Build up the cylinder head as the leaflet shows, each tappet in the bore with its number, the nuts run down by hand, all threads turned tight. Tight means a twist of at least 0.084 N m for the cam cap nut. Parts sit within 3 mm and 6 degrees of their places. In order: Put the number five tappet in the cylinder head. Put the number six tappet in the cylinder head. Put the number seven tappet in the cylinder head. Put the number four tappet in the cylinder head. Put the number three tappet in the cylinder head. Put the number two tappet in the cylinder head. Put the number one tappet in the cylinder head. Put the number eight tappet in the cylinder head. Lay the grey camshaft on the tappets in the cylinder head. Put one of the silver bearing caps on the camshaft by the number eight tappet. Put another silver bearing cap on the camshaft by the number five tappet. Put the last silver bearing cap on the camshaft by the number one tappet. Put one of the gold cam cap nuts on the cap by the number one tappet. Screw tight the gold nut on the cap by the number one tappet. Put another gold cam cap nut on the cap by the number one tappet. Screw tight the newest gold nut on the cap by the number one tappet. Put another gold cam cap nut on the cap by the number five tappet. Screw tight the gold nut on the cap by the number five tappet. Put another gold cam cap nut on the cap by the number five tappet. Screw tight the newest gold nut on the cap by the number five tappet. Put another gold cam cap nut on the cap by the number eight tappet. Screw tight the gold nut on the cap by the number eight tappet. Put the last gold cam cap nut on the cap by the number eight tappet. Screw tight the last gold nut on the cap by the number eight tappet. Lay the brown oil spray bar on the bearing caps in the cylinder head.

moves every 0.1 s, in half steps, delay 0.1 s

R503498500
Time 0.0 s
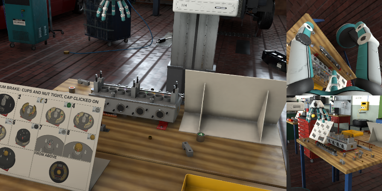C524 R459585716500600500597500477158t500410647i585472647m553573647r447573647l415472647e528447709

R502486497
R500468493
R494466477
R489478453
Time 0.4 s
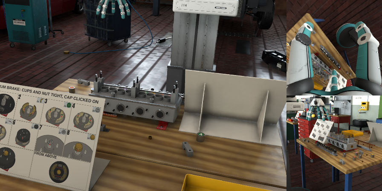C524 R459580715500600500597500477158t500410647i585472647m553573647r447573647l415472647e530446709

R480490427
R474494408
R471494399
R472494397
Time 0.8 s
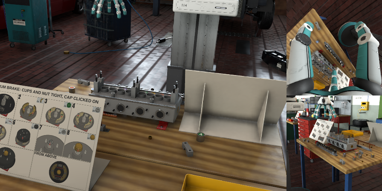C524 R454578698500600501597500477158t500410647i585472647m553573647r447573647l415472647e529447703

R477498414
R483502437
R492504465
R498502489
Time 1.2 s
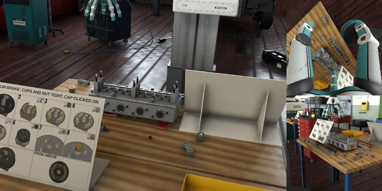C524 R449578681500600501597500477158t500410647i585472647m553573647r447573647l415472647e525450696

hold
R503498502
hold
hold
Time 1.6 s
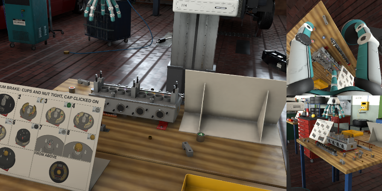C524 R448579680500600500597500477158t500410647i585472647m553573647r447573647l415472647e525450695

hold
R503496502
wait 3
Ri502499499l498499499
Ri510497495l490497495
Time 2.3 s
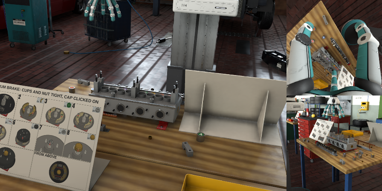C524 R449578680500600500597500477158t500410647i586472647m553573647r447573647l414472647e525450696

Ri519494489l481494489
Ri518494489l482494489
Ri516495489l484495489
Ri512496491l488496491
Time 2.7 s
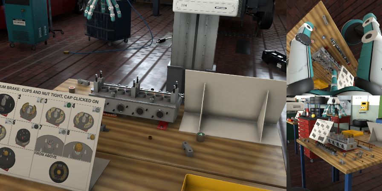C524 R449578680500600500597500477158t500410647i603466637m553573647r447573647l397466637e525450696

hold
hold
R503496500
R503484500t500504500m498497500r502497500
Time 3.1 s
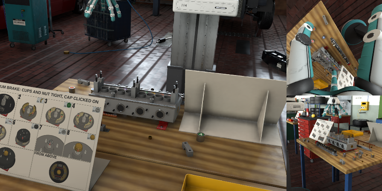C524 R449578680500600500597500477158t500410647i613463629m553573647r447573647l387463629e525450696

R502474497500502500500t500507500m496494500r504494500
R499494487502508501500t500510500m494492500r506492500
R494526477503516502500t500510500m494492500r506492500
R489560463504524501500t500509500m494492500r506492500
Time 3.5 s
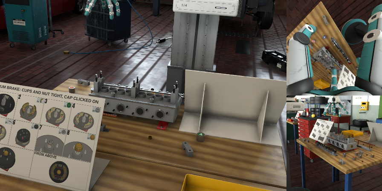C524 R448577678500600501596501473146t500419647i613463629m548565647r453565647l387463629e526449695

R486580454506530502500t500507500m494491500r506491500
R487590449506532502500t500505500m494491500r506491500
R487590449506534502500t500505500m494491500r506491500
R487590452506534502500t500506500m493491500r507491500
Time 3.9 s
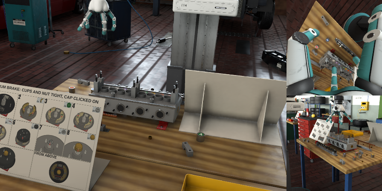C524 R445595668500600506587503451122t500428647i613463629m540555647r460555647l387463629e515458688

R487590452506534502500t500507500m493491500r507491500
R489592453506532502500t500508500m493491500r507491500
R491592457504530501500t500508500m493491500r507491500
R492594463504526501500t500508500m493491500r507491500
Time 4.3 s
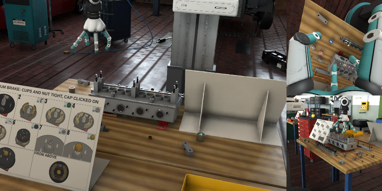C524 R442614659502599511574506433102t500436647i613463629m533546647r467546647l387463629e503475677

R493596468504522501500t500508500m493491500r507491500
R494598477502516501500t500509500m493490500r507490500
R495600482500512500500t500510500m493490500r507490500
R498600489500510500500t500510500m493490500r507490500
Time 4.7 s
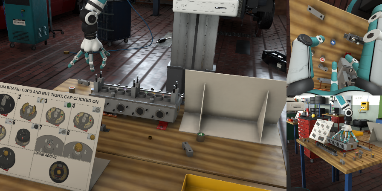C524 R440639651505599514561508421074t500448647i613463629m524533647r476533647l387463629e495494670

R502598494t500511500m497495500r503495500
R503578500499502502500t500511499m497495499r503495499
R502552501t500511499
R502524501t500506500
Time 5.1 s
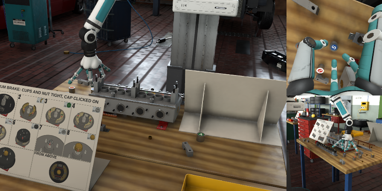C524 R439658649506599514557508418053t500461647i613463629m519526647r481526647l387463629e491514667

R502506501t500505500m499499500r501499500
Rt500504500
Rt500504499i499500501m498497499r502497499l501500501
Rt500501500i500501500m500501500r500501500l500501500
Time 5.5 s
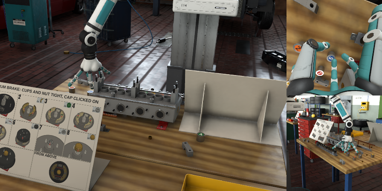C524 R439661649506599513557508418046t500468646i613463629m518524646r482524646l387463629e491517667

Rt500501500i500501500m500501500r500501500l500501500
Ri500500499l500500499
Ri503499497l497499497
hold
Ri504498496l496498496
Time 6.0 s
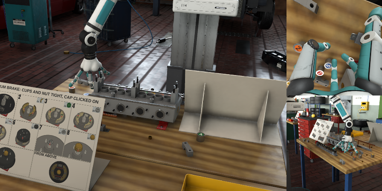C524 R439660649506599513557508418045t500469646i610465632m518525646r482525646l390465632e491517667

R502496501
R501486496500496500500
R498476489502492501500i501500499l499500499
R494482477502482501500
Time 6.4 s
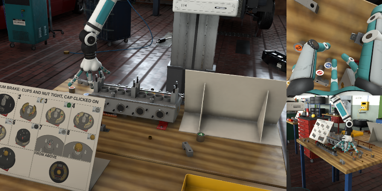C524 R439659649505599513558508419045t500470646i613463629m518525646r482525646l387463629e491516667

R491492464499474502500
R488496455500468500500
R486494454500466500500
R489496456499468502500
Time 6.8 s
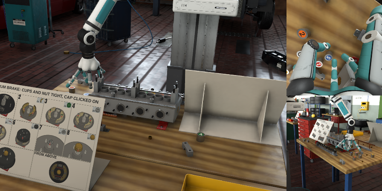C524 R436657641502599515572509431045t500470646i611464631m518525646r482525646l389464631e493517663

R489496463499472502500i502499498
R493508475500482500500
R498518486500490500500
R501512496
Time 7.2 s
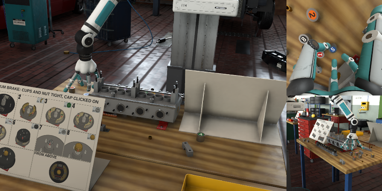C524 R434658633499599515585509447045t500470646i612464630m518525646r482525646l389464631e495522660

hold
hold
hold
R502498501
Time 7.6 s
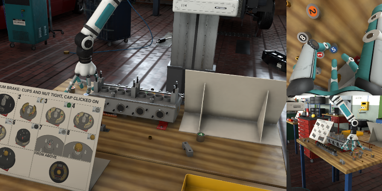C524 R434660632499599515586509449045t500470646i613463629m518525646r482525646l389464631e495524659

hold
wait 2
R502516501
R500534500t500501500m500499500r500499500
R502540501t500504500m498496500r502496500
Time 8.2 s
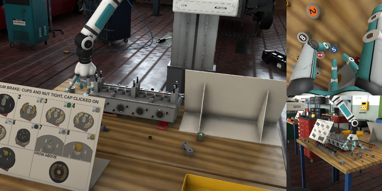C524 R433660632499599515586509449045t500470646i613463629m518525646r482525646l389464631e495526659

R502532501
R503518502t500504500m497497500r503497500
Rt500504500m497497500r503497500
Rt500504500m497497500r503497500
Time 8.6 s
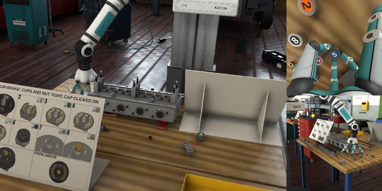C524 R433669632499599515586508449037t500474646i613463629m516521646r484521646l389464631e495534659

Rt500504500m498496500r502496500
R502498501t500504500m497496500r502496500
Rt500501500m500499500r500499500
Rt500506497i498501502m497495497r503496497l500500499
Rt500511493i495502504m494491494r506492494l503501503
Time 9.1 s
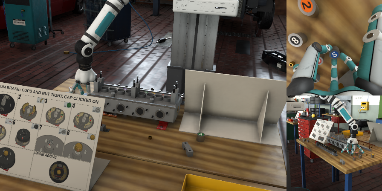C524 R433669632499599515586509449030t500477647i613463629m514519647r487518647l389464631e495534659

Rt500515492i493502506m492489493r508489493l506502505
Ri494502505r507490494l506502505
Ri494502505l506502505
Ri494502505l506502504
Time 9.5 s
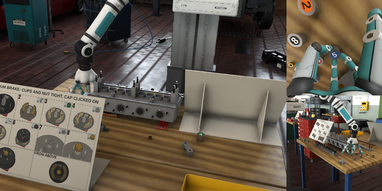C524 R433669632499599515586509449028t500479646i607465634m513518646r487518646l394466636e495534659

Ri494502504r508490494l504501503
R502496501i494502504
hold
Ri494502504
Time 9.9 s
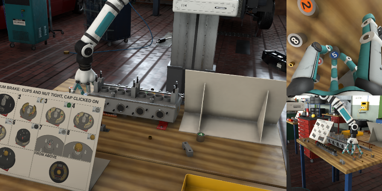C524 R433669632499599515586509449028t500479646i600468640m513518646r487518646l401468641e495534659

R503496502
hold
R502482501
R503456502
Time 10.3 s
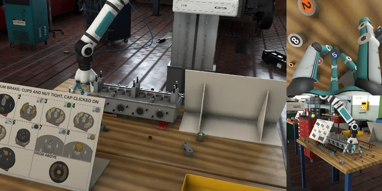C524 R433668632499599515586509449028t500479646i594469643m513518646r487518646l400468640e495533659

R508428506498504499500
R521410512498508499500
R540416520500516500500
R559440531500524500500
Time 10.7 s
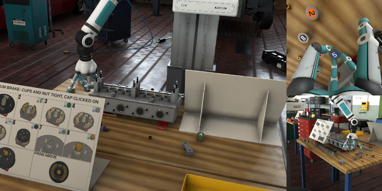C524 R435655633499599514584508446028t500479646i594470644m513518646r487518646l400468640e495517660

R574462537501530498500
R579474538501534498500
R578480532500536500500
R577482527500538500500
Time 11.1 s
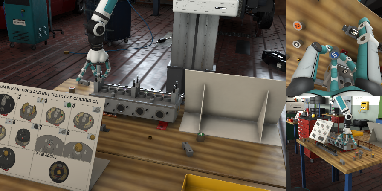C524 R450645640502599514570508429027t500479646i594470644m513518646r487518646l400467640e498499661

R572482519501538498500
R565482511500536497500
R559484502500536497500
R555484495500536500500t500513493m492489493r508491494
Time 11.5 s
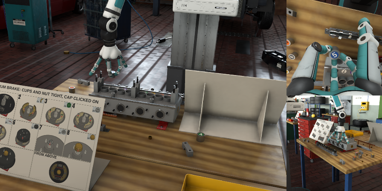C524 R464642644506599513550508414027t500479646i594470644m513518646r487518646l400467640e502489662

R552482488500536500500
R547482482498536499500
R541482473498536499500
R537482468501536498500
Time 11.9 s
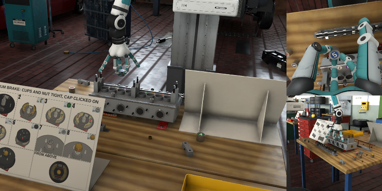C524 R477638641509599510520508402027t500479646i594470644m513518646r487518646l400467640e506484660

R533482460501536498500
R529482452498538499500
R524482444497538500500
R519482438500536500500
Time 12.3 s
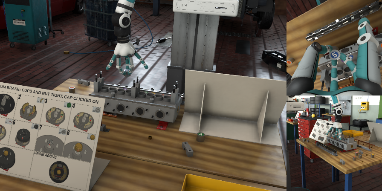C524 R483635634512599508496508400027t500479646i594470644m513518646r488518646l400467640e511481656

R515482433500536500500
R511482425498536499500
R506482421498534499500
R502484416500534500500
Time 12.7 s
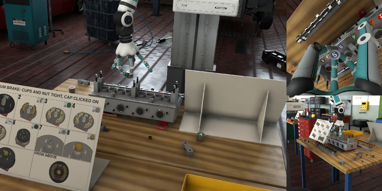C524 R488631616513599503464508407027t500479646i594470644m513518646r487518646l400467640e516481651

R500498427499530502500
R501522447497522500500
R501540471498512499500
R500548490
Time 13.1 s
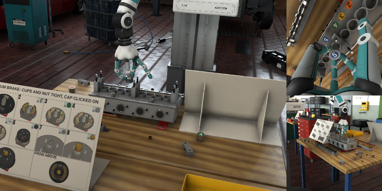C524 R488632600513599500444508418027t500479646i594470644m513518646r488518646l400467640e518487645

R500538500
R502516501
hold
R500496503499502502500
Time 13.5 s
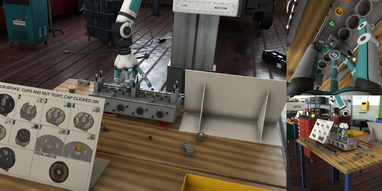C524 R488640598514599500443508418027t500479646i594470644m513518646r488518646l400467640e517493642

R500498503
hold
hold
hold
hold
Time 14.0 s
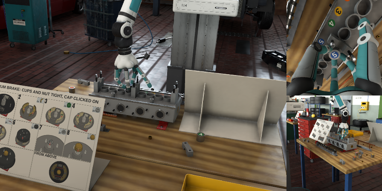C524 R488640598513599499442507419027t500479646i594470644m513518646r488518646l400467640e517493642

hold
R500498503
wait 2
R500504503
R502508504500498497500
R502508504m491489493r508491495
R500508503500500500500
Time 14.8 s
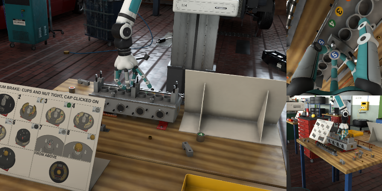C524 R488641599515599499443508418027t500479646i594470644m513518646r488518646l400467640e516494642

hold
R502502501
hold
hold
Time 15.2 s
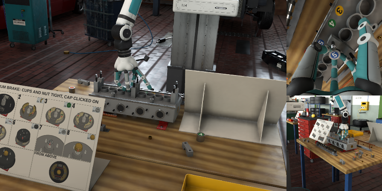C524 R488643598514599499443508419028t500479646i594470644m513518646r488518646l400467640e516496642

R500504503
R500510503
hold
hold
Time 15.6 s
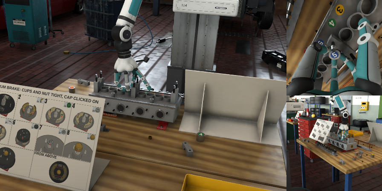C524 R488644598514599499442508419027t500479646i594470644m513518646r488517646l400467640e516497642

R502504501t500510495m493492495r505494496
R500504503t500503499m497497499r502498499
Rt500500499m500501500r500501500
Rt500500499m500501500
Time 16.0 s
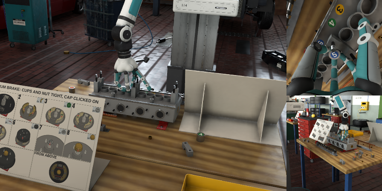C524 R488644598514599499442508419028t500477646i594470644m514518646r488517645l400467640e516497641

Rt500500499m500501500r499502501
Rm500501500
Rt500498500m502503500r497504502
Rr496505502
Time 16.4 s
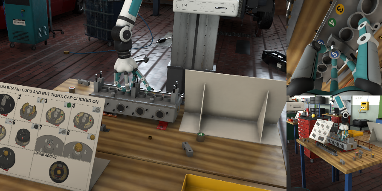C524 R487644598514599499442508419030t500475646i594470644m514520647r488517645l400467640e516497641

Rr495506502
Rr495506502
R500500503t500501500r495507503
Ri501500499l499500499
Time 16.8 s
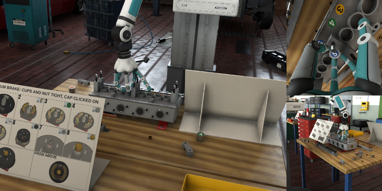C524 R488644598514599499443508419035t500474646i594470644m516522647r487519644l400467640e516497641

Rr495506503
hold
Rr494506503
R500496503r494507503
R500474503
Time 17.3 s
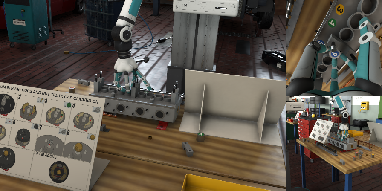C524 R488644598514599499443508419035t500475646i594470643m516522647r487520645l403469642e516497641

R500446503r494506503
R503420502t500499500i507497496r499500500l495498496
R509408504t500497500i512496492m501501500r501498499l489496492
R523424506500502500500t500495500i512496492m502502500r501499499l490497493
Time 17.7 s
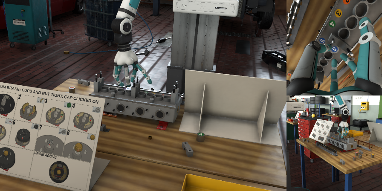C524 R488634599514599499443507419041t500475646i596469642m516522647r481526648l403469642e518488644

R541452511502506501500i508497494m502502500l486496489
R566478517500508503500i507498494m501502500l492497493
R588494520500510503500
R599500525500512503500i504499496l497499497
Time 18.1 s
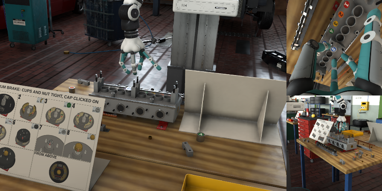C524 R497622601513599499439507421044t500470646i608465633m518524647r482525647l390465632e525476647

R603502528500514503500
R603504528500514503500i502499498
R601506527500512503500
R601508527500512503500
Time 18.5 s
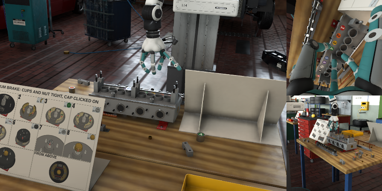C524 R516623605510599498432505427045t500470646i612464630m518525647r482525647l388464630e536469646

R603510528502512501500
R601512527502512501500
R601514527500514503500
R601516527500514503500
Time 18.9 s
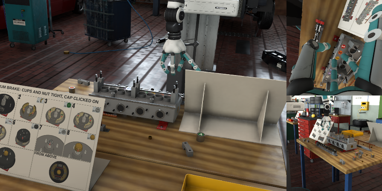C524 R542625612507600498425504434045t500470646i613463629m518525647r482525647l388464629e548466643

R599518525500512503500
R598518524502512501500
R597518526500512500500
R584518522500510500500
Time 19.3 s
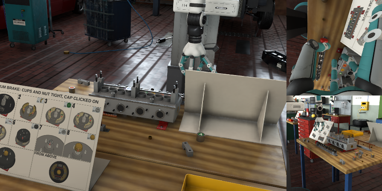C524 R564630617504600499418502443045t500470646i613463629m518525647r482525647l387464629e564467638

R571516518500508500500
R566514514500508500500
R567516515500508500500
R571518518500508500500
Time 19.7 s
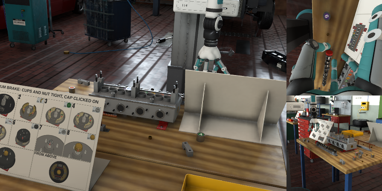C524 R582634622502600499414501449045t500470646i613463629m518525647r482525647l387464629e579471635

R560516515500508500500
R535510510
R515506503498502499500
R508504503
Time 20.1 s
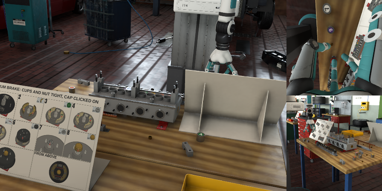C524 R595638625500600500411500454045t500470646i613463629m518525647r482525647l387464629e591474635

R509506504500502497500
R511506505
R510506507
R510506507498502499500
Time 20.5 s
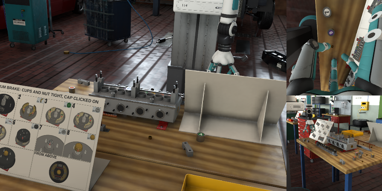C524 R597640625501600500411501455045t500470646i613463629m518525647r482525647l387464629e593476635

R510506507
R510506507
R511506505498502499500
R511506505
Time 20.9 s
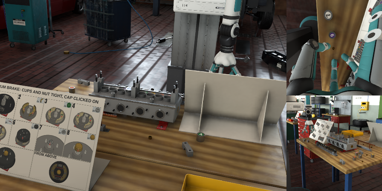C524 R600641625500600501410501456045t500470646i613463629m518525647r482525647l387464629e596477634

R510506507
R511514508498502499500
R519548508
R521576508500504497500e533576470
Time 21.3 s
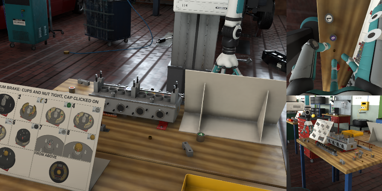C524 R603644626500600501410501457045t500470646i613463629m518525647r482525647l387464629e599479634

R515572506e523570467
R509578501
R506586502497502498500
hold
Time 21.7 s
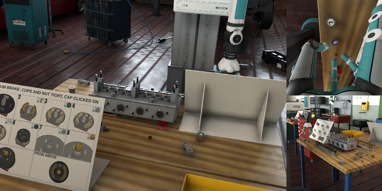C524 R605649627501600503409502458045t500470646i613463629m518525647r482525647l387464629e602486632

hold
hold
hold
hold
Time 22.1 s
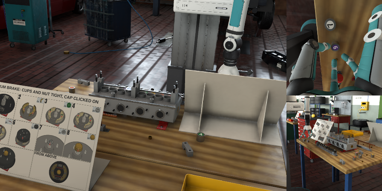C524 R607658627502600502409502458045t500470646i613463629m518525647r482525647l387464629e604494629

hold
hold
hold
R497518500
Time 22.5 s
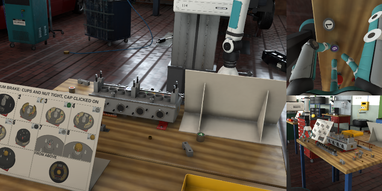C524 R606659627501600502409502458045t500470646i613463629m518525647r482525647l387464629e604495628

R497536498m499499500r501499500
R498536499t500504501m497496500r503496500
R499520502
Rt500504500m497496500r503496500
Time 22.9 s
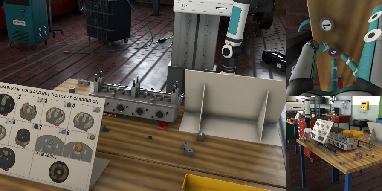C524 R606666626501600502409502458041t500471647i613463629m516523647r483523647l387464629e604501626

R498498503498500499500t500506500m497496500r503496500
Rm497496500r503496500
R499498502t500505500m497496500r503496500
Rm497495500r503495500
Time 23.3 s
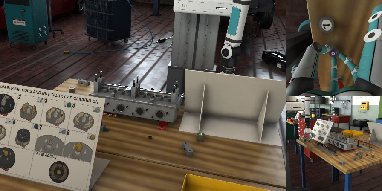C524 R606666627502600502409502458030t500477647i613463629m513519647r486519647l387464629e604502626

Rt500503499m499498499r502498499
Rt500507497i498501502m497496497r504495497l503501502
R496500502i496501504l505501504
Rt500508497m496495498r504494497l505502505
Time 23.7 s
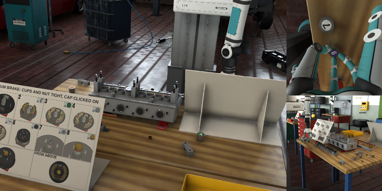C524 R606666626502600502409502458026t500479647i612463630m512517646r487517647l389464631e604502626

Ri496501503l503501503
R499500502i498501502l504501503
Ri499501501l501500500
Rt500502499m499498499r501499499l496499497
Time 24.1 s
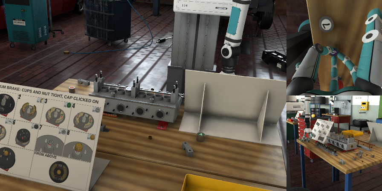C524 R606666626502600501409502458020t500483646i608465633m511515646r489515646l394466635e604501626

Rt500496500i502500498m502503500r498503500l492498494
Rt500490500i504499496m506508500r494508501l495498496
Rt500488501i505498496m507509501r493510502l496499496
Rt500488502m506508501r494509502l496498496
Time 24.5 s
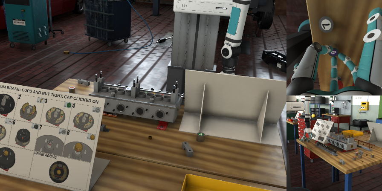C524 R606666626502600502409502458024t500480645i609465632m512517646r488516645l391465633e604501626

Rt500495501m503504501r497504501
Rt500499500
Rt500501500l496499496
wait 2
R499504504
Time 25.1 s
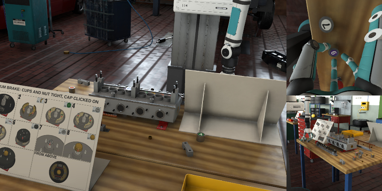C524 R606666626502600502409502458043t500470647i613463629m517524647r482524647l389464631e604502626

R499508504502500501500t500502500m499498500r502498500l498499498
R500508503t500505500m497496500r504496500
R500508503501500498500t500505500m497496500r504496500
R498506503t500505500m497496500r504495500
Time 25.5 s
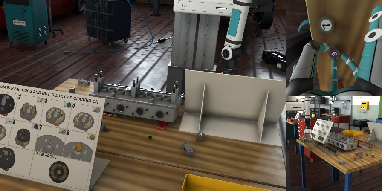C524 R606668627501600502409502458039t500472647i613463629m516522647r484522647l389464631e605503626

Rt500505500m497495500r503495500
Rt500505500m497495500r503495500
Rt500501499m499499499r501498499
Rt500506497i498501501m496495497r504495497l500501500
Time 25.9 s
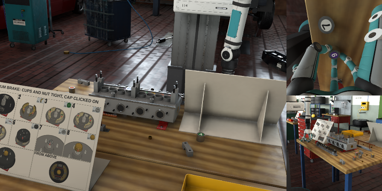C524 R606669627502600503409503458029t500477648i613463629m514518648r487518648l388463630e604504625

Rt500512494i494502505m493491494r507491494l503501503
Rt500516491i494502505m491489492r509488492l506502505
Rt500515492i494502505m492489493l507502505
Rt500515492i494502505m492489493r508488493l506502505
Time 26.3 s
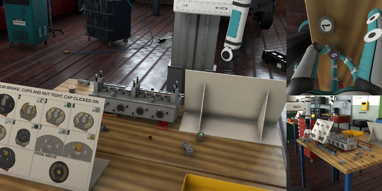C524 R606669627502600503409503458027t500478646i608465633m513518646r488517647l392465634e604504625

Ri494502504l506502504
R499494502i494502504l506502504
R498472503i494502504
R493450503i493502504l506502503
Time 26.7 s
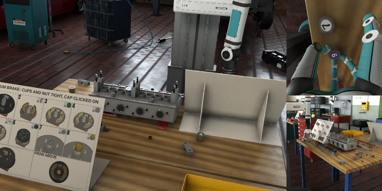C524 R606669627502600503409503458027t500478646i601467638m513518646r488517647l400468640e604504625

R476448503i493502504l506502503
R453454504503500500500i493502504l506502503
R426454505504502498500l506502503
R408452502503502495500i496501502
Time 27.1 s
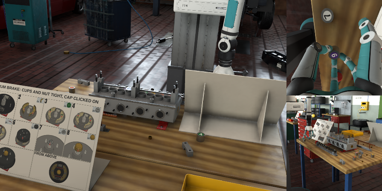C524 R599657627503600504409504458027t500478646i593470643m513518646r488517647l407470643e598494627

R407456501
R414458501501500498500
R421460501500500497500
R424464501
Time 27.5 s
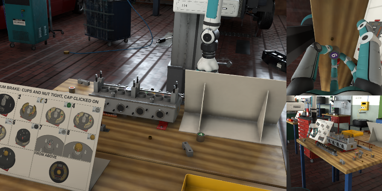C524 R579647626506600504409507459027t500478646i590471645m513518646r488517647l411471645e577484627

R425466499498500499500
R425466496497502500500
R423466495496502502500
R420468496496500502500
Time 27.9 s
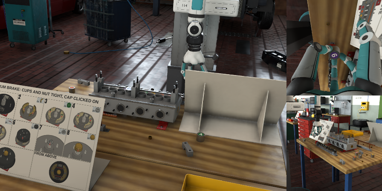C524 R562640625507600501409507460027t500478646i590471645m513518646r488517647l411471645e561476631

R417466493495500504500
R415466489495500504500
R418468489496500502500
R420470488497500500500
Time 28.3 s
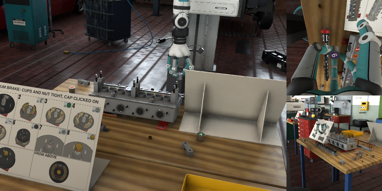C524 R544632623505600496408503460027t500478646i590471645m513518646r488517647l411471645e548470639

R413470485
R402468480501500498500
R398468478
R398470475506502499500
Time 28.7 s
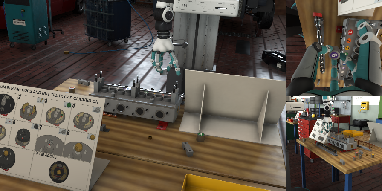C524 R524626618506600495408504460027t500478646i590471645m513518646r488517647l411471645e538466647

R400472472509502504500
R401474467511500508500
R401478463509500509500
R404482460
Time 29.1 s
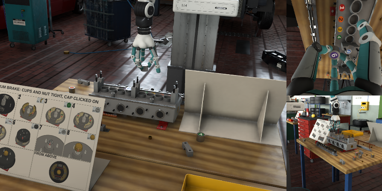C524 R504621612504600501408504461027t500478646i590471645m513518646r488517647l411471645e530468650

R411496463
R422518468
R441548476502502501500
R463578484
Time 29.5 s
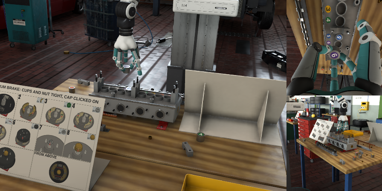C524 R482622603503600503408504462027t500478646i590471645m513518646r488517647l411471645e523476649

R480586491499500502500
R494570498
R500544503
R503518502
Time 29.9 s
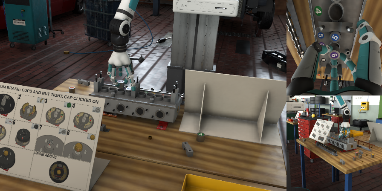C524 R478639601502600504408504462027t500478646i590471645m513518646r488517647l411471645e516492643

hold
hold
hold
hold
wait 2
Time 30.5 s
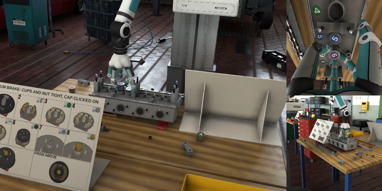C524 R478640601502600503408503462027t500478646i590471645m513518646r488517647l411471645e516494643

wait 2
R503502502
R503506502499500502500
R502508501
R502508501
hold
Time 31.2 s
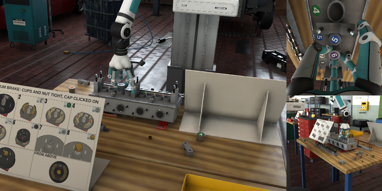C524 R478642601501600503408502462027t500478646i590471645m513518646r488517647l411471645e516495642

hold
R502500501
hold
R502500501
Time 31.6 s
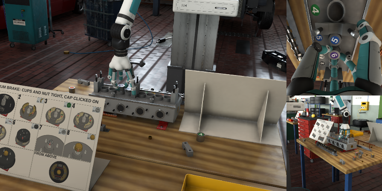C524 R478643601501600503408502462027t500478646i590471645m513518646r488517647l411471645e516495642

R502508501
R502514501
R502510501m492490494r509487492
R503504502
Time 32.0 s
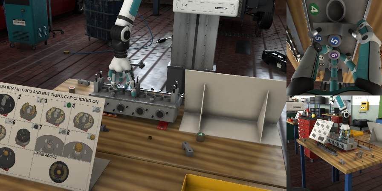C524 R478644601501600503408502462027t500478646i590471645m513517646r487516646l411471645e515497642

Rm492490495r509489493
hold
Rt500512494m494492496r507491495
Rt500504498m498497498r502497498
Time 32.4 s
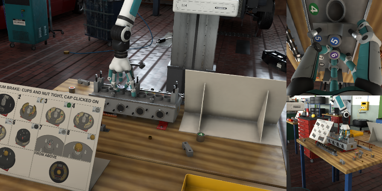C524 R478644601501600503408502462027t500478646i590471645m513517647r487517646l411471645e515497642

Rt500499500m500500499r500500501
Rm501501499r500501500
Rm501501500
Rt500500499m501501500r499502500
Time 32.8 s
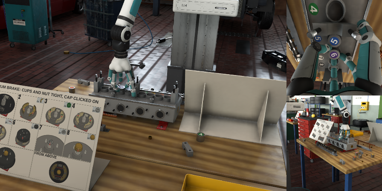C524 R478644601501600503408502462030t500475647i590471645m514519646r487517645l411471645e515497642

Rt500498499m502503500r498504501
Rt500496499m502503500r497505501
Rt500497500r497506502
Rr497506502
Rr496506503
Rr496507503
hold
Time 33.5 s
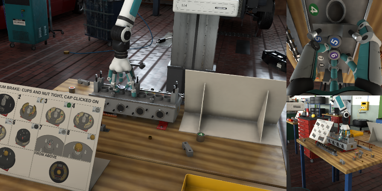C524 R479645601501600503408502462035t500473646i590471645m516522646r486518645l411471645e515497642

Rr495508503
hold
Rr495508504
hold
Rt500500501r495507504
Rr495508504
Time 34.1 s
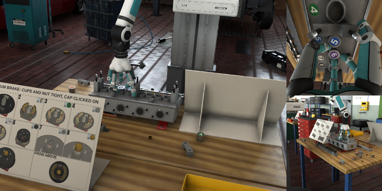C524 R479644601501600503408502462037t500472646i590471645m516522646r485520645l411471645e515497642

hold
Rr497505502
Rr502496499
Rr503494498
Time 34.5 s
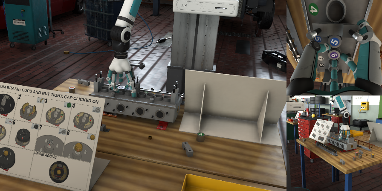C524 R479645601501600503408502462042t500472647i590471645m516522646r481527649l411471645e515497642

Rt500500499r503495498
R500494503
R500472503
R500446503i507498497r500500499l493498497
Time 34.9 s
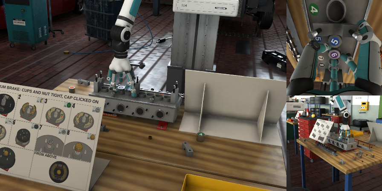C524 R479644601501600503408502462038t500472646i590471645m516522646r484522647l411471645e515497642

R503422502i514495492m500501500r500501500l485495491
R509412504t500498500i516495490m502502500r499503500l482494489
R525426506t500497500i513496491m502503500r498503500l485495489
R545450509i510497492l490497492
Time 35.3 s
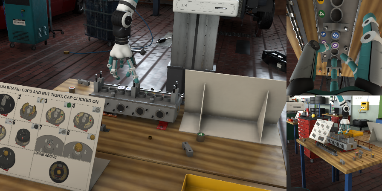C524 R480627601501600502408502462041t500471646i604466637m517523646r483523646l395466636e519485646

R570474512i507498494r499501500
R591492517500500500500l497499497
R601498519l498499498
R603498520
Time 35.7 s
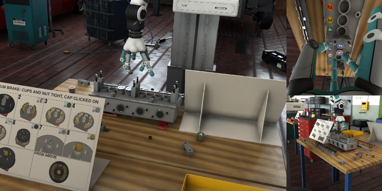C524 R497623604501600503408502462045t500469646i612464630m518524646r482524646l389464630e527475647

R601500519
R601500519
R601500519498500499500
R600500521
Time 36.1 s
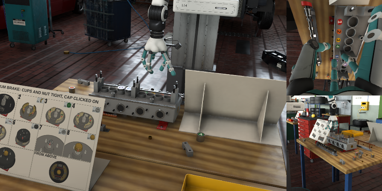C524 R519623608500600502408501462045t500469646i612463630m518525646r482524646l387463629e538468645

R600500521
R601500519
R601500519
R600500521498500499500
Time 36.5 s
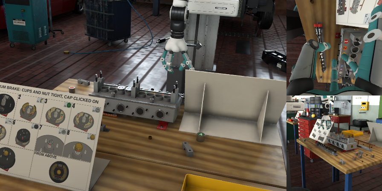C524 R539623612500600502408501462045t500469646i612463630m518525646r482524646l387463629e550465643

R600500521
R600498521
R600500521
R600500521
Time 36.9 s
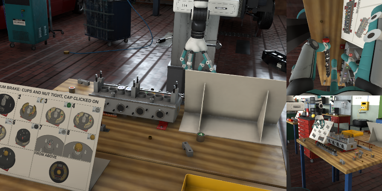C524 R565623616500600501407500462045t500469646i612463630m518525646r482524646l387463629e565462642

R598500520498500499500
R599500518
R600500521
R600498521
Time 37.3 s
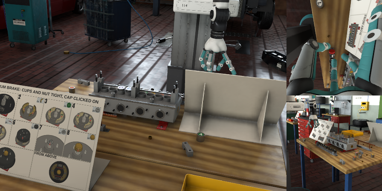C524 R585624620500600500407500462045t500469646i612463630m518525646r482524646l387463629e581462643

R599498518
R599500518
R598500520498500499500
R594500519
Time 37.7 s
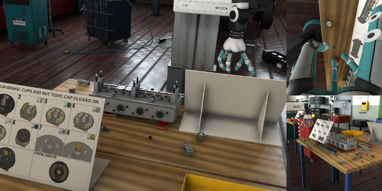C524 R610624624500600500407500462045t500469646i612463630m518525646r482524646l387463629e597463647

R575504515
R549508510
R523504506
hold
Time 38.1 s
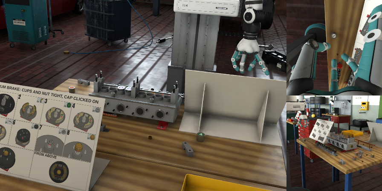C524 R625625627500600499408499462045t500469646i612463630m518525646r482524646l387463629e608465651

R499498502
hold
hold
hold
R496498502
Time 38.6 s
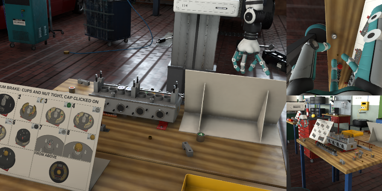C524 R626625627500600500408500462045t500469646i612463630m518525646r482524646l387463629e608465651

hold
R496500502
hold
hold
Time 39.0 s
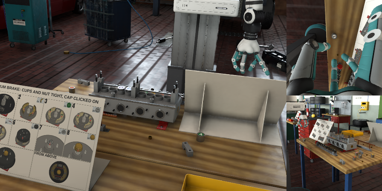C524 R625625627500600500408500462045t500469646i612463630m518525646r482524646l387463629e608465651

hold
R499500502
R499510502e503512500
R498524503e502528501
R498536503e502540501
R499546502e505548496
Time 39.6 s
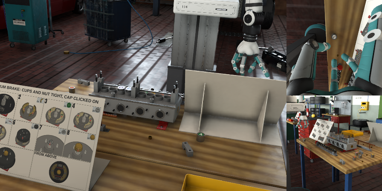C524 R625629627500600500408500462045t500469646i612463630m518525646r482524646l387463629e608468651

R499548502e506550495
R499542502e504544498
R499538502e500540500
R498540503e501542498
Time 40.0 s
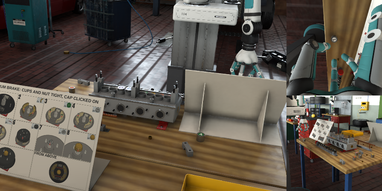C524 R625639627500600500408500462045t500469646i612463630m518525646r482524646l387463629e609478650

R496536502e500540500
R499536502e500540500
R499536502e502540501
R498536503e502540501
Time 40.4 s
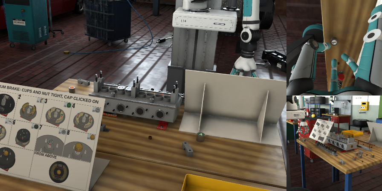C524 R625648627500600500408500462045t500469646i612463630m518525646r482524646l387463629e609487650

R499538502e502540501
R499538502e502540501
R499530502e498534506
R498516503e497522508
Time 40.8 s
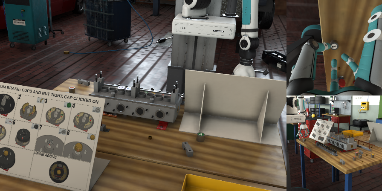C524 R625656627500600500408500462045t500469646i612463630m518525646r482524646l387463629e609496650

hold
hold
hold
hold
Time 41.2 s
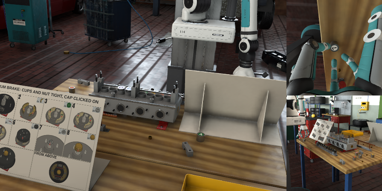C524 R625659627500600500408500462045t500469646i612463630m518525646r482524646l387463629e608499651

hold
R499482502
R499466502500498500500
R497472500500494500500
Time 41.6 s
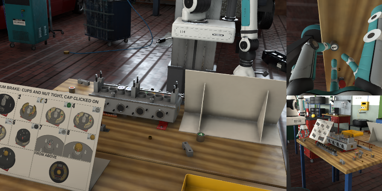C524 R625657627500600500408500462045t500469646i612463630m518525646r482524646l387463629e608498652

R497486500500488500500
R499500502500488500500
R500512500500490500500
R498522499500492500500
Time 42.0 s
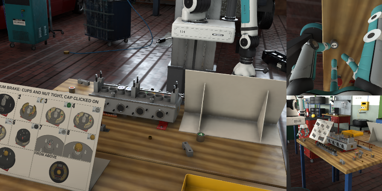C524 R625654627500600500410500456045t500469646i612463630m518525646r482524646l387463629e606495654

R497526500
R498518503
hold
hold
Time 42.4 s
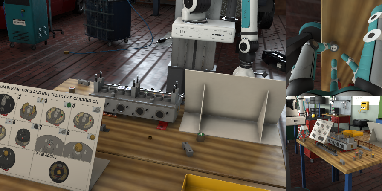C524 R625659627500600500412500452045t500469646i612463630m518525646r482524646l387463629e608499651

hold
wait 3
R499518502
R499536502t500501500m500499500r501499500
R499540502t500504500m498497500r503497500
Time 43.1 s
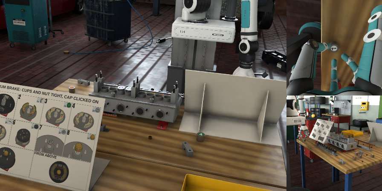C524 R625661627500600500412500452045t500469646i612463630m518525646r482524646l387463629e609500650

R499534502
R498518503t500504500m497497500r503497500
R499504502t500504500m497497500r502496500
Rt500504500m498497500r502496500
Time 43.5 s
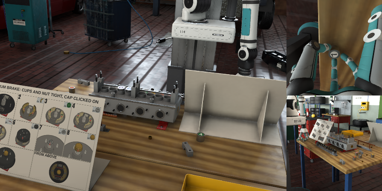C524 R625668627500600500412500452038t500473646i612463630m516522646r484522646l387463629e612506646

Rt500504500m498496500r502496500
Rt500504500m498496500r503496500
Rt500499500m497496500r500501500
Rt500503499m498498499r502497499
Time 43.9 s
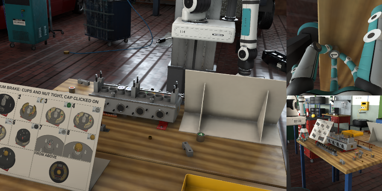C524 R625668627500600500412500452030t500477647i612463630m513518647r486519647l387463629e612506646

Rt500509495i497501503m496494496r505493495l504502504
Rt500512494i494502505m495494495r506491495l506502505
Rl506502505
R499494502i494502505m495493496l506502505
R498472503i494502505l506502505
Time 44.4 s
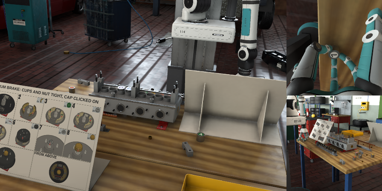C524 R625668627500600500412500452028t500478646i607465634m513518646r487518646l393465634e612506646

R493452503i494502505l506502505
R476450503i494502504l506502504
R455460505t500512495m494492496r506490495l506502504
R429462504t500514493m493491495r507489494
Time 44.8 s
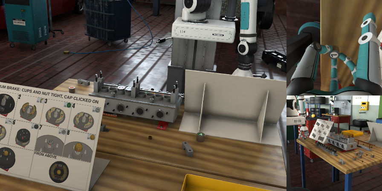C524 R623661627500600500412500452028t500478646i601467639m513518646r487518646l399467639e607499650

R410460503i496501502m493490495r508489494l505502503
R400460503i495502503m493490494l504501502
R397462504i494502503
R397462504r507488493l503501501
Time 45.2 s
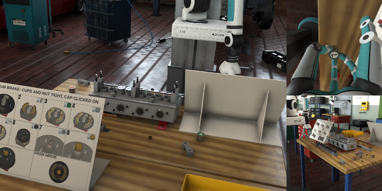C524 R605652627501600500412500452027t500478646i596469642m513517646r487518646l405469643e593491652

R397462501i496501502l503501501
R396464498499498502500i496501502l503501502
R397466497l503501501
R397468494
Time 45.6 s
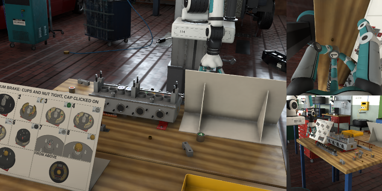C524 R582644627501600499412501452027t500478646i591470644m513517646r487517646l409470644e577484657

R395468493
R395468493502498501500
R395470490
R394472487500500503500
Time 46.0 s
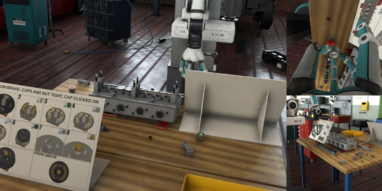C524 R559637626501600500413501451027t500478646i589471645m513517646r487517646l411471645e564480664

R394472487
R394474484
R393476482
R394478480500498503500
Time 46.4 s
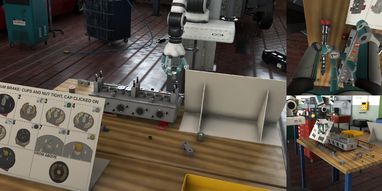C524 R536631622501600500413501451027t500478646i589471645m513517646r487517646l411471645e555480668

R396478478
R395478476
R395480476
R396482474
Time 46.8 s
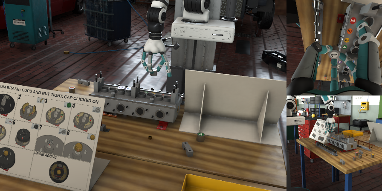C524 R516627618501600500413500450027t500478646i589471645m513517646r487517646l411471645e546482668

R397484472
R399486471499498502500
R401490470
R407500472
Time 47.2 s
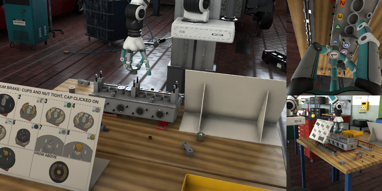C524 R489623611500600500414500450027t500478646i589471645m513517646r487517646l411471645e536488665

R416514473
R436542480
R460566487
R482566495
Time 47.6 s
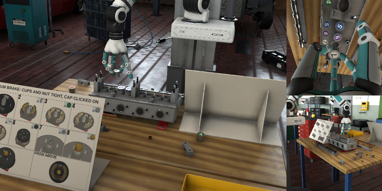C524 R471628604500600500414500450027t500478646i589471645m513517646r487517646l411471645e525498659

R497550500
R503526502
hold
hold
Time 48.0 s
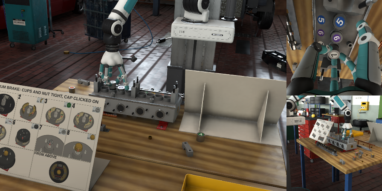C524 R468640604500600500414500450027t500478646i589471645m513517646r487517646l411471645e520505655

hold
R502498501
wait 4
Rt500515492m492491494
R503496502
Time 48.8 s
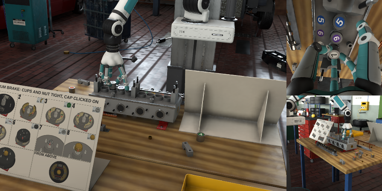C524 R469640603500600499414500450027t500478646i589471645m513517646r487517646l411471645e521505655

hold
hold
hold
R503504502503500500500
R504508501
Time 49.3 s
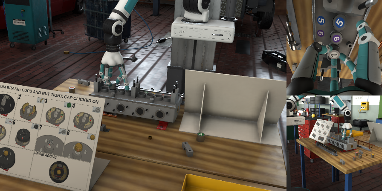C524 R469639604500600499414499450027t500478646i589471645m512517646r487517646l411471645e521505655

R503508500
R502508501
hold
hold
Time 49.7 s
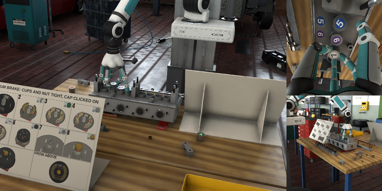C524 R469641603500600501414500450027t500478646i589471645m512518646r486517646l411471645e520507654

hold
R503512502
R503522502t500514493m494490495r508488493
R503518502
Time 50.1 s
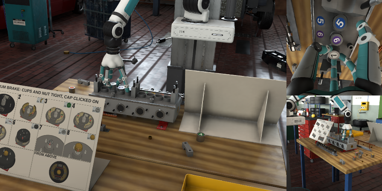C524 R469642603500600501414500450027t500479646i589471645m512518646r486517646l411471645e520507654

hold
hold
R503502502t500508496m497495497r504494497
Rt500499500m500499500r500499500
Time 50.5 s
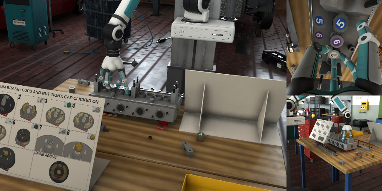C524 R469644603500600501414500450027t500478646i589471645m512518646r486517646l411471645e519508653

Rm500501500r499500500
Rm500501500r499501500
Rt500500499m501501499
Rt500499500i502500499m501501500r499502501l498499499
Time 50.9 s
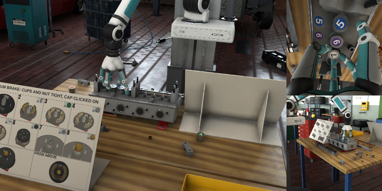C524 R469644603500600501414500450030t500476646i589471645m512519646r485517645l411471645e519508653

Rt500497500m503503500r497504501
Rt500497500r497505501
Rt500498500r497505501
Rm500501500
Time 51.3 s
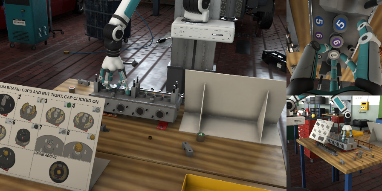C524 R469645603500600501414500450036t500473646i591471645m515521646r484519645l410470644e519508653

Rr497504502
Rr497504502
hold
Rr497505503
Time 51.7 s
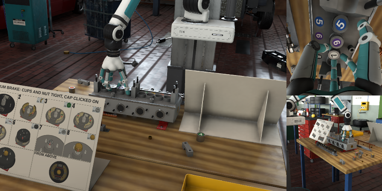C524 R469645603500600501414500450037t500473646i591471645m515522646r484520645l409470644e519508653

hold
R500486503
R500460503
R499436502i506498497m501500500r500501500l494498497
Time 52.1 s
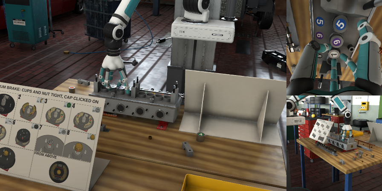C524 R469642603500600501414500450040t500473646i591471645m515522646r482524647l409470644e520508653

R502424501i513495492r502499499l488496493
R501436491500506500500t500497500i515495491m503502500r501500499l487496492
R498464474502512501500i513496491l488496492
R495484455501520498500i510497492m502502501l491497493
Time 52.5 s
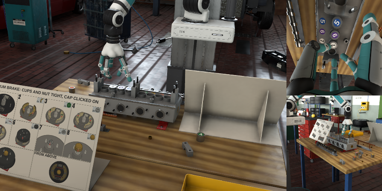C524 R469628602499600501412500452041t500471646i604466637m516523646r483524647l398467637e524500657

R495492438501530498500l492498494
R496494432500534500500l494498495
R500494434499534502500i504499496
R504492439499536502500
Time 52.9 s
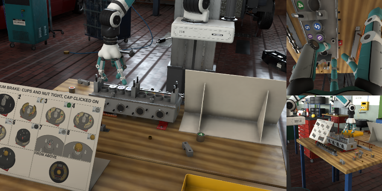C524 R468627588500600502404501473044t500470646i609465632m518524647r482524647l388464630e523506651

R506492443498536499500i504499496
R508492447498534499500
R510492451499534502500
R515492454499536502500
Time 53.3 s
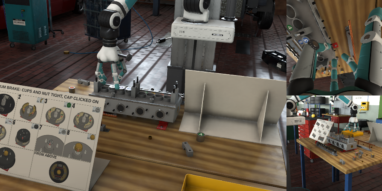C524 R469626575501600501400501501044t500470646i610465632m518524647r482524647l388463630e524513645

R519494459500536500500i504498496
R520492465500534500500
R523494470497534500500
R527492472497536500500i501500499
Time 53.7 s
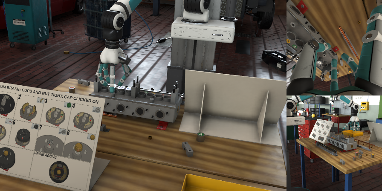C524 R473624565501600501404500528044t500470646i612463630m518524647r482524647l388463630e525518641

R530492477500536500500
R533492481500534500500
R536494486500534500500
R540492491500534500500i502499498
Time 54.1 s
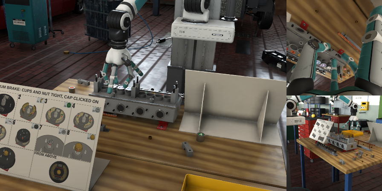C524 R480623560501600501415500553044t500470646i611464631m518524647r482524647l388463630e528518639

R542492495499536502500
R544492499499536502500
R547492506500534500500
R552492509498534499500
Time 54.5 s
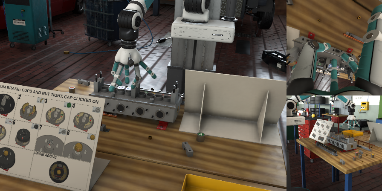C524 R489622559500600500433500575044t500470646i613463629m518524647r482524647l388463630e533514638

R556492514498536499500
R558492518500536500500
R560492522500534500500
R564494527500534500500
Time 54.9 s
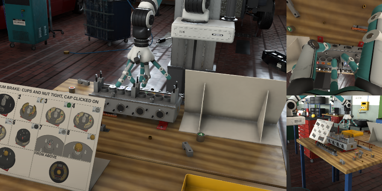C524 R502621562500600500456500590044t500470646i613463629m518524647r482524647l388463630e539506641

R568494533501534498500
R560496530501530498500
R544500524500522500500
R526504516500514500500
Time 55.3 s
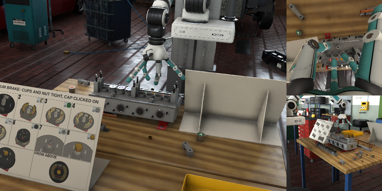C524 R516620568500600500479500598044t500470646i613463629m518524647r482524647l388463630e546498645

hold
hold
R499498502
hold
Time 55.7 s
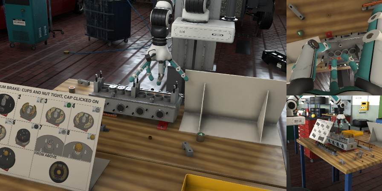C524 R518621569500600500483500599044t500470646i613463629m518524647r482524647l388463630e548497646

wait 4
R498498503
hold
hold
R499498502
hold
R499496502
R499480502500498500500
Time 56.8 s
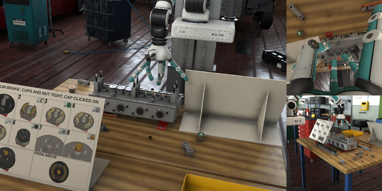C524 R518621569500600500483500599044t500470646i613463629m518524647r482524647l388463630e547497646

R500466497500496500500
R502478487500490500500
R506502475500480497500
R508520457500466497500
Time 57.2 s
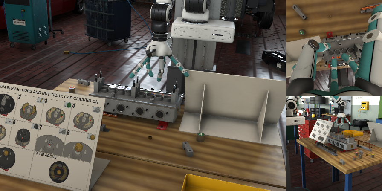C524 R518616568500600500481500598044t500470646i613463629m518524647r482524647l388463630e548496646

R512528440500454497500
R521536432498444496500
R528544429499434494500
R537546433499428494500
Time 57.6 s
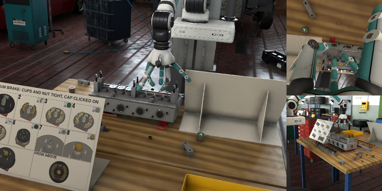C524 R521623555503600500448501585044t500470646i613463629m518524647r482524647l388463630e548507637

R546548442499426494500
R551548455501426496500
R558548465501426496500
R565546477502426494500
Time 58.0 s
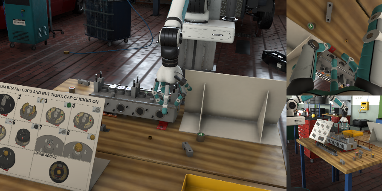C524 R531634541506600504410503544044t500470646i613463629m518524647r482524647l388463630e550523626

R570546488503426495500
R577548498502428497500
R581546510502430497500
R573538517504438498500
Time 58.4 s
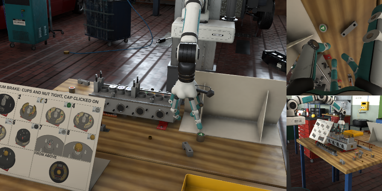C524 R547645538505599510401506488044t500470646i613463629m518524647r482524647l388463630e558534621

R565530519503450500500
R549526517501464498500
R531524515501476498500
R515530510500488500500
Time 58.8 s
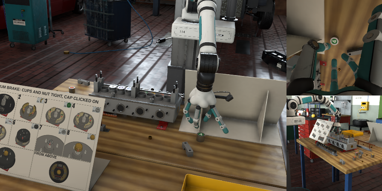C524 R562653541501599514414508450044t500470646i613463629m518524647r482524647l388463630e566536619

R507534505500496500500
R500520503
hold
R499496502
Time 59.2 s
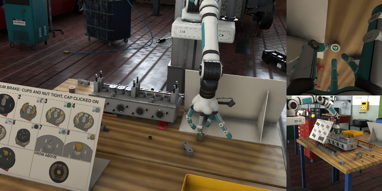C524 R564659542500599515417508445044t500470646i613463629m518524647r482524647l388463630e567541618

hold
hold
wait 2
R499518504500498500500
R499536504t500501500m498498500r501499500
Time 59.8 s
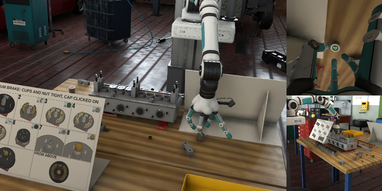C524 R564659542500599514417508445044t500470646i613463629m518524647r482524647l388463630e567540618

R499540504t500504500m496495500r503496500
R499532504
R498518503t500504500m496495499r503496500
R499504502t500504501m496495500r503496500
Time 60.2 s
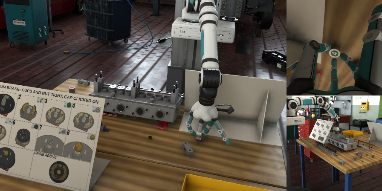C524 R564667542500599515417508445039t500472646i613463629m516522647r484522647l388463630e567547617

Rt500504500m497495500r503496500
Rt500505500m497495500r503496500
Rt500504498m498497498r502498498
Rt500509495i497501502m495493495r505494495l503501503
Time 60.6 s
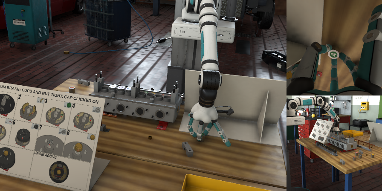C524 R564668542500599514417508445029t500476648i613463629m513517648r487518648l388463630e567547617

Rt500514492i494502505m492489492r508490493l506502505
Rt500516492i492503507m491488492r508489493
Ri494502505l506502505
Rt500514493i496501503l506502505
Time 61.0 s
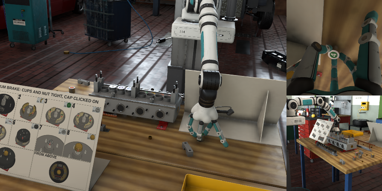C524 R564668542500599515417508445027t500478646i604466637m512517646r487518646l393465634e567548617

R498492503l506502505
R498470503t500512494i499500501m493490494r507491495l506502504
R498444503t500510495m494492495r506493496l506502504
R492416501500498500500
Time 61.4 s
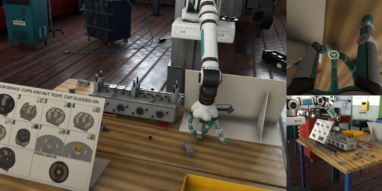C524 R564664542500599514417508445027t500478646i600467640m512517647r487518646l400467640e567545617

R484400501500496500500t500511494m494490494r506491495l505502503
R467402502500492500500t500513494m493489494r507490495
R448416505500486500500t500514493i499500500m492488493r508489494
R428440506500478500500l503501501
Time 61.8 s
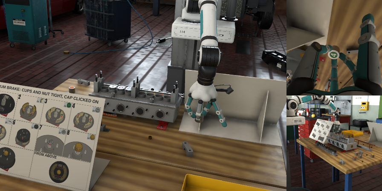C524 R559644542499599514420508441027t500478646i600467640m512517646r487518646l405469643e566531621

R412458507500474500500i498501501
R405468514500470500500i495502503l503501501
R402468522500468500500i494502503l503501501
R407466532500466500500
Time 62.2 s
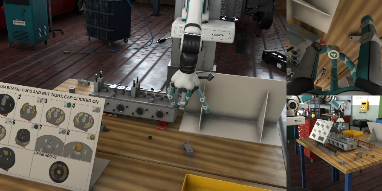C524 R542636544497599513432508427027t500478646i598468641m512517646r487517646l408470644e558525624

R411466543500464500500i496501502
R417466552500464500500i496502502
R426466561502466501500
R436466570502466501500
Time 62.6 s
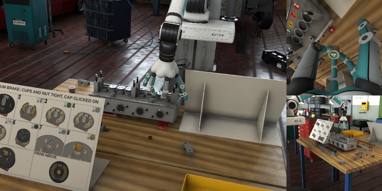C524 R520628554494599512457508410027t500478646i591471644m512517646r487517646l411471645e550516630

R444466580500464500500
R453466589500466500500
R461468595500466500500
R471474594500468500500
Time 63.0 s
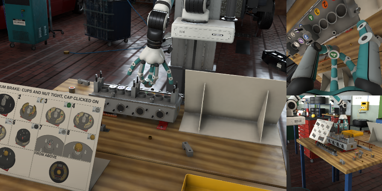C524 R508621572491599509483507402027t500478646i590471645m512517646r487517646l411471645e546502642

R479482590502472501500
R485504575502478501500
R489532558500484500500
R493566539500490500500
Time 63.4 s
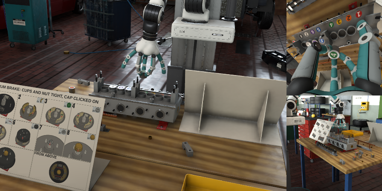C524 R504621590489599507503507400027t500477646i589471645m512517646r487517646l411471645e545491653

R496584524502494501500
R499576512
R501554506500500500500
R500526503
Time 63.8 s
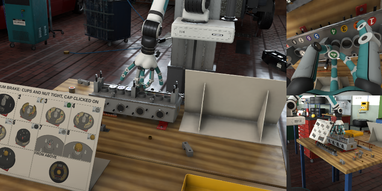C524 R503637594488599507507508401027t500477646i589471645m512517646r487517646l411471645e541497649

hold
hold
R500498503
hold
hold
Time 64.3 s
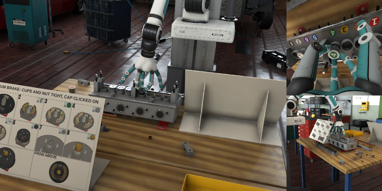C524 R503639594488599507507508401027t500477646i589471645m512517646r487517646l411471645e540499647

hold
R500502503498500499500
R502508501
R502510501498500499500m491489493
R500510503
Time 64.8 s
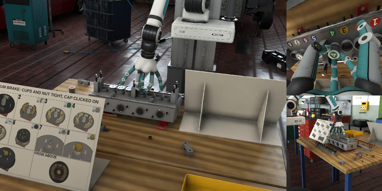C524 R503641594489599506507507401027t500477646i589471645m512517646r487517646l411471645e540499647

hold
hold
hold
R500506503
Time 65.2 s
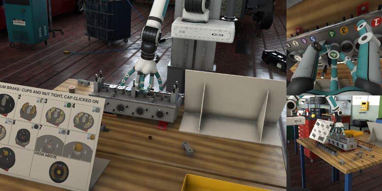C524 R503642594489599506507507400027t500477646i589471645m512517646r487517646l411471645e540500646

R500512503
hold
hold
hold
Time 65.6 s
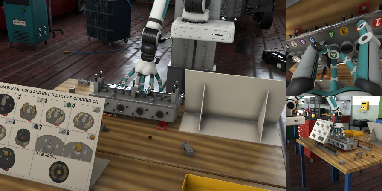C524 R503644594489599506507506400027t500477646i589471645m512517646r487517646l411471645e539501646

R499502502t500511494m494492495r506492495
R500502503t500504499m498497499r502497499
R502500501t500499500m500501500r500501500
Rr500501500
Rt500500499m501501500r500501500
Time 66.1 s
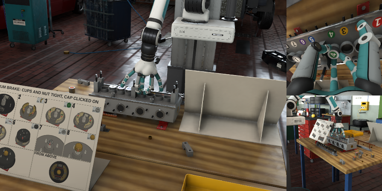C524 R503644594489599506507506400028t500476647i589471645m511517646r486517647l411471645e539501646

R500500503t500500499m501502500r500501499
Rt500498500m503504501r498503500
Rt500497499m504505501r498504500
Rm505506501r498503500
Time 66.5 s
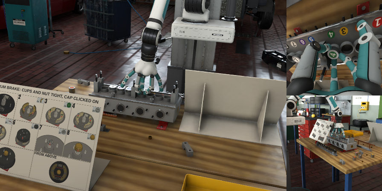C524 R503644594489599506507507400030t500474647i589471645m511517645r486519646l411471645e539501645

Rt500500499m503504501r499501500
Rt500501500m503504501
Rm503503502
hold
hold
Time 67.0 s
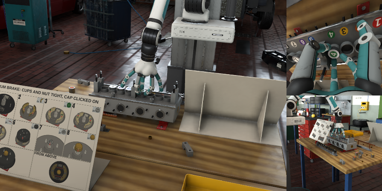C524 R503644594489599506507507400037t500473646i589471645m514522646r484522646l411471645e539501645

R500476503m503501501
R500452503
R500434503i507498497l493498497
R497430500t500499501i513495492m500499500r500501500l487496493
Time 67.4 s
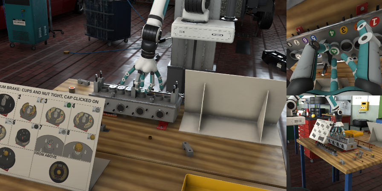C524 R503641594489599506507507400039t500473646i589471645m516523647r484522646l411471645e541498648

R486444495i513495492m499500500l487496492
R472464488500500497500i513496491l487496491
R450476477497500493500i511496491l489496491
R430482471496500492500i509497493l492497493
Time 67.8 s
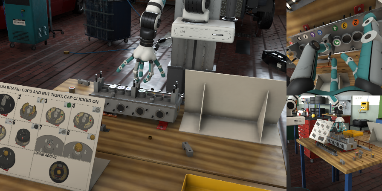C524 R500627592490599505507506400040t500472647i603466637m516523647r484522646l397467637e542493653

R419484466496500492500l494498495
R416482463496500492500i503499497
R419482463495500494500
R424484466496500495500
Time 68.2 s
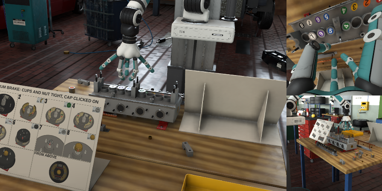C524 R483623584496600503508503400040t500472647i612464630m516523647r484522646l388463629e533500650

R441492476496500495500
R461498483
R481500492
hold
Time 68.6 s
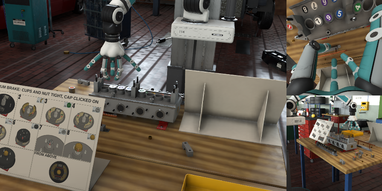C524 R470622578500600500508500400040t500472647i612463629m516523647r484522646l387463629e525509648

hold
hold
hold
hold
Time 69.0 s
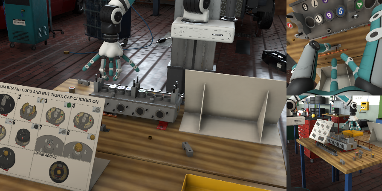C524 R469622578500600500508500400040t500472647i612463629m516523647r484522646l387463629e525509647

hold
R503498502
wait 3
B499498500
B498491499
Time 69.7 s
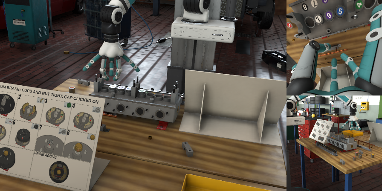C524 R470622578500600500508500400040t500472647i612463629m516523647r484522646l387463629e525509647

B496481498
R495498504 B493472498
B491464497
B490457496
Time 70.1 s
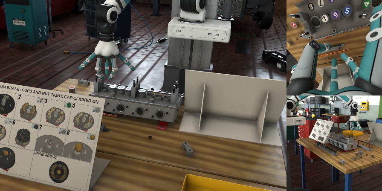C524 R463622581499600500507500400040t500472647i612463629m516523647r484522646l387463629e518509651

B488451495
B487448495
B487446495
B487445495
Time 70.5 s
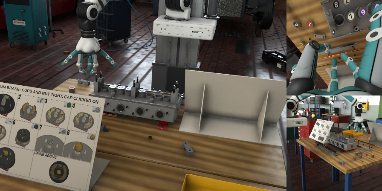C524 R441622593500600500506500400040t500472647i612463629m516523647r484522646l387463629e498509662

B487446495
B488450495
B489455495
B490461496
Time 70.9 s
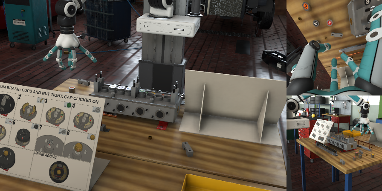C524 R416622606500600500504500400040t500472647i612463629m516523647r484522646l387463629e475509674

B492468497
B495477498
R504498501500500500500 B497487499
R506498499
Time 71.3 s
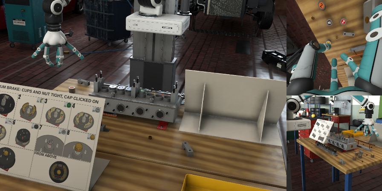C524 R402622615500600500503500400040t500472647i612463629m516523647r484522646l387463629e461509682

hold
hold
hold
hold
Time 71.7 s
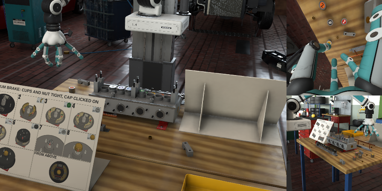C524 R402622615500600500503500400040t500472647i612463629m516523647r484522646l387463629e460509682

hold
hold
hold
R499480502
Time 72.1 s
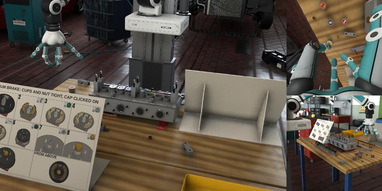C524 R401622615500600500503500400040t500472647i612463629m516523647r484522646l387463629e460509682

R496468499t500499500m501501500r499501500
R486486495500496500500t500498500m502502500r498502500
R474518492500492500500
R460554487500492500500m501501500
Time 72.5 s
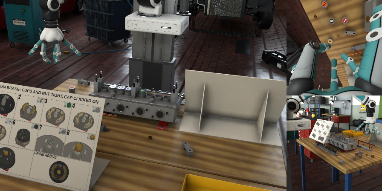C524 R399619614500600500505500400043t500471647i612463629m517524647r483524646l387463629e460509682

R454578482500490500500r500501500
R460594487500492500500
R471598492499494502500
R483600496
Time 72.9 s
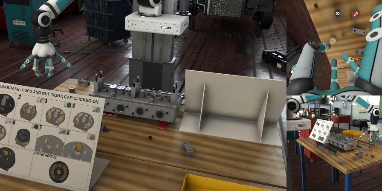C524 R390637610501600501512501401044t500470647i612463629m518525647r482525646l387463629e452526677

R492598497499498502500
R497580500499498502500
R499556502
R502526501
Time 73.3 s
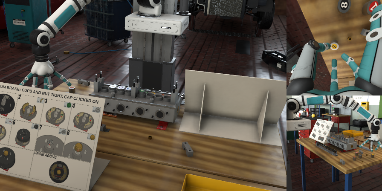C524 R388657610500600501514501401044t500470647i612463629m518525647r482525646l387463629e449542674

R502506501
hold
hold
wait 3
R503516502
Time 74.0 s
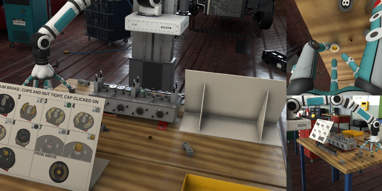C524 R388659610500600500514500401044t500470647i612463629m518525647r482525646l387463629e448545674

R503534502t500503500m499498500r501499500
R503540502t500506500m497495500r503496500
R502532501
R502518501t500506500m497495500r503496500
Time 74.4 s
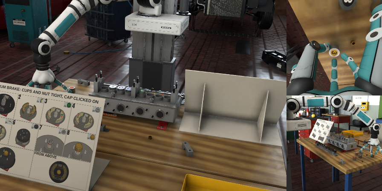C524 R388666610500600501514501401041t500473647i612463629m517523647r483524647l387463629e448550673

Rt500506500m496495500r503496500
Rt500506500m496495500r503496500
Rt500501499m499499499r503496500
Rt500505497i500500501m497496497r502497498
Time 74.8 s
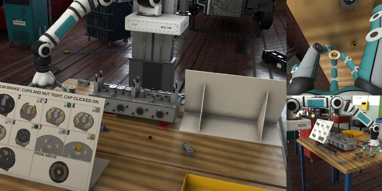C524 R388668609500600500514500401030t500478648i612463629m514519648r486520647l387463629e448552673

Rt500511494i497501503m494492495r505493496l505501504
Rt500515492i494502505m492489494r506491494l506502505
Rt500512494i494502505m494491495r505493495l506502505
Ri494502505l506502505
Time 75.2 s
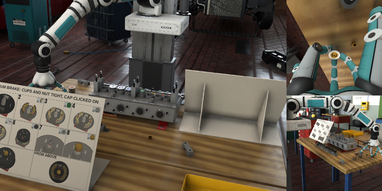C524 R388668609500600500514500401028t500479646i609465632m513518647r487519646l392465633e448552673

Ri494502505l506502505
Ri494502505l506502504
Ri494502504l506502504
R502484501i494502504l506502504
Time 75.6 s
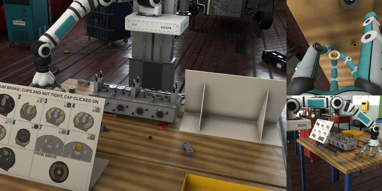C524 R388668609500600500514500401028t500479646i602467638m513518647r486519646l399467638e448552673

R502458501i494502504l507502504
R504430501i493502504l507502504
R513410499m494490495r506492496l506502503
R525402493500498500500t500513493m493489494r507491495l505502503
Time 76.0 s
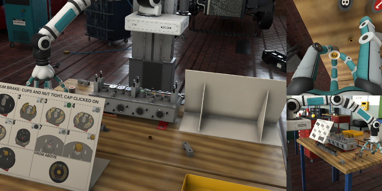C524 R388658609500600500514500401028t500479646i595469643m513518647r486519646l406469643e448545674

R539404486500494500500t500515492i497501502m492488493r507490494
R555418480500492500500i497501501r508490494
R572436474500492500500
R585450469501490498500l501500500
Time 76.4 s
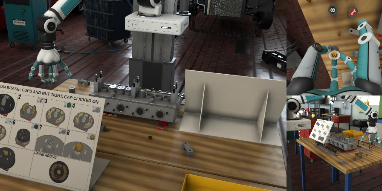C524 R396640606499600500517500402028t500480646i591470644m513518647r487519646l410471645e455527674

R591458468501490498500
R593462472500490500500
R593464475500488500500
R595466476500488497500
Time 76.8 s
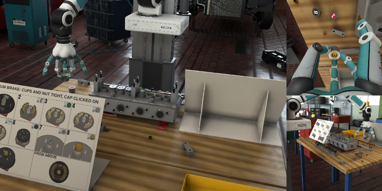C524 R416631599499600500525500403028t500480646i590471645m513518647r487519646l411471645e465516673

R595468476500490497500
R595470479500490500500
R597472483500488500500
R600474487501488498500
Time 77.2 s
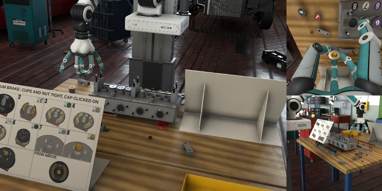C524 R440623593499600500534500406028t500480646i590471645m513518647r487519646l411471645e476508672

R598476488501488498500
R599478491500488500500
R599482494498488499500
R600484497500488497500
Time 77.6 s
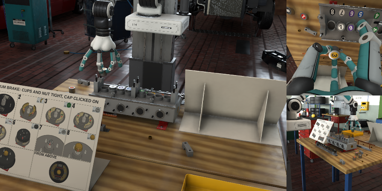C524 R463619590499600500543500410028t500480646i590471645m513518647r487519646l411471645e487502673

R600484499501490498500
R601488502500490500500
R600490504500488500500
R599494508501488498500
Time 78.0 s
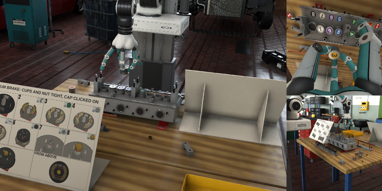C524 R485616589499600500550500414028t500480646i590471645m513518647r487519646l411471645e497498674

R596500509500488497500
R586516509498490499500
R571540510500492500500i499500501m491487492r507489494
R550564508501494498500
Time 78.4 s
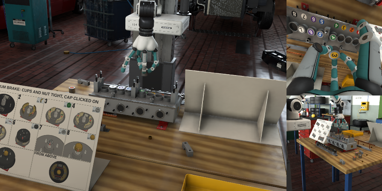C524 R506619591499600499557500418028t500480646i590471645m513518647r487519646l411471645e507496675

R530582506
R514580505498498499500
R505562503
R499536504
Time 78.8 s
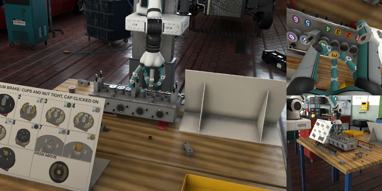C524 R512636592500600500559500420028t500480646i589471645m513518646r487519646l411471645e510504668

R499514504
hold
hold
hold
hold
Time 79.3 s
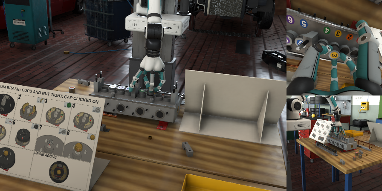C524 R513640592500600500559500420028t500480646i589471645m513518646r487519646l411471645e510506666

hold
hold
R495496504
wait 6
R499504502503500500500
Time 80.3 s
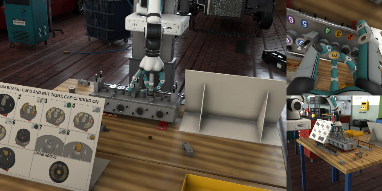C524 R512639592500600500559500420028t500480646i589471645m513518646r487519646l411471645e510506666

R499508502
R499510502503500500500
R499508502
R498504503
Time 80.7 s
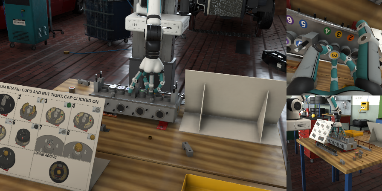C524 R512641592500600502559501420028t500480646i589471645m513518646r487519646l411471645e510508665

hold
hold
hold
R499506502
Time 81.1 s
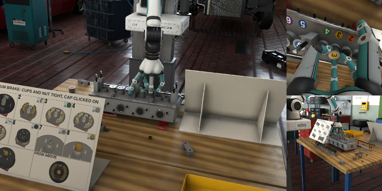C524 R512642592500600502559501420028t500480646i589471645m513518646r487519646l411471645e510509664

R499514502
R498510503
hold
Rm493487493r508491494
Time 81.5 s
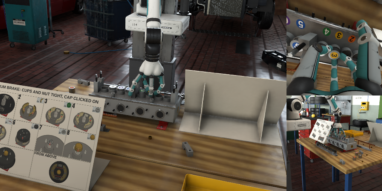C524 R512644592500600502559501420027t500479646i589471645m513518646r487518646l411471645e510510664

hold
Rt500511494m495490495r506493496
Rt500504499m498497499r502497499
Rt500499500m499500500r499500500
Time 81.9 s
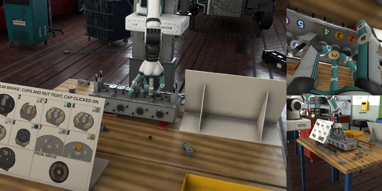C524 R512644592500600502559501420028t500479646i589471645m513518646r487519646l411471645e510510664

Rm500501500
Rt500500499r499501500
Rt500500499m501502500
Rt500498499m502503500r498503499
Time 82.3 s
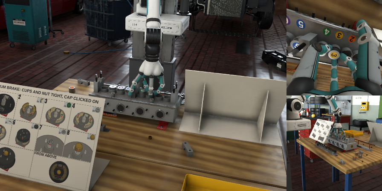C524 R512644592500600502559501420030t500477647i589471645m513518646r485520646l411471645e510510664

Rt500496500m503505501r498503500
Rm504505501
Rt500498500m504505501r500501500
Rr501499500
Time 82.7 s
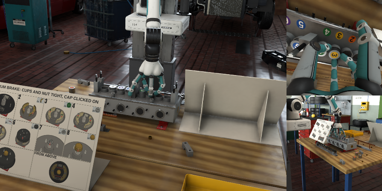C524 R512644592500600502559501420037t500473647i589471645m515521646r483522646l411471645e510510664

Rt500499500i507498496m501501501l493498497
Ri513496492m499499500r500500501l487496492
Ri516495490l484495490
Ri513496491m499499500l487496491
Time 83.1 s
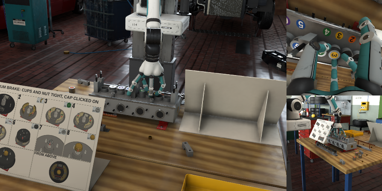C524 R512645592500600502559501420040t500473646i594469642m517524647r484522646l405469642e510510664

R499494502i510497492l488496491
R499472502i508498493
R499444502l495498496
R498420506i503499498
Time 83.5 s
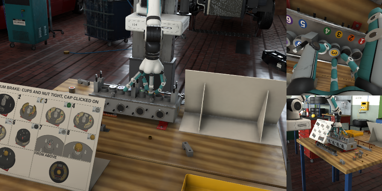C524 R512640592500600502559501420039t500473647i610464631m516523647r484522647l389464631e510508664

R494410508t500498500m501501500r499501500l499500499
R483424517500502500500t500497500i501499499m501502500r498502500
R468448532500504500500
R452472547500508500500m501501500l497499497
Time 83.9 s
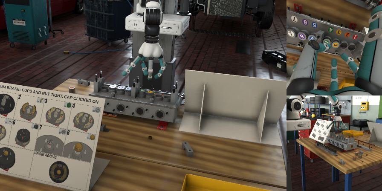C524 R510624594500600501559501419043t500470647i612463630m517524647r483523647l389464631e509498673

R438490561500510500500
R426496571500510500500
R421498572500510500500l498499498
R420502569500510500500
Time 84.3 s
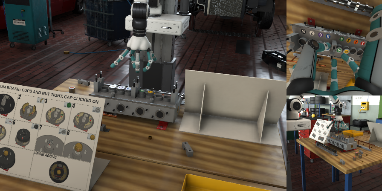C524 R498621606500600501553501415044t500470647i612463629m518524647r482524647l388464630e504490681

R419504568502510501500
R417506564502510501500
R415508563500510500500
R414510560500510500500
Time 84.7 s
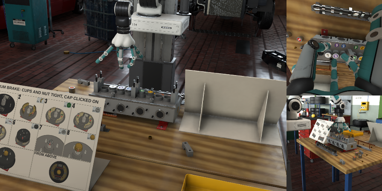C524 R480623620500600501547501411045t500470647i613463629m518524647r482524647l387463629e496486688

R413512559500510503500
R411516555500512503500
R410518552500512500500
R410522549500510500500
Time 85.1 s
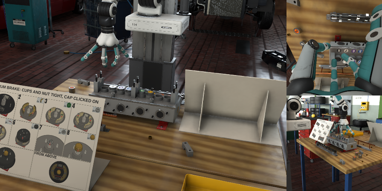C524 R457626634501600501538500407045t500470647i613463629m518524647r482524647l387463629e487485692

R409522546500510503500
R409524544500510503500
R408526541499510502500
R407528535499510502500
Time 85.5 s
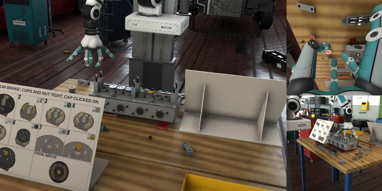C524 R437632644501600500531500405045t500470647i613463629m518524647r482524647l387463629e476489694

R408532534502510501500
R415540531502508501500
R426550526499508502500
R446568518499506502500
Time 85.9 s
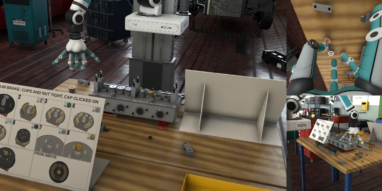C524 R419639650501600501525500403045t500470647i613463629m518524647r482524647l387463629e464496694

R468582512500504503500
R487574505
R498552503
R500524503
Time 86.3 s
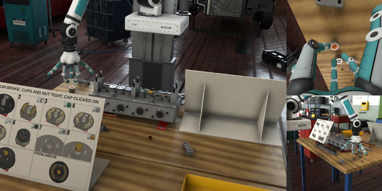C524 R410656653500600501521501402045t500470647i613463629m518524647r482524647l387463629e453508690

R502506501
R502498501
hold
hold
hold
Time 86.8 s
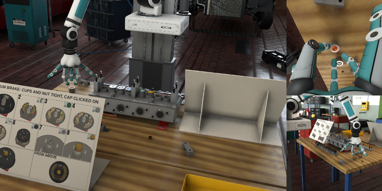C524 R410659653500600501521501402045t500470647i613463629m518524647r482524647l387463629e452511689

hold
hold
hold
R504498501
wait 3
R503518500498500499500
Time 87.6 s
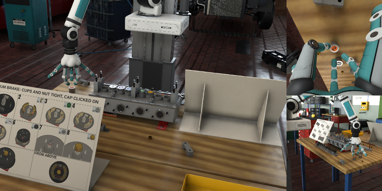C524 R411659653500600501521501402045t500470647i613463629m518524647r482524647l387463629e452510689

R501536498t500502500m499499500r502498500
R501542498t500505500m497496500r504496500
R502534501r504496500
R502518501t500505500m497496500r504495500
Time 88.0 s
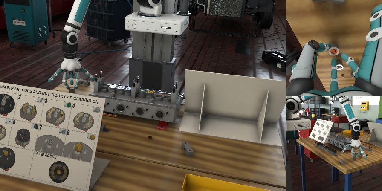C524 R411666652500600500521500402041t500472647i613463629m517523647r483523647l387463629e450515687

Rt500505500m497496500r503495500
R502498501t500505500m497496500r503495500
Rt500500499m497496500r501499499
Rt500499500m497495500
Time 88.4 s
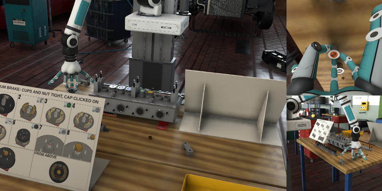C524 R411668652500600500521500402030t500477647i613463629m514519647r487519648l387463629e449517686

Rt500505498i500501501m498497498r503495497l501500501
Rt500512495i497501503m496494496r506491496l503501503
Rt500515494i494502505m495494495r507490496l507502506
Rt500513494i494502505m495493496r506490496l507503507
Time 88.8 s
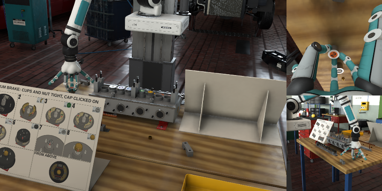C524 R411668652500600500521500402028t500477647i611464630m512517647r488518647l388463630e449517686

Ri494502505l507502505
R502494501i494502505m495492495l506502505
R502474501i494502505r505489494l505502504
R502446501i494502504l502501502
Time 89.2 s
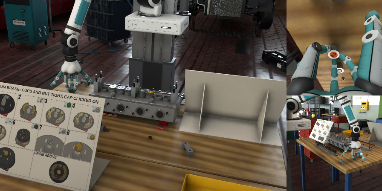C524 R411667652500600500521500402027t500478647i604466637m512517646r488518648l399467639e449517686

R507420500i494502504
R516404494t500513494i494502504
R530404485500498500500t500514493i493502504m495491495r506488494
R543412477500496500500t500516492m494490494r507487493l501500500
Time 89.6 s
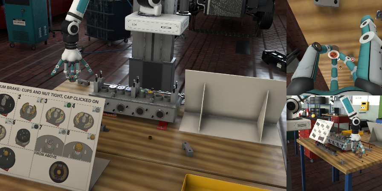C524 R413649651500600499521500402027t500478647i597468641m512517646r488518647l400468640e456505690

R560430466501496498500m494489494r508486493
R576446458501494498500i497501501l502501501
R583458455500494500500i497501501r507486493l505502503
R584464454500494500500
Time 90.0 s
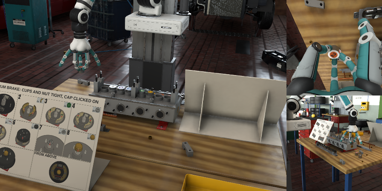C524 R428635642500600500525500403027t500478647i591470644m512517646r488518647l402468641e468494692

R585466455501494498500
R586468453500494497500i499501501l503501501
R586470453498492499500
R586472453500492500500l502501501
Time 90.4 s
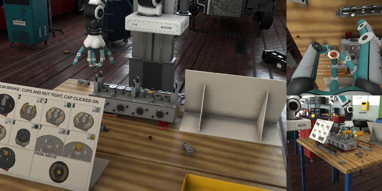C524 R447628632500600500530500405027t500478647i590471645m512517646r488518647l407470644e479489690

R586472453500494500500l503501501
R585474452498494499500
R585476452500494497500
R586478453500494497500
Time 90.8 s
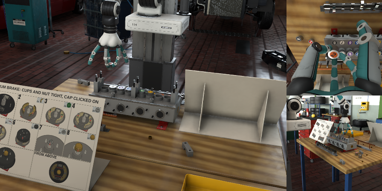C524 R466622620499600500535500406027t500478647i589471645m512517646r488518647l411471645e490487689

R586480453498494499500
R586482453500494500500
R586484453501494498500r506485492
R586484450498492499500
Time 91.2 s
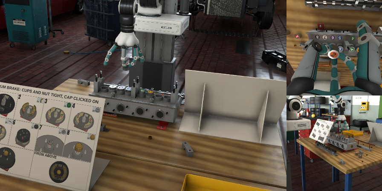C524 R486618609499600501539501408027t500478647i589471645m512517646r488518647l411471645e498488685

R586486450498492499500
R586488453500494497500
R586492453498494499500
R583502455500494500500
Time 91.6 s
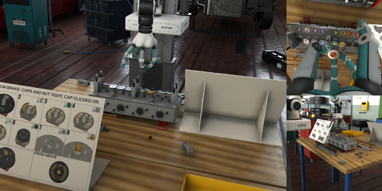C524 R506616598500600501544501410027t500477647i589471645m512516646r487517647l411471645e506491680

R568524462500496500500
R552548471498496499500
R534572482
R519584491498498499500
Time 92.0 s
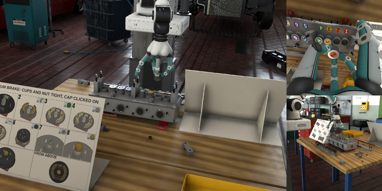C524 R521624589499600501547501412027t500477647i589471645m512516646r487517647l411471645e513499672

R507574497
R500552503
R499524504
R498504503
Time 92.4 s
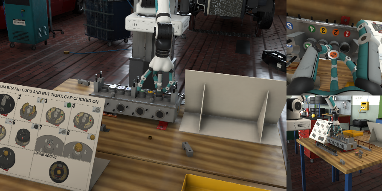C524 R522639589499600501547501412027t500477647i589471645m512516646r487517647l411471645e515508665

hold
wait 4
R498498503t500517491m495490495r506485492
hold
R498496503
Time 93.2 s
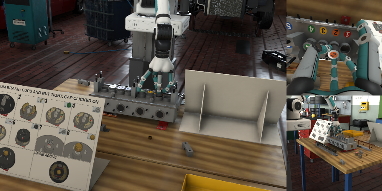C524 R522639589500600500547500412027t500477647i589471645m512516646r487517647l411471645e515509665

R498496503
hold
hold
R498498503497500505500
R499498504496500509500
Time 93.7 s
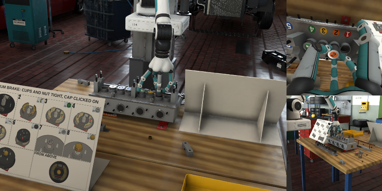C524 R522639589499600500547500412027t500478647i589471645m512516646r487517647l411471645e515508665

hold
hold
R498498503497500500500
hold
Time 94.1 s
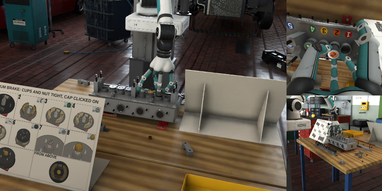C524 R522639589495600499547501412027t500478647i589471645m512516646r487517647l411471645e516508665

R499496502
R499496502
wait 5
R499502502
R499508502502498501500
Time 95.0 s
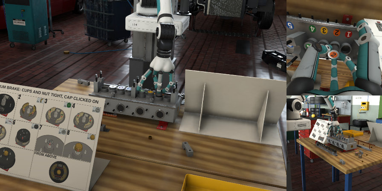C524 R522639589495600498547500412027t500478647i589471645m512516646r487517647l411471645e516508666

R500510503
R500510503500500500500
hold
hold
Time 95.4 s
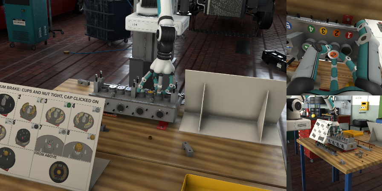C524 R522642589495600498548501412027t500478647i589471645m512516646r487517647l411471645e517509664

hold
R498506503
R499514502
R499510502
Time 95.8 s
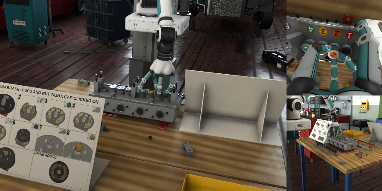C524 R522642589495600498548501412027t500478647i589471645m512516646r487517647l411471645e517510664

hold
hold
Rt500509496m498495498r503492497
Rt500499500m500499500r500499500
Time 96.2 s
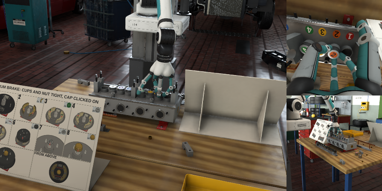C524 R522644589495600498548501412027t500477647i589471645m512516646r487517647l411471645e517511663

Rm501500500r500501500
Rm501501500r500501500
Rt500500499r499501499
Ri502499499m501502500r499501499l498499499
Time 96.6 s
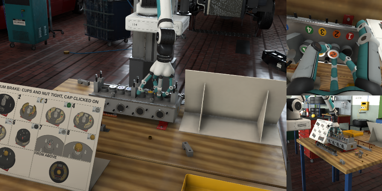C524 R522644589495600498548501412030t500475647i589471645m512517646r487519648l411471645e517511663

Rt500496499i503499499m504505500r496504499l497499499
Rt500495500i513496493m505507501r497504500l487496493
Rt500497500i513496492m505507501r498503500l484495490
Rt500501500i511496492m504506501l485495490
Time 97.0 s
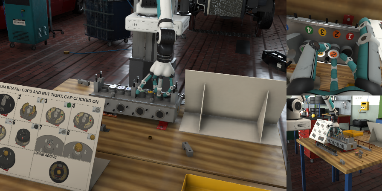C524 R522644589495600498548501412037t500472647i594470643m515520646r484521647l406470643e517511663

Rt500501500i509497493m501502501l489496491
Rt500501500i510496492l493497494
Ri508497493l495498496
hold
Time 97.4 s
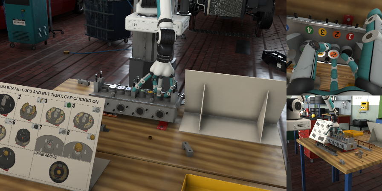C524 R522644589495600498548501412041t500472647i610464632m517523647r483523647l390464631e517511663

hold
R499472502t500498500m501503500r499502500
R499442502i502499498
R499416504t500498500m501501500
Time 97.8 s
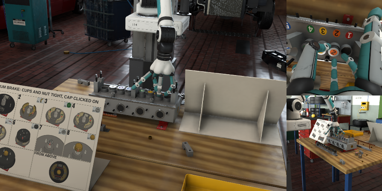C524 R522640588495600498548501412043t500471647i609464633m518525647r483523647l387463629e517510664

R501404506
R511416505500498500500i504499496
R524440504501494498500
R549456507501488498500
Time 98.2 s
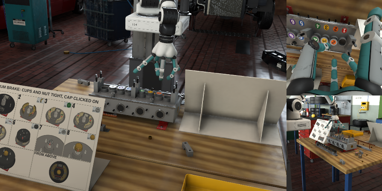C524 R524623589495600497548500413045t500470647i609464633m518525647r482524647l387463629e517500672

R571462510501484498500i503499498
R587470515502482497500
R596476516502480497500i504499496
R601488517502478497500i503499498
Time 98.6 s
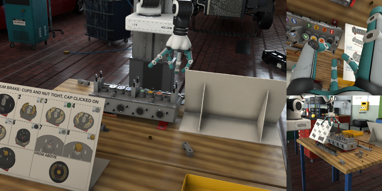C524 R539615591497600498558501419045t500470647i610464631m518525647r482524647l387463629e522497676

R599500515503478495500
R586510513502480497500
R565518511501484496500
R542534510500490497500
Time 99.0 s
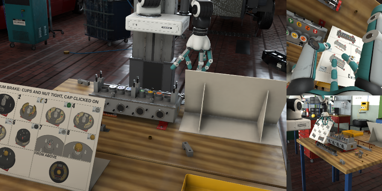C524 R562616594499600500572501430045t500470647i612463630m518525647r482524647l388463629e531499676

R521548505501494498500
R508550503
R502544504
R499526504
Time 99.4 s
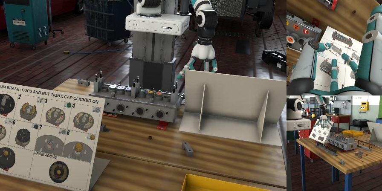C524 R567626594500600501574501433045t500470647i612463630m518525647r482524647l388463629e535505672

hold
hold
hold
R503498492
R504498483
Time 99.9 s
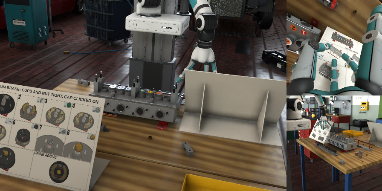C524 R567629595500600501574500433045t500470647i612463630m518525647r482524647l388463629e535506671

R505498482
R505496479
R507496480
R505498482l499500499
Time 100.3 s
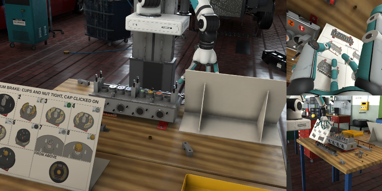C524 R568628590500600501574501433045t500470647i612463630m518525647r482524647l388463629e536510669

R505498482l498500498
R505498482
R505496482l499501500
R504498488
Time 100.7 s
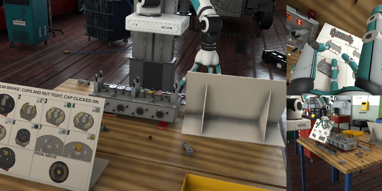C524 R570629586500600501574500433045t500470647i612463630m518525647r482524647l387463628e537514667

R497498505l501501501
R493498520l499500499
R495496518l499500499
Rl498499498
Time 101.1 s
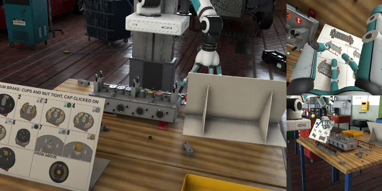C524 R570629585500600501574500433045t500470647i612463630m518525647r482524647l388464630e537514667

hold
Rl499499499
hold
hold
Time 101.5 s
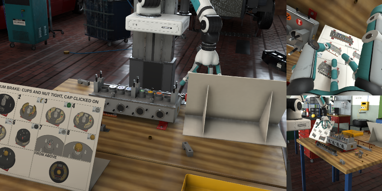C524 R570629586500600501574500433045t500470647i612463630m518525647r482524647l387463629e537513667

R495478504
R488460504
R466460510500498500500
R441472518503496500500
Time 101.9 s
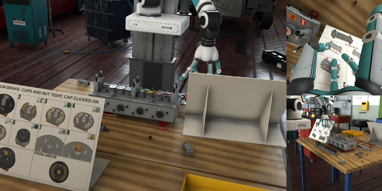C524 R568623586500600500574500433045t500470647i612463630m518525647r482524647l387463629e536510668

R419474522504494498500
R405476524504492498500
R398476527504492501500
R400478528504492501500
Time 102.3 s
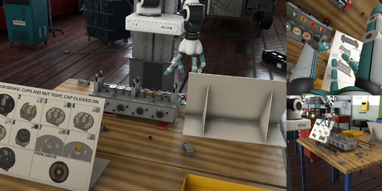C524 R549618591501600503578501437045t500470647i612463630m518525647r482524647l387463629e527502672

R400482528504490501500
R398484527506492502500
R398486527506492502500
R397488528506492499500
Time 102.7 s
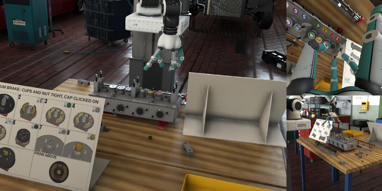C524 R527615596501600507582503442045t500470647i612463630m518525647r482524647l387463629e517495676

R397490528506492499500
R398494527504492501500
R398496527503492502500
R397498528506492502500
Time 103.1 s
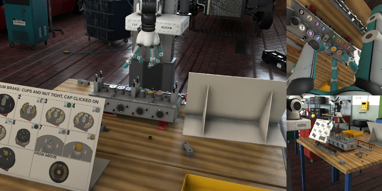C524 R507613601501600510585504447045t500470647i612463630m518525647r482524647l387463629e508492679

R397502528506492502500
R397504526504492501500
R398508527504492501500
R398510527504490501500
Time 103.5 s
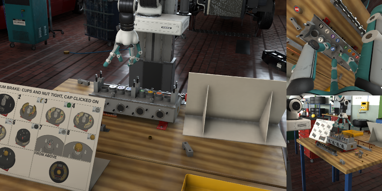C524 R484614607500599514588507453045t500470647i612463630m518525647r482524647l387463629e498492680

R400514528503490502500
R400518528505492503500
R400520528506492502500
R401524526504492501500
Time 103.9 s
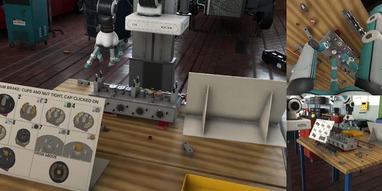C524 R459618613498598518591509461045t500470647i612463630m518525647r482524647l387463629e489495680

R404528526503492502500
R404534526503492502500
R412546524503494502500
R422560521503494502500
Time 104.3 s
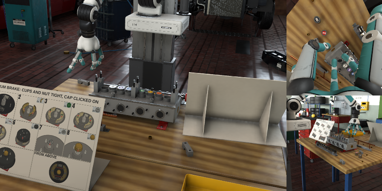C524 R440624618497598520593510466045t500470647i612463630m518525647r482524647l387463629e478501678

R439576518503494502500
R454588514
R472596509
R485594507499498502500
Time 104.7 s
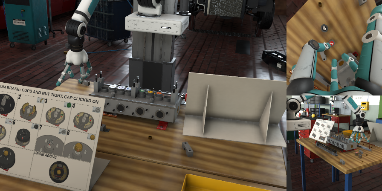C524 R425644622496597523595511470045t500470647i612463630m518525647r482524647l387463629e468513673

R496576502
R502554501
R503526502
R500506503
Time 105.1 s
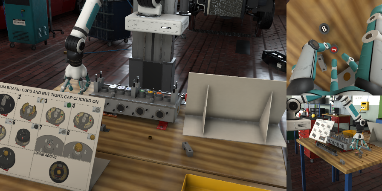C524 R423659622495597523595512470045t500470647i612463630m518525647r482524647l387463629e465524668

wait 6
R502498501
hold
R502498501
hold
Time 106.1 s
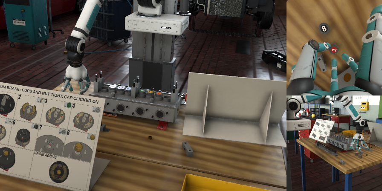C524 R424659622495597522595512470045t500470647i612463630m518525647r482524647l387463629e465525668

hold
R502518504
R504536505t500502500m498498500r501498500
R504540505t500505500m496495500r503495500
R502534501t500505500
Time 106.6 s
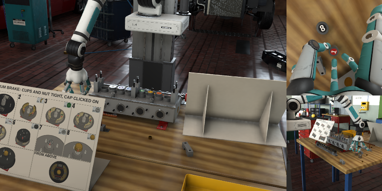C524 R424665623495597523595512470043t500471647i612463630m518524647r483524647l387463629e464528667

R500520503t500505500m496495500r504495500
Rt500505500m496495500r504495500
Rt500505500m496495500r504495500
Rt500500499m498497499r501499499
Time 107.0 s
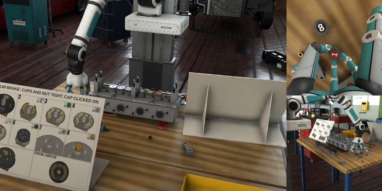C524 R424668623495597522595512470031t500476647i612463630m513519648r486519648l387463629e463531666

Rt500506497i500501500m497495497r504495497l501501501
Rt500512493i497501503m494491494r507491494l504502504
Rt500517491i494502505m492489492r509488492l507502506
Rt500516492i493502505m492489493
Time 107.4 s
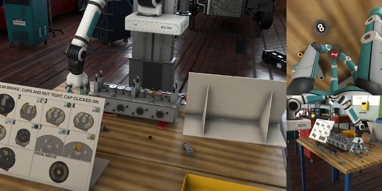C524 R424669623495597522595512470028t500477646i609465633m513517647r487518647l389464631e463531666

Ri493502505r508489493l506502505
Ri494502505l506502505
R502492501i494502504l506502505
R502472501i494502504l506502504
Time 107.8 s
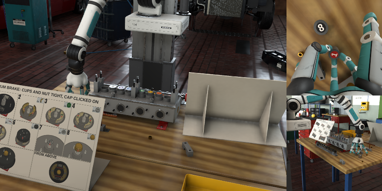C524 R424668623495597522595512470027t500477646i602467638m512517646r488517646l396466637e463531666

R500446500
R500418500500502500500i496501502
R503402502i496501502l504501502
R507396500501504498500i496501502r507489493l505502503
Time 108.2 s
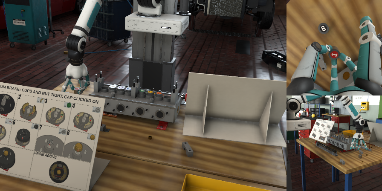C524 R424655622495597522595512470027t500477646i595469642m512517646r488517646l401468640e465523669

R514396498501506498500i496501502l505502503
R527400492500512500500l505502502
R541408487500520500500
R554422482500526500500i498501501m494488494l503501501
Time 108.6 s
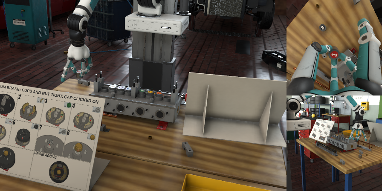C524 R429633621497597522592512463027t500478646i591470644m512518646r487517646l408470644e471509675

R566438478501532498500
R572454477501534498500
R573464475500536500500
R572470477498536499500
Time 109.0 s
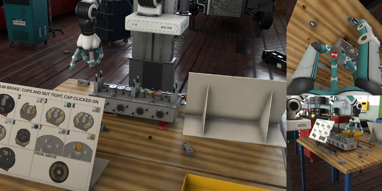C524 R442621616501597523582512444027t500478646i590471645m513517647r487517646l410471644e478501677

R572472477498534499500
R571476479500534497500
R572480477500536497500
R571484479500536500500
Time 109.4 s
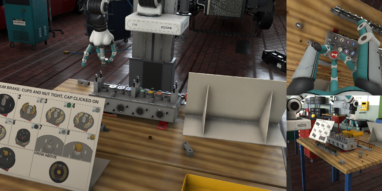C524 R460615610508598520561511422027t500478646i590471645m513517647r487517646l410471644e485498678

R571484479500534500500
R572488477498534499500
R572492477498534499500
R571494479498534499500
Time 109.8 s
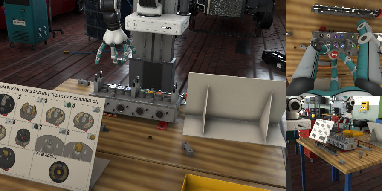C524 R477612604513598517538511408027t500478646i590471645m513517647r487517646l410471644e491496677

R571496479498534499500
R571500479498534499500
R571502479498536499500
R572506477500536500500
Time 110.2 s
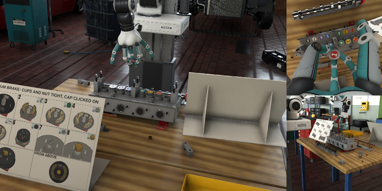C524 R494612599517598512512510401027t500478646i590471645m513517647r487517646l410471644e497496676

R571508479500534500500
R571512479497534500500
R571514479497534500500
R571516479498534499500
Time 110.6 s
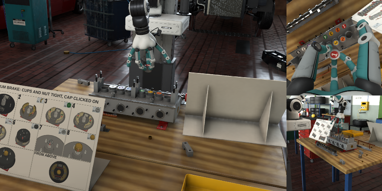C524 R510615593519598507485510402027t500478646i590471645m513517647r487517646l410471644e503497674

R569518478498534499500
R565530480500534500500i499500500m493488493r506488494l501500501
R560544484500530500500
R545564488498522499500
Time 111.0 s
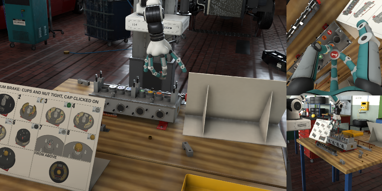C524 R526621588520598502460510409027t500478646i589471645m512517646r487517646l410471645e510500671

R527578492497514500500
R511572498
R503552502
R499524504498500499500
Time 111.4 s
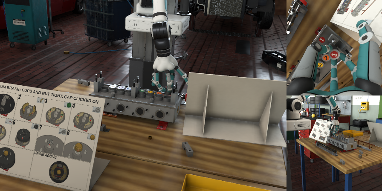C524 R531637586519598500452509413027t500478646i589471645m512517646r487517646l411471645e513509664

R498504503
hold
hold
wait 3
R498496503
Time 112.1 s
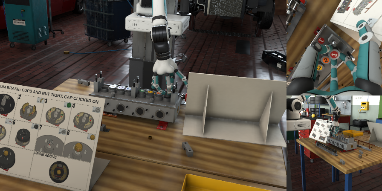C524 R531639586519598500452509413027t500478646i589471645m512517646r487517646l411471645e514511663

hold
hold
R498498503
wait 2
R498504503
R498510503502500501500
R498510503
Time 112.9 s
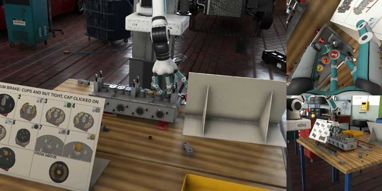C524 R531641586519598500452509413027t500478646i589471645m512517646r487517646l411471645e513511663

R499508502
R498504503
hold
hold
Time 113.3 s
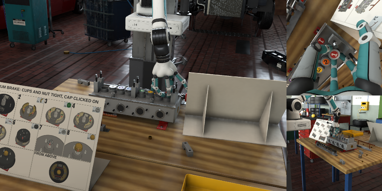C524 R531642586519598500452510413027t500477646i589471645m512517646r487517646l411471645e514513662

R498502503
R499506502
R499504502
Rr508490494
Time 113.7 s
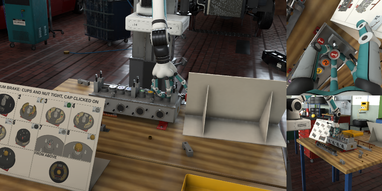C524 R531643586519598500452510413027t500477646i589471645m512517646r487517646l411471645e514513662

hold
hold
R498502503t500508496m497494497r504495497
Rt500499500m499500500r499500500
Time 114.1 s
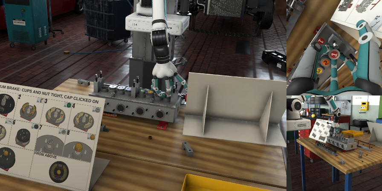C524 R531643586519598500451510413027t500477646i589471645m512517646r487517646l411471645e514513662

Rm500501500
R498500503m500501500r499501501
Rt500501500m500501500r498502501
Rt500500499m501501500
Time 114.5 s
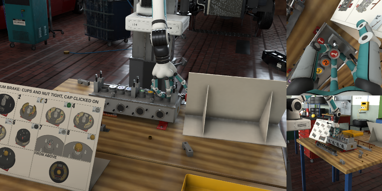C524 R531644586519598500452510413030t500474647i589471645m513518647r488517646l411471645e514513661

Rt500497499m502503500r496505501
Rr495506501
hold
Rt500501500r499501500
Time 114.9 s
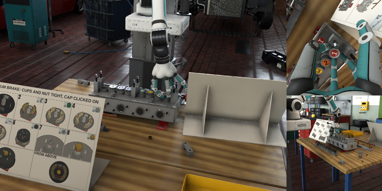C524 R531644586519598500452510413037t500472646i589471645m515521647r484521646l411471645e513513661

Rt500501500
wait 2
R498470503
R498442503
R498426503i510497495m501501500r500501500l490497495
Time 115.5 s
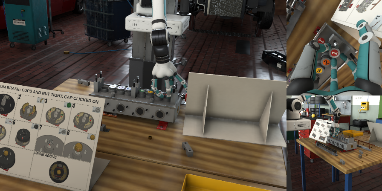C524 R531643586519598501452510413037t500473646i589471645m515521647r484521646l411471645e513512662

R492426504t500498500i516495491m502502500r499502500l487496492
R475444512502498501500t500497500i516495490m502503500r498503500l484495489
R455464520503496502500i512496491m502503500l486496490
R430474527504492505500i509497493l489496491
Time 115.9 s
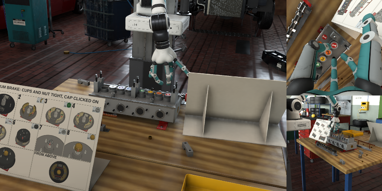C524 R528627587518598501452510413041t500471646i603466638m517523647r483523646l399467639e512504668

R410474535505490506500i506498494
R402476539504490508500i504499496l497499497
R401480541504490508500
R402482539504490508500l499500499
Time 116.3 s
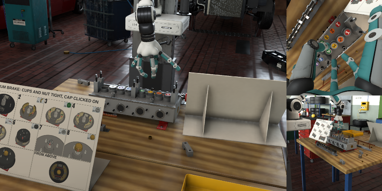C524 R510622594514599505458510410045t500470646i611464630m518525647r482524646l389464630e505498673

R402486539504490508500
R402488539504490508500
R402492539503490509500
R402494539503490509500
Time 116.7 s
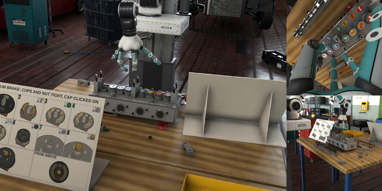C524 R488619602508599508464511407045t500470646i612463629m518525647r482524646l388464629e497495677

R401498541504490508500
R399504539503490509500
R400508538503490509500
R402510539503490509500
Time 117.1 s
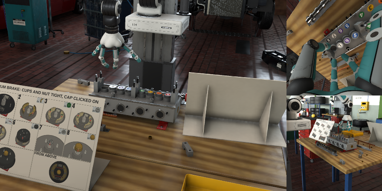C524 R466619611501599511471511405045t500470646i612463629m518525647r482524646l388464629e490494680

R404514540503490509500
R405518541503490509500
R405522538503490509500
R406526537503490509500
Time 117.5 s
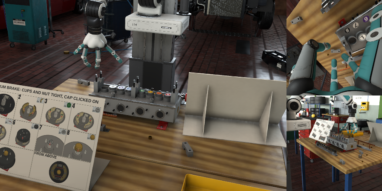C524 R444622619494599513478511403045t500470646i612463629m518525647r482524646l388464629e481495682

R408532538501490508500
R409536536500492510500
R414544535500492510500
R428562530501492508500
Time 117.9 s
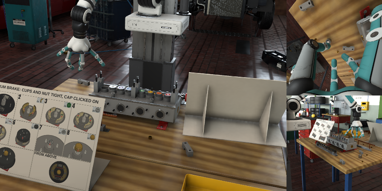C524 R425628626488598514484512402045t500470646i612463629m518525647r482524646l388464629e472500682

R442578523501494506500
R460590516499496504500
R476594510499498504500
R494578505
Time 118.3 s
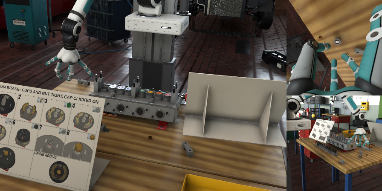C524 R409646632483597514488512401045t500470646i612463629m518525647r482524646l388464629e462511679

R500554503
R502528501
hold
hold
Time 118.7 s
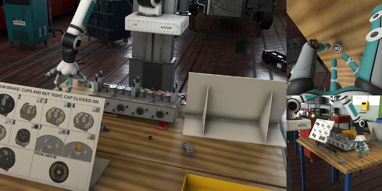C524 R408660633482597514489512401045t500470646i612463629m518525647r482524646l388464629e459520675

hold
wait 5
R503498502
hold
R502498501
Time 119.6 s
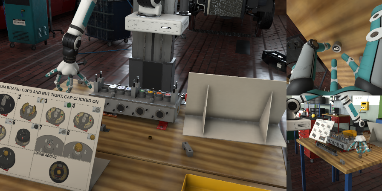C524 R408660633482597514488512401045t500470646i612463629m518525647r482524646l388464629e459520675

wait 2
R500518500500498500500
R500536500t500501500m499498500r501499500
R500540500t500504500m497496500r503497500
R500532500m497496500
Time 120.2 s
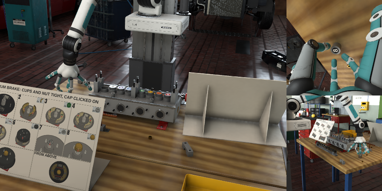C524 R408664633482597514489512401044t500470646i612463629m518525647r482524646l388464629e458523674

R500518503t500504500m497496500r503496500
Rt500504500m497495500r503496500
Rt500504500m497496500r503496500
Rt500504501m497495500r503496500
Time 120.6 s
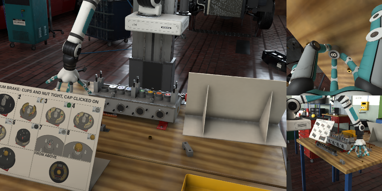C524 R408669632482597514489512401035t500474646i612463629m515520647r485521647l388464629e457526673

Rt500499500m499499499r503496500
Rt500503499m497497498r501498499
Rt500509495i498501502m495493495r504495496l503501503
Rt500515493i496501504m492490494r506492494l505502505
Rt500512495i494502505m494491496r505493496l506502505
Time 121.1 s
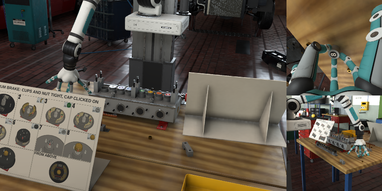C524 R408669632482597514489512401029t500476647i612464629m513518647r487517647l388464630e457526673

Rt500510495i494502505l506502505
R502494501i494502505l506502505
R502472501i494502505m495491495l506502505
R502448501i494502504l506502504
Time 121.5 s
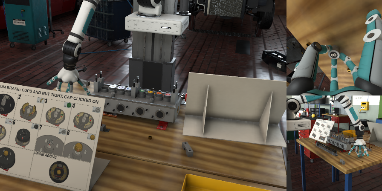C524 R408668632482597514489512401028t500477646i605466635m513518647r487517646l395466636e457526673

R509426497i494502504l506502504
R520416492t500511495i494502504m494490495r506492496l505501503
R537420485500498500500t500512494i493502504m493489494r506491495l506502503
R552432475t500514493i493502504m493488493r507490494
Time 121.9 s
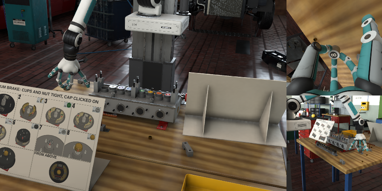C524 R410654631481597514489512401028t500477646i598468640m513518647r487517646l402468641e462515676

R561434469i494502503m492488493l504501502
R567432466500498500500i495502502l505501502
R570432466501496498500l504501502
R570434466
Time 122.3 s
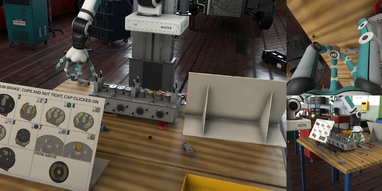C524 R423639625481597513491512401027t500477646i591470644m513517647r488517646l408470644e472505678

R573440465500498500500
R577444463500496500500
R578446462
R576452461500498500500
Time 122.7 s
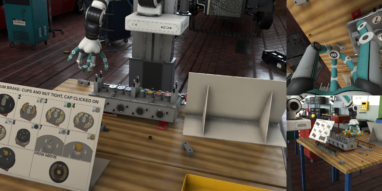C524 R437627617480597513493512401027t500477646i589471645m512517647r488517646l410471645e483497679

R567466466
R557482474501498498500
R541510480
R529540486498498499500
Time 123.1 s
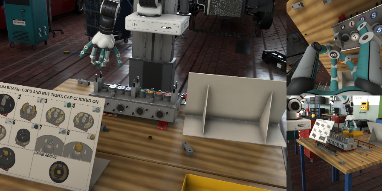C524 R455618608480597513495512401027t500477646i589471645m512517647r488517646l411471645e491495678

R517570493
R508584499
R502574501
R500552503
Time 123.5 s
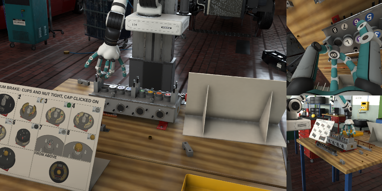C524 R460632606480597513496512401027t500477646i589471645m512517647r488517646l411471645e491503671

R499524504
hold
R499498502
Rm493487493
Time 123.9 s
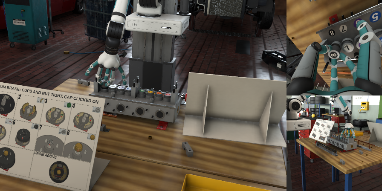C524 R460639606480597512496512401027t500477646i589471645m512517647r488517646l411471645e490506668

hold
hold
hold
hold
R498498503
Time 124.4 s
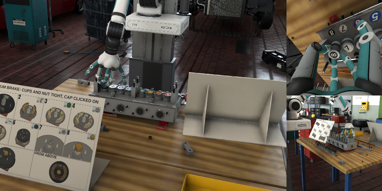C524 R460639606480597512496512401027t500477646i589471645m513517647r488517646l411471645e490506668

hold
R498498503
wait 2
R497498505497500493500
R497498505495500489500
R497496505
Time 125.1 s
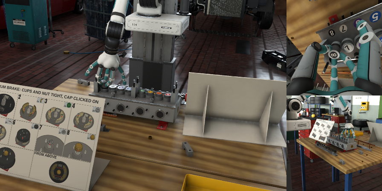C524 R460640606481597512496512401027t500477646i589471645m513517647r488517646l411471645e490506669

hold
hold
hold
hold
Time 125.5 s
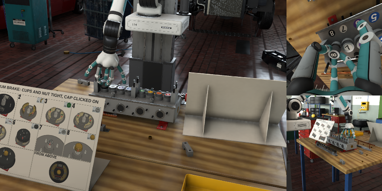C524 R459639606485598510497510401027t500477646i589471645m513517647r488517646l411471645e489506669

R499504502498500499500
R500510500496500499500
R499512502
R500510503
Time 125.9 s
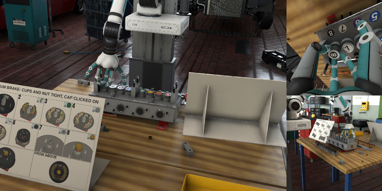C524 R459641606485598509497508400027t500477646i589471645m513517647r488517646l411471645e488506669

hold
hold
hold
R499502502
R499508502
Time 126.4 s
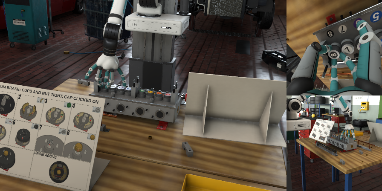C524 R459642606485598509497508400027t500477646i589471645m513517647r488517646l411471645e488507668

hold
hold
Rt500511495m495491496r505493496
R500500503t500504499m498497499r502498499
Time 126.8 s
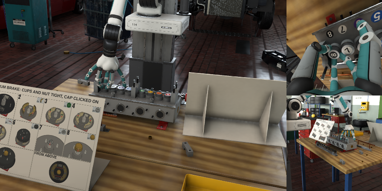C524 R459643606485598509497508400027t500477646i589471645m513517647r488517646l411471645e488507668

Rt500499500m501500500r500501500
Rm501501500r500501500
Rt500500499r500501500
Rt500500499m502502500r499501500
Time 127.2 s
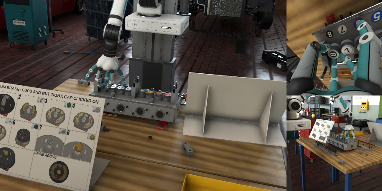C524 R460643606485599509497508400030t500474647i589471645m512517646r487518646l411471645e488507668

Rt500498499i502499499m503504500r498503499l498500499
Rt500497500m505505501r498503500
Rt500498500i504499498r498503500l496499498
Ri511497494m502503500l488496493
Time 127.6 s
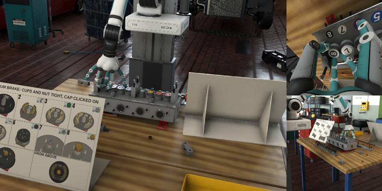C524 R460644606485598509497508400037t500472646i590471644m516521646r485520646l409471644e488508668

Ri513496492r499502500l487496492
Ri515495490l487496491
Ri512496491l489496492
Ri509497493l492497493
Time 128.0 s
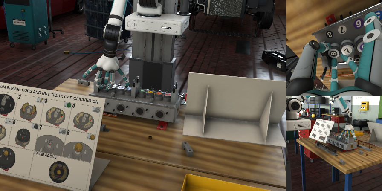C524 R460644606485598509497508400040t500472646i605466635m517523646r484522646l396466636e488508668

Rl494498495
R499494502i503499497
R499476502
R500454503l496499497
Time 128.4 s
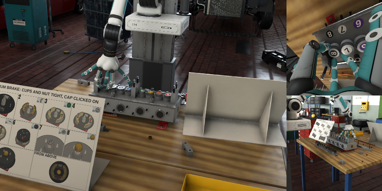C524 R460643606485598509497508400040t500472646i612464630m517523646r484523646l390464632e488507668

R499436504l497499497
R500430503i500500501l498499498
R509446509500502497500
R521468519500504497500i500500501
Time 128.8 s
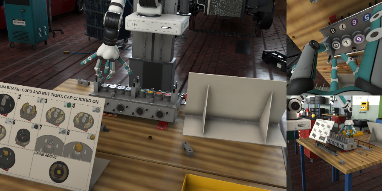C524 R460629606485599508496508400040t500472646i613463629m517523646r484523646l387463629e490500673

R539482535497506493500
R556490549494508491500
R566494559494510491500i501499499
R570494561494510488500i502499498
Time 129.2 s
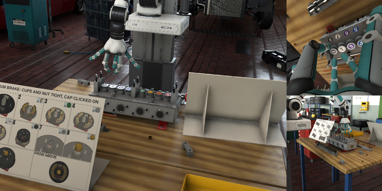C524 R470626614490599506492505400040t500472646i611464631m517523646r484523646l387463629e493493680

R571494559494510488500
R566494556492510490500i501500499
R551500545496506492500
R533504530497504493500
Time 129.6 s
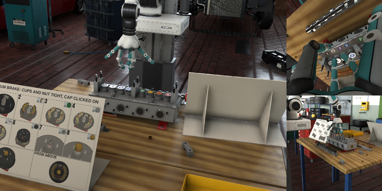C524 R486625626498600501484500401040t500472646i613463629m517523646r484523646l387463629e499485689

R514504515
R503500507
hold
hold
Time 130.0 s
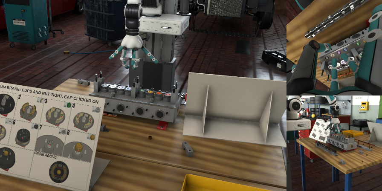C524 R489626629500600500483500401040t500472646i613463629m517523646r484523646l387463629e500483691

Rr499500500
Rt500491503i496501503m505507503r494507503l504502503
Rt500475505i488504510m516523506r483523506l513504510
Rt500455503i479507514m528539503r471540503l521507514
Rt500452499i477507514m530542498r470542498l522507514
Rt500464495m522530494r478530494l516505509
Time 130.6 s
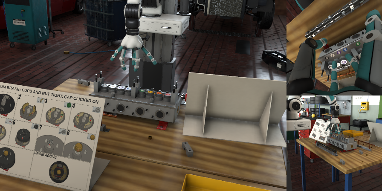C524 R489626629500600500483500401090t500447652i603467638m531543652r469543652l398467638e500483691

Rt500481495i491503504r489515495
Rt500492497
hold
hold
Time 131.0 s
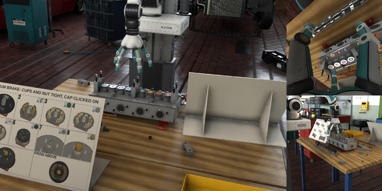C524 R489626629500600500483500401158t500412647i586472646m552572647r448572647l413472646e500483691

R500482503
R504470505
R515482510502500501500
R529504515504500501500
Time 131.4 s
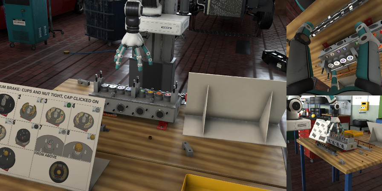C524 R490623629500600500483500401158t500410646i585472646m553573646r447573647l414472646e501482694

R547526520506500499500
R562540526506500499500
R569546531507500500500
R570550532507500500500
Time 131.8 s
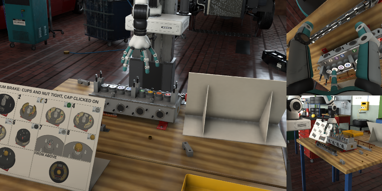C524 R498626632500600503483503402158t500410646i585472646m553573646r447573647l414472646e505483691

R564560530507500500500
R553570525506500499500
R537578516504500498500
R524580512
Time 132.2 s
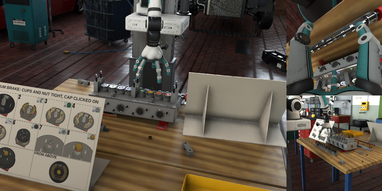C524 R514642639499600510483509402158t500410646i585472646m553573646r447573647l414472646e512490682

R511564508
R501544506
R498522503500498500500
hold
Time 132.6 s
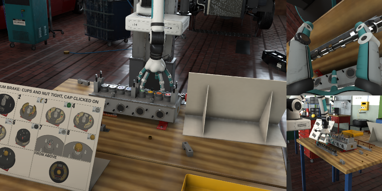C524 R518656641499599511483511402158t500410646i585472646m553573646r447573647l414472646e514499672

hold
hold
hold
R498514503
R499528504498502499500
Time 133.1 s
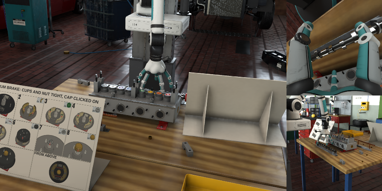C524 R518657641499599511484511402158t500410646i585472646m553573646r447573647l414472646e515500671

R498534506
R498534506
R498530506
R498524506
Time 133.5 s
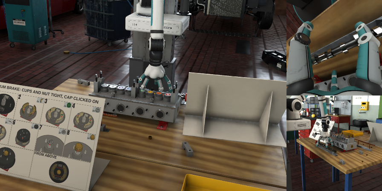C524 R518665641500599511483510402158t500410646i585472646m553573646r447573647l414472646e515506667

R499514504
Rl501501500
hold
Rt500503500i498501500m498498500r501499500l502501500
Rt500506500i495502500m497495500r503496500l505502500
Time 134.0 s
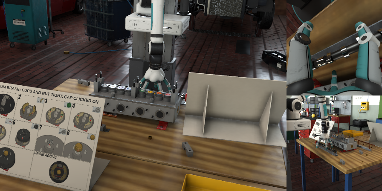C524 R518668642500599510483510402158t500411646i584473647m552572647r448572647l416472646e515508665

Ri495502500m497496500l505502500
Rt500504500i495501500m497496500r503497500l505502500
Rt500503500i495501500m497496500r502497500l505502500
Rt500503500i495501500m497496500r502497500l505503500
Rt500503500i496502500m497496500r502497500l505503500
Rt500503500i496502500m497496500r502497499l500501500
Rt500503500i496502500m497496500r502497500
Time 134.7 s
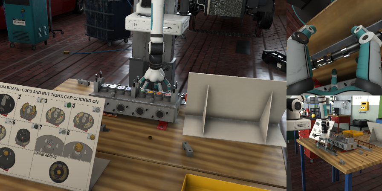C524 R518668642500599510483510402144t500419646i575476647m546564647r453565647l423474646e515508665

Rt500503500i496501500m497496500r502497500
Rt500503500i495501500m497496500r503496500
Rt500503500i495501500m497496500
Rt500503500i495501500m497496500r503496500
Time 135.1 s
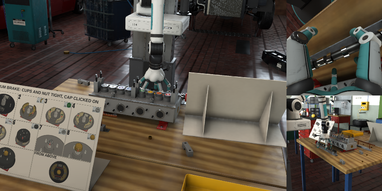C524 R518668642500599510483510402135t500423646i570477647m543559647r455562647l422474646e515508665

Rt500503500i495502500m497496500r503496500
Rt500503500i495502500m497496500r503496500
Rt500503500i495502500m497496500r503496500
Rt500503500i495502500m497496500r503496500
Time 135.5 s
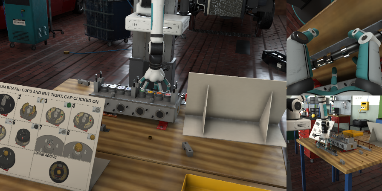C524 R518668642500599510483510402124t500427646i564479647m540554647r459557647l422474646e515508665

Rt500503500i495502500m497496500r503496500
Rt500503500i495502500m497496500r503496500
Rt500504500i495502500m497496500r503496500
Rt500504500i495502500m497496500r503496500
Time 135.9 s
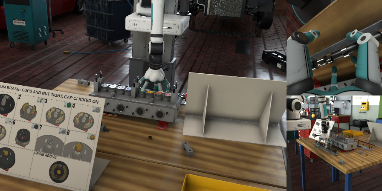C524 R518668642500599510483510402114t500430646i559480646m536550646r462552647l422474646e515508665

Ri495502500m497496500r503496500
Rt500503500i495502500m497496500r503496500
Rt500503500i495502500m497496500r503496500
Rt500504500i495502500m497496500r503496500
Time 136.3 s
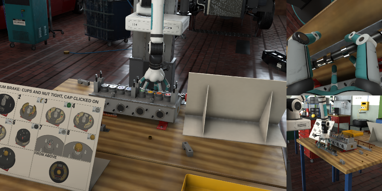C524 R518668642500599510483510402105t500434646i554482646m533546646r465548647l422473646e515508665

Rt500504500i495502500m497496500r503496500
Ri495502500m497496500r503496500
Rt500504500i495502500m497496500r503496500
Rt500505500i495501500m497496500r503496500
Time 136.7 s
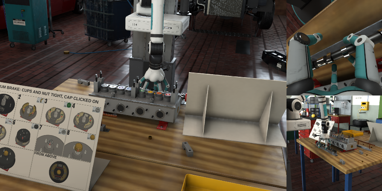C524 R518668642500599510483510402094t500439646i548485647m530541647r469543647l422473646e515508665

Rt500505500i495501500m497496500r503496500
Rt500505500i495501500m497496500r503496500
Rt500505500i495502500m497496500r503496500
Rt500505500i500501500m497496500r503496500
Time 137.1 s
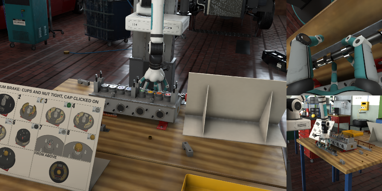C524 R518668642500599510483510402083t500445646i542486647m526536647r472539647l422473646e515508665

Rt500505500m497496500r503496500
Rt500505500i501500500m497496500r503496500
Rt500505500m497496500r503496500
Rt500505500m497496500r503496500
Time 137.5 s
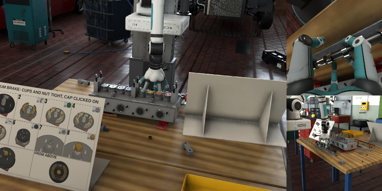C524 R518668642500599510483510402072t500450646i542486647m523532647r475535647l422473646e515508665

Rt500505500m497496500r503496500
Rt500505500m497496500r503496500
Rt500505500m497496500r503496500
Rt500505500m497496500r503496500
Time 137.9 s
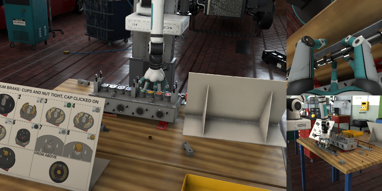C524 R518668642500599510483510402059t500457646i542486647m520527647r479529647l422473646e515508665

Rt500505500m497496500r503496500
Rt500505500m497496500r503496500
Rt500505500m497496500r503496500
Rt500504500m497496500r503496500
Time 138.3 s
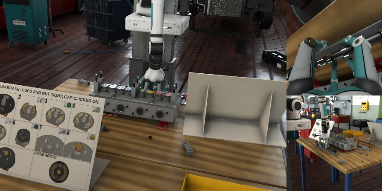C524 R518668642500599510483510402049t500463646i542486647m517523647r482525647l422473646e515508665

Rt500504500m497496500r503496500
Rt500504500m497496500r503496500
Rt500504500m497495500r503496500
Rt500504501m497495500r503496500
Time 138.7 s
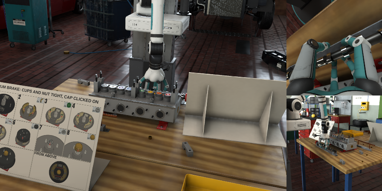C524 R518668642500599510483510402038t500468646i542486647m514519647r485521647l422473646e515508665

Rt500504501r503495500
Rt500505500m500499499r503495500
Rt500506500r503495500
Rt500506500r501499500
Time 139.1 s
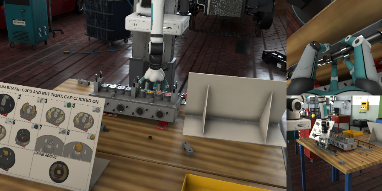C524 R518668642500599510483510402027t500474647i542486647m511516648r488516647l422473646e515508665

Rt500506500r500500499
Rt500506500r500500499
Rt500506500
Rt500503498i495502499m498496498r503495498l506503502
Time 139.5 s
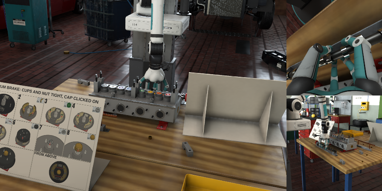C524 R518668642500599510483510402023t500481647i542486647m511517647r489516647l422473646e515508665

Rt500508494i487505496m493489493r508488492l516506503
Rt500513491i480507493m489483488r513482487l525509503
Rt500515491i480508493m491484490r513481486l526510502
Rt500513493i488508496m494488493r510481487
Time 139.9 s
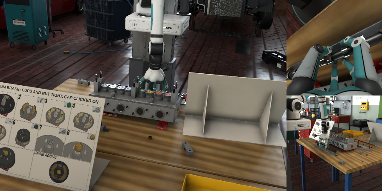C524 R518669642499599511483510402015t500484645i535486645m506512643r492514646l426475647e515509665

Ri493505497r508481488l521508502
Rm493489493r507481488
hold
hold
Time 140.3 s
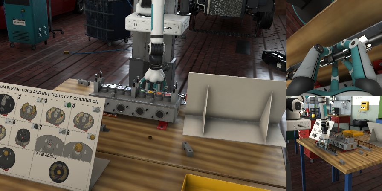C524 R518669642499599511483510402013t500485645i527488643m507511644r494514645l428476647e515509664

R498482499i495506498m493490493r506480488
R498472499
R498466499t500511494r505479488l519508502
R499460502
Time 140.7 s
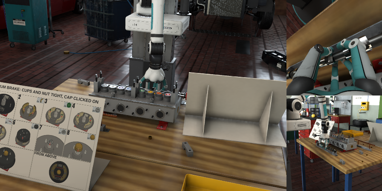C524 R518668642499599511483510402013t500486645i526488643m507511644r494514646l429476647e515508665

R499436502i498505498m491490492r503479488
R498420499
R496418492
R494424488500500503500t500509495i500504500m492491493r503478488
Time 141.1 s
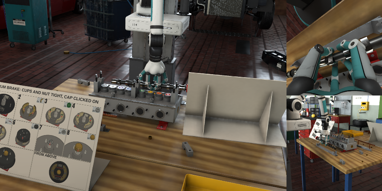C524 R518657641500599510483510402012t500486644i525489642m507511644r494514646l429476648e514499672

R491426474
R488432465499500504500i500505499r502478487l518509501
R484438457497500505500
R483444454497500505500
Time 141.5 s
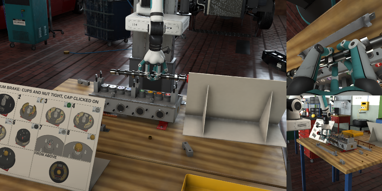C524 R516643636499600510483509402012t500486645i525489642m508511644r494514646l429476648e513491680

R484446450m492492494r501477487l518510501
R484448450499500504500
R482450446498500506500
R480454445497498508500
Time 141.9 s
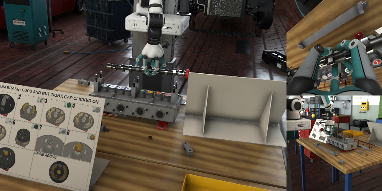C524 R512633625497600508483508402012t500486645i525489642m508511644r494514646l429476648e511489682

R481456443
R481458443497500505500i500506500m491493494r500477487
R480462442495500507500
R480466442
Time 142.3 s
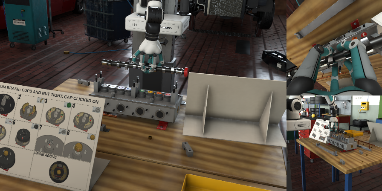C524 R508625611493600506483505402012t500486645i525489642m508511644r494513646l429476648e510491681

R481470440498500506500
R481474443497500508500
R486488461
R490504479t500508496i500505499m491494495r501476487l519510501
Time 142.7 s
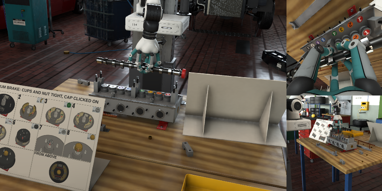C524 R504621598490599505483503402012t500486645i526489643m507512644r493514646l429476648e509495676

R496522492
R498528499
R500516503
hold
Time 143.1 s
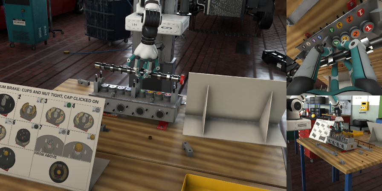C524 R503626594489599505483503402013t500486645i526489643m507512645r493514646l429476648e509500671

Rt500510494i494504497m492486490r510482487l521508502
R499486504499500502500
hold
Ri496504498m489488490r507482488
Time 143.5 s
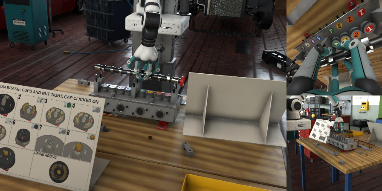C524 R503628594489599504483502402012t500486645i525489642m509511645r495514646l430476648e509500671

hold
hold
R498498503496500502500i498505499m488489490r505481488l519507501
R499506502493500503500
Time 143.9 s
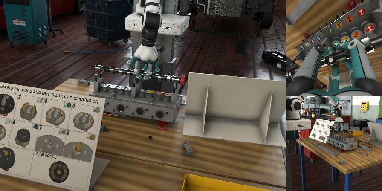C524 R503628594489599504483502401012t500486645i524489642m509511645r495514646l431476648e509500671

R500510503492498501500
R499508504
R499508504496500502500
R498508503497500500500
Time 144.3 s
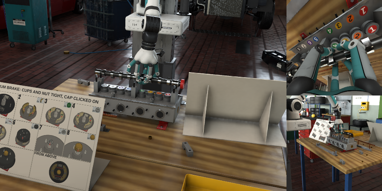C524 R503633594489599499484497401012t500486645i525489642m509511645r495514646l431475648e509501670

R499508504i498506499m488490490r504481488
R499506502
R500498503
hold
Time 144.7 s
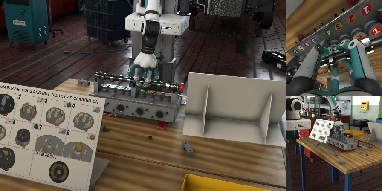C524 R503637594489599498484496401012t500486645i525489643m508511644r495514646l431475648e509503669

hold
R498488503i498506498m487490490r503480488l518509501
hold
hold
hold
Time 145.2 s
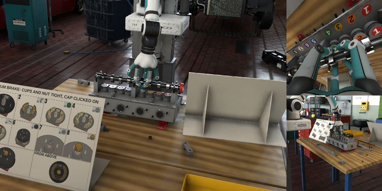C524 R503637594489599498484496401012t500487645i524490642m508511644r494514646l431475648e509503669

R500494503
R500500503499498502500
R498502503
R498502503
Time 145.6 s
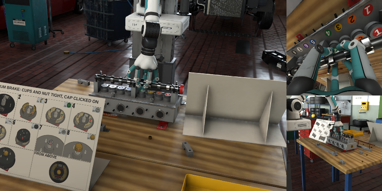C524 R503639594489599497485496401012t500487645i524490642m508511644r494514646l431475648e509504668

R499504504
R500504503
Rt501510494i500506499m487491490r502479488l518510501
hold
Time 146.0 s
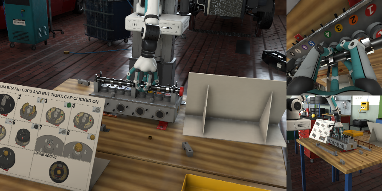C524 R503641594489599497485496401012t500487644i524490642m508511644r494514646l431476648e509505667

hold
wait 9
Rt501509495i501506500m486491491r502478488
R499504502t501507496i500503500m491492493r505485491l514507501
Rt500502499i500501500m496498498r500494498l505503501
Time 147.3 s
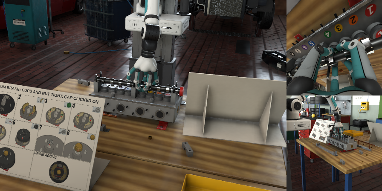C524 R503642594489599497485496401012t500487644i524490642m508511644r494514646l430476648e509505667

Rt500499500i500500499m500501500r500501500l499500500
Ri501500500m500501500r499501500
Rt500499500m501501500
Rt500499500i502501500m501502500r499501500l500500501
Rt500496500i504500500m502504500r497502500l498500500
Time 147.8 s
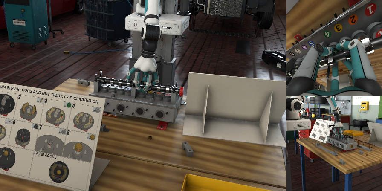C524 R503642594489599497484495401014t500486644i525488642m509512644r494515646l429475648e509506666

Rt500495500i505500500m503505500r496504500l496500500
Rt500495501i505500500l496500500
Rt500496502i505501501m503504502r496503501
R498498506t500496502i505502501l497501500
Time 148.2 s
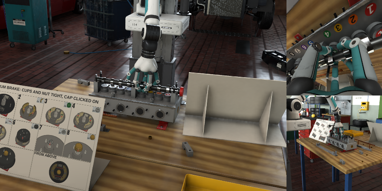C524 R503642594488599497485495401022t500481644i527487641m511516644r492517645l425473648e509506666

R499478504t500500501
R502456504500500497500t500502500i505502502m501500500
R505434506501500491500
R507420505504500488500t500503498i499506499m500497498l501501500
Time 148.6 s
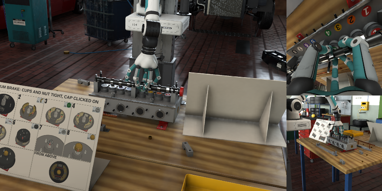C524 R503638594489599497485496401029t500479646i534484644m512520646r489521647l423474648e509503669

R505432506505500486500t500501499i498504499r501498499l503500500
R502450504503500485500t500494501i500500501m502503501r498501500l501500500
R500474503t500489502i502499503m505507502r496503500l500500499
Rt500487502m506509502r493506500l499501499
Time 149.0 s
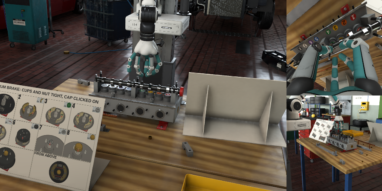C524 R505622594500600499485499401029t500478645i533489644m513519645r488520647l425474648e507496675

Rr494506500l500501499
Ri499500501r495505500l501501499
Rm502502500
Rt500499500i498501500l502501499
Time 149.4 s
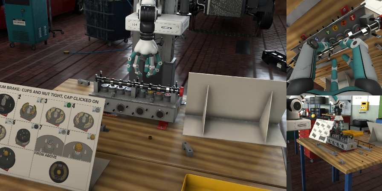C524 R505622595500600500485500401048t500468647i535489646m518526646r481526647l426475647e507496675

R498496503i498501500l502501500
Ri497501500l502501500
Rl502501500
Rl503501500
Rl503501500
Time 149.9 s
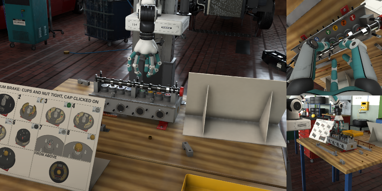C524 R505622595500600500485500401050t500467647i532490647m519527646r481527647l428476647e507496675

Rl503501500
Rl503501500
Rl503501500
Rl503501500
Rl503501500
Rl503501500
Rl503501500
Rl503501500
Rl503501500
Rl503501500
Ri501500500
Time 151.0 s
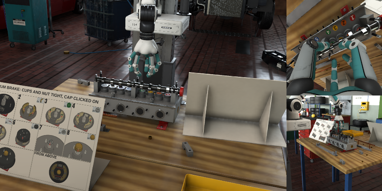C524 R505622595500600500485500401050t500467647i531490646m520527646r481527647l438480646e507496675

Rt500493502i510497503m504505502r496505502l495498501
Rt500479505i532490505m514520505r486520505l477493499
Rt500460504i555482498m523531504r476533504l463488492
Rt500455499i563479485m528539498r474536499l462488487
Rt500466495m521529495r479528495l473491486
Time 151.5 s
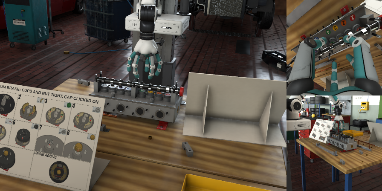C524 R505622595500600500485500401093t500446652i560481652m532544651r468544652l418473646e507496675

Rt500481495i524492487r488516495l483495489
Rt500492497i513496491l491497492
hold
Rt500499500i507498495
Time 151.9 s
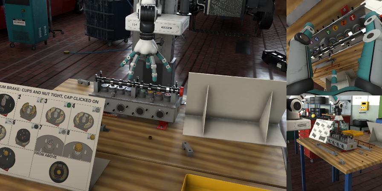C524 R505622595500600500485500401158t500412647i604466636m552571647r448571648l390464632e507496675

Ri505499496l496499497
R498496503t500505500m499499500r500499500l497499497
R497482505t500508500m497496500r503497500l497499497
R493466510t500510500m495493500r505494500
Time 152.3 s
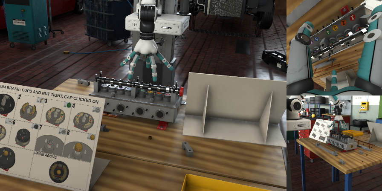C524 R505622595500600500485500401158t500411647i613464629m552572647r447572647l388464630e507496675

R478470524501502498500t500510500m494492500r506492500
R461488541500504497500t500508500m494492500r506492500
R443500558500506497500t500506500m494492500r506492500
R428504572500508497500t500505500m494491500r506492500
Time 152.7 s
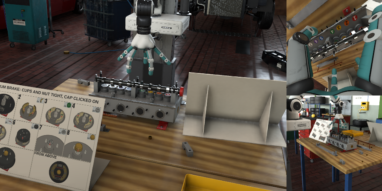C524 R502617598500600500484500401141t500423647i613464629m546564647r453564647l387464629e505491680

R423508578500510497500t500505500m493491500r506492500
R423510578500510497500t500506500m493491500r506492500
R423510578500508497500t500507500m493491500r506492500
R423512578501508498500t500507500m494491500r506491500
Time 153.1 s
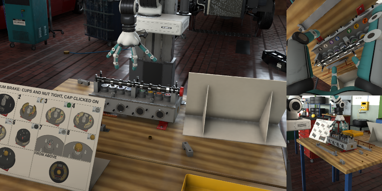C524 R485619616503600499476500403117t500431647i613464629m538552647r461554647l387464629e498486688

R425514579501508498500t500508500m493491500r506491500
R425516579500508497500t500508500m493490500r506491500
R425518579500508497500t500508500m493490500r507491500
R425518577501508498500t500508500m493490500r507491500
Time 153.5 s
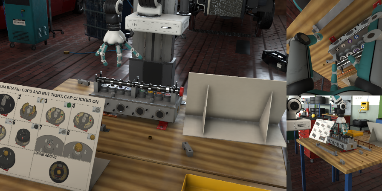C524 R468623633506600498471500404094t500440647i613464629m530542647r468543647l387464629e490483695

R425520577500510500500t500509500m493490500r507490500
R426522578498510499500t500510500m493490500r507490500
R427524576500508497500t500510500m493490500r507490500
R427526576501508498500t500511500r507490500
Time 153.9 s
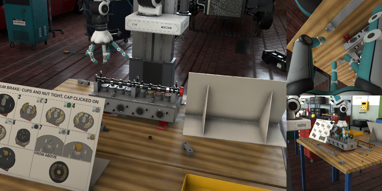C524 R451628650507600497464499407068t500451647i613464629m522530647r477532647l387464629e481483701

R427528576500508500500t500511499m496495499r504494499
R427528576500508500500t500511499m497496499r504494499
R427530576500508500500t500511500
R429534574498508499500t500501500r501498500
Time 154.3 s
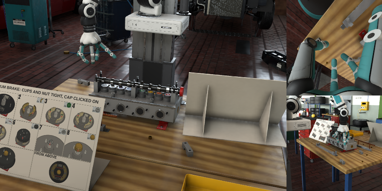C524 R435634666509599496458500409045t500465646i613464629m516523647r483523647l387464629e470486705

R434540571500508497500t500504498i498500501m497495498r504495498l502501502
R438548564501508498500t500502500i500499500m500500501r501500500l500500499
R454568548m501501501l500500499
R471584531500502500500t500502501i501500499r499502501l499499499
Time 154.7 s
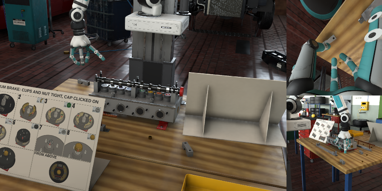C524 R419643682511599494453500412035t500471645i612464630m514519646r486519646l389464630e456493709

R486576517499502502500t500501499m499499499r500499499
R497558508500502503500t500506497i498501502m496495497r503495497l501500501
R503530502t500502500i501500500m500501500r499500500l500500501
R503508500t500502500i499500501m499499500r501499500l501501501
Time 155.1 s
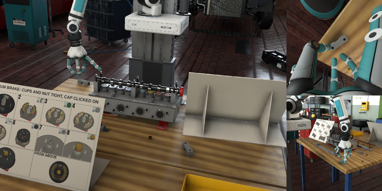C524 R415660686511599494451500413033t500473645i612464630m514519646r486519645l387463629e445504708

Rt500504499i496501503m498497499r503497499l504502504
Rt500499501i501500499m502502501r499502501l499500500
Ri504499496
Ri506498494
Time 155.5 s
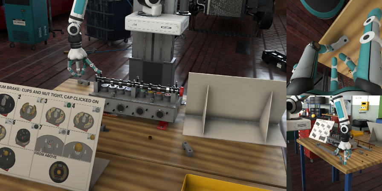C524 R415661686511599494451500413028t500477645i608465634m513518645r488517645l390464631e444505707

Ri504499496
Ri502499497
hold
Ri502499498
Ri502499498
hold
Ri504499496
R504498501
hold
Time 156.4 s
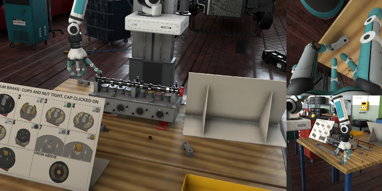C524 R415661686511599494451500413036t500474646i609464633m515521647r485521646l387464629e444505707

hold
hold
R502518501
R503536500t500501500m499499500r500499500
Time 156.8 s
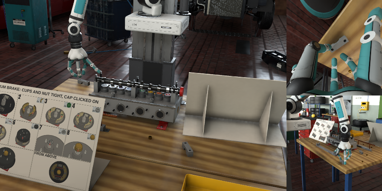C524 R416661686511599494451500413036t500474646i609465632m515521647r485521646l387464629e445505707

R503538500t500504500m497496500r502496500
R502532501
R502518501t500504500m497496500r503496500
Rt500504500m497496500r503496500
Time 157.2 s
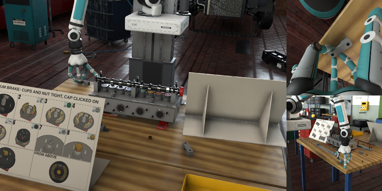C524 R416670686511599494451500413028t500478646i609465632m513518647r487518646l387464629e441511705

Rt500504500m497496500r503496500
Rt500504500m497496500r503496500
Rm497495500r503496500
Rt500502499i503499497m498498499r501498499
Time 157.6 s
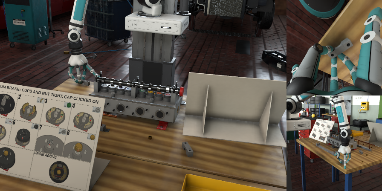C524 R416670686511599494451500413021t500481647i609465632m511515647r489514647l387464629e440512705

Rt500506496i502499498m497495496r503496496l503501502
Rt500510494i498500501m495493494r505493495l506502505
Rt500511494i495501504m495492495r505493495l506502505
Ri494502505m496492496r503493496l506502505
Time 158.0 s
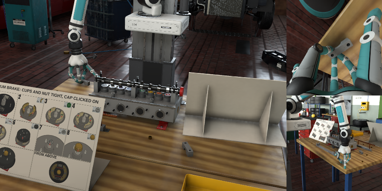C524 R416670686511599494451500413017t500482646i607465635m509514646r491513646l391465633e440512705

R502494501i496502503m497492496l506502505
R502472501i498501502m498492496l506502504
R502448497500502500500i498501501l506502504
R504442481500510500500i497501502r502493497l507502504
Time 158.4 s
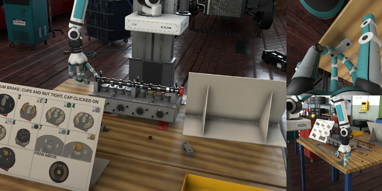C524 R416668686511599494451500413017t500482646i601467639m509513646r491513645l397467637e442510705

R507446461500518500500i497501502l507502504
R512444440500526500500i496501502r501493497l507502504
R515438425498534499500m498492496l506502503
R519436423498536499500i497501501r501492497l506502503
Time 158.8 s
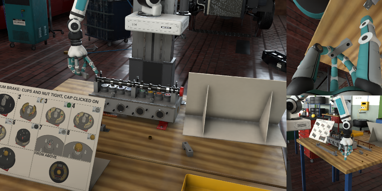C524 R417653675509599493438500422017t500482646i597469642m509513646r491513646l406470643e450501704

R522438423498536499500i496501502
R525442425498538499500i495502502
R529444427498538499500
R530448429498536499500i496501502m499492496
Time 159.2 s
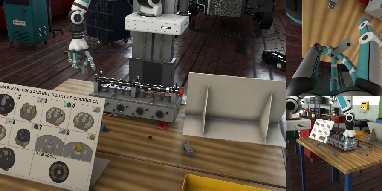C524 R422640657507599490418500443017t500482646i592470644m509513646r491513646l411471645e461494700

R535450429498536499500
R538454431498536499500
R540456433498536499500
R543458435498538499500
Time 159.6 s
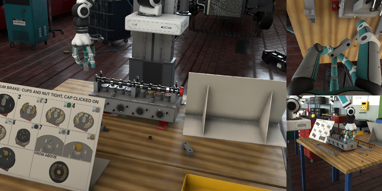C524 R429631643505599488406500465017t500482646i589471645m509513646r491513646l411471645e470489697

R546462434498538499500
R549466437498536499500
R552466439498536499500
R556470441498536499500t500511494m500491496r500492496
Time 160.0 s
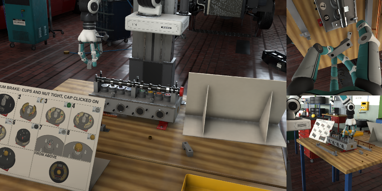C524 R441622626501599487400500496017t500482646i589471645m509513646r491513646l411471645e479487695

R553474445498536499500
R544484458498528499500
R531498473498520499500
R516518487
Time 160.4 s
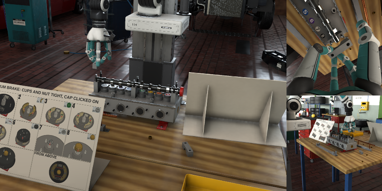C524 R451618615498599486402501520017t500482646i589471645m509513646r491513645l411471645e485486692

R505530496
R499522502
hold
R501498506500502500500
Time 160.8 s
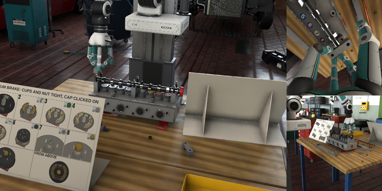C524 R453623613498599486403501523017t500482646i589471645m509513646r491513645l411471645e485489688

hold
hold
Rr499492497
hold
hold
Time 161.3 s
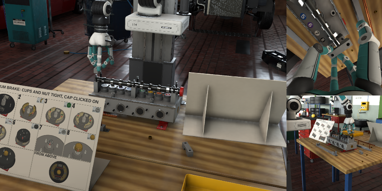C524 R453623614498599486403501524017t500482646i589471645m509513646r491512645l411471645e485489688

Rm501492497
hold
R498498503
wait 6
R499506502497502498500
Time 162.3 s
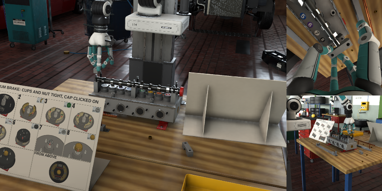C524 R453623614498599486403501524017t500482646i589471645m510513646r490512645l411471645e485489688

R498512503494502498500r498492498
R498512503
R499510502498500499500
R499516502
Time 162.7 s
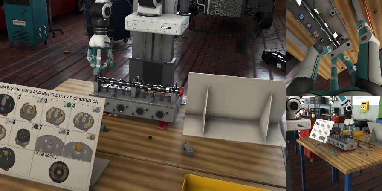C524 R453625614498599484403502524017t500482646i589471645m510513646r490512646l411471645e484489688

R500524503
R500524503
R500522503
R499518502
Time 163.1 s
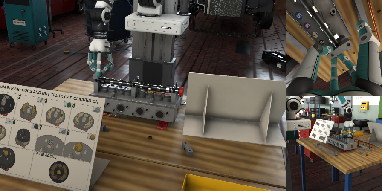C524 R453630614499599484403503524017t500482646i589471645m510513646r490512646l411471645e483492685

R499514502
R499506502
hold
hold
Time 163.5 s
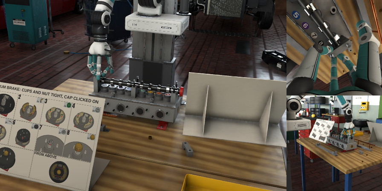C524 R452633614499599484403503524017t500482646i589471645m510513646r490512646l411471645e482494683

Rt500509495m500495498r500495498
R500498503t500503498m500498499r500498499
Rt500499500m501500500r499500500
Rm501500500r499500500
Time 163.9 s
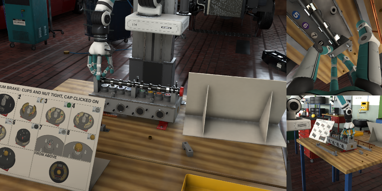C524 R453633614499599484403503524018t500481646i589471645m509513646r490513646l411471645e482494683

Rm501501500r499501500
Rt500500499m501501500r499501500
Rt500499500m502501500r498502500
Rt500499500m501501500
Rt500499500r499501500
Ri503499499m501501500l497499499
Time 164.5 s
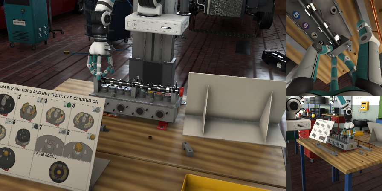C524 R453633614499599484403503524023t500479646i589471645m511515646r489515646l411471645e482494683

Rt500501500i513496493m501502500r499502500l488496493
Rt500501500i513496492l487496492
Ri513496492l487496492
R499494502i511497492l490497493
R499472502i509497493l492497494
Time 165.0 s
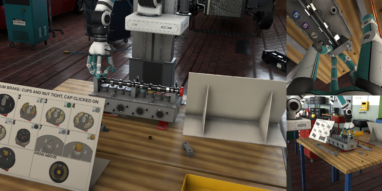C524 R453633614499599484403503524026t500479646i602467638m512517646r487517646l398467638e482494683

R499448504l494498495
R499442504
R497448505500496500500t500498500i502499498m502502500r499502500l497499497
R493472507500486500500l497499498
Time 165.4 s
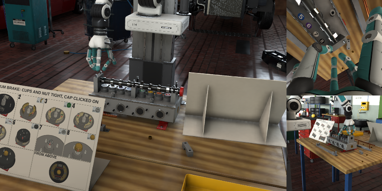C524 R453625614499599483403503524026t500479646i610464632m512517646r487517646l390464632e484489688

R489494509500476500500t500498500i502500498
R481506513500464500500
R475510519500452500500i501500499
R470512523502440501500
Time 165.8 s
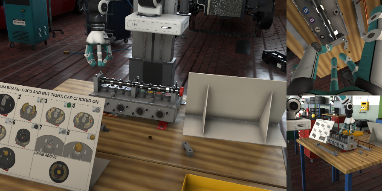C524 R450622616501599484400502506030t500477646i612464630m514519646r486519646l387463629e483488690

R466516525502430501500
R464518526500426500500
R464516526500426500500
R464516526502426501500
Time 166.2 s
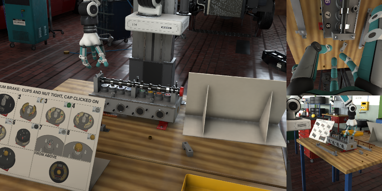C524 R443625621509599487410502456031t500477646i612464629m514519646r486519646l387463629e477491689

R464516526502426501500
R466516525499426502500
R468516522499426502500
R471516517499426502500
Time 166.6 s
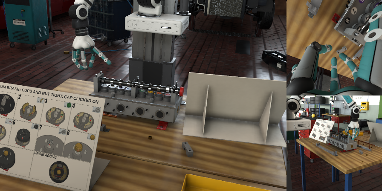C524 R435629626514599494448502414031t500477646i612464629m514519646r486519646l387463629e470496688

R474516513502426501500
R477516508502426501500
R480516501499426502500
R483516496499426502500
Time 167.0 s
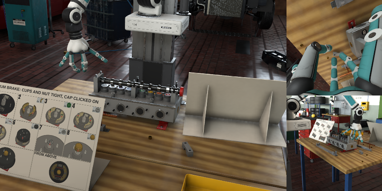C524 R429633629515599501496502400031t500477646i612464629m514519646r486519646l387463629e466501685

R487516491499426502500
R491516484499426502500
R494516481499426502500
R496516475499426502500
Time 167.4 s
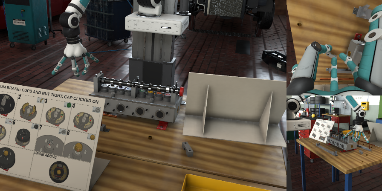C524 R426637627511599509558501418031t500477646i612464629m514519646r486519646l387463629e465506681

R499516470498426499500
R504516466498426499500
R506516460499426502500
R507516459499426502500
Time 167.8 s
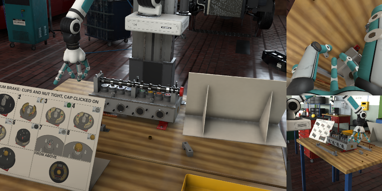C524 R425641621506599513590500457031t500477646i612464629m514519646r486519646l387463629e466512675

R507514459497426500500
R506514460498426499500
R506516460498428499500
R505516462497430500500
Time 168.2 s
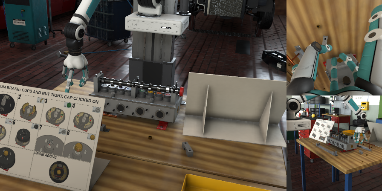C524 R426645610497599513598500520031t500477646i612464629m514519646r486519646l387463629e468518670

R504514466498436499500
R503512471498446499500
R503514478500458500500
R503526485499470502500
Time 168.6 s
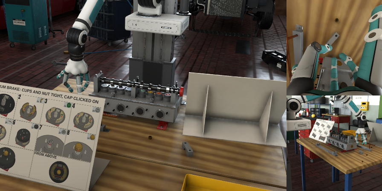C524 R427649603493599510580499560031t500477646i612464629m514519646r486519646l387463629e470523666

R503542492497480500500
R501548498
R499546502500498500500
R499528502
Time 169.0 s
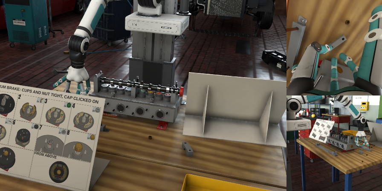C524 R427657599491599508565500576031t500477646i612464629m514519646r486519646l387463629e469529664

hold
hold
hold
hold
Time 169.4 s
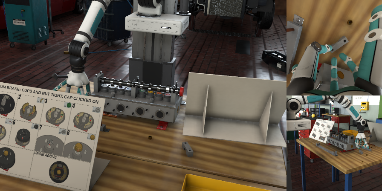C524 R427661599491599508565500576031t500477646i612464629m514519646r486519646l387463629e469532663

hold
hold
R500516503
R502534501t500501500m499499500r501499500
R500540500t500504500m497497500r503497500
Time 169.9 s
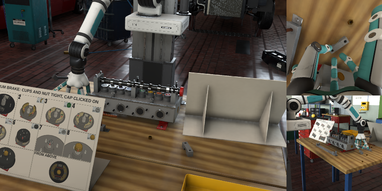C524 R427664599491599508565500576031t500477646i612464629m514519646r486519646l387463629e469533662

R499534502
R500518503t500504500m497496500r503496500
Rt500504500m497496500r503496500
R500498503t500504500m497496500r503496500
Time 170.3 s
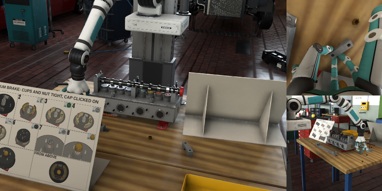C524 R427670599491599508565500576022t500481646i612464629m511516647r489516647l387463629e468539661

Rt500499500m500500499r503496500
Rt500504498m498497498r501497498
Rt500508495i495501504m497494496r503495496l503501503
Rt500512493i494502505m495491495r504493494l506502505
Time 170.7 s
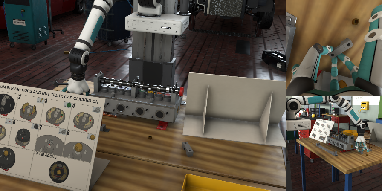C524 R427670599491599508565500576019t500481647i612464630m510515646r491514647l387464629e468539661

Rt500511494i494502505m496492496l506502505
Ri494502505l506502505
Ri494502505r503492496l506502505
R500494503i494502504m497492496l506502505
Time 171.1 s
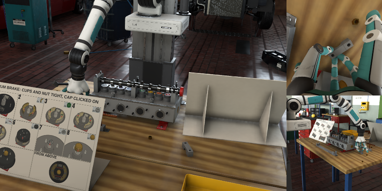C524 R427670599491599508565500576017t500483646i605466636m509514646r491514645l394466635e468539661

R500472503i494502504l506502504
R502444501i494502504r502492496
R501418498i493502504
R504402501500502500500i493502504m498492496l504501503
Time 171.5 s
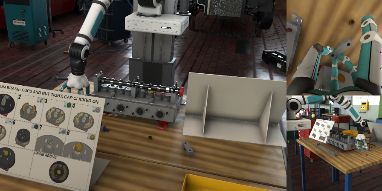C524 R427662599491599508565500576017t500483646i598468641m509514646r491514645l401468640e469534662

R509394497500506500500i494502503l506502503
R519396491501510498500i495502502l504501502
R531406483501516498500i496501502l501500500
R543416477500522500500r502492497l502501501
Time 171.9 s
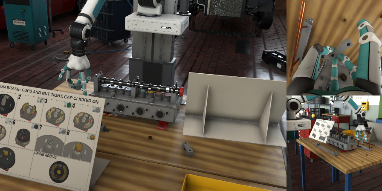C524 R430639597491599508569500572017t500483646i590471644m509514646r491514645l406470643e472519667

R558430470500528500500
R568442469500532500500
R571452472500534500500l503501501
R570456476501536498500
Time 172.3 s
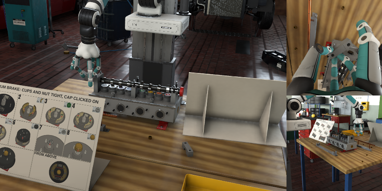C524 R444625590493599509584501555017t500482646i589471645m509514646r491513646l408470644e480513667

R571460482501536498500
R571464489500534500500
R572468494500534500500
R574474498500534500500m499491497r501491496l501500500
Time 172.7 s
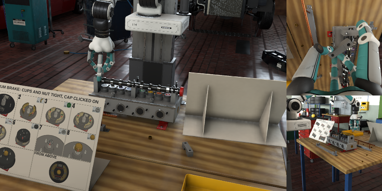C524 R460617586496599511595501530017t500482646i589471645m509514646r491513646l410471645e487509667

R574478503500534500500
R575480508501534498500
R574484513501536498500
R573488517500534500500
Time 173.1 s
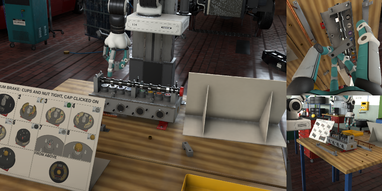C524 R475613586498599512600501507017t500482646i589471645m510514646r491513646l411471645e494505669

R568492518500532500500
R559500517501528498500
R541520514501520498500
R526542511500512500500
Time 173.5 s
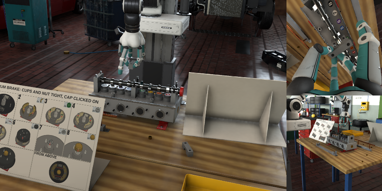C524 R492612590501599512598501480017t500482646i589471645m510514646r491513646l411471645e500501671

R511550508
R502544504
R498526503
R498506503498500499500
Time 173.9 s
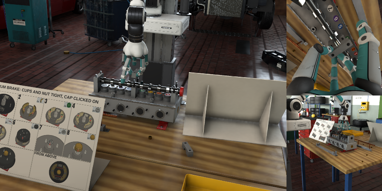C524 R495623591501599513597502477017t500482646i589471645m510514646r491513646l411471645e502504668

hold
hold
hold
hold
hold
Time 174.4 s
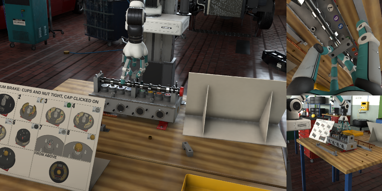C524 R495623591502599512597501476017t500482646i589471645m510514646r491513646l411471645e501504668

hold
R499496502504502498500
R499496502509502497500m499491495r500491496
R497498500509500497500
R497498500507500497500
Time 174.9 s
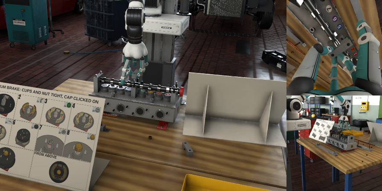C524 R495623591503599516597501476017t500482646i589471645m509513646r491513646l411471645e501506667

R499498502504500498500
hold
Rm500491497
hold
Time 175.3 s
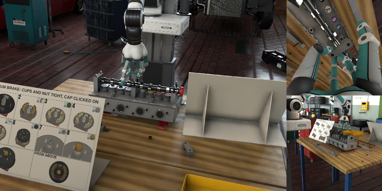C524 R495623591504598519597500476017t500482646i589471645m509513646r490512646l411471645e501508665

hold
R498504503498498503500
R498510503497498505500
R500510503
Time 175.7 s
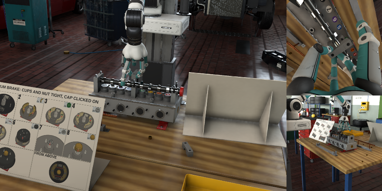C524 R495624591503598518597501477017t500482646i589471645m510513646r490513646l411471645e501508665

R499512504
R498518503
R498524503
R499524502
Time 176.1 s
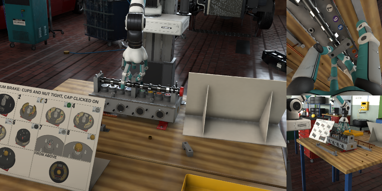C524 R495628591502598518597502477017t500482646i589471645m510513646r490513646l411471645e501509665

R500520503497500500500
R500516503
R498512503
hold
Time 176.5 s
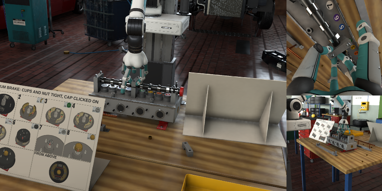C524 R495633591502599517597502477017t500482646i589471645m510513646r490513646l411471645e501511663

R498500503
hold
Rt500512494m500491496r500492497
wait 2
Rt500506497m500495498r500496498
Rt500500499m500500501r500500499
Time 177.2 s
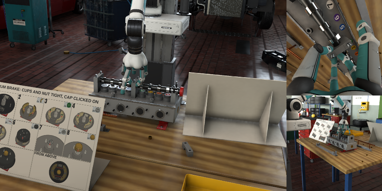C524 R495633591502599516597502477018t500482646i589471645m510513646r490513646l411471645e501511663

Rt500499500m500501500r500501500
R499498502m501501500r499501500
Rt500500499
Rt500499500i502500499m502501500r498501500l498499499
Rt500498500i503499499m502502500r498502500l497499499
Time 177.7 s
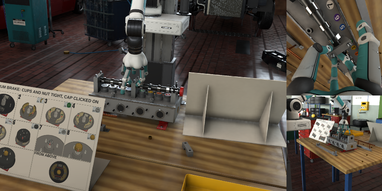C524 R495633591502599517597502477021t500480646i589471645m511515647r490514646l411471645e501512663

hold
Rt500499500
Rt500501500
Rm502502500
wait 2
R498472503
R500446503
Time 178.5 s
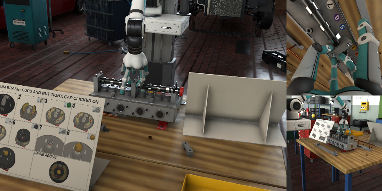C524 R495633590502599517597502477025t500479647i592470644m512516645r488516646l408470644e501512663

R503438502i508498495l492498495
R511446498i514496491m500500501r500501501l487496492
R532466488496500499500i516495489l485495490
R556484478492500501500i512496491l487496491
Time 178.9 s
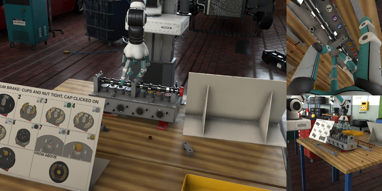C524 R496622590502599516597502477026t500479647i598468641m513517646r488516646l402468640e502506667

R577490471489500502500i508497493l492497493
R592492466487500501500l495498495
R594494466487500501500i503499497
R589494467487500501500l498499498
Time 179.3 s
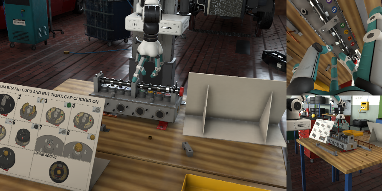C524 R512619583501600509597501477026t500479647i611464631m513517647r488517647l390464631e510506667

R569498475488500499500
R546502483491500499500i501500499
R522502493
hold
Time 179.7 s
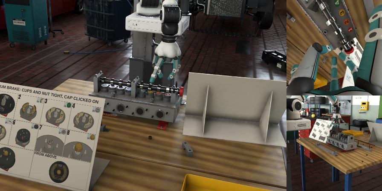C524 R528619577500600501597500476026t500479647i612463629m513517647r488517647l388463629e517508666

hold
hold
hold
hold
B505501500
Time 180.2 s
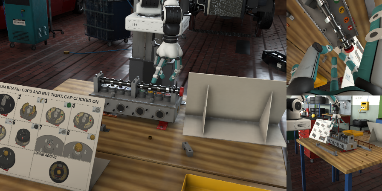C524 R529620576500600500597500476026t500479647i613463629m513517647r488517647l388463629e517508665

B513502500
R498500499 B522504500
B529506499
B535507499
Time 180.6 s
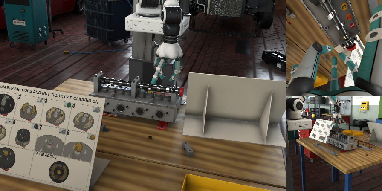C524 R529619572500600500597500476026t500479647i613463629m513517647r488517647l388463629e517508660

B540507499
B543508499
B543508500
B541508500
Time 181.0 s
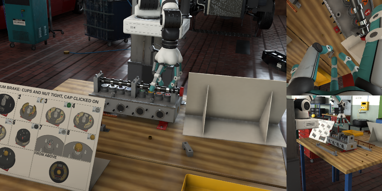C524 R527620553500600500597500476026t500479647i613463629m513517647r488517647l388463629e515508642

B538507499
B533506499
B527505500
B519503500
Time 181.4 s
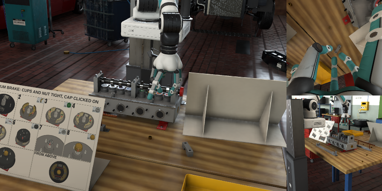C524 R525620536500600500597500476026t500479647i613463629m513517647r488517647l388463629e514508626

B510502500
hold
hold
hold
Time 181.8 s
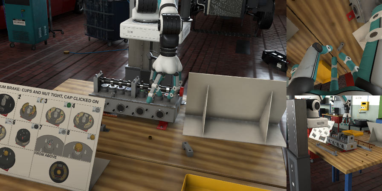C524 R524620531500600500597500476026t500479647i613463629m513517647r488517647l388463629e513507620

hold
hold
hold
hold
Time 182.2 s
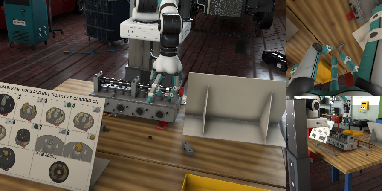C524 R525620531500600500597500476026t500479647i613463629m513517647r488517647l388463629e513508620

hold
R498480503500502500500
R499464502500504500500t500498500m500501500r499501500
R502474501500512500500t500495500m502504500r497504500
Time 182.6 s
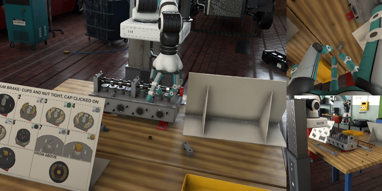C524 R525618531500600500597500475026t500479647i613463629m513517647r488517647l388463629e513507620

R506498502501522498500
R510516500501534498500
R513524499503548500500
R514530500503562500500
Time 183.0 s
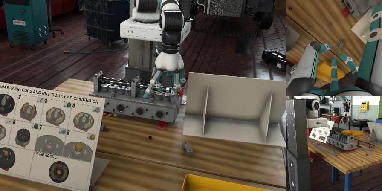C524 R526618530501600501589500455035t500474647i613463629m515521647r485521647l388463629e513508620

R517536500501570498500
R520538499502574497500
R520538499502576497500
R520538499502576497500
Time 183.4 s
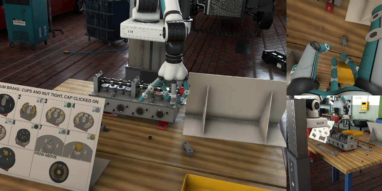C524 R530625530503600502559500419036t500474647i613464629m515521647r485521647l388463629e515513617

R520538499500576497500
R520538499500578497500
R520538499501578496500
R521538498498576496500
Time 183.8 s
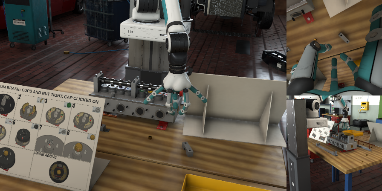C524 R536635529506600500495501400036t500474647i613464629m515521647r485521647l388463629e517518614

R520540499498576496500
R520538499498576496500
R520538499498576496500
R520536499497576498500
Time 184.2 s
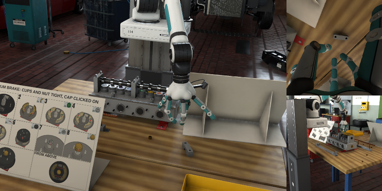C524 R541645528507600495440501420036t500474647i613464629m515521647r485521647l388463629e519522613

R520536499497574498500
R517532500497564498500
R514526500498552499500
R510520502497540500500
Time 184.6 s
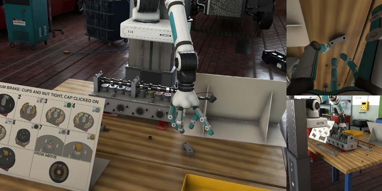C524 R545653527505599490408501460036t500474647i613464629m515521647r485521647l388463629e523527611

R506518502497528500500
R502528504498514499500
R500534503
R500520500
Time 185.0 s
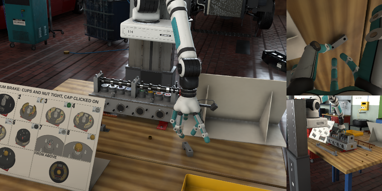C524 R547659527503599489403501477036t500474647i613464629m515521647r485521647l388463629e525531611

R499504502500500500500
hold
hold
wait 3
R499518502
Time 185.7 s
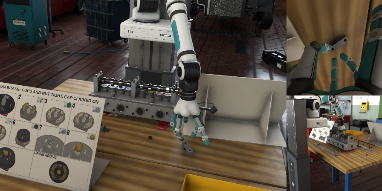C524 R547661526503599489403501478036t500474647i613464629m515521647r485521647l388463629e525533610

R499536502499500502500t500502500m499498500r501498500
R499540502t500505500m497495500r503495500
R500532500t500505500
R499518502t500505500m496495500r504495500
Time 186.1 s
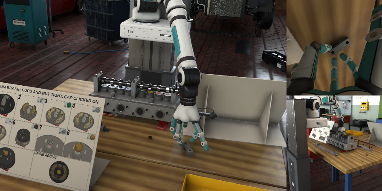C524 R547666526502599489403500478034t500475647i613464629m515520647r485520647l388463629e526538609

R498504503t500505500m496495500r504495500
Rt500505500m496495500r504495500
Rt500501500m496495499r504495499
R500498503t500504498i499500501m498497498r502497498
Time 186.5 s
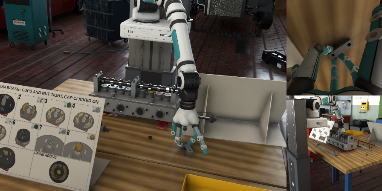C524 R547670526502599488403500478021t500481647i613464629m511515648r489515648l388463629e526540608

Rt500508495i496501503m497494495r503494495l502501503
Rt500513493i494502505m496492494r504492494l505502504
Ri494502505l506502505
Ri494502505l506502505
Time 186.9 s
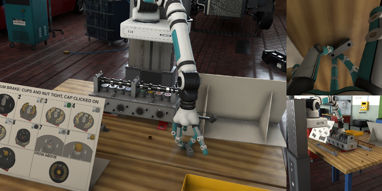C524 R547670526502599488403500478017t500482647i609464632m509513646r491513646l389464631e526540608

Ri494502505m497492496r503492496l506502505
Ri494502504l506502505
Ri494502504l506502504
Ri494502504l506502504
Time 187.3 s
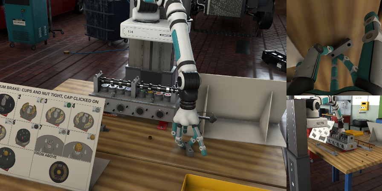C524 R547670526502599488403500478017t500482647i602467637m509513646r492513646l397466637e526540608

R498496503i493502504m498492496r502492496l506502504
Ri493502504l507502504
R497496500i493502504l507502504
hold
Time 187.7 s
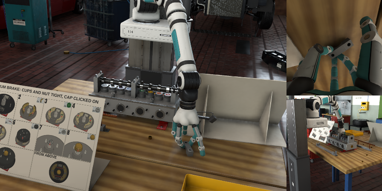C524 R547670526502599488403500477017t500482647i595469642m509513646r491513646l403468641e526540608

Ri496501502l505502503
R499484504
R499456504
R499426502
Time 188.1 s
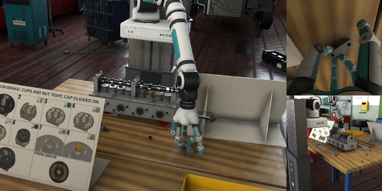C524 R547669526502599489403500478017t500482647i590471645m509513646r491513646l408470644e526539608

R499404502m499491496r501491496
R494394505500502500500
R489392509
R479398517501504498500
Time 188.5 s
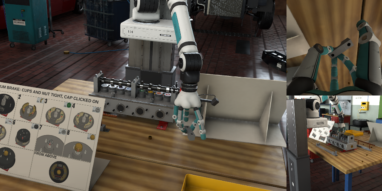C524 R546650526502599488402500478017t500482647i589471645m509513646r491513646l409471645e524525613

R466408528501506498500
R453428540502510501500
R439452553500514500500
R434468566501516498500
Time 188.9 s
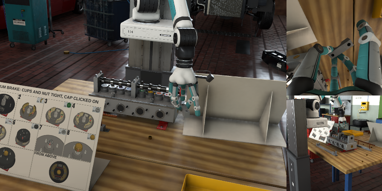C524 R539630532502599488401500483017t500482647i589471645m509513646r491513646l410471645e520508621

R436470577501518498500
R450470589501520498500
R466468598501520498500t500512493m500491497r500491497l501500500
R488468601501522498500
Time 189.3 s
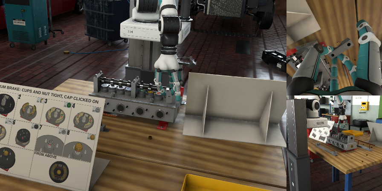C524 R526624549502599488400502497017t500482647i589471645m509513646r491513646l410471645e513494632

R508468601501522498500
R525468600503520500500
R539470598503518500500
R547474586501518498500
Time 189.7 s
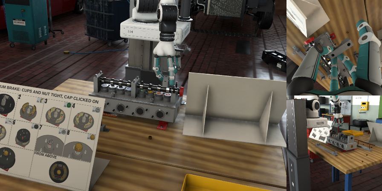C524 R527617571502599488401503513017t500482646i589471645m510513647r491513647l411471645e513482649

R548478575501516498500
R540496557501510498500
R527522538501506498500
R514540522501504498500
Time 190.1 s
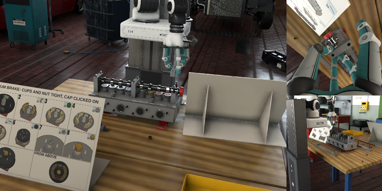C524 R537613587501599487403504524017t500482646i589471645m510513647r491513647l411471645e515476661

R506548509
R500538503
R499516502
hold
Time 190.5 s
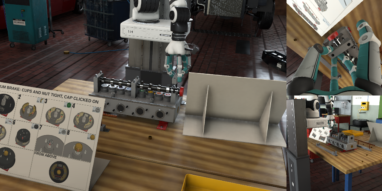C524 R539622590501599488404504526017t500482646i589471645m510513647r491513647l411471645e518479655

hold
hold
hold
hold
R499504502497500505500
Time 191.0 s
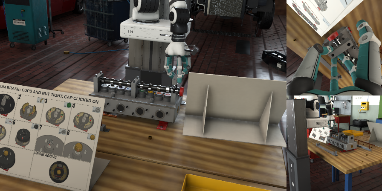C524 R539623590501599488404504526017t500482646i589471645m510513647r491513647l411471645e518479655

R500510503495500507500
R500512503497500505500m500490496r499491496
R498512503
R498520503
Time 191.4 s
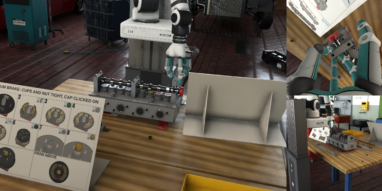C524 R540625590498599486403501526017t500482646i589471645m510513647r491513646l411471645e519480654

R498526503
R499526502
R499518502
R498508503
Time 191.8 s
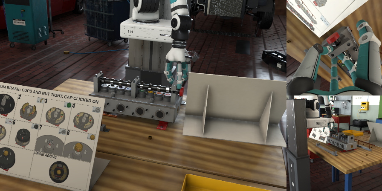C524 R540631590497599486403501526017t500482646i589471645m510513647r491512646l411471645e521483650

R498500503
hold
Rt500513493m501491496r499492497
hold
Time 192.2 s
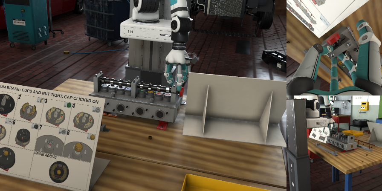C524 R539632590498599486403501526017t500481646i589471645m510512647r491512646l411471645e521483649

hold
Rt500507497m500495499r499496499
Rt500499500m499500500r500499500
Rm500501500r499500500
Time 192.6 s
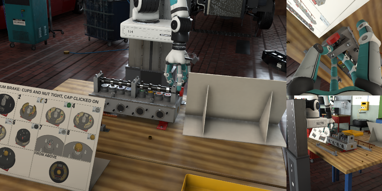C524 R540632590498599486403501526018t500481647i589471645m510513647r490513646l411471645e521483649

Rm501501500r499501500
Rt500500499
Rm502501500r499501500
Rt500498500m503502500r498502500
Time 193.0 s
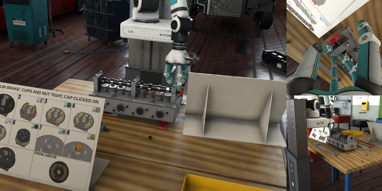C524 R540632590497599486403501526021t500479647i589471645m509514647r490514647l411471645e521483649

Rt500498500m503502500
Rm503502500
Rt500501500
hold
Ri509497495m501502501r500501500l491497495
Ri510497495l490497495
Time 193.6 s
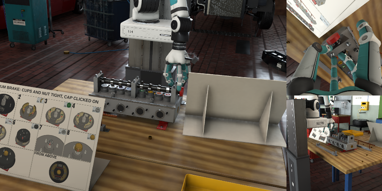C524 R540632590498599486403501526025t500478647i589471645m513516646r488516647l410471645e521483649

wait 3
R499500502
Rm501502501
hold
R498500503m501503501
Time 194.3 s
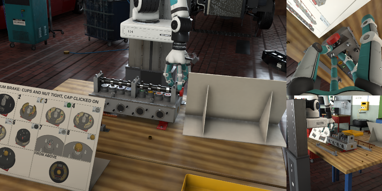C524 R540632590497599485403501526025t500479647i599468640m512516646r488516647l400468640e521483649

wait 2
R497474500
R497446500m502503501
R498420506i504499497m501500500l497499497
R500410510500496500500i508497494m500499500r499501500l492497494
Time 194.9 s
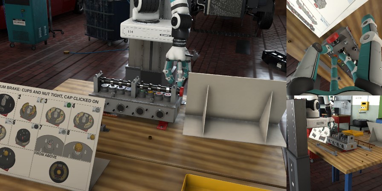C524 R539627590498599485403501526027t500479647i599468640m513519647r488516647l401468640e520481653

R506428516503492500500i510497492l490497492
R509458526503490500500i509497493l491497493
R514496536503484500500i506498495l494498495
R520526548504476501500i504499497
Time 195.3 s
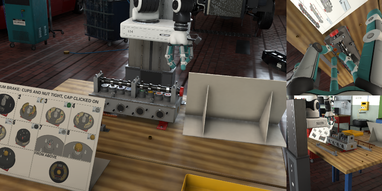C524 R541612593499599486402502521027t500479647i609464633m513518647r487517647l392465633e515475666

R529546557504470501500l498500498
R535556561506468499500l499500499
R538560561506466499500i501500499
R542558556504466501500
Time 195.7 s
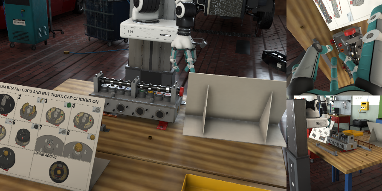C524 R546619603500599489400501502027t500479647i612464630m513518647r487517647l388464630e519476664

R547558552504466501500
R549558549506466499500
R552558544506466499500
R556558542504466501500
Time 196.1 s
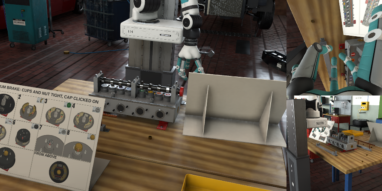C524 R556633615502600493403500476027t500479647i613464629m513518647r487517647l387464629e529481658

R560558537504466501500
R562558533504466501500
R564558530504466501500
R567556527503468502500
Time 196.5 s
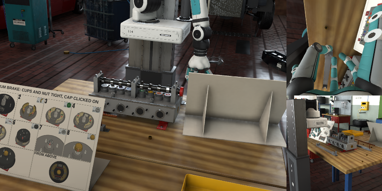C524 R572648625501600497414500448027t500479647i613464629m513518647r487517647l387464629e544490652

R557548520502474501500
R541542514503480500500
R521540508503488500500
R508538503
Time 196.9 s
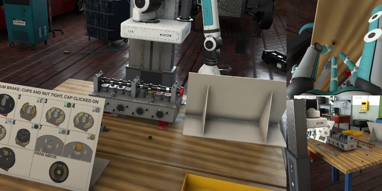C524 R584660629500600500427500432027t500479647i613464629m513518647r487517647l387464629e557501650

R502522501
R499506502
hold
hold
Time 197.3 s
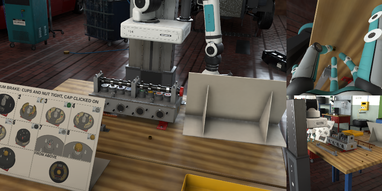C524 R586665629500600500428500430027t500479647i613464629m513518647r487517647l387464629e560506649

hold
R497498500
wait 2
R499502502498506499500
R499506502498512499500
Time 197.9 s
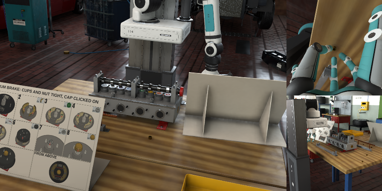C524 R585665629500600500428500431027t500479647i613464629m513518647r487517647l387464629e560506649

R497514500500512500500
R498520499500510500500t500502500m498498500r501499500
R498526499t500505500m496495500r503496500
R499526502t500505500
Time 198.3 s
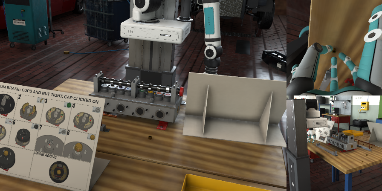C524 R585669629500600500422500437026t500480647i613464629m512517647r487517647l387464629e562508647

R498516503t500505500m496495499r503496500
Rt500505500m497495500r503496500
R499504502500502500500t500505500m497496500r503496500
Rt500505500m497496500r503496500
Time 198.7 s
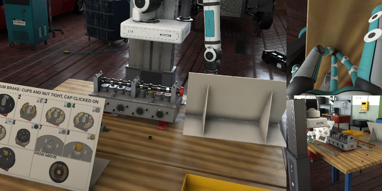C524 R586672629500600500422500437012t500486647i613464629m508511647r491512647l387464629e563511646

R497504500500500500500t500502499m499498499r501498499
Rt500505497i497501503m497496497r503496497l503501503
Rt500508494i494502505m496494495r505494495l506502505
Rt500508495r505495496
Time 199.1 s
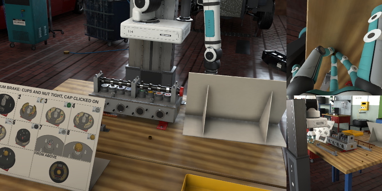C524 R586672629500600500422500438010t500487647i612464630m507510647r491511647l388464630e563511646

Rt500507496i494502505l506502505
Ri494502505l506502505
R498498503i494502505l506502505
R498476503i494502504l506502504
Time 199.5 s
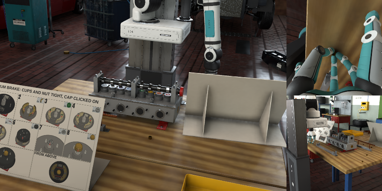C524 R586672629500600500422500438010t500487646i604466637m507510646r492511646l396466637e563511646

R497454500500498500500i494502504l506502504
R493450495500490500500
R489456492500482500500i495502503m496496497l505502503
R481454485500470500500
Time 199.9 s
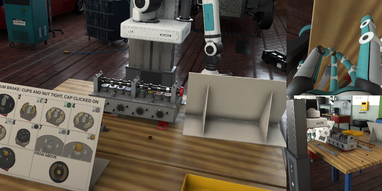C524 R585663629500600500425500433010t500487646i598468641m507510646r492511646l402468641e560505649

R477446477500458500500
R470434469500446500500i497501502m496495497l503501502
R464422465500436500500
R460416463500428500500
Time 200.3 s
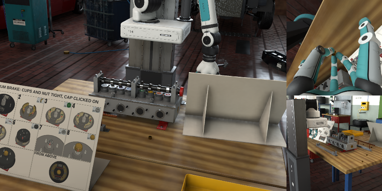C524 R579650623501600500454500411010t500487646i594470643m507510646r492511646l406470643e550496650

R460414460499424502500
R460416460499424502500i500499499l500499499
R460420460499424502500
R460426460500424503500
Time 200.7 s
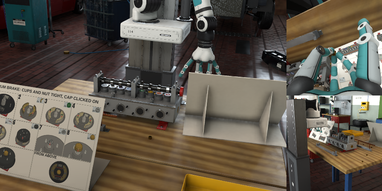C524 R571632614501600500510499400010t500487646i592470644m507510646r492511646l408470644e536484656

R460432460500424503500i497501501l503501501
R460438460500424500500
R459444461500424500500
R459450461499426502500
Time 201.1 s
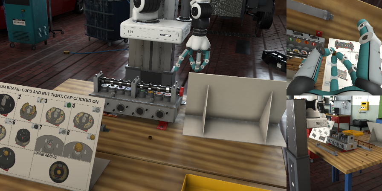C524 R562617604501600500563499423010t500487646i590470644m507510646r492511646l410470644e525478661

R460454460499426502500
R460460460499424502500
R460466460499424502500
R460474460499424502500
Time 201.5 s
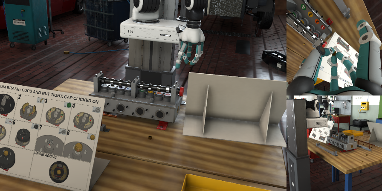C524 R553607595501600500595499470010t500487646i590471645m507510646r492511646l411471645e519476663

R460478463500424500500
R460482463500424500500
R460484463499428502500
R465490466499434502500
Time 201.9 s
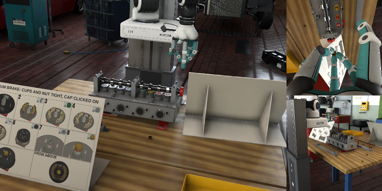C524 R544603586501600500596499528010t500487646i590471645m507510646r492511646l411471645e516477661

R471498472500444500500
R475518480500458500500
R481540485497468500500
R487568491497478500500
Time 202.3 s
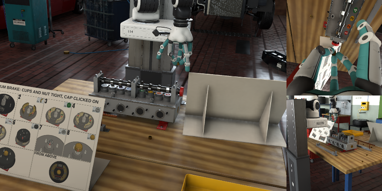C524 R538606579500600501578499562010t500487646i590471645m507510646r492511646l411471645e515478656

R493584495500486500500
R496576499
R498554503
R498526506
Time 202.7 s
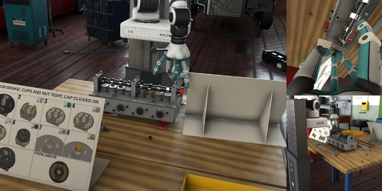C524 R537622578500600501572499569010t500487646i590471645m507510646r492511646l411471645e517484645

hold
hold
R499498502
hold
hold
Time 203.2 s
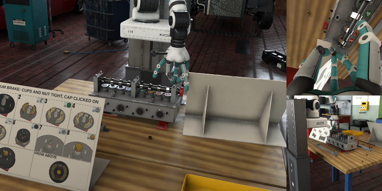C524 R537624578500600500572500569010t500487646i590471645m507510646r492511646l411471645e518486644

hold
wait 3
R498504503
R498512503497498500500
R498514503
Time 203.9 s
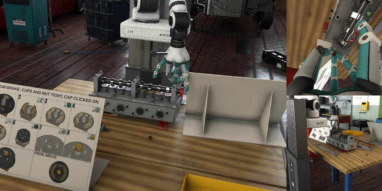C524 R537625578500600500572500569010t500487646i590471645m507510646r492511646l411471645e518486643

R499510502
R499508502
R498508503
R498506503
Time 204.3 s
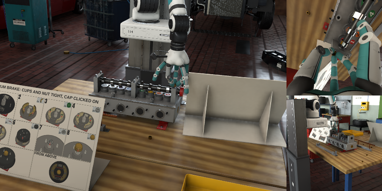C524 R537628578500600499572501570010t500487646i590471645m507510646r492511646l411471645e519487642

hold
hold
R499500502500544500500t500509495m494493495r505493495
R499500502500586500500r506493495
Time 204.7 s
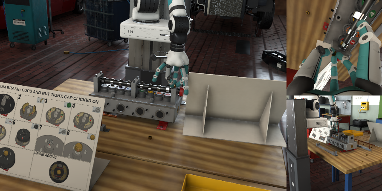C524 R537629578500600499572501570010t500488646i590471645m507510646r492511646l411471645e519488641

R498498503500600500500t500510494
R498498503500602500500
R498500503500600500500
R499498502498598499500
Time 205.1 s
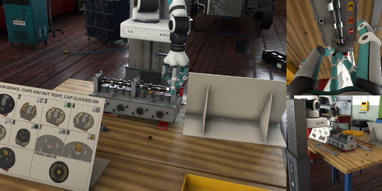C524 R537629578499600500600501505009t500488646i590471645m508510646r492511646l411471645e519488641

R498498503498600499500
R498498503500600500500
R498498503501600498500
R498498503501600498500t500509495m492492494r505492495
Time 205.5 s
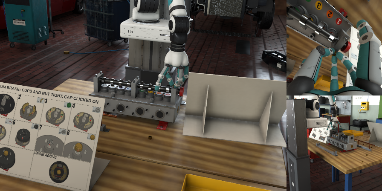C524 R537629578500600500575500434010t500488646i590471645m508510646r492511646l411471645e519488641

R498498503500600500500
R498498503500600500500
R498498503500600500500
R498498503500592500500t500506497m494494496r504494497
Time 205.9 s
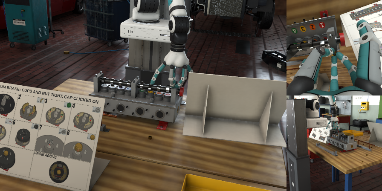C524 R537629578500600500508500400009t500488646i590471645m508510646r492511646l411471645e519488641

R498500503500556500500t500502499m498498499r501498499
R498500503500512500500t500500499m500501500r500501500
R498500503500460500500t500499500m500501500
R498500503500420500500m500501500r499501500
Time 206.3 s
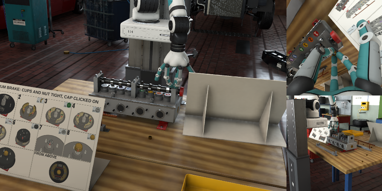C524 R537629578500600500466500406011t500487646i590471645m509511647r492512646l411471645e519488641

R498500503500404500500t500499500
R499498502500400500500t500497500m502502500r498503500
R499498502500400500500t500497499m502502499
R499498502500400500500r499501500
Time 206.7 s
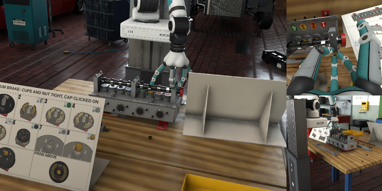C524 R537629578500600500533500406014t500485646i590471645m509512647r491513646l411471645e519488641

R498498503500400500500t500498500i511497494m501502500l489497494
R498498503500400500500i513496492l484495491
R499498502500400500500t500499501i513496492r499500500l484495490
R500498503500400500500i516495488m499499500r500499500l485495489
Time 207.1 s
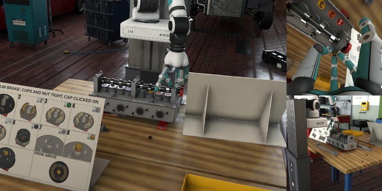C524 R537629578500600500585500447019t500483645i594469642m511514646r490514646l406469642e519488641

R500498503498400499500t500504501i512496491m497496500r503496500
R498498503498400499500
R498498503500400500500t500505500m497496500r503496500
R498498503500408500500t500505500m497496500r501500500
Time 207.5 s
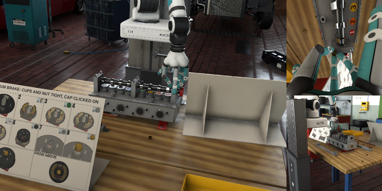C524 R537629578500600500595500531014t500485647i612464630m509512647r491512647l388464630e519488641

R498498503500444500500t500501500m497495500
R499498502499490502500t500502499m499499499r501498499
R499498502499540502500t500506496i498501502m497496497r504494497l501500501
R499498502498580499500t500510494i495502505m495493494r505492495l505502504
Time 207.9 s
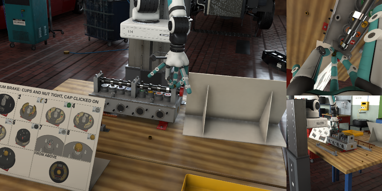C524 R537629578500600500574500567011t500486648i613463629m507510648r492512647l388463629e519488641

R499498502498598499500i494502505l506502505
R499496502500600500500t500509495i494502505m494493495r504491495l506502505
R499496502500600500500t500510495i494502505m493493495l506502505
R499496502500600500500t500510494i494502505m493493494r505490494l506502505
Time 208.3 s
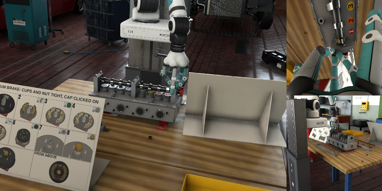C524 R537629578500600500600501505009t500488646i607466634m508509647r493511646l393465634e519488641

R499496502500600500500i494502505l506502504
R497496500498600499500l506502504
R497496500498600499500m492493494l506502504
R496496502500600500500l507502504
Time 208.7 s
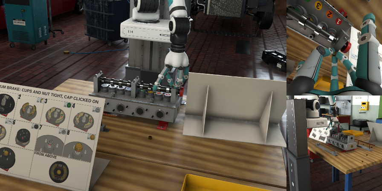C524 R537629578500600500575500434009t500488646i601468639m508509646r493511646l400468639e519488641

R496496502500600500500
R498496503500598500500
R498496503500598500500r504490494l504501502
R496496502498594499500t500508496m494495496r503492496l503501501
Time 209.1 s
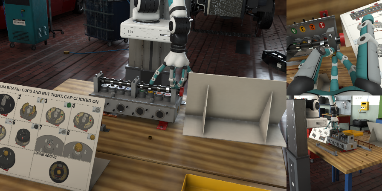C524 R537629578500600500508500400009t500488646i600468640m508509646r493511646l407469643e519488641

R495496504498558499500t500503499m498498499r501497499l500501500
R497496505500520500500t500500499m500501500r500501500l498499499
Rt500500499m500501500
R498498503t500499499m500501499r499501499
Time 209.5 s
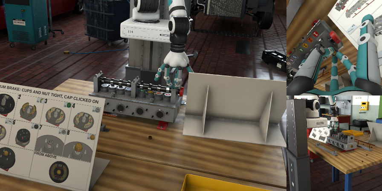C524 R537629578500600500463500407010t500487647i600468640m509510647r493512647l408470644e519488641

hold
Rt500497500m501502499r497502500
Rt500496500m502504500r497503500
Rt500497500m502503500r498502500
Ri505498496l492498496
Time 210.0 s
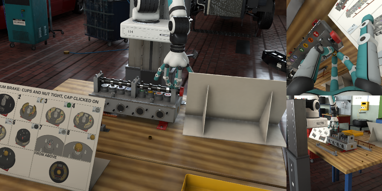C524 R537629578500600500463500407016t500484646i600468640m510512646r491514646l407469643e519488641

Ri506498496l487496492
Ri510497492m500501500r499500500l488497492
Ri508497493
Rl496499496
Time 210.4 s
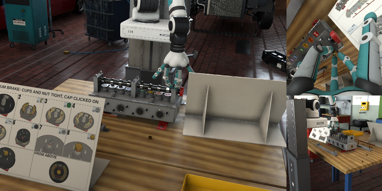C524 R537629578500600500463500407020t500482646i605466636m511514646r490515646l396466637e519488641

Ri504499496l496499497
Rl496498496
Ri506498494l495498496
R498498503500496500500
R498498503500462500500i504498496
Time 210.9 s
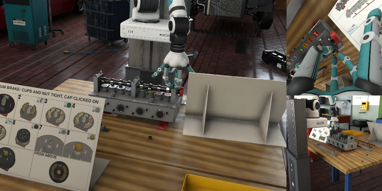C524 R537629578500600500464500407020t500482646i609465633m511515646r489515646l392465634e519488641

R498498503500422500500t500499500l496499496
R499498502500402500500i504499496
R499498502500400500500
R500498503500400500500
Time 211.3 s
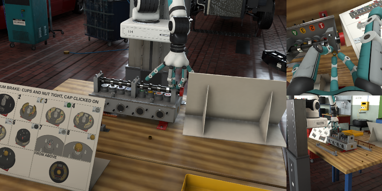C524 R537629578500600500522500402021t500481646i610464632m511515646r489515646l388464630e519488641

R499498504500400500500
R498498503500400500500
R498498503500400500500
R499498502500400500500
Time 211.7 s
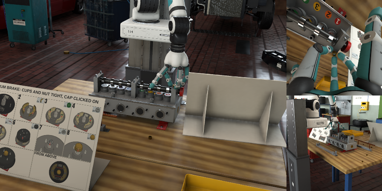C524 R537629578500600500584500446021t500481646i610465632m511515646r489515646l387464629e519488641

R499498502500400500500i503499497m499499500
R498498503500400500500t500504500m497497500r502497500
R498498503500402500500m497496500
R499498502500402500500t500504500m497496500r502497500
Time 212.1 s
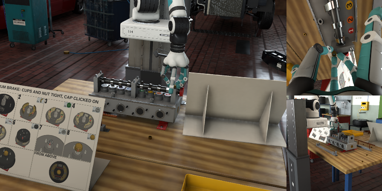C524 R537629578500600500598500520018t500483646i610465632m509513647r490514646l387464629e519488641

R499498502498404499500t500504500m497496500r502496500
R498498503498438499500t500504500m497496500r502496500
R498496503500484500500t500499500m500499499r503496500
R498498503500536500500t500502499m499496498r501499499
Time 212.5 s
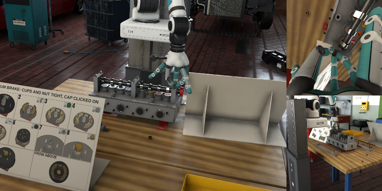C524 R537629578500600499573500568011t500486647i610464632m507511648r491511647l387464629e519488641

R499498502500580500500t500506496i501499499m497493496r504497497l503501503
R498498503500598500500t500511494i498501502m494491495r505494495l506502505
R498498503500600500500t500512493i495502504m493492494r505492494
R499496502500600500500t500510495i493502506l506502505
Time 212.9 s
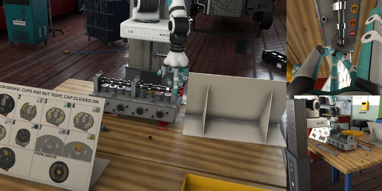C524 R537629578500600500597500526009t500487646i610464632m508509647r493511647l390464631e519488641

R499496502500600500500t500509495i493502505r504490494l506502505
R499496502500598500500i494502505m492494495l506502505
R497496500500598500500i495502504l506502504
R497496500500600500500i495502503l506502504
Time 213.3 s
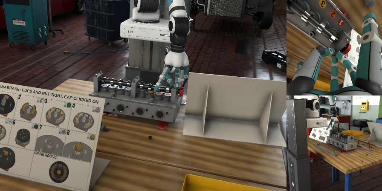C524 R537629578500600500582500443008t500488646i601467639m507509646r493511646l398467638e519488641

R497496500500600500500i498500501l507502504
R496496502500600500500r503490494l507502504
R496496502498600499500i497501501l507502504
R496496502500600500500m491494494l506502503
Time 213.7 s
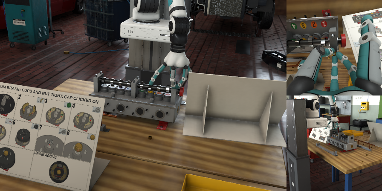C524 R537629578500600500519500402008t500488646i598468641m508509647r493511646l405469642e519488641

R496496502500596500500t500507496i498501501m493496496r503492496l503501502
R496496502500562500500t500503499i502499499m497498499r501497499l499500499
R497496505500516500500t500499500i503499499m501500500r500501500l497499498
R497498505500464500500i502499499m501501500l497499498
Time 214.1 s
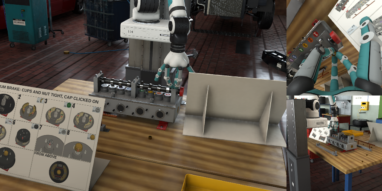C524 R537629578500600500464500407010t500487646i597469642m508509647r493512646l409470644e519488641

R498498503500422500500r499501499
R498498503500404500500t500500499m500501499
R498498503500400500500t500498499m501501499r498502500
R498498503500398500500t500496499m502502499r498503500
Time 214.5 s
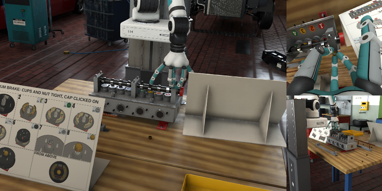C524 R537629578500600500512500401013t500486646i598468641m509512647r492513646l406470643e519488641

R499498502500400500500t500497500
R499498502498400499500i501500499r499501501l498499499
R499498502498400499500t500500501i508498494m501502500l491497494
R498498503499400502500t500499501i511496492r499500501l488496492
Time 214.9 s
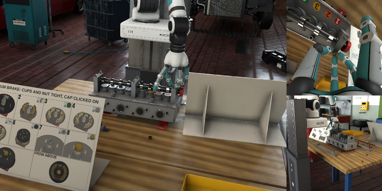C524 R537629578500600500584500446019t500483645i598468641m511514646r490515646l405469642e519488641

R499498504499400502500i513496489m499500500r500498500l483495488
R500498503500400500500t500503501m497497501r502496500
R499498502500400500500t500504500m497497500r503495500
R498498503500400500500t500505500i503499498m497496500r503495500
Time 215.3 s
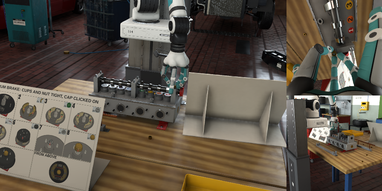C524 R537629578500600500598500520017t500484647i611464630m510513647r491513647l388464630e519488641

R498498503500406500500t500505500m496495500r503495500
R498498503500440500500t500500499r501499500
R498498503500484500500t500502498m499497498r503497498
R498498503498536499500t500507496i497501502m498494495r506495495l502500501
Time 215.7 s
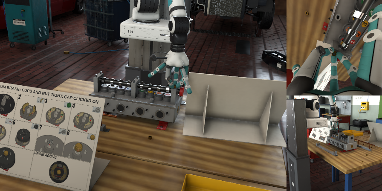C524 R537629578500600500573500569011t500486647i613463629m507511648r491510648l387464630e519488641

R499498502498578499500t500511495i494502505m496492494r507492494l505501505
R498498503500598500500t500511494i494502505m495492494l508502506
R498498503500600500500i494502505m494492494r506491494l507502506
R498498503500600500500i494502505l506502505
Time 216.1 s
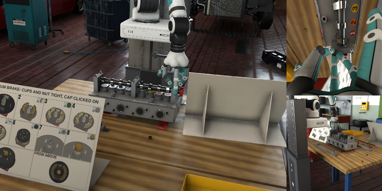C524 R537630578500600499599500516009t500488646i608465634m508510647r493510647l395466636e519488641

R498498503500600500500i494502505l506502504
R499496504500600500500i494502504
R499496504500600500500t500509495i494502504
R498498503501600498500i493502504l505502503
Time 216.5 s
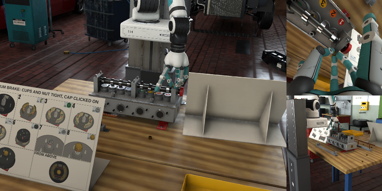C524 R537630578499600500582500443009t500488646i600468639m508511646r493510647l401468640e519488641

R498496503501598498500i493502504l506502503
R499496504500598500500
R499496504500600500500i495502503l504501502
R499496504500600500500i496501502l504501502
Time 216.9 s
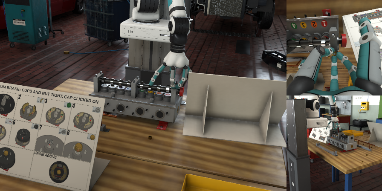C524 R537630578500600500529500404009t500488646i594469643m508511646r493510647l407470643e519488641

R498496503500596500500t500507496i498501501m495493495r505493495l503501501
R499496502498562499500t500503498i501500499m498497498r502497498l500501500
R500496503498522499500t500499500i503499499m499500500r499500500l498499499
Rm500501500r499501500l497499499
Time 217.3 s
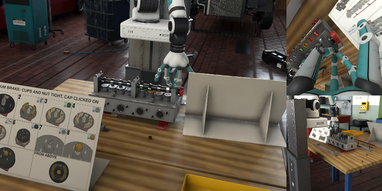C524 R537630578500600500465500406010t500487646i591471645m508511646r493510647l410471645e519488641

Rt500499500m500501500
Rm501501499r500500499
Rt500497499i499500500m502502499r499502499
Rt500497500m502503500r498503500
Rm502502500r498503500
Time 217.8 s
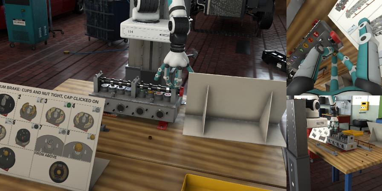C524 R537629578500600500463500407015t500484646i593470644m509513646r492513647l407470643e519488641

Ri508498495r498502500l493498496
Rt500499500i513496492l487496492
Ri513496491l487496491
Ri511496492l490497492
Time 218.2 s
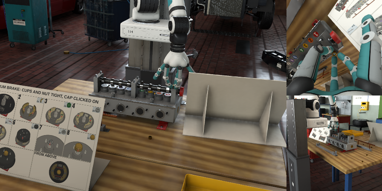C524 R537629578500600500463500407020t500483646i602467638m511515646r490515647l398467638e519488641

Ri508497493l493498494
Rl493498494
Ri504499497
hold
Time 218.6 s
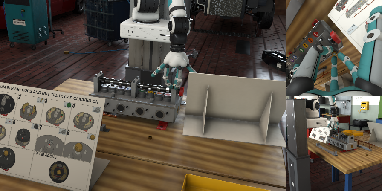C524 R537629578500600500463500407020t500482646i611464631m511515646r489515647l389464631e519488641

R498498503500498500500
R498498503500466500500i501500499
R498498503500424500500
R499498502500404500500i502499498
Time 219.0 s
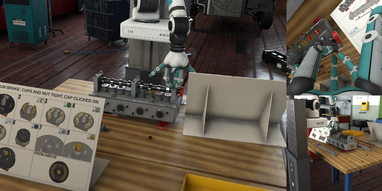C524 R537629578500600500482500402020t500482646i611464631m511515646r489515647l388464630e519488641

R499498502500400500500
R499498502500400500500
R498498503500400500500
R498498503500400500500
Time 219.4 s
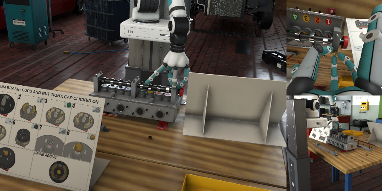C524 R537629578500600500547500412020t500482646i613463629m511515646r489515647l388464629e519488641

R499498502500402500500
R499498502498402499500
R499498504498400499500r500499500
R498498503499400502500t500503500m498497500r502496500
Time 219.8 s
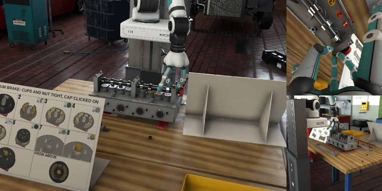C524 R537629578500600500598500479020t500482646i613463629m511515646r489515647l388464629e519488641

R499498502499400502500t500504500r503496500
R499498502500400500500m497496500r503496500
R498498503500404500500t500504500m497496500r503496500
R498498503500436500500t500504500m497496500r501499499
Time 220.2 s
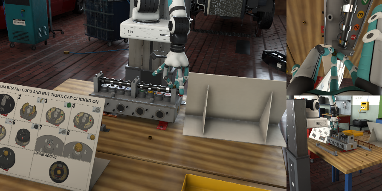C524 R537629578500600500589500545013t500486646i613463629m509512646r491512647l388464629e519488641

Rt500502500m500501500r501500499
R499500502500530500500t500503498i499500501m498497498r504496497l501500501
R499500502500576500500t500506496i496501504m496495496r506492496l506502505
R499498502498596499500t500507495i493503507m495493495r506491495
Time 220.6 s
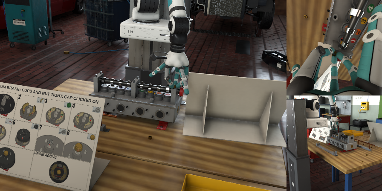C524 R537630578500600500584500554011t500487646i613463629m508511647r492512647l388464630e519488641

R498498503498600499500t500508495i493503506m494493495r505490495l506502505
R498498503500600500500t500509495i492503506m493493495r505490494l506502505
R499498502500600500500i494502504l506502505
R498498503500600500500l506502504
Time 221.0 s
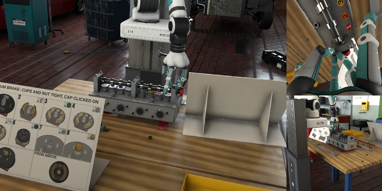C524 R537630578500600500599500490009t500488646i603467638m508510646r493511647l394466635e519488641

R496498502500600500500i501499499m493495496r503488494l506502504
R497498500500600500500m494495496l507502504
R496498502500600500500i503499498r502489495l507502504
R496496502500600500500
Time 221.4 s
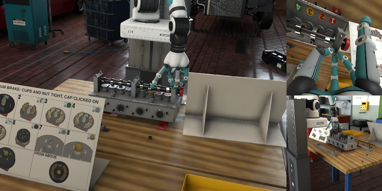C524 R537630578500600500556500417009t500488646i596468642m508510646r494511647l403469641e519488640

R496496502500600500500l505502503
R498498503500600500500
R498498503500596500500t500508495m495495496r503491495l503501501
R498498503500564500500t500503498i501500499m498498498r501496498l500500499
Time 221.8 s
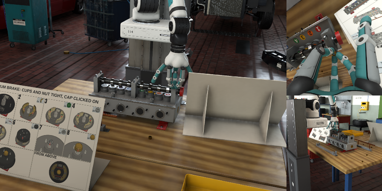C524 R537630578500600500483500402009t500487646i597469642m508510646r494511647l409471644e519488640

Rt500499500i499500500m500501500r499500500l498499499
R497498505500470500500i501500500r499501500
R497498505500424500500m500501500
R498498503500404500500t500499500m501501500r499501500
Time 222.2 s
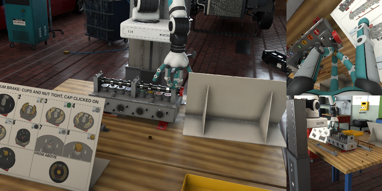C524 R537630578499600500482500402012t500486646i595469643m508511646r493512647l407470644e519488640

R499498502500400500500t500498500i503499498m502501500r498502500l499500499
R499498502500400500500t500496499i501499499m503502499r497503500
R499498502500400500500t500498500m502502499
R498498503500400500500i502499499m501502500r498502500l496499498
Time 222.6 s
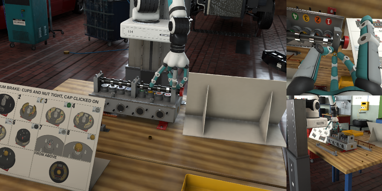C524 R537630578499600500556500417017t500483646i598468641m510513646r491514647l407470643e519488640

R498498503500400500500t500499501i509497494l490497494
R500498503500400500500i510497492l486495491
R500498503500400500500t500501500i513496489r500498500l485495488
R499498502500400500500t500505500i509497492m497497500r503495500
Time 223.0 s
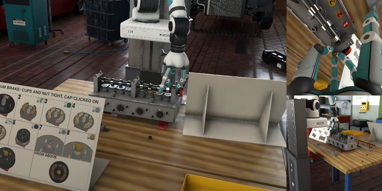C524 R537630578500600500598500480020t500482647i605466636m511514646r490515647l395466636e519488640

R498498503500402500500
R498498503500402500500t500505500m497496500r504495500
R498496503500402500500t500505500m497496500
R499496502498434499500t500500499m497496500r501499499
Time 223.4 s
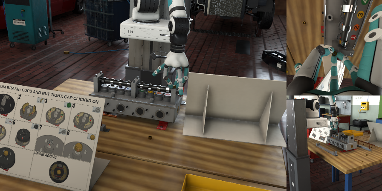C524 R537630578500600500585500553012t500486647i612463629m508512647r492511648l392465633e519488640

R499498502498480499500t500503498m499498499r503496498
R498498503500532500500t500507496i497501503m497495496r505494496l498499498
R498500503500576500500t500512494i494502505m495492494r507491494l501500501
R498498503500596500500i494502505m495492494l504501503
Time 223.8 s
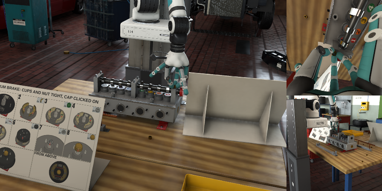C524 R537630578500600500584500553010t500487647i612464630m508511647r493511647l392465634e519488641

R498498503500600500500t500511494i494502505r506491494l505502504
R498498503500600500500i494502505l505502504
R499498504500600500500i494502505m494491494l506502504
R499498504500600500500i494502504r504489494
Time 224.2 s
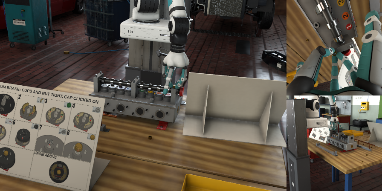C524 R537630578500600500599500489009t500488647i605466636m508511646r494511647l397467637e519488641

R498498503500600500500i494502504m494493495r502487494
R499498502500598500500i494502504r503489494l504501502
R498498503501598498500i494502504m494492495l505501503
R498498503501600498500
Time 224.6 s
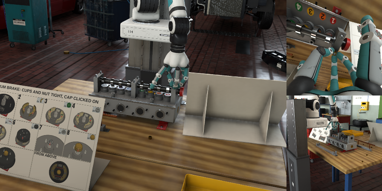C524 R537630578500600500556500417009t500488647i597468641m508511646r493510647l403469641e519488640

R498498503500600500500i498501501l504501502
R500496503500600500500
R500496503500598500500t500509495m495493496r504493496
R499498502500566500500t500504498m498497498r502497498l499500500
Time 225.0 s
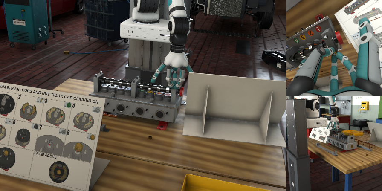C524 R537630578500600501483501402009t500488647i594470643m507511646r493510647l408470644e519488640

R499498502498524499500t500499500m501500500r501500500l498499499
R499498502498504499500r500501500
Rm501501500r500501500
Rt500500499r499501499
Rt500498500m502502500r498502500
Rt500495500i504498498m503504500r496505500l496499497
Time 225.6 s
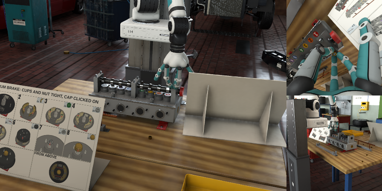C524 R537630578500600500463500407012t500486647i594470643m509512647r492511647l406469643e519488640

Rt500495500i511496492m502503500r497504500l489497493
Rt500495499i511496492l487496491
Rt500498500i510497493r500501500l488496491
Rt500501500i510497492l491497493
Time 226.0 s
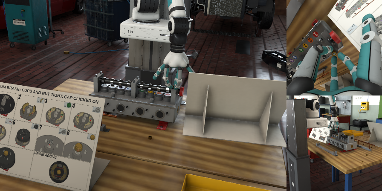C524 R537630578500600500463500407021t500481647i600467639m511515647r489515647l399467639e519488640

Rl494498495
Rl496499497
Ri502499498
hold
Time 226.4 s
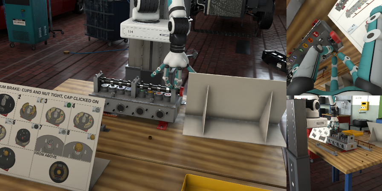C524 R537630578500600500463500407021t500482647i612464630m511515647r489515647l388463629e519488640

Ri501500499
Rl499500499
R498498503500474500500
R498498503500432500500
R498498503500408500500l498499498
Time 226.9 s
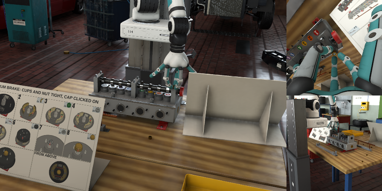C524 R537630578500600500479500402021t500482647i613464629m511515647r489515647l389464631e519488640

R499498502500402500500
R499498502500400500500
R500498503500400500500l499500499
R499498504498400499500
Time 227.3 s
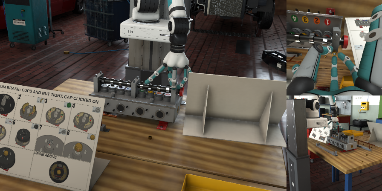C524 R537630578500600501552500415021t500482647i613464629m511515647r489515647l387463629e519488640

R498498503498400499500
R498496503499400502500
R499496502499400502500r500499500
R499498502500400500500t500504500m498497500r502496500
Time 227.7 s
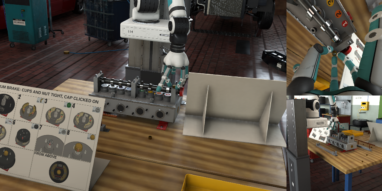C524 R537629578500600500597500475021t500482647i613464629m511515647r489515647l389464631e519488641

R498498503500400500500t500505500m497496500r503496500
R498498503500400500500t500505500m497496500r503496500
R499498502500400500500t500505500m497495500r503495500
R499498504500428500500t500505500m498497500r501499500
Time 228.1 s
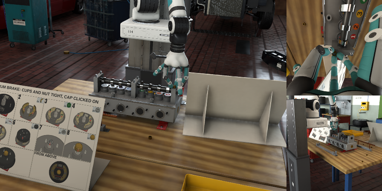C524 R537629578500600500586500550013t500487647i613464629m509512647r491512647l389464631e519488641

R499498504498470499500t500501499m499498499r502498499
R498498503498522499500t500505496i498500502m498496497r505495496l499500499
R498498503500568500500t500510493i494502505m496493495r507492494l503501502
R499498502500592500500m495493495r507491494l506502505
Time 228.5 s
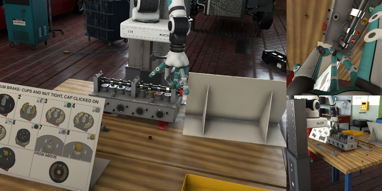C524 R537629578500600499578500562011t500487647i613464629m508511647r491511648l389464631e519488641

R499496502500600500500t500510494i494502505m494493495r506490493l507502505
R498496503500600500500i494502505m493494495l504501503
R498496503500600500500i494502505l502500501
R499496502500600500500i494502504
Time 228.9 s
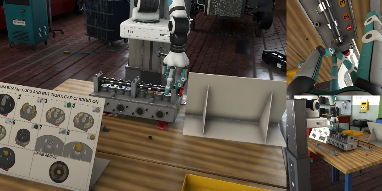C524 R537630578500600500600500493009t500488646i605466635m508510647r492511647l400468640e519488641

R499496502500600500500i494502504l499500499
R498496503500600500500i494502504
R498496503500600500500i493502504l497499498
R498496503500600500500
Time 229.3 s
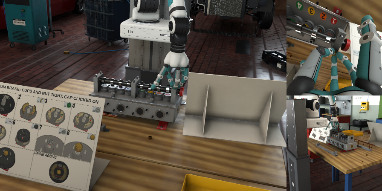C524 R537630578499600500559500419009t500488646i597469641m508510646r492511647l404469643e519488641

R498496503498600499500
R498496503498600499500i497501501m493494495
R498496503500598500500t500509495i497501501r505490494
R498496503500572500500t500504498i499500500m497497498r502495498l499500499
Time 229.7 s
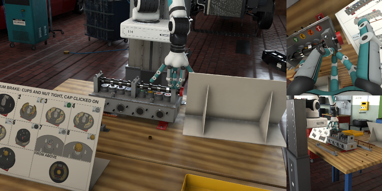C524 R537630578500600500495500400009t500488646i592470644m508510647r492511647l403468642e519488641

R498496503500532500500t500500499i502499499m500499500r500501500l501500500
R498496503500482500500t500499500m500501500
R498496503500432500500m500501500r499501500l498499499
R498496503500406500500t500499500
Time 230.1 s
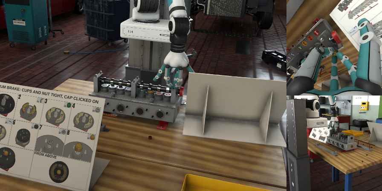C524 R537629578500600500478500402012t500486646i592470643m509511647r492512647l407469645e519488641

R499498502500400500500i502500499m501501499r499501499l494498497
R499498502500400500500t500496499m503503499r498503499
R499498502500400500500t500497500m503503499r498503500
R498498503500400500500t500498500i502499499
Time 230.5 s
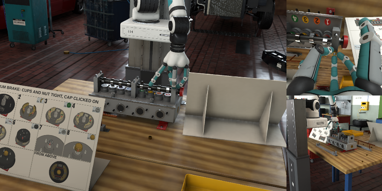C524 R537629578500600500552500415017t500484646i594470643m510513646r490514646l403468642e519488641

R498498503500400500500t500499500i510497494m500501500l492498494
R500498503500400500500t500499500i512496492l489497492
R500498503500400500500i516495488m500501501r500499500l486496489
R498498503500400500500t500503501m498498501r502496500
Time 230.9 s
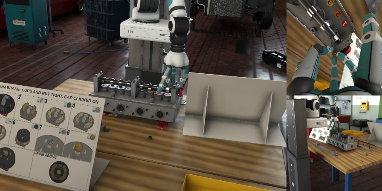C524 R537629578500600500594500466020t500483646i602467638m511515646r489515647l397466637e519488641

R498498503500400500500m497497501r503495500
R498498503500400500500t500504501m496495500
R499498502498402499500t500505500m496495500r504495500
R499498502498428499500t500506499m496494499r501499499
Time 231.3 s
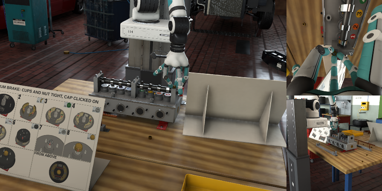C524 R537629578500600500591500542014t500485647i612464630m509513647r491512647l387464629e519488641

R498498503500470500500t500501499m497496499
R498498503500520500500t500506497m497495497r504496497l501500500
R498498503500568500500t500510494i497501503m496492494r506492495l503501503
R499498502500594500500t500513493i493502506m494490493r508490494l506502505
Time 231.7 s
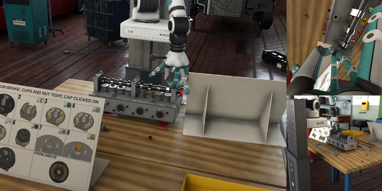C524 R537629578500600500582500557010t500487647i613464630m507510648r492511647l388464630e519488641

R499498502500600500500r506490494l506502505
R499498502500600500500i493502505m493493494l506502505
R499498502500600500500i494502505m492493494r504489494l506502505
R499496502500600500500i494502504l506502505
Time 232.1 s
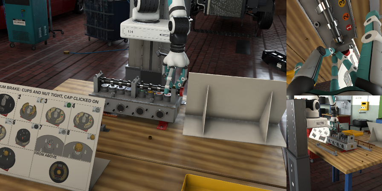C524 R537629578500600500600500493008t500488647i605466636m508509647r494511647l394466635e519488641

R498496503500600500500i494502504l506502504
R498498503500598500500
R498498503500598500500i494502503m492493494r504489494l503501502
R496496502500600500500i494502503l505501503
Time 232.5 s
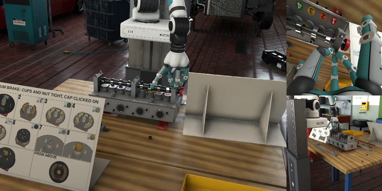C524 R537630578500600500559500420008t500488647i598468641m508509647r494511647l401468640e519488641

R496496502500600500500i494502503m491494494r503488494l505502503
R498498503500600500500i494502503l503501502
R498496503500600500500t500510494r504489494l502501501
R496496502500574500500t500505497i499500500m496497497r502495497l500499500
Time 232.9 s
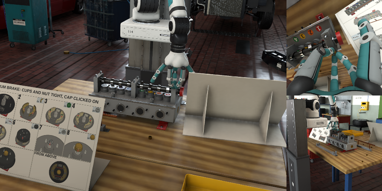C524 R537630578500600500486500401008t500488647i591471644m507509647r493511647l405469643e519488640

R497498505500532500500t500499500i503499498m501500500r501500500l499499499
R497496505r500501500
Ri503499499m501501500
R498498503t500500499r499501500
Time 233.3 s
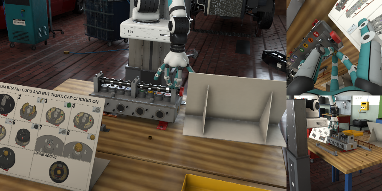C524 R537629578500600500463500407011t500486647i592470643m509510647r494512647l405469642e519488641

Rt500499499m500501499r498501499
Rt500495499i502499499m502504499r496504499l498500499
Rt500495500i510497494m502505499r496503500l491497494
Rt500497500i513496491r497502500l488496491
Ri513496491m500502500l489497491
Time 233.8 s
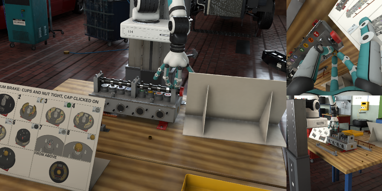C524 R537629578500600501463500407019t500482646i597469641m511513646r490515646l402468641e519488641

Ri510497492l491497493
Ri507498494l494498495
Ri503499497l496499497
Ri504499496l499500499
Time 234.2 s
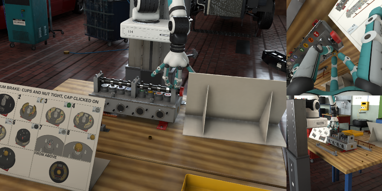C524 R537629578500600501463500407022t500481646i610465632m511515646r489515646l388464630e519488641

Rl498499498
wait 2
R499498502498458499500l499500499
R499498502498414499500
R498498503500402500500
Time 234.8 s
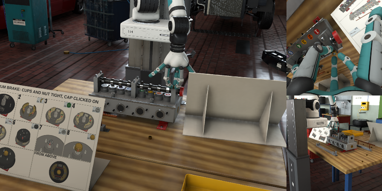C524 R537629578500600500485500401022t500481646i610465632m511515646r489515646l388463630e519488641

R498498503500402500500
R499498504500400500500
R499498504500400500500
R499498502500400500500
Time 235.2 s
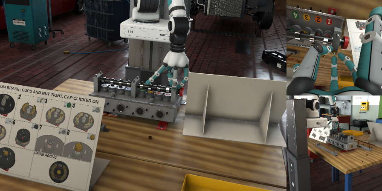C524 R537629578500600500558500419022t500481646i610465632m511515646r489515646l389464631e519488641

R499498502499400502500
R498498503499400502500
R498498503500400500500t500501500i502499498r501499500
R499498502500400500500t500505500m498497500r503496500
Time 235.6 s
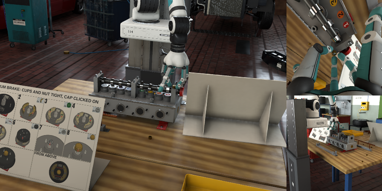C524 R537629578499600500599500483022t500481646i610465632m511515646r489515646l389464631e519488641

R499498502500400500500
R498498503500400500500t500505500m498496500r503496500
R498498503500408500500t500505500i502499498m498496500r503496500
R500498503498444499500t500500499m498496500r503496500
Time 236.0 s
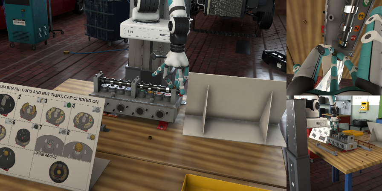C524 R537629578500600500583500556013t500486647i611464631m509512646r492512647l389464631e519488641

R500498503498488499500t500501499m499500500r501499499
R499498502500540500500t500505497i501500499m498497498r503497497l499500499
R499500502500582500500t500510495i498501502m496495496r505495495l502501502
R498498503500598500500t500512494i494502505m494492495r506492495l505502505
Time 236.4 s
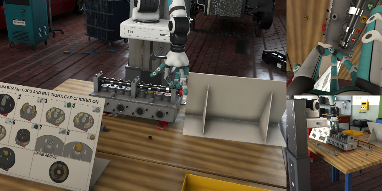C524 R537629578500600499586500551010t500487646i611464631m508511647r493510646l389464631e519488641

R498498503500600500500i492502506r504493495l507502506
R499498504500600500500i493502505m495493495l507502506
R499498504500600500500i494502505m495492495l506502504
R499498504500600500500i494502504r505493496l504501503
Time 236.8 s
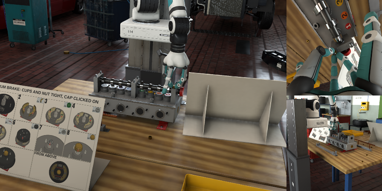C524 R537630578500600500599500485009t500488646i604466637m508511646r493510646l396466637e519488641

R499498504500600500500i494502504l504501502
R500498503498600499500i496501502l505501503
R500498503500600497500i496501502m496492495l503501502
R500496503501600498500i496502502l504502503
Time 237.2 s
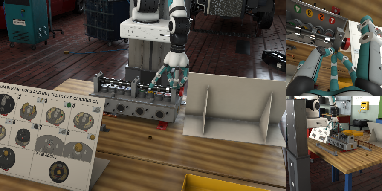C524 R537630578499600500560500420009t500488646i597468641m507511646r493510646l402468641e519488641

R499498502500600500500i495502503
R500498503500598500500i495502502l502501501
R500496503498592499500t500508496i497501501m497494496r504495497l500500499
R499498502498558499500t500503499i501500499m499498499r501498499
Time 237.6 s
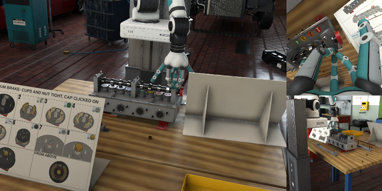C524 R537630578500600500479500402009t500488646i591471644m508511646r493510646l405470643e519488640

R500498500500512500500t500499500i504499498m500501500r499500500l498499499
R500498500500460500500r499500500l500500501
R499498502500418500500t500499500m501501500r500501500l500500501
R498498503500402500500r500501500l501500500
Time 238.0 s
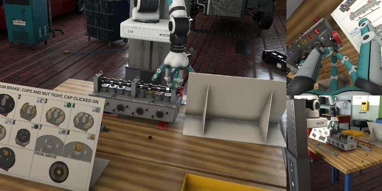C524 R537630578500600500485500401012t500486647i594470643m508512646r491511647l403469642e519488640

R499498502500400500500t500497499m502502500r499503499
R499498502500400500500t500496499r498503499l498499499
R499498504500398500500t500496499
R499498504500398500500t500498500i504498498r499502500l496499497
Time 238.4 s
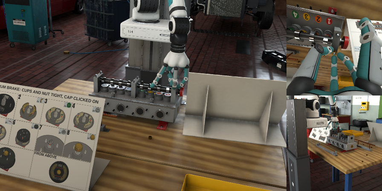C524 R537630578500600500559500419018t500483646i594470643m510514646r490513646l407470644e519488640

R498498503500400500500i510496494l492498494
R499498502500400500500t500502500i518494487m499498500r501499500l482494486
R499498502500400500500t500504500m498496500r503497500
R498498503500400500500
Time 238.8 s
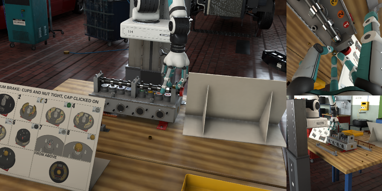C524 R537630578500600500599500484018t500483646i607465634m510514646r490514646l397467638e519488640

R498498503498400499500t500504500m497496500r503496500
R498498503498402499500t500504500m497496500r503496500
R498498503500434500500t500504500m500500499r503496500
R498498503500478500500t500502499m499496498r502498498
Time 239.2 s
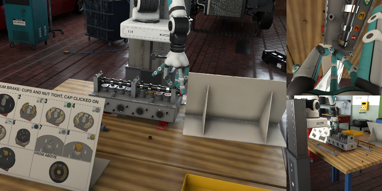C524 R537629578500600499584500554011t500486647i613464629m507512648r492511647l388463630e519488641

R499498502500532500500t500506496i498501502m497493496r504495496l502501502
R499498502500578500500t500507495i494502505m495492496r505494495l506502505
R498498503500596500500i493502506l508503507
R498498503500600500500t500508496i494502505m494493495l508503506
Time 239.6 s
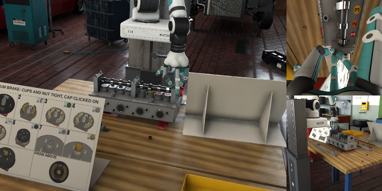C524 R537630578500600500595500532010t500487646i611464631m508510647r493510646l390464632e519488641

R498498503500600500500t500509495i494502505m493492494r505493495l505501503
R498498503500600500500i494502505l502501502
R498498503500600500500i494502504
R498496503500600500500r506494495
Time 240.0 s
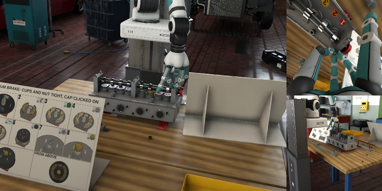C524 R537630578500600500586500448009t500487646i602467638m508510647r493510646l401468641e519488641

R498496503500600500500
R499498504500600500500i496501502m493492494l501500500
R499498504500600500500i495502503
R499496504500600500500i494502503l502500501
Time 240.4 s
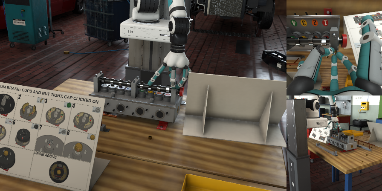C524 R537630578500600500525500403009t500487646i597469641m508510647r493510646l401468640e519488640

R500496503500600500500r505494496l504501502
R500496503498574499500t500504498i499500500m497496498r502497498l502501501
R499496502498534499500t500499500i504499498m500499500r500499500l499500499
Rm501500500r500501500
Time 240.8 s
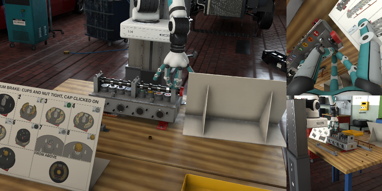C524 R537630578500600500464500407010t500487646i593470643m508511647r493510646l404469642e519488641

Rt500499500i503499499m500501500l498499499
Rm500501499r500501499
Rt500499499m501501499r499501499
Rt500497499m502503499r498503499
Rt500497500m502502500
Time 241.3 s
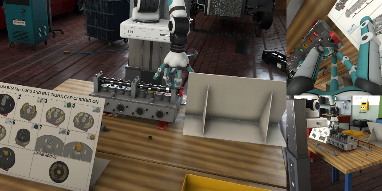C524 R537629578500600500463500407013t500485646i597469642m509512647r492512646l401468640e519488641

Ri504498497m502502500l496499497
Ri509497493r499501501l491497493
Ri512496491r499501501l489497492
Ri511496491l491497493
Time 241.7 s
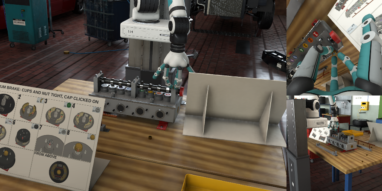C524 R537629578500600500463500407019t500482646i602467638m511514646r490515646l396466637e519488641

Rt500499500i508497493l494498495
Rl497499497
Ri503499498
hold
Rl497499497
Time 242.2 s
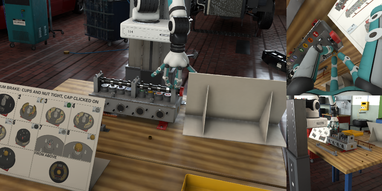C524 R537629578500600500463500407020t500482646i612463629m511515646r490515646l390464631e519488641

R499498504500476500500
R499498504500436500500
R499498502500410500500
R499498502500402500500
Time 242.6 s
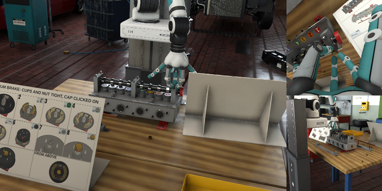C524 R537629578500600500495500400020t500482646i613463629m511515646r489515646l388464630e519488641

R498498503500400500500
R498498503500400500500
R499498502500400500500
R499498502500400500500
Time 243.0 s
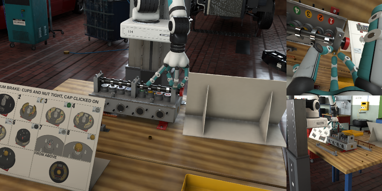C524 R537629578500600500566500425021t500482646i613463629m511515646r489515646l388464630e519488641

R498498503500400500500
R498498503500400500500
R499498504500400500500t500502500m498498500r501498500l499500499
R500498503500400500500t500504500m497497500r502497500
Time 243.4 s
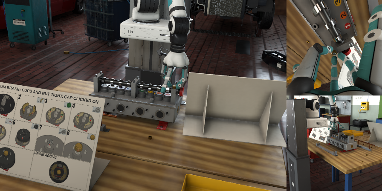C524 R537629578500600500600500492020t500482646i613463629m511515646r489515646l388464630e519488640

R499498502498400499500m497497500r502496500
R498498503498400499500t500504500m497496500r503496500l498499498
R498498503500424500500t500504500m497496500r503496500
R498498503499466502500t500502500m497496500r503496500
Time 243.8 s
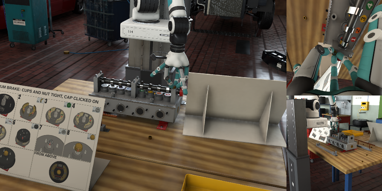C524 R537629578500600500578500562012t500486646i613463629m508511647r492511647l389464631e519488641

R499498504500516500500t500503498m498497498r502497498
R499498504500564500500t500512493i497501503m494490493r507491493l502500501
R499500502500592500500t500520486i494502505m489485487r511485487l505501504
R499498502500600500500t500522485i494502505m488485487r512483486l507502506
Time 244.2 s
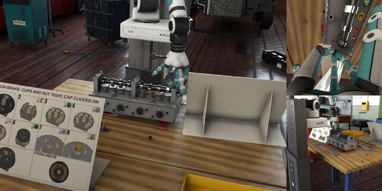C524 R537630578500600500591500542008t500487646i611464630m507509646r493510647l390464632e519488641

R499496502500600500500i494502505r511483487l506502505
R499496502498600499500i494502505m488486488r511482487l504502503
R499498502498600499500i494502505
R497498500500600500500i494502504m487486488l502501501
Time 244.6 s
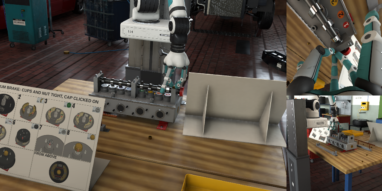C524 R537630578500600500597500475007t500488645i605466636m507508646r494510646l398467638e519488641

R497496500500600500500t500520487i495502503r510481486l503501502
R498498503500598500500i497501502l505501503
R498498503500598500500t500519487i495502503m485487488r509480486l505502503
R497504505501600498500t500515489m488489489r508486489
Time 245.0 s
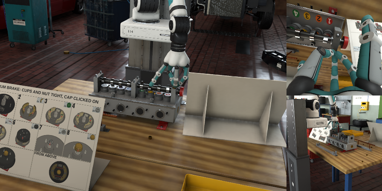C524 R537629578500600500553500415001t500493643i598468641m507504644r496508644l402468641e519488641

R497504505501600498500
R498506503500600500500i497501501l503501501
R498506503500578500500
R498504503500538500500i497501501r505483489l503501502
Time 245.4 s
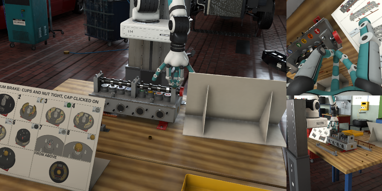C524 R537629578500600500472500404002t500493643i593470643m509502644r500511644l407470643e519488641

Rt500512491i501500500m489491491r505486491l500499500
Rt500503497i509497495m495499496r500494496l491497495
Rt500492502i515495490m501508501r494503501l487496492
Rt500488504i514495490m504511503r491506503l487496491
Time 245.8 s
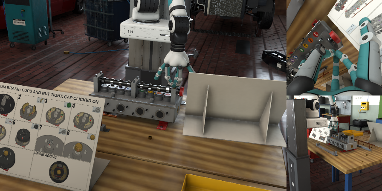C524 R537629578500600500462500407002t500493642i595470643m510502643r500511644l406469643e519488641

Rt500486506i512496491r491506504l490497492
Rt500488505i509497493m500508502r493502502l492497493
Rt500497501l493498494
Rt500501500m498503501
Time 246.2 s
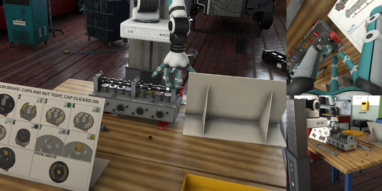C524 R537629578500600500463500407021t500480647i611464631m512512646r491516647l392465633e519488641

Rl498499498
Rt500502500
hold
R498484503
R498456503
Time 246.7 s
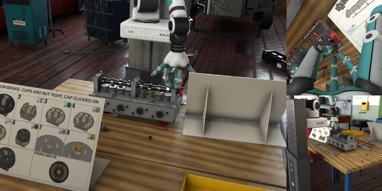C524 R537629578500600500463500407021t500481647i612464630m511515647r489515647l387463629e519488641

R498426503
R498404503
R495396497
R491400489
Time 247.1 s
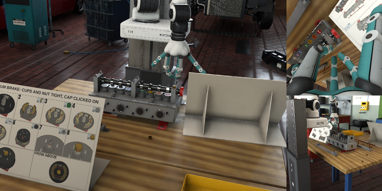C524 R537615578500600500463500407021t500482647i612464630m511515647r489515647l387463629e516482650

R483424479502498501500t500497500m502502500r499503500
R477458470
R467490453500496500500
R452510432500494500500r499501500
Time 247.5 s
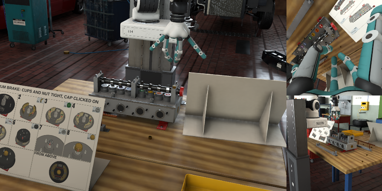C524 R534598573500600500464500407024t500479647i612464630m512516647r488516646l387463629e513479655

R443524421500494500500
R442538418500494500500
R448546425498494499500
R453552435497494500500
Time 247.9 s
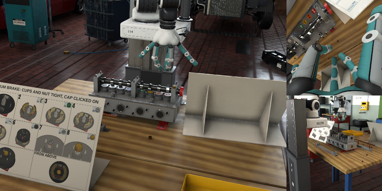C524 R524602559500600501468501405027t500479647i612464630m512517647r488517647l387463629e511486641

R462564449497494500500
R474580464
R482594477
R489602488497498500500
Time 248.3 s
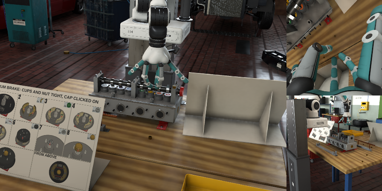C524 R514618544501600501472501404027t500479647i612464630m512517647r487517647l387463629e508498628

R495606497
R497606500
R499606502
R500606503
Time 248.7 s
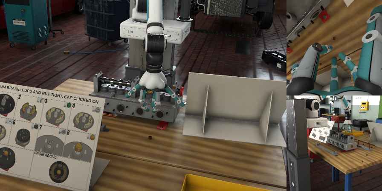C524 R513642541500600500473500404027t500479647i612464630m512517647r487517647l387463629e508511617

R499592504
R499570504
R498542503
R499516502
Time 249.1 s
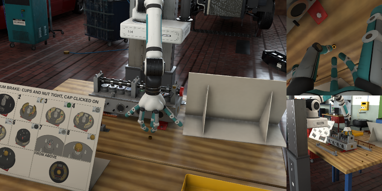C524 R513663542500600500473500404027t500479647i612464630m512517647r487517647l387463629e509525610

R499500502
hold
hold
hold
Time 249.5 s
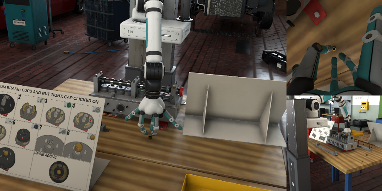C524 R513665541500600500473500404027t500479647i612464630m512517647r487517647l387463629e509526610

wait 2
R499510504500506500500
R499522504502510501500t500503500m499498500r501499500
R499530502t500506500m497495500r503496500
R499530502
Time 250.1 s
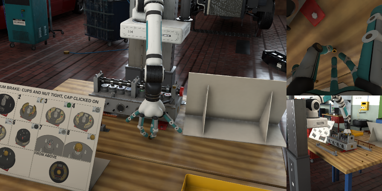C524 R513669542500600501469501405025t500480647i612464630m512517647r488517647l387463629e509528609

R498518503t500506500m496495500r503496500
Rt500506500m496495500r503496500
Rt500506500m497496500r503496500
R499504504t500502500r503495500
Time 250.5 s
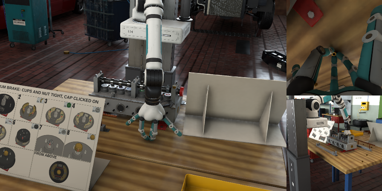C524 R513672541500600500469500405012t500487647i612464630m508511647r491513647l387463629e509532608

R499504504500502500500t500504498i500500499m498497498r502497498l501500501
Rt500507495i498501502m496495496r504495496l505502504
Rt500509494i495502505m495494495r504494495l506502505
Ri494502505l506502505
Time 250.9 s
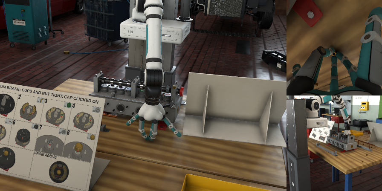C524 R513672541500600500468500405010t500488647i609465633m507510647r491512647l390464632e509531608

Ri493502505l506502505
Ri494502505m496495497l506502505
R499498504i494502504r504495497l506502504
R499474504i494502504l506502504
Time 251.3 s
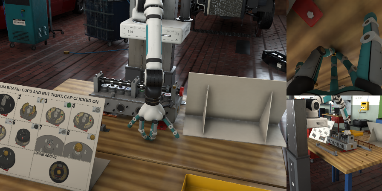C524 R513672541500600500468500405009t500488646i602467638m507510646r491512646l397466637e509532608

R498444503t500507496i496501503l506502504
R498414503t500506497i496501502m497495497l507502504
R498398506500498500500t500505497i498500501m497496497r503496497
R500390507500494500500i501500499r504496497
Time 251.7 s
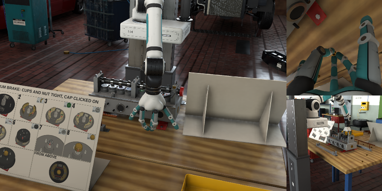C524 R513658542500600500468500405010t500488646i596469642m507510647r491512647l405469642e509523611

R499392512500488500500t500506497i499500500r504495497l503501502
R498402520500478500500t500507496i498501501m496495497l503501502
R498414530500470500500t500508496i496501502r505494496l503501502
R500432542503458500500i496501502l502501501
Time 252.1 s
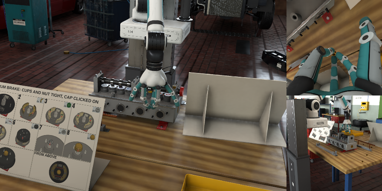C524 R513636545500600499481499402010t500488646i595469642m507510646r491512646l408470644e508507620

R502448550503448500500t500507496
R503458558500438500500i497501501
R507462563500428500500
R513466565502424501500i498501501l501500500
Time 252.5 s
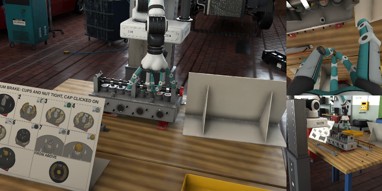C524 R513626555500600499517499401009t500488646i591470644m507510646r491512646l410471645e508495631

R517468563502424501500
R522474559500426500500
R526478557501426498500
R530484555503424500500
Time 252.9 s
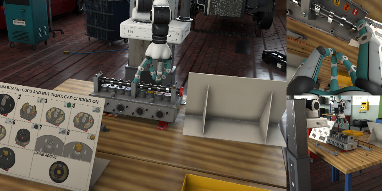C524 R518619570500600499574500432009t500488646i590471645m507510646r491512646l411471645e510486642

R532488552500424500500
R539492549500424500500
R544496548500426500500
R548500543500428500500
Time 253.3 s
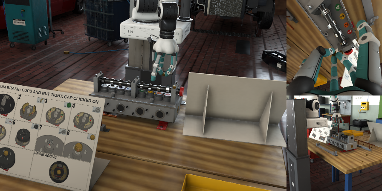C524 R527616581500600499599500485009t500488646i589471645m507510646r491512646l411471645e512481650

R549502539501430498500
R543504533503438500500
R535506527500450500500
R525508520500466500500
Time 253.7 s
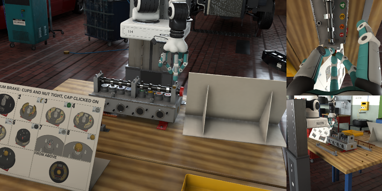C524 R537618588500600500594500535009t500488646i589471645m507510646r491512646l411471645e516480654

R515512513500478500500
R507524507501488498500t500506497m497495497r504495497
R502534504t500504498i501500499m498496497r504496497l498500499
R499522502498500499500i502499499l497499499
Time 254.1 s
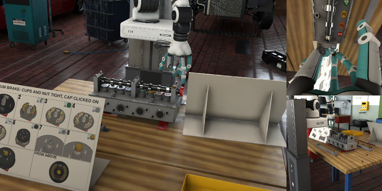C524 R540621591500600500588500548010t500488646i589471645m507510646r491512646l411471645e518481653

Ri503499498m498496498l497499498
Rl497499499
hold
hold
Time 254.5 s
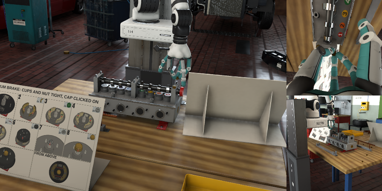C524 R541624591500600500587500549010t500488647i592470644m508510646r492512646l408470644e519482651

R499506502
R497514500502500501500
R496514502
R498510503i501500500m496497498r503496498l499500499
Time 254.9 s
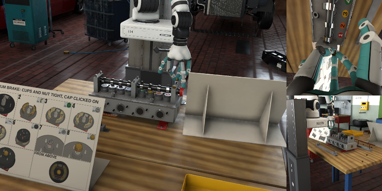C524 R540626591500600500587500548010t500488647i592470643m508510647r492512646l407469643e519483649

R498510503
R498508503
R499504502
hold
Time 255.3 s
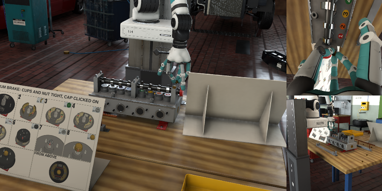C524 R540629591500600501587500548010t500488647i593470643m507510647r491512647l406469643e520484647

Rt500505497m497495497l501500500
Rt500506497i499500501r504495497l502501501
Rt500505497m497496497r503496497
Ri499500500
R499500502498506499500t500507496i499500500m496495496r504494496
R499500502498544499500t500507497i498500500l502500501
R499498502500584500500t500508496i498501501m495494496r505494496
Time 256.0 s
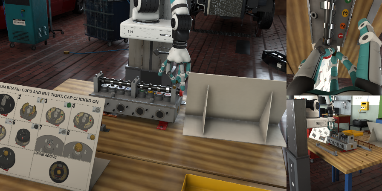C524 R540629591500600500591500542010t500488646i592470644m508509646r492512646l408470643e520484647

R499498502500600500500t500509496m494493496r505493496l502501501
R499500502500602500500t500510494m493493495r505492495l502501501
R498498503500602500500i499500501
R496498502500604500500
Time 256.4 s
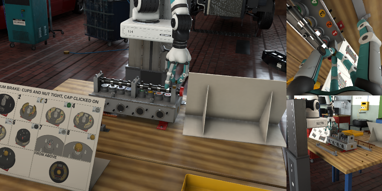C524 R540629591500600500598500478009t500489647i590471644m508509646r492512646l409471644e520484647

R497500500500604500500
R497498500500602500500
R496498502500602500500
R496498502500604500500
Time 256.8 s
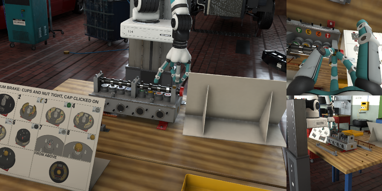C524 R541629591500600500544500410009t500489646i590471645m508509646r492512646l410471645e520484647

R496498502500604500500
R496498502500602500500
R495498504500602500500
R495498504500604500500
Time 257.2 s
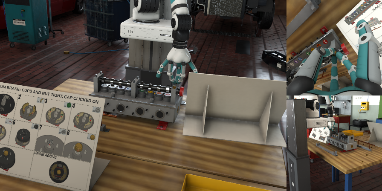C524 R541629590500600500466500406009t500489646i590471645m508509646r492512646l410471645e520484647

R495500504500588500500t500506497m495496497r503495498
R498502503500546500500t500501500m499499500r500499500
R498502503500496500500t500499500m500501500r500501500
R498502503500444500500r499501500
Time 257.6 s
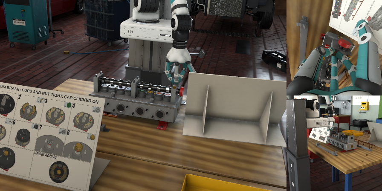C524 R541629590500600500426500433011t500487647i590471645m509510647r492512646l410471645e520484647

R498502503500408500500t500500499m500501499
R498500503500396500500t500500499m501501500r499501500
R498498503500396500500t500497499m503503500r498503500
R499496502500398500500t500497499m503503500
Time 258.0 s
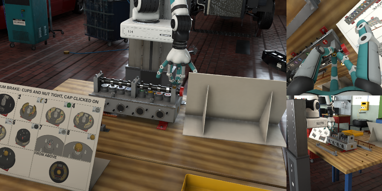C524 R541629590500600500474500403013t500486647i590471645m509511647r491513646l410471645e520484647

R499498502500398500500r499501500
R498498503500396500500t500498500i510497495m501502500l490497495
R498498503500396500500t500499501i513496492l487496492
R499498502498398499500i516495489l485495490
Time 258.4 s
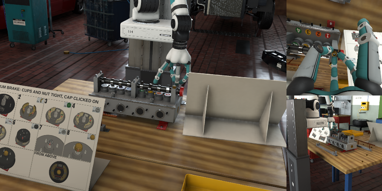C524 R540629590500600501560500420020t500482646i595469643m512514646r490515646l405470643e520484647

R499498502498398499500i516495488m499500500l484495488
R498498503500396500500t500504500m497497500r502497500
R498498503500396500500t500505500
R499498502500398500500t500505500m497496500r502496500
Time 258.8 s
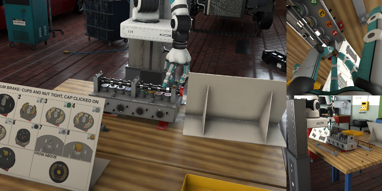C524 R540629590500600501599500487017t500484647i611464630m510513647r490514646l388464630e520484647

R499498502500398500500t500505500m497496500r503496500
R500498503500424500500t500500499m497496500r503496500
R499498504t500502499m499498499r501499500
R498498503500522500500t500506497i499500501m497495497r502498498l501500501
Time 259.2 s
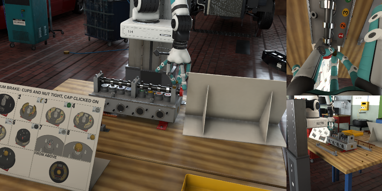C524 R541629590500600501588500548011t500486647i613464629m508511648r492510647l387464629e520484647

R498498503500570500500t500511495i494502505m496493495r504495496l504501504
R498498503500596500500t500513493m495491494r506493494l507502506
R498498503499604502500i494502505l507502506
R498498503499604502500i494502505l506502505
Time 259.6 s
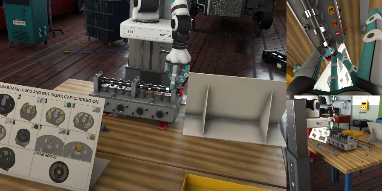C524 R540629590500600501600500505009t500488647i608465633m507511647r493510646l390465632e520484647

R499498504498602499500t500511494i494502505l506502505
R499498504498602499500i494502504l506502505
R500496503500604500500i494502504m495491494
R500496503500604500500i493502504
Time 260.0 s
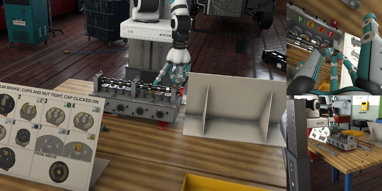C524 R540629590500600500566500425009t500488647i601467639m508511647r493510646l398467639e520484647

R500498503500602500500i493502504
R499496502500602500500
R499496502498604499500i495502503
R500496503498604499500
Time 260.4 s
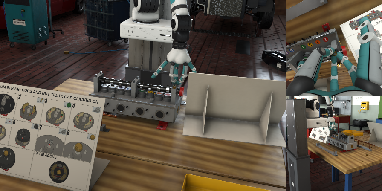C524 R540629590500600500493500400009t500488647i594469643m508511647r493510646l400468640e520484647

R499496502498602499500i496501502r504493496
R500498500500598500500t500509495i498500501m496492495r503494496
R500498500500564500500t500503498i501500500m498497498r501498498
R499498502498522499500t500499500i502500499m501500500r500501500
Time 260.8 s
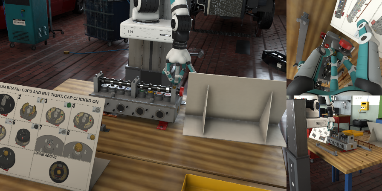C524 R540630591500600500427500431009t500488647i590470645m508511647r492510646l400468640e520484647

R499498502498504499500m501501500
Rt500499500r500501500
R499498502m501501500
Rt500498500m502502500r499502500
Rt500496499m503503500r497504500
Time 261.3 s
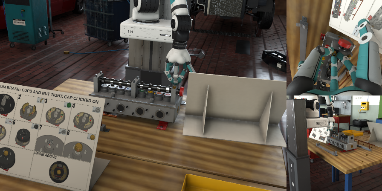C524 R541630590500600500424500435013t500486647i592470644m508512647r492511646l400468640e520484647

Rt500496499m502502500r498503500
Ri508497495l495498496
Ri513496492l493498495
Ri513496492l490497492
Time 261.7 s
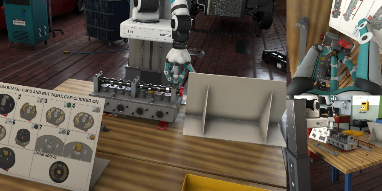C524 R541630590500600500424500435020t500482646i593470643m511515647r490514646l399468640e520484647

Ri512496491l494498494
Ri509497493l496498496
Ri504498496l496498496
Ri504499496
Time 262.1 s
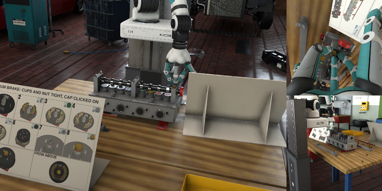C524 R541630590500600500424500435021t500481646i608465633m511515647r489515646l391465633e520484647

Ri503499497
R499498502500496500500
R499498502500464500500l499500499
R498498503500422500500
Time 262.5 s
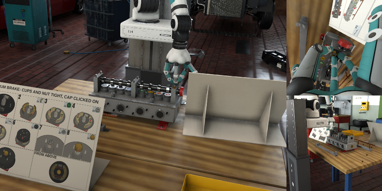C524 R541630590500600500425500434021t500481646i612464630m511515647r489515646l388463630e520484647

R498498503500402500500
R498498503500398500500
R499498502500396500500
R499498502500396500500
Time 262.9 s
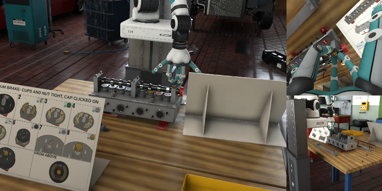C524 R540630590500600500484500401021t500481646i613464629m511515647r489515646l387463629e520484647

R499498502500398500500
R498498503500398500500
R498498503500396500500
R498498503500396500500
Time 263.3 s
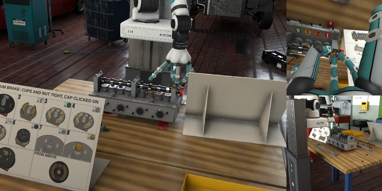C524 R541630590500600500551500414021t500481646i613464629m511515647r489515646l387463629e520484647

R500498503500398500500t500502500m498498500r501498500
R500498503500398500500t500504500m497496500r502497500
R498498503500396500500t500504500m497496500
R498498503500396500500t500504500m497495499r503497500
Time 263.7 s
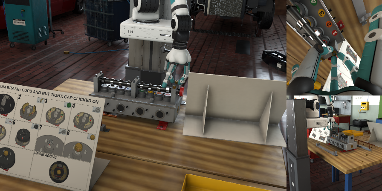C524 R541630590500600501597500477019t500482646i613464629m510514647r490514646l387463629e520484647

R498498503500408500500t500504500m497495499r503496500
R499496502498446499500t500504500m499499499
R499496502498494499500t500501499m499498499r501499499
R499498502500548500500t500505497i498500502m497495497r503497497l502501502
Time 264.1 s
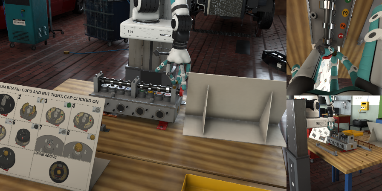C524 R540629590500600501589500546011t500486647i613464629m508511647r492511647l387463629e520484647

R499498502500586500500t500508495i494502505m495493496r504495496l506502505
R499496502500602500500m495493495r503494496
R499496502500604500500t500509495i494502505m493493495r503492496l506502505
R499496502500602500500t500510494i494502505m493493494r504491495l506502505
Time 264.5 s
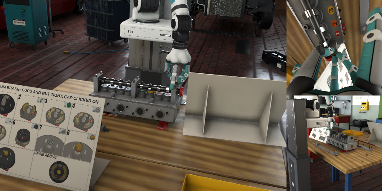C524 R541629590500600501600500495010t500487646i608465633m508509647r493511646l392465633e520484647

R499496502500602500500i494502505l506502505
R498496503500604500500i494502504m493494495r504492495l506502504
R496496502500604500500i494502504l506502504
R496496502500602500500i494502504l507502504
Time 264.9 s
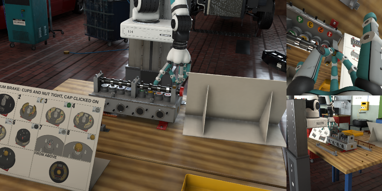C524 R541629590500600501566500425009t500488646i602467639m508509646r493511646l398467638e520484647

R498496503500602500500i493502504l507502504
R498496503499604502500i495501503l507502504
R498496503499604502500m493494495l507502503
R498496503500602500500i498501501
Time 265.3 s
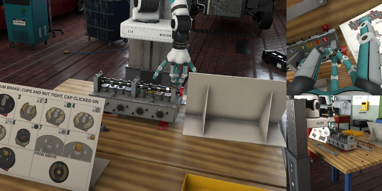C524 R541629590500600500492500400009t500488646i594469643m508509646r493511646l406469643e520484647

R498496503498602499500
R498496503498584499500t500505497m496497497r502495497l499500500
R498496503500542500500t500501500i501499499m499500500r500499500l498499499
R498496503500490500500t500499500m500501500r500501500
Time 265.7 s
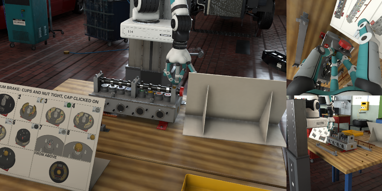C524 R541630590500600499427500431009t500487646i592470644m508509646r493511646l411471645e520484647

R498498503500440500500m500501500r499501500
R498498503500408500500t500500499m501501499l499500500
R499498502500396500500t500499499r499501499
R499498502500396500500t500497500m503502500r498503500
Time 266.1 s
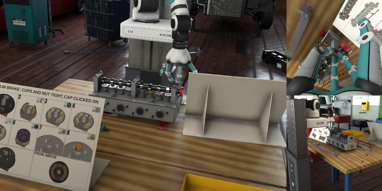C524 R540629590500600500457500410013t500485646i593469643m508511647r492512646l409470644e520484647

R499498502500398500500t500497500m502502500
R499498502500396500500i502500500l499500499
R498498503500396500500i510497494m501502500r499501500l489497494
R499498504500398500500t500499500i513496491r499500500l485495491
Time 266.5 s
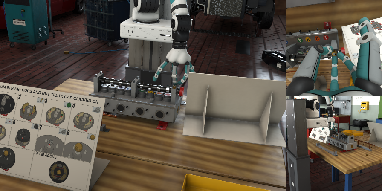C524 R540629590500600500535500406018t500483646i594469643m511513646r491515646l408470644e520484647

R499498504500398500500i512496490m500501500l485495490
R499498502500396500500t500501500i512496490m499500500r500499500l488496490
R499498502500396500500t500504500m497497500r502496500
R498498503500398500500i505499496
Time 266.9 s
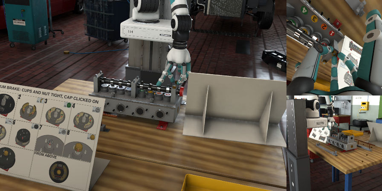C524 R541629590500600500587500451020t500482646i606465634m511514646r490515646l393465635e520484647

R498498503500398500500t500504500m497496500r502496500
R499498502500398500500t500504500m497496500r503496500
R499498502498428499500t500504500m500499500r502498500
Rt500501499m499498498
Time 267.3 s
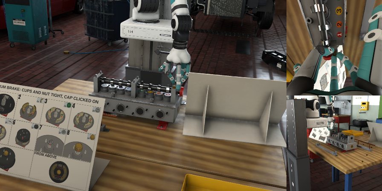C524 R541629590500600501593500537012t500487647i613464629m508512647r491511647l390464632e520484647

R498498503500528500500t500504497i498501502m496494496r503497497l499499499
R498500503500574500500t500508494i494502505m494491494r506494494l502501502
R498498503500598500500t500507496m495493496r505494496l506502505
R498498503500604500500t500508496i494502505m494493495r504494496l507503506
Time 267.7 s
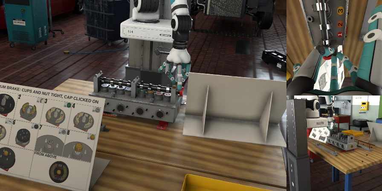C524 R541629590500600500597500523010t500488646i611464631m508511647r493510646l390464632e520484647

R498498503500602500500t500509495i494502505m494492494r505493495l507502505
R499496504500602500500i494502505l506502504
R499496504500604500500i494502504m494492495l505501503
R499498504500604500500i493502504l506502504
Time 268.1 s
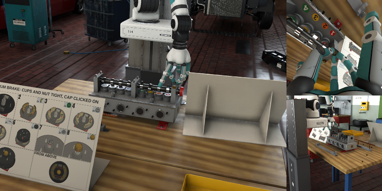C524 R540630590500600500589500455009t500488646i605466636m508511646r493510646l398467638e520484647

R499496504500602500500i493502504l507502504
R499496502500602500500i493502504
R499498502500604500500i493502504
R500496503498604499500i494502503l504501502
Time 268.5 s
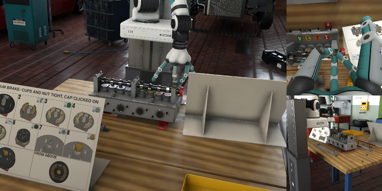C524 R540630590500600500520500402009t500488646i596469642m508511646r493510646l406469643e520484647

R500496503498602499500
R499496502500602500500
R499496502500596500500t500507496m496493496r504495497
R499496502498560499500t500502499m499498499r501498499l499500500
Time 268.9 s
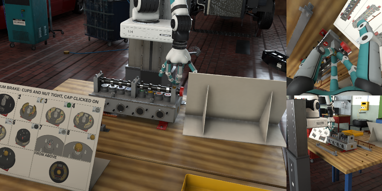C524 R540630590500600500453500412009t500488646i590471645m508511646r493510646l409470644e520484647

R499496502498520499500t500499500i501500500m500501500r500501500l499500499
Rm500501500r500501500
Rm500501500r499501500
Rt500499500m501501500
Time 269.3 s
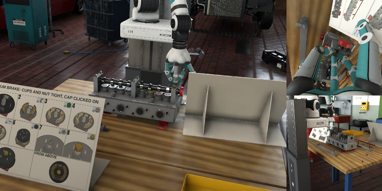C524 R540629590500600500424500435012t500486646i591471645m508512647r492511646l409470644e520484647

R499498502500500500500t500497499m502502499r498502499
hold
Rr499502500
Rt500499501i510496494m501501501r499502501l490497494
Rt500499501i515495490r499502501l485495491
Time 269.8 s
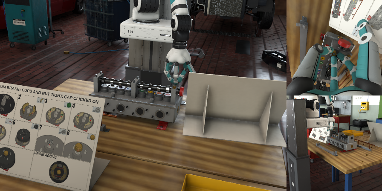C524 R541629590500600500424500435017t500483645i591471645m510514646r490512645l408470644e520484647

Rt500499501i516495489l485495490
Ri512496491l488496491
Ri508497493l493498494
Ri505498496l495499496
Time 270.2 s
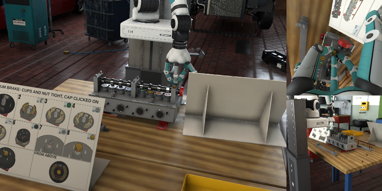C524 R540629590500600500424500435020t500482646i606466635m510515647r489514646l394465635e520484647

Ri503499497
hold
R498498503500498500500
R498498503500464500500
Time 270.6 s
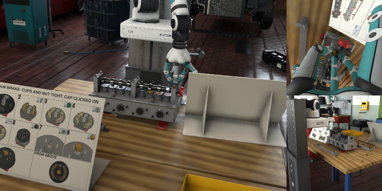C524 R540629590500600500424500435020t500482646i612464630m510515647r489515646l387464629e520484647

R499498502500422500500
R499498502500402500500
R498498503500398500500
R498498503500396500500
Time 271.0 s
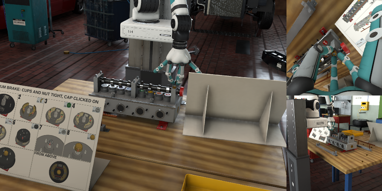C524 R540629590500600500474500404020t500482646i612464629m510515647r489515646l387464629e520484647

R499498502500396500500
R500498503500398500500
R499498504500398500500
R498498503500396500500
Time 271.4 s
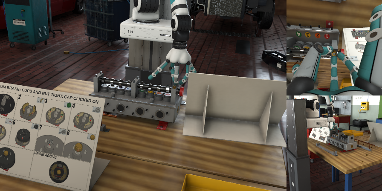C524 R541629590500600500542500409020t500482646i612464629m510515647r489515646l387464629e520484647

R499498502500396500500
R499498502500398500500t500502500m498497500r502498500
R498498503500398500500t500505500m497495500r503496500
R498498503500396500500
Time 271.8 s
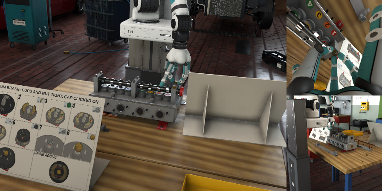C524 R541629590500600501594500467019t500482646i612464629m510514647r489514647l387464629e520484647

R499498502500396500500t500505500m496495499r503496500
R499498502500408500500t500505500m499499499r501500500
R499500504498446499500t500503498m498497498r502498498
R499500504498494499500t500507495i497501503m497493496r504495496l503500502
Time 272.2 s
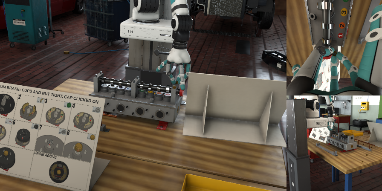C524 R540629590500600500589500546011t500487648i612464629m507512648r492511647l387464629e520484647

R499498504500548500500t500511493i494502505m495490494r506492495l506501505
R500498503500586500500t500508495i494502505m497493496r503495497l506502505
R499498502500600500500i494502505m496494496l506502505
R499498502500604500500t500509494i494502505m494494496r503493496l506502505
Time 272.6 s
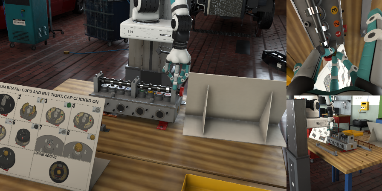C524 R541630591500600500600500505009t500487646i607465634m508509646r493511646l393465634e520484647

R499498502500604500500t500510494i494502504m494494495r503492495l506502505
R499496502500602500500i494502504l506502504
R498496503500602500500i494502504l505502503
R498496503498604499500i493502504m494494496r503492496
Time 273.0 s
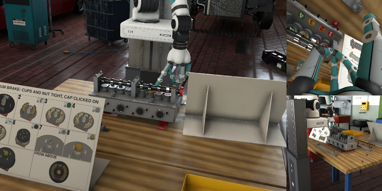C524 R541630591500600501580500440009t500487646i601467638m508509646r493511646l399467639e520484647

R498496503498604499500i493502504l505501503
R498496503500602500500i493502504l506502503
R498498503500602500500
R498498503500604500500i496502502r503491495
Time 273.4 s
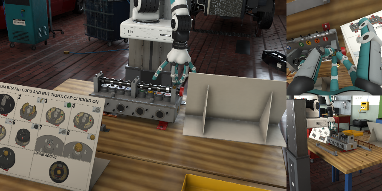C524 R541630590500600500503500400009t500488646i592470643m507509647r493511646l406469643e520484647

R498496503500604500500l504501502
R498496503500602500500
R498498503500582500500t500505497m497496497r502495497l501500501
R498498503500542500500t500501500i501499500m500499500r500499500l498500499
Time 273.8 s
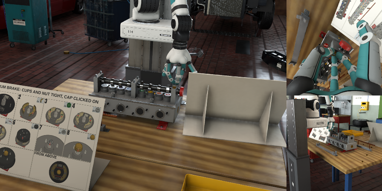C524 R541630590500600500438500422009t500488646i589471645m507509647r493511646l410471645e520484647

R497496505500492500500t500499500m500501500r500501500
R498496503500440500500m500501500r499501500
R498498503500406500500t500500499m500501499
R499498502500396500500t500499499r499501500
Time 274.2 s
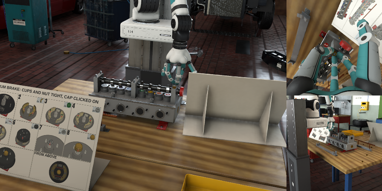C524 R541629590500600500448500415012t500486646i590470645m508511647r492512646l408471644e520484647

R499498502501398498500t500497499m502502499r498503500
R499498504501398498500r498502500
R498498503500396500500t500499500m502502500
R499498502498396499500t500499501i510497494m502502500l491497494
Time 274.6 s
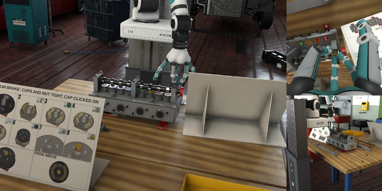C524 R541629591501600501525500403017t500483645i590470645m510513646r491514646l408471644e520484647

R499498502500396500500t500499501i513496492l486495491
R498498503500396500500i513496492r499501500l485495490
R499498502500398500500i515495488m499500500r500499500l486495490
R499498502498398499500t500504500m497497500r502496500
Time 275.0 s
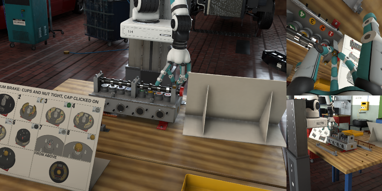C524 R541629590500600501587500451020t500482646i603466637m511514646r490515646l394466635e520484647

R499498504498396499500
R498498503500396500500t500504500m497497500r503496500
R499498502500398500500t500501500m497496500r503496500
R499498502500430500500t500499500r501500500
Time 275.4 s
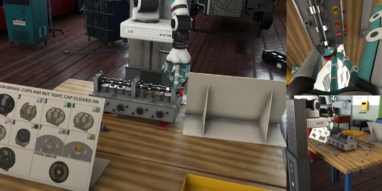C524 R541629590500600501596500528012t500486647i612463629m508512647r492511647l388463630e520484647

Rt500503498i500500501m499498498r502498498
R498498503499526502500t500507496i498501502m497495496r504495496l504501503
R498498503499574502500t500509495i494502505m496494495r505494495l506502505
R498498503498598499500t500507497i494502505l506502505
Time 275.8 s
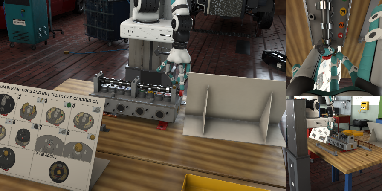C524 R541629590499600501595500532010t500487646i611464630m508511646r492510646l390464631e520484647

R498498503498604499500t500507496i494502505m495494496l506502505
R498498503500604500500t500509495i494502505m494493495r505493495l506502505
R499498504500602500500i494502505l506502504
R499496504500602500500i494502504l506502504
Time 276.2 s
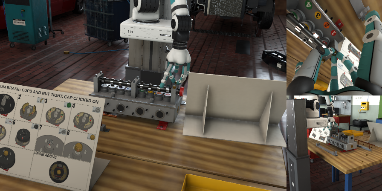C524 R540630590500600500589500455009t500488645i604466636m508511646r493510646l397466637e520484647

R499496504500604500500i494502504l506502504
R498498503500604500500i493502504l507502504
R498498503500602500500i493502504l507502504
R499496504498602499500i493502504r506493496l506502503
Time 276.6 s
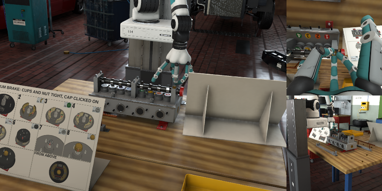C524 R540630590500600500539500408009t500488645i598468641m508511646r492510646l403468641e520484647

R500496503498604499500i494502503l505502503
R500496503501604498500
R499498502501602498500
R499498502500596500500t500506497m495495496r504494496l501500500
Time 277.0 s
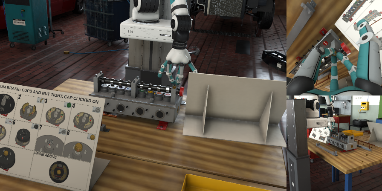C524 R540630591500600500452501412009t500488645i590471645m508511646r493510646l410471645e520484647

R500496503499560502500t500502499i501500500m498498499r501498499l500500499
Rt500499500m500501500r499500500l499500499
R499498502498502499500r499501500
Rm501500500
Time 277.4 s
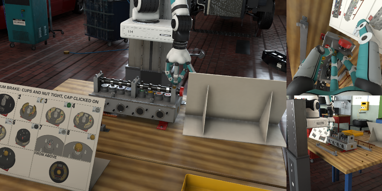C524 R541630590500600500424500435012t500487646i591470644m508512647r492511647l410471645e520484647

Rt500499500m501501500r500501500
Rt500497500m502502500r499502500
hold
Ri501499499r499502500l498499499
Rt500499500i511496493r498502500l490496494
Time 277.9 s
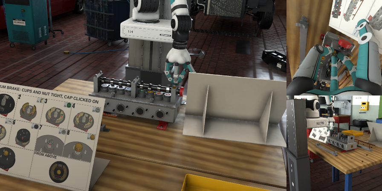C524 R541630590500600499424500435016t500484646i591471645m510514646r491513647l410471644e520484647

Rt500499501i515495490l487496492
Rt500498501l487496492
Ri511497492l490497493
Ri508498494l492497494
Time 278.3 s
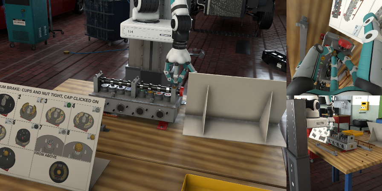C524 R541630590500600499424500435019t500483646i602467638m510515647r489515647l400468639e520484647

Ri506498495l493497494
Ri504499497l494498495
Ri502499498
R498498503500494500500
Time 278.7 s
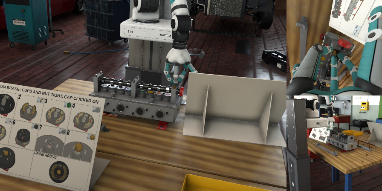C524 R541630590500600499424500435020t500482647i612464630m510515647r489515647l389464631e520484647

R498498503500456500500
R499498502500416500500
R499498502500400500500
R499498504500398500500
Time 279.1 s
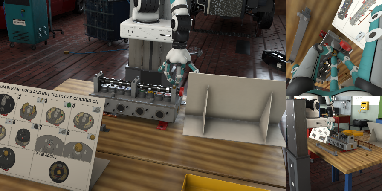C524 R540630590500600500450500413020t500482647i612463629m510515647r489515647l387463629e520484647

R499498504500396500500
R499498502500396500500
R499498502500398500500
R498498503500398500500
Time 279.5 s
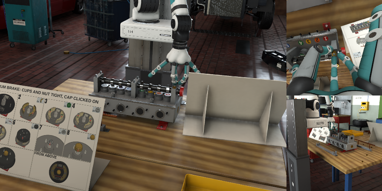C524 R541630590500600500527500404020t500482647i612463629m510515647r489515647l387463629e520484647

R498498503500396500500
R499498502500396500500
R499498502500398500500t500504500m498497500r502497500
R498498503500398500500t500505500m497496500r503496500
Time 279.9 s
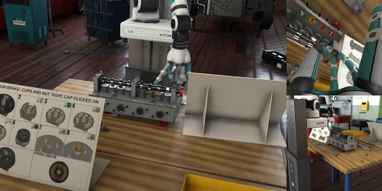C524 R541630590500600500583500444020t500482647i612463629m510515647r489515647l387463629e520484647

R498498503500396500500t500505500m497496500r503496500
R498498503500396500500t500505500m497495500r504495500
R500498503500414500500m497495500r504495500
R500496503498456499500t500502499m499498499r502498499
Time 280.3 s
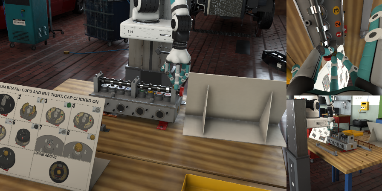C524 R540630591500600501595500530012t500486647i612463629m508511647r491511647l387463629e520484647

R500498500498504499500t500507496i498501502m497496496r504495496l503501502
R499498502500556500500t500511493i494502505m495493493r506493493l506502505
R499498502500592500500t500511493m494492494r505492494l506502505
R499496502500602500500t500511493i494502505l506502505
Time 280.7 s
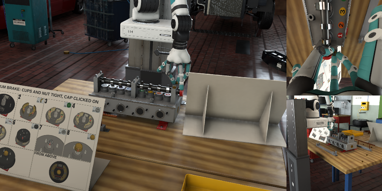C524 R541630591500600501595500530009t500487647i611464631m507510646r493511647l390464631e520484647

R499496502500604500500t500510494i494502505m493494495l506502505
R499496502500604500500i494502505r504491494l506502505
R499496502500602500500i494502504l506502504
R499496502500602500500i494502504l506502504
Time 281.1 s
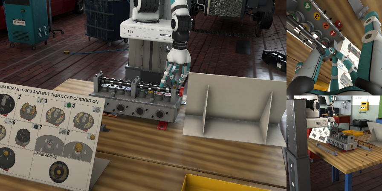C524 R541630591500600501588500453008t500488646i603466637m508509646r493511647l397467637e520484647

R496496502499604502500i494502504r503490495l507502504
R496496502499604502500i493502504m493495496l507502504
R498496503498602499500l507502504
R498496503498602499500i496501502l506502503
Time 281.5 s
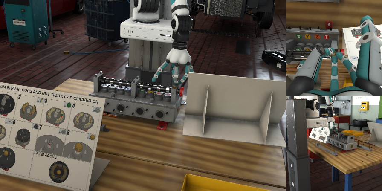C524 R541630590500600500528500404009t500488646i596469642m507509646r493511647l405469642e520484647

R496496502500602500500i496501502
R498496503500604500500
R497496505500604500500i497501501
R497496505500576500500t500504498i500501500m497497498r502495498
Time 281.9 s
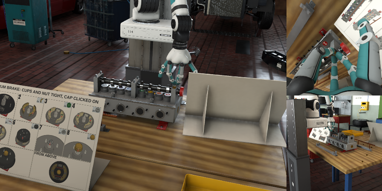C524 R541630590500600500451500413009t500488646i591470644m507509646r493511647l410471645e520484647

R497496505500532500500t500499500i502499499m501500500r501500500l499500500
R497496505500480500500r500501500
R499496504500430500500m500501500r499501500
R499498504500402500500t500500499m500501499
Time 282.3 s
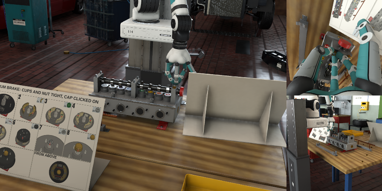C524 R540629590500600500430500429011t500486647i591470644m509510647r493512647l409471645e520484647

R498498503500396500500t500499499m500501499r498501499
R499498502500398500500t500496500m502502499r498503500
R499498502500398500500m502502499r498503500
R498498503500396500500t500498500i503499498l498499498
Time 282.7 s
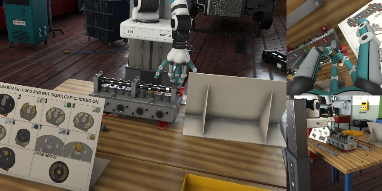C524 R541629590500600500499500400015t500484646i592469644m509512646r491513647l409471645e520484647

R498498503500396500500t500499500i512497493m501502500l488496493
R499498502500396500500i515496491m501501501l485495490
R499498502500396500500i514496490l487496492
R498498503500398500500t500502500i511496491m499500500r501497499l487496490
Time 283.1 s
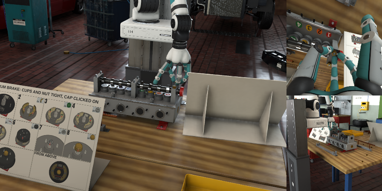C524 R541629590500600500571500430020t500482646i602467638m511514646r490515647l400468639e520484647

R498498503500398500500t500504500m497496500r503495499
R500498503500396500500t500504500
R500498503500396500500t500504500m497496500r503496500
R498498503500402500500t500501500m497496500r503496500
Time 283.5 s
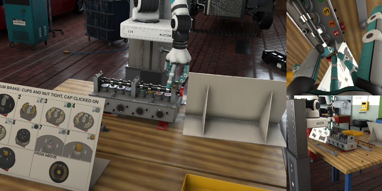C524 R541629590500600501600500502014t500485646i612463630m509512647r492512646l388464630e520484647

R498498503500438500500t500499500m497496500r499500500
R498498503498484499500t500504498m498497498r503497498
R498500503498538499500t500508496i497501503m496494495r505494495l502501502
R499498502500582500500i493503506l506502505
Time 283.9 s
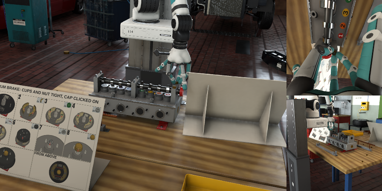C524 R541629591500600501588500548012t500485647i613463629m507511648r491511647l388464630e520484647

R499498502500600500500t500508496i493503506m495494495r505493495l508502507
R498498503500602500500t500509495i494502505m494493495r505493495
R498496503500602500500t500510495i494502505r505492495l506502505
R498498503500604500500i494502504l505502504
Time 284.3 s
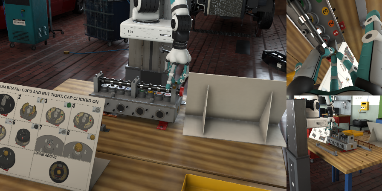C524 R541629590500600500598500479009t500487646i606466635m508510646r492510646l394466636e520484647

R498498503500604500500t500509495i494502504r506492495
R498496503500602500500l503501502
R498496503500602500500i495502503m493493495
R499498504500604500500
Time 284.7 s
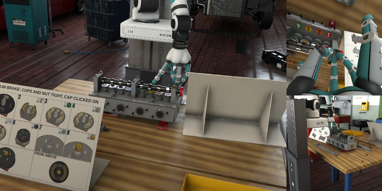C524 R540629590500600500553500415009t500488646i599468640m508511647r492510646l399468640e520484647

R499498504500604500500i495502503m493492494l501500501
R498496503500602500500i496501502l502501501
R498496503500602500500
R500498503498604499500i497501501
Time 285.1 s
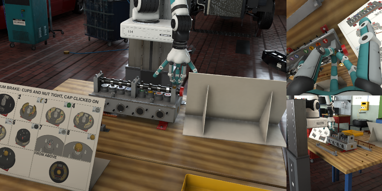C524 R540629590500600500486500401009t500488646i595470643m508511647r492510647l401468640e520484647

R500498503498590499500t500506497i499500501m495495497r504495497
R498496503500550500500t500501499i501500500m499499499r501499499
R499496502500516500500t500499500m500501500r500501500l499499500
Ri501500499m500501500
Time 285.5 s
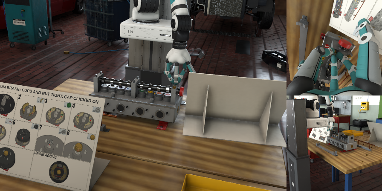C524 R540629590500600500426500433010t500488646i592470644m508511647r493510647l403469641e520484647

Rt500499500r499500500
Rm501501500r499501500
Rt500496499m502503499r498503499
hold
Rt500498500i505498497l497499498
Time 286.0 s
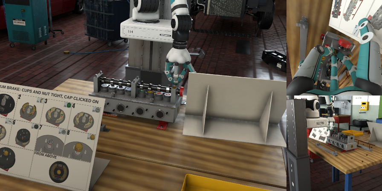C524 R541629590500600500424500435015t500485646i593470643m509513647r491512647l402468641e520484647

Rt500499501i511496493l491497493
Rt500499501i514495490l492498494
Ri512496491
Ri509497493l491497492
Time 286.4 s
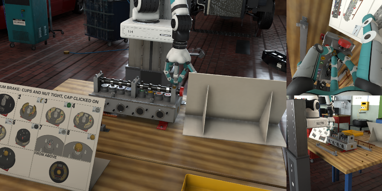C524 R541629590500600500424500435020t500482646i600468639m511515646r490515646l398467638e520484647

Ri506498495
Ri504499497
Rl494498494
Rl496499496
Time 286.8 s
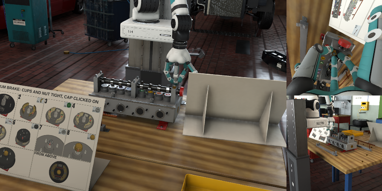C524 R541629590500600500424500435020t500482646i612464630m511515646r490515646l391465633e520484647

R498498503500490500500
R498498503500452500500l498499498
R498498503500414500500
R500498503500398500500
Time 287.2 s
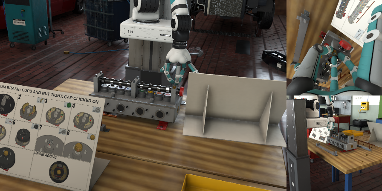C524 R540629590500600500436500423020t500482646i613464629m511515646r490515646l391465633e520484647

R500498503500396500500l496499496
R499498502500398500500
R498498503500398500500
R498498503500396500500l498499498
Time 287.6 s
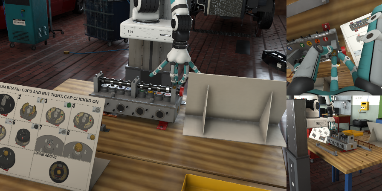C524 R541629590500600500519500402020t500482646i613464629m511515646r490515646l391465632e520484647

R499498502500396500500
R499498502500398500500
R498498503500398500500l496499496
R498498503500396500500t500504500m498497500r501498500
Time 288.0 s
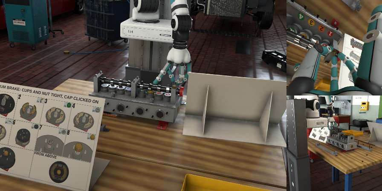C524 R541629590500600500584500445020t500482646i613464629m511515646r490515646l391464633e520484647

R498498503500396500500t500505500m497496500r502497500
R499498502500398500500t500505500r502497500l497499497
R499498502500398500500t500505500m497496500r502496500
R500500503500416500500t500501500m497496500r502496500
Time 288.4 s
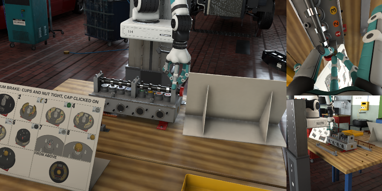C524 R540629590500600500599500512013t500486647i613464629m509512647r491513646l390464632e520484647

R500500503500458500500t500500499m497496500r503496500
R498500503500510500500t500505498m499498499r501499499
R498498503500562500500t500510495i498500502m497495496r503497497l499500499
R498498503498594499500t500513493i494502505m495492494r505494495l502501502
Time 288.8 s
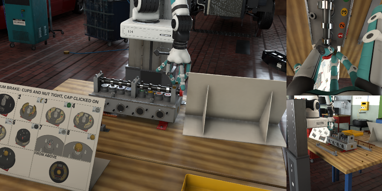C524 R541629590500600501593500537010t500486647i613464629m508510648r492510647l390464632e520484647

R499498502498604499500t500513493i493502506m494492494r505493495l505502504
R500498503500604500500i494502505r504492495l506502505
R499498502500602500500i494502505r504491495l506502504
R499498502500602500500i494502505l506502504
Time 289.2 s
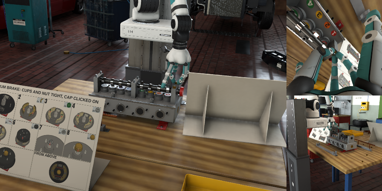C524 R541630591500600500592500460008t500488647i606466635m508509646r493511646l396466637e520484647

R499496502500604500500i494502504
R499496502500604500500r503490495l506502504
R499498502500602500500
R496498502500602500500i496501503m493494495r503490494l505501503
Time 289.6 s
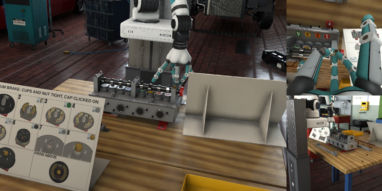C524 R541630591500600500544500410009t500488647i599468640m508509646r493511646l401468640e520484647

R496496502498602499500i494502503
R498496503498604499500i496501502
R498498503500604500500i499500500
R498498503500602500500t500510494i499501501m494494495r503491495
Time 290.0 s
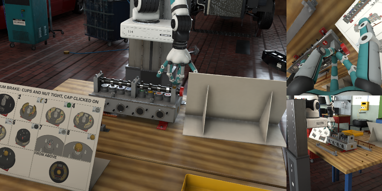C524 R541630590500600500457500410009t500488647i594469643m508509646r493511646l406469643e520484647

R498496503500572500500t500504498i499501501m497497498r501496498
R497496505500528500500t500499500i499500501m501500500r500500501
R497496505500506500500r500501500
R498498503m500501500r499500500
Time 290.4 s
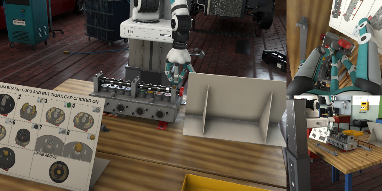C524 R541630590500600500424500435010t500487647i594470644m508510647r493512647l406469643e520484647

Rt500500499r499501499
Rt500498499m500502499r498502499
Rt500495499m502504499r497504499
Rt500496500r498503500
Ri505499496r499501500l495498497
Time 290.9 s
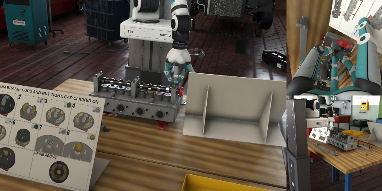C524 R541630590500600500424500435016t500484646i594469644m509512646r491514646l406469643e520484647

Ri512496492r499500501l489497493
Ri513496490m500501501r499499501l486496490
Ri511496492l488496490
Ri507498493l493498494
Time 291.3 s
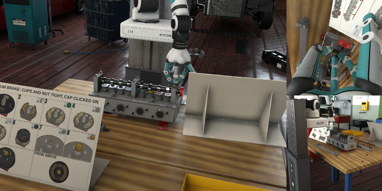C524 R541630590500600500424500435021t500482647i602467639m511514646r490516646l399467639e520484647

Ri508498493l494498495
hold
Ri504499496
Ri502499498
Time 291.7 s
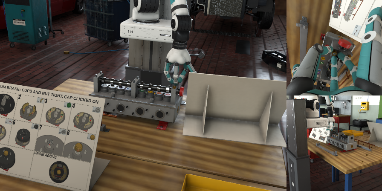C524 R541630590500600500424500435021t500482647i610465632m511515647r489515647l389464630e520484647

R498498503500472500500
R498498503500428500500
R499498502500404500500
R499498502500398500500
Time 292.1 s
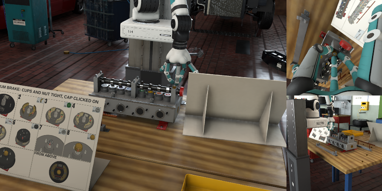C524 R540630591500600500436500423021t500482647i613463629m511515647r489515647l387463629e520484647

R498498503500396500500
R498498503500396500500
R499498502500398500500
R500498503500398500500
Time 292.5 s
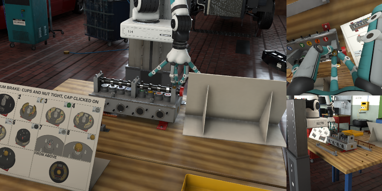C524 R540630590500600500519500402021t500482647i613463629m511515647r489515647l387463629e520484647

R499498504500396500500
R498498503500396500500
R499498502500398500500t500502500m498498500r501498500
R499498502500398500500t500505500m497495500r503496500
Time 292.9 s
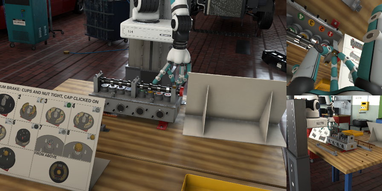C524 R541630591500600500584500446021t500482647i613463629m511515647r489515647l387463629e520484647

R498498503500398500500t500505500m497495500r503496500
R498498503500396500500t500505500m497495500r504495500
R499498502500402500500t500500499m499499499r504495500
R499498502500438500500t500504498m497496498r503497498
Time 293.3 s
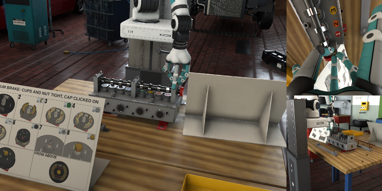C524 R541630591500600500599500512013t500486647i613463629m509512648r491512647l387463629e520484647

R498498503500482500500t500512493i498501502m493489493r507491493l502501502
R497496505500534500500t500520487i495502505m489483487r511486487l505502504
R498496503500576500500t500522485i493502506m487481485r514484485l507502506
R498496503500592500500i493502506r514485486l506502505
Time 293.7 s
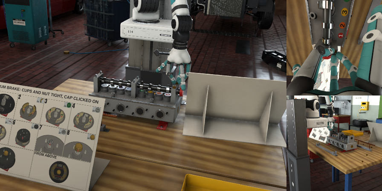C524 R541629590500600500593500537008t500488646i611464631m508511647r492509647l389464631e520484647

R499496504500596500500i494502505r513486487l506502505
R498498506500596500500i494502505r513487488l506502505
R498504506500594500500t500515489m491486489r509489490l506502504
R498504506500594500500
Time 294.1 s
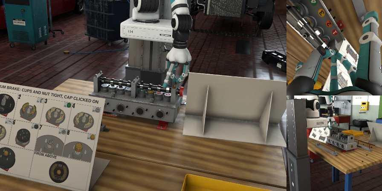C524 R541629590500600500594500467000t500492643i604466637m505508645r495505644l397467637e520484647

R498504506500596500500
R498504506501596498500t500517488i499500501m490485488r510488490l505501503
R498504506501594498500l506502503
R498504506500594500500
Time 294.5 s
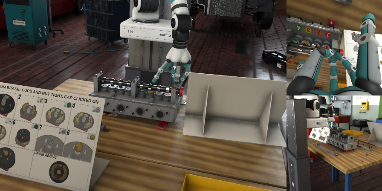C524 R540629590501600500548500412001t500492643i601467639m504508645r493505644l402468641e520484647

R499504504502596501500l504501502
R501504506501596498500l504501502
R501504506500596500500r511489490
R500504503500596500500
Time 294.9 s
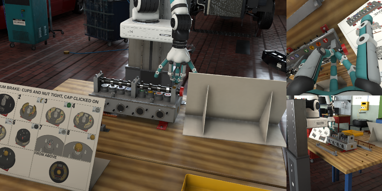C524 R540629590501600500477500403000t500492643i599468641m506507645r494505644l408470644e520484647

R502504504500590500500
R500506503500558500500
R500506503501522498500m487488488
Rt500511492i504499497m490492492r505490493l495499498
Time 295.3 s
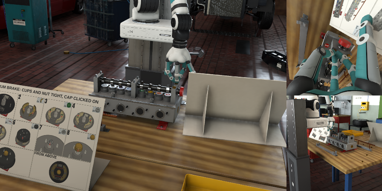C524 R540628590500600500425499433001t500493643i599468641m509505645r496508644l410471645e520484648

Rt500499499m497501498r499499499l487496492
Rt500490503i510497492m502508501r493506502l484495490
Rt500488504i510497492m503510502r492507503l483494488
Rt500487505m502509503r492508504l488496490
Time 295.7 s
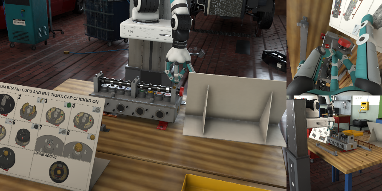C524 R540629590500600500424500435003t500491643i600467640m509506644r495508643l400468639e520484647

Rt500495501i506498495r494507503
Rt500499500r498502501l496499497
Rt500501500i504499497r501500500
Rt500501500i504499496
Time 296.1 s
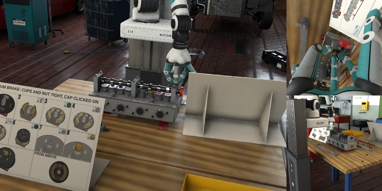C524 R541629591500600500424500435023t500480647i608465634m511515647r488516647l388464630e520484647

Ri504499496
R499494502
R499472502r500499500
R498448503
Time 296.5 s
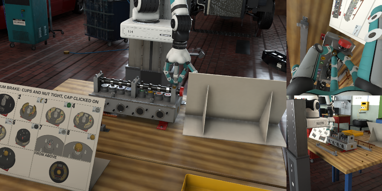C524 R541629590500600500424500435021t500481647i612464630m511515647r489516647l387463629e520484647

R493440503
R487448498500496500500t500499500m501501500r500501500
R466470489500488500500t500497500m502503500r498503500
R440492480500482500500
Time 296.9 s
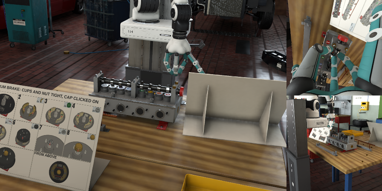C524 R539618590501600500425500434021t500481647i613463629m511515647r489515647l387463629e517479655

R419506470500476500500
R406512464500470500500
R401514460499466502500
R402516456499466502500
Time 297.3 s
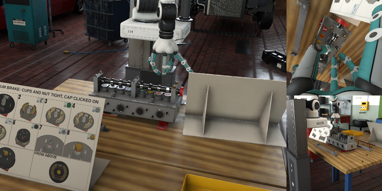C524 R523618584501600500438501421027t500478647i613463629m513517647r487518647l387463629e511480651

R406520454499468502500
R408524450499468502500
R410526447499466502500
R411528445499468502500
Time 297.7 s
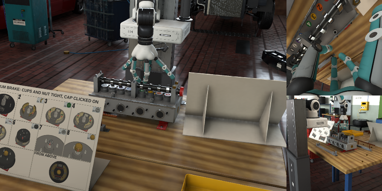C524 R502623572501600500461501408028t500478647i613463629m513518647r487518647l387463629e503486642

R415532443499468502500
R419534438499468502500
R423538436499468502500
R426540434499470502500
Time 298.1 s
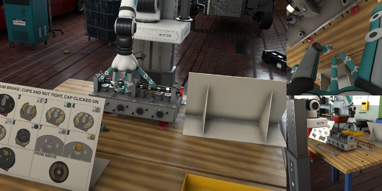C524 R483630559500600501485501401028t500478647i613463629m513518647r487518647l387463629e494496630

R430542432497470500500
R433544431497470500500
R441550434499472502500
R447560439499476502500
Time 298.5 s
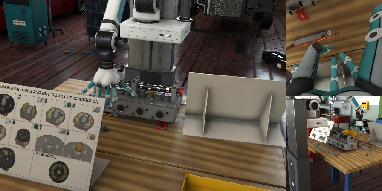C524 R467640543500600500509500400028t500478647i613463629m513518647r487518647l387463629e486512619

R462576454497482500500
R476590471497488500500
R489580488
R497558498
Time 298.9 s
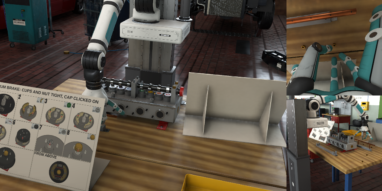C524 R458654533500600501523501403028t500478647i613463629m513518647r487518647l387463629e480533611

R502530501
hold
hold
hold
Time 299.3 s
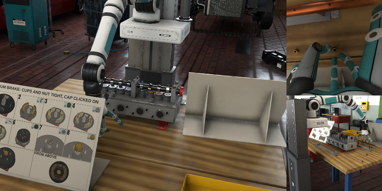C524 R457665532500600500524500403028t500478647i613463629m513518647r487518647l387463629e480539609

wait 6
R500498503
hold
hold
R499500502500508500500
R499502502501518498500
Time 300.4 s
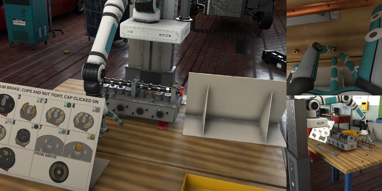C524 R458665532500600500523500403028t500478647i613463629m513518647r487518647l387463629e480539609

R499504502501526498500
R497504500500530500500
R499506502500526500500
R500512500498520499500t500502500m499498500r501498500
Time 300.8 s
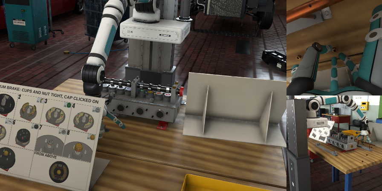C524 R458667531500600501503501400028t500478647i613463629m513518647r487518647l387463629e480541609

R499522502498512499500t500505500m497495500r503495500
R498530503t500505500
R499520502t500505500m496495500r504495500
Rt500505500m496495500r504495500
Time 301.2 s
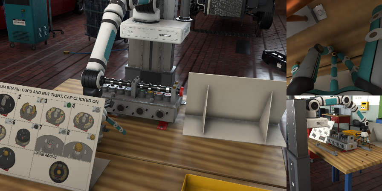C524 R458672531501600500496500400020t500482647i613463629m511514647r489515647l387463629e480545608

Rt500505500m496496500r504496500
Rt500505500m496495500r504496500
Rt500503498m498498498r502498498
Rt500506496i497501503m497496496r504496496l503501503
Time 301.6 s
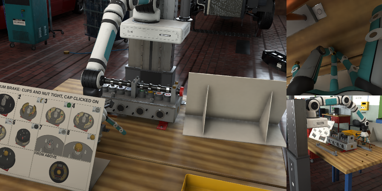C524 R458672531501600500496500400011t500486648i613463629m508510648r492510648l387463629e480545608

Rt500509494i494502505m495494495r505494495l506502505
Rt500508495i494502505l506502505
Ri494502505l506502505
Rt500507496i494502505l506502505
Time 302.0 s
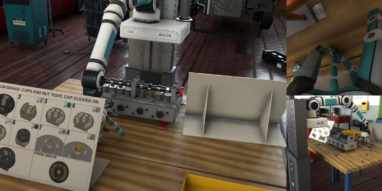C524 R458672531501600500496500400009t500487646i608465633m507510647r492510646l393465634e480546608

R501498506i494502505l506502505
R501478506i494502504l506502504
R502456504500498500500i494502504l506502504
R508454506500492500500i493502504l505501503
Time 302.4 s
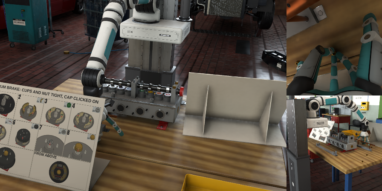C524 R458669531501600500496500400009t500487646i600468639m507510647r492510647l400468639e480544608

R519464508500484500500t500505498i493502504m497497498r504496498l505501503
R532472510500470500500r504496497l503501502
R546472515500458500500
R560466520500446500500t500506497m497496497
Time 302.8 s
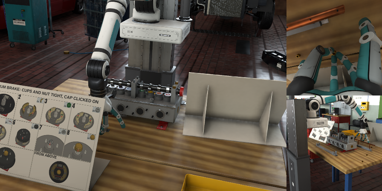C524 R464662533501600500514500401010t500486647i594470643m507510647r492510647l405469642e482535609

R572460523500434500500t500507496i498501501m496495497r504495497
R577456527500428500500i498501501
R576454531500426500500i497501501m496495496r504494496l501500500
R568454535501426498500t500507496r505494496
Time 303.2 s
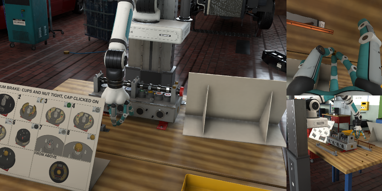C524 R478654537500600500555500416010t500487646i592470644m507510647r492510647l405469643e490523612

R559456541503426500500l502500501
R548456546500424500500m496495497l503501501
R542454551500424500500
R534454556501424498500
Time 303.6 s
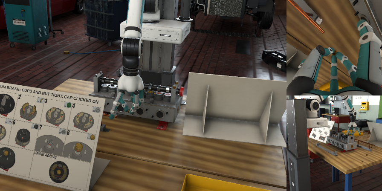C524 R491645545500600500592500461009t500487646i590471645m507510646r492510647l407469643e498510618

R526456560501424498500i499500501l502501501
R517456566500426500500
R508454572500426500500
R499454578501424498500
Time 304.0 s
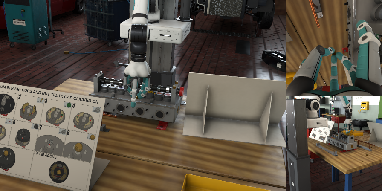C524 R498635558500600500598500518009t500487646i589471645m507510647r492510647l410471645e501497628

R493456580503424500500
R486458583502426501500
R483460581500430500500
R485464570501440498500
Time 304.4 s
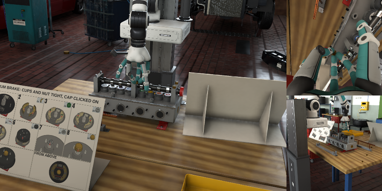C524 R496624578500600500567500574009t500487646i589471645m507510647r492510647l410471645e501485643

R487472557501452498500
R490484539502466501500
R493498527502478501500
R496516517500488500500
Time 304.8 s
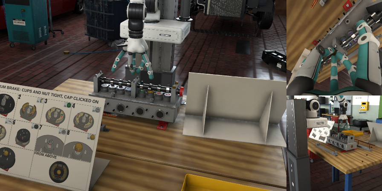C524 R494619589500600500539500592009t500487646i589471645m507510647r492510647l410471645e500479654

R497530508
R498522503
R499506502
R498498503500500500500
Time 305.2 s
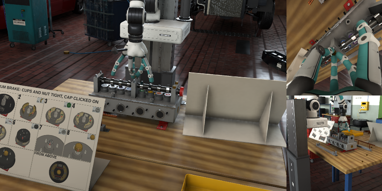C524 R494624590500600500536500593009t500487646i589471645m507510647r492510647l410471645e500480651

hold
R499498502
hold
hold
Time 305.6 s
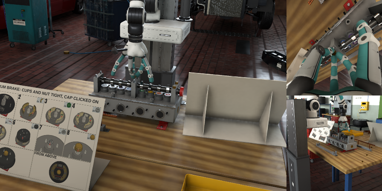C524 R494624590500600500536500593009t500487646i589471645m507510647r492510647l410471645e500480651

hold
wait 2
Rm495496497r505493496
hold
hold
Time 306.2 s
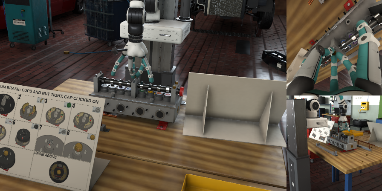C524 R494624590500600500536500593009t500487646i589471645m507510647r492510647l410471645e500480651

R498506503
R498514503
R496514502
R498510503
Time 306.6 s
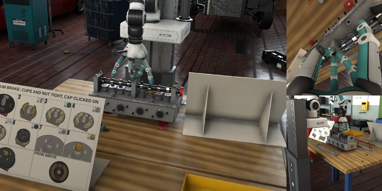C524 R494626590500600500536500593009t500487646i589471645m507510647r492510647l410471645e500481650

R499510504
R499510502
hold
hold
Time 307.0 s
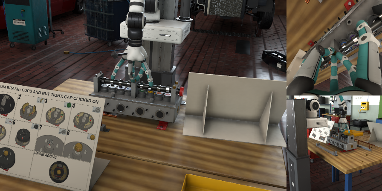C524 R494629590500600500536500593009t500487646i589471645m507510647r492510647l410471645e500482648

hold
R499500502497542500500t500507496m495494496r507492494
R499500502499584502500t500509495m494492495r508491493
R499498502500598500500
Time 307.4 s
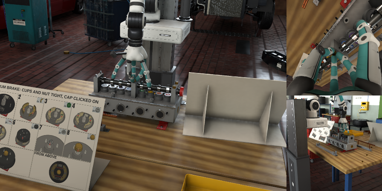C524 R494629590500600500548500588009t500487646i589471645m507510647r492510647l410471645e500482648

R499500502500600500500
R496500502500600500500r506491494
R496498502500600500500
R498498503500600500500
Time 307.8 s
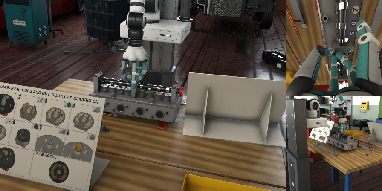C524 R494629590500600500595500530009t500487646i589471645m508510647r493510646l410471645e500482648

R498500503500602500500
R498500503500604500500
R498498503500604500500
R498498503500604500500
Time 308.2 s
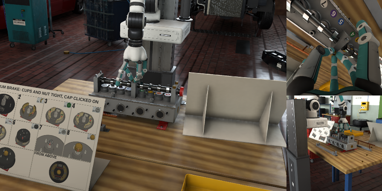C524 R494629590500600500583500445009t500487646i589471645m508509647r493510646l410471645e500482648

R498498503500604500500m492494494
R498498503500604500500
R498498503500604500500
R498498503500604500500
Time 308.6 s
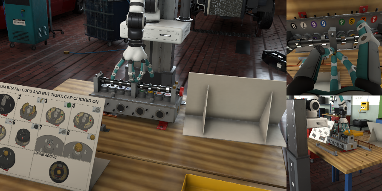C524 R494629590500600500518500402009t500487646i589471645m507510646r493510646l410471645e500482648

R498498503500604500500
R498498503500604500500
R499498504500604500500
R499498504500604500500
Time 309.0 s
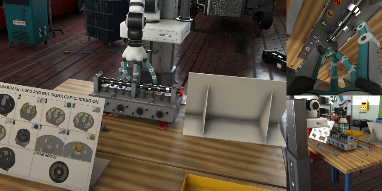C524 R494629590500600500441500419009t500487646i589471645m507510646r493510646l410471645e499482647

R499498504500604500500
R499498504498602499500
R499498504498600499500
R499498504500600500500
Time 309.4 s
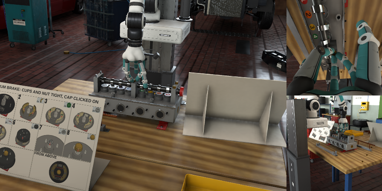C524 R494629590500600500401500485009t500487646i589471645m507510646r493510647l410471645e499482648

R500498503500600500500
R500498503500600500500
R499498502500598500500m493493495r506490493
R499498502500598500500
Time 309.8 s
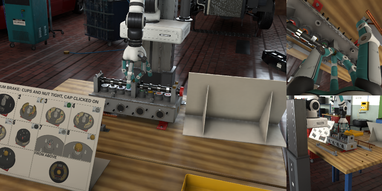C524 R493629590500600500419500558009t500487646i589471645m507510646r493510646l410471645e499482648

R499498502500600500500
R499498502500598500500t500508496m494494496r506491494
R499500502500570500500t500504498m497497498r503496497
R500502500500530500500t500499500m500501500r501500500
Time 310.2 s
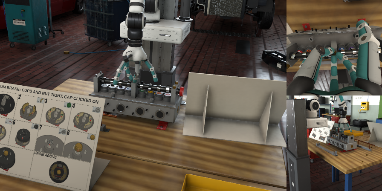C524 R494629590500600500478500598009t500487646i589471645m507510646r492510646l410471645e499482648

Rr500501500
Rt500499500m500501500r499500500
Rt500499500r499500500
Rt500498500m501501499r499501499
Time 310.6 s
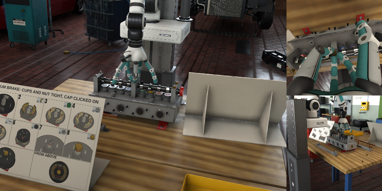C524 R494629590500600500485500599013t500486646i589471645m508512647r491512647l410471645e499483647

Rt500497500m502502499r498502499
Rm502502499r498502499
hold
Rt500499500i511497494l490497494
Rt500499500i515495491l487496492
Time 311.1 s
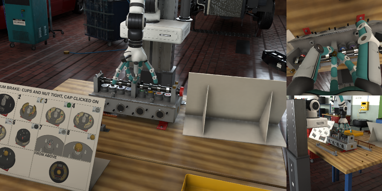C524 R494629590500600500485500599018t500483646i589471645m510514646r489514646l410471645e500483647

Ri515495491m500501501r500501501l487496492
Ri512496491l489496492
Rt500499500i510497492l491497494
Ri507498494l493497494
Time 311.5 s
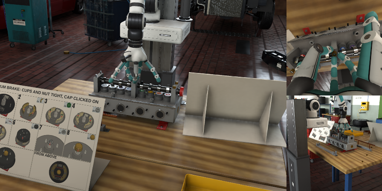C524 R494629590500600500485500599020t500482646i605466636m511515647r489515647l397467637e499483647

Rl494498495
Ri502499498
R498498503498476499500l497499498
R498498503498436499500l496499496
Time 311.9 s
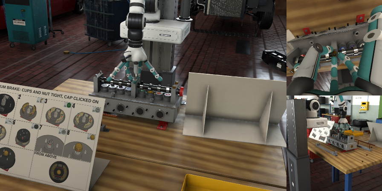C524 R494629590500600500485500599021t500482646i612464630m511515647r489515647l391464632e499483647

R498498503500410500500i501500499l497499497
R499500502500402500500
R499500502500400500500
R498498503500400500500
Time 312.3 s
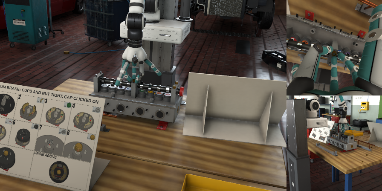C524 R494629590500600500431500572021t500482646i613463629m511515647r489515647l387463629e499483647

R499498504498400499500
R498498503498400499500
R499498502500402500500
R499498502500402500500
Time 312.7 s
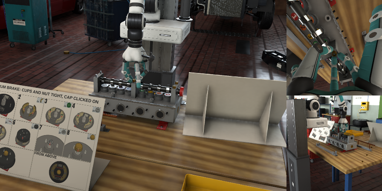C524 R494630590500600500400500503021t500482646i613463629m511515647r489515647l387463629e499482647

R499498502500400500500
R498498503500400500500
R498498503500398500500
R498498503500398500500
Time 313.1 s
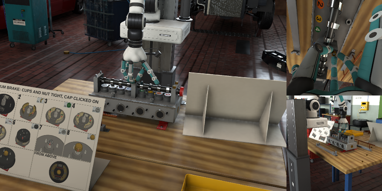C524 R494629590500600500426500433021t500482646i613463629m511515647r489515647l387463629e499483647

R499498502500396500500
R499498502500396500500
R500500503500396500500
R499500504500396500500
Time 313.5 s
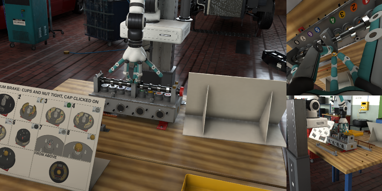C524 R494629590500600500487500401021t500482646i613463629m511515647r489515647l387463629e499483647

R498498503500396500500
R499498502500396500500
R499498502500396500500
R498498503500396500500
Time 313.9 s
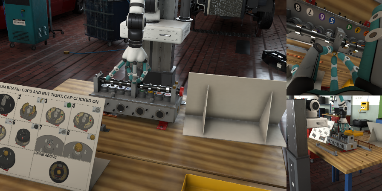C524 R494630590500600500570500429021t500482646i613463629m511515647r489515647l387463629e500483647

R498498503500398500500
R499498502500398500500
R499498502500400500500m500499500r501499500
R498498503500400500500t500503501m498496500r503496500
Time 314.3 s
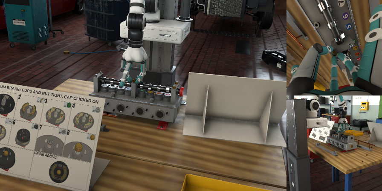C524 R494629590500600500600501490021t500482646i613463629m511515647r489515647l387463629e500483647

R499498504500400500500t500504501m497495500r503495500
R499498504498402499500t500505500r504495499
R499498502498402499500t500506499m496495499r504495499
R497498500500410500500t500506499m496495499r501499499
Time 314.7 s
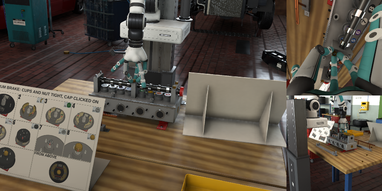C524 R494629590500600500578500563014t500484647i613463629m509512647r491512647l387463629e500482647

R498498503500448500500t500502498m498497498r502498498l501500501
R499498504500494500500t500506496i497501503m497493496r505495496l504501503
R498498503500546500500t500510493i494502505m496490493r507492494l506502505
R498498503500584500500t500511494i494502505m495491494r507492495l506502505
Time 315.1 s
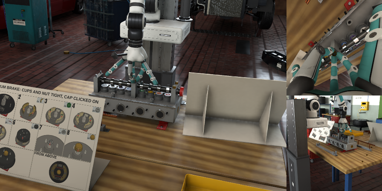C524 R494629590500600500539500592010t500486647i613464629m507511647r492510647l388463630e500482647

R498498503500598500500i494502505r505492495l506502505
R499496502500600500500i494502505r504491495l506502505
R499496502500600500500i494502505l506502505
R499498502500600500500i494502504l506502504
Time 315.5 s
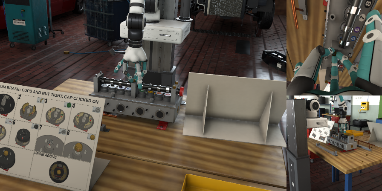C524 R494630590500600500584500554009t500487646i606466635m508509647r493511646l394465635e500482647

R498498503500600500500i494502504l506502504
R498496503500600500500i493502504m493493495l506502504
R498496503500602500500i493502504r504490495l507502504
R498498503500604500500i494502504
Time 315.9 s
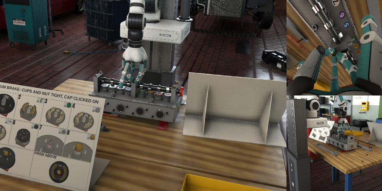C524 R494629590500600500595500470009t500487646i598468641m508509647r493511646l402468641e499482647

R498498503500604500500i494502503r504490494
R498496503500604500500i496501502l503501501
R498496503500604500500
R498498503500604500500i499500500l503501501
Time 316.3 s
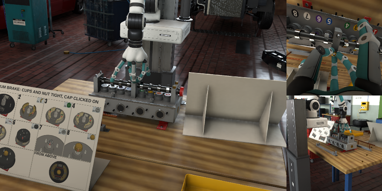C524 R494629590500600500544500410009t500488646i590471645m507510647r493511647l408470644e499482647

R498498503500604500500
R498496503500604500500
R498496503500604500500
R498496503500604500500
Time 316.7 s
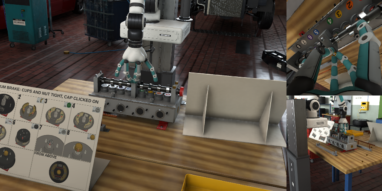C524 R494630590500600500476500403009t500487646i589471645m507509647r493511646l411471645e499482647

R498496503500604500500
R498496503500604500500
R499496504500602500500r503490494
R499496504500600500500
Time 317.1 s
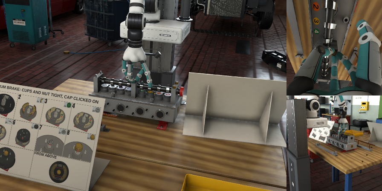C524 R494630590500600500409500459009t500487646i589471645m507509647r493510646l411471645e499483647

R499496504500600500500
R499496504500600500500
R499496504500600500500
R499496504500600500500
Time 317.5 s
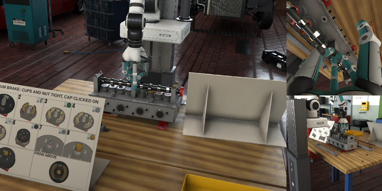C524 R494630590500600500406500535009t500487646i589471645m507509647r493510646l411471645e499482647

R499496504500600500500
R500496503500600500500
R500496503500596500500t500509495m494495495r502491496
R499496502499564502500t500504498m497498498r501496498
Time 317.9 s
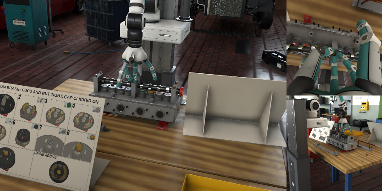C524 R494630590500600500458500591009t500487646i589471645m507509647r493510646l411471645e499482647

R499498502499526502500t500499500m501500500r500501500
R500498503m501500500
Rt500499500m501500500r500500499
Rm500501500r499500500
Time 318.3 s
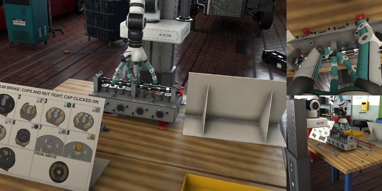C524 R494630590500600500486500599012t500485647i589471645m509510647r492512647l411471645e500482647

Rt500498500m501502500r498502500
Rt500496500m502504500r497503500
hold
Rt500498500i511497494m502503500l490497494
Ri513496492l484495491
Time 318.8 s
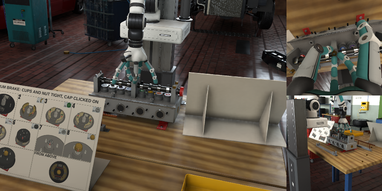C524 R494630590500600500486500599019t500482647i589471645m510513647r490514646l411471645e500482647

Ri513496492
Ri512496492l489497492
Ri509497494l491497493
Ri508497494l493498494
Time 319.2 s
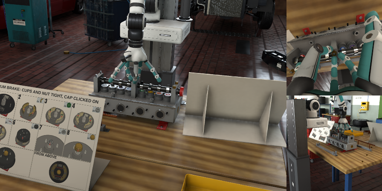C524 R494630590500600500486500599021t500481647i607465635m511515647r489515646l394466635e500482647

Rl495498496
hold
Ri503499497l497499497
Rl498500498
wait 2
R498498503500456500500l497499497
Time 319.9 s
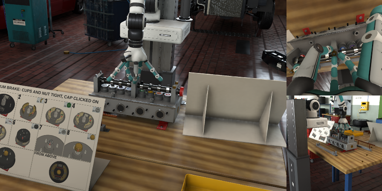C524 R494630590500600500486500599021t500481647i611463630m511515647r489515646l390464631e500482647

R498498503500414500500
R499498502501402498500
R499498502500400497500
R498498503498400499500
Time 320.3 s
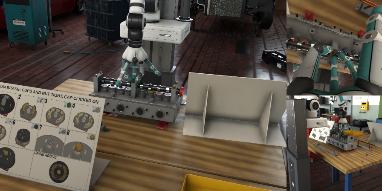C524 R494630590500600500431500572021t500481647i612463630m511515647r489515646l389464631e499482647

R498498503500400500500
R499498502500400500500
R499498502500402500500
R498498503500402500500
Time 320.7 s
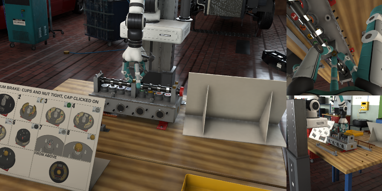C524 R494630590500600500400500504021t500481647i612463630m511515647r489515646l388464630e499483647

R498498503498400499500
R498498503498400499500
R499498502500400500500
R499498502500398500500
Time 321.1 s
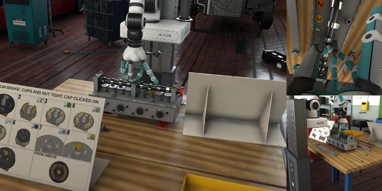C524 R493629590500600500426500433021t500481647i612463630m511515647r489515646l388464630e499482647

R500500503500396500500
R499500504500396500500
R498498503500396500500
R498498503500396500500
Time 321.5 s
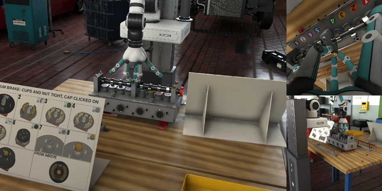C524 R494630590500600500497500400021t500481647i612463630m511515647r489515646l388464630e499483647

R499498502500396500500
R499498502500396500500
R499498502500396500500
R498498503498398499500
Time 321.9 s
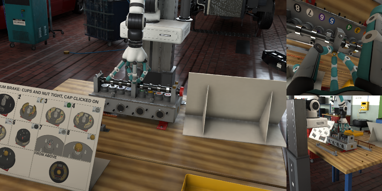C524 R494630590500600501570500428021t500481647i612463630m511515647r489515646l388464630e499483647

R498498503498400499500
R498498503500400500500
R500498503500400500500
R500498503500400500500t500503500i501500499m498498500r501499500l499499499
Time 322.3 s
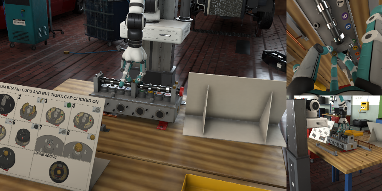C524 R494629590500600500600500498021t500481647i612463630m511515647r489515646l388464630e499482647

R498498503500400500500t500506500m496496500r503496500
R498498503498402499500m496495500
R499498502498402499500t500506499m496495499r503496500l499500499
R499498502499400502500t500501499m496495499r503496500
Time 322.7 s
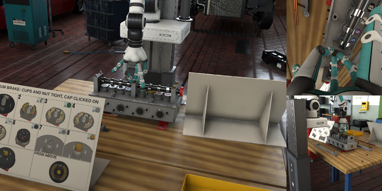C524 R494629590500600500573500568012t500486647i611464631m508511647r491512647l388463630e499482647

R499498502499424502500m499499499r502497500
R499498504500466500500t500506497m498495497r502497497
R498498503500516500500t500510495i499500501m496492495r504495495l502501502
R498498503500564500500t500512494i495501504m495491495r505495495l505502504
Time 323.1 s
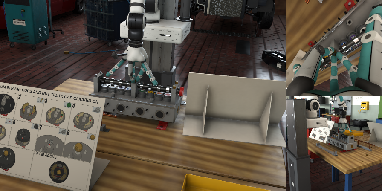C524 R494629590500600500539500592010t500486647i611464631m507511647r492510647l389464631e500482647

R498498503498592499500t500510495i493502506m496492495l507502506
R498498503498598499500i493503506m495491494r505494496l507502505
R498496503500600500500t500511494i494502505m494490494r505493496l506502505
R498498503500600500500l506502504
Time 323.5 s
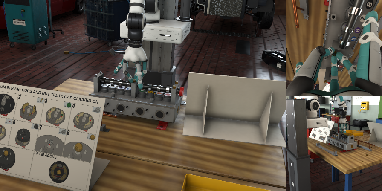C524 R494629590500600500588500547009t500487647i604466637m507510647r493511646l397466637e499482647

R499498502500600500500i497501502r505492495l506502504
R499496504501600498500l503501502
R499498504501602498500l504501502
R499498502500604500500i498501501
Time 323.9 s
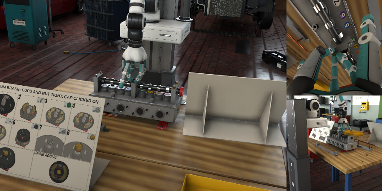C524 R494629590500600500598500481009t500487647i600468640m507510647r493510646l402468641e499482647

R499496502500604500500
R498496503500604500500i497501502l504501502
R498498503500604500500i496501502
R499498502500604500500m494490493r504492495l504502502
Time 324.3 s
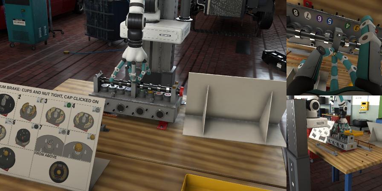C524 R494629590500600500546500411009t500487647i597469641m507510647r493511646l406469643e499482647

R499496502500604500500
R498496503500604500500i497501501l503501501
R498496503500604500500
R499496502500604500500i496501502
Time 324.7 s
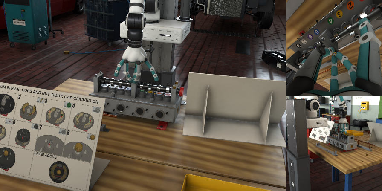C524 R494629590500600501477501403009t500487647i593470643m507510647r493510646l409471645e499483647

R499496502500604500500
R499496502498604499500
R498496503497604500500
R498496503500602500500
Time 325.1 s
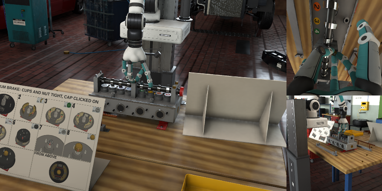C524 R494630590501600500414501449009t500487647i590471645m507510647r493510646l411471645e499483647

R499496502500600500500
R499496502500598500500
R498496503500598500500
R498496503500600500500
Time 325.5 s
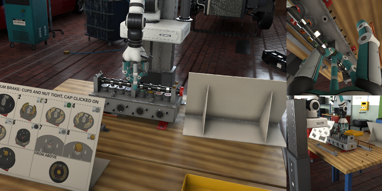C524 R494630590501600500406501533009t500487647i589471645m507510647r493510646l411471645e499482647

R498496503500600500500
R498496503500600500500
R498496503500600500500
R498496503500586500500t500508496m496494496r503495497
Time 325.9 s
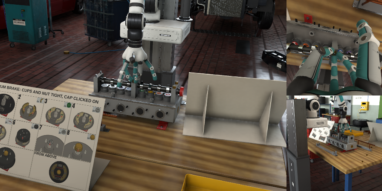C524 R494630590500600500447500585009t500487647i589471645m507510647r493510646l411471645e499482647

R498496503500548500500t500502499m499498499r501499499
Rt500499500m500501500r500501500
R499496502500502500500m501501500
Rt500500499r499501500
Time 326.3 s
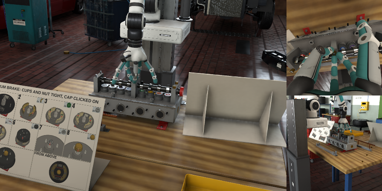C524 R494629590500600500485500599011t500486648i589471645m508511647r492511646l411471645e499482647

Rt500499500m501501500
Rt500496500m502503500r498503500
Rt500496500m502503500r498503500
Ri505498497m502503500l494498497
Ri513496492r499501500l487496493
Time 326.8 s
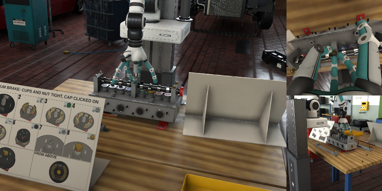C524 R494629590500600500486500599019t500482647i590471645m510514647r490514646l411471645e499482647

Ri515495491l487496492
Ri515495490l487496491
Ri511497492r499500500l489496491
Ri508498493l490497492
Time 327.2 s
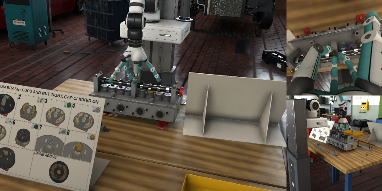C524 R494629590500600500486500599021t500481647i606465635m511515647r490515646l396466636e499482647

Rl494498496
Rl497499498
Rl499500499
Rl499500499
hold
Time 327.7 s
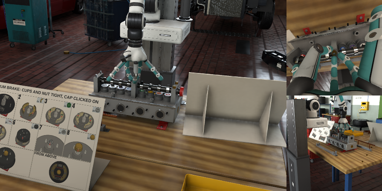C524 R494629590500600500486500599021t500481647i612464630m511515647r489515647l388463630e499482647

hold
hold
R499498504500458500500
R499498504500414500500
R498500503500400500500
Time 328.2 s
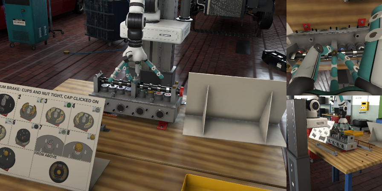C524 R494629590500600500473500596021t500481647i612464629m511515647r489515647l387464629e499482647

R499500502500400500500
R499498502498402499500
R498498503498402499500
R498498503500400500500
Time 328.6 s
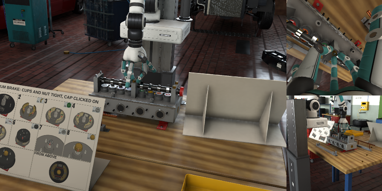C524 R494629590500600500409501542021t500481647i612464629m511515647r489515647l387464629e499482647

R499498502500400500500
R499498502500400500500
R498498503500400500500
R498498503500402500500
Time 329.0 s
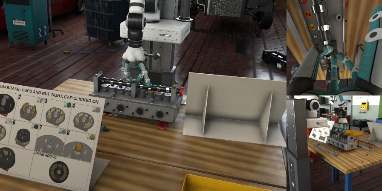C524 R494629590500600500403500475021t500481647i612464629m511515647r489515647l387464629e499482647

R498498503498400499500
R499498502498398499500
R499498502500396500500
R499498502500396500500
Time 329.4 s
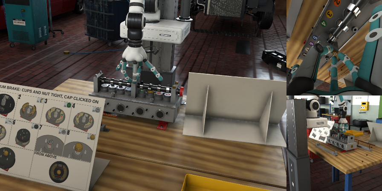C524 R494629590500600500457500410021t500481647i612464629m511515647r489515647l387464629e499482647

R498498503500396500500
R498498503500396500500
R499498504500396500500
R499500502500396500500
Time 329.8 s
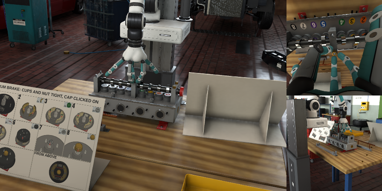C524 R494629590500600500536500407021t500481647i612464629m511515647r489515647l387464629e499482647

R499500502500396500500
R499498502500398500500
R499498504500400500500
R499498504498400499500
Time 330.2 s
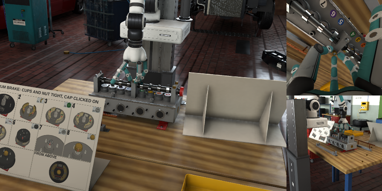C524 R494629590500600501592500461021t500481647i612464629m511515647r489515647l387464629e499483647

R498498503498400499500
R498498503499400502500t500503499m498498499r501499500
R499498502499400502500t500506499m497495499r503496500
R499498502500402500500t500506500m497495500
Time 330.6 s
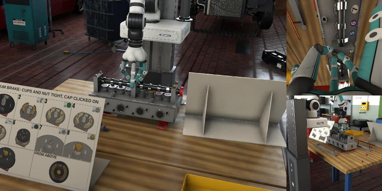C524 R494629590499600500593501536019t500483647i612464629m510514647r489514647l387464629e500482647

R499498502500402500500t500505500m497496500r503496500
R498498503500400500500t500499500m497496500r503496500
R498498503500424500500m500499500r503496500
R498500503500466500500t500505498m499496498r502498498l501500501
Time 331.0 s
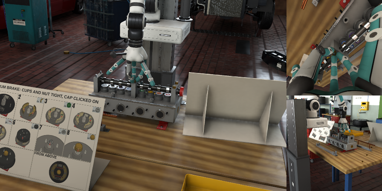C524 R494629590500600500544500590012t500485647i612464629m507511648r491510648l387464629e500482647

R499500502498516499500t500510496i496501503m496494496r504495496l504501504
R497500500498564499500t500513494i494502505m494491494r506493494l506502505
R498498503500592500500t500511494i494502505l506502505
R498498503500598500500i494502505m494490493r506492494l506502505
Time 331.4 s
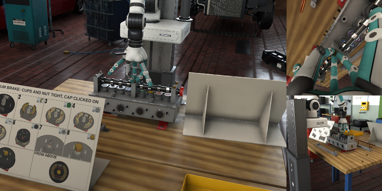C524 R494629590500600499557500582009t500488647i609465632m507511647r492510647l390464632e499482647

R498498503500600500500i494502505l506502505
R498498503500600500500i494502504l506502505
R498498503500600500500i494502504l506502504
R498498503500600500500i493502504r505493495l505502503
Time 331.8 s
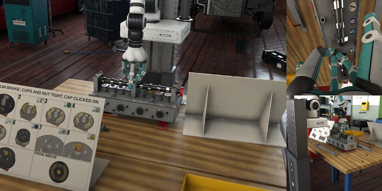C524 R494630590500600500599500510009t500488647i601467638m507511647r493510646l398467638e500482647

R499498504500602500500t500511494i493502504m493491494
R499498504500604500500i493502504l505501503
R498498503500604500500i495502503l506502503
R498498503500604500500i495502503m494490494
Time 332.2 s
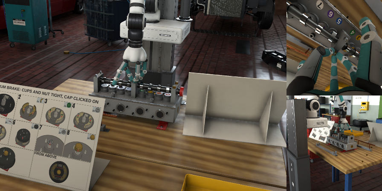C524 R494630590499600500577501436009t500488646i594470643m507511647r492510646l404469642e500482647

R499498504498604499500
R500498503498604499500l504501502
R499498502501604498500
R499498502501604498500
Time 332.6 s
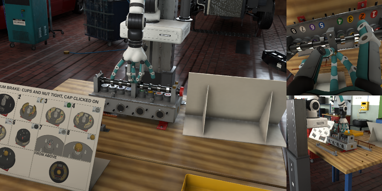C524 R494630590500600500517500401009t500488646i590471645m507511647r492510646l408471644e499482647

R499498502500604500500
R499498502499604502500
R499498502500604500500
R499498502498604499500
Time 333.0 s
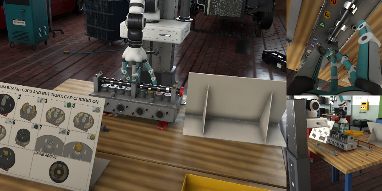C524 R494630590500600500433500426009t500488647i590471645m507511647r492510646l411471645e499483647

R499496502500604500500
R499496502500602500500t500511493m493491494r505494496
R499498502500600500500
R498498503500598500500
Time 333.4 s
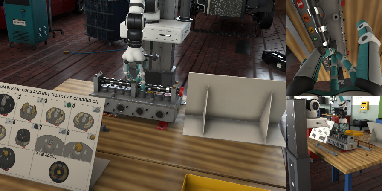C524 R494630590501600500400501496009t500488646i590471645m507511647r492510646l411471645e499483647

R498498503500598500500
R498496503500600500500
R498496503500600500500
R498498503499600502500
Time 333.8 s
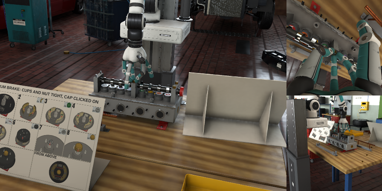C524 R494630590501600500425500566009t500488646i590471645m507511647r492510646l411471645e499483647

R498498503499600502500
R498496503500586500500t500508496m496494496r504497498
R498496503500548500500t500502499m499498499r501499499
R498498503500516500500t500499500m500501500r500501500
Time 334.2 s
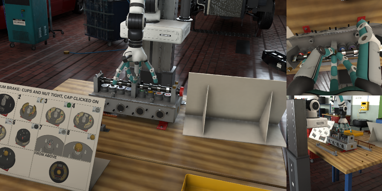C524 R494630590500600500483500599009t500488647i590471645m507511647r492510647l411471645e499482647

hold
Rm501501500r499501500
Rt500500499
Rt500497499m502503499r498503499
Rt500496499m502503499
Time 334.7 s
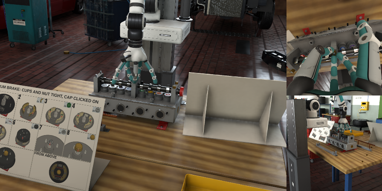C524 R494630590500600500486500599013t500485647i590471645m508513647r491511647l411471645e499482647

Rm502503500
Ri511496494r499502501l489497494
Rt500499501i513496492m502500501l487496492
Ri513496492m501500500l487496492
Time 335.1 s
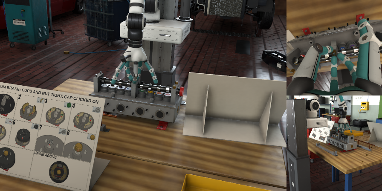C524 R494630590500600500486500599020t500482646i595469643m510516647r489514646l406470643e499482647

Ri512496491l488496491
Ri510496492l490496492
Ri508497493l492497493
Ri505498496l495498496
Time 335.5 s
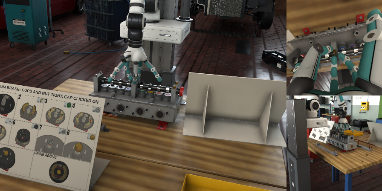C524 R494630590500600500486500599021t500481647i607465634m510515647r489515647l393465634e499482647

Rl496499497
R499498502500492500500i501500499
R499498502500456500500
R498498503500420500500
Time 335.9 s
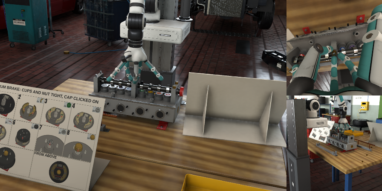C524 R494630590500600500483500599021t500481647i613463629m510515647r489515647l387463629e499482647

R498498503498404499500i504499497
R498498503498400499500i504499496
R499498502500400500500
R499498502500400500500i501499499
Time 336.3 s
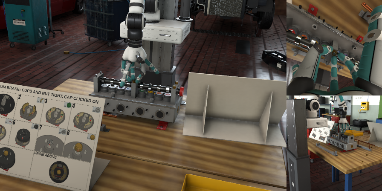C524 R494629590500600499418500558021t500481647i612464630m510515647r489515647l387463629e499482647

R499498502500400500500
R498498503500402500500
R499498504500402500500
R498498503500400500500
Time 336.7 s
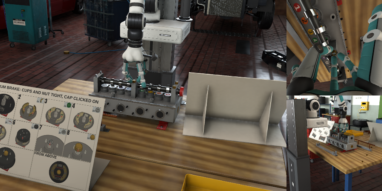C524 R494629590500600500400500494021t500481647i613463629m510515647r489515647l387463629e499482647

R499498502500400500500
R499498502500400500500
R498500503500398500500
R498498503500396500500
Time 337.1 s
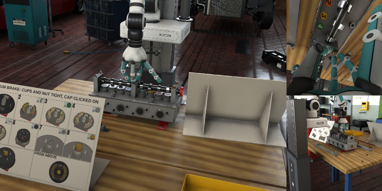C524 R494629590500600500433500426021t500481647i613463629m510515647r489515647l387463629e499482647

R499498502500396500500
R499498502500396500500
R500498503500396500500
R499498504500396500500
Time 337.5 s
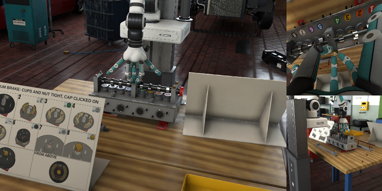C524 R494629590500600500507500400021t500481647i613463629m510515647r489515647l387463629e499482647

R498498503500396500500
R499498502500396500500
R499500502500396500500
R498500503500398500500
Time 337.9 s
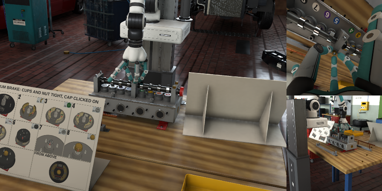C524 R494629590500600500583500444021t500481647i613463629m510515647r489515647l387463629e500482647

R498498503500400500500t500504500m499497500r502497500
R498496503500400500500t500506500m498496500r503496500
R499498502500400500500m497496500r504496500
R499498502500402500500t500506500m497496500r504495500
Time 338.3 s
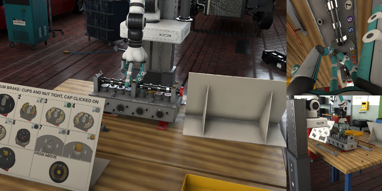C524 R494629590500600500600500509016t500484647i613463629m510514647r490513647l387463629e500482647

R499498504498404499500t500501500m497496500r504495500
R499498504498436499500t500503498m499498499r502497498
R498498503t500512492i498501502m495491493r507492493l503501502
R499498502500530500500t500521487i495502505m491486489r512487488l506502505
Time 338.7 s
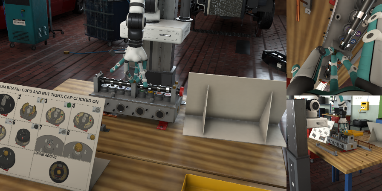C524 R494629590500600500574500568011t500486648i613463629m507511648r492510648l387463629e500482647

R499498502500576500500t500518489i493503506m492487491r510489490l506502505
R498496503500598500500t500518488i493502506m492486490r510488490l506502505
R498496503500602500500t500520487i494502505m490485489r511486489l506502505
R499496504500600500500t500522485i494502505m489483487r512484487l506502505
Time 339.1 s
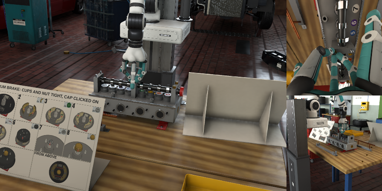C524 R494630590500600500598500518008t500488646i606466635m507511646r493509646l394466635e500482647

R499496504500600500500l506502504
R499496504500602500500l506502504
R499496504500602500500i498501501l507502504
R499496504500600500500l507502504
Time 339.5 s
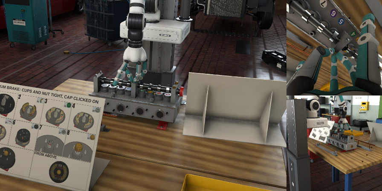C524 R494630590500600500582500443007t500489646i601467639m507511646r493509646l401468640e500482647

R500496503501600498500
R500496503501600498500i496501502m490482487r513485487l505502503
R500496503500600500500i495501503l504502502
R500496503500600500500i494501503
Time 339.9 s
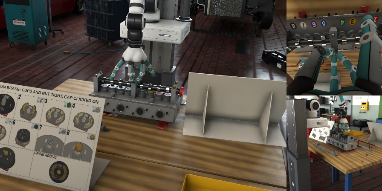C524 R493630590500600501528501404007t500489646i599468640m507511646r493509646l407470644e499483647

R500494503500602500500
R500494503500602500500i497501502l501500500
R502496501498600499500i497502502
R502496501497600500500
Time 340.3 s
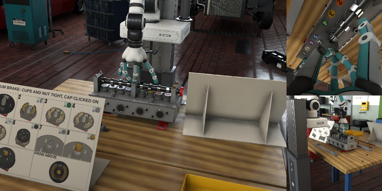C524 R493630590500600501444501417007t500489646i593469644m507511646r493509646l411471645e499483647

R500494500499600502500i499500500
R500494500500600500500
R500494500498602499500i499500500
R500494500498602499500
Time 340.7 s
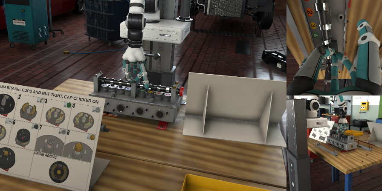C524 R494630590500600500402500480007t500489646i591470644m508510646r495510646l411471645e499483647

R498494499500600500500i498501501m487483486r509483488
R498494496500600500500
R498496496499602502500m483484486r506483489
R498500503500602500500t501518488m485487488r505481489
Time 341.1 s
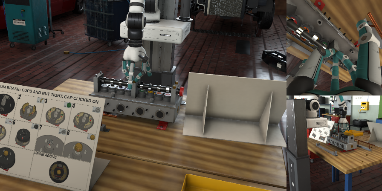C524 R494629590500600500416500555001t500495643i589471645m508505644r498510645l411471645e499482647

R499504504500600500500t500515489m488490490r507482488
R499504504500602500500
R499504504500578500500
R499504504500538500500
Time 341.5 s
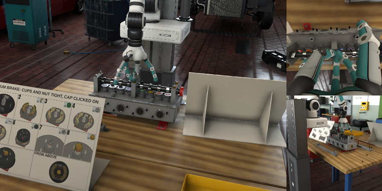C524 R494629589500600500476500597003t500495643i589471645m510503644r502512645l411471645e499482648

Rt500513490i502499499m489492491r506485489l498499499
Rt500503497i511496494m495499497r500492495l490497495
Rt500491502i519494488m501508502r493502500l481494488
Rt500487505i515495490m503511504r490506503
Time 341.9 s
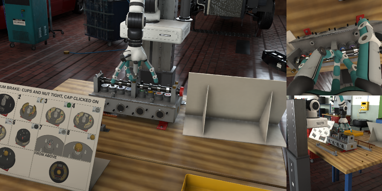C524 R493629589500600499486501599003t500495642i595469642m510502643r503512644l405469642e499482648

Rt500485505i512496491l488496491
Rt500488504i509497493m501507502r491501502l492497493
Rt500496501m499505501
Rt500501500r496498500
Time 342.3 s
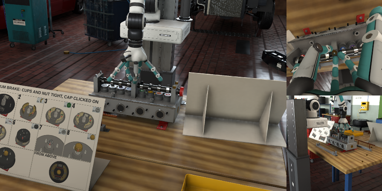C524 R494629590500600500486500599022t500479647i612464630m512513646r491516647l390464631e499482647

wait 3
Rt500501500
hold
hold
R499474504
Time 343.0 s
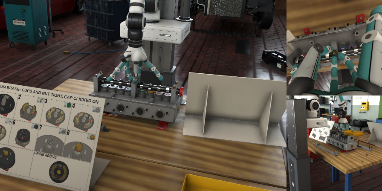C524 R494629590500600500486500599021t500482647i611464631m511515647r489515647l388463629e499482647

R498448503
R496442502
R491452499t500498500m501501500r499501500
R476478486t500497500m502502500r498502500
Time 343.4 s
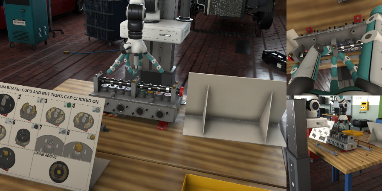C524 R493621590500600500486500599021t500482647i611464631m511515647r489515647l388463629e500479654

R461506475
R443526463m501502500r499502500
R430536454
R424540452
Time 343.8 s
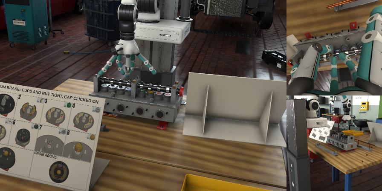C524 R483622583500600500486500599026t500479647i611464631m513517647r487517647l388463629e497481650

R422540451
R422540451
R424540452499502502500
R425540450
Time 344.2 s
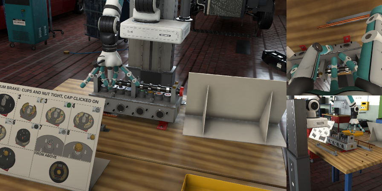C524 R466631571501600500486500599027t500479647i611464631m513518647r487517647l388463629e488491637

R423540449
R423540449
R425538450
R425538450
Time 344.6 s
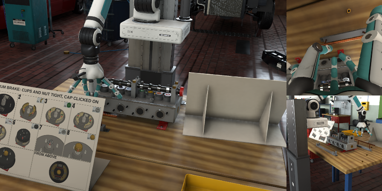C524 R450641559500600501486499599027t500479647i611464631m513518647r487517647l388463629e478504627

R425540450
R425542450
R428542452499502502500
R443552463
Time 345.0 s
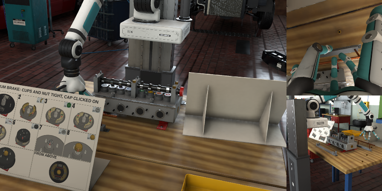C524 R433650547500600501487499599027t500479647i611464631m513518647r487517647l388463629e469522620

R461562475
R479560488
R492546497
R499524502
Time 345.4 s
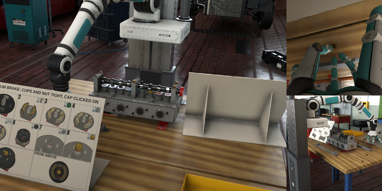C524 R425662542500600501487499599027t500479647i611464631m513518647r487517647l388463629e464540616

hold
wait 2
R502498501
hold
hold
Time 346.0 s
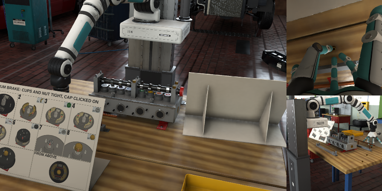C524 R425665542500600500487500599027t500479647i611464631m513518647r487517647l388463629e464542615

hold
R500510500498504499500
R500524500498508499500t500502500m499498500r501499500
R500530500500506500500t500506500m497496500r503496500
R502528501500502500500m497496500
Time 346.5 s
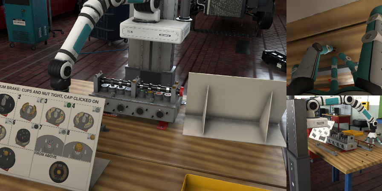C524 R425667542500600500489500599027t500479647i611464631m513518647r487517647l388463629e463544615

R500518503t500506500m497496500r503496500
Rt500506500m497495500r503496500
Rt500505500m497496500r503496500
Rm497496500r503496500
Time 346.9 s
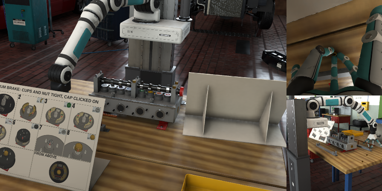C524 R425672542500600500491500600014t500487647i611464631m509513647r491513647l388463629e463548614

Rt500503498m499498498r502498498
Rt500506496i499500501m497496497r503496497l502501502
Rt500509494i495502504m496494495r504494495l505502504
Rt500508495i493502506l506502505
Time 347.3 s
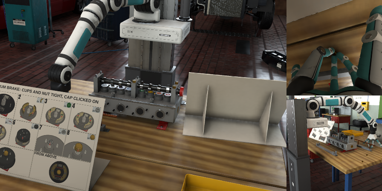C524 R425672542500600500491500600011t500488647i611464631m508511647r492512647l388464630e463548614

Ri494502505l506502505
Rt500507496i494502505r504495497l506502505
R500498503i494502504l506502504
R500474503l506502504
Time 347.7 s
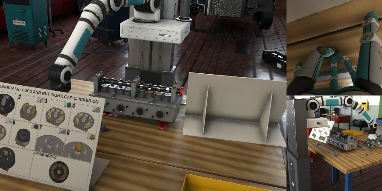C524 R425672542500600500491500600010t500489646i603466638m508511646r491511646l396466636e463548614

R502446504i497501502m495495497l506502504
R504420505500494500500i495502503r505495497l506502504
R507412507500488500500
R509428509500480500500l506502503
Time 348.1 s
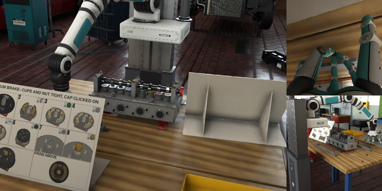C524 R425662542500600500489500599010t500489646i599468640m508511646r491511646l402468640e464539616

R512452514501470498500i496501502r505495496l506502503
R517470517501456498500
R522476520500444500500
R529476525500436500500i497501501l503501502
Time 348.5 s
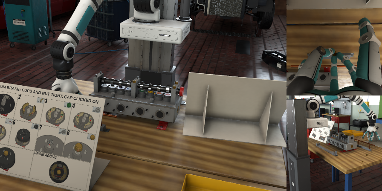C524 R428650544501600500466500594010t500489646i593470643m508511647r492511646l408470643e466528618

R532474527500430500500
R533474530500426500500i497501501
R531474529500426500500
R531474529501426498500
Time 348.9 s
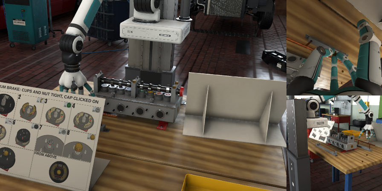C524 R436644551500600499419500558010t500489646i590471645m508511647r492512646l411471645e470517622

R531476529501424498500
R532476527500424500500
R532474527500426500500
R531474529500426500500
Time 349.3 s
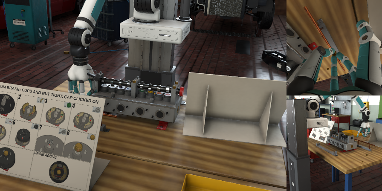C524 R443639557500600500400500503010t500489646i589471645m508511647r492512646l411471645e474509625

R531474529500426500500
R531474529501426498500
R531474529501426498500
R531476529500426500500
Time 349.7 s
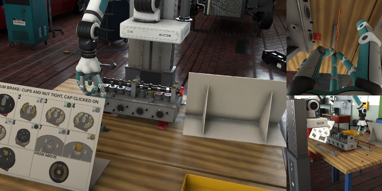C524 R450634563500600500414500448010t500489646i589471645m508511647r492512646l411471645e478501630

R531478529500426500500
R531478529500426500500
R531480529500426500500
R531480529500424500500
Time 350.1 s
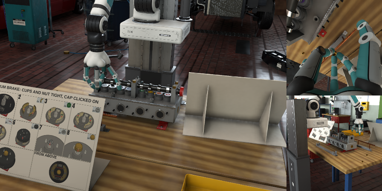C524 R457629569500600499456500410010t500489646i589471645m508511647r492512646l411471645e482494635

R531482529500424500500
R531484529501426498500t500506497m495494496r505495497
R533486530503426500500
R531488529500426500500
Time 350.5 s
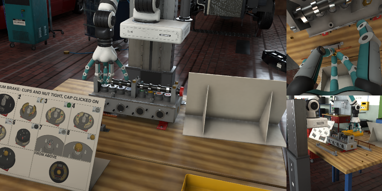C524 R464625575500600500513500401010t500489646i589471645m508511647r492512646l411471645e486489641

R531488529500426500500
R531490529500426500500
R531490529500426500500
R531492529501426498500
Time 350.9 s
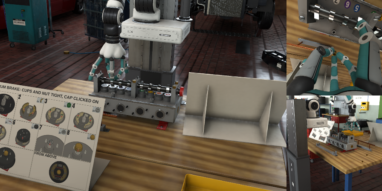C524 R472623581500600500565500424010t500488646i589471645m508511646r492511646l411471645e490485645

R531492529501426498500
R529492528500426500500
R528492529500426500500
R531492529500426500500
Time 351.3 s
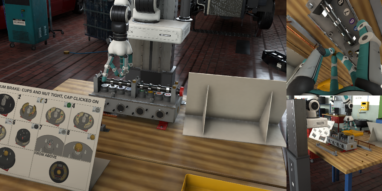C524 R479622587500600500596500472010t500488646i589471645m508511646r492511646l411471645e494481650

R531492529498426499500
R531492529500424497500
R530492531501424498500
R528492529500426500500
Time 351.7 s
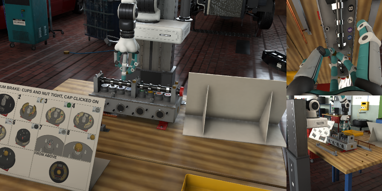C524 R486620593501600500595499530010t500488646i589471645m508511646r492511646l411471645e497478655

R531492529500426500500
R531492529500428500500
R528492527498432499500
R523494523500442500500
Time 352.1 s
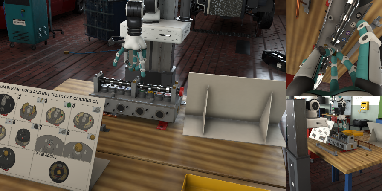C524 R493619599500600500564500577010t500488646i589471645m508511646r492511646l411471645e500476660

R518496520500454500500
R511502515501468498500
R508508510501480498500
R504522505500490500500
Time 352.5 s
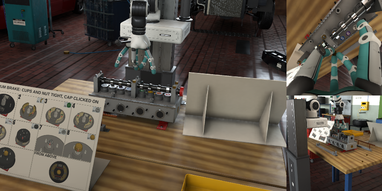C524 R497619602500600500539500592010t500488646i589471645m508511646r492511646l411471645e502475663

R499532504498496499500
R498522503
R496506502500500500500
hold
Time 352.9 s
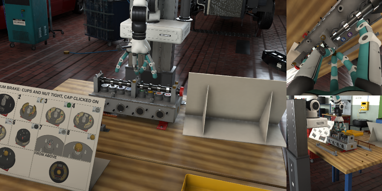C524 R497624602501600500534500594010t500488646i589471645m508511646r492511646l411471645e501477659

hold
hold
R499498502
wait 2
R498506503
R498514503
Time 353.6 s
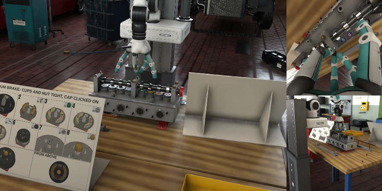C524 R497624602500600500534500594010t500488646i589471645m508511646r492511646l411471645e502477659

R499514502
R499512502
R498510503
R498510503497500500500
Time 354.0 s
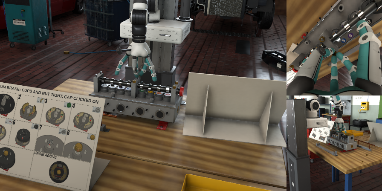C524 R497628602500600500534500594010t500488646i589471645m508511646r492511646l411471645e501478655

hold
R499500502500500500500
hold
hold
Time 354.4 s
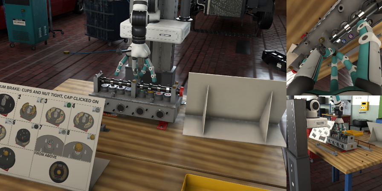C524 R497629602500600500534500594010t500489646i589471645m508511646r492511646l411471645e501478654

R499500502500542500500t500509495m493493494r506494495
R499500502500586500500m492492494r507493495
R500500503500600500500
R500500503500600500500r506493495
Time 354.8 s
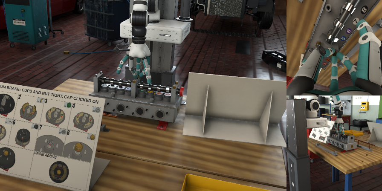C524 R497629602500600500569500572009t500489646i589471645m509511646r493511646l411471645e501479654

R499500502500600500500
R499500502500600500500
R499500502500600500500
R499500502500600500500t501510495r504494496
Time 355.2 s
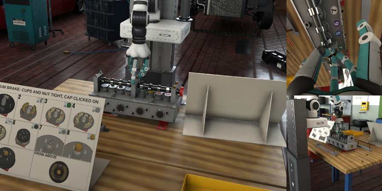C524 R497629602500600500600500503009t500488646i589471645m509511646r493511646l411471645e501479654

R499500502498602499500
R499500502498604499500
R499500502500604500500
R499500502500604500500
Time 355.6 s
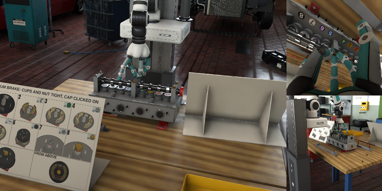C524 R497629602500600500579500439009t500488647i589471645m509510646r493511646l411471645e501479654

R500500500500604500500
R500498500498604499500
R499498502498604499500
R499500502500604500500
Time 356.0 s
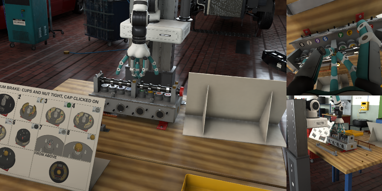C524 R497629603500600500510500401009t500488647i589471645m508510646r492510646l411471645e501479654

R497500500500604500500
R497498500498604499500
R499498502498602499500
R499500502498600499500
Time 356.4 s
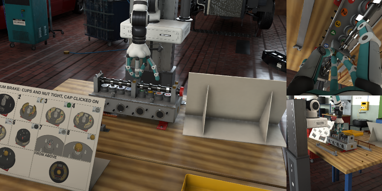C524 R497629602500600500428500430009t500488647i589471645m508511646r492511646l411471645e501479654

R497500500500600500500
R497498500500600500500
R499498502500600500500
R498500503498600499500
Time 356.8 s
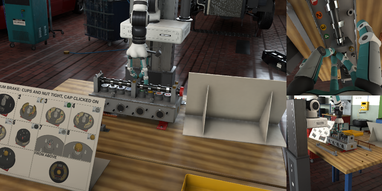C524 R497629602500600500400500500009t500489647i589471645m508511646r492511646l411471645e501479654

R498500503498600499500
R498498503500600500500
R499498502500598500500
R499498502500598500500t501510494m493493495r507494496
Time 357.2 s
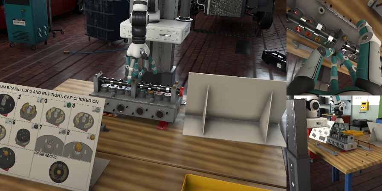C524 R497629602500600499422501563009t500489647i589471645m508511646r492511646l411471645e501478654

R498498503500598500500t501509495r506494496
R498500503500574500500t500505498m496497498r503497498
R499502504500534500500t500499500m500499500r499500500
R499502504m500501500
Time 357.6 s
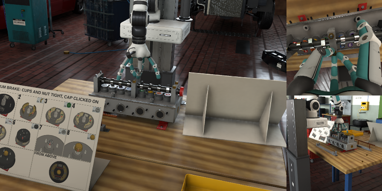C524 R497629602500600500482500598010t500489647i589471645m508511647r492511646l411471645e501479654

Rr499501500
Rt500500499m500501499
Rt500499499m501501499r499502499
Rt500496500m503504500r498503500
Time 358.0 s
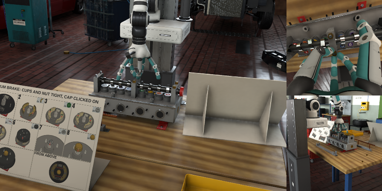C524 R497629602500600500483500599013t500487647i589471645m509513647r491512646l411471645e501479654

Rt500496500m502503500
Ri503499499m501502500r499501500l497499499
Rt500498500i512496493m500499500l488496493
Ri513496492m500499500l484495491
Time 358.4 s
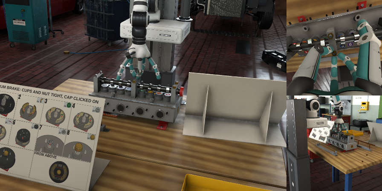C524 R497629603500600500483500599020t500483647i590471645m511515646r489514646l410471645e501479654

Ri513496492r500501500l483494488
Ri511497492r500501501l488496491
Ri509497493l495498496
Ri507498494l496499497
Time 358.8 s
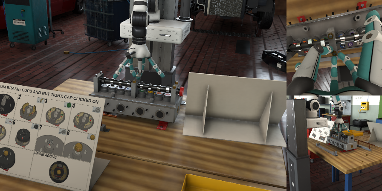C524 R497629602500600500483500599020t500482647i607465634m511515646r489515646l393465634e501479654

Rl496499496
Rl497499497
R498500503500478500500l496499496
R498500503500436500500l497499498
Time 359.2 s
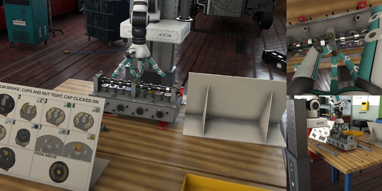C524 R497629602500600500480500598021t500482647i612464630m511515646r489515647l391464633e501479654

R499498502500408500500
R499498502500402500500l497499497
R498498503500400500500l498499498
R498498503500400500500
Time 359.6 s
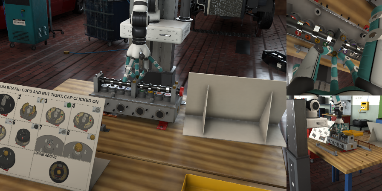C524 R497630602500600500429500571021t500482647i612464630m511515646r489515647l389464630e501479654

R498498503498402499500
R499498502501400498500
R499498502500400500500
R499498502500400500500
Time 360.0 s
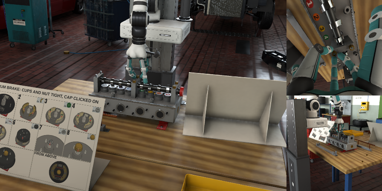C524 R497629602500600500400500491021t500482647i612464630m511515646r489515647l387463629e501479654

R498498503500402500500
R498500503500402500500
R498500503500398500500
R498498503500396500500
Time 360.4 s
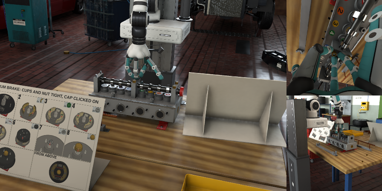C524 R497630602500600500427500431021t500482647i612464630m511515646r489515647l387463629e501479654

R499498502500396500500
R499498502500396500500
R498498503500396500500
R498498503500396500500
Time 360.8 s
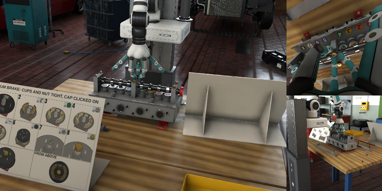C524 R497629602500600500509500400021t500482647i612464630m511515646r489515647l387463629e501479654

R498498503500396500500
R500498503500396500500
R500498503500396500500
R498498503500396500500
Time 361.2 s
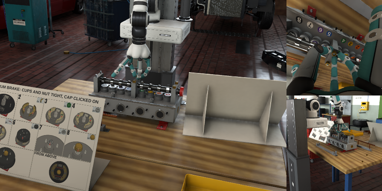C524 R497629602500600500578500438021t500482647i612464630m511515646r489515647l387463629e501479654

R498498503500398500500
R498500503500400500500
R499500502500400500500t500501500r500499500
R499498502498400499500t500504500m498497500r502496500
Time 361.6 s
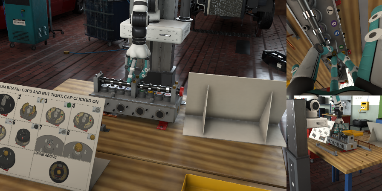C524 R497630603500600500599500512020t500482647i612464630m511515646r489515647l387463629e501479654

R498498503498400499500t500505500m497497500r503495500
R498498503500400500500t500505500m497497500r503495500
R498498503500400500500t500505500m497496500r504495500
R499498502500410500500t500500499m497496500r501499499
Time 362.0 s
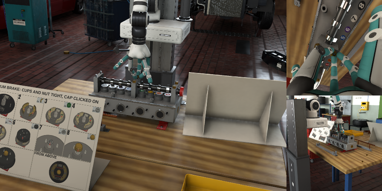C524 R497629602500600500562500578012t500486647i612464630m509512647r491511647l387463629e501479654

R498498503500448500500t500503498m499498499r503498498
R498498503498494499500t500508495i497501503m497496496r506495495l504501503
R498498503498546499500t500511494i494502505m496494494r507493494l506502505
R498498503500584500500t500508496m497495497r506494496l506502505
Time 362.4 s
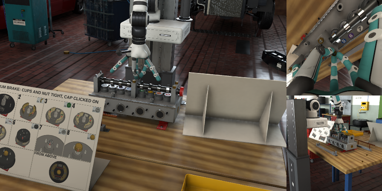C524 R497629602500600500541500591010t500487647i611464631m508511646r492511647l389464631e501479654

R498498503500598500500t500509495i494502505m496495496r505492495l506502505
R498496503500600500500i494502505m495495496l506502505
R498496503500600500500t500510494i494502504m493494495r506490494l506502505
R498498503500600500500i494502504l506502504
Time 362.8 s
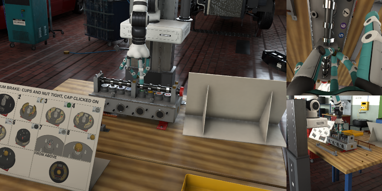C524 R497629602500600500592500539010t500488646i604467637m508510646r492510647l396466637e501479654

R498498503500600500500i493502504l506502504
R499496502500602500500i493502504l506502504
R499496502500604500500i493502504l507502504
R498496503500604500500i493502504l505502503
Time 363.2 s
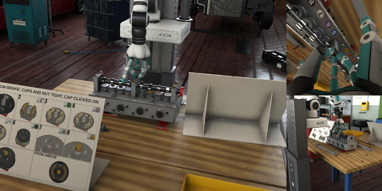C524 R497629602500600500593500462009t500488646i596469642m508510646r492510647l403468641e501479654

R498496503500604500500
R499496502500604500500i496501502l503501501
R499496502500604500500
R498496503498604499500
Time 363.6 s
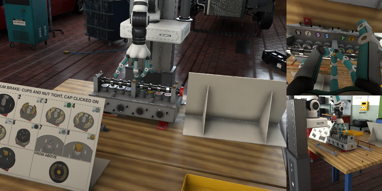C524 R497630602500600500546500411009t500488646i590471645m508510646r492510647l408470644e501479654

R498496503498604499500m493495496l502501501
R499496502501604498500
R499496502501604498500
R498496503500604500500
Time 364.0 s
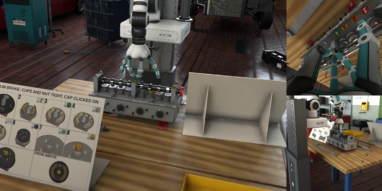C524 R497630602500600501459501409009t500488646i589471645m508510646r492510647l411471645e501479654

R498496503499602502500
R499496502500600500500
R499496502498600499500
R498496503498600499500
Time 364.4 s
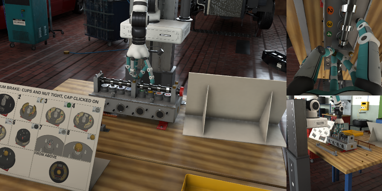C524 R497630602500600500406500465009t500488646i589471645m507510646r492510647l411471645e501479654

R498496503500598500500
R498496503500598500500
R499496502500600500500
R498496503500600500500
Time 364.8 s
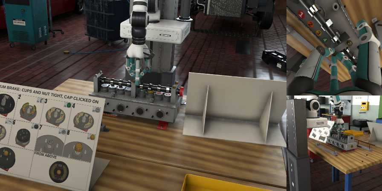C524 R497630602500600500405500531009t500488646i589471645m507510646r492510647l411471645e501479654

R498496503500600500500
R499496502500600500500
R499496502500598500500t500509495m494496496
R498496503500568500500t500504498m497498498r503496497
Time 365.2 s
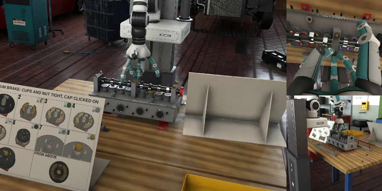C524 R497630602500600500462500593009t500488646i589471645m507510646r492510647l411471645e501479654

R498498503499528502500t500499500m501500500r500500499
Rr500501500
Rt500499500m501501500
Rr500501500
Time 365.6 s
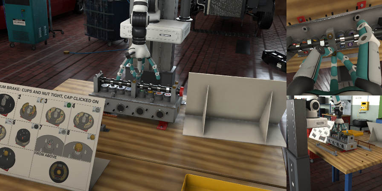C524 R497630602499600500483500599013t500486647i589471645m509511646r491512647l411471645e501479654

Rt500498500m501502500r499501500
Rt500496500m502503500r498503500
Rt500497500m501502500
Ri511497494m501502500r498502499l489496494
Rt500499500i515495491r499501499l485495491
Ri515495490l482494488
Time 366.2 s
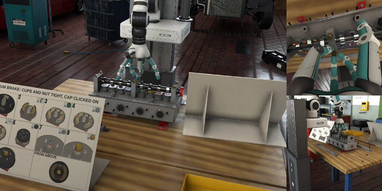C524 R497630603499600500483500599019t500483647i591470644m510514646r489514647l409471644e501479654

Ri512496491r500501500l488496491
Ri510497492l491497492
Rl494498495
Ri504499496
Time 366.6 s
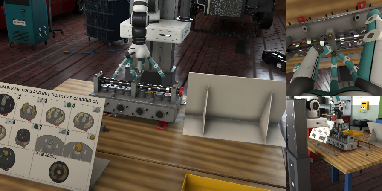C524 R497630603499600500483500599020t500482647i608465633m511514646r489515646l392465633e501479654

Ri502499498
hold
R499498502498478499500
R499498502498436499500
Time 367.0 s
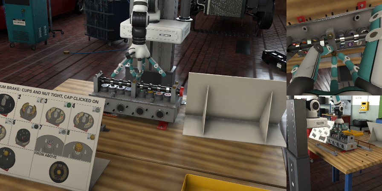C524 R497630603499600500483500599020t500482647i612463629m511514646r489515646l387463629e501479654

R498498503500410500500
R498498503500402500500
R499498502500400500500
R499498502500400500500
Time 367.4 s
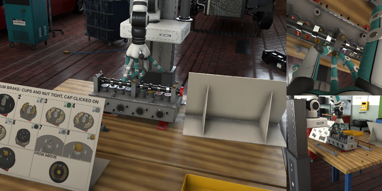C524 R497629602500600499423501564020t500482647i613463629m511514646r489515646l387463629e501479654

R499498504500400500500
R498498503500400500500
R499498502500400500500
R499500502500402500500
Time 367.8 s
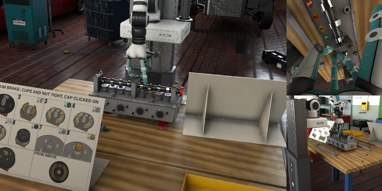C524 R497629602500600500400500492020t500482647i613463629m511514646r489515646l387463629e501479654

R498500503500402500500
R498498503500400500500
R498498503500398500500
R499498502500396500500
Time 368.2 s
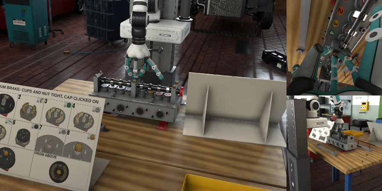C524 R497630602500600500427500431020t500482647i613463629m511514646r489515646l387463629e501479654

R499498502500396500500
R498498503500396500500
R498498503500396500500
R498498503500396500500
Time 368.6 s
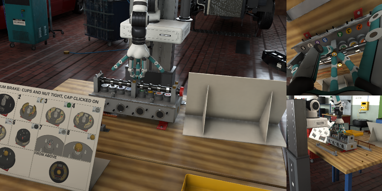C524 R497630602500600500499500400020t500482647i613463629m511514646r489515646l387463629e501479654

R499498502500396500500
R500498503500396500500
R499498504500396500500
R498498503500396500500
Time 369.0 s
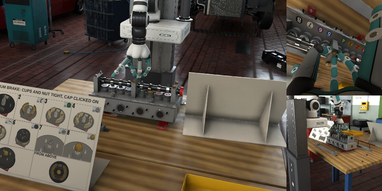C524 R497629602500600500572500430020t500482647i613463629m511514646r489515646l387463629e501479654

R498498503500398500500
R499500502500398500500
R499500502500400500500t500501500
R498498503498400499500t500504500m498497500r502497500
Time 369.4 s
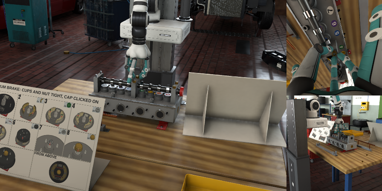C524 R497630602500600500599500512020t500482647i613463629m511514646r489515646l387463629e501479654

R498498503498400499500t500505500r503496500
R498498503500402500500t500505500m498497500
R499498502499402502500t500505500m497496500r503496500
R499498502500410500500t500500499r503496500
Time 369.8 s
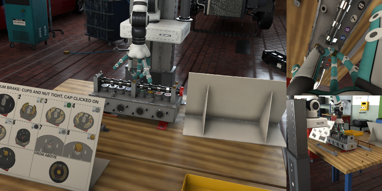C524 R497629602500600500563500578013t500486647i613463629m509512646r491512647l387463629e501479654

R499498504500448500500t500502499m500499500r501499499
R499498504498494499500t500506496i499501501m499497497r502497497l501500501
R499498502498546499500t500511495i495502504m497494496r504495496l505502505
R499498502500584500500t500510495i494502505r503496497l506502505
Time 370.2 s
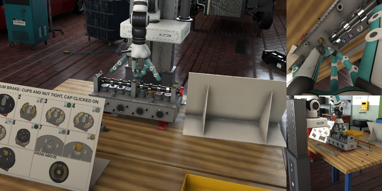C524 R497629602500600499542500591011t500487647i612464630m508511646r492510646l388463630e501479654

R498496503500598500500t500510495i494502505m496494496r503495497l506502505
R499498504500600500500t500510494i494502505m495493495r503494496l506502505
R499498504500600500500t500511494i494502505m494492495r504493496l506502505
R499496504500600500500i494502504l506502505
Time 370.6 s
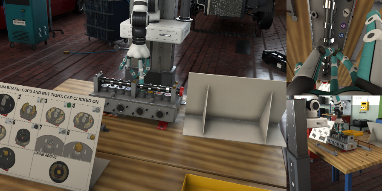C524 R497630602500600500592500538009t500487647i605466636m508510646r493510646l395466636e501479654

R499496504500600500500t500512493i494502504m495493495
R500498503500600500500i494502504
R500498503500602500500i493502504
R499496502498604499500i493502504m496493496
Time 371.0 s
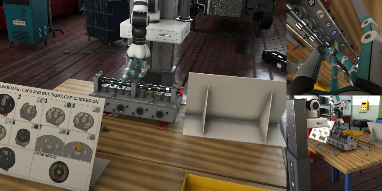C524 R497630602499600500596501472009t500487647i599468640m507510646r493510646l400467640e501479654

R499496502498604499500i493502504
R500496503501604498500
R500496503501604498500
R499498502500604500500
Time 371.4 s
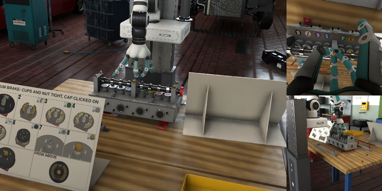C524 R497629603500600500537500407009t500488647i590470645m508510646r492510646l400468640e501479654

R499496502500604500500
R499496502498604499500
R499496502498604499500i499501500m496492495r503493496
R499496502500604500500
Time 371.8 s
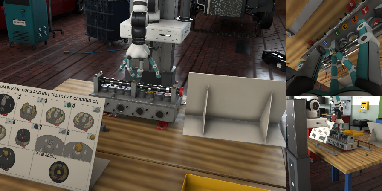C524 R497630603500600500459500409009t500488647i590471645m508511646r493511646l400468640e501479654

R499496502500602500500
R499496502500600500500
R499496502500600500500
R499496502500600500500
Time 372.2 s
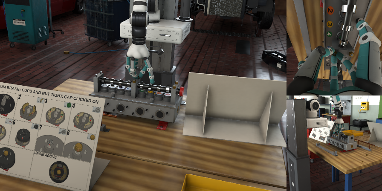C524 R497630603500600500410500456009t500488647i589472645m508510646r492510646l400468640e501479654

R499496502498600499500
R499496502498600499500
R498496503500598500500
R498496503500598500500
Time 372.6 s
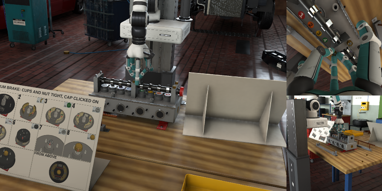C524 R497630602501600500409501541009t500488647i589472645m508510646r492511646l400468640e501479654

R498496503500600500500
R498496503500600500500
R498496503500598500500t500510494m496492495
R498496503500568500500t500505498m498496498r501497499
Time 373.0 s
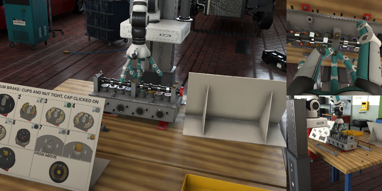C524 R497630602500600500462500593009t500488647i589472645m508510646r492511646l400468640e501479654

R498496503500528500500t500499500m500501500r500501500
hold
Rm501501500r499501500
R500498503t500500499m501501500
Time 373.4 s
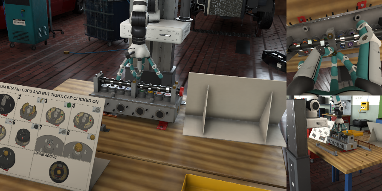C524 R497629602500600500483500599012t500486647i589472645m508511646r492512647l400468640e501479654

R500498503500500500500t500498500i502499499m502502500r499501500l499500499
Rt500496500m502503500r498503500
Rr498502500
Ri511496494l495498497
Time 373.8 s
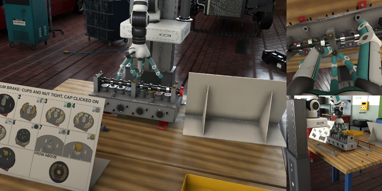C524 R497629602500600500483500599016t500484647i590471645m510513646r491513647l402468641e501479654

Ri516495490r499501500l489496491
Ri515495490l491497493
Ri513496491l492497494
Ri509497493l493498494
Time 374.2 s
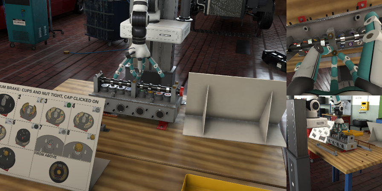C524 R497629602500600500483500599020t500482647i605466635m511515646r489515647l394466635e501479654

hold
Rl496499496
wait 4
Ri501500499
hold
hold
R498498503500458500500
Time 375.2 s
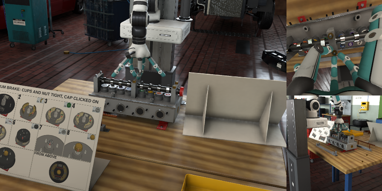C524 R497629602500600500483500599020t500482647i613464629m511515646r489515647l390464632e501479654

R498498503500414500500
R499500502500402500500
R499500502500400500500
R498498503498400499500
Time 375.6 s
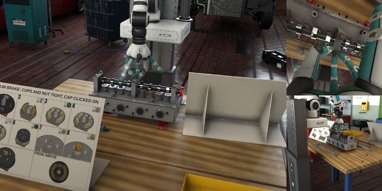C524 R497629602500600500430500571020t500482647i613464629m511515646r489515647l390465632e501479654

R498498503498400499500
R498498503500400500500
R499498502500400500500
R499498502500402500500
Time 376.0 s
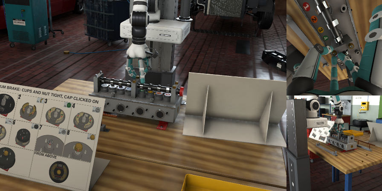C524 R497629602500600500400500501020t500482647i613464629m511515646r489515647l390465632e501479654

R498498503500402500500
R498498503500400500500
R498498503500400500500
R499498502500398500500
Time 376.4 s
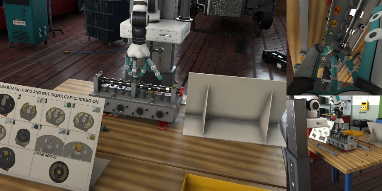C524 R497629602500600500421500439020t500482647i613464629m511515646r489515647l390465632e501479654

R499498502500396500500
R498500503500396500500
R498500503500396500500
R498498503500396500500
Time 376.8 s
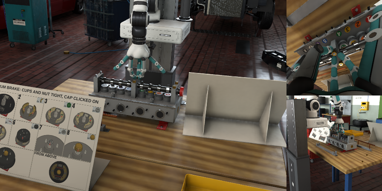C524 R497629602500600500489500401020t500482647i613464629m511515646r489515647l390465632e501479654

R499498502500396500500
R499498502500396500500
R499498502500396500500
R498498503500396500500
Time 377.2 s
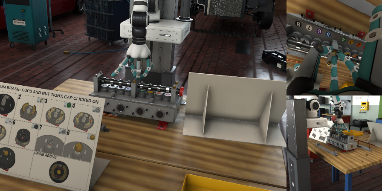C524 R497629602500600500564500423020t500482647i613464629m511515646r489515647l390465632e501479654

R499498504500396500500
R499498504500398500500
R498498503500400500500
R499498502500400500500t500503500m499498500r501498500l497499497
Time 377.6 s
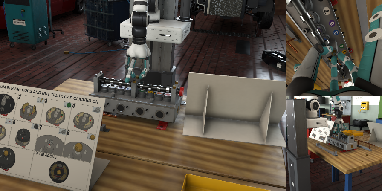C524 R497629603500600500600500502020t500482647i613464629m511515646r489515647l390465632e501479654

R499498502500400500500t500506500m497496500r503496500
R498500503498400499500
R498500503498400499500t500506500m497496500r503496500
R498498503500402500500t500500499m497496500r503496500
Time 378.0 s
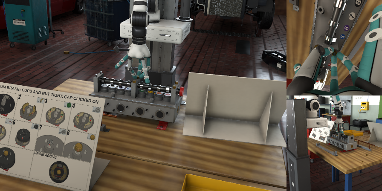C524 R497629602500600500570500571012t500486648i613464629m509512647r491512647l390464632e501479654

R498498503500428500500m500499500r503496500
R498500503500470500500t500506497i499500501m498496498r503498498
R496500502500520500500t500511495i495501504m497494495r505496495l500500499
R496500502500568500500t500514493i494502505m494491493r507493493l503501503
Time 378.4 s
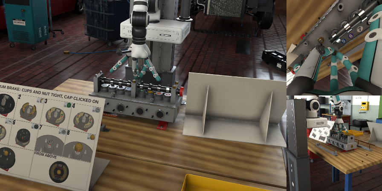C524 R497629603500600500535500594011t500486647i613464629m508511647r492509648l390464632e501479654

R498498503500594500500t500512494i494502505m495491494l506502505
R498498503500600500500i494502505m494490494l506502504
R498498503500600500500i494502505l505501504
R499498504500600500500i494502504l506502504
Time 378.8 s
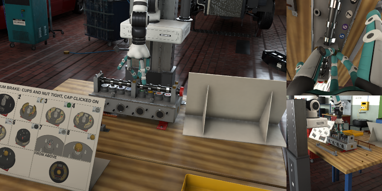C524 R497630602500600500588500547009t500489647i605466635m508511647r493510646l397467638e501479654

R499498504500600500500i494502504r506491494l506502504
R499498504500602500500i493502504l502501502
R499498504500604500500i493502504
R499498504500604500500i493502504
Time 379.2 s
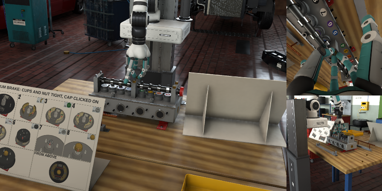C524 R497630602500600500596500471009t500488647i598468640m508511647r493510646l405469643e501479654

R499498504500604500500i494502503
R498498503500604500500i495502503l498499498
R499498502500604500500
R500498503498604499500
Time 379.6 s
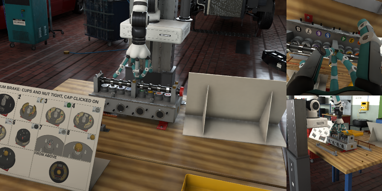C524 R497630602500600500546500411009t500489647i591471644m508511647r493510646l403469642e501479654

R500498503498604499500
R499498502500604500500
R499498502500604500500
R499496502498604499500
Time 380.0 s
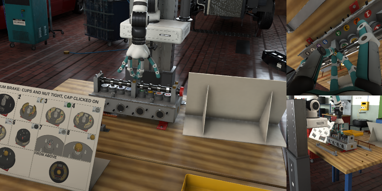C524 R497630603500600500477500403009t500489647i590471645m508511647r493510646l405469643e501479654

R499496502498602499500
R499498502498600499500
R499498502500600500500
R499498502500600500500
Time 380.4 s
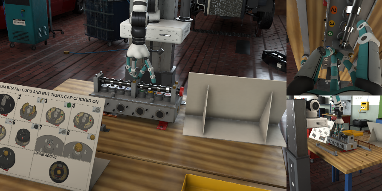C524 R497630603500600500410500456009t500488647i590471645m508511647r493510646l405469643e501479654

R499498502500600500500i499500500m494490493r506493495
R497498500500600500500
R497498500500598500500
R497496500498598499500
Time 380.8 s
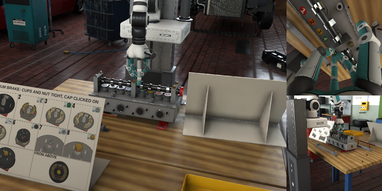C524 R497630603500600500405500532009t500488647i589471645m508511646r493510646l405469643e501479654

R497496500497600500500
R497498500499600502500
R497498500500600500500
R496498502500586500500t500507496m496493496r504495497l497499498
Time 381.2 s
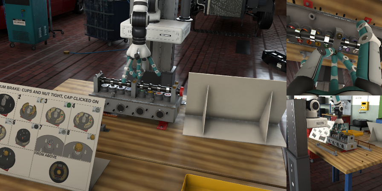C524 R497630603500600499454501589009t500488647i589471645m508511646r493510646l405469643e501479654

R496498502500548500500t500502499m499498499r501499499l499500500
R496498502500516500500t500499500m501500500r500501500
Rm501500500
Rt500499500m501501500r500500499
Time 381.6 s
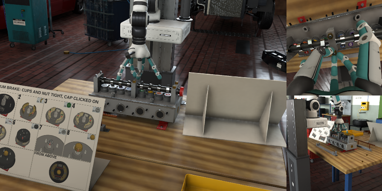C524 R497630602500600499485501599012t500487648i589471645m509512647r492511647l405469643e501479654

R498498503r500500499l501500500
Rt500495499i504499498m502503499r498503499l497499498
Rt500494499i512496494m502503500r497504500l491497494
Ri516495491r497504500l488496492
Rt500499500i515495490r499502501
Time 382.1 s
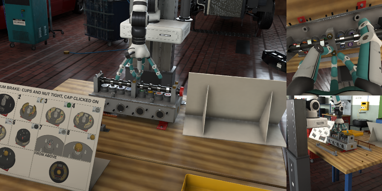C524 R497629602500600500484500599020t500481647i596469642m511514646r490514646l400468640e501479654

Ri511496491l495498496
Ri509497493l496499497
Ri506498495l496499497
Rl496499496
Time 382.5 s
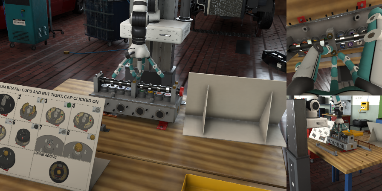C524 R497629602500600500484500599021t500481647i610464631m511515647r489516647l393465635e501479654

Rl496499496
Ri501500499l495498495
hold
R498498503500490500500l498499498
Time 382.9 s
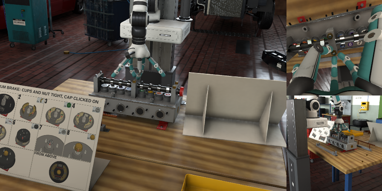C524 R497629603500600500484500599021t500481647i612464630m511515647r489515647l389464630e501479654

R498498503500452500500
R499498502500414500500
R499498502500400500500
R498498503500398500500
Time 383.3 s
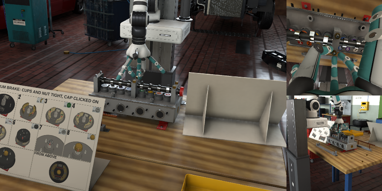C524 R497629602500600500442500582021t500481647i613464629m511515647r489515647l387463629e501479654

R498500503500398500500
R498500503500400500500
R499498502498400499500
R499498502498398499500
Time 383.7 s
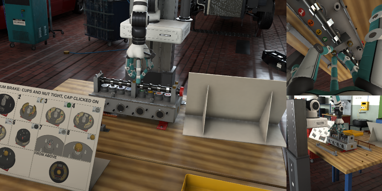C524 R497630603500600500401500517021t500481647i613464629m511515647r489515647l387463629e501479654

R498498503500398500500
R498498503500398500500
R499498502500398500500
R499498502500398500500
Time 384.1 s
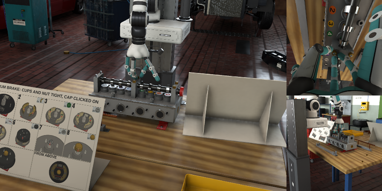C524 R497629602500600500419500442021t500481647i613464629m511515647r489515647l387463629e501479654

R498498503500398500500
R498498503500400500500
R498498503500400500500
R500500503500398500500
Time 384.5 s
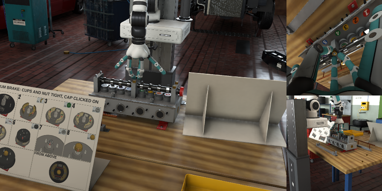C524 R497629602500600500483500401021t500481647i613464629m511515647r489515647l387463629e501479654

R500500503500398500500
R499498502500398500500
R498498503500398500500
R498498503500398500500
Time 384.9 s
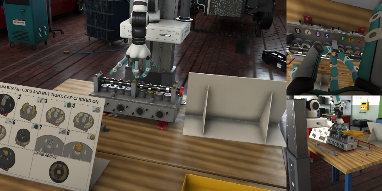C524 R497630602500600500550500414021t500481647i613464629m511515647r489515647l387463629e501479654

R498498503500400500500
R499498502500400500500
R499498502498398499500t500502500m499498500r501498500
R498498503498398499500t500505500m497496500r503495500
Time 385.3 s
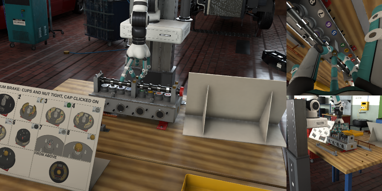C524 R497629602500600501597500474021t500481647i613464629m511515647r489515647l387463629e501479654

R498498503499398502500t500505500
R498498503499398502500t500505500m496495500r504495500
R498498503500402500500t500505500m496495500r504495500
R498498503500436500500t500501499m499498499r501498499
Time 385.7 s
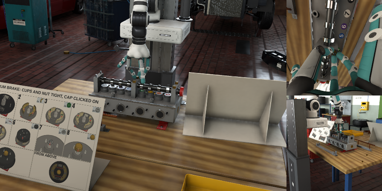C524 R497629603500600500581501559012t500486647i613464629m508511648r492511648l387463629e501479654

Rt500508495i498500502m496493495r506493494l502501502
R498500503500530500500t500516489i494502505m492486489r512488489l505502504
R499498502500578500500t500523484m488481485r515483485l506502505
R498498503500598500500i494502505m489482486r514484486l506502505
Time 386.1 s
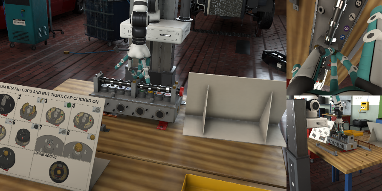C524 R497630602500600500581500559008t500488646i609464632m507511646r493509647l390465632e501479654

R498496503498602499500i494502505l506502505
R498496503498602499500i494502505l506502505
R497496505500602500500i494502504l506502504
R498496503500602500500i494502504l506502504
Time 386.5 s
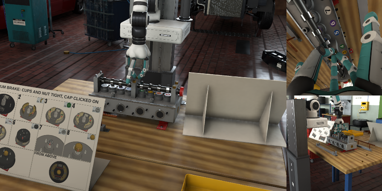C524 R497630602500600500599500485007t500489646i603467638m507510646r493509646l397467637e501479654

R499496504500602500500t500521486i493502504l507502504
R499496504501602498500i493502504l507502504
R499496504501602498500i494502503m489482486r512484487l507502504
R499496504500602500500i495502503l506502503
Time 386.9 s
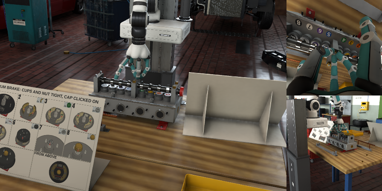C524 R497630602500600500559500419007t500489646i595469642m507510646r493509646l405469642e501479654

R499496504500602500500i495502502l505502503
R499496504500602500500
R500496503500600500500
R500496503500600500500
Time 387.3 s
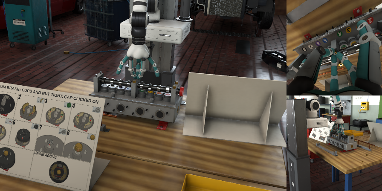C524 R497630603500600500484500401007t500489646i589471645m507510646r493509646l410471645e501479654

R499496502498602499500
R499496502498602499500
R499496502500602500500
R499496502500602500500
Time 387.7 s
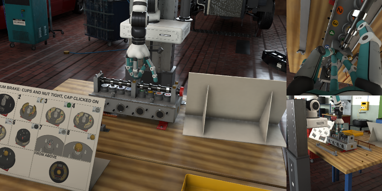C524 R497630603500600500419500441007t500488646i589471645m508510646r494509646l411471645e501479654

R500496500498602499500
R500496500498602499500
R498496499500602500500m485483485r508483488
R498496499500602500500
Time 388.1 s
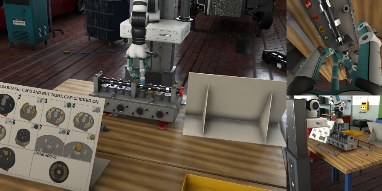C524 R497630603500600500401501516008t500489646i589471645m511508646r497511646l411471645e501479654

R498500503500602500500t500519487m486487488r506480488
R500504507500600500500m488491490r506483488
R498504506500600500500
R498504506501602498500
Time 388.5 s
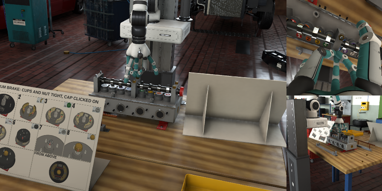C524 R497629602500600499433501575002t500494643i589471645m509503644r501511645l411471645e501478655

R500504507501580498500
R500504507502538501500
Rt500511492i503499499m490492493r504485491l498499499
R501502508t500502498i512496494m496500498r499493496l489496493
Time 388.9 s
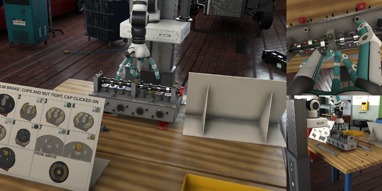C524 R497629602500600499484501599001t500496642i589471645m509501642r504512644l411471645e501479654

Rt500490503i514495492m502508503r493502501l487495492
Rt500486505i517494489m504512504r490506503l480493486
Rt500485505i512496491l485495489
Rt500489504i510497492m500509502r491501502
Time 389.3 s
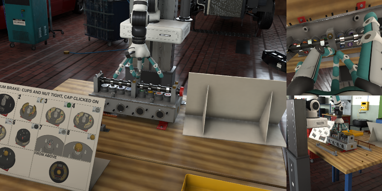C524 R497629602500600499484500599014t500485645i606466635m512509645r496515645l394465635e501479654

Rt500497501l496499496
Rt500501499
Rt500503499
hold
hold
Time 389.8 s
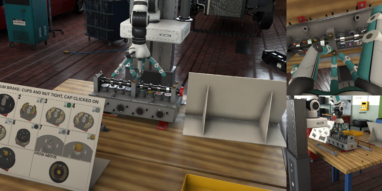C524 R497629603500600500483500599021t500481646i612464630m511515646r489515647l388463629e501479654

R498472503
R498448503
R495440504498498499500
R486444502500496500500t500498500m501502500r499502500
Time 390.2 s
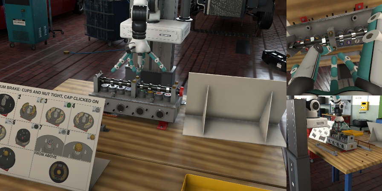C524 R497622603500600499483501599021t500482646i613464629m511515646r489515647l388463629e502476660

R469464503501488498500t500497500r498503500
R452484506501478498500
R436492504500472500500
R426494505499466502500
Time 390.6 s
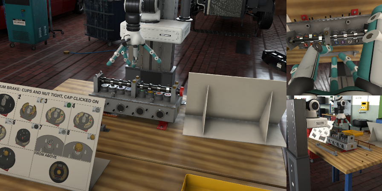C524 R489615603501600500471501596026t500479646i613464629m512517646r488517646l388463629e500474667

R422498507500464500500
R422502507502466501500
R422504507500466503500
R424506508499464502500
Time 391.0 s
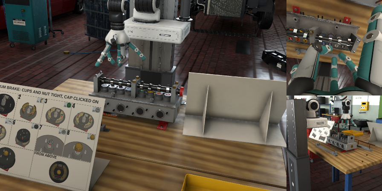C524 R472615604501600500447500585027t500479646i613464629m512517646r487518647l388463629e495475666

R425510506499464502500
R425514506500466500500
R423518505502466501500
R422522507500464503500
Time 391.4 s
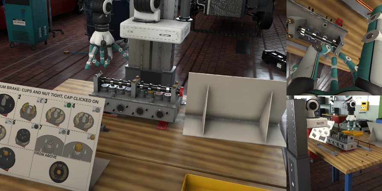C524 R455618605501600500426501567027t500479646i613464629m512517646r487518647l388463629e488477662

R425526506499464502500
R425528506499466502500
R425532506499466502500
R425536506500464500500
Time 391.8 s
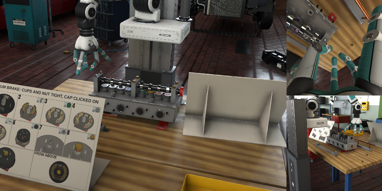C524 R438625606501600500410501544027t500479646i613464629m512517646r487518647l388463629e478482657

R425540506500464500500
R425544506499466502500
R425548506499466502500
R427554507500466503500
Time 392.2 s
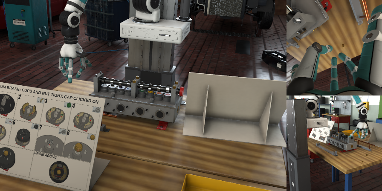C524 R421634606501600500402501518027t500479646i613464629m512517646r487518647l388463629e466490652

R432564506500468503500
R439572506499470502500
R456584504499478502500
R474590502499488502500
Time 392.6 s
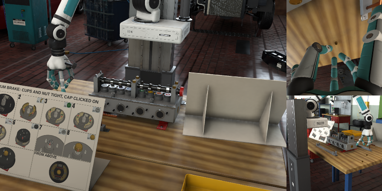C524 R406650607501600500400501494027t500479646i613464629m512517646r487518647l388463629e452503647

R491574503
R499552502
R502526501499500502500
hold
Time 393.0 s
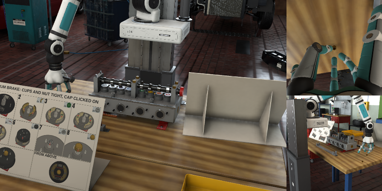C524 R404665607501600500400501491027t500479646i613464629m512517646r487518647l388463629e445515642

hold
hold
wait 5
R504498501
hold
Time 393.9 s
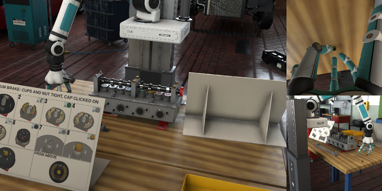C524 R404665607500600500400500491027t500479646i613464629m512517646r487518647l388463629e445516642

R502498501
hold
hold
R502514501
R500528500500502500500t500501500m499499500r501499500
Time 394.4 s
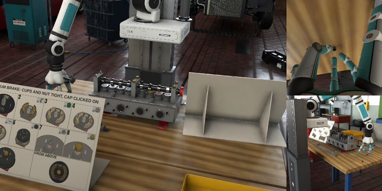C524 R404665607500600500400500491027t500479646i613464629m512517646r487518647l388463629e445516642

R499530502t500505500m497496500r503496500
R499526502
R502514501499500502500t500505500m497496500r503496500
Rt500505500m497496500r503496500
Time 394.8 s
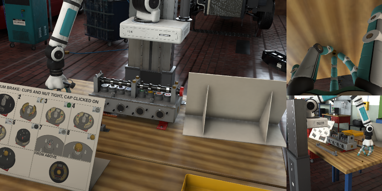C524 R404672607500600500400500492020t500483646i613464629m510514646r489515647l388463629e443521640

Rt500504500m497496500r503496500
Rt500504500m497496500r503496500
Rt500501500m500499500r500499500
Rt500504498i499500501m498498498r502498498l501500501
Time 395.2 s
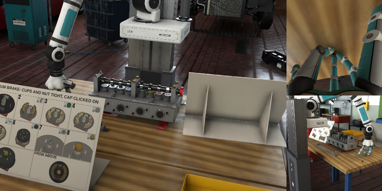C524 R404672607500600500400500492011t500486647i613464629m508511647r492511647l388463629e443521640

Rt500507495i496501503m497495496r504495496l503501503
Rt500508495i493502506m496494496l505502505
Rr504494496l506502505
Ri494502505r504495497l506502505
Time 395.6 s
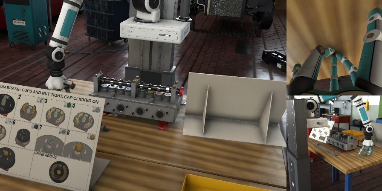C524 R404672607500600500400500492010t500488646i608465634m508510646r492511646l391465632e443521640

R502498504i494502505l506502505
R502476504i494502505l506502504
R502450504i494502504l506502504
R504436508500494500500t500507497i497501502l506502504
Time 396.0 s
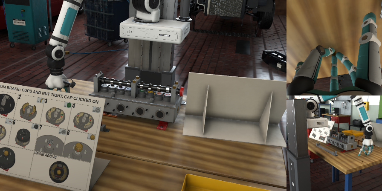C524 R404669607500600500400500492010t500488646i601467639m508510646r492511646l398467638e443519641

R510438514500486500500l507502504
R514454522500476500500i498501501l507502504
R519472533500466500500t500507496l507502504
R526478547500452500500i497501502m495495497l506502503
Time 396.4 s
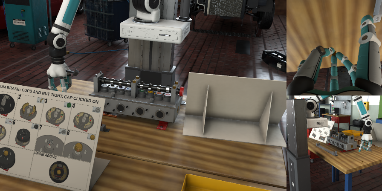C524 R406657611500600499403499478010t500488646i598468641m508510646r492511646l406469642e448509645

R533476557500442500500i497501502
R537474565503434500500
R540472569503428500500
R540472572500426500500
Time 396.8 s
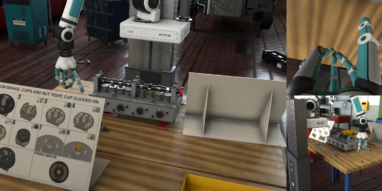C524 R413652624500600500423500436010t500488646i595469643m507511647r492511646l411471645e451501652

R541472570500426500500
R540472565500426500500
R538472558501426498500
R536472550503426500500
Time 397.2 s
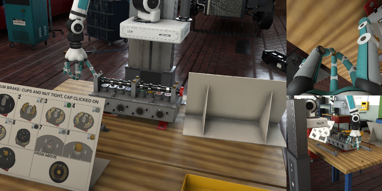C524 R421647637500600499464499407010t500488646i594470643m507511647r491511646l411471645e456491661

R537472538502426501500
R536472525500426500500
R534472514500426500500r506494496
R533472501501426498500
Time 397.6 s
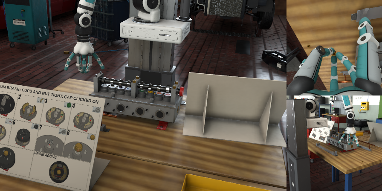C524 R430640646500600499527499404010t500488646i594470643m507511647r491511646l411471645e463484667

R531472490501426498500
R529472479500426500500
R529472469500426500500
R526472455500426500500
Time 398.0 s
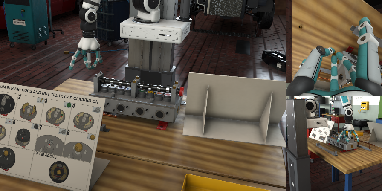C524 R437634643500600500575500434010t500488646i594470643m507511647r492511646l411471645e471480669

R524472444500428500500
R524472434500428500500
R523472428498426499500
R523472426498426499500
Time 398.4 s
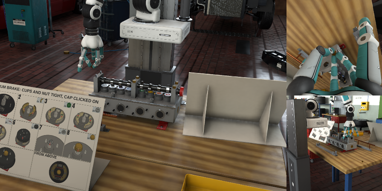C524 R442628629499600500599501486010t500488646i594470643m507511647r492511646l411471645e478478667

R523474426500428500500
R523474428500430500500
R520474433500434497500
R517478444500444497500
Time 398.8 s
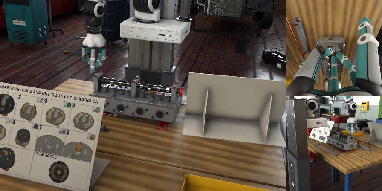C524 R448622613499600501592500540010t500488646i594470643m507511647r492511646l411471645e483478663

R514484456498454499500
R509492470498468499500
R507502480498480499500
R503520492498490499500
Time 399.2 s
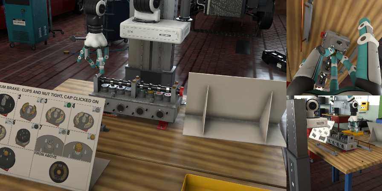C524 R450619604500600500576500565010t500488646i594470643m507511647r492511646l411471645e484479659

R500530500
R499520502499500502500
R499506502
hold
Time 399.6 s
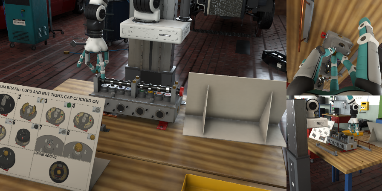C524 R450624602500600500572500569010t500488646i594470643m507511647r492511646l411471645e482481656

R500498503
hold
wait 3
R499498504
hold
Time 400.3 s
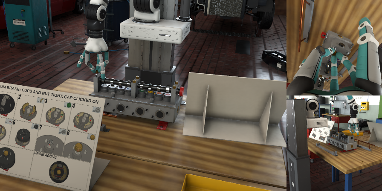C524 R451624602500600500572500569010t500488646i594470643m507511647r492511646l411471645e483481656

hold
R499500502
hold
hold
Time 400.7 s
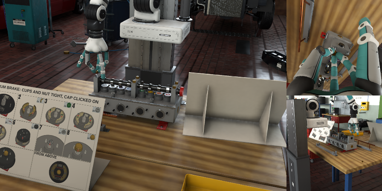C524 R450625602500600500572500569010t500488646i594470643m507511647r492511646l411471645e482481656

R498504503
R498512503
R499514502
R499512502
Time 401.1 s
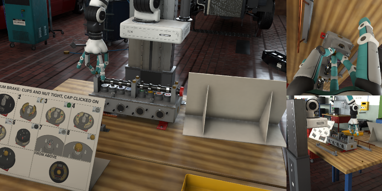C524 R450627602500600500572500569010t500488646i594470643m507511647r492511646l411471645e482482655

R500510503
R500508503
R499504502
hold
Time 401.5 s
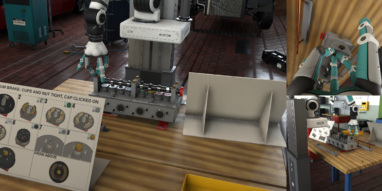C524 R450629602500600500572500569010t500488646i594470643m507510647r492511646l411471645e481483653

hold
R500500503500542500500t499508496i500500499m494492495r506492495
R500500503500584500500t499509495m494492494
R499500502498598499500i499500500
R499500502498600499500i496501502
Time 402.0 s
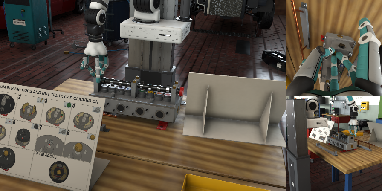C524 R450629602500600500590500543009t500488646i594470643m507510646r492511646l411471645e481483653

R499500502500602500500
R499500502500602500500
R499500502500600500500
R498500503500600500500
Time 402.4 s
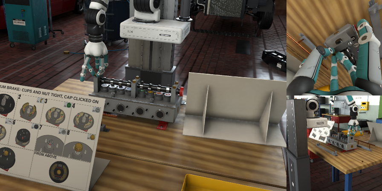C524 R450629602500600500595500467009t500488646i590471645m508510646r492511646l411471645e481483653

R498500503500598500500
R498500503500598500500
R498500503500600500500
R498500503500600500500
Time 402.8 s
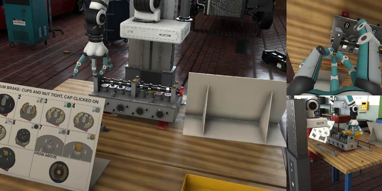C524 R450629602500600500546500411009t500488646i590471645m508510646r492511646l411471645e481483653

R498500503498600499500i499500500m492493494
R499500504498600499500
R499500504500600500500
R499500504500600500500
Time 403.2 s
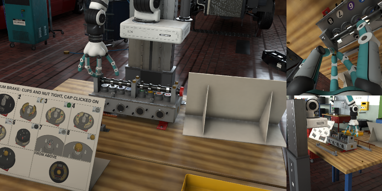C524 R450629602500600499480499402009t500488646i589471645m508510646r493511646l411471645e480483653

R499500504500600500500
R498498503501598498500
R499500502501598498500
R499500504500600500500
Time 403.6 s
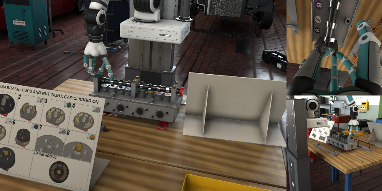C524 R450629602500600500412500452009t500488646i589471645m508510646r493511646l411471645e480483653

R499498504499600502500
R499498504500600500500
R500500503500600500500
R500500503500602500500
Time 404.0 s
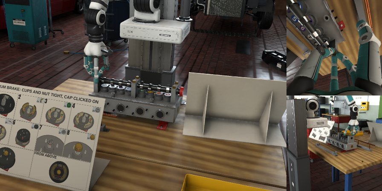C524 R450629602500600500404500527009t500488646i589471645m508510646r493510646l411471645e480483653

R499498504500602500500m491494495
R499498504500604500500
R500498503500604500500
R500500503500604500500
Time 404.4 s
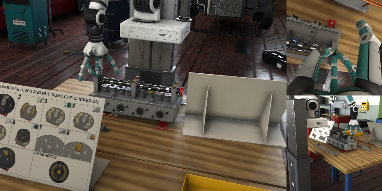C524 R450629602500600500452500587009t500488646i589471645m508510646r493510646l411471645e480483653

R500500503500604500500
R500500503500584500500t500505497m496496497r503496497
R499502502500542500500t500501500m500499500r501500500
R500502500t500499500m500501500r500501500
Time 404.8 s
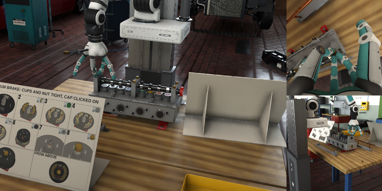C524 R450629602501600500524500597009t500487646i589471645m507510646r492510646l411471645e480483653

Rm500501500
R499502502499500502500t500499500m500501500r499500500
R500500503t500499500m500501500r499501500
Rt500496499m502503499r498503499
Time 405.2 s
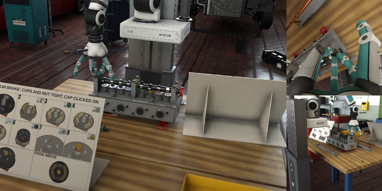C524 R450630602500600500529500596013t500486647i589471645m509512647r492512647l411471645e480483652

hold
R499498502t500497500i503499499l497499499
Ri512496493m501501501r499501501l488496493
Ri516495491l487496492
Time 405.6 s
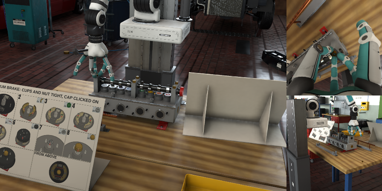C524 R450630602500600500529500596019t500482646i590471645m510514646r490514646l410471645e480483652

Ri517495488l487496492
Ri512496491l489497492
Ri505499496l491497493
Ri507498494l493498494
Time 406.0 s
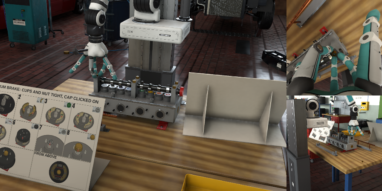C524 R450630602500600500529500596020t500482646i607465634m511515647r489515647l395466636e480483652

Ri504499496l495498496
Ri503499497
Ri502499497
R500498503500480500500i504499496
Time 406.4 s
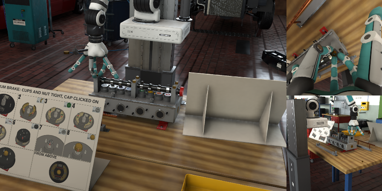C524 R450630602500600500528500596020t500482646i610464632m511515647r489515647l387463629e480483652

R500498503500438500500
R499498502500406500500
R499500502500396500500
R500500503500396500500
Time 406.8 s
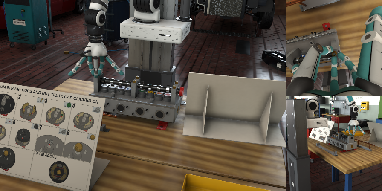C524 R450629602500600500477500597020t500482646i611464631m511515647r489515647l387463629e480483652

R500498503500396500500
R499498502500396500500
R499498502500398500500
R500498503500400500500
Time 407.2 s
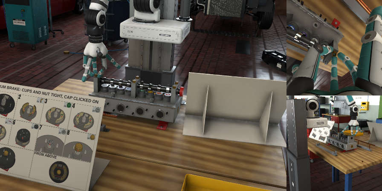C524 R450630602500600500414500551020t500482646i611464631m511515647r489515647l387463629e480483652

R500498503500400500500
R499498502500400500500
R499500502500402500500
R500500503500402500500
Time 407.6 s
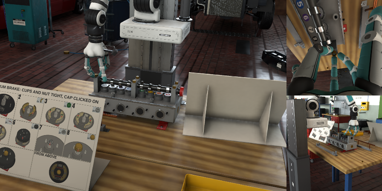C524 R450629602499600500403499476020t500482646i611464631m511515647r489515647l387463629e480483652

R500498503500400500500
R499498502500400500500
R499498502501400498500
R500498503500400500500
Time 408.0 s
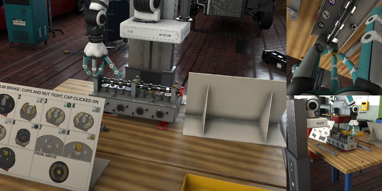C524 R450630602500600500447500415020t500482646i611464631m511515647r489515647l387463629e480483652

R500498503500402500500
R500498503500402500500
R499500502500400500500
R499500502500400500500
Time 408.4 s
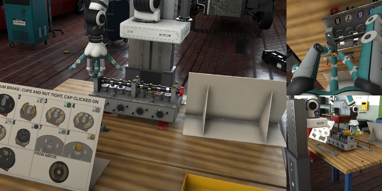C524 R450629602500600500521500402020t500482646i611464631m511515647r489515647l387463629e480483652

R499498502500400500500
R500498503500402500500
R500498503500402500500
R500498503500400500500
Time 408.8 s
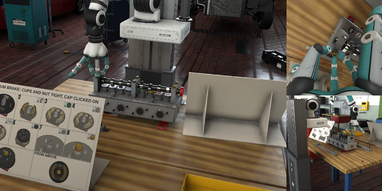C524 R450630602500600500583500444020t500482646i611464631m511515647r489515647l387463629e480483652

R500498503498400499500t500503500i502499498m498497500r502497500
R500498503498400499500t500504500m497496500r503496500
R499498502499400502500t500505500m497495500r503495500
R499500502499402502500t500505500m497495499r503495499
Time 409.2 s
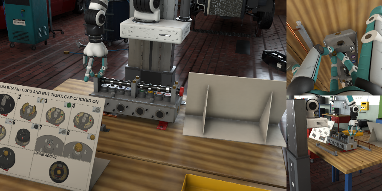C524 R450629602500600500598500518014t500485646i611464631m509512647r491512647l387463629e480483652

R499500502500404500500t500505500m499499499r504495499
R499498502500436500500t500502499m498497499r502498499
Rt500505496i499500500m496494496r505495496l502501501
R499498504500530500500t500509494i496501503m494491495r507492494l505502505
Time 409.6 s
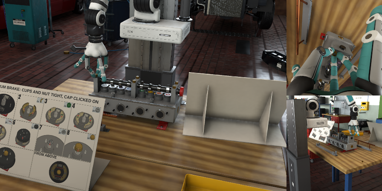C524 R450629602500600500574500568011t500487647i612464630m508512647r491511648l387463629e480483652

R500498503500576500500t500507496i493502506m495493496r506494495l506502505
R499496502500596500500t500507496i494502505m495494496r506494495l506502505
R499496502500600500500t500508495i496501503m494494495r506493495l508502506
R499496502500600500500t500510494i497501502m492493494r506491494l505501503
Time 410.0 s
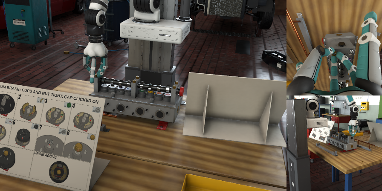C524 R450629602500600500596500528010t500487646i604466637m508510647r492510647l395466636e480483652

R500496503500600500500
R500496503500600500500i498501501l499500499
R499496502500600500500i497501502r507492494
R499496502500600500500i496501503
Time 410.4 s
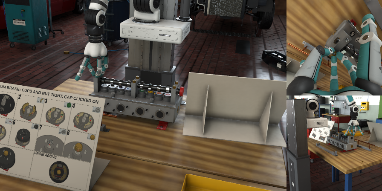C524 R450630602500600500583500445009t500488646i600468640m508510647r492510647l404469643e480483652

R500496503500598500500i495502503
R500496503500598500500i498501501
R500496503500600500500i501500499
R500496503500600500500i499500500
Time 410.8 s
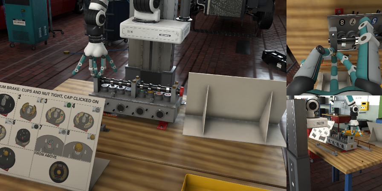C524 R450630602500600500521500402009t500488646i595469643m508510647r492510647l405469643e480483652

R500496503500600500500
R500496503500600500500i497501502
R500496503500600500500i496501502
R500496503500598500500
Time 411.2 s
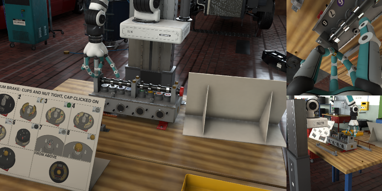C524 R450630602500600500447500415009t500488646i594469643m508510647r492510647l405469643e480483652

R500496503500598500500t500509495i499501500r507491494
R500496503500600500500i499501500
R500496503500600500500i498501501m492494495
R500496503500600500500
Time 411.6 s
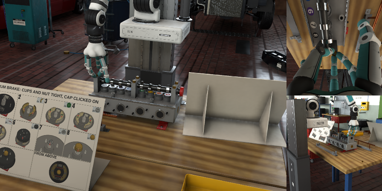C524 R450630602500600500406500467009t500488646i591471644m508510647r492510647l405469643e480483652

R500496503500600500500
R499496502500600500500
R499496502500600500500
R500496503499602502500
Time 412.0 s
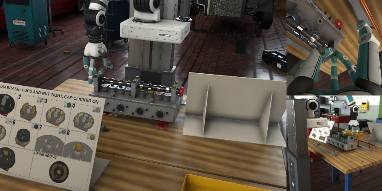C524 R450630602500600501414500551009t500487646i589471645m507510647r492510647l405469643e480483652

R500496503499604502500
R500496500500604500500
R499496502500604500500
R499496502500604500500
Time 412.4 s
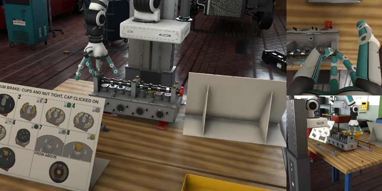C524 R450630602500600500476500597009t500488646i589471645m507510647r492510647l405469643e480483652

R500496503500592500500t500506497m495496497r505494496l497499498
R499496502500552500500t500501499m499499499r501499499l499500500
Rt500499500m500501500r500501500
Rm500501500
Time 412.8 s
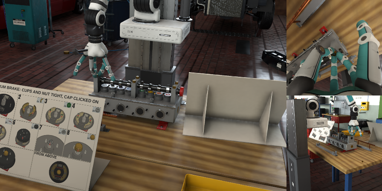C524 R450630602500600500529499596011t500487646i589471645m508511647r491511647l405469643e480483652

R500498503t500499500m500501500r500500499
Rm501501499r500500499l501500500
Rt500496500i504499498m503503499r497503499l497499498
Rr497504500l498499499
Ri506498497r498503500l495498497
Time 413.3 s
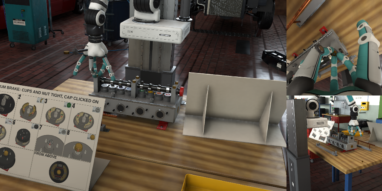C524 R450629602500600500529499596017t500484646i591471645m510513646r490513647l404469642e480483652

Ri512496492l491497493
Ri513496492l490497492
Ri512496491l493498494
Ri510496492r501500500l494498495
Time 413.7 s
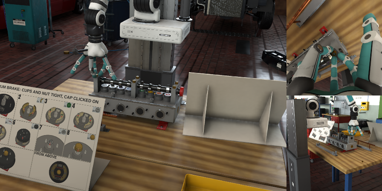C524 R450629602500600500528499596021t500482646i604467637m511515646r488515647l398467638e480483652

Ri507497494l491497492
Ri505498495l489497491
Rl491497492
Rl495498495
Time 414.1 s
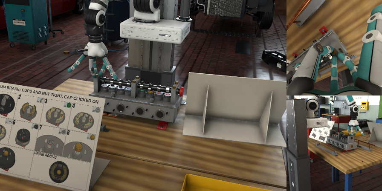C524 R450629602500600500528499596021t500482646i611464630m511515646r489515647l391465633e480483652

R500498503499496502500i504499496l497499497
R500498503497462500500i504499496l497499497
R499498502498422499500
R499498502500404500500i504499496
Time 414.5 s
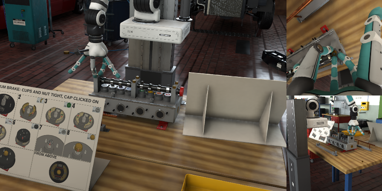C524 R450629602500600500516500599021t500482646i610464632m511515646r489515647l390464632e480483652

R499500502500402500500i504499496
R500498503500400500500
R500498503500400500500
R499498502500402500500
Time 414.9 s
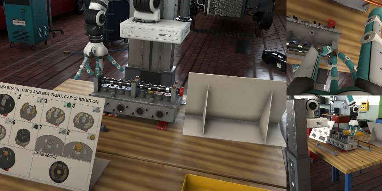C524 R450629602500600500436500577021t500482646i610465632m511515646r489515647l388464630e480483652

R499498502500402500500
R500498503500400500500
R500500503500400500500
R499500502498400499500
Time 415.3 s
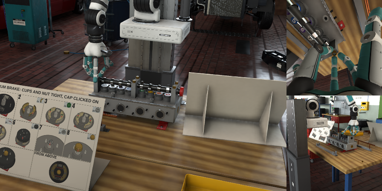C524 R450629602500600500402500521021t500482646i610465632m511515646r489515647l388464630e480483652

R499498502498400499500
R499498502500400500500
R500498503500400500500
R500498503500402500500
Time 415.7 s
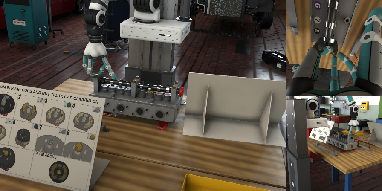C524 R450629602500600500421500438021t500482646i610465632m511515646r489515647l388464630e480483652

R499498502500402500500
R499498502500400500500
R500500503500400500500
R500500503500400500500
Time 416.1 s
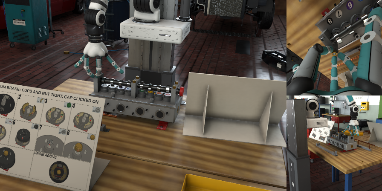C524 R450629602500600500477500403021t500482646i610465632m511515646r489515647l388464630e480483652

R500498503500400500500
R499498502500402500500
R499498502500402500500
R500498503498400499500
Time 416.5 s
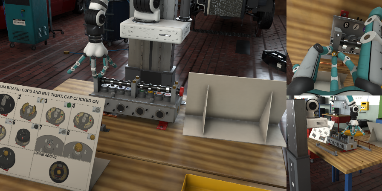C524 R450629602500600500559500419021t500482646i610465632m511515646r489515647l388464630e480483652

R500498503498400499500
R500498503499400502500i503499497r500499500l499500499
R499498502499400502500t500503500m498497500r502496500
R499498502500402500500t500504500m497496500r503495500
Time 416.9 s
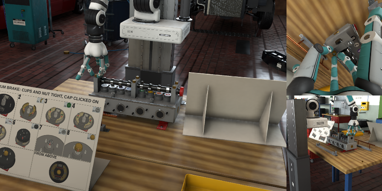C524 R450629602500600500597500474021t500482646i610465632m511515646r489515647l388464630e480483652

R499500502500402500500t500504500
R500500503500400500500t500504500m497496500r504495499
R500498503500406500500t500504500m497496500r501499499l498499498
R500498503500444500500t500499500m497496500
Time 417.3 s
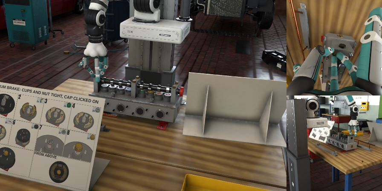C524 R450629602500600500583500556012t500486647i610465632m508511647r492511647l389464631e480483652

R500498503498490499500t500503498m498498498r503497498
R500498503498540499500t500508496i501499499m497495496r505494497l501500501
R499498502500582500500t500511494i497501502m496494495r505493496l505502504
R499498502500598500500i494502505l508502507
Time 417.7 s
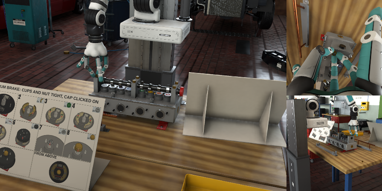C524 R450629602501600500586500551010t500486647i610464632m508510647r493510647l389464631e480483652

R500498503500600500500i494502505m495493495r504492495l506502505
R500498503500600500500t500511494i494502505m494492494r504491495l506502505
R499498502500598500500i494502505l506502504
R499498502500598500500i496501503m494493495l504501503
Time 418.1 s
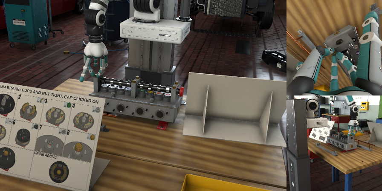C524 R450630602500600500597500476009t500487646i603467638m508509646r493510647l397467638e480483652

R499498502500600500500
R499498502500600500500r504490495l503501502
R499498502500600500500l501501501
R499498502500600500500
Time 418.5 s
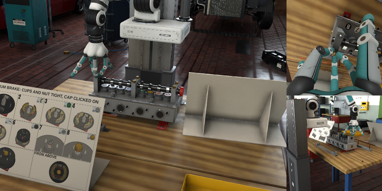C524 R450630602500600500553500415009t500487646i600467640m508509646r494510647l401468641e480483652

R499498502500600500500
R499498502500600500500
R500498503500598500500
R500498503498598499500r502490495
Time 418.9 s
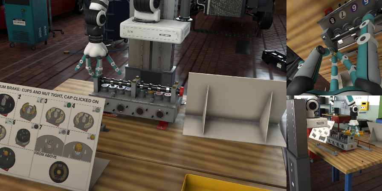C524 R450630602500600500479500402009t500487647i600467640m508509646r494510647l400468640e480483652

R499498504498600499500
R499498504500600500500
R500498503501600498500
R500498503501600498500m494495496
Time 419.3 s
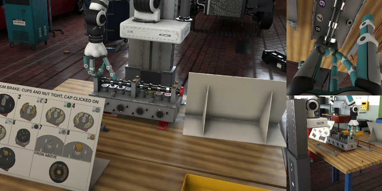C524 R450630602500600500417500444009t500487646i600467640m508509646r493510647l400468640e480483652

R499498504500600500500
R499498504500598500500
R500498503500598500500
R500498503500600500500
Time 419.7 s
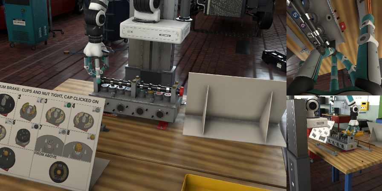C524 R450630602500600500400500508009t500487646i600467640m507509646r493510647l400468640e480483652

R500496503500602500500
R500496503500604500500r503489494
R500498503500604500500
R500498503500604500500
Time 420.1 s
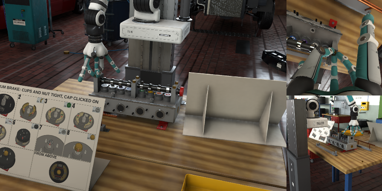C524 R450630602500600500444500583009t500487646i600467640m507509646r493510647l400468640e480483652

R500496503500604500500
R502496501499604502500
R502498501499584502500t500506497m497497498r502494497
R502498501500542500500t500501500m499500500r500499500
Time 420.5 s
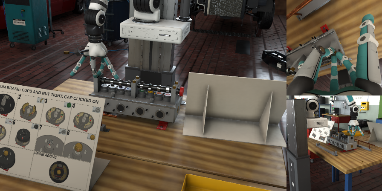C524 R450630602500600500518500598009t500487646i600467640m507509646r493510647l400468640e480483652

Rt500499500m500501500r499500500
Rm500501500r499501500
R499498502500500500500t500499499m500501499
Rm500501499r499501499
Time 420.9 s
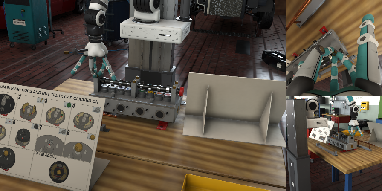C524 R450630602500600500529500596012t500486647i600467640m508511647r492512647l400468640e480483652

R500498503t500496499m502504499r497503499
Rt500497500r496503499
Ri502499499m502502500r497503500l498499499
Ri506498495m501501501l494498495
Rt500499500i508497493l492497493
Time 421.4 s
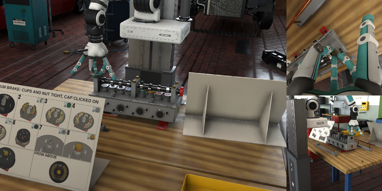C524 R450629602500600500529500596020t500482646i601467640m510514646r489515646l400468640e480483652

Ri507498495r501500500l493497494
Ri507498495
Ri504499497l489496490
Ri504499496
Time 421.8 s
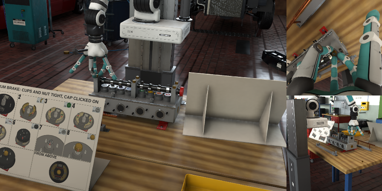C524 R450629602500600500529500596021t500482646i606465635m511515647r489515646l397466638e480483652

hold
Ri504499497l493498494
R499498502500484500500i503499497l496499496
R499498502500444500500i504499497
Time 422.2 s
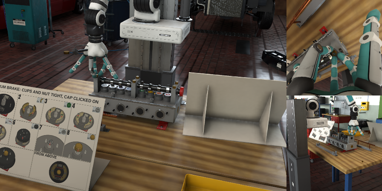C524 R450629602500600500527500596021t500481646i608465634m511514647r489515646l389464631e480483652

R500498503500412500500i504499496l499500499
R500498503498402499500
R500498503498402499500
R499500502500402500500i501499499
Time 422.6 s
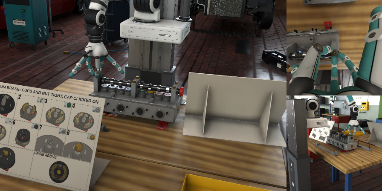C524 R450629602500600500463500593021t500481646i612464630m511514647r489515646l387463629e480483652

R499500502500400500500
R500498503500400500500
R500498503500400500500
R500498503498400499500
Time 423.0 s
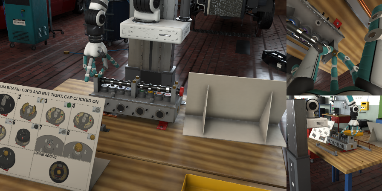C524 R450629602500600501409500541021t500481646i613463629m511514647r489515646l387463629e480483652

R499498502498400499500
R499498502500402500500
R499498502500402500500
R500500503500400500500
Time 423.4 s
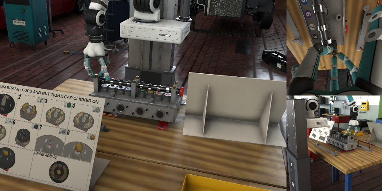C524 R450629602500600500406500466021t500481646i613463629m511514647r489515646l387463629e480483652

R500500503500400500500
R499498502500400500500
R499498502500400500500
R500498503498402499500
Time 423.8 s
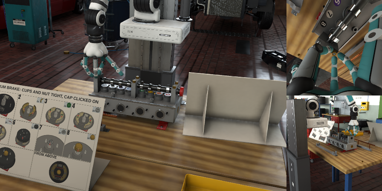C524 R450629602500600500457500410021t500481646i613463629m511514647r489515646l387463629e480483652

R500498503498402499500
R499498502500400500500
R499498502499400502500
R500500503499400502500
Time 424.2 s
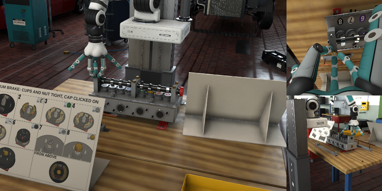C524 R450629602500600500522500403021t500481646i613463629m511514647r489515646l387463629e480483652

R500498503500400500500
R500498503500400500500
R499498502500402500500
R499498502500402500500t500501500m499499500r500499500
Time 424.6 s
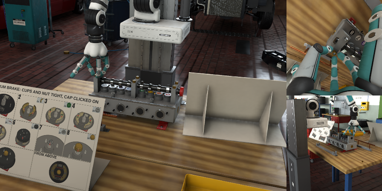C524 R450629602500600500589500454021t500481646i613463629m511514647r489515646l387463629e480483652

R500500503500400500500t500504500m497496500r502496500
R500500503500400500500
R500498503500400500500t500504500m497496500r503496500
R499498502498400499500t500504500m497495500r503496500
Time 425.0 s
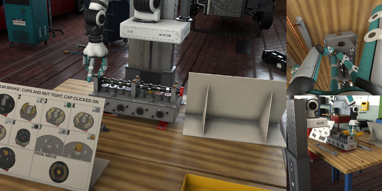C524 R450629602500600500596500529014t500485646i613463629m508512647r491512647l387463629e480483652

R499498502498420499500t500499500m497495500r503496500
R499498502499462502500t500499500m500499499r503496500
R499500502499510502500t500504498i499501501m498495497r503497498l501500501
R499500502500560500500t500509496i495502504m495492494r505495495l505502505
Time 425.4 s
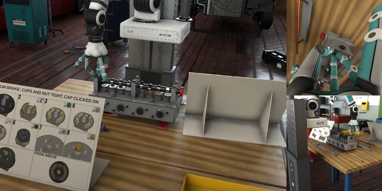C524 R451629602500600500574500568011t500485647i613463629m507511648r492510648l387463629e480483652

R499498502500592500500t500512494i494502505m493490493r506492493l506502505
R498498503500600500500i494502505l506502505
R498498503500600500500i494502505l506502505
R499498504500600500500i494502505r506493495l506502505
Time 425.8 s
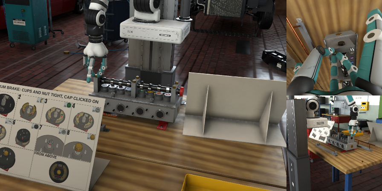C524 R450629602500600500599500516008t500487646i607465634m507510647r493509646l393465634e480483652

R500498503500598500500i494502504l506502505
R500498503500598500500i494502504l506502504
R499498504500600500500i493502504
R500498503500600500500i493502504
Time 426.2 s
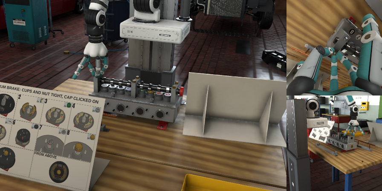C524 R450630602500600500576500435008t500487646i599468640m507510647r493509646l400468640e480483652

R500498503500600500500i493502504l504501502
R500496503500600500500i493502504m493490494l505501503
R500496503500600500500
R500498503500598500500l504501502
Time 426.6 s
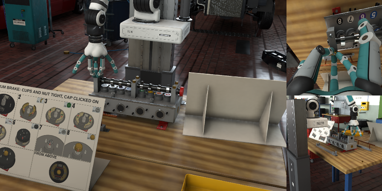C524 R450629602500600500509500400009t500487646i591470644m507511647r493509647l405469642e480483652

R500498503500598500500
R500498503498600499500
R500498503498600499500m493490493l502501501
R500498503500600500500
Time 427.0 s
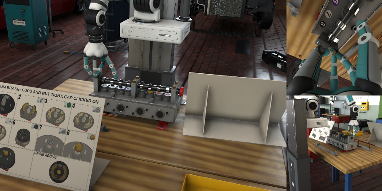C524 R450630602500600500438500422008t500487646i589471645m507510647r493509647l408470644e480483652

R502496501500600500500
R502496501500600500500
R500498503500600500500
R500498500500598500500
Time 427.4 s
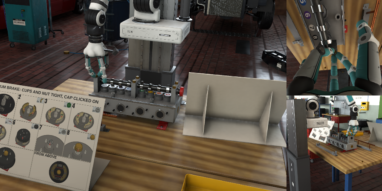C524 R450630602500600500401500488008t500487646i589471645m507511647r493509647l409471645e480483652

R500496500500598500500
R500496500500600500500
R500498500498602499500
R499498502498604499500m492490493r506494495l502500500
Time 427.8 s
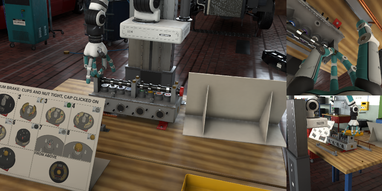C524 R450630602500600500420500560009t500487646i589471645m506510647r492509647l409471645e480483652

R499496502500606500500
R500496500502604501500
R499496502500604500500
R499496502499602502500t500508495m494491494r506495496
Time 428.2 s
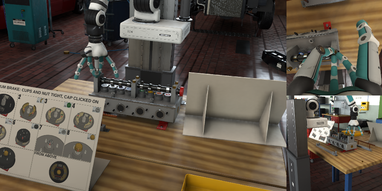C524 R450630602500600500488500599009t500488646i589471645m506511647r492510647l411471645e480483652

R499498502499568502500t500504498m497496498r502498498
R500498503500526500500t500499500m501500500r500500499
Rm500501500r499500500
R499498502t500499500r499500500
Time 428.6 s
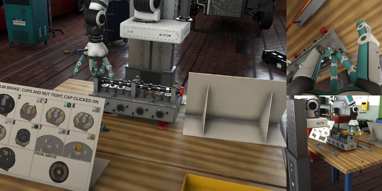C524 R450629602500600500529500596010t500487646i589471645m507511648r492510647l411471645e480483652

Rm500501500r499501500
Rt500498500i502500499m502502500r499502500l498500499
Rt500496500m503504499r497504500
Rm503503499r498503500
Rt500498500i510497495l491497495
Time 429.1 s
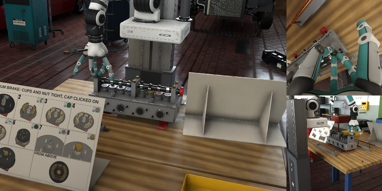C524 R450629602500600500529500596016t500484646i590471645m508514647r490513647l410471644e480483652

Ri513496492r500501500l485495492
Ri513496492m501500500l486496492
Ri509497493m501499500l487496491
Ri509497492l492497493
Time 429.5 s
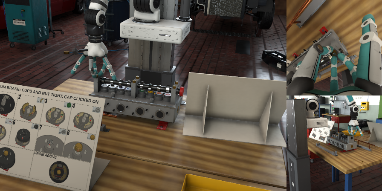C524 R450629602500600500529500596021t500482646i600468640m510516647r489515647l399467638e480483652

Ri507497494l494498494
Ri506498495l497499497
hold
Ri501500499l498499498
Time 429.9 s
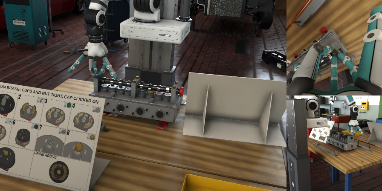C524 R450629602500600500529500596021t500482646i611464631m511515647r489515647l391465633e480483652

R500498503500472500500l496499496
R500498503500430500500
R500498503500404500500i502499498
R499498502498398499500
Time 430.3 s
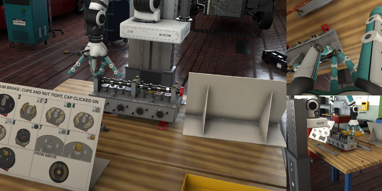C524 R450629602500600500494500600021t500482646i611464631m511515647r489515647l390465632e480483652

R499500502498396499500
R499500502500396500500i501500499
R500498503500396500500
R500498503500396500500
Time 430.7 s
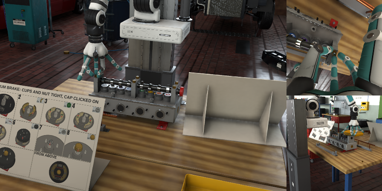C524 R450629602500600500424500565021t500482646i613463629m511515647r489515647l390465632e480483652

R500498503500398500500
R499498502498398499500
R499498502498396499500
R500498503500396500500
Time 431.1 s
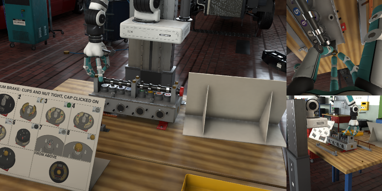C524 R450629602500600500400500491021t500482646i613464629m511515647r489515647l390465632e480483652

R500498503500396500500
R499500502500396500500
R499500502500398500500
R499498502500398500500
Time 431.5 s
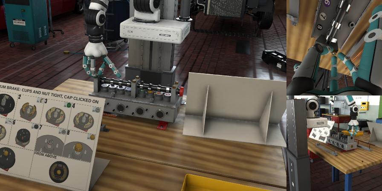C524 R450629602500600500438500422021t500482646i613464629m511515647r489515647l390465632e480483652

R500498503500396500500
R500498503500396500500
R500498503500396500500
R499498502498396499500
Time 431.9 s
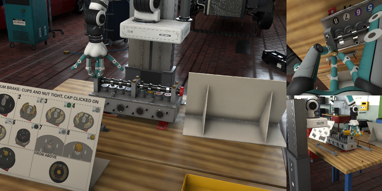C524 R450629602500600500513500401021t500482646i613464629m511515647r489515647l390465632e480483652

R499500502498398499500
R499500502499398502500
R500498503499396502500
R500498503500396500500t500503500m498497500r502497500l497499497
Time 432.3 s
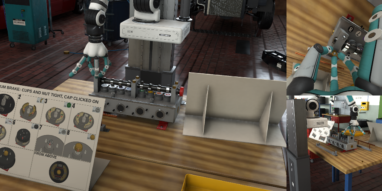C524 R450630602500600500580500440021t500482646i613464629m511515647r489515647l390465632e480483652

R500498503500396500500t500505500m497496500r503496500
R499498502500396500500m497496500r503496500
R499498502500398500500t500505500m497495500r504495500
R500498503500414500500t500499500m497495500r504495500
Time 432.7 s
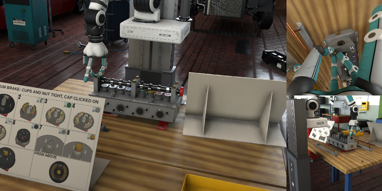C524 R450629602500600500599500516013t500486647i613464629m509512647r492511647l390465632e480483652

R500498503500454500500t500502499m498497499r502498499
R499500504500504500500t500511493i497501503m494491493r506492493l499499499
R498500503500556500500t500520487i494502505m490485488r511487488l502500502
R498498503500590500500t500523484m488482485r513484486l505501504
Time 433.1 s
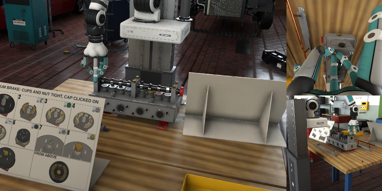C524 R450629602500600500594500535009t500487646i612464630m507510647r492509647l390464632e480483652

R499498504499600502500t500522485i494502505l507502506
R499498504500602500500t500521486i494502505l506502505
R501496506500604500500i494502505m489482486l506502504
R501498506500604500500i494502504
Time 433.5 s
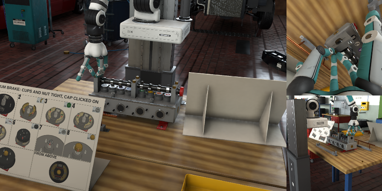C524 R450630602500600500595500470007t500489645i605466636m506510647r493509646l396466637e480483652

R502498504500602500500i494502504l503501502
R502498504500602500500i494502504l505502503
R502498504500602500500i494502504l506502504
R502496504500602500500
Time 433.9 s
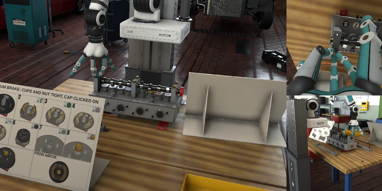C524 R450630602499600500537500407007t500489645i597469641m506511647r493509646l402468641e480483652

R502496504500602497500
R502498504498602499500
R502498504500602500500
R502496501500602500500
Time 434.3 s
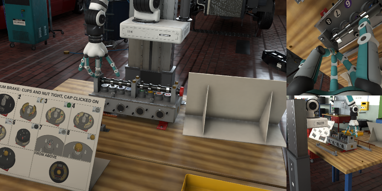C524 R450630602500600500461499408007t500489645i594470644m507511647r493509646l406469643e480483652

R502496501500602500500t500520487m489481485
R502496501500602500500
R502498501500602500500
R502498501498600499500
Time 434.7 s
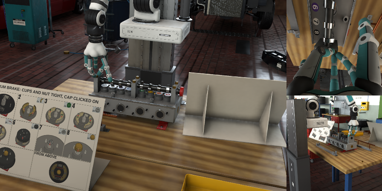C524 R450630602500600500411500453007t500489645i594470644m507511647r493509646l406469644e480483652

R500496500498600499500
R500496500500602500500
R500498500500602500500
R498498499499600502500
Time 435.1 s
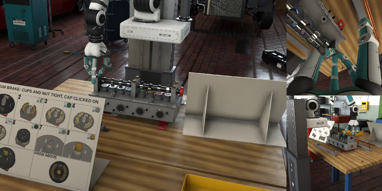C524 R451629603500600501408500538007t500489645i594470644m509510647r496510646l406469644e480483652

R498498499499600502500m484482485r508483488
R499502502500602500500m485486488r507484489
R499504502500602500500
R499504502500602500500
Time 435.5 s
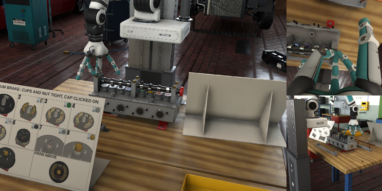C524 R450629602500600500461500592001t500494643i594470644m509504644r499509644l406469644e481483653

R499506502500602500500
R496506502500586500500
R495506504500546500500
Rt500514490i501499499m485490489r505487491l499500499
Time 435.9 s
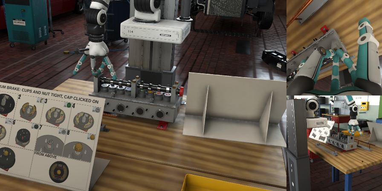C524 R451629602500600500527500596004t500494643i594470644m515501645r501508643l406469644e481483653

Rt500506495i507497495m489496494r500494496l492498495
Rt500494501i514495490m496505499r494503501l486496490
Rt500488503i513496490m500511502r491508503l487496490
Rt500487504i512496491m502513503r490508504l490497492
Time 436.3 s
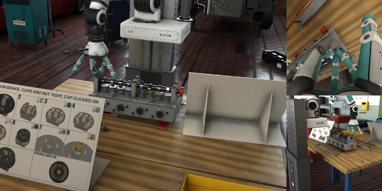C524 R451629602500600500529500596004t500493643i600467640m513501644r499509643l400468639e481483653

Rt500487505i508498493m499513503r490507504l492497493
Rt500495502m497506501r495501501
Rt500500501r499499500
Rt500503499
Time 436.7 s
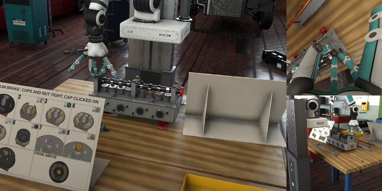C524 R450630602500600500529500596024t500479647i612464630m511516647r488516647l388464630e480483652

R499498502
hold
hold
R500472503
R499446504
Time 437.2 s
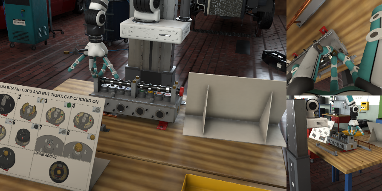C524 R450629602500600500529500596021t500482646i613464629m511515646r489515647l388463629e480483652

R498440506
R495450511500496500500t500498500m501501500r499502500
R486476524500488500500t500497500m502502500
R477500540501480498500
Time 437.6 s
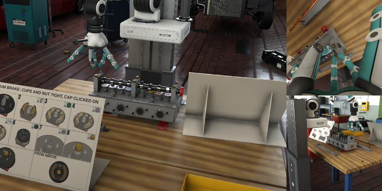C524 R450618603500600500527500596021t500481646i613464629m511515646r489515647l388463629e485478660

R468514553501472498500
R460520560500466500500r499501500
R457524562500464500500
R453526560499464502500
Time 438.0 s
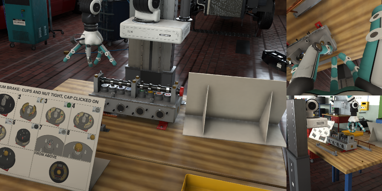C524 R443620614501600500507500600026t500479646i613464629m512517646r488517647l387463629e482478664

R453530557499464502500
R452532554502464501500
R449534552502464501500
R447536551500464500500
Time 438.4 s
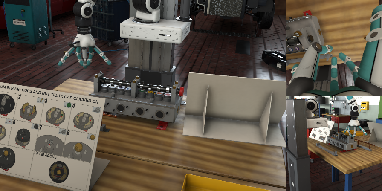C524 R432627626500600500479500598027t500479646i613464629m513517646r487517647l387463629e474480665

R445540547500464500500
R445542544500464503500
R441544542500464503500
R440546541500466500500
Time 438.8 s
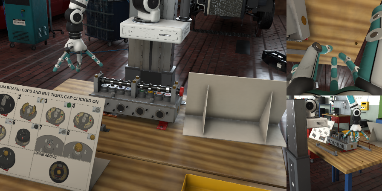C524 R420636636501600500453500588027t500479646i613464629m513517646r487517647l387463629e463485665

R438550537500466500500
R436552536500464503500
R434554532500464503500
R435554530499466502500
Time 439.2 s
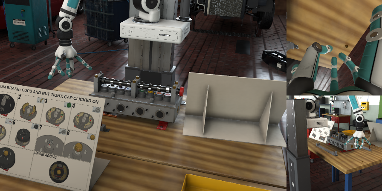C524 R406648645501600500431500572027t500479646i613464629m513517646r487517647l387463629e449495665

R441552525499470502500
R453548518500476503500
R474544509502486501500
R492540504500494500500
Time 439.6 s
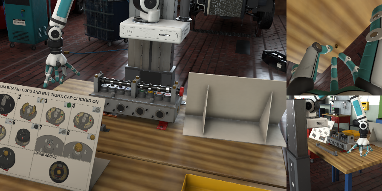C524 R392660650500600500416500554027t500479646i613464629m513517646r487517647l387463629e437507667

R500524503
hold
hold
hold
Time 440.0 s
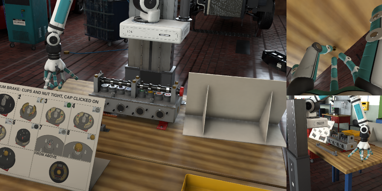C524 R391666650501600500414501552027t500479646i613464629m513517646r487517647l387463629e434512666

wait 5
R503498500
hold
R503498500
hold
hold
R502506501499506502500
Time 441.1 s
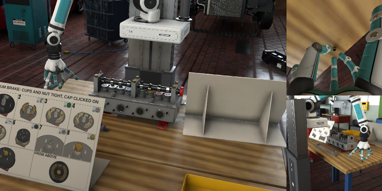C524 R391666650501600500415501552027t500479646i613464629m513517646r487517647l387463629e434512666

R502516501500512503500t500501500m499499500r501499500
R502528501502510501500t500504500m497496500r503496500
R502534501
R503522502t500505500m497496500r503496500
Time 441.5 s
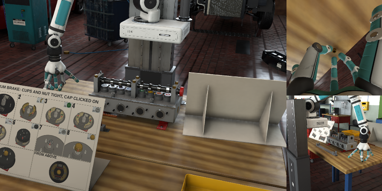C524 R391669650500600500418500557024t500480646i613464629m512516647r488516647l387463629e432515665

Rt500505500m497496500r503496500
Rm497496500r503496500
R502502501t500504500m497496500r503496500
Rt500501500m499499500r501499500
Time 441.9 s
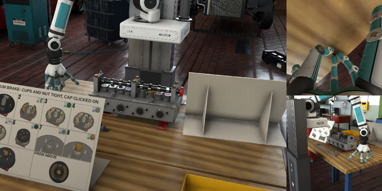C524 R391672650500600500418499557012t500486647i613464629m508511647r491512647l387463629e431517665

Rt500503498i499500501m498498498r502498498l501501501
Rt500507495i496501503m497496496r504496496l506502505
Rt500508495i494502505m496495496r504495496
Rt500507496i494502505l506502505
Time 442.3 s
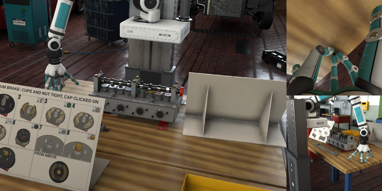C524 R391672650500600500418500557010t500487646i612464630m508510646r492511646l389464631e431517665

Rt500506497i494502505l506502505
R503496502i494502505l506502505
R503476502i494502504l506502504
R503456500i494502504l506502504
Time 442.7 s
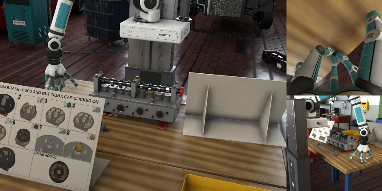C524 R391672650500600500418500557010t500487646i604466636m508510646r492510646l396466637e431517665

R506458499500494500500i493502504l506502504
R509470497500484500500i493502504l507502504
R515478493500474500500i494502504l507502504
R521482490500462500500
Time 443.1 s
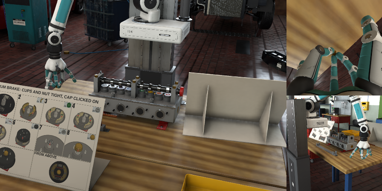C524 R392664650500600500415499552010t500487646i597469641m508510646r492510646l404469642e435510666

R526480487500448500500i495501503l505502502
R533476484498438499500
R534472482498432499500
R537472482500428500500
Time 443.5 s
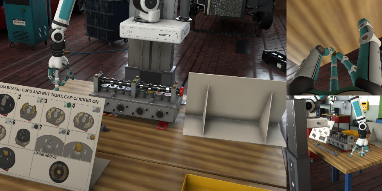C524 R396661647500600500403500523010t500487646i592470644m508510646r492510646l410471645e439506664

R538472480500426500500
R538472480500426500500
R538472480500424500500
R540472481500424500500
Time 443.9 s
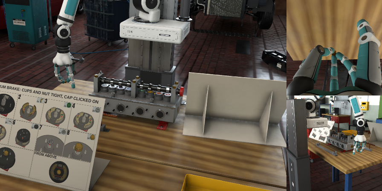C524 R405654642499600500408499461010t500487646i590470645m508510646r492510646l411471645e445499662

R540472481500426500500
R537472482500426500500
R537472482501426498500
R538472480501426498500
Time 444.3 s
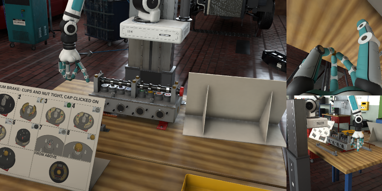C524 R413649638499600500439499421010t500487646i590470645m508510646r492510646l411471645e453494661

R537472479498426499500
R537474482498426499500
R537472482500426500500
R537472482500426500500
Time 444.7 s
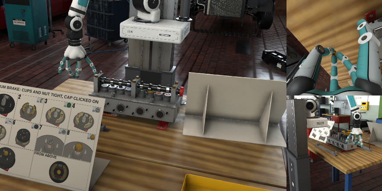C524 R422642633500600499500499400010t500487646i590470645m508510646r492510646l411471645e460489660

R537472482500426500500
R537472482500426500500
R537472482500426500500
R537474482501426498500
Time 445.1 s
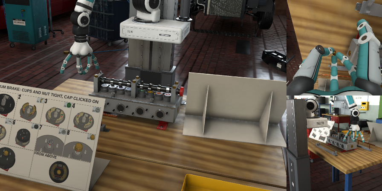C524 R430636628500600500555500416010t500487646i590470645m508510646r492510646l411471645e468484661

R537472479501426498500
R538472480498426499500
R537472482498426499500
R536472484500426500500
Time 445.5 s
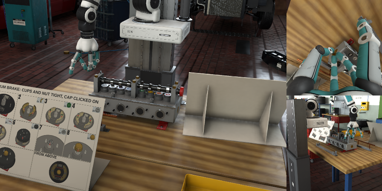C524 R437631624500600500588500453010t500487646i590470645m508510646r492510646l411471645e475480662

R537472482500424500500
R535474481498426499500
R534474482498428499500
R533474484500432500500
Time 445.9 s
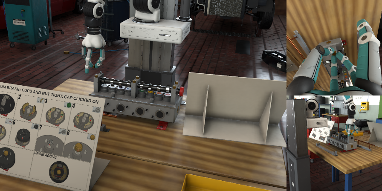C524 R447624619500600500599500517010t500487646i590470645m508510646r492510646l411471645e482477664

R528478485500442500500
R522484489501454498500
R515492493500468497500
R508502496498480499500
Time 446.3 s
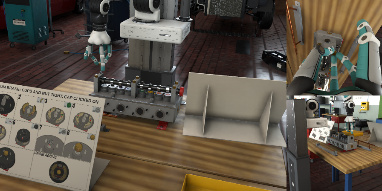C524 R453620616500600500583500555010t500487646i590470645m508510646r492510646l411471645e487476666

R504520501500490500500
R502532501
R499522502
R499506502
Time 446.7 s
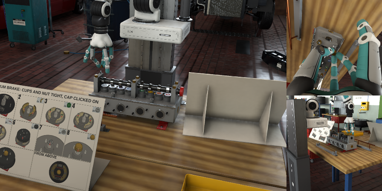C524 R455623615500600500575500566010t500487646i590470645m508510646r492510646l411471645e486477663

hold
hold
hold
hold
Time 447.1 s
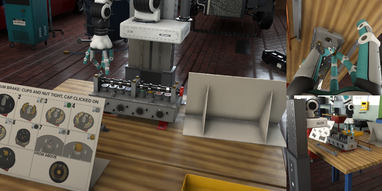C524 R454624615500600500575500566010t500487646i590470645m508510646r492510646l411471645e485477663

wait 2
R498500503
Rt500507497i499501500m497495498r505496498
hold
R499498502
hold
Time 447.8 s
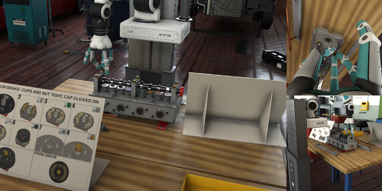C524 R454625615500600500575500566010t500487646i589471645m508511647r493511647l411471645e485477663

hold
R499506502499498502500m495495496r503495496
R499512502
R499514502
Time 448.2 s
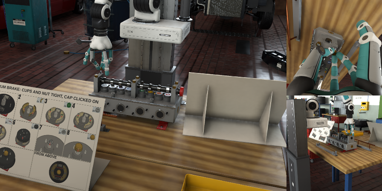C524 R454626615499600500575500566010t500487646i589471645m508510647r493511646l411471645e485478662

R499512502
R499510502
R499508502
R499504502
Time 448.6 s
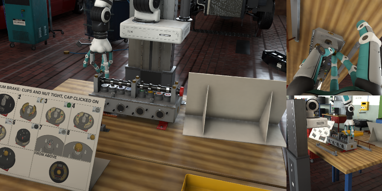C524 R454628615499600500575500567010t500487646i589471645m508511646r492511646l411471645e483479660

hold
hold
R500500503498542499500t500509495m495493496r505493496
R500500503498586499500t500509494m495492495r506493496
R499500502500598500500m494493495
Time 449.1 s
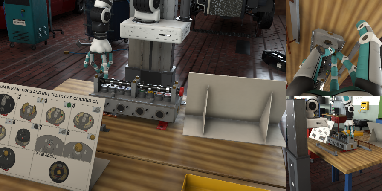C524 R454629615500600500583501556010t500487646i589471645m508510646r493511646l411471645e483479659

R499500502500598500500
R500500503500600500500
R500500503500600500500
R499500502500600500500
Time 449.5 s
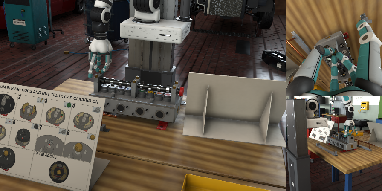C524 R454629615499600500599501483009t500488646i589471645m508510646r493511646l411471645e483479659

R500500503500600500500
R500500503500600500500
R499500504498600499500
R499500504498602499500
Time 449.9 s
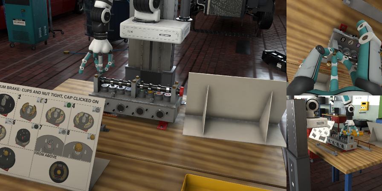C524 R454629614499600500559500419009t500487645i589471645m508510646r493511646l411471645e483479659

R500498503500604500500
R500500503500604500500
R500500503500604500500
R500498503500606500500
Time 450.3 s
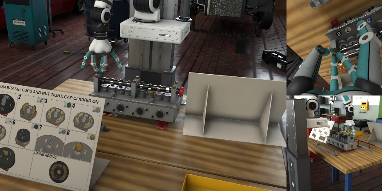C524 R454629615500600500493500400009t500488645i589471645m508510646r493511646l411471645e483479659

R500500503498604499500
R500500503498604499500m493493495r505492495
R500498503500604500500
R500498503500604500500
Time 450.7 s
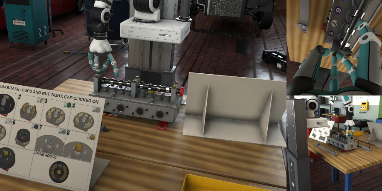C524 R454629615500600500417500444009t500488645i589471645m508510646r493511646l411471645e483479659

R500498503498604499500
R500498503498602499500
R500498503500600500500
R500498503500600500500
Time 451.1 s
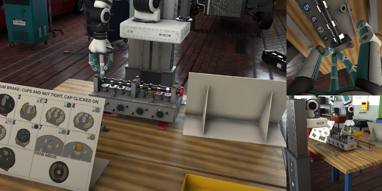C524 R454629615500600500402500521009t500488645i589471645m508510646r493510646l411471645e483479659

R502498501498600499500
R500498503498600499500
R499498502500600500500
R500498500500600500500
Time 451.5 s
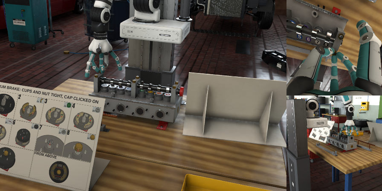C524 R454629615500600499445501583009t500488645i589471645m508510646r493510646l411471645e483479659

R502498501500598500500
R499498502500598500500t501508496m492493495r505494496
R499500502500574500500t500504498m496497498r502497498
R499502502500534500500t500500499m501500500r500501500
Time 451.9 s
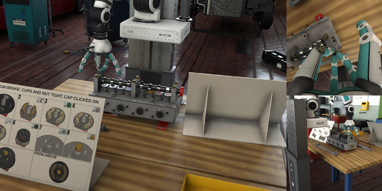C524 R454629615500600500508500600009t500487645i589471645m508510646r493510646l411471645e483479659

Rt500499500m501501500
Rr500501500
Rt500499500m500501500
R500500503t500498500i502499499m501502500r499501500l498499499
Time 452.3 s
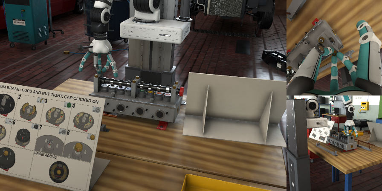C524 R454629615500600500532500595013t500486646i589471645m509512647r492512647l411471645e482479659

Rt500497500m502503500r498502500
Rt500498500m502502500
Ri510497495r498502500l490497495
Rt500499501i515495491l485495491
Ri515495490m500501500r499501500l485495490
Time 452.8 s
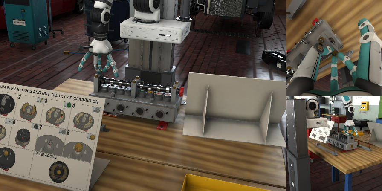C524 R454629615500600500532500595018t500483646i593470643m511514647r490514647l408470643e482480659

Rt500499501i512496491l488496491
Rt500499500i509497493l492497493
Ri506498495l494498495
hold
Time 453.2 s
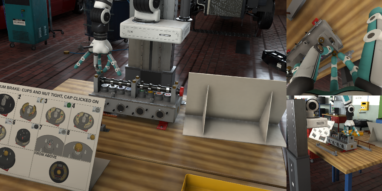C524 R454629615500600500532500595020t500482647i611464631m511515647r489514647l391464632e482480659

hold
R499498502500458500500l499500499
R499498502500414500500i501500499
R500500503498400499500
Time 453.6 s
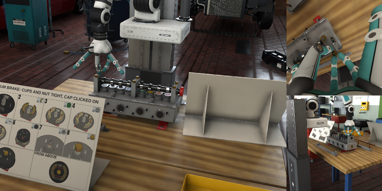C524 R454629615500600500510500600021t500482646i612464630m511515647r489514647l388464629e482480659

R500500503498400499500
R500498503500402500500
R499498502500402500500
R499498502500400500500
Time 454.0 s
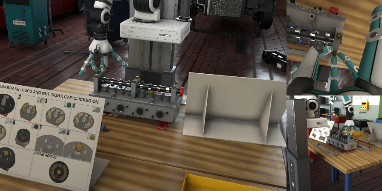C524 R454630615500600500446500584021t500482646i613464629m511515647r489514647l387464629e482480659

R500498503500400500500
R500498503500400500500
R499500502500400500500
R499500502498398499500
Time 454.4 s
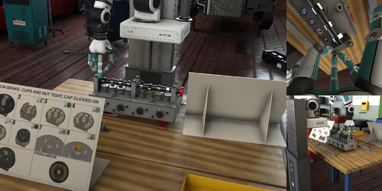C524 R454629615500600500402500522021t500482646i613464629m511515647r489514647l387464629e483479659

R500498503498396499500
R500498503500396500500
R499498502500396500500
R499498502500396500500
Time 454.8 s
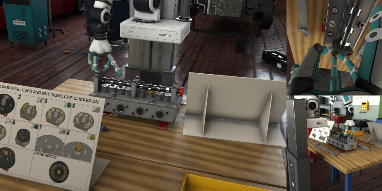C524 R454629615500600500422500437021t500482646i613464629m511515647r489514647l387464629e482480659

R500500503499396502500
R500500503499396502500
R500498503500396500500
R499498502500396500500
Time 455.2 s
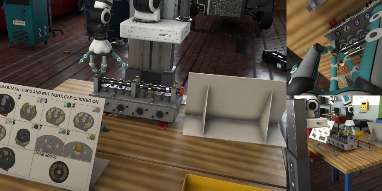C524 R454630615500600500492500400021t500482646i613464629m511515647r489514647l387464629e482479659

R499498502500396500500
R500498503502398501500
R500498503500400500500
R499500502500400500500
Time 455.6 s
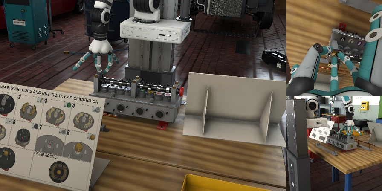C524 R454629615500600500558500418021t500482646i613464629m511515647r489514647l387464629e483479659

R499500502500400500500
R500498503500402500500t500502500m498498500r502498500
R500498503499402502500t500505500m497496500r503496500
R500498503499400502500m497496500r503496500
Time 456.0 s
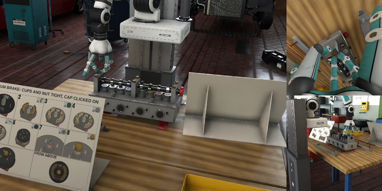C524 R454629615500600500600500491019t500483646i613464629m510514647r490514647l387464629e482480659

R500498503500400500500t500505500m497495500r503496500
R499498502500402500500t500505500m497495500r503496500
R499498502500428500500t500501499m499499499r501499499
R500498503500470500500t500505497i498500502m497496497r504496497l501500502
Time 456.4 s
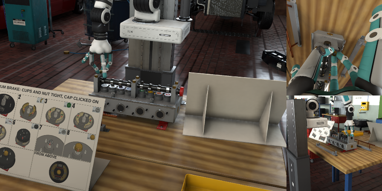C524 R454629615500600500583501555011t500486647i613464629m508511648r492511648l387464629e483479659

R500498503500520500500t500509494i495501505m495493494r506493494l503501503
R499498502500568500500i494502505l506502505
R499498502500594500500i494502505r505493495l506502505
R499496502498600499500t500509495i494502505m494494496r505492495l506502505
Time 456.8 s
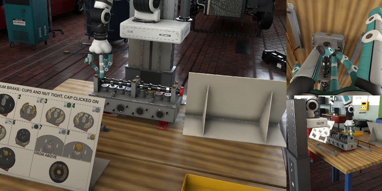C524 R454629615500600500593500537009t500487646i608465634m508510646r493511647l391465633e483479659

R499496502498600499500t500510494i494502505m493493495r505491494l506502505
R500498503500600500500i494502505l506502504
R500498503500598500500i494502504l506502504
R500496503500598500500l507502504
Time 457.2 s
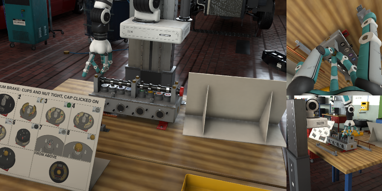C524 R454630615500600500596500471009t500487646i602467638m508510647r493510647l397467637e482479659

R499496502500600500500m494494495l507502504
R499496502500602500500i497501502l507502504
R500496503500602500500i496501503l506502503
R500496503500602500500l505502503
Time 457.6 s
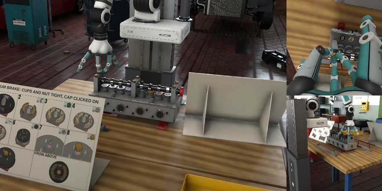C524 R454630615500600500539500408009t500487646i597468641m507510646r492510646l406469643e483480659

R499496504500604500500i499500500l504501502
R499496504498604499500i503499498
R500496503498604499500
R500496503500604500500i500501500m493494495
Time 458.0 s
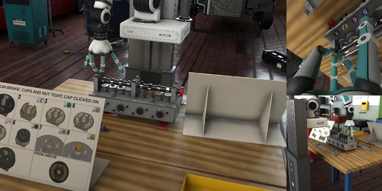C524 R454630615500600500461500408009t500488646i597468642m507510646r492511647l410471645e482479659

R500496503500604500500t500509495i500501500
R500496503500604500500
R500496503500604500500i499500500r506490494
R500496503500604500500
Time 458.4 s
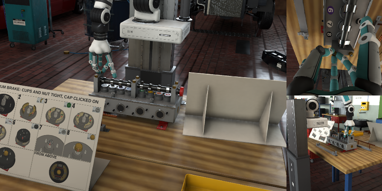C524 R454630615500600500407500464009t500488646i597469642m507510646r492511647l411471645e482479659

R500496503498604499500i497500501
R500496503498602499500i496501502
R500496503500600500500
R500496503500600500500i496501502
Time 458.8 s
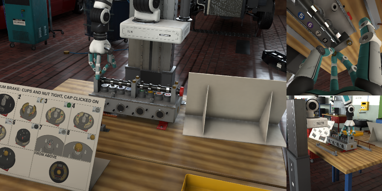C524 R454630615500600500406500533009t500488646i594469643m507510646r492511647l411471645e482479659

R500496503500600500500
R500496503500600500500
R500496503500598500500i498501501
R500496503500598500500
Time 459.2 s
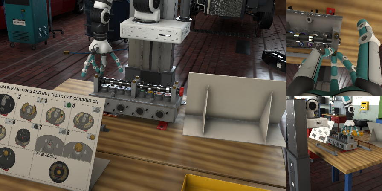C524 R454630615500600500464500593009t500487646i590470645m507510646r492510647l411471645e482480659

R502496501500600500500
R502496501500588500500t500506497m496496497r504494496
R500496503500550500500t500501499i501500500m499499499r501499499
Rt500499500m500501500r500501500
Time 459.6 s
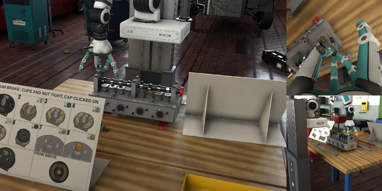C524 R454630615500600500530500595010t500487646i589471645m507510646r492510647l411471645e482480659

Rm500501500r499501500
Rt500500499m500501500
Rt500499500m500501500r499501500
Rt500496500m502503500r498503500
hold
Rt500498500i505498497r498502500l494498497
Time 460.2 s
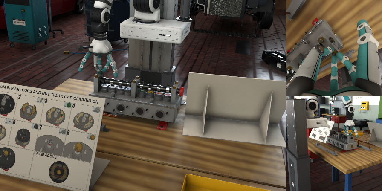C524 R454629615500600500532500595015t500484647i591471645m509512647r491513647l411471645e482479659

Ri511496493l486496492
Ri513496492m501501500l484495490
Ri513496491l485495490
Ri512496491l490497492
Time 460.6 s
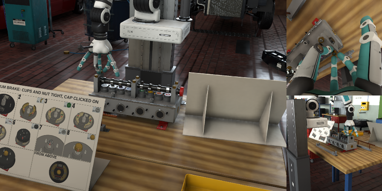C524 R454629615500600500532500595020t500482647i599468640m510514647r489514647l399467639e482479659

Ri509497492l493498494
Rl497499497
Ri502499498
Rt500499500i504499496
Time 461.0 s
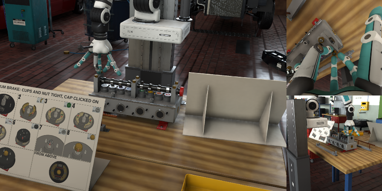C524 R454629615500600500532500595020t500482647i610464632m511515647r489515647l391465633e482479659

R499500502499494502500i504499496l496499496
R499500502499458502500i503499497
R500498503500420500500i504499497
R500498503500402500500
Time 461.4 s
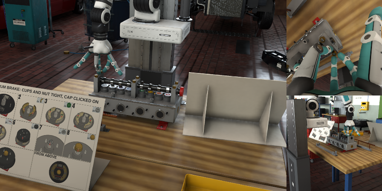C524 R454630615499600500519500598021t500481647i610464632m511515647r489515647l390464632e483479659

R500498503500400500500i502499498
R500498503500400500500
R499498502500400500500
R499498502500402500500
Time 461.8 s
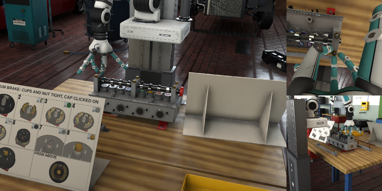C524 R454629615500600500446500584021t500481647i614463628m511515647r489515647l390465632e483479659

R499498502500402500500
R500500503500400500500
R500500503500400500500
R499498502500400500500
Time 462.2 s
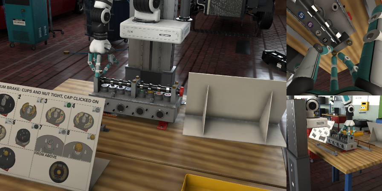C524 R454629615500600500403500522021t500481647i613463629m511515647r489515647l390465632e483479659

R499498502500400500500
R500498503500398500500
R500498503500396500500
R499498502500396500500
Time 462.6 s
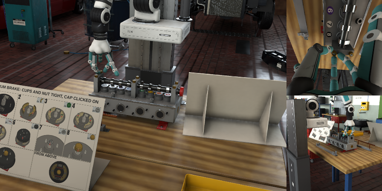C524 R454629615500600499415500447021t500481647i613463629m511515647r489515647l390465632e483479659

R499500502502396501500
R500500503502396501500
R500498503500396500500
R499498502500398500500
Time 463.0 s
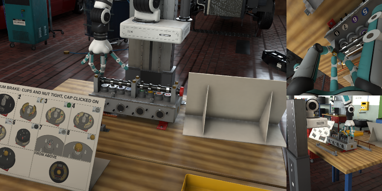C524 R454630615500600500479500402021t500481647i613463629m511515647r489515647l390465632e483480659

R499498502500400500500
R500498503500400500500
R500498503500400500500
R500500503500402500500
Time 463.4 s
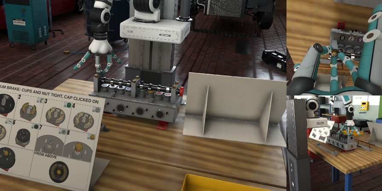C524 R454629615500600500555500416021t500481647i613463629m511515647r489515647l390465632e483479659

R499500502500402500500
R499498502500400500500t500502500m499498500r502498500l497499497
R500498503500400500500t500505500m497496500r504496500
R500498503500400500500t500505500m497496500r504496500
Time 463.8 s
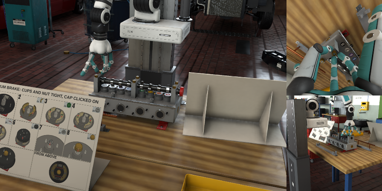C524 R454629615500600500598500478020t500481647i613463629m511515647r489514647l390465632e482480659

R500498503500400500500t500505500m497495500r504495500
R499498502500402500500t500505500m496495500r504495500
R499500502498420499500t500500499m496495499r500499499
R499500502498460499500t500503498m498497498r503496497
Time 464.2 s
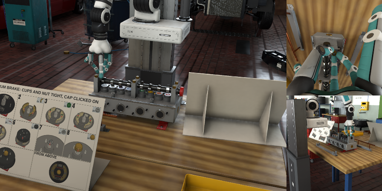C524 R454629615500600500585500552011t500486648i613463629m508511648r492511648l390465632e483479659

R499500502499510502500t500507496i498501502m496494495r505494495l499499499
R499500502499560502500t500512494i495502505m495491493r508492494l502500502
R499498502500590500500t500512493i493502506m494490493r508491493l505502504
R499498502500600500500i493502506r506491494l507502506
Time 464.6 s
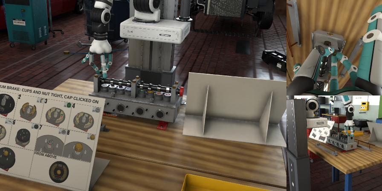C524 R454630615499600500587501549009t500487647i612464630m507510647r493510647l390464632e483479659

R499498502500600500500t500511494i494502505r506490494l506502505
R500498503500600500500i494502505l506502505
R500498503500600500500i494502504l504501503
R500498503498598499500
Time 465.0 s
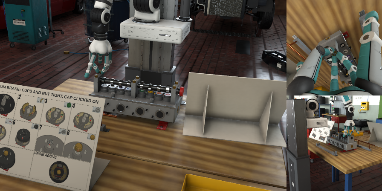C524 R454630614499600500597501474009t500487647i604466637m508510647r494510647l398467638e483480659

R499498502498598499500
R500498503500600500500i495501503r505491495
R500498503500602500500i494502503
R500498503500604500500
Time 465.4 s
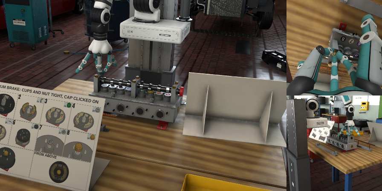C524 R454630614500600500552500414008t500487647i599468640m508509647r494510647l400467640e482480659

R500498503500604500500i496502502
R500498503500604500500i495502502
R500498503498604499500
R500498503498604499500
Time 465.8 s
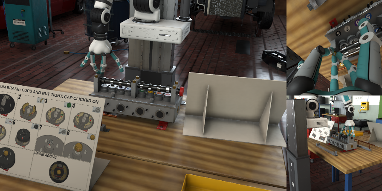C524 R454630614499600500474500403009t500487647i592470644m507509647r494510647l400467640e483480659

R500498503500604500500
R500498503500604500500
R500498503498604499500
R500498503498604499500
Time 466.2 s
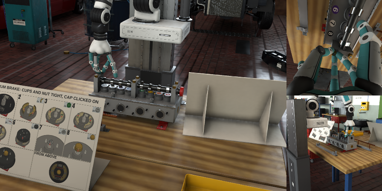C524 R454630615500600500412500452009t500487647i589471645m507509647r494510647l400467640e482480659

R502498501500604500500r504490494
R500496500500602500500
R502498501500600500500
R502498504498600499500m493493495r503486493
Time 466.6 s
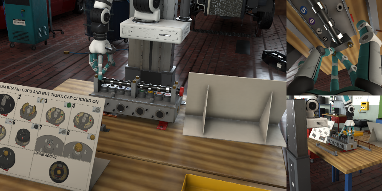C524 R454630614500600500402500520009t500487647i589471645m507509647r494511648l400467640e482480659

R502498504498600499500r501484492
R502498504500600500500m494494495r498482492
R505498503501600498500t501511494m495494496r495482493
R507496505500600497500t501511494m495494495
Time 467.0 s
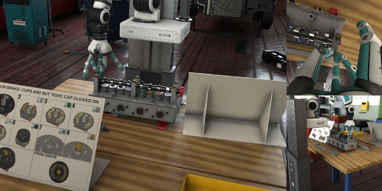C524 R453630614499600500451500587008t500488646i589471645m506508646r500514647l400467640e482480659

R508496506500600500500t501510494r492481494
R509498504500594500500t501506496m495497497r502491496
R510498500500558500500t500502499m499500500r502498499
R508498499500520500500t500500499m500502501r501501500
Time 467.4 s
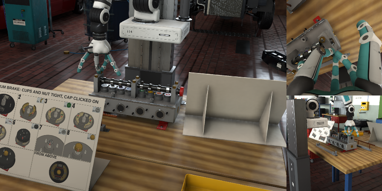C524 R452630615499600500516500599004t500489646i589471645m507504644r497512647l400467640e482480659

Rt500499500m500503501
R506498502r498500500
Rt500499500m498503500
Rt500498499i502499499m499504499r496501499l499500499
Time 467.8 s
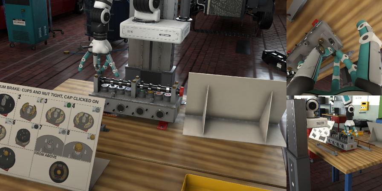C524 R453629615499600500533501594011t500487646i589471645m512505646r499515647l400467640e483479659

Rt500495499i509497496m500507499r493503499l495499497
Rt500494500i513496493m500508500r492503499
Rt500496501i513496492m500508501r493500501l489496491
Rt500499501i512496491m500504501r496499501l491497493
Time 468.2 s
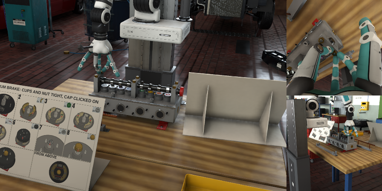C524 R454630615499600500533500594019t500482646i597469641m511512645r493517646l398467639e483479659

Ri511496491m500501501
Rr500499500l496499496
Ri505498496m500499500r500499500l496499497
Ri503499498
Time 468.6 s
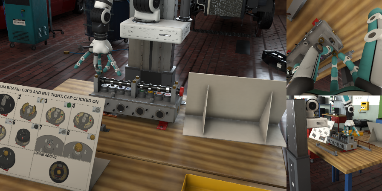C524 R454630615499600500533500594022t500481647i609465632m511516647r489516647l391464632e483479659

hold
hold
R499498502500458500500
R499498502500414500500
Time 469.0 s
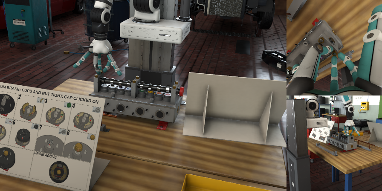C524 R454629615499600500533500594021t500481647i613463629m511515646r489515647l388464630e483479659

R500498503500400500500l498499498
R500500503500400500500
R500500503500400500500
R499498502500402500500
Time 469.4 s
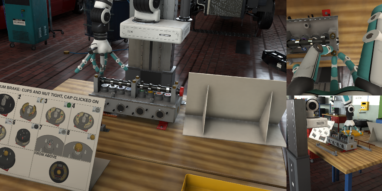C524 R454630615500600500463500593021t500481647i613463629m511515646r489515647l388463630e483479659

R499498502500402500500
R499498502500400500500
R500498503500400500500
R500498503500400500500
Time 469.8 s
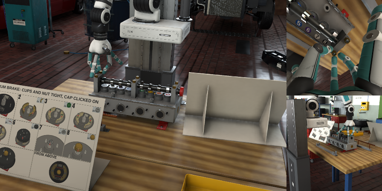C524 R454629614500600500413500550021t500481647i613463629m511515646r489515647l387463629e482479659

R500500503500400500500
R499500502500400500500
R499498502500398500500
R499498502500396500500
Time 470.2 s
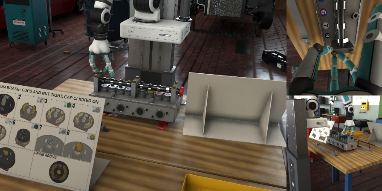C524 R454630614500600499406500465021t500481647i613463629m511515646r489515647l387463629e482480659

R500498503500396500500
R500498503502396501500
R500498503502396501500
R499500502500398500500
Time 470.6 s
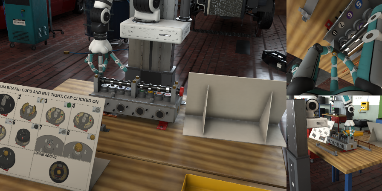C524 R454629615500600500451500413021t500481647i613463629m511515646r489515647l387463629e483479659

R499500502500398500500
R500498503500400500500
R500498503500400500500
R500498503500400500500
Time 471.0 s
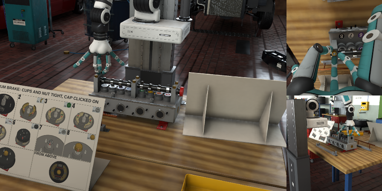C524 R454629614500600500537500407021t500481647i613463629m511515646r489515647l387463629e482480659

R499498502500400500500
R499498502500402500500
R500500503500402500500t500502500m499499500r501498500
R500500503500400500500t500505500m497496500r503496500
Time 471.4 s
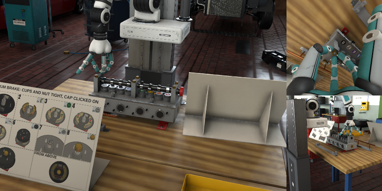C524 R454629614500600500591500459021t500481647i613463629m511515646r489515647l387463629e482480659

R500498503500400500500t500505500r503496500
R499498502500400500500t500505500m497496500r503495500
R499498502500400500500m497496500r503495500
R500498503500420500500t500500499m498498500r503495500
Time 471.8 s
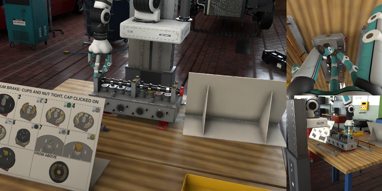C524 R454629614500600500594500535013t500486647i613463629m509512647r492511647l387463629e482480659

R500498503498462499500t500504497m498496497r503497497l501501501
R499500502497510500500t500508495i497501503m497493495r506496495l503501503
R498500503499560502500t500512494i494502506m495491494r507494493l507502506
R498498503500590500500t500510495i492503507
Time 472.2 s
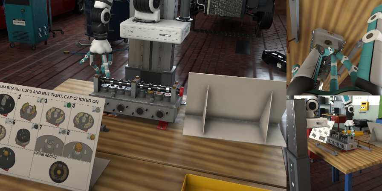C524 R454630614500600499579500562010t500487646i612463630m508512647r492509647l388464630e483479659

R498498503501600498500i493502506l506502505
R499496504500602500500i494502505l506502505
R499496504500600500500i494502504m495491494l506502505
R499498504500598500500l506502504
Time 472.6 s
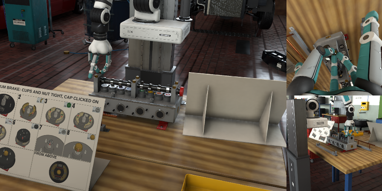C524 R454630614500600500600500503009t500488646i605466636m508511646r493510646l394465635e483480659

R499498504500600500500
R502498504500600500500i496501503m494491494
R502498504500600500500i494502503l504502502
R502498504500602500500i496501502l505502503
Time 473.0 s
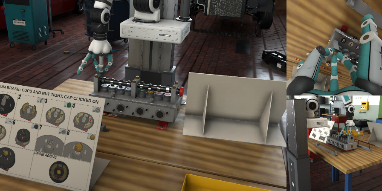C524 R453630614499600500567500425008t500488646i599468640m508511646r493509646l401468640e482480659

R502496504498602499500i499500500l506502503
R502496504498604499500i497501501r506494496l505502503
R502498501500604500500
R502498501501604498500i496502502l504501502
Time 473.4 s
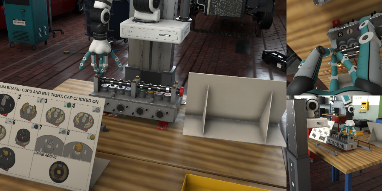C524 R453630615500600500504500400009t500488646i595469642m508511646r493509646l406470643e482479659

R502496501498604499500i497501502l502500501
R502496501500604500500
R503496500500604500500
R501498498498604499500
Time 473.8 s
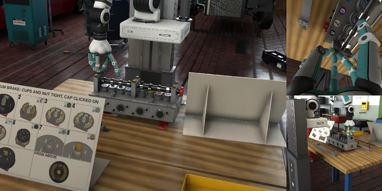C524 R453630615500600500430500428009t500488646i591471645m508511646r493509646l410471645e482480659

R500496500497604500500
R501496498499604502500
R501498498500602500500
R498496499498600499500
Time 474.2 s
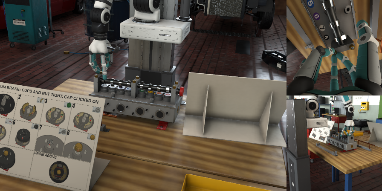C524 R454630615500600500401500510009t500488646i590471645m508511646r493510646l410470645e482480659

R498496499500600500500
R498496499500600500500
R498496499499598502500
R498496499499598502500
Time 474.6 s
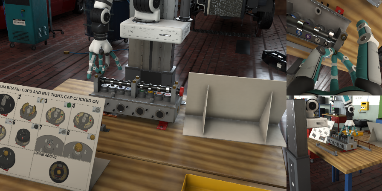C524 R454630615500600500429500570009t500488646i590471645m508511646r494509646l410470645e482480659

R497496500499600502500
R497496500500600500500
R497496500498592499500t500507496m496493495r504495496
R496496502499558502500t500502499m498498499r501498499
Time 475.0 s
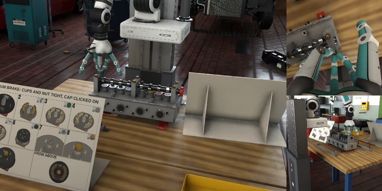C524 R454630615500600500507500600009t500488646i590471645m508511646r494509646l410470645e482480659

R496496502499520502500t500499500m500501500r500501500
Rr500501500
Rt500499500m501500500
Rm501500499r500500499
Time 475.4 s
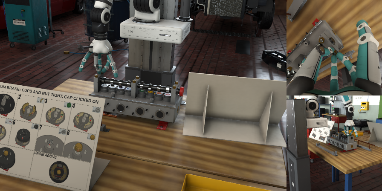C524 R454629614500600499533501594012t500486646i590471645m508513647r492511647l410470645e482479659

Rt500497500m503502500r499502499
Rt500496500m503503500r499503499
Rt500497500m502502500r499503499
Ri504499498r499502500l496499498
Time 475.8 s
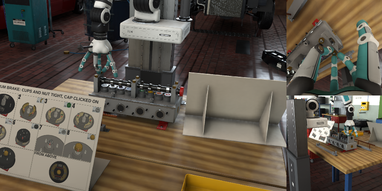C524 R454629614500600499533501594018t500483647i590471645m511514646r491513646l410470645e482479659

Ri513496492r498501500l487496492
Rt500499500i513496492l487496492
Ri513496491l487496491
Ri512496491l488496491
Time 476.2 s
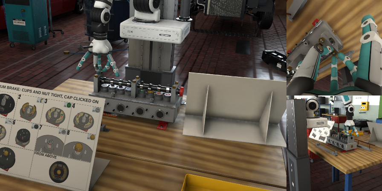C524 R454629614500600499533501595020t500482646i599468640m511515646r489515646l400467640e483479659

Ri510497492l491497492
Rl494498495
Ri503499497
R500500503500498500500l497499497
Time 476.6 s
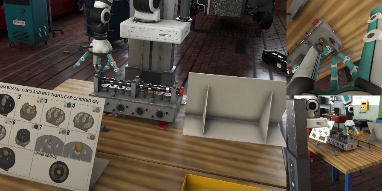C524 R454629614500600499533501595021t500482646i611464631m511515646r489515646l390464632e483479659

R500500503500464500500
R500498503500422500500l499500499
R500498503500402500500l498500498
R499498502500398500500l498499498
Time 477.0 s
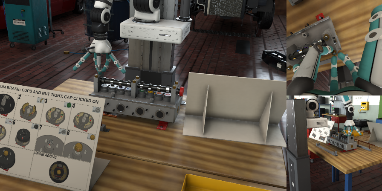C524 R454629615500600500504500600021t500482647i612464629m511515646r489515646l389464631e483479659

R499498502500398500500
R499498502500398500500
R500498503500398500500l499500499
R500500503500398500500
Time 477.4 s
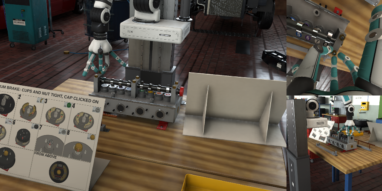C524 R454629614500600500431500573021t500482647i612464629m511515646r489515646l387463629e482479659

R500500503500398500500
R499498502500398500500
R499498502500398500500l498499498
R499498502500398500500
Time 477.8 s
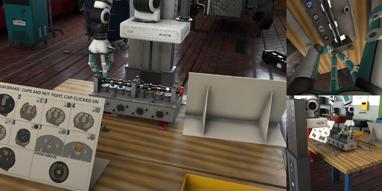C524 R454629614500600500400500492021t500482647i612464629m511515646r489515646l389464631e483479659

R500498503500398500500
R500498503500398500500l499500499
R500500503500398500500
R499500502500398500500
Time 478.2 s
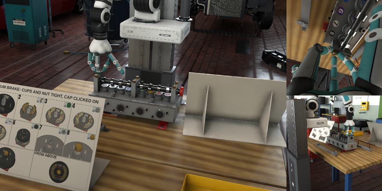C524 R454629615500600500435500424021t500482647i612464629m511515646r489515646l387463629e483479659

R499498502500398500500
R500498503500398500500
R500498503500398500500
R499498502500398500500
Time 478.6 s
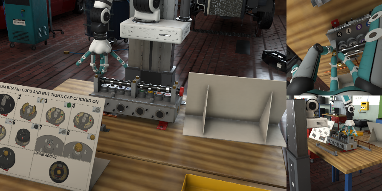C524 R454629615500600500499500400021t500482647i612464629m511515646r489515646l387463629e482479659

R499498502500398500500
R500500503500398500500
R500500503499396502500
R500498503499396502500t500504500m498498500r502498500
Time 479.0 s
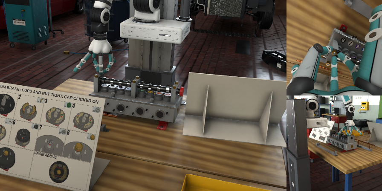C524 R454629614500600500577500436021t500482647i612464629m511515646r489515646l387463629e482480659

R500498503500398500500t500505500m497497500r503497500
R499498502500398500500t500505500
R499498502500398500500t500505500m497496500r503497500
R500500503500422500500t500500499m498496500r502496500
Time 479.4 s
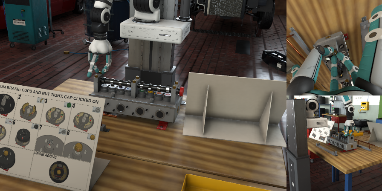C524 R454629614500600500599500511013t500486647i612464629m509512646r491512646l387463629e483479659

R500500503500464500500m501500500r502496500
R500500503500516500500t500505498m498497498r502498499l501500501
R500498503500564500500t500515493i496501503m494491494r507493494l504501503
R499498504500592500500t500521488i494502505m489485489r510487489l506502505
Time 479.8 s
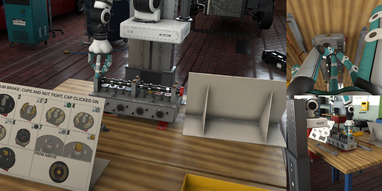C524 R454629614500600500597500522010t500487647i612464630m508511647r493510647l387463629e482480659

R499500504500600500500t500524484i494502505m488483487r511484487l506502505
R502498504500602500500i494502505l506502505
R502498504500600500500t500522485i494502505l506502505
R502498504500600500500i494502504l506502505
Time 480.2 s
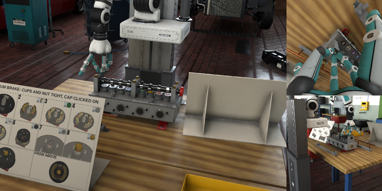C524 R454629614500600500586500449007t500489646i605466635m507511646r493509645l395466635e483479659

R502498504500600500500i494502504l506502504
R502498504500600500500i494502504l506502504
R502500504500600500500i493502504r511486489l506502504
R503500502500600497500i493502504r510488490l506502504
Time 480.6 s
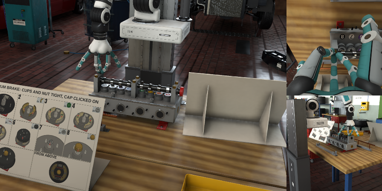C524 R453629614499600500526500403001t500493644i598468640m505510645r495506643l402468640e483479659

R505506503500600497500t500516489i493502504
R503506502500600500500
R503504502500600500500
R503504502501602498500
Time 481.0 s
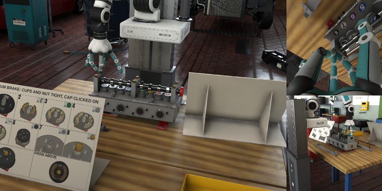C524 R453629615499600500451500413001t500494644i591470645m504510645r493505644l407470644e483479659

R503506502500602497500t500516488i499501500r511490490l500500499
R502506501498600499500
R503504500500600500500
R503504500500600500500l503501501
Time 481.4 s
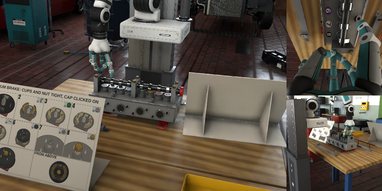C524 R454629615500600500404500472001t500494644i589471645m504510645r493505644l407470643e483479659

R503504500500600500500
R500504500500600500500
R500504500498600499500
R498506499497600500500
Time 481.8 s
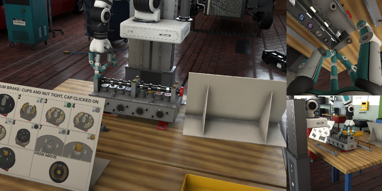C524 R454629615500600500407500538000t500494644i589471645m506509645r495506643l410471644e483479659

R498506499500602500500
R498506499500602500500
R498506499500600500500
R497506500500600500500
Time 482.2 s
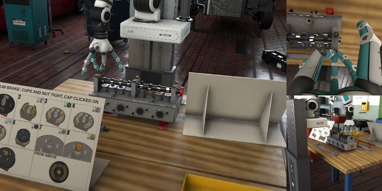C524 R454628615500600500469500595001t500494644i589471645m509506645r496507644l410471644e483479660

R496506502500602500500
R498506503500578500500
R498506503500538500500
Rt500514489i502499499m488490490r505487491l499499500
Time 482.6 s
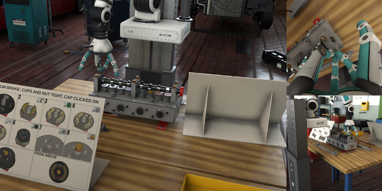C524 R454628614500600499528501596002t500494644i589471645m511504645r498509644l410471644e483479659

Rt500504496i510496495m492499496r500494497l490497495
Rt500492502i517494490m498507501r494503502l486495491
Rt500488503i516494489m500511502r492506503l484495489
Rt500487504i512496491m503511503r491507503l486495489
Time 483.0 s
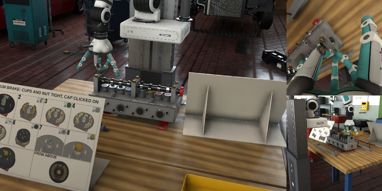C524 R454629615500600500533500594004t500492643i601467638m509506644r495510644l400467639e483479659

Rt500487505i509497492m503509503r495505502l489497492
Rt500496502m501503501r498502501l494498496
Rt500501500
Rm499499500
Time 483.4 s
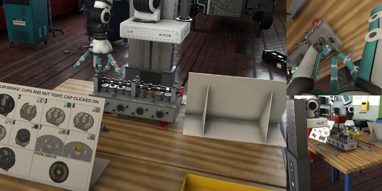C524 R454629615500600500533500594024t500479648i612463630m511516647r489515647l387463629e483479659

hold
Rl499500499
R500486503
R500460503
R499442502500498500500l498499498
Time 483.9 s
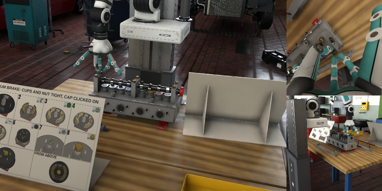C524 R454629615500600500533500594022t500481647i613463629m511515647r488516647l389464631e483479660

R499442502500496500500
R498456496500490500500t500497500m502502500r499502500
R497476491498480499500
R494488481497468500500m502502500
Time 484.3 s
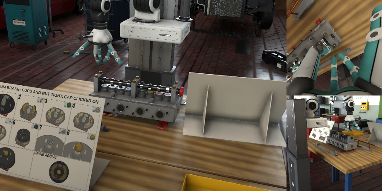C524 R454617614500600499529501596022t500481647i613463629m511516647r488516647l387463629e489475668

R491490474497456500500
R492488470496444499500
R490486462493434500500
R490486459494428498500
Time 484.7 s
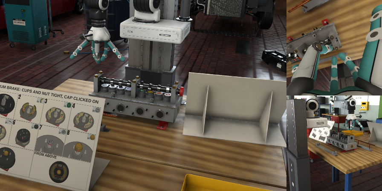C524 R452614608500600497496503600027t500478647i613463629m513517647r488517647l387463629e488475667

R488486458494426498500
R488490458494426498500
R487494459495426497500
R488500458496426495500
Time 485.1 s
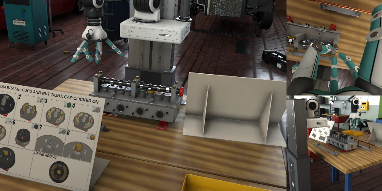C524 R450612598504600494443507582027t500478647i613463629m513517647r488517647l387463629e486477663

R488506458495426494500
R488512458495426494500
R488518458496426495500
R488524458499424494500
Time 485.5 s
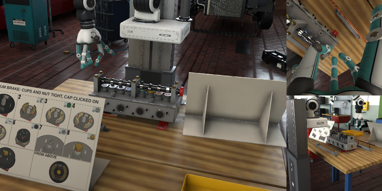C524 R448613588512599495408513538027t500478647i613463629m513517647r488517647l387463629e480482655

R488528458499424494500
R489534456499426494500
R489540456499426494500
R489546456502426494500
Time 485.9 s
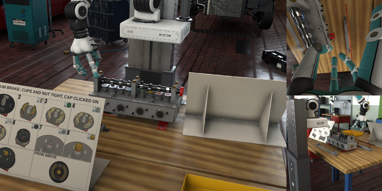C524 R445620578517599504403517481027t500478647i613463629m513517647r488517647l387463629e475491643

R489550456503426495500
R489554456502428497500
R491554457502428497500
R492548463502434497500
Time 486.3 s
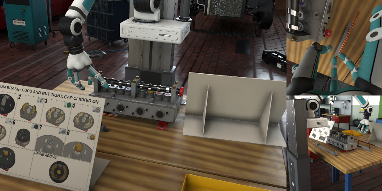C524 R443631568515598515430522432027t500478647i613463629m513517647r488517647l387463629e471506629

R493540468504446498500
R494532477503458500500
R496528485500470500500
R499528492500482500500
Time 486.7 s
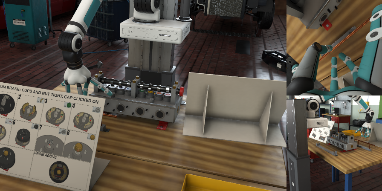C524 R441641560509597524466526410027t500478647i613463629m513517647r488517647l387463629e470519620

R500534497500492500500
R500530500
hold
R499500502
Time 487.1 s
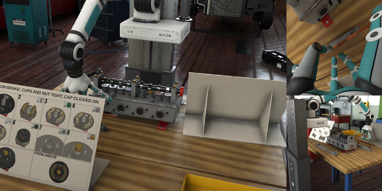C524 R441647559507596525474526407027t500478647i613463629m513517647r488517647l387463629e470525617

hold
hold
hold
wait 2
R504512508
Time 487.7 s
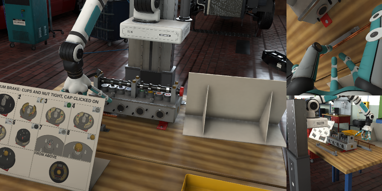C524 R441648559507597525474526407027t500478647i613463629m513517647r488517647l387463629e470525617

R505528513t500502500m499498500r502498500
R505532513t500505500m497495500r503495500
R502528511t500505500r503495500
R501514506t500505500m496495500r504495500
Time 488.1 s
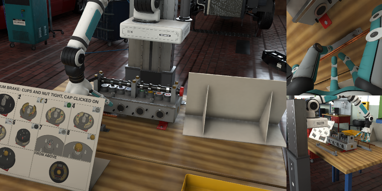C524 R442654561507597525474526407021t500481647i613463629m511515647r489515647l387463629e470527617

Rt500505499m496495499r504495499
R500498503t500505500m496495499r504495499
Rt500505500m496495499r504495499
Rt500499500m497496500r501499500
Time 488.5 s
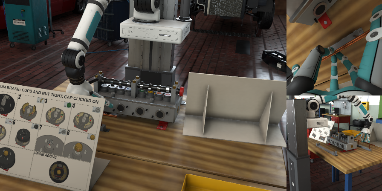C524 R442655561507597525474526407010t500486647i613463629m508510647r493510647l387463629e470528616

Rt500504497i499501501m497497497r503496497l501500501
Rt500510493i497501503m495494494r505493494l503501503
Rt500514491i494502505m493491492r508490492l507502506
Rt500513492i494502505r507491493l508503507
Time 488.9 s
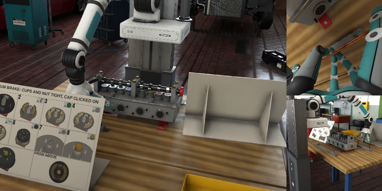C524 R442656561507597525474526407007t500487646i611464630m507509646r494509646l389464631e470528616

Rt500512494i494502505
Ri494502505l506502505
Ri494502504l506502505
R500492503i494502504
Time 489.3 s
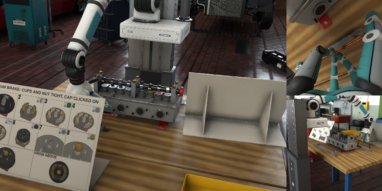C524 R442655561507597525474526407006t500488646i604466636m506509646r494509646l397466637e470528616

R500482503i494502504l502501502
R499474502i493502504m494492494r507490493
R499470502t500512493i493502504
R505468503i493502504
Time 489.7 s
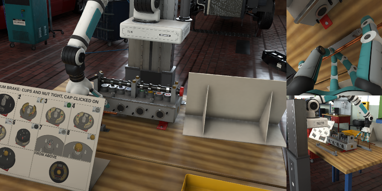C524 R442652561507597525474526407006t500488646i596469641m506509646r494509646l401468641e470526617

R513462506
R530460513i496501502m494492495
R550462523
R565462529
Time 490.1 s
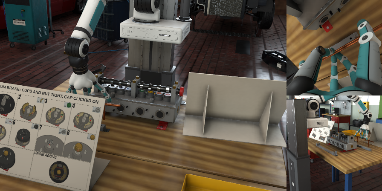C524 R447644563507597525474526407006t500488646i590470644m507509646r494509646l402468641e472519619

R570462529
R570462529501498498500
R569464531
R567464530
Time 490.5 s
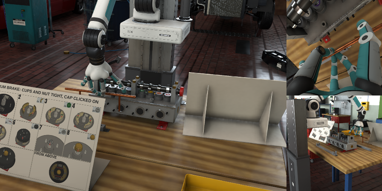C524 R462636569507597525475526407006t500488646i590471645m506509646r494509646l402468641e480507624

R567462530
R569462531
R570464529
R568464528
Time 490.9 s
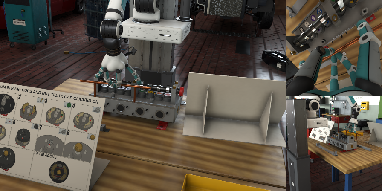C524 R478629576507597525475526407006t500488646i590471645m506509646r494509646l402468641e489497630

R567462530501500498500
R558470528
R544484521
R525504513
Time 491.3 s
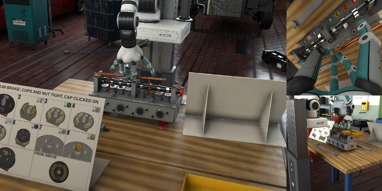C524 R492622582507597525475526407006t500488646i590471645m506509646r494509646l402468641e496490637

R510522507501500498500t500512492m494493495
R502524504
R499510502
hold
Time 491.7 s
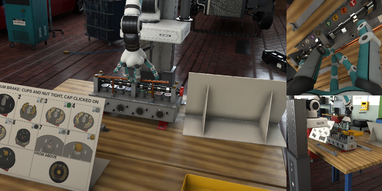C524 R495626582508596526475527407006t500489645i590471645m506509646r494509646l402468641e498491636

hold
R498500503t500504498m494494495r506494495
hold
Rt500495505i523493484m499501502r501501502l485495488
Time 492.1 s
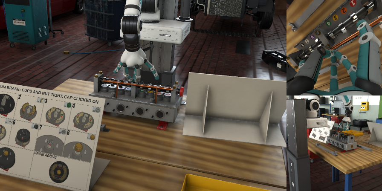C524 R494626583508596526475527407000t500494642i590471645m506505645r494505645l402468641e498491635

Rt500497504m497500502r502500502
Rt500499503m497499502r503499502
Rt500503501m495496502r505496502
R502498504497500500500t500496500i502499499m500503499r500503499
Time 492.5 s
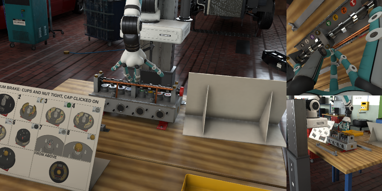C524 R494626582508596526475527407002t500491646i610464631m507506648r493506648l390464632e498491635

R509498504492500501500t500492500m503508498r497508498
R514500508488500504500t500489500i501500500m504510497r496510497
R518502510484502506500m505509499r496509499
R517502507484502506500m503505500
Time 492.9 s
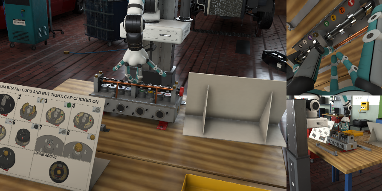C524 R497627583506598519474520405015t500483647i613463629m509512647r491512647l388464630e499489638

R513500506487500505500
R508500506491500503500
R503498502496500499500
hold
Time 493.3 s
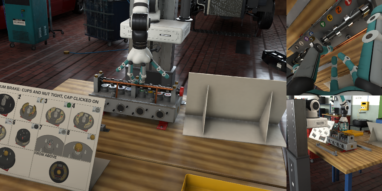C524 R500627583502599510473510404022t500481647i612464630m511516647r489516647l388464630e501486642

hold
hold
hold
R499514504503500500500
R497528505506500499500t500502500m499498500r501498500
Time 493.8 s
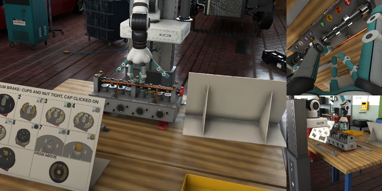C524 R500627583503599510473510404022t500481647i612464630m511516647r489516647l388464630e501486642

R497530505506500499500t500506500m497495500r503495500
R498524506
R499512504t500506499m496495499r504495499
Rt500506499m496495499r504495499
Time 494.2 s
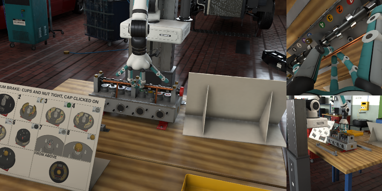C524 R500633584503599514473514405014t500485647i612464630m509512647r491512647l388464630e501490637

Rt500502500m496495500r503495500
Rt500501499m499499499r501499499
Rt500506496i499500500m497496496r503496496l500500499
Rt500511493i496501503m495493493r506493493l503501503
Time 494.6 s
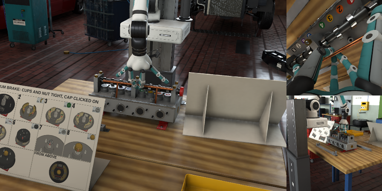C524 R500634584503599513473514405008t500488647i612464630m507509648r493509648l388464630e501490636

Rt500513492i494502505m493490493r507491493l506502505
Ri494502505m494491494l506502505
Ri496501503l506502505
Rt500508496i498501502m494493495l506502505
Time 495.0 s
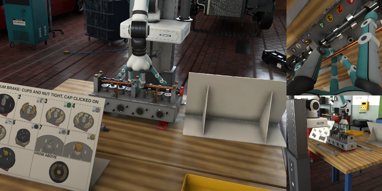C524 R500634584503599513473514405002t500492644i603467638m506507645r494507645l394466636e501490636

Rt500505497i499500501
Rt500493504i512496489m499502502r499504502l490497491
Rm498500502
Rm497499501
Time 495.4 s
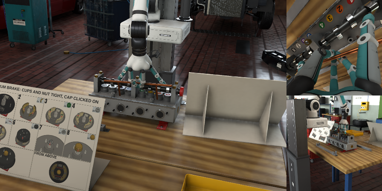C524 R500634584503599513473514405000t500494644i602467639m507506645r494506645l398467638e501490636

Rt500501499m498499498r502499499
Rt500508495i503499497m495495495r505495496l502500502
Rt500513493i499500501m493492493r507491494l506502505
Ri496501503m493492493r507492494
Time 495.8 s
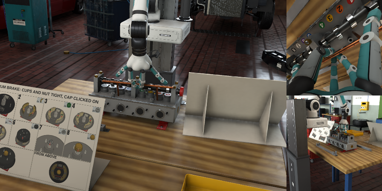C524 R500634584503599513473514405004t500490645i608465634m506507646r493508646l388464630e501490636

Ri496501503l506502505
Ri495502503l506502505
Rt500495502i509497492m500503501r500503501l493498494
Rt500501500i508498494m497499499r503499499l495498495
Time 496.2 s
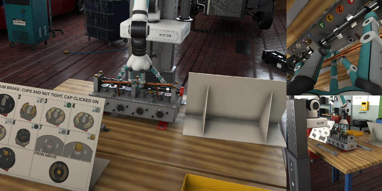C524 R500634584503599513473514405000t500495643i603466637m505505645r493506645l394466635e501490636

Rt500505497i501500499m494495496r505495496l501500500
Rt500507496i494502504m494494496
Rt500501499i497501503m498498499r501498499l502501502
Rt500495502i504499497m502504501r498503501l497499498
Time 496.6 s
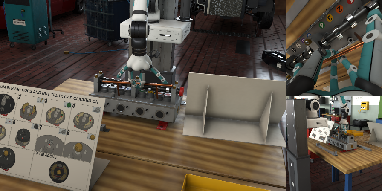C524 R500634584503599513473514405000t500494644i606466635m506505645r493506645l394466635e501490636

Rt500493502i506498495m503506501r498505501l495498496
Rt500494502i504498496m502506501l495498496
Rl496499497
hold
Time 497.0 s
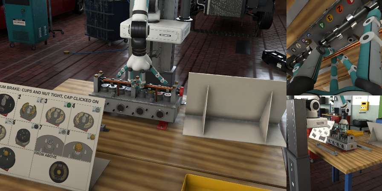C524 R500634584503599513473514405010t500487646i608465634m508510647r492511646l391464632e501490636

Rt500499500
Ri504499496
R499498502506500499500r500501501l500500499
R497496500512500496500t500499500
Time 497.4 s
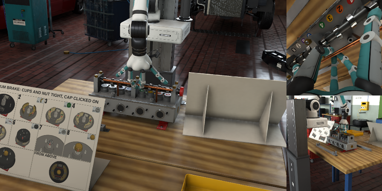C524 R500634584503599513473514405012t500486646i608464633m509511647r491511646l388464630e501490636

R496496499517500493500l499499498
R496496499520500492500l498499498
R496496499518500495500l498499498
R497496500512500496500
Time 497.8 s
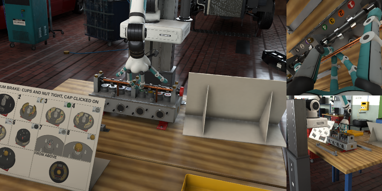C524 R499633584508596526474527407014t500485646i608465633m509512647r491512647l391464633e499494632

Rl496499496
Rl496499496
hold
Rl498499498
hold
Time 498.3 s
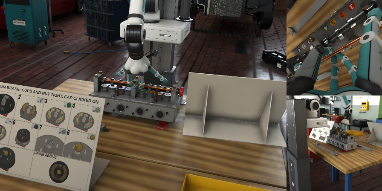C524 R499633584509595531474532409014t500485646i608465633m509512647r491512647l391465633e499496630

hold
Rl496499496
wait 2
Rt500503501m497497500r502497500
R499498502t500505501m497495500r503495500
Rt500505500m496495500r503495500
Rt500501499m499499499r504495499
Rt500506497m497496497r503497497l497499497
Rt500510495i502500498m495493495r505494495l499500499
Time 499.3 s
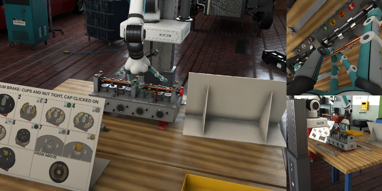C524 R499633583509595531474532409009t500487648i608465633m507510648r493509648l391465633e499496630

Rt500514492i498501501m493490493r506492493l502501502
Ri496501503r506491493l505502504
Rt500512493i496501503l505502504
Ri498501502l505501504
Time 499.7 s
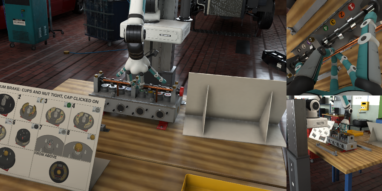C524 R499633583509595531474532409007t500489647i602467638m506510647r493509647l395466636e499496630

Ri499500501l506502504
hold
hold
Ri499500500m494490493r506491494l504501502
Rl504501502
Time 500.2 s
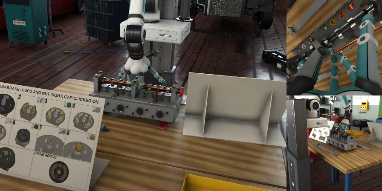C524 R499633583509595531474532409007t500489647i600467640m506510647r493509647l402468641e499496630

Rl504501502
Rl504501502
Rl504501502
hold
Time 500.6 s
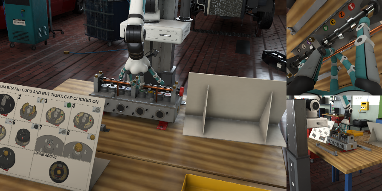C524 R499633583509595531474532409007t500489647i595469643m506510647r493509647l406470643e499496630

R499492502l503501501
R499482502
R497474500
R497470500
R492476501499498502500
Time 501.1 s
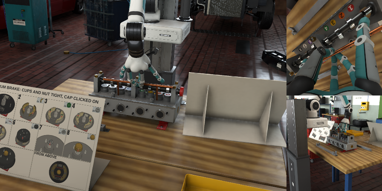C524 R499630583509595531475532409007t500489647i595469643m506509647r493509647l410471645e499494632

R486486502496498502500
R481492503494498501500
R477496501492498501500
R482498502
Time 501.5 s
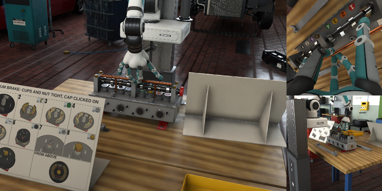C524 R497627583508595529475530408007t500489647i595469643m506509647r493509647l411471645e498492634

hold
hold
hold
hold
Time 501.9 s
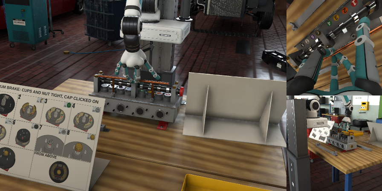C524 R494627583507596526476527407007t500489647i595469643m506509647r493509647l410471645e498491635

hold
R498502503500498503500
R499506502502498504500
R499508502
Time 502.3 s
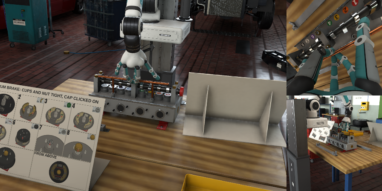C524 R494627583505596527476527407007t500489647i595469643m506509647r493509647l410471645e498491635

R499506502
R498506503
R498506503
hold
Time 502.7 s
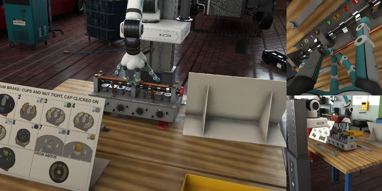C524 R494629583505596527476528407007t500489647i595469643m506510647r493509647l410471645e498493633

hold
hold
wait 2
R500504503
R500508503
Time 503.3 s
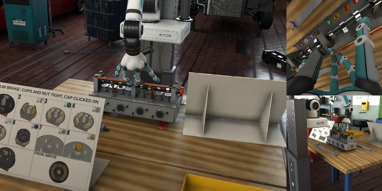C524 R494630583505596527476528407007t500489647i595469643m506510647r493509647l410471645e498493633

R498504503
hold
hold
hold
R500498500t500506497i503499499m497494497r503495497
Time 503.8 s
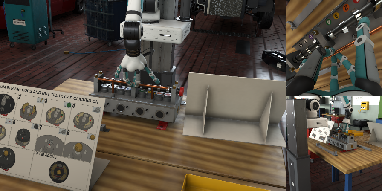C524 R494631583505596527476528407007t500489647i595469643m506510647r493509647l410471645e498494632

R500498497t500499500i501500500m500499500r500499500
Rm500501500r500501500
R499496502i498501501m500501500r500501500
Rt500500499m501501499r500501499
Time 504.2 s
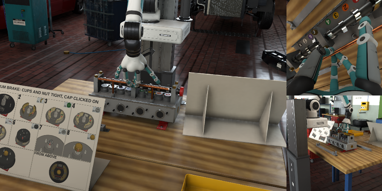C524 R494631582505596527476528407009t500487648i596469643m507510648r493510647l410471645e498494632

Rt500498499i504499498m501502499r499502499l495498497
Rt500495500i512496492m503503500r498503500l488496493
Rt500496500i514495489m502503500r498503500l487496492
Ri511496491m502502500l484495490
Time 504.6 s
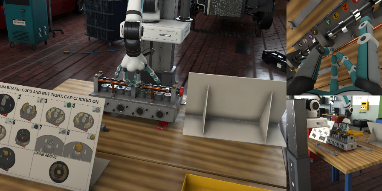C524 R494631582505596527476528407012t500486646i596469642m508512647r492511646l408470643e498494632

Ri508498494l488496491
Ri506498495l492497493
Rl497499497
Rl498499498
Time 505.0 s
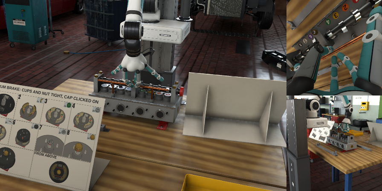C524 R494631582505596527476528407018t500483647i610464631m510514647r490514646l391464632e498494632

Ri501500499
hold
R498486499l496499496
R496470495i502499498
R496458495497500500500
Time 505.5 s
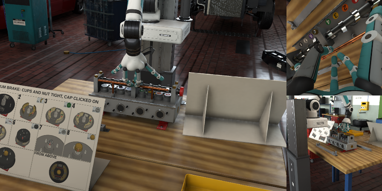C524 R494629582505596527476528407018t500483647i611464631m510514647r490514647l392464633e498493632

R498452496494500501500t500499500i502499498m501501500r499501500l498499498
R501446506489500502500t500495500m503504500r497504500
R501440516481500503500t500492500m505506500r495507500
R502434521475500504500t500490500m506508500r494508500l496499496
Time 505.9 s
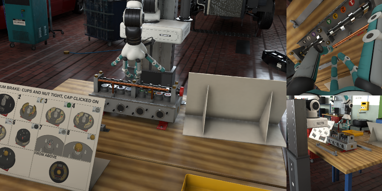C524 R494618581504598521476521405023t500480647i613463629m511516646r489516646l392464633e499487640

R503432524472500505500
R503444519478500504500
R502460514485500504500t500499500l498500498
R501480506492500501500
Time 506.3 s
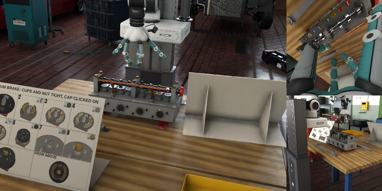C524 R495605585500600502475502403040t500472647i613463629m516523647r484522646l392465633e501477659

Rl495499495
hold
R498498503
Rl495498495
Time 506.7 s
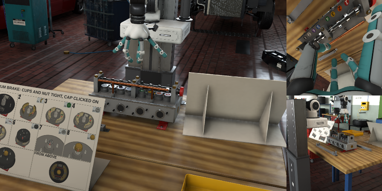C524 R496604585500600500475500403040t500472647i613463629m517523647r484523646l392465634e502475663

hold
hold
Rl498499498
hold
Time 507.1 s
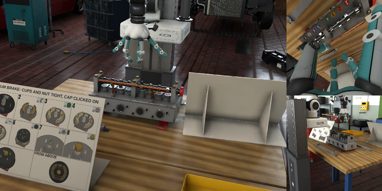C524 R496604585500600500475500403040t500472647i613463629m517523647r484523646l391465633e502475663

hold
hold
hold
hold
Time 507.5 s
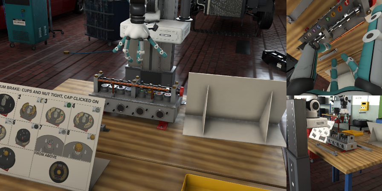C524 R496604585500600500475500403040t500472647i613463629m517523647r484523646l392465634e502475663

done
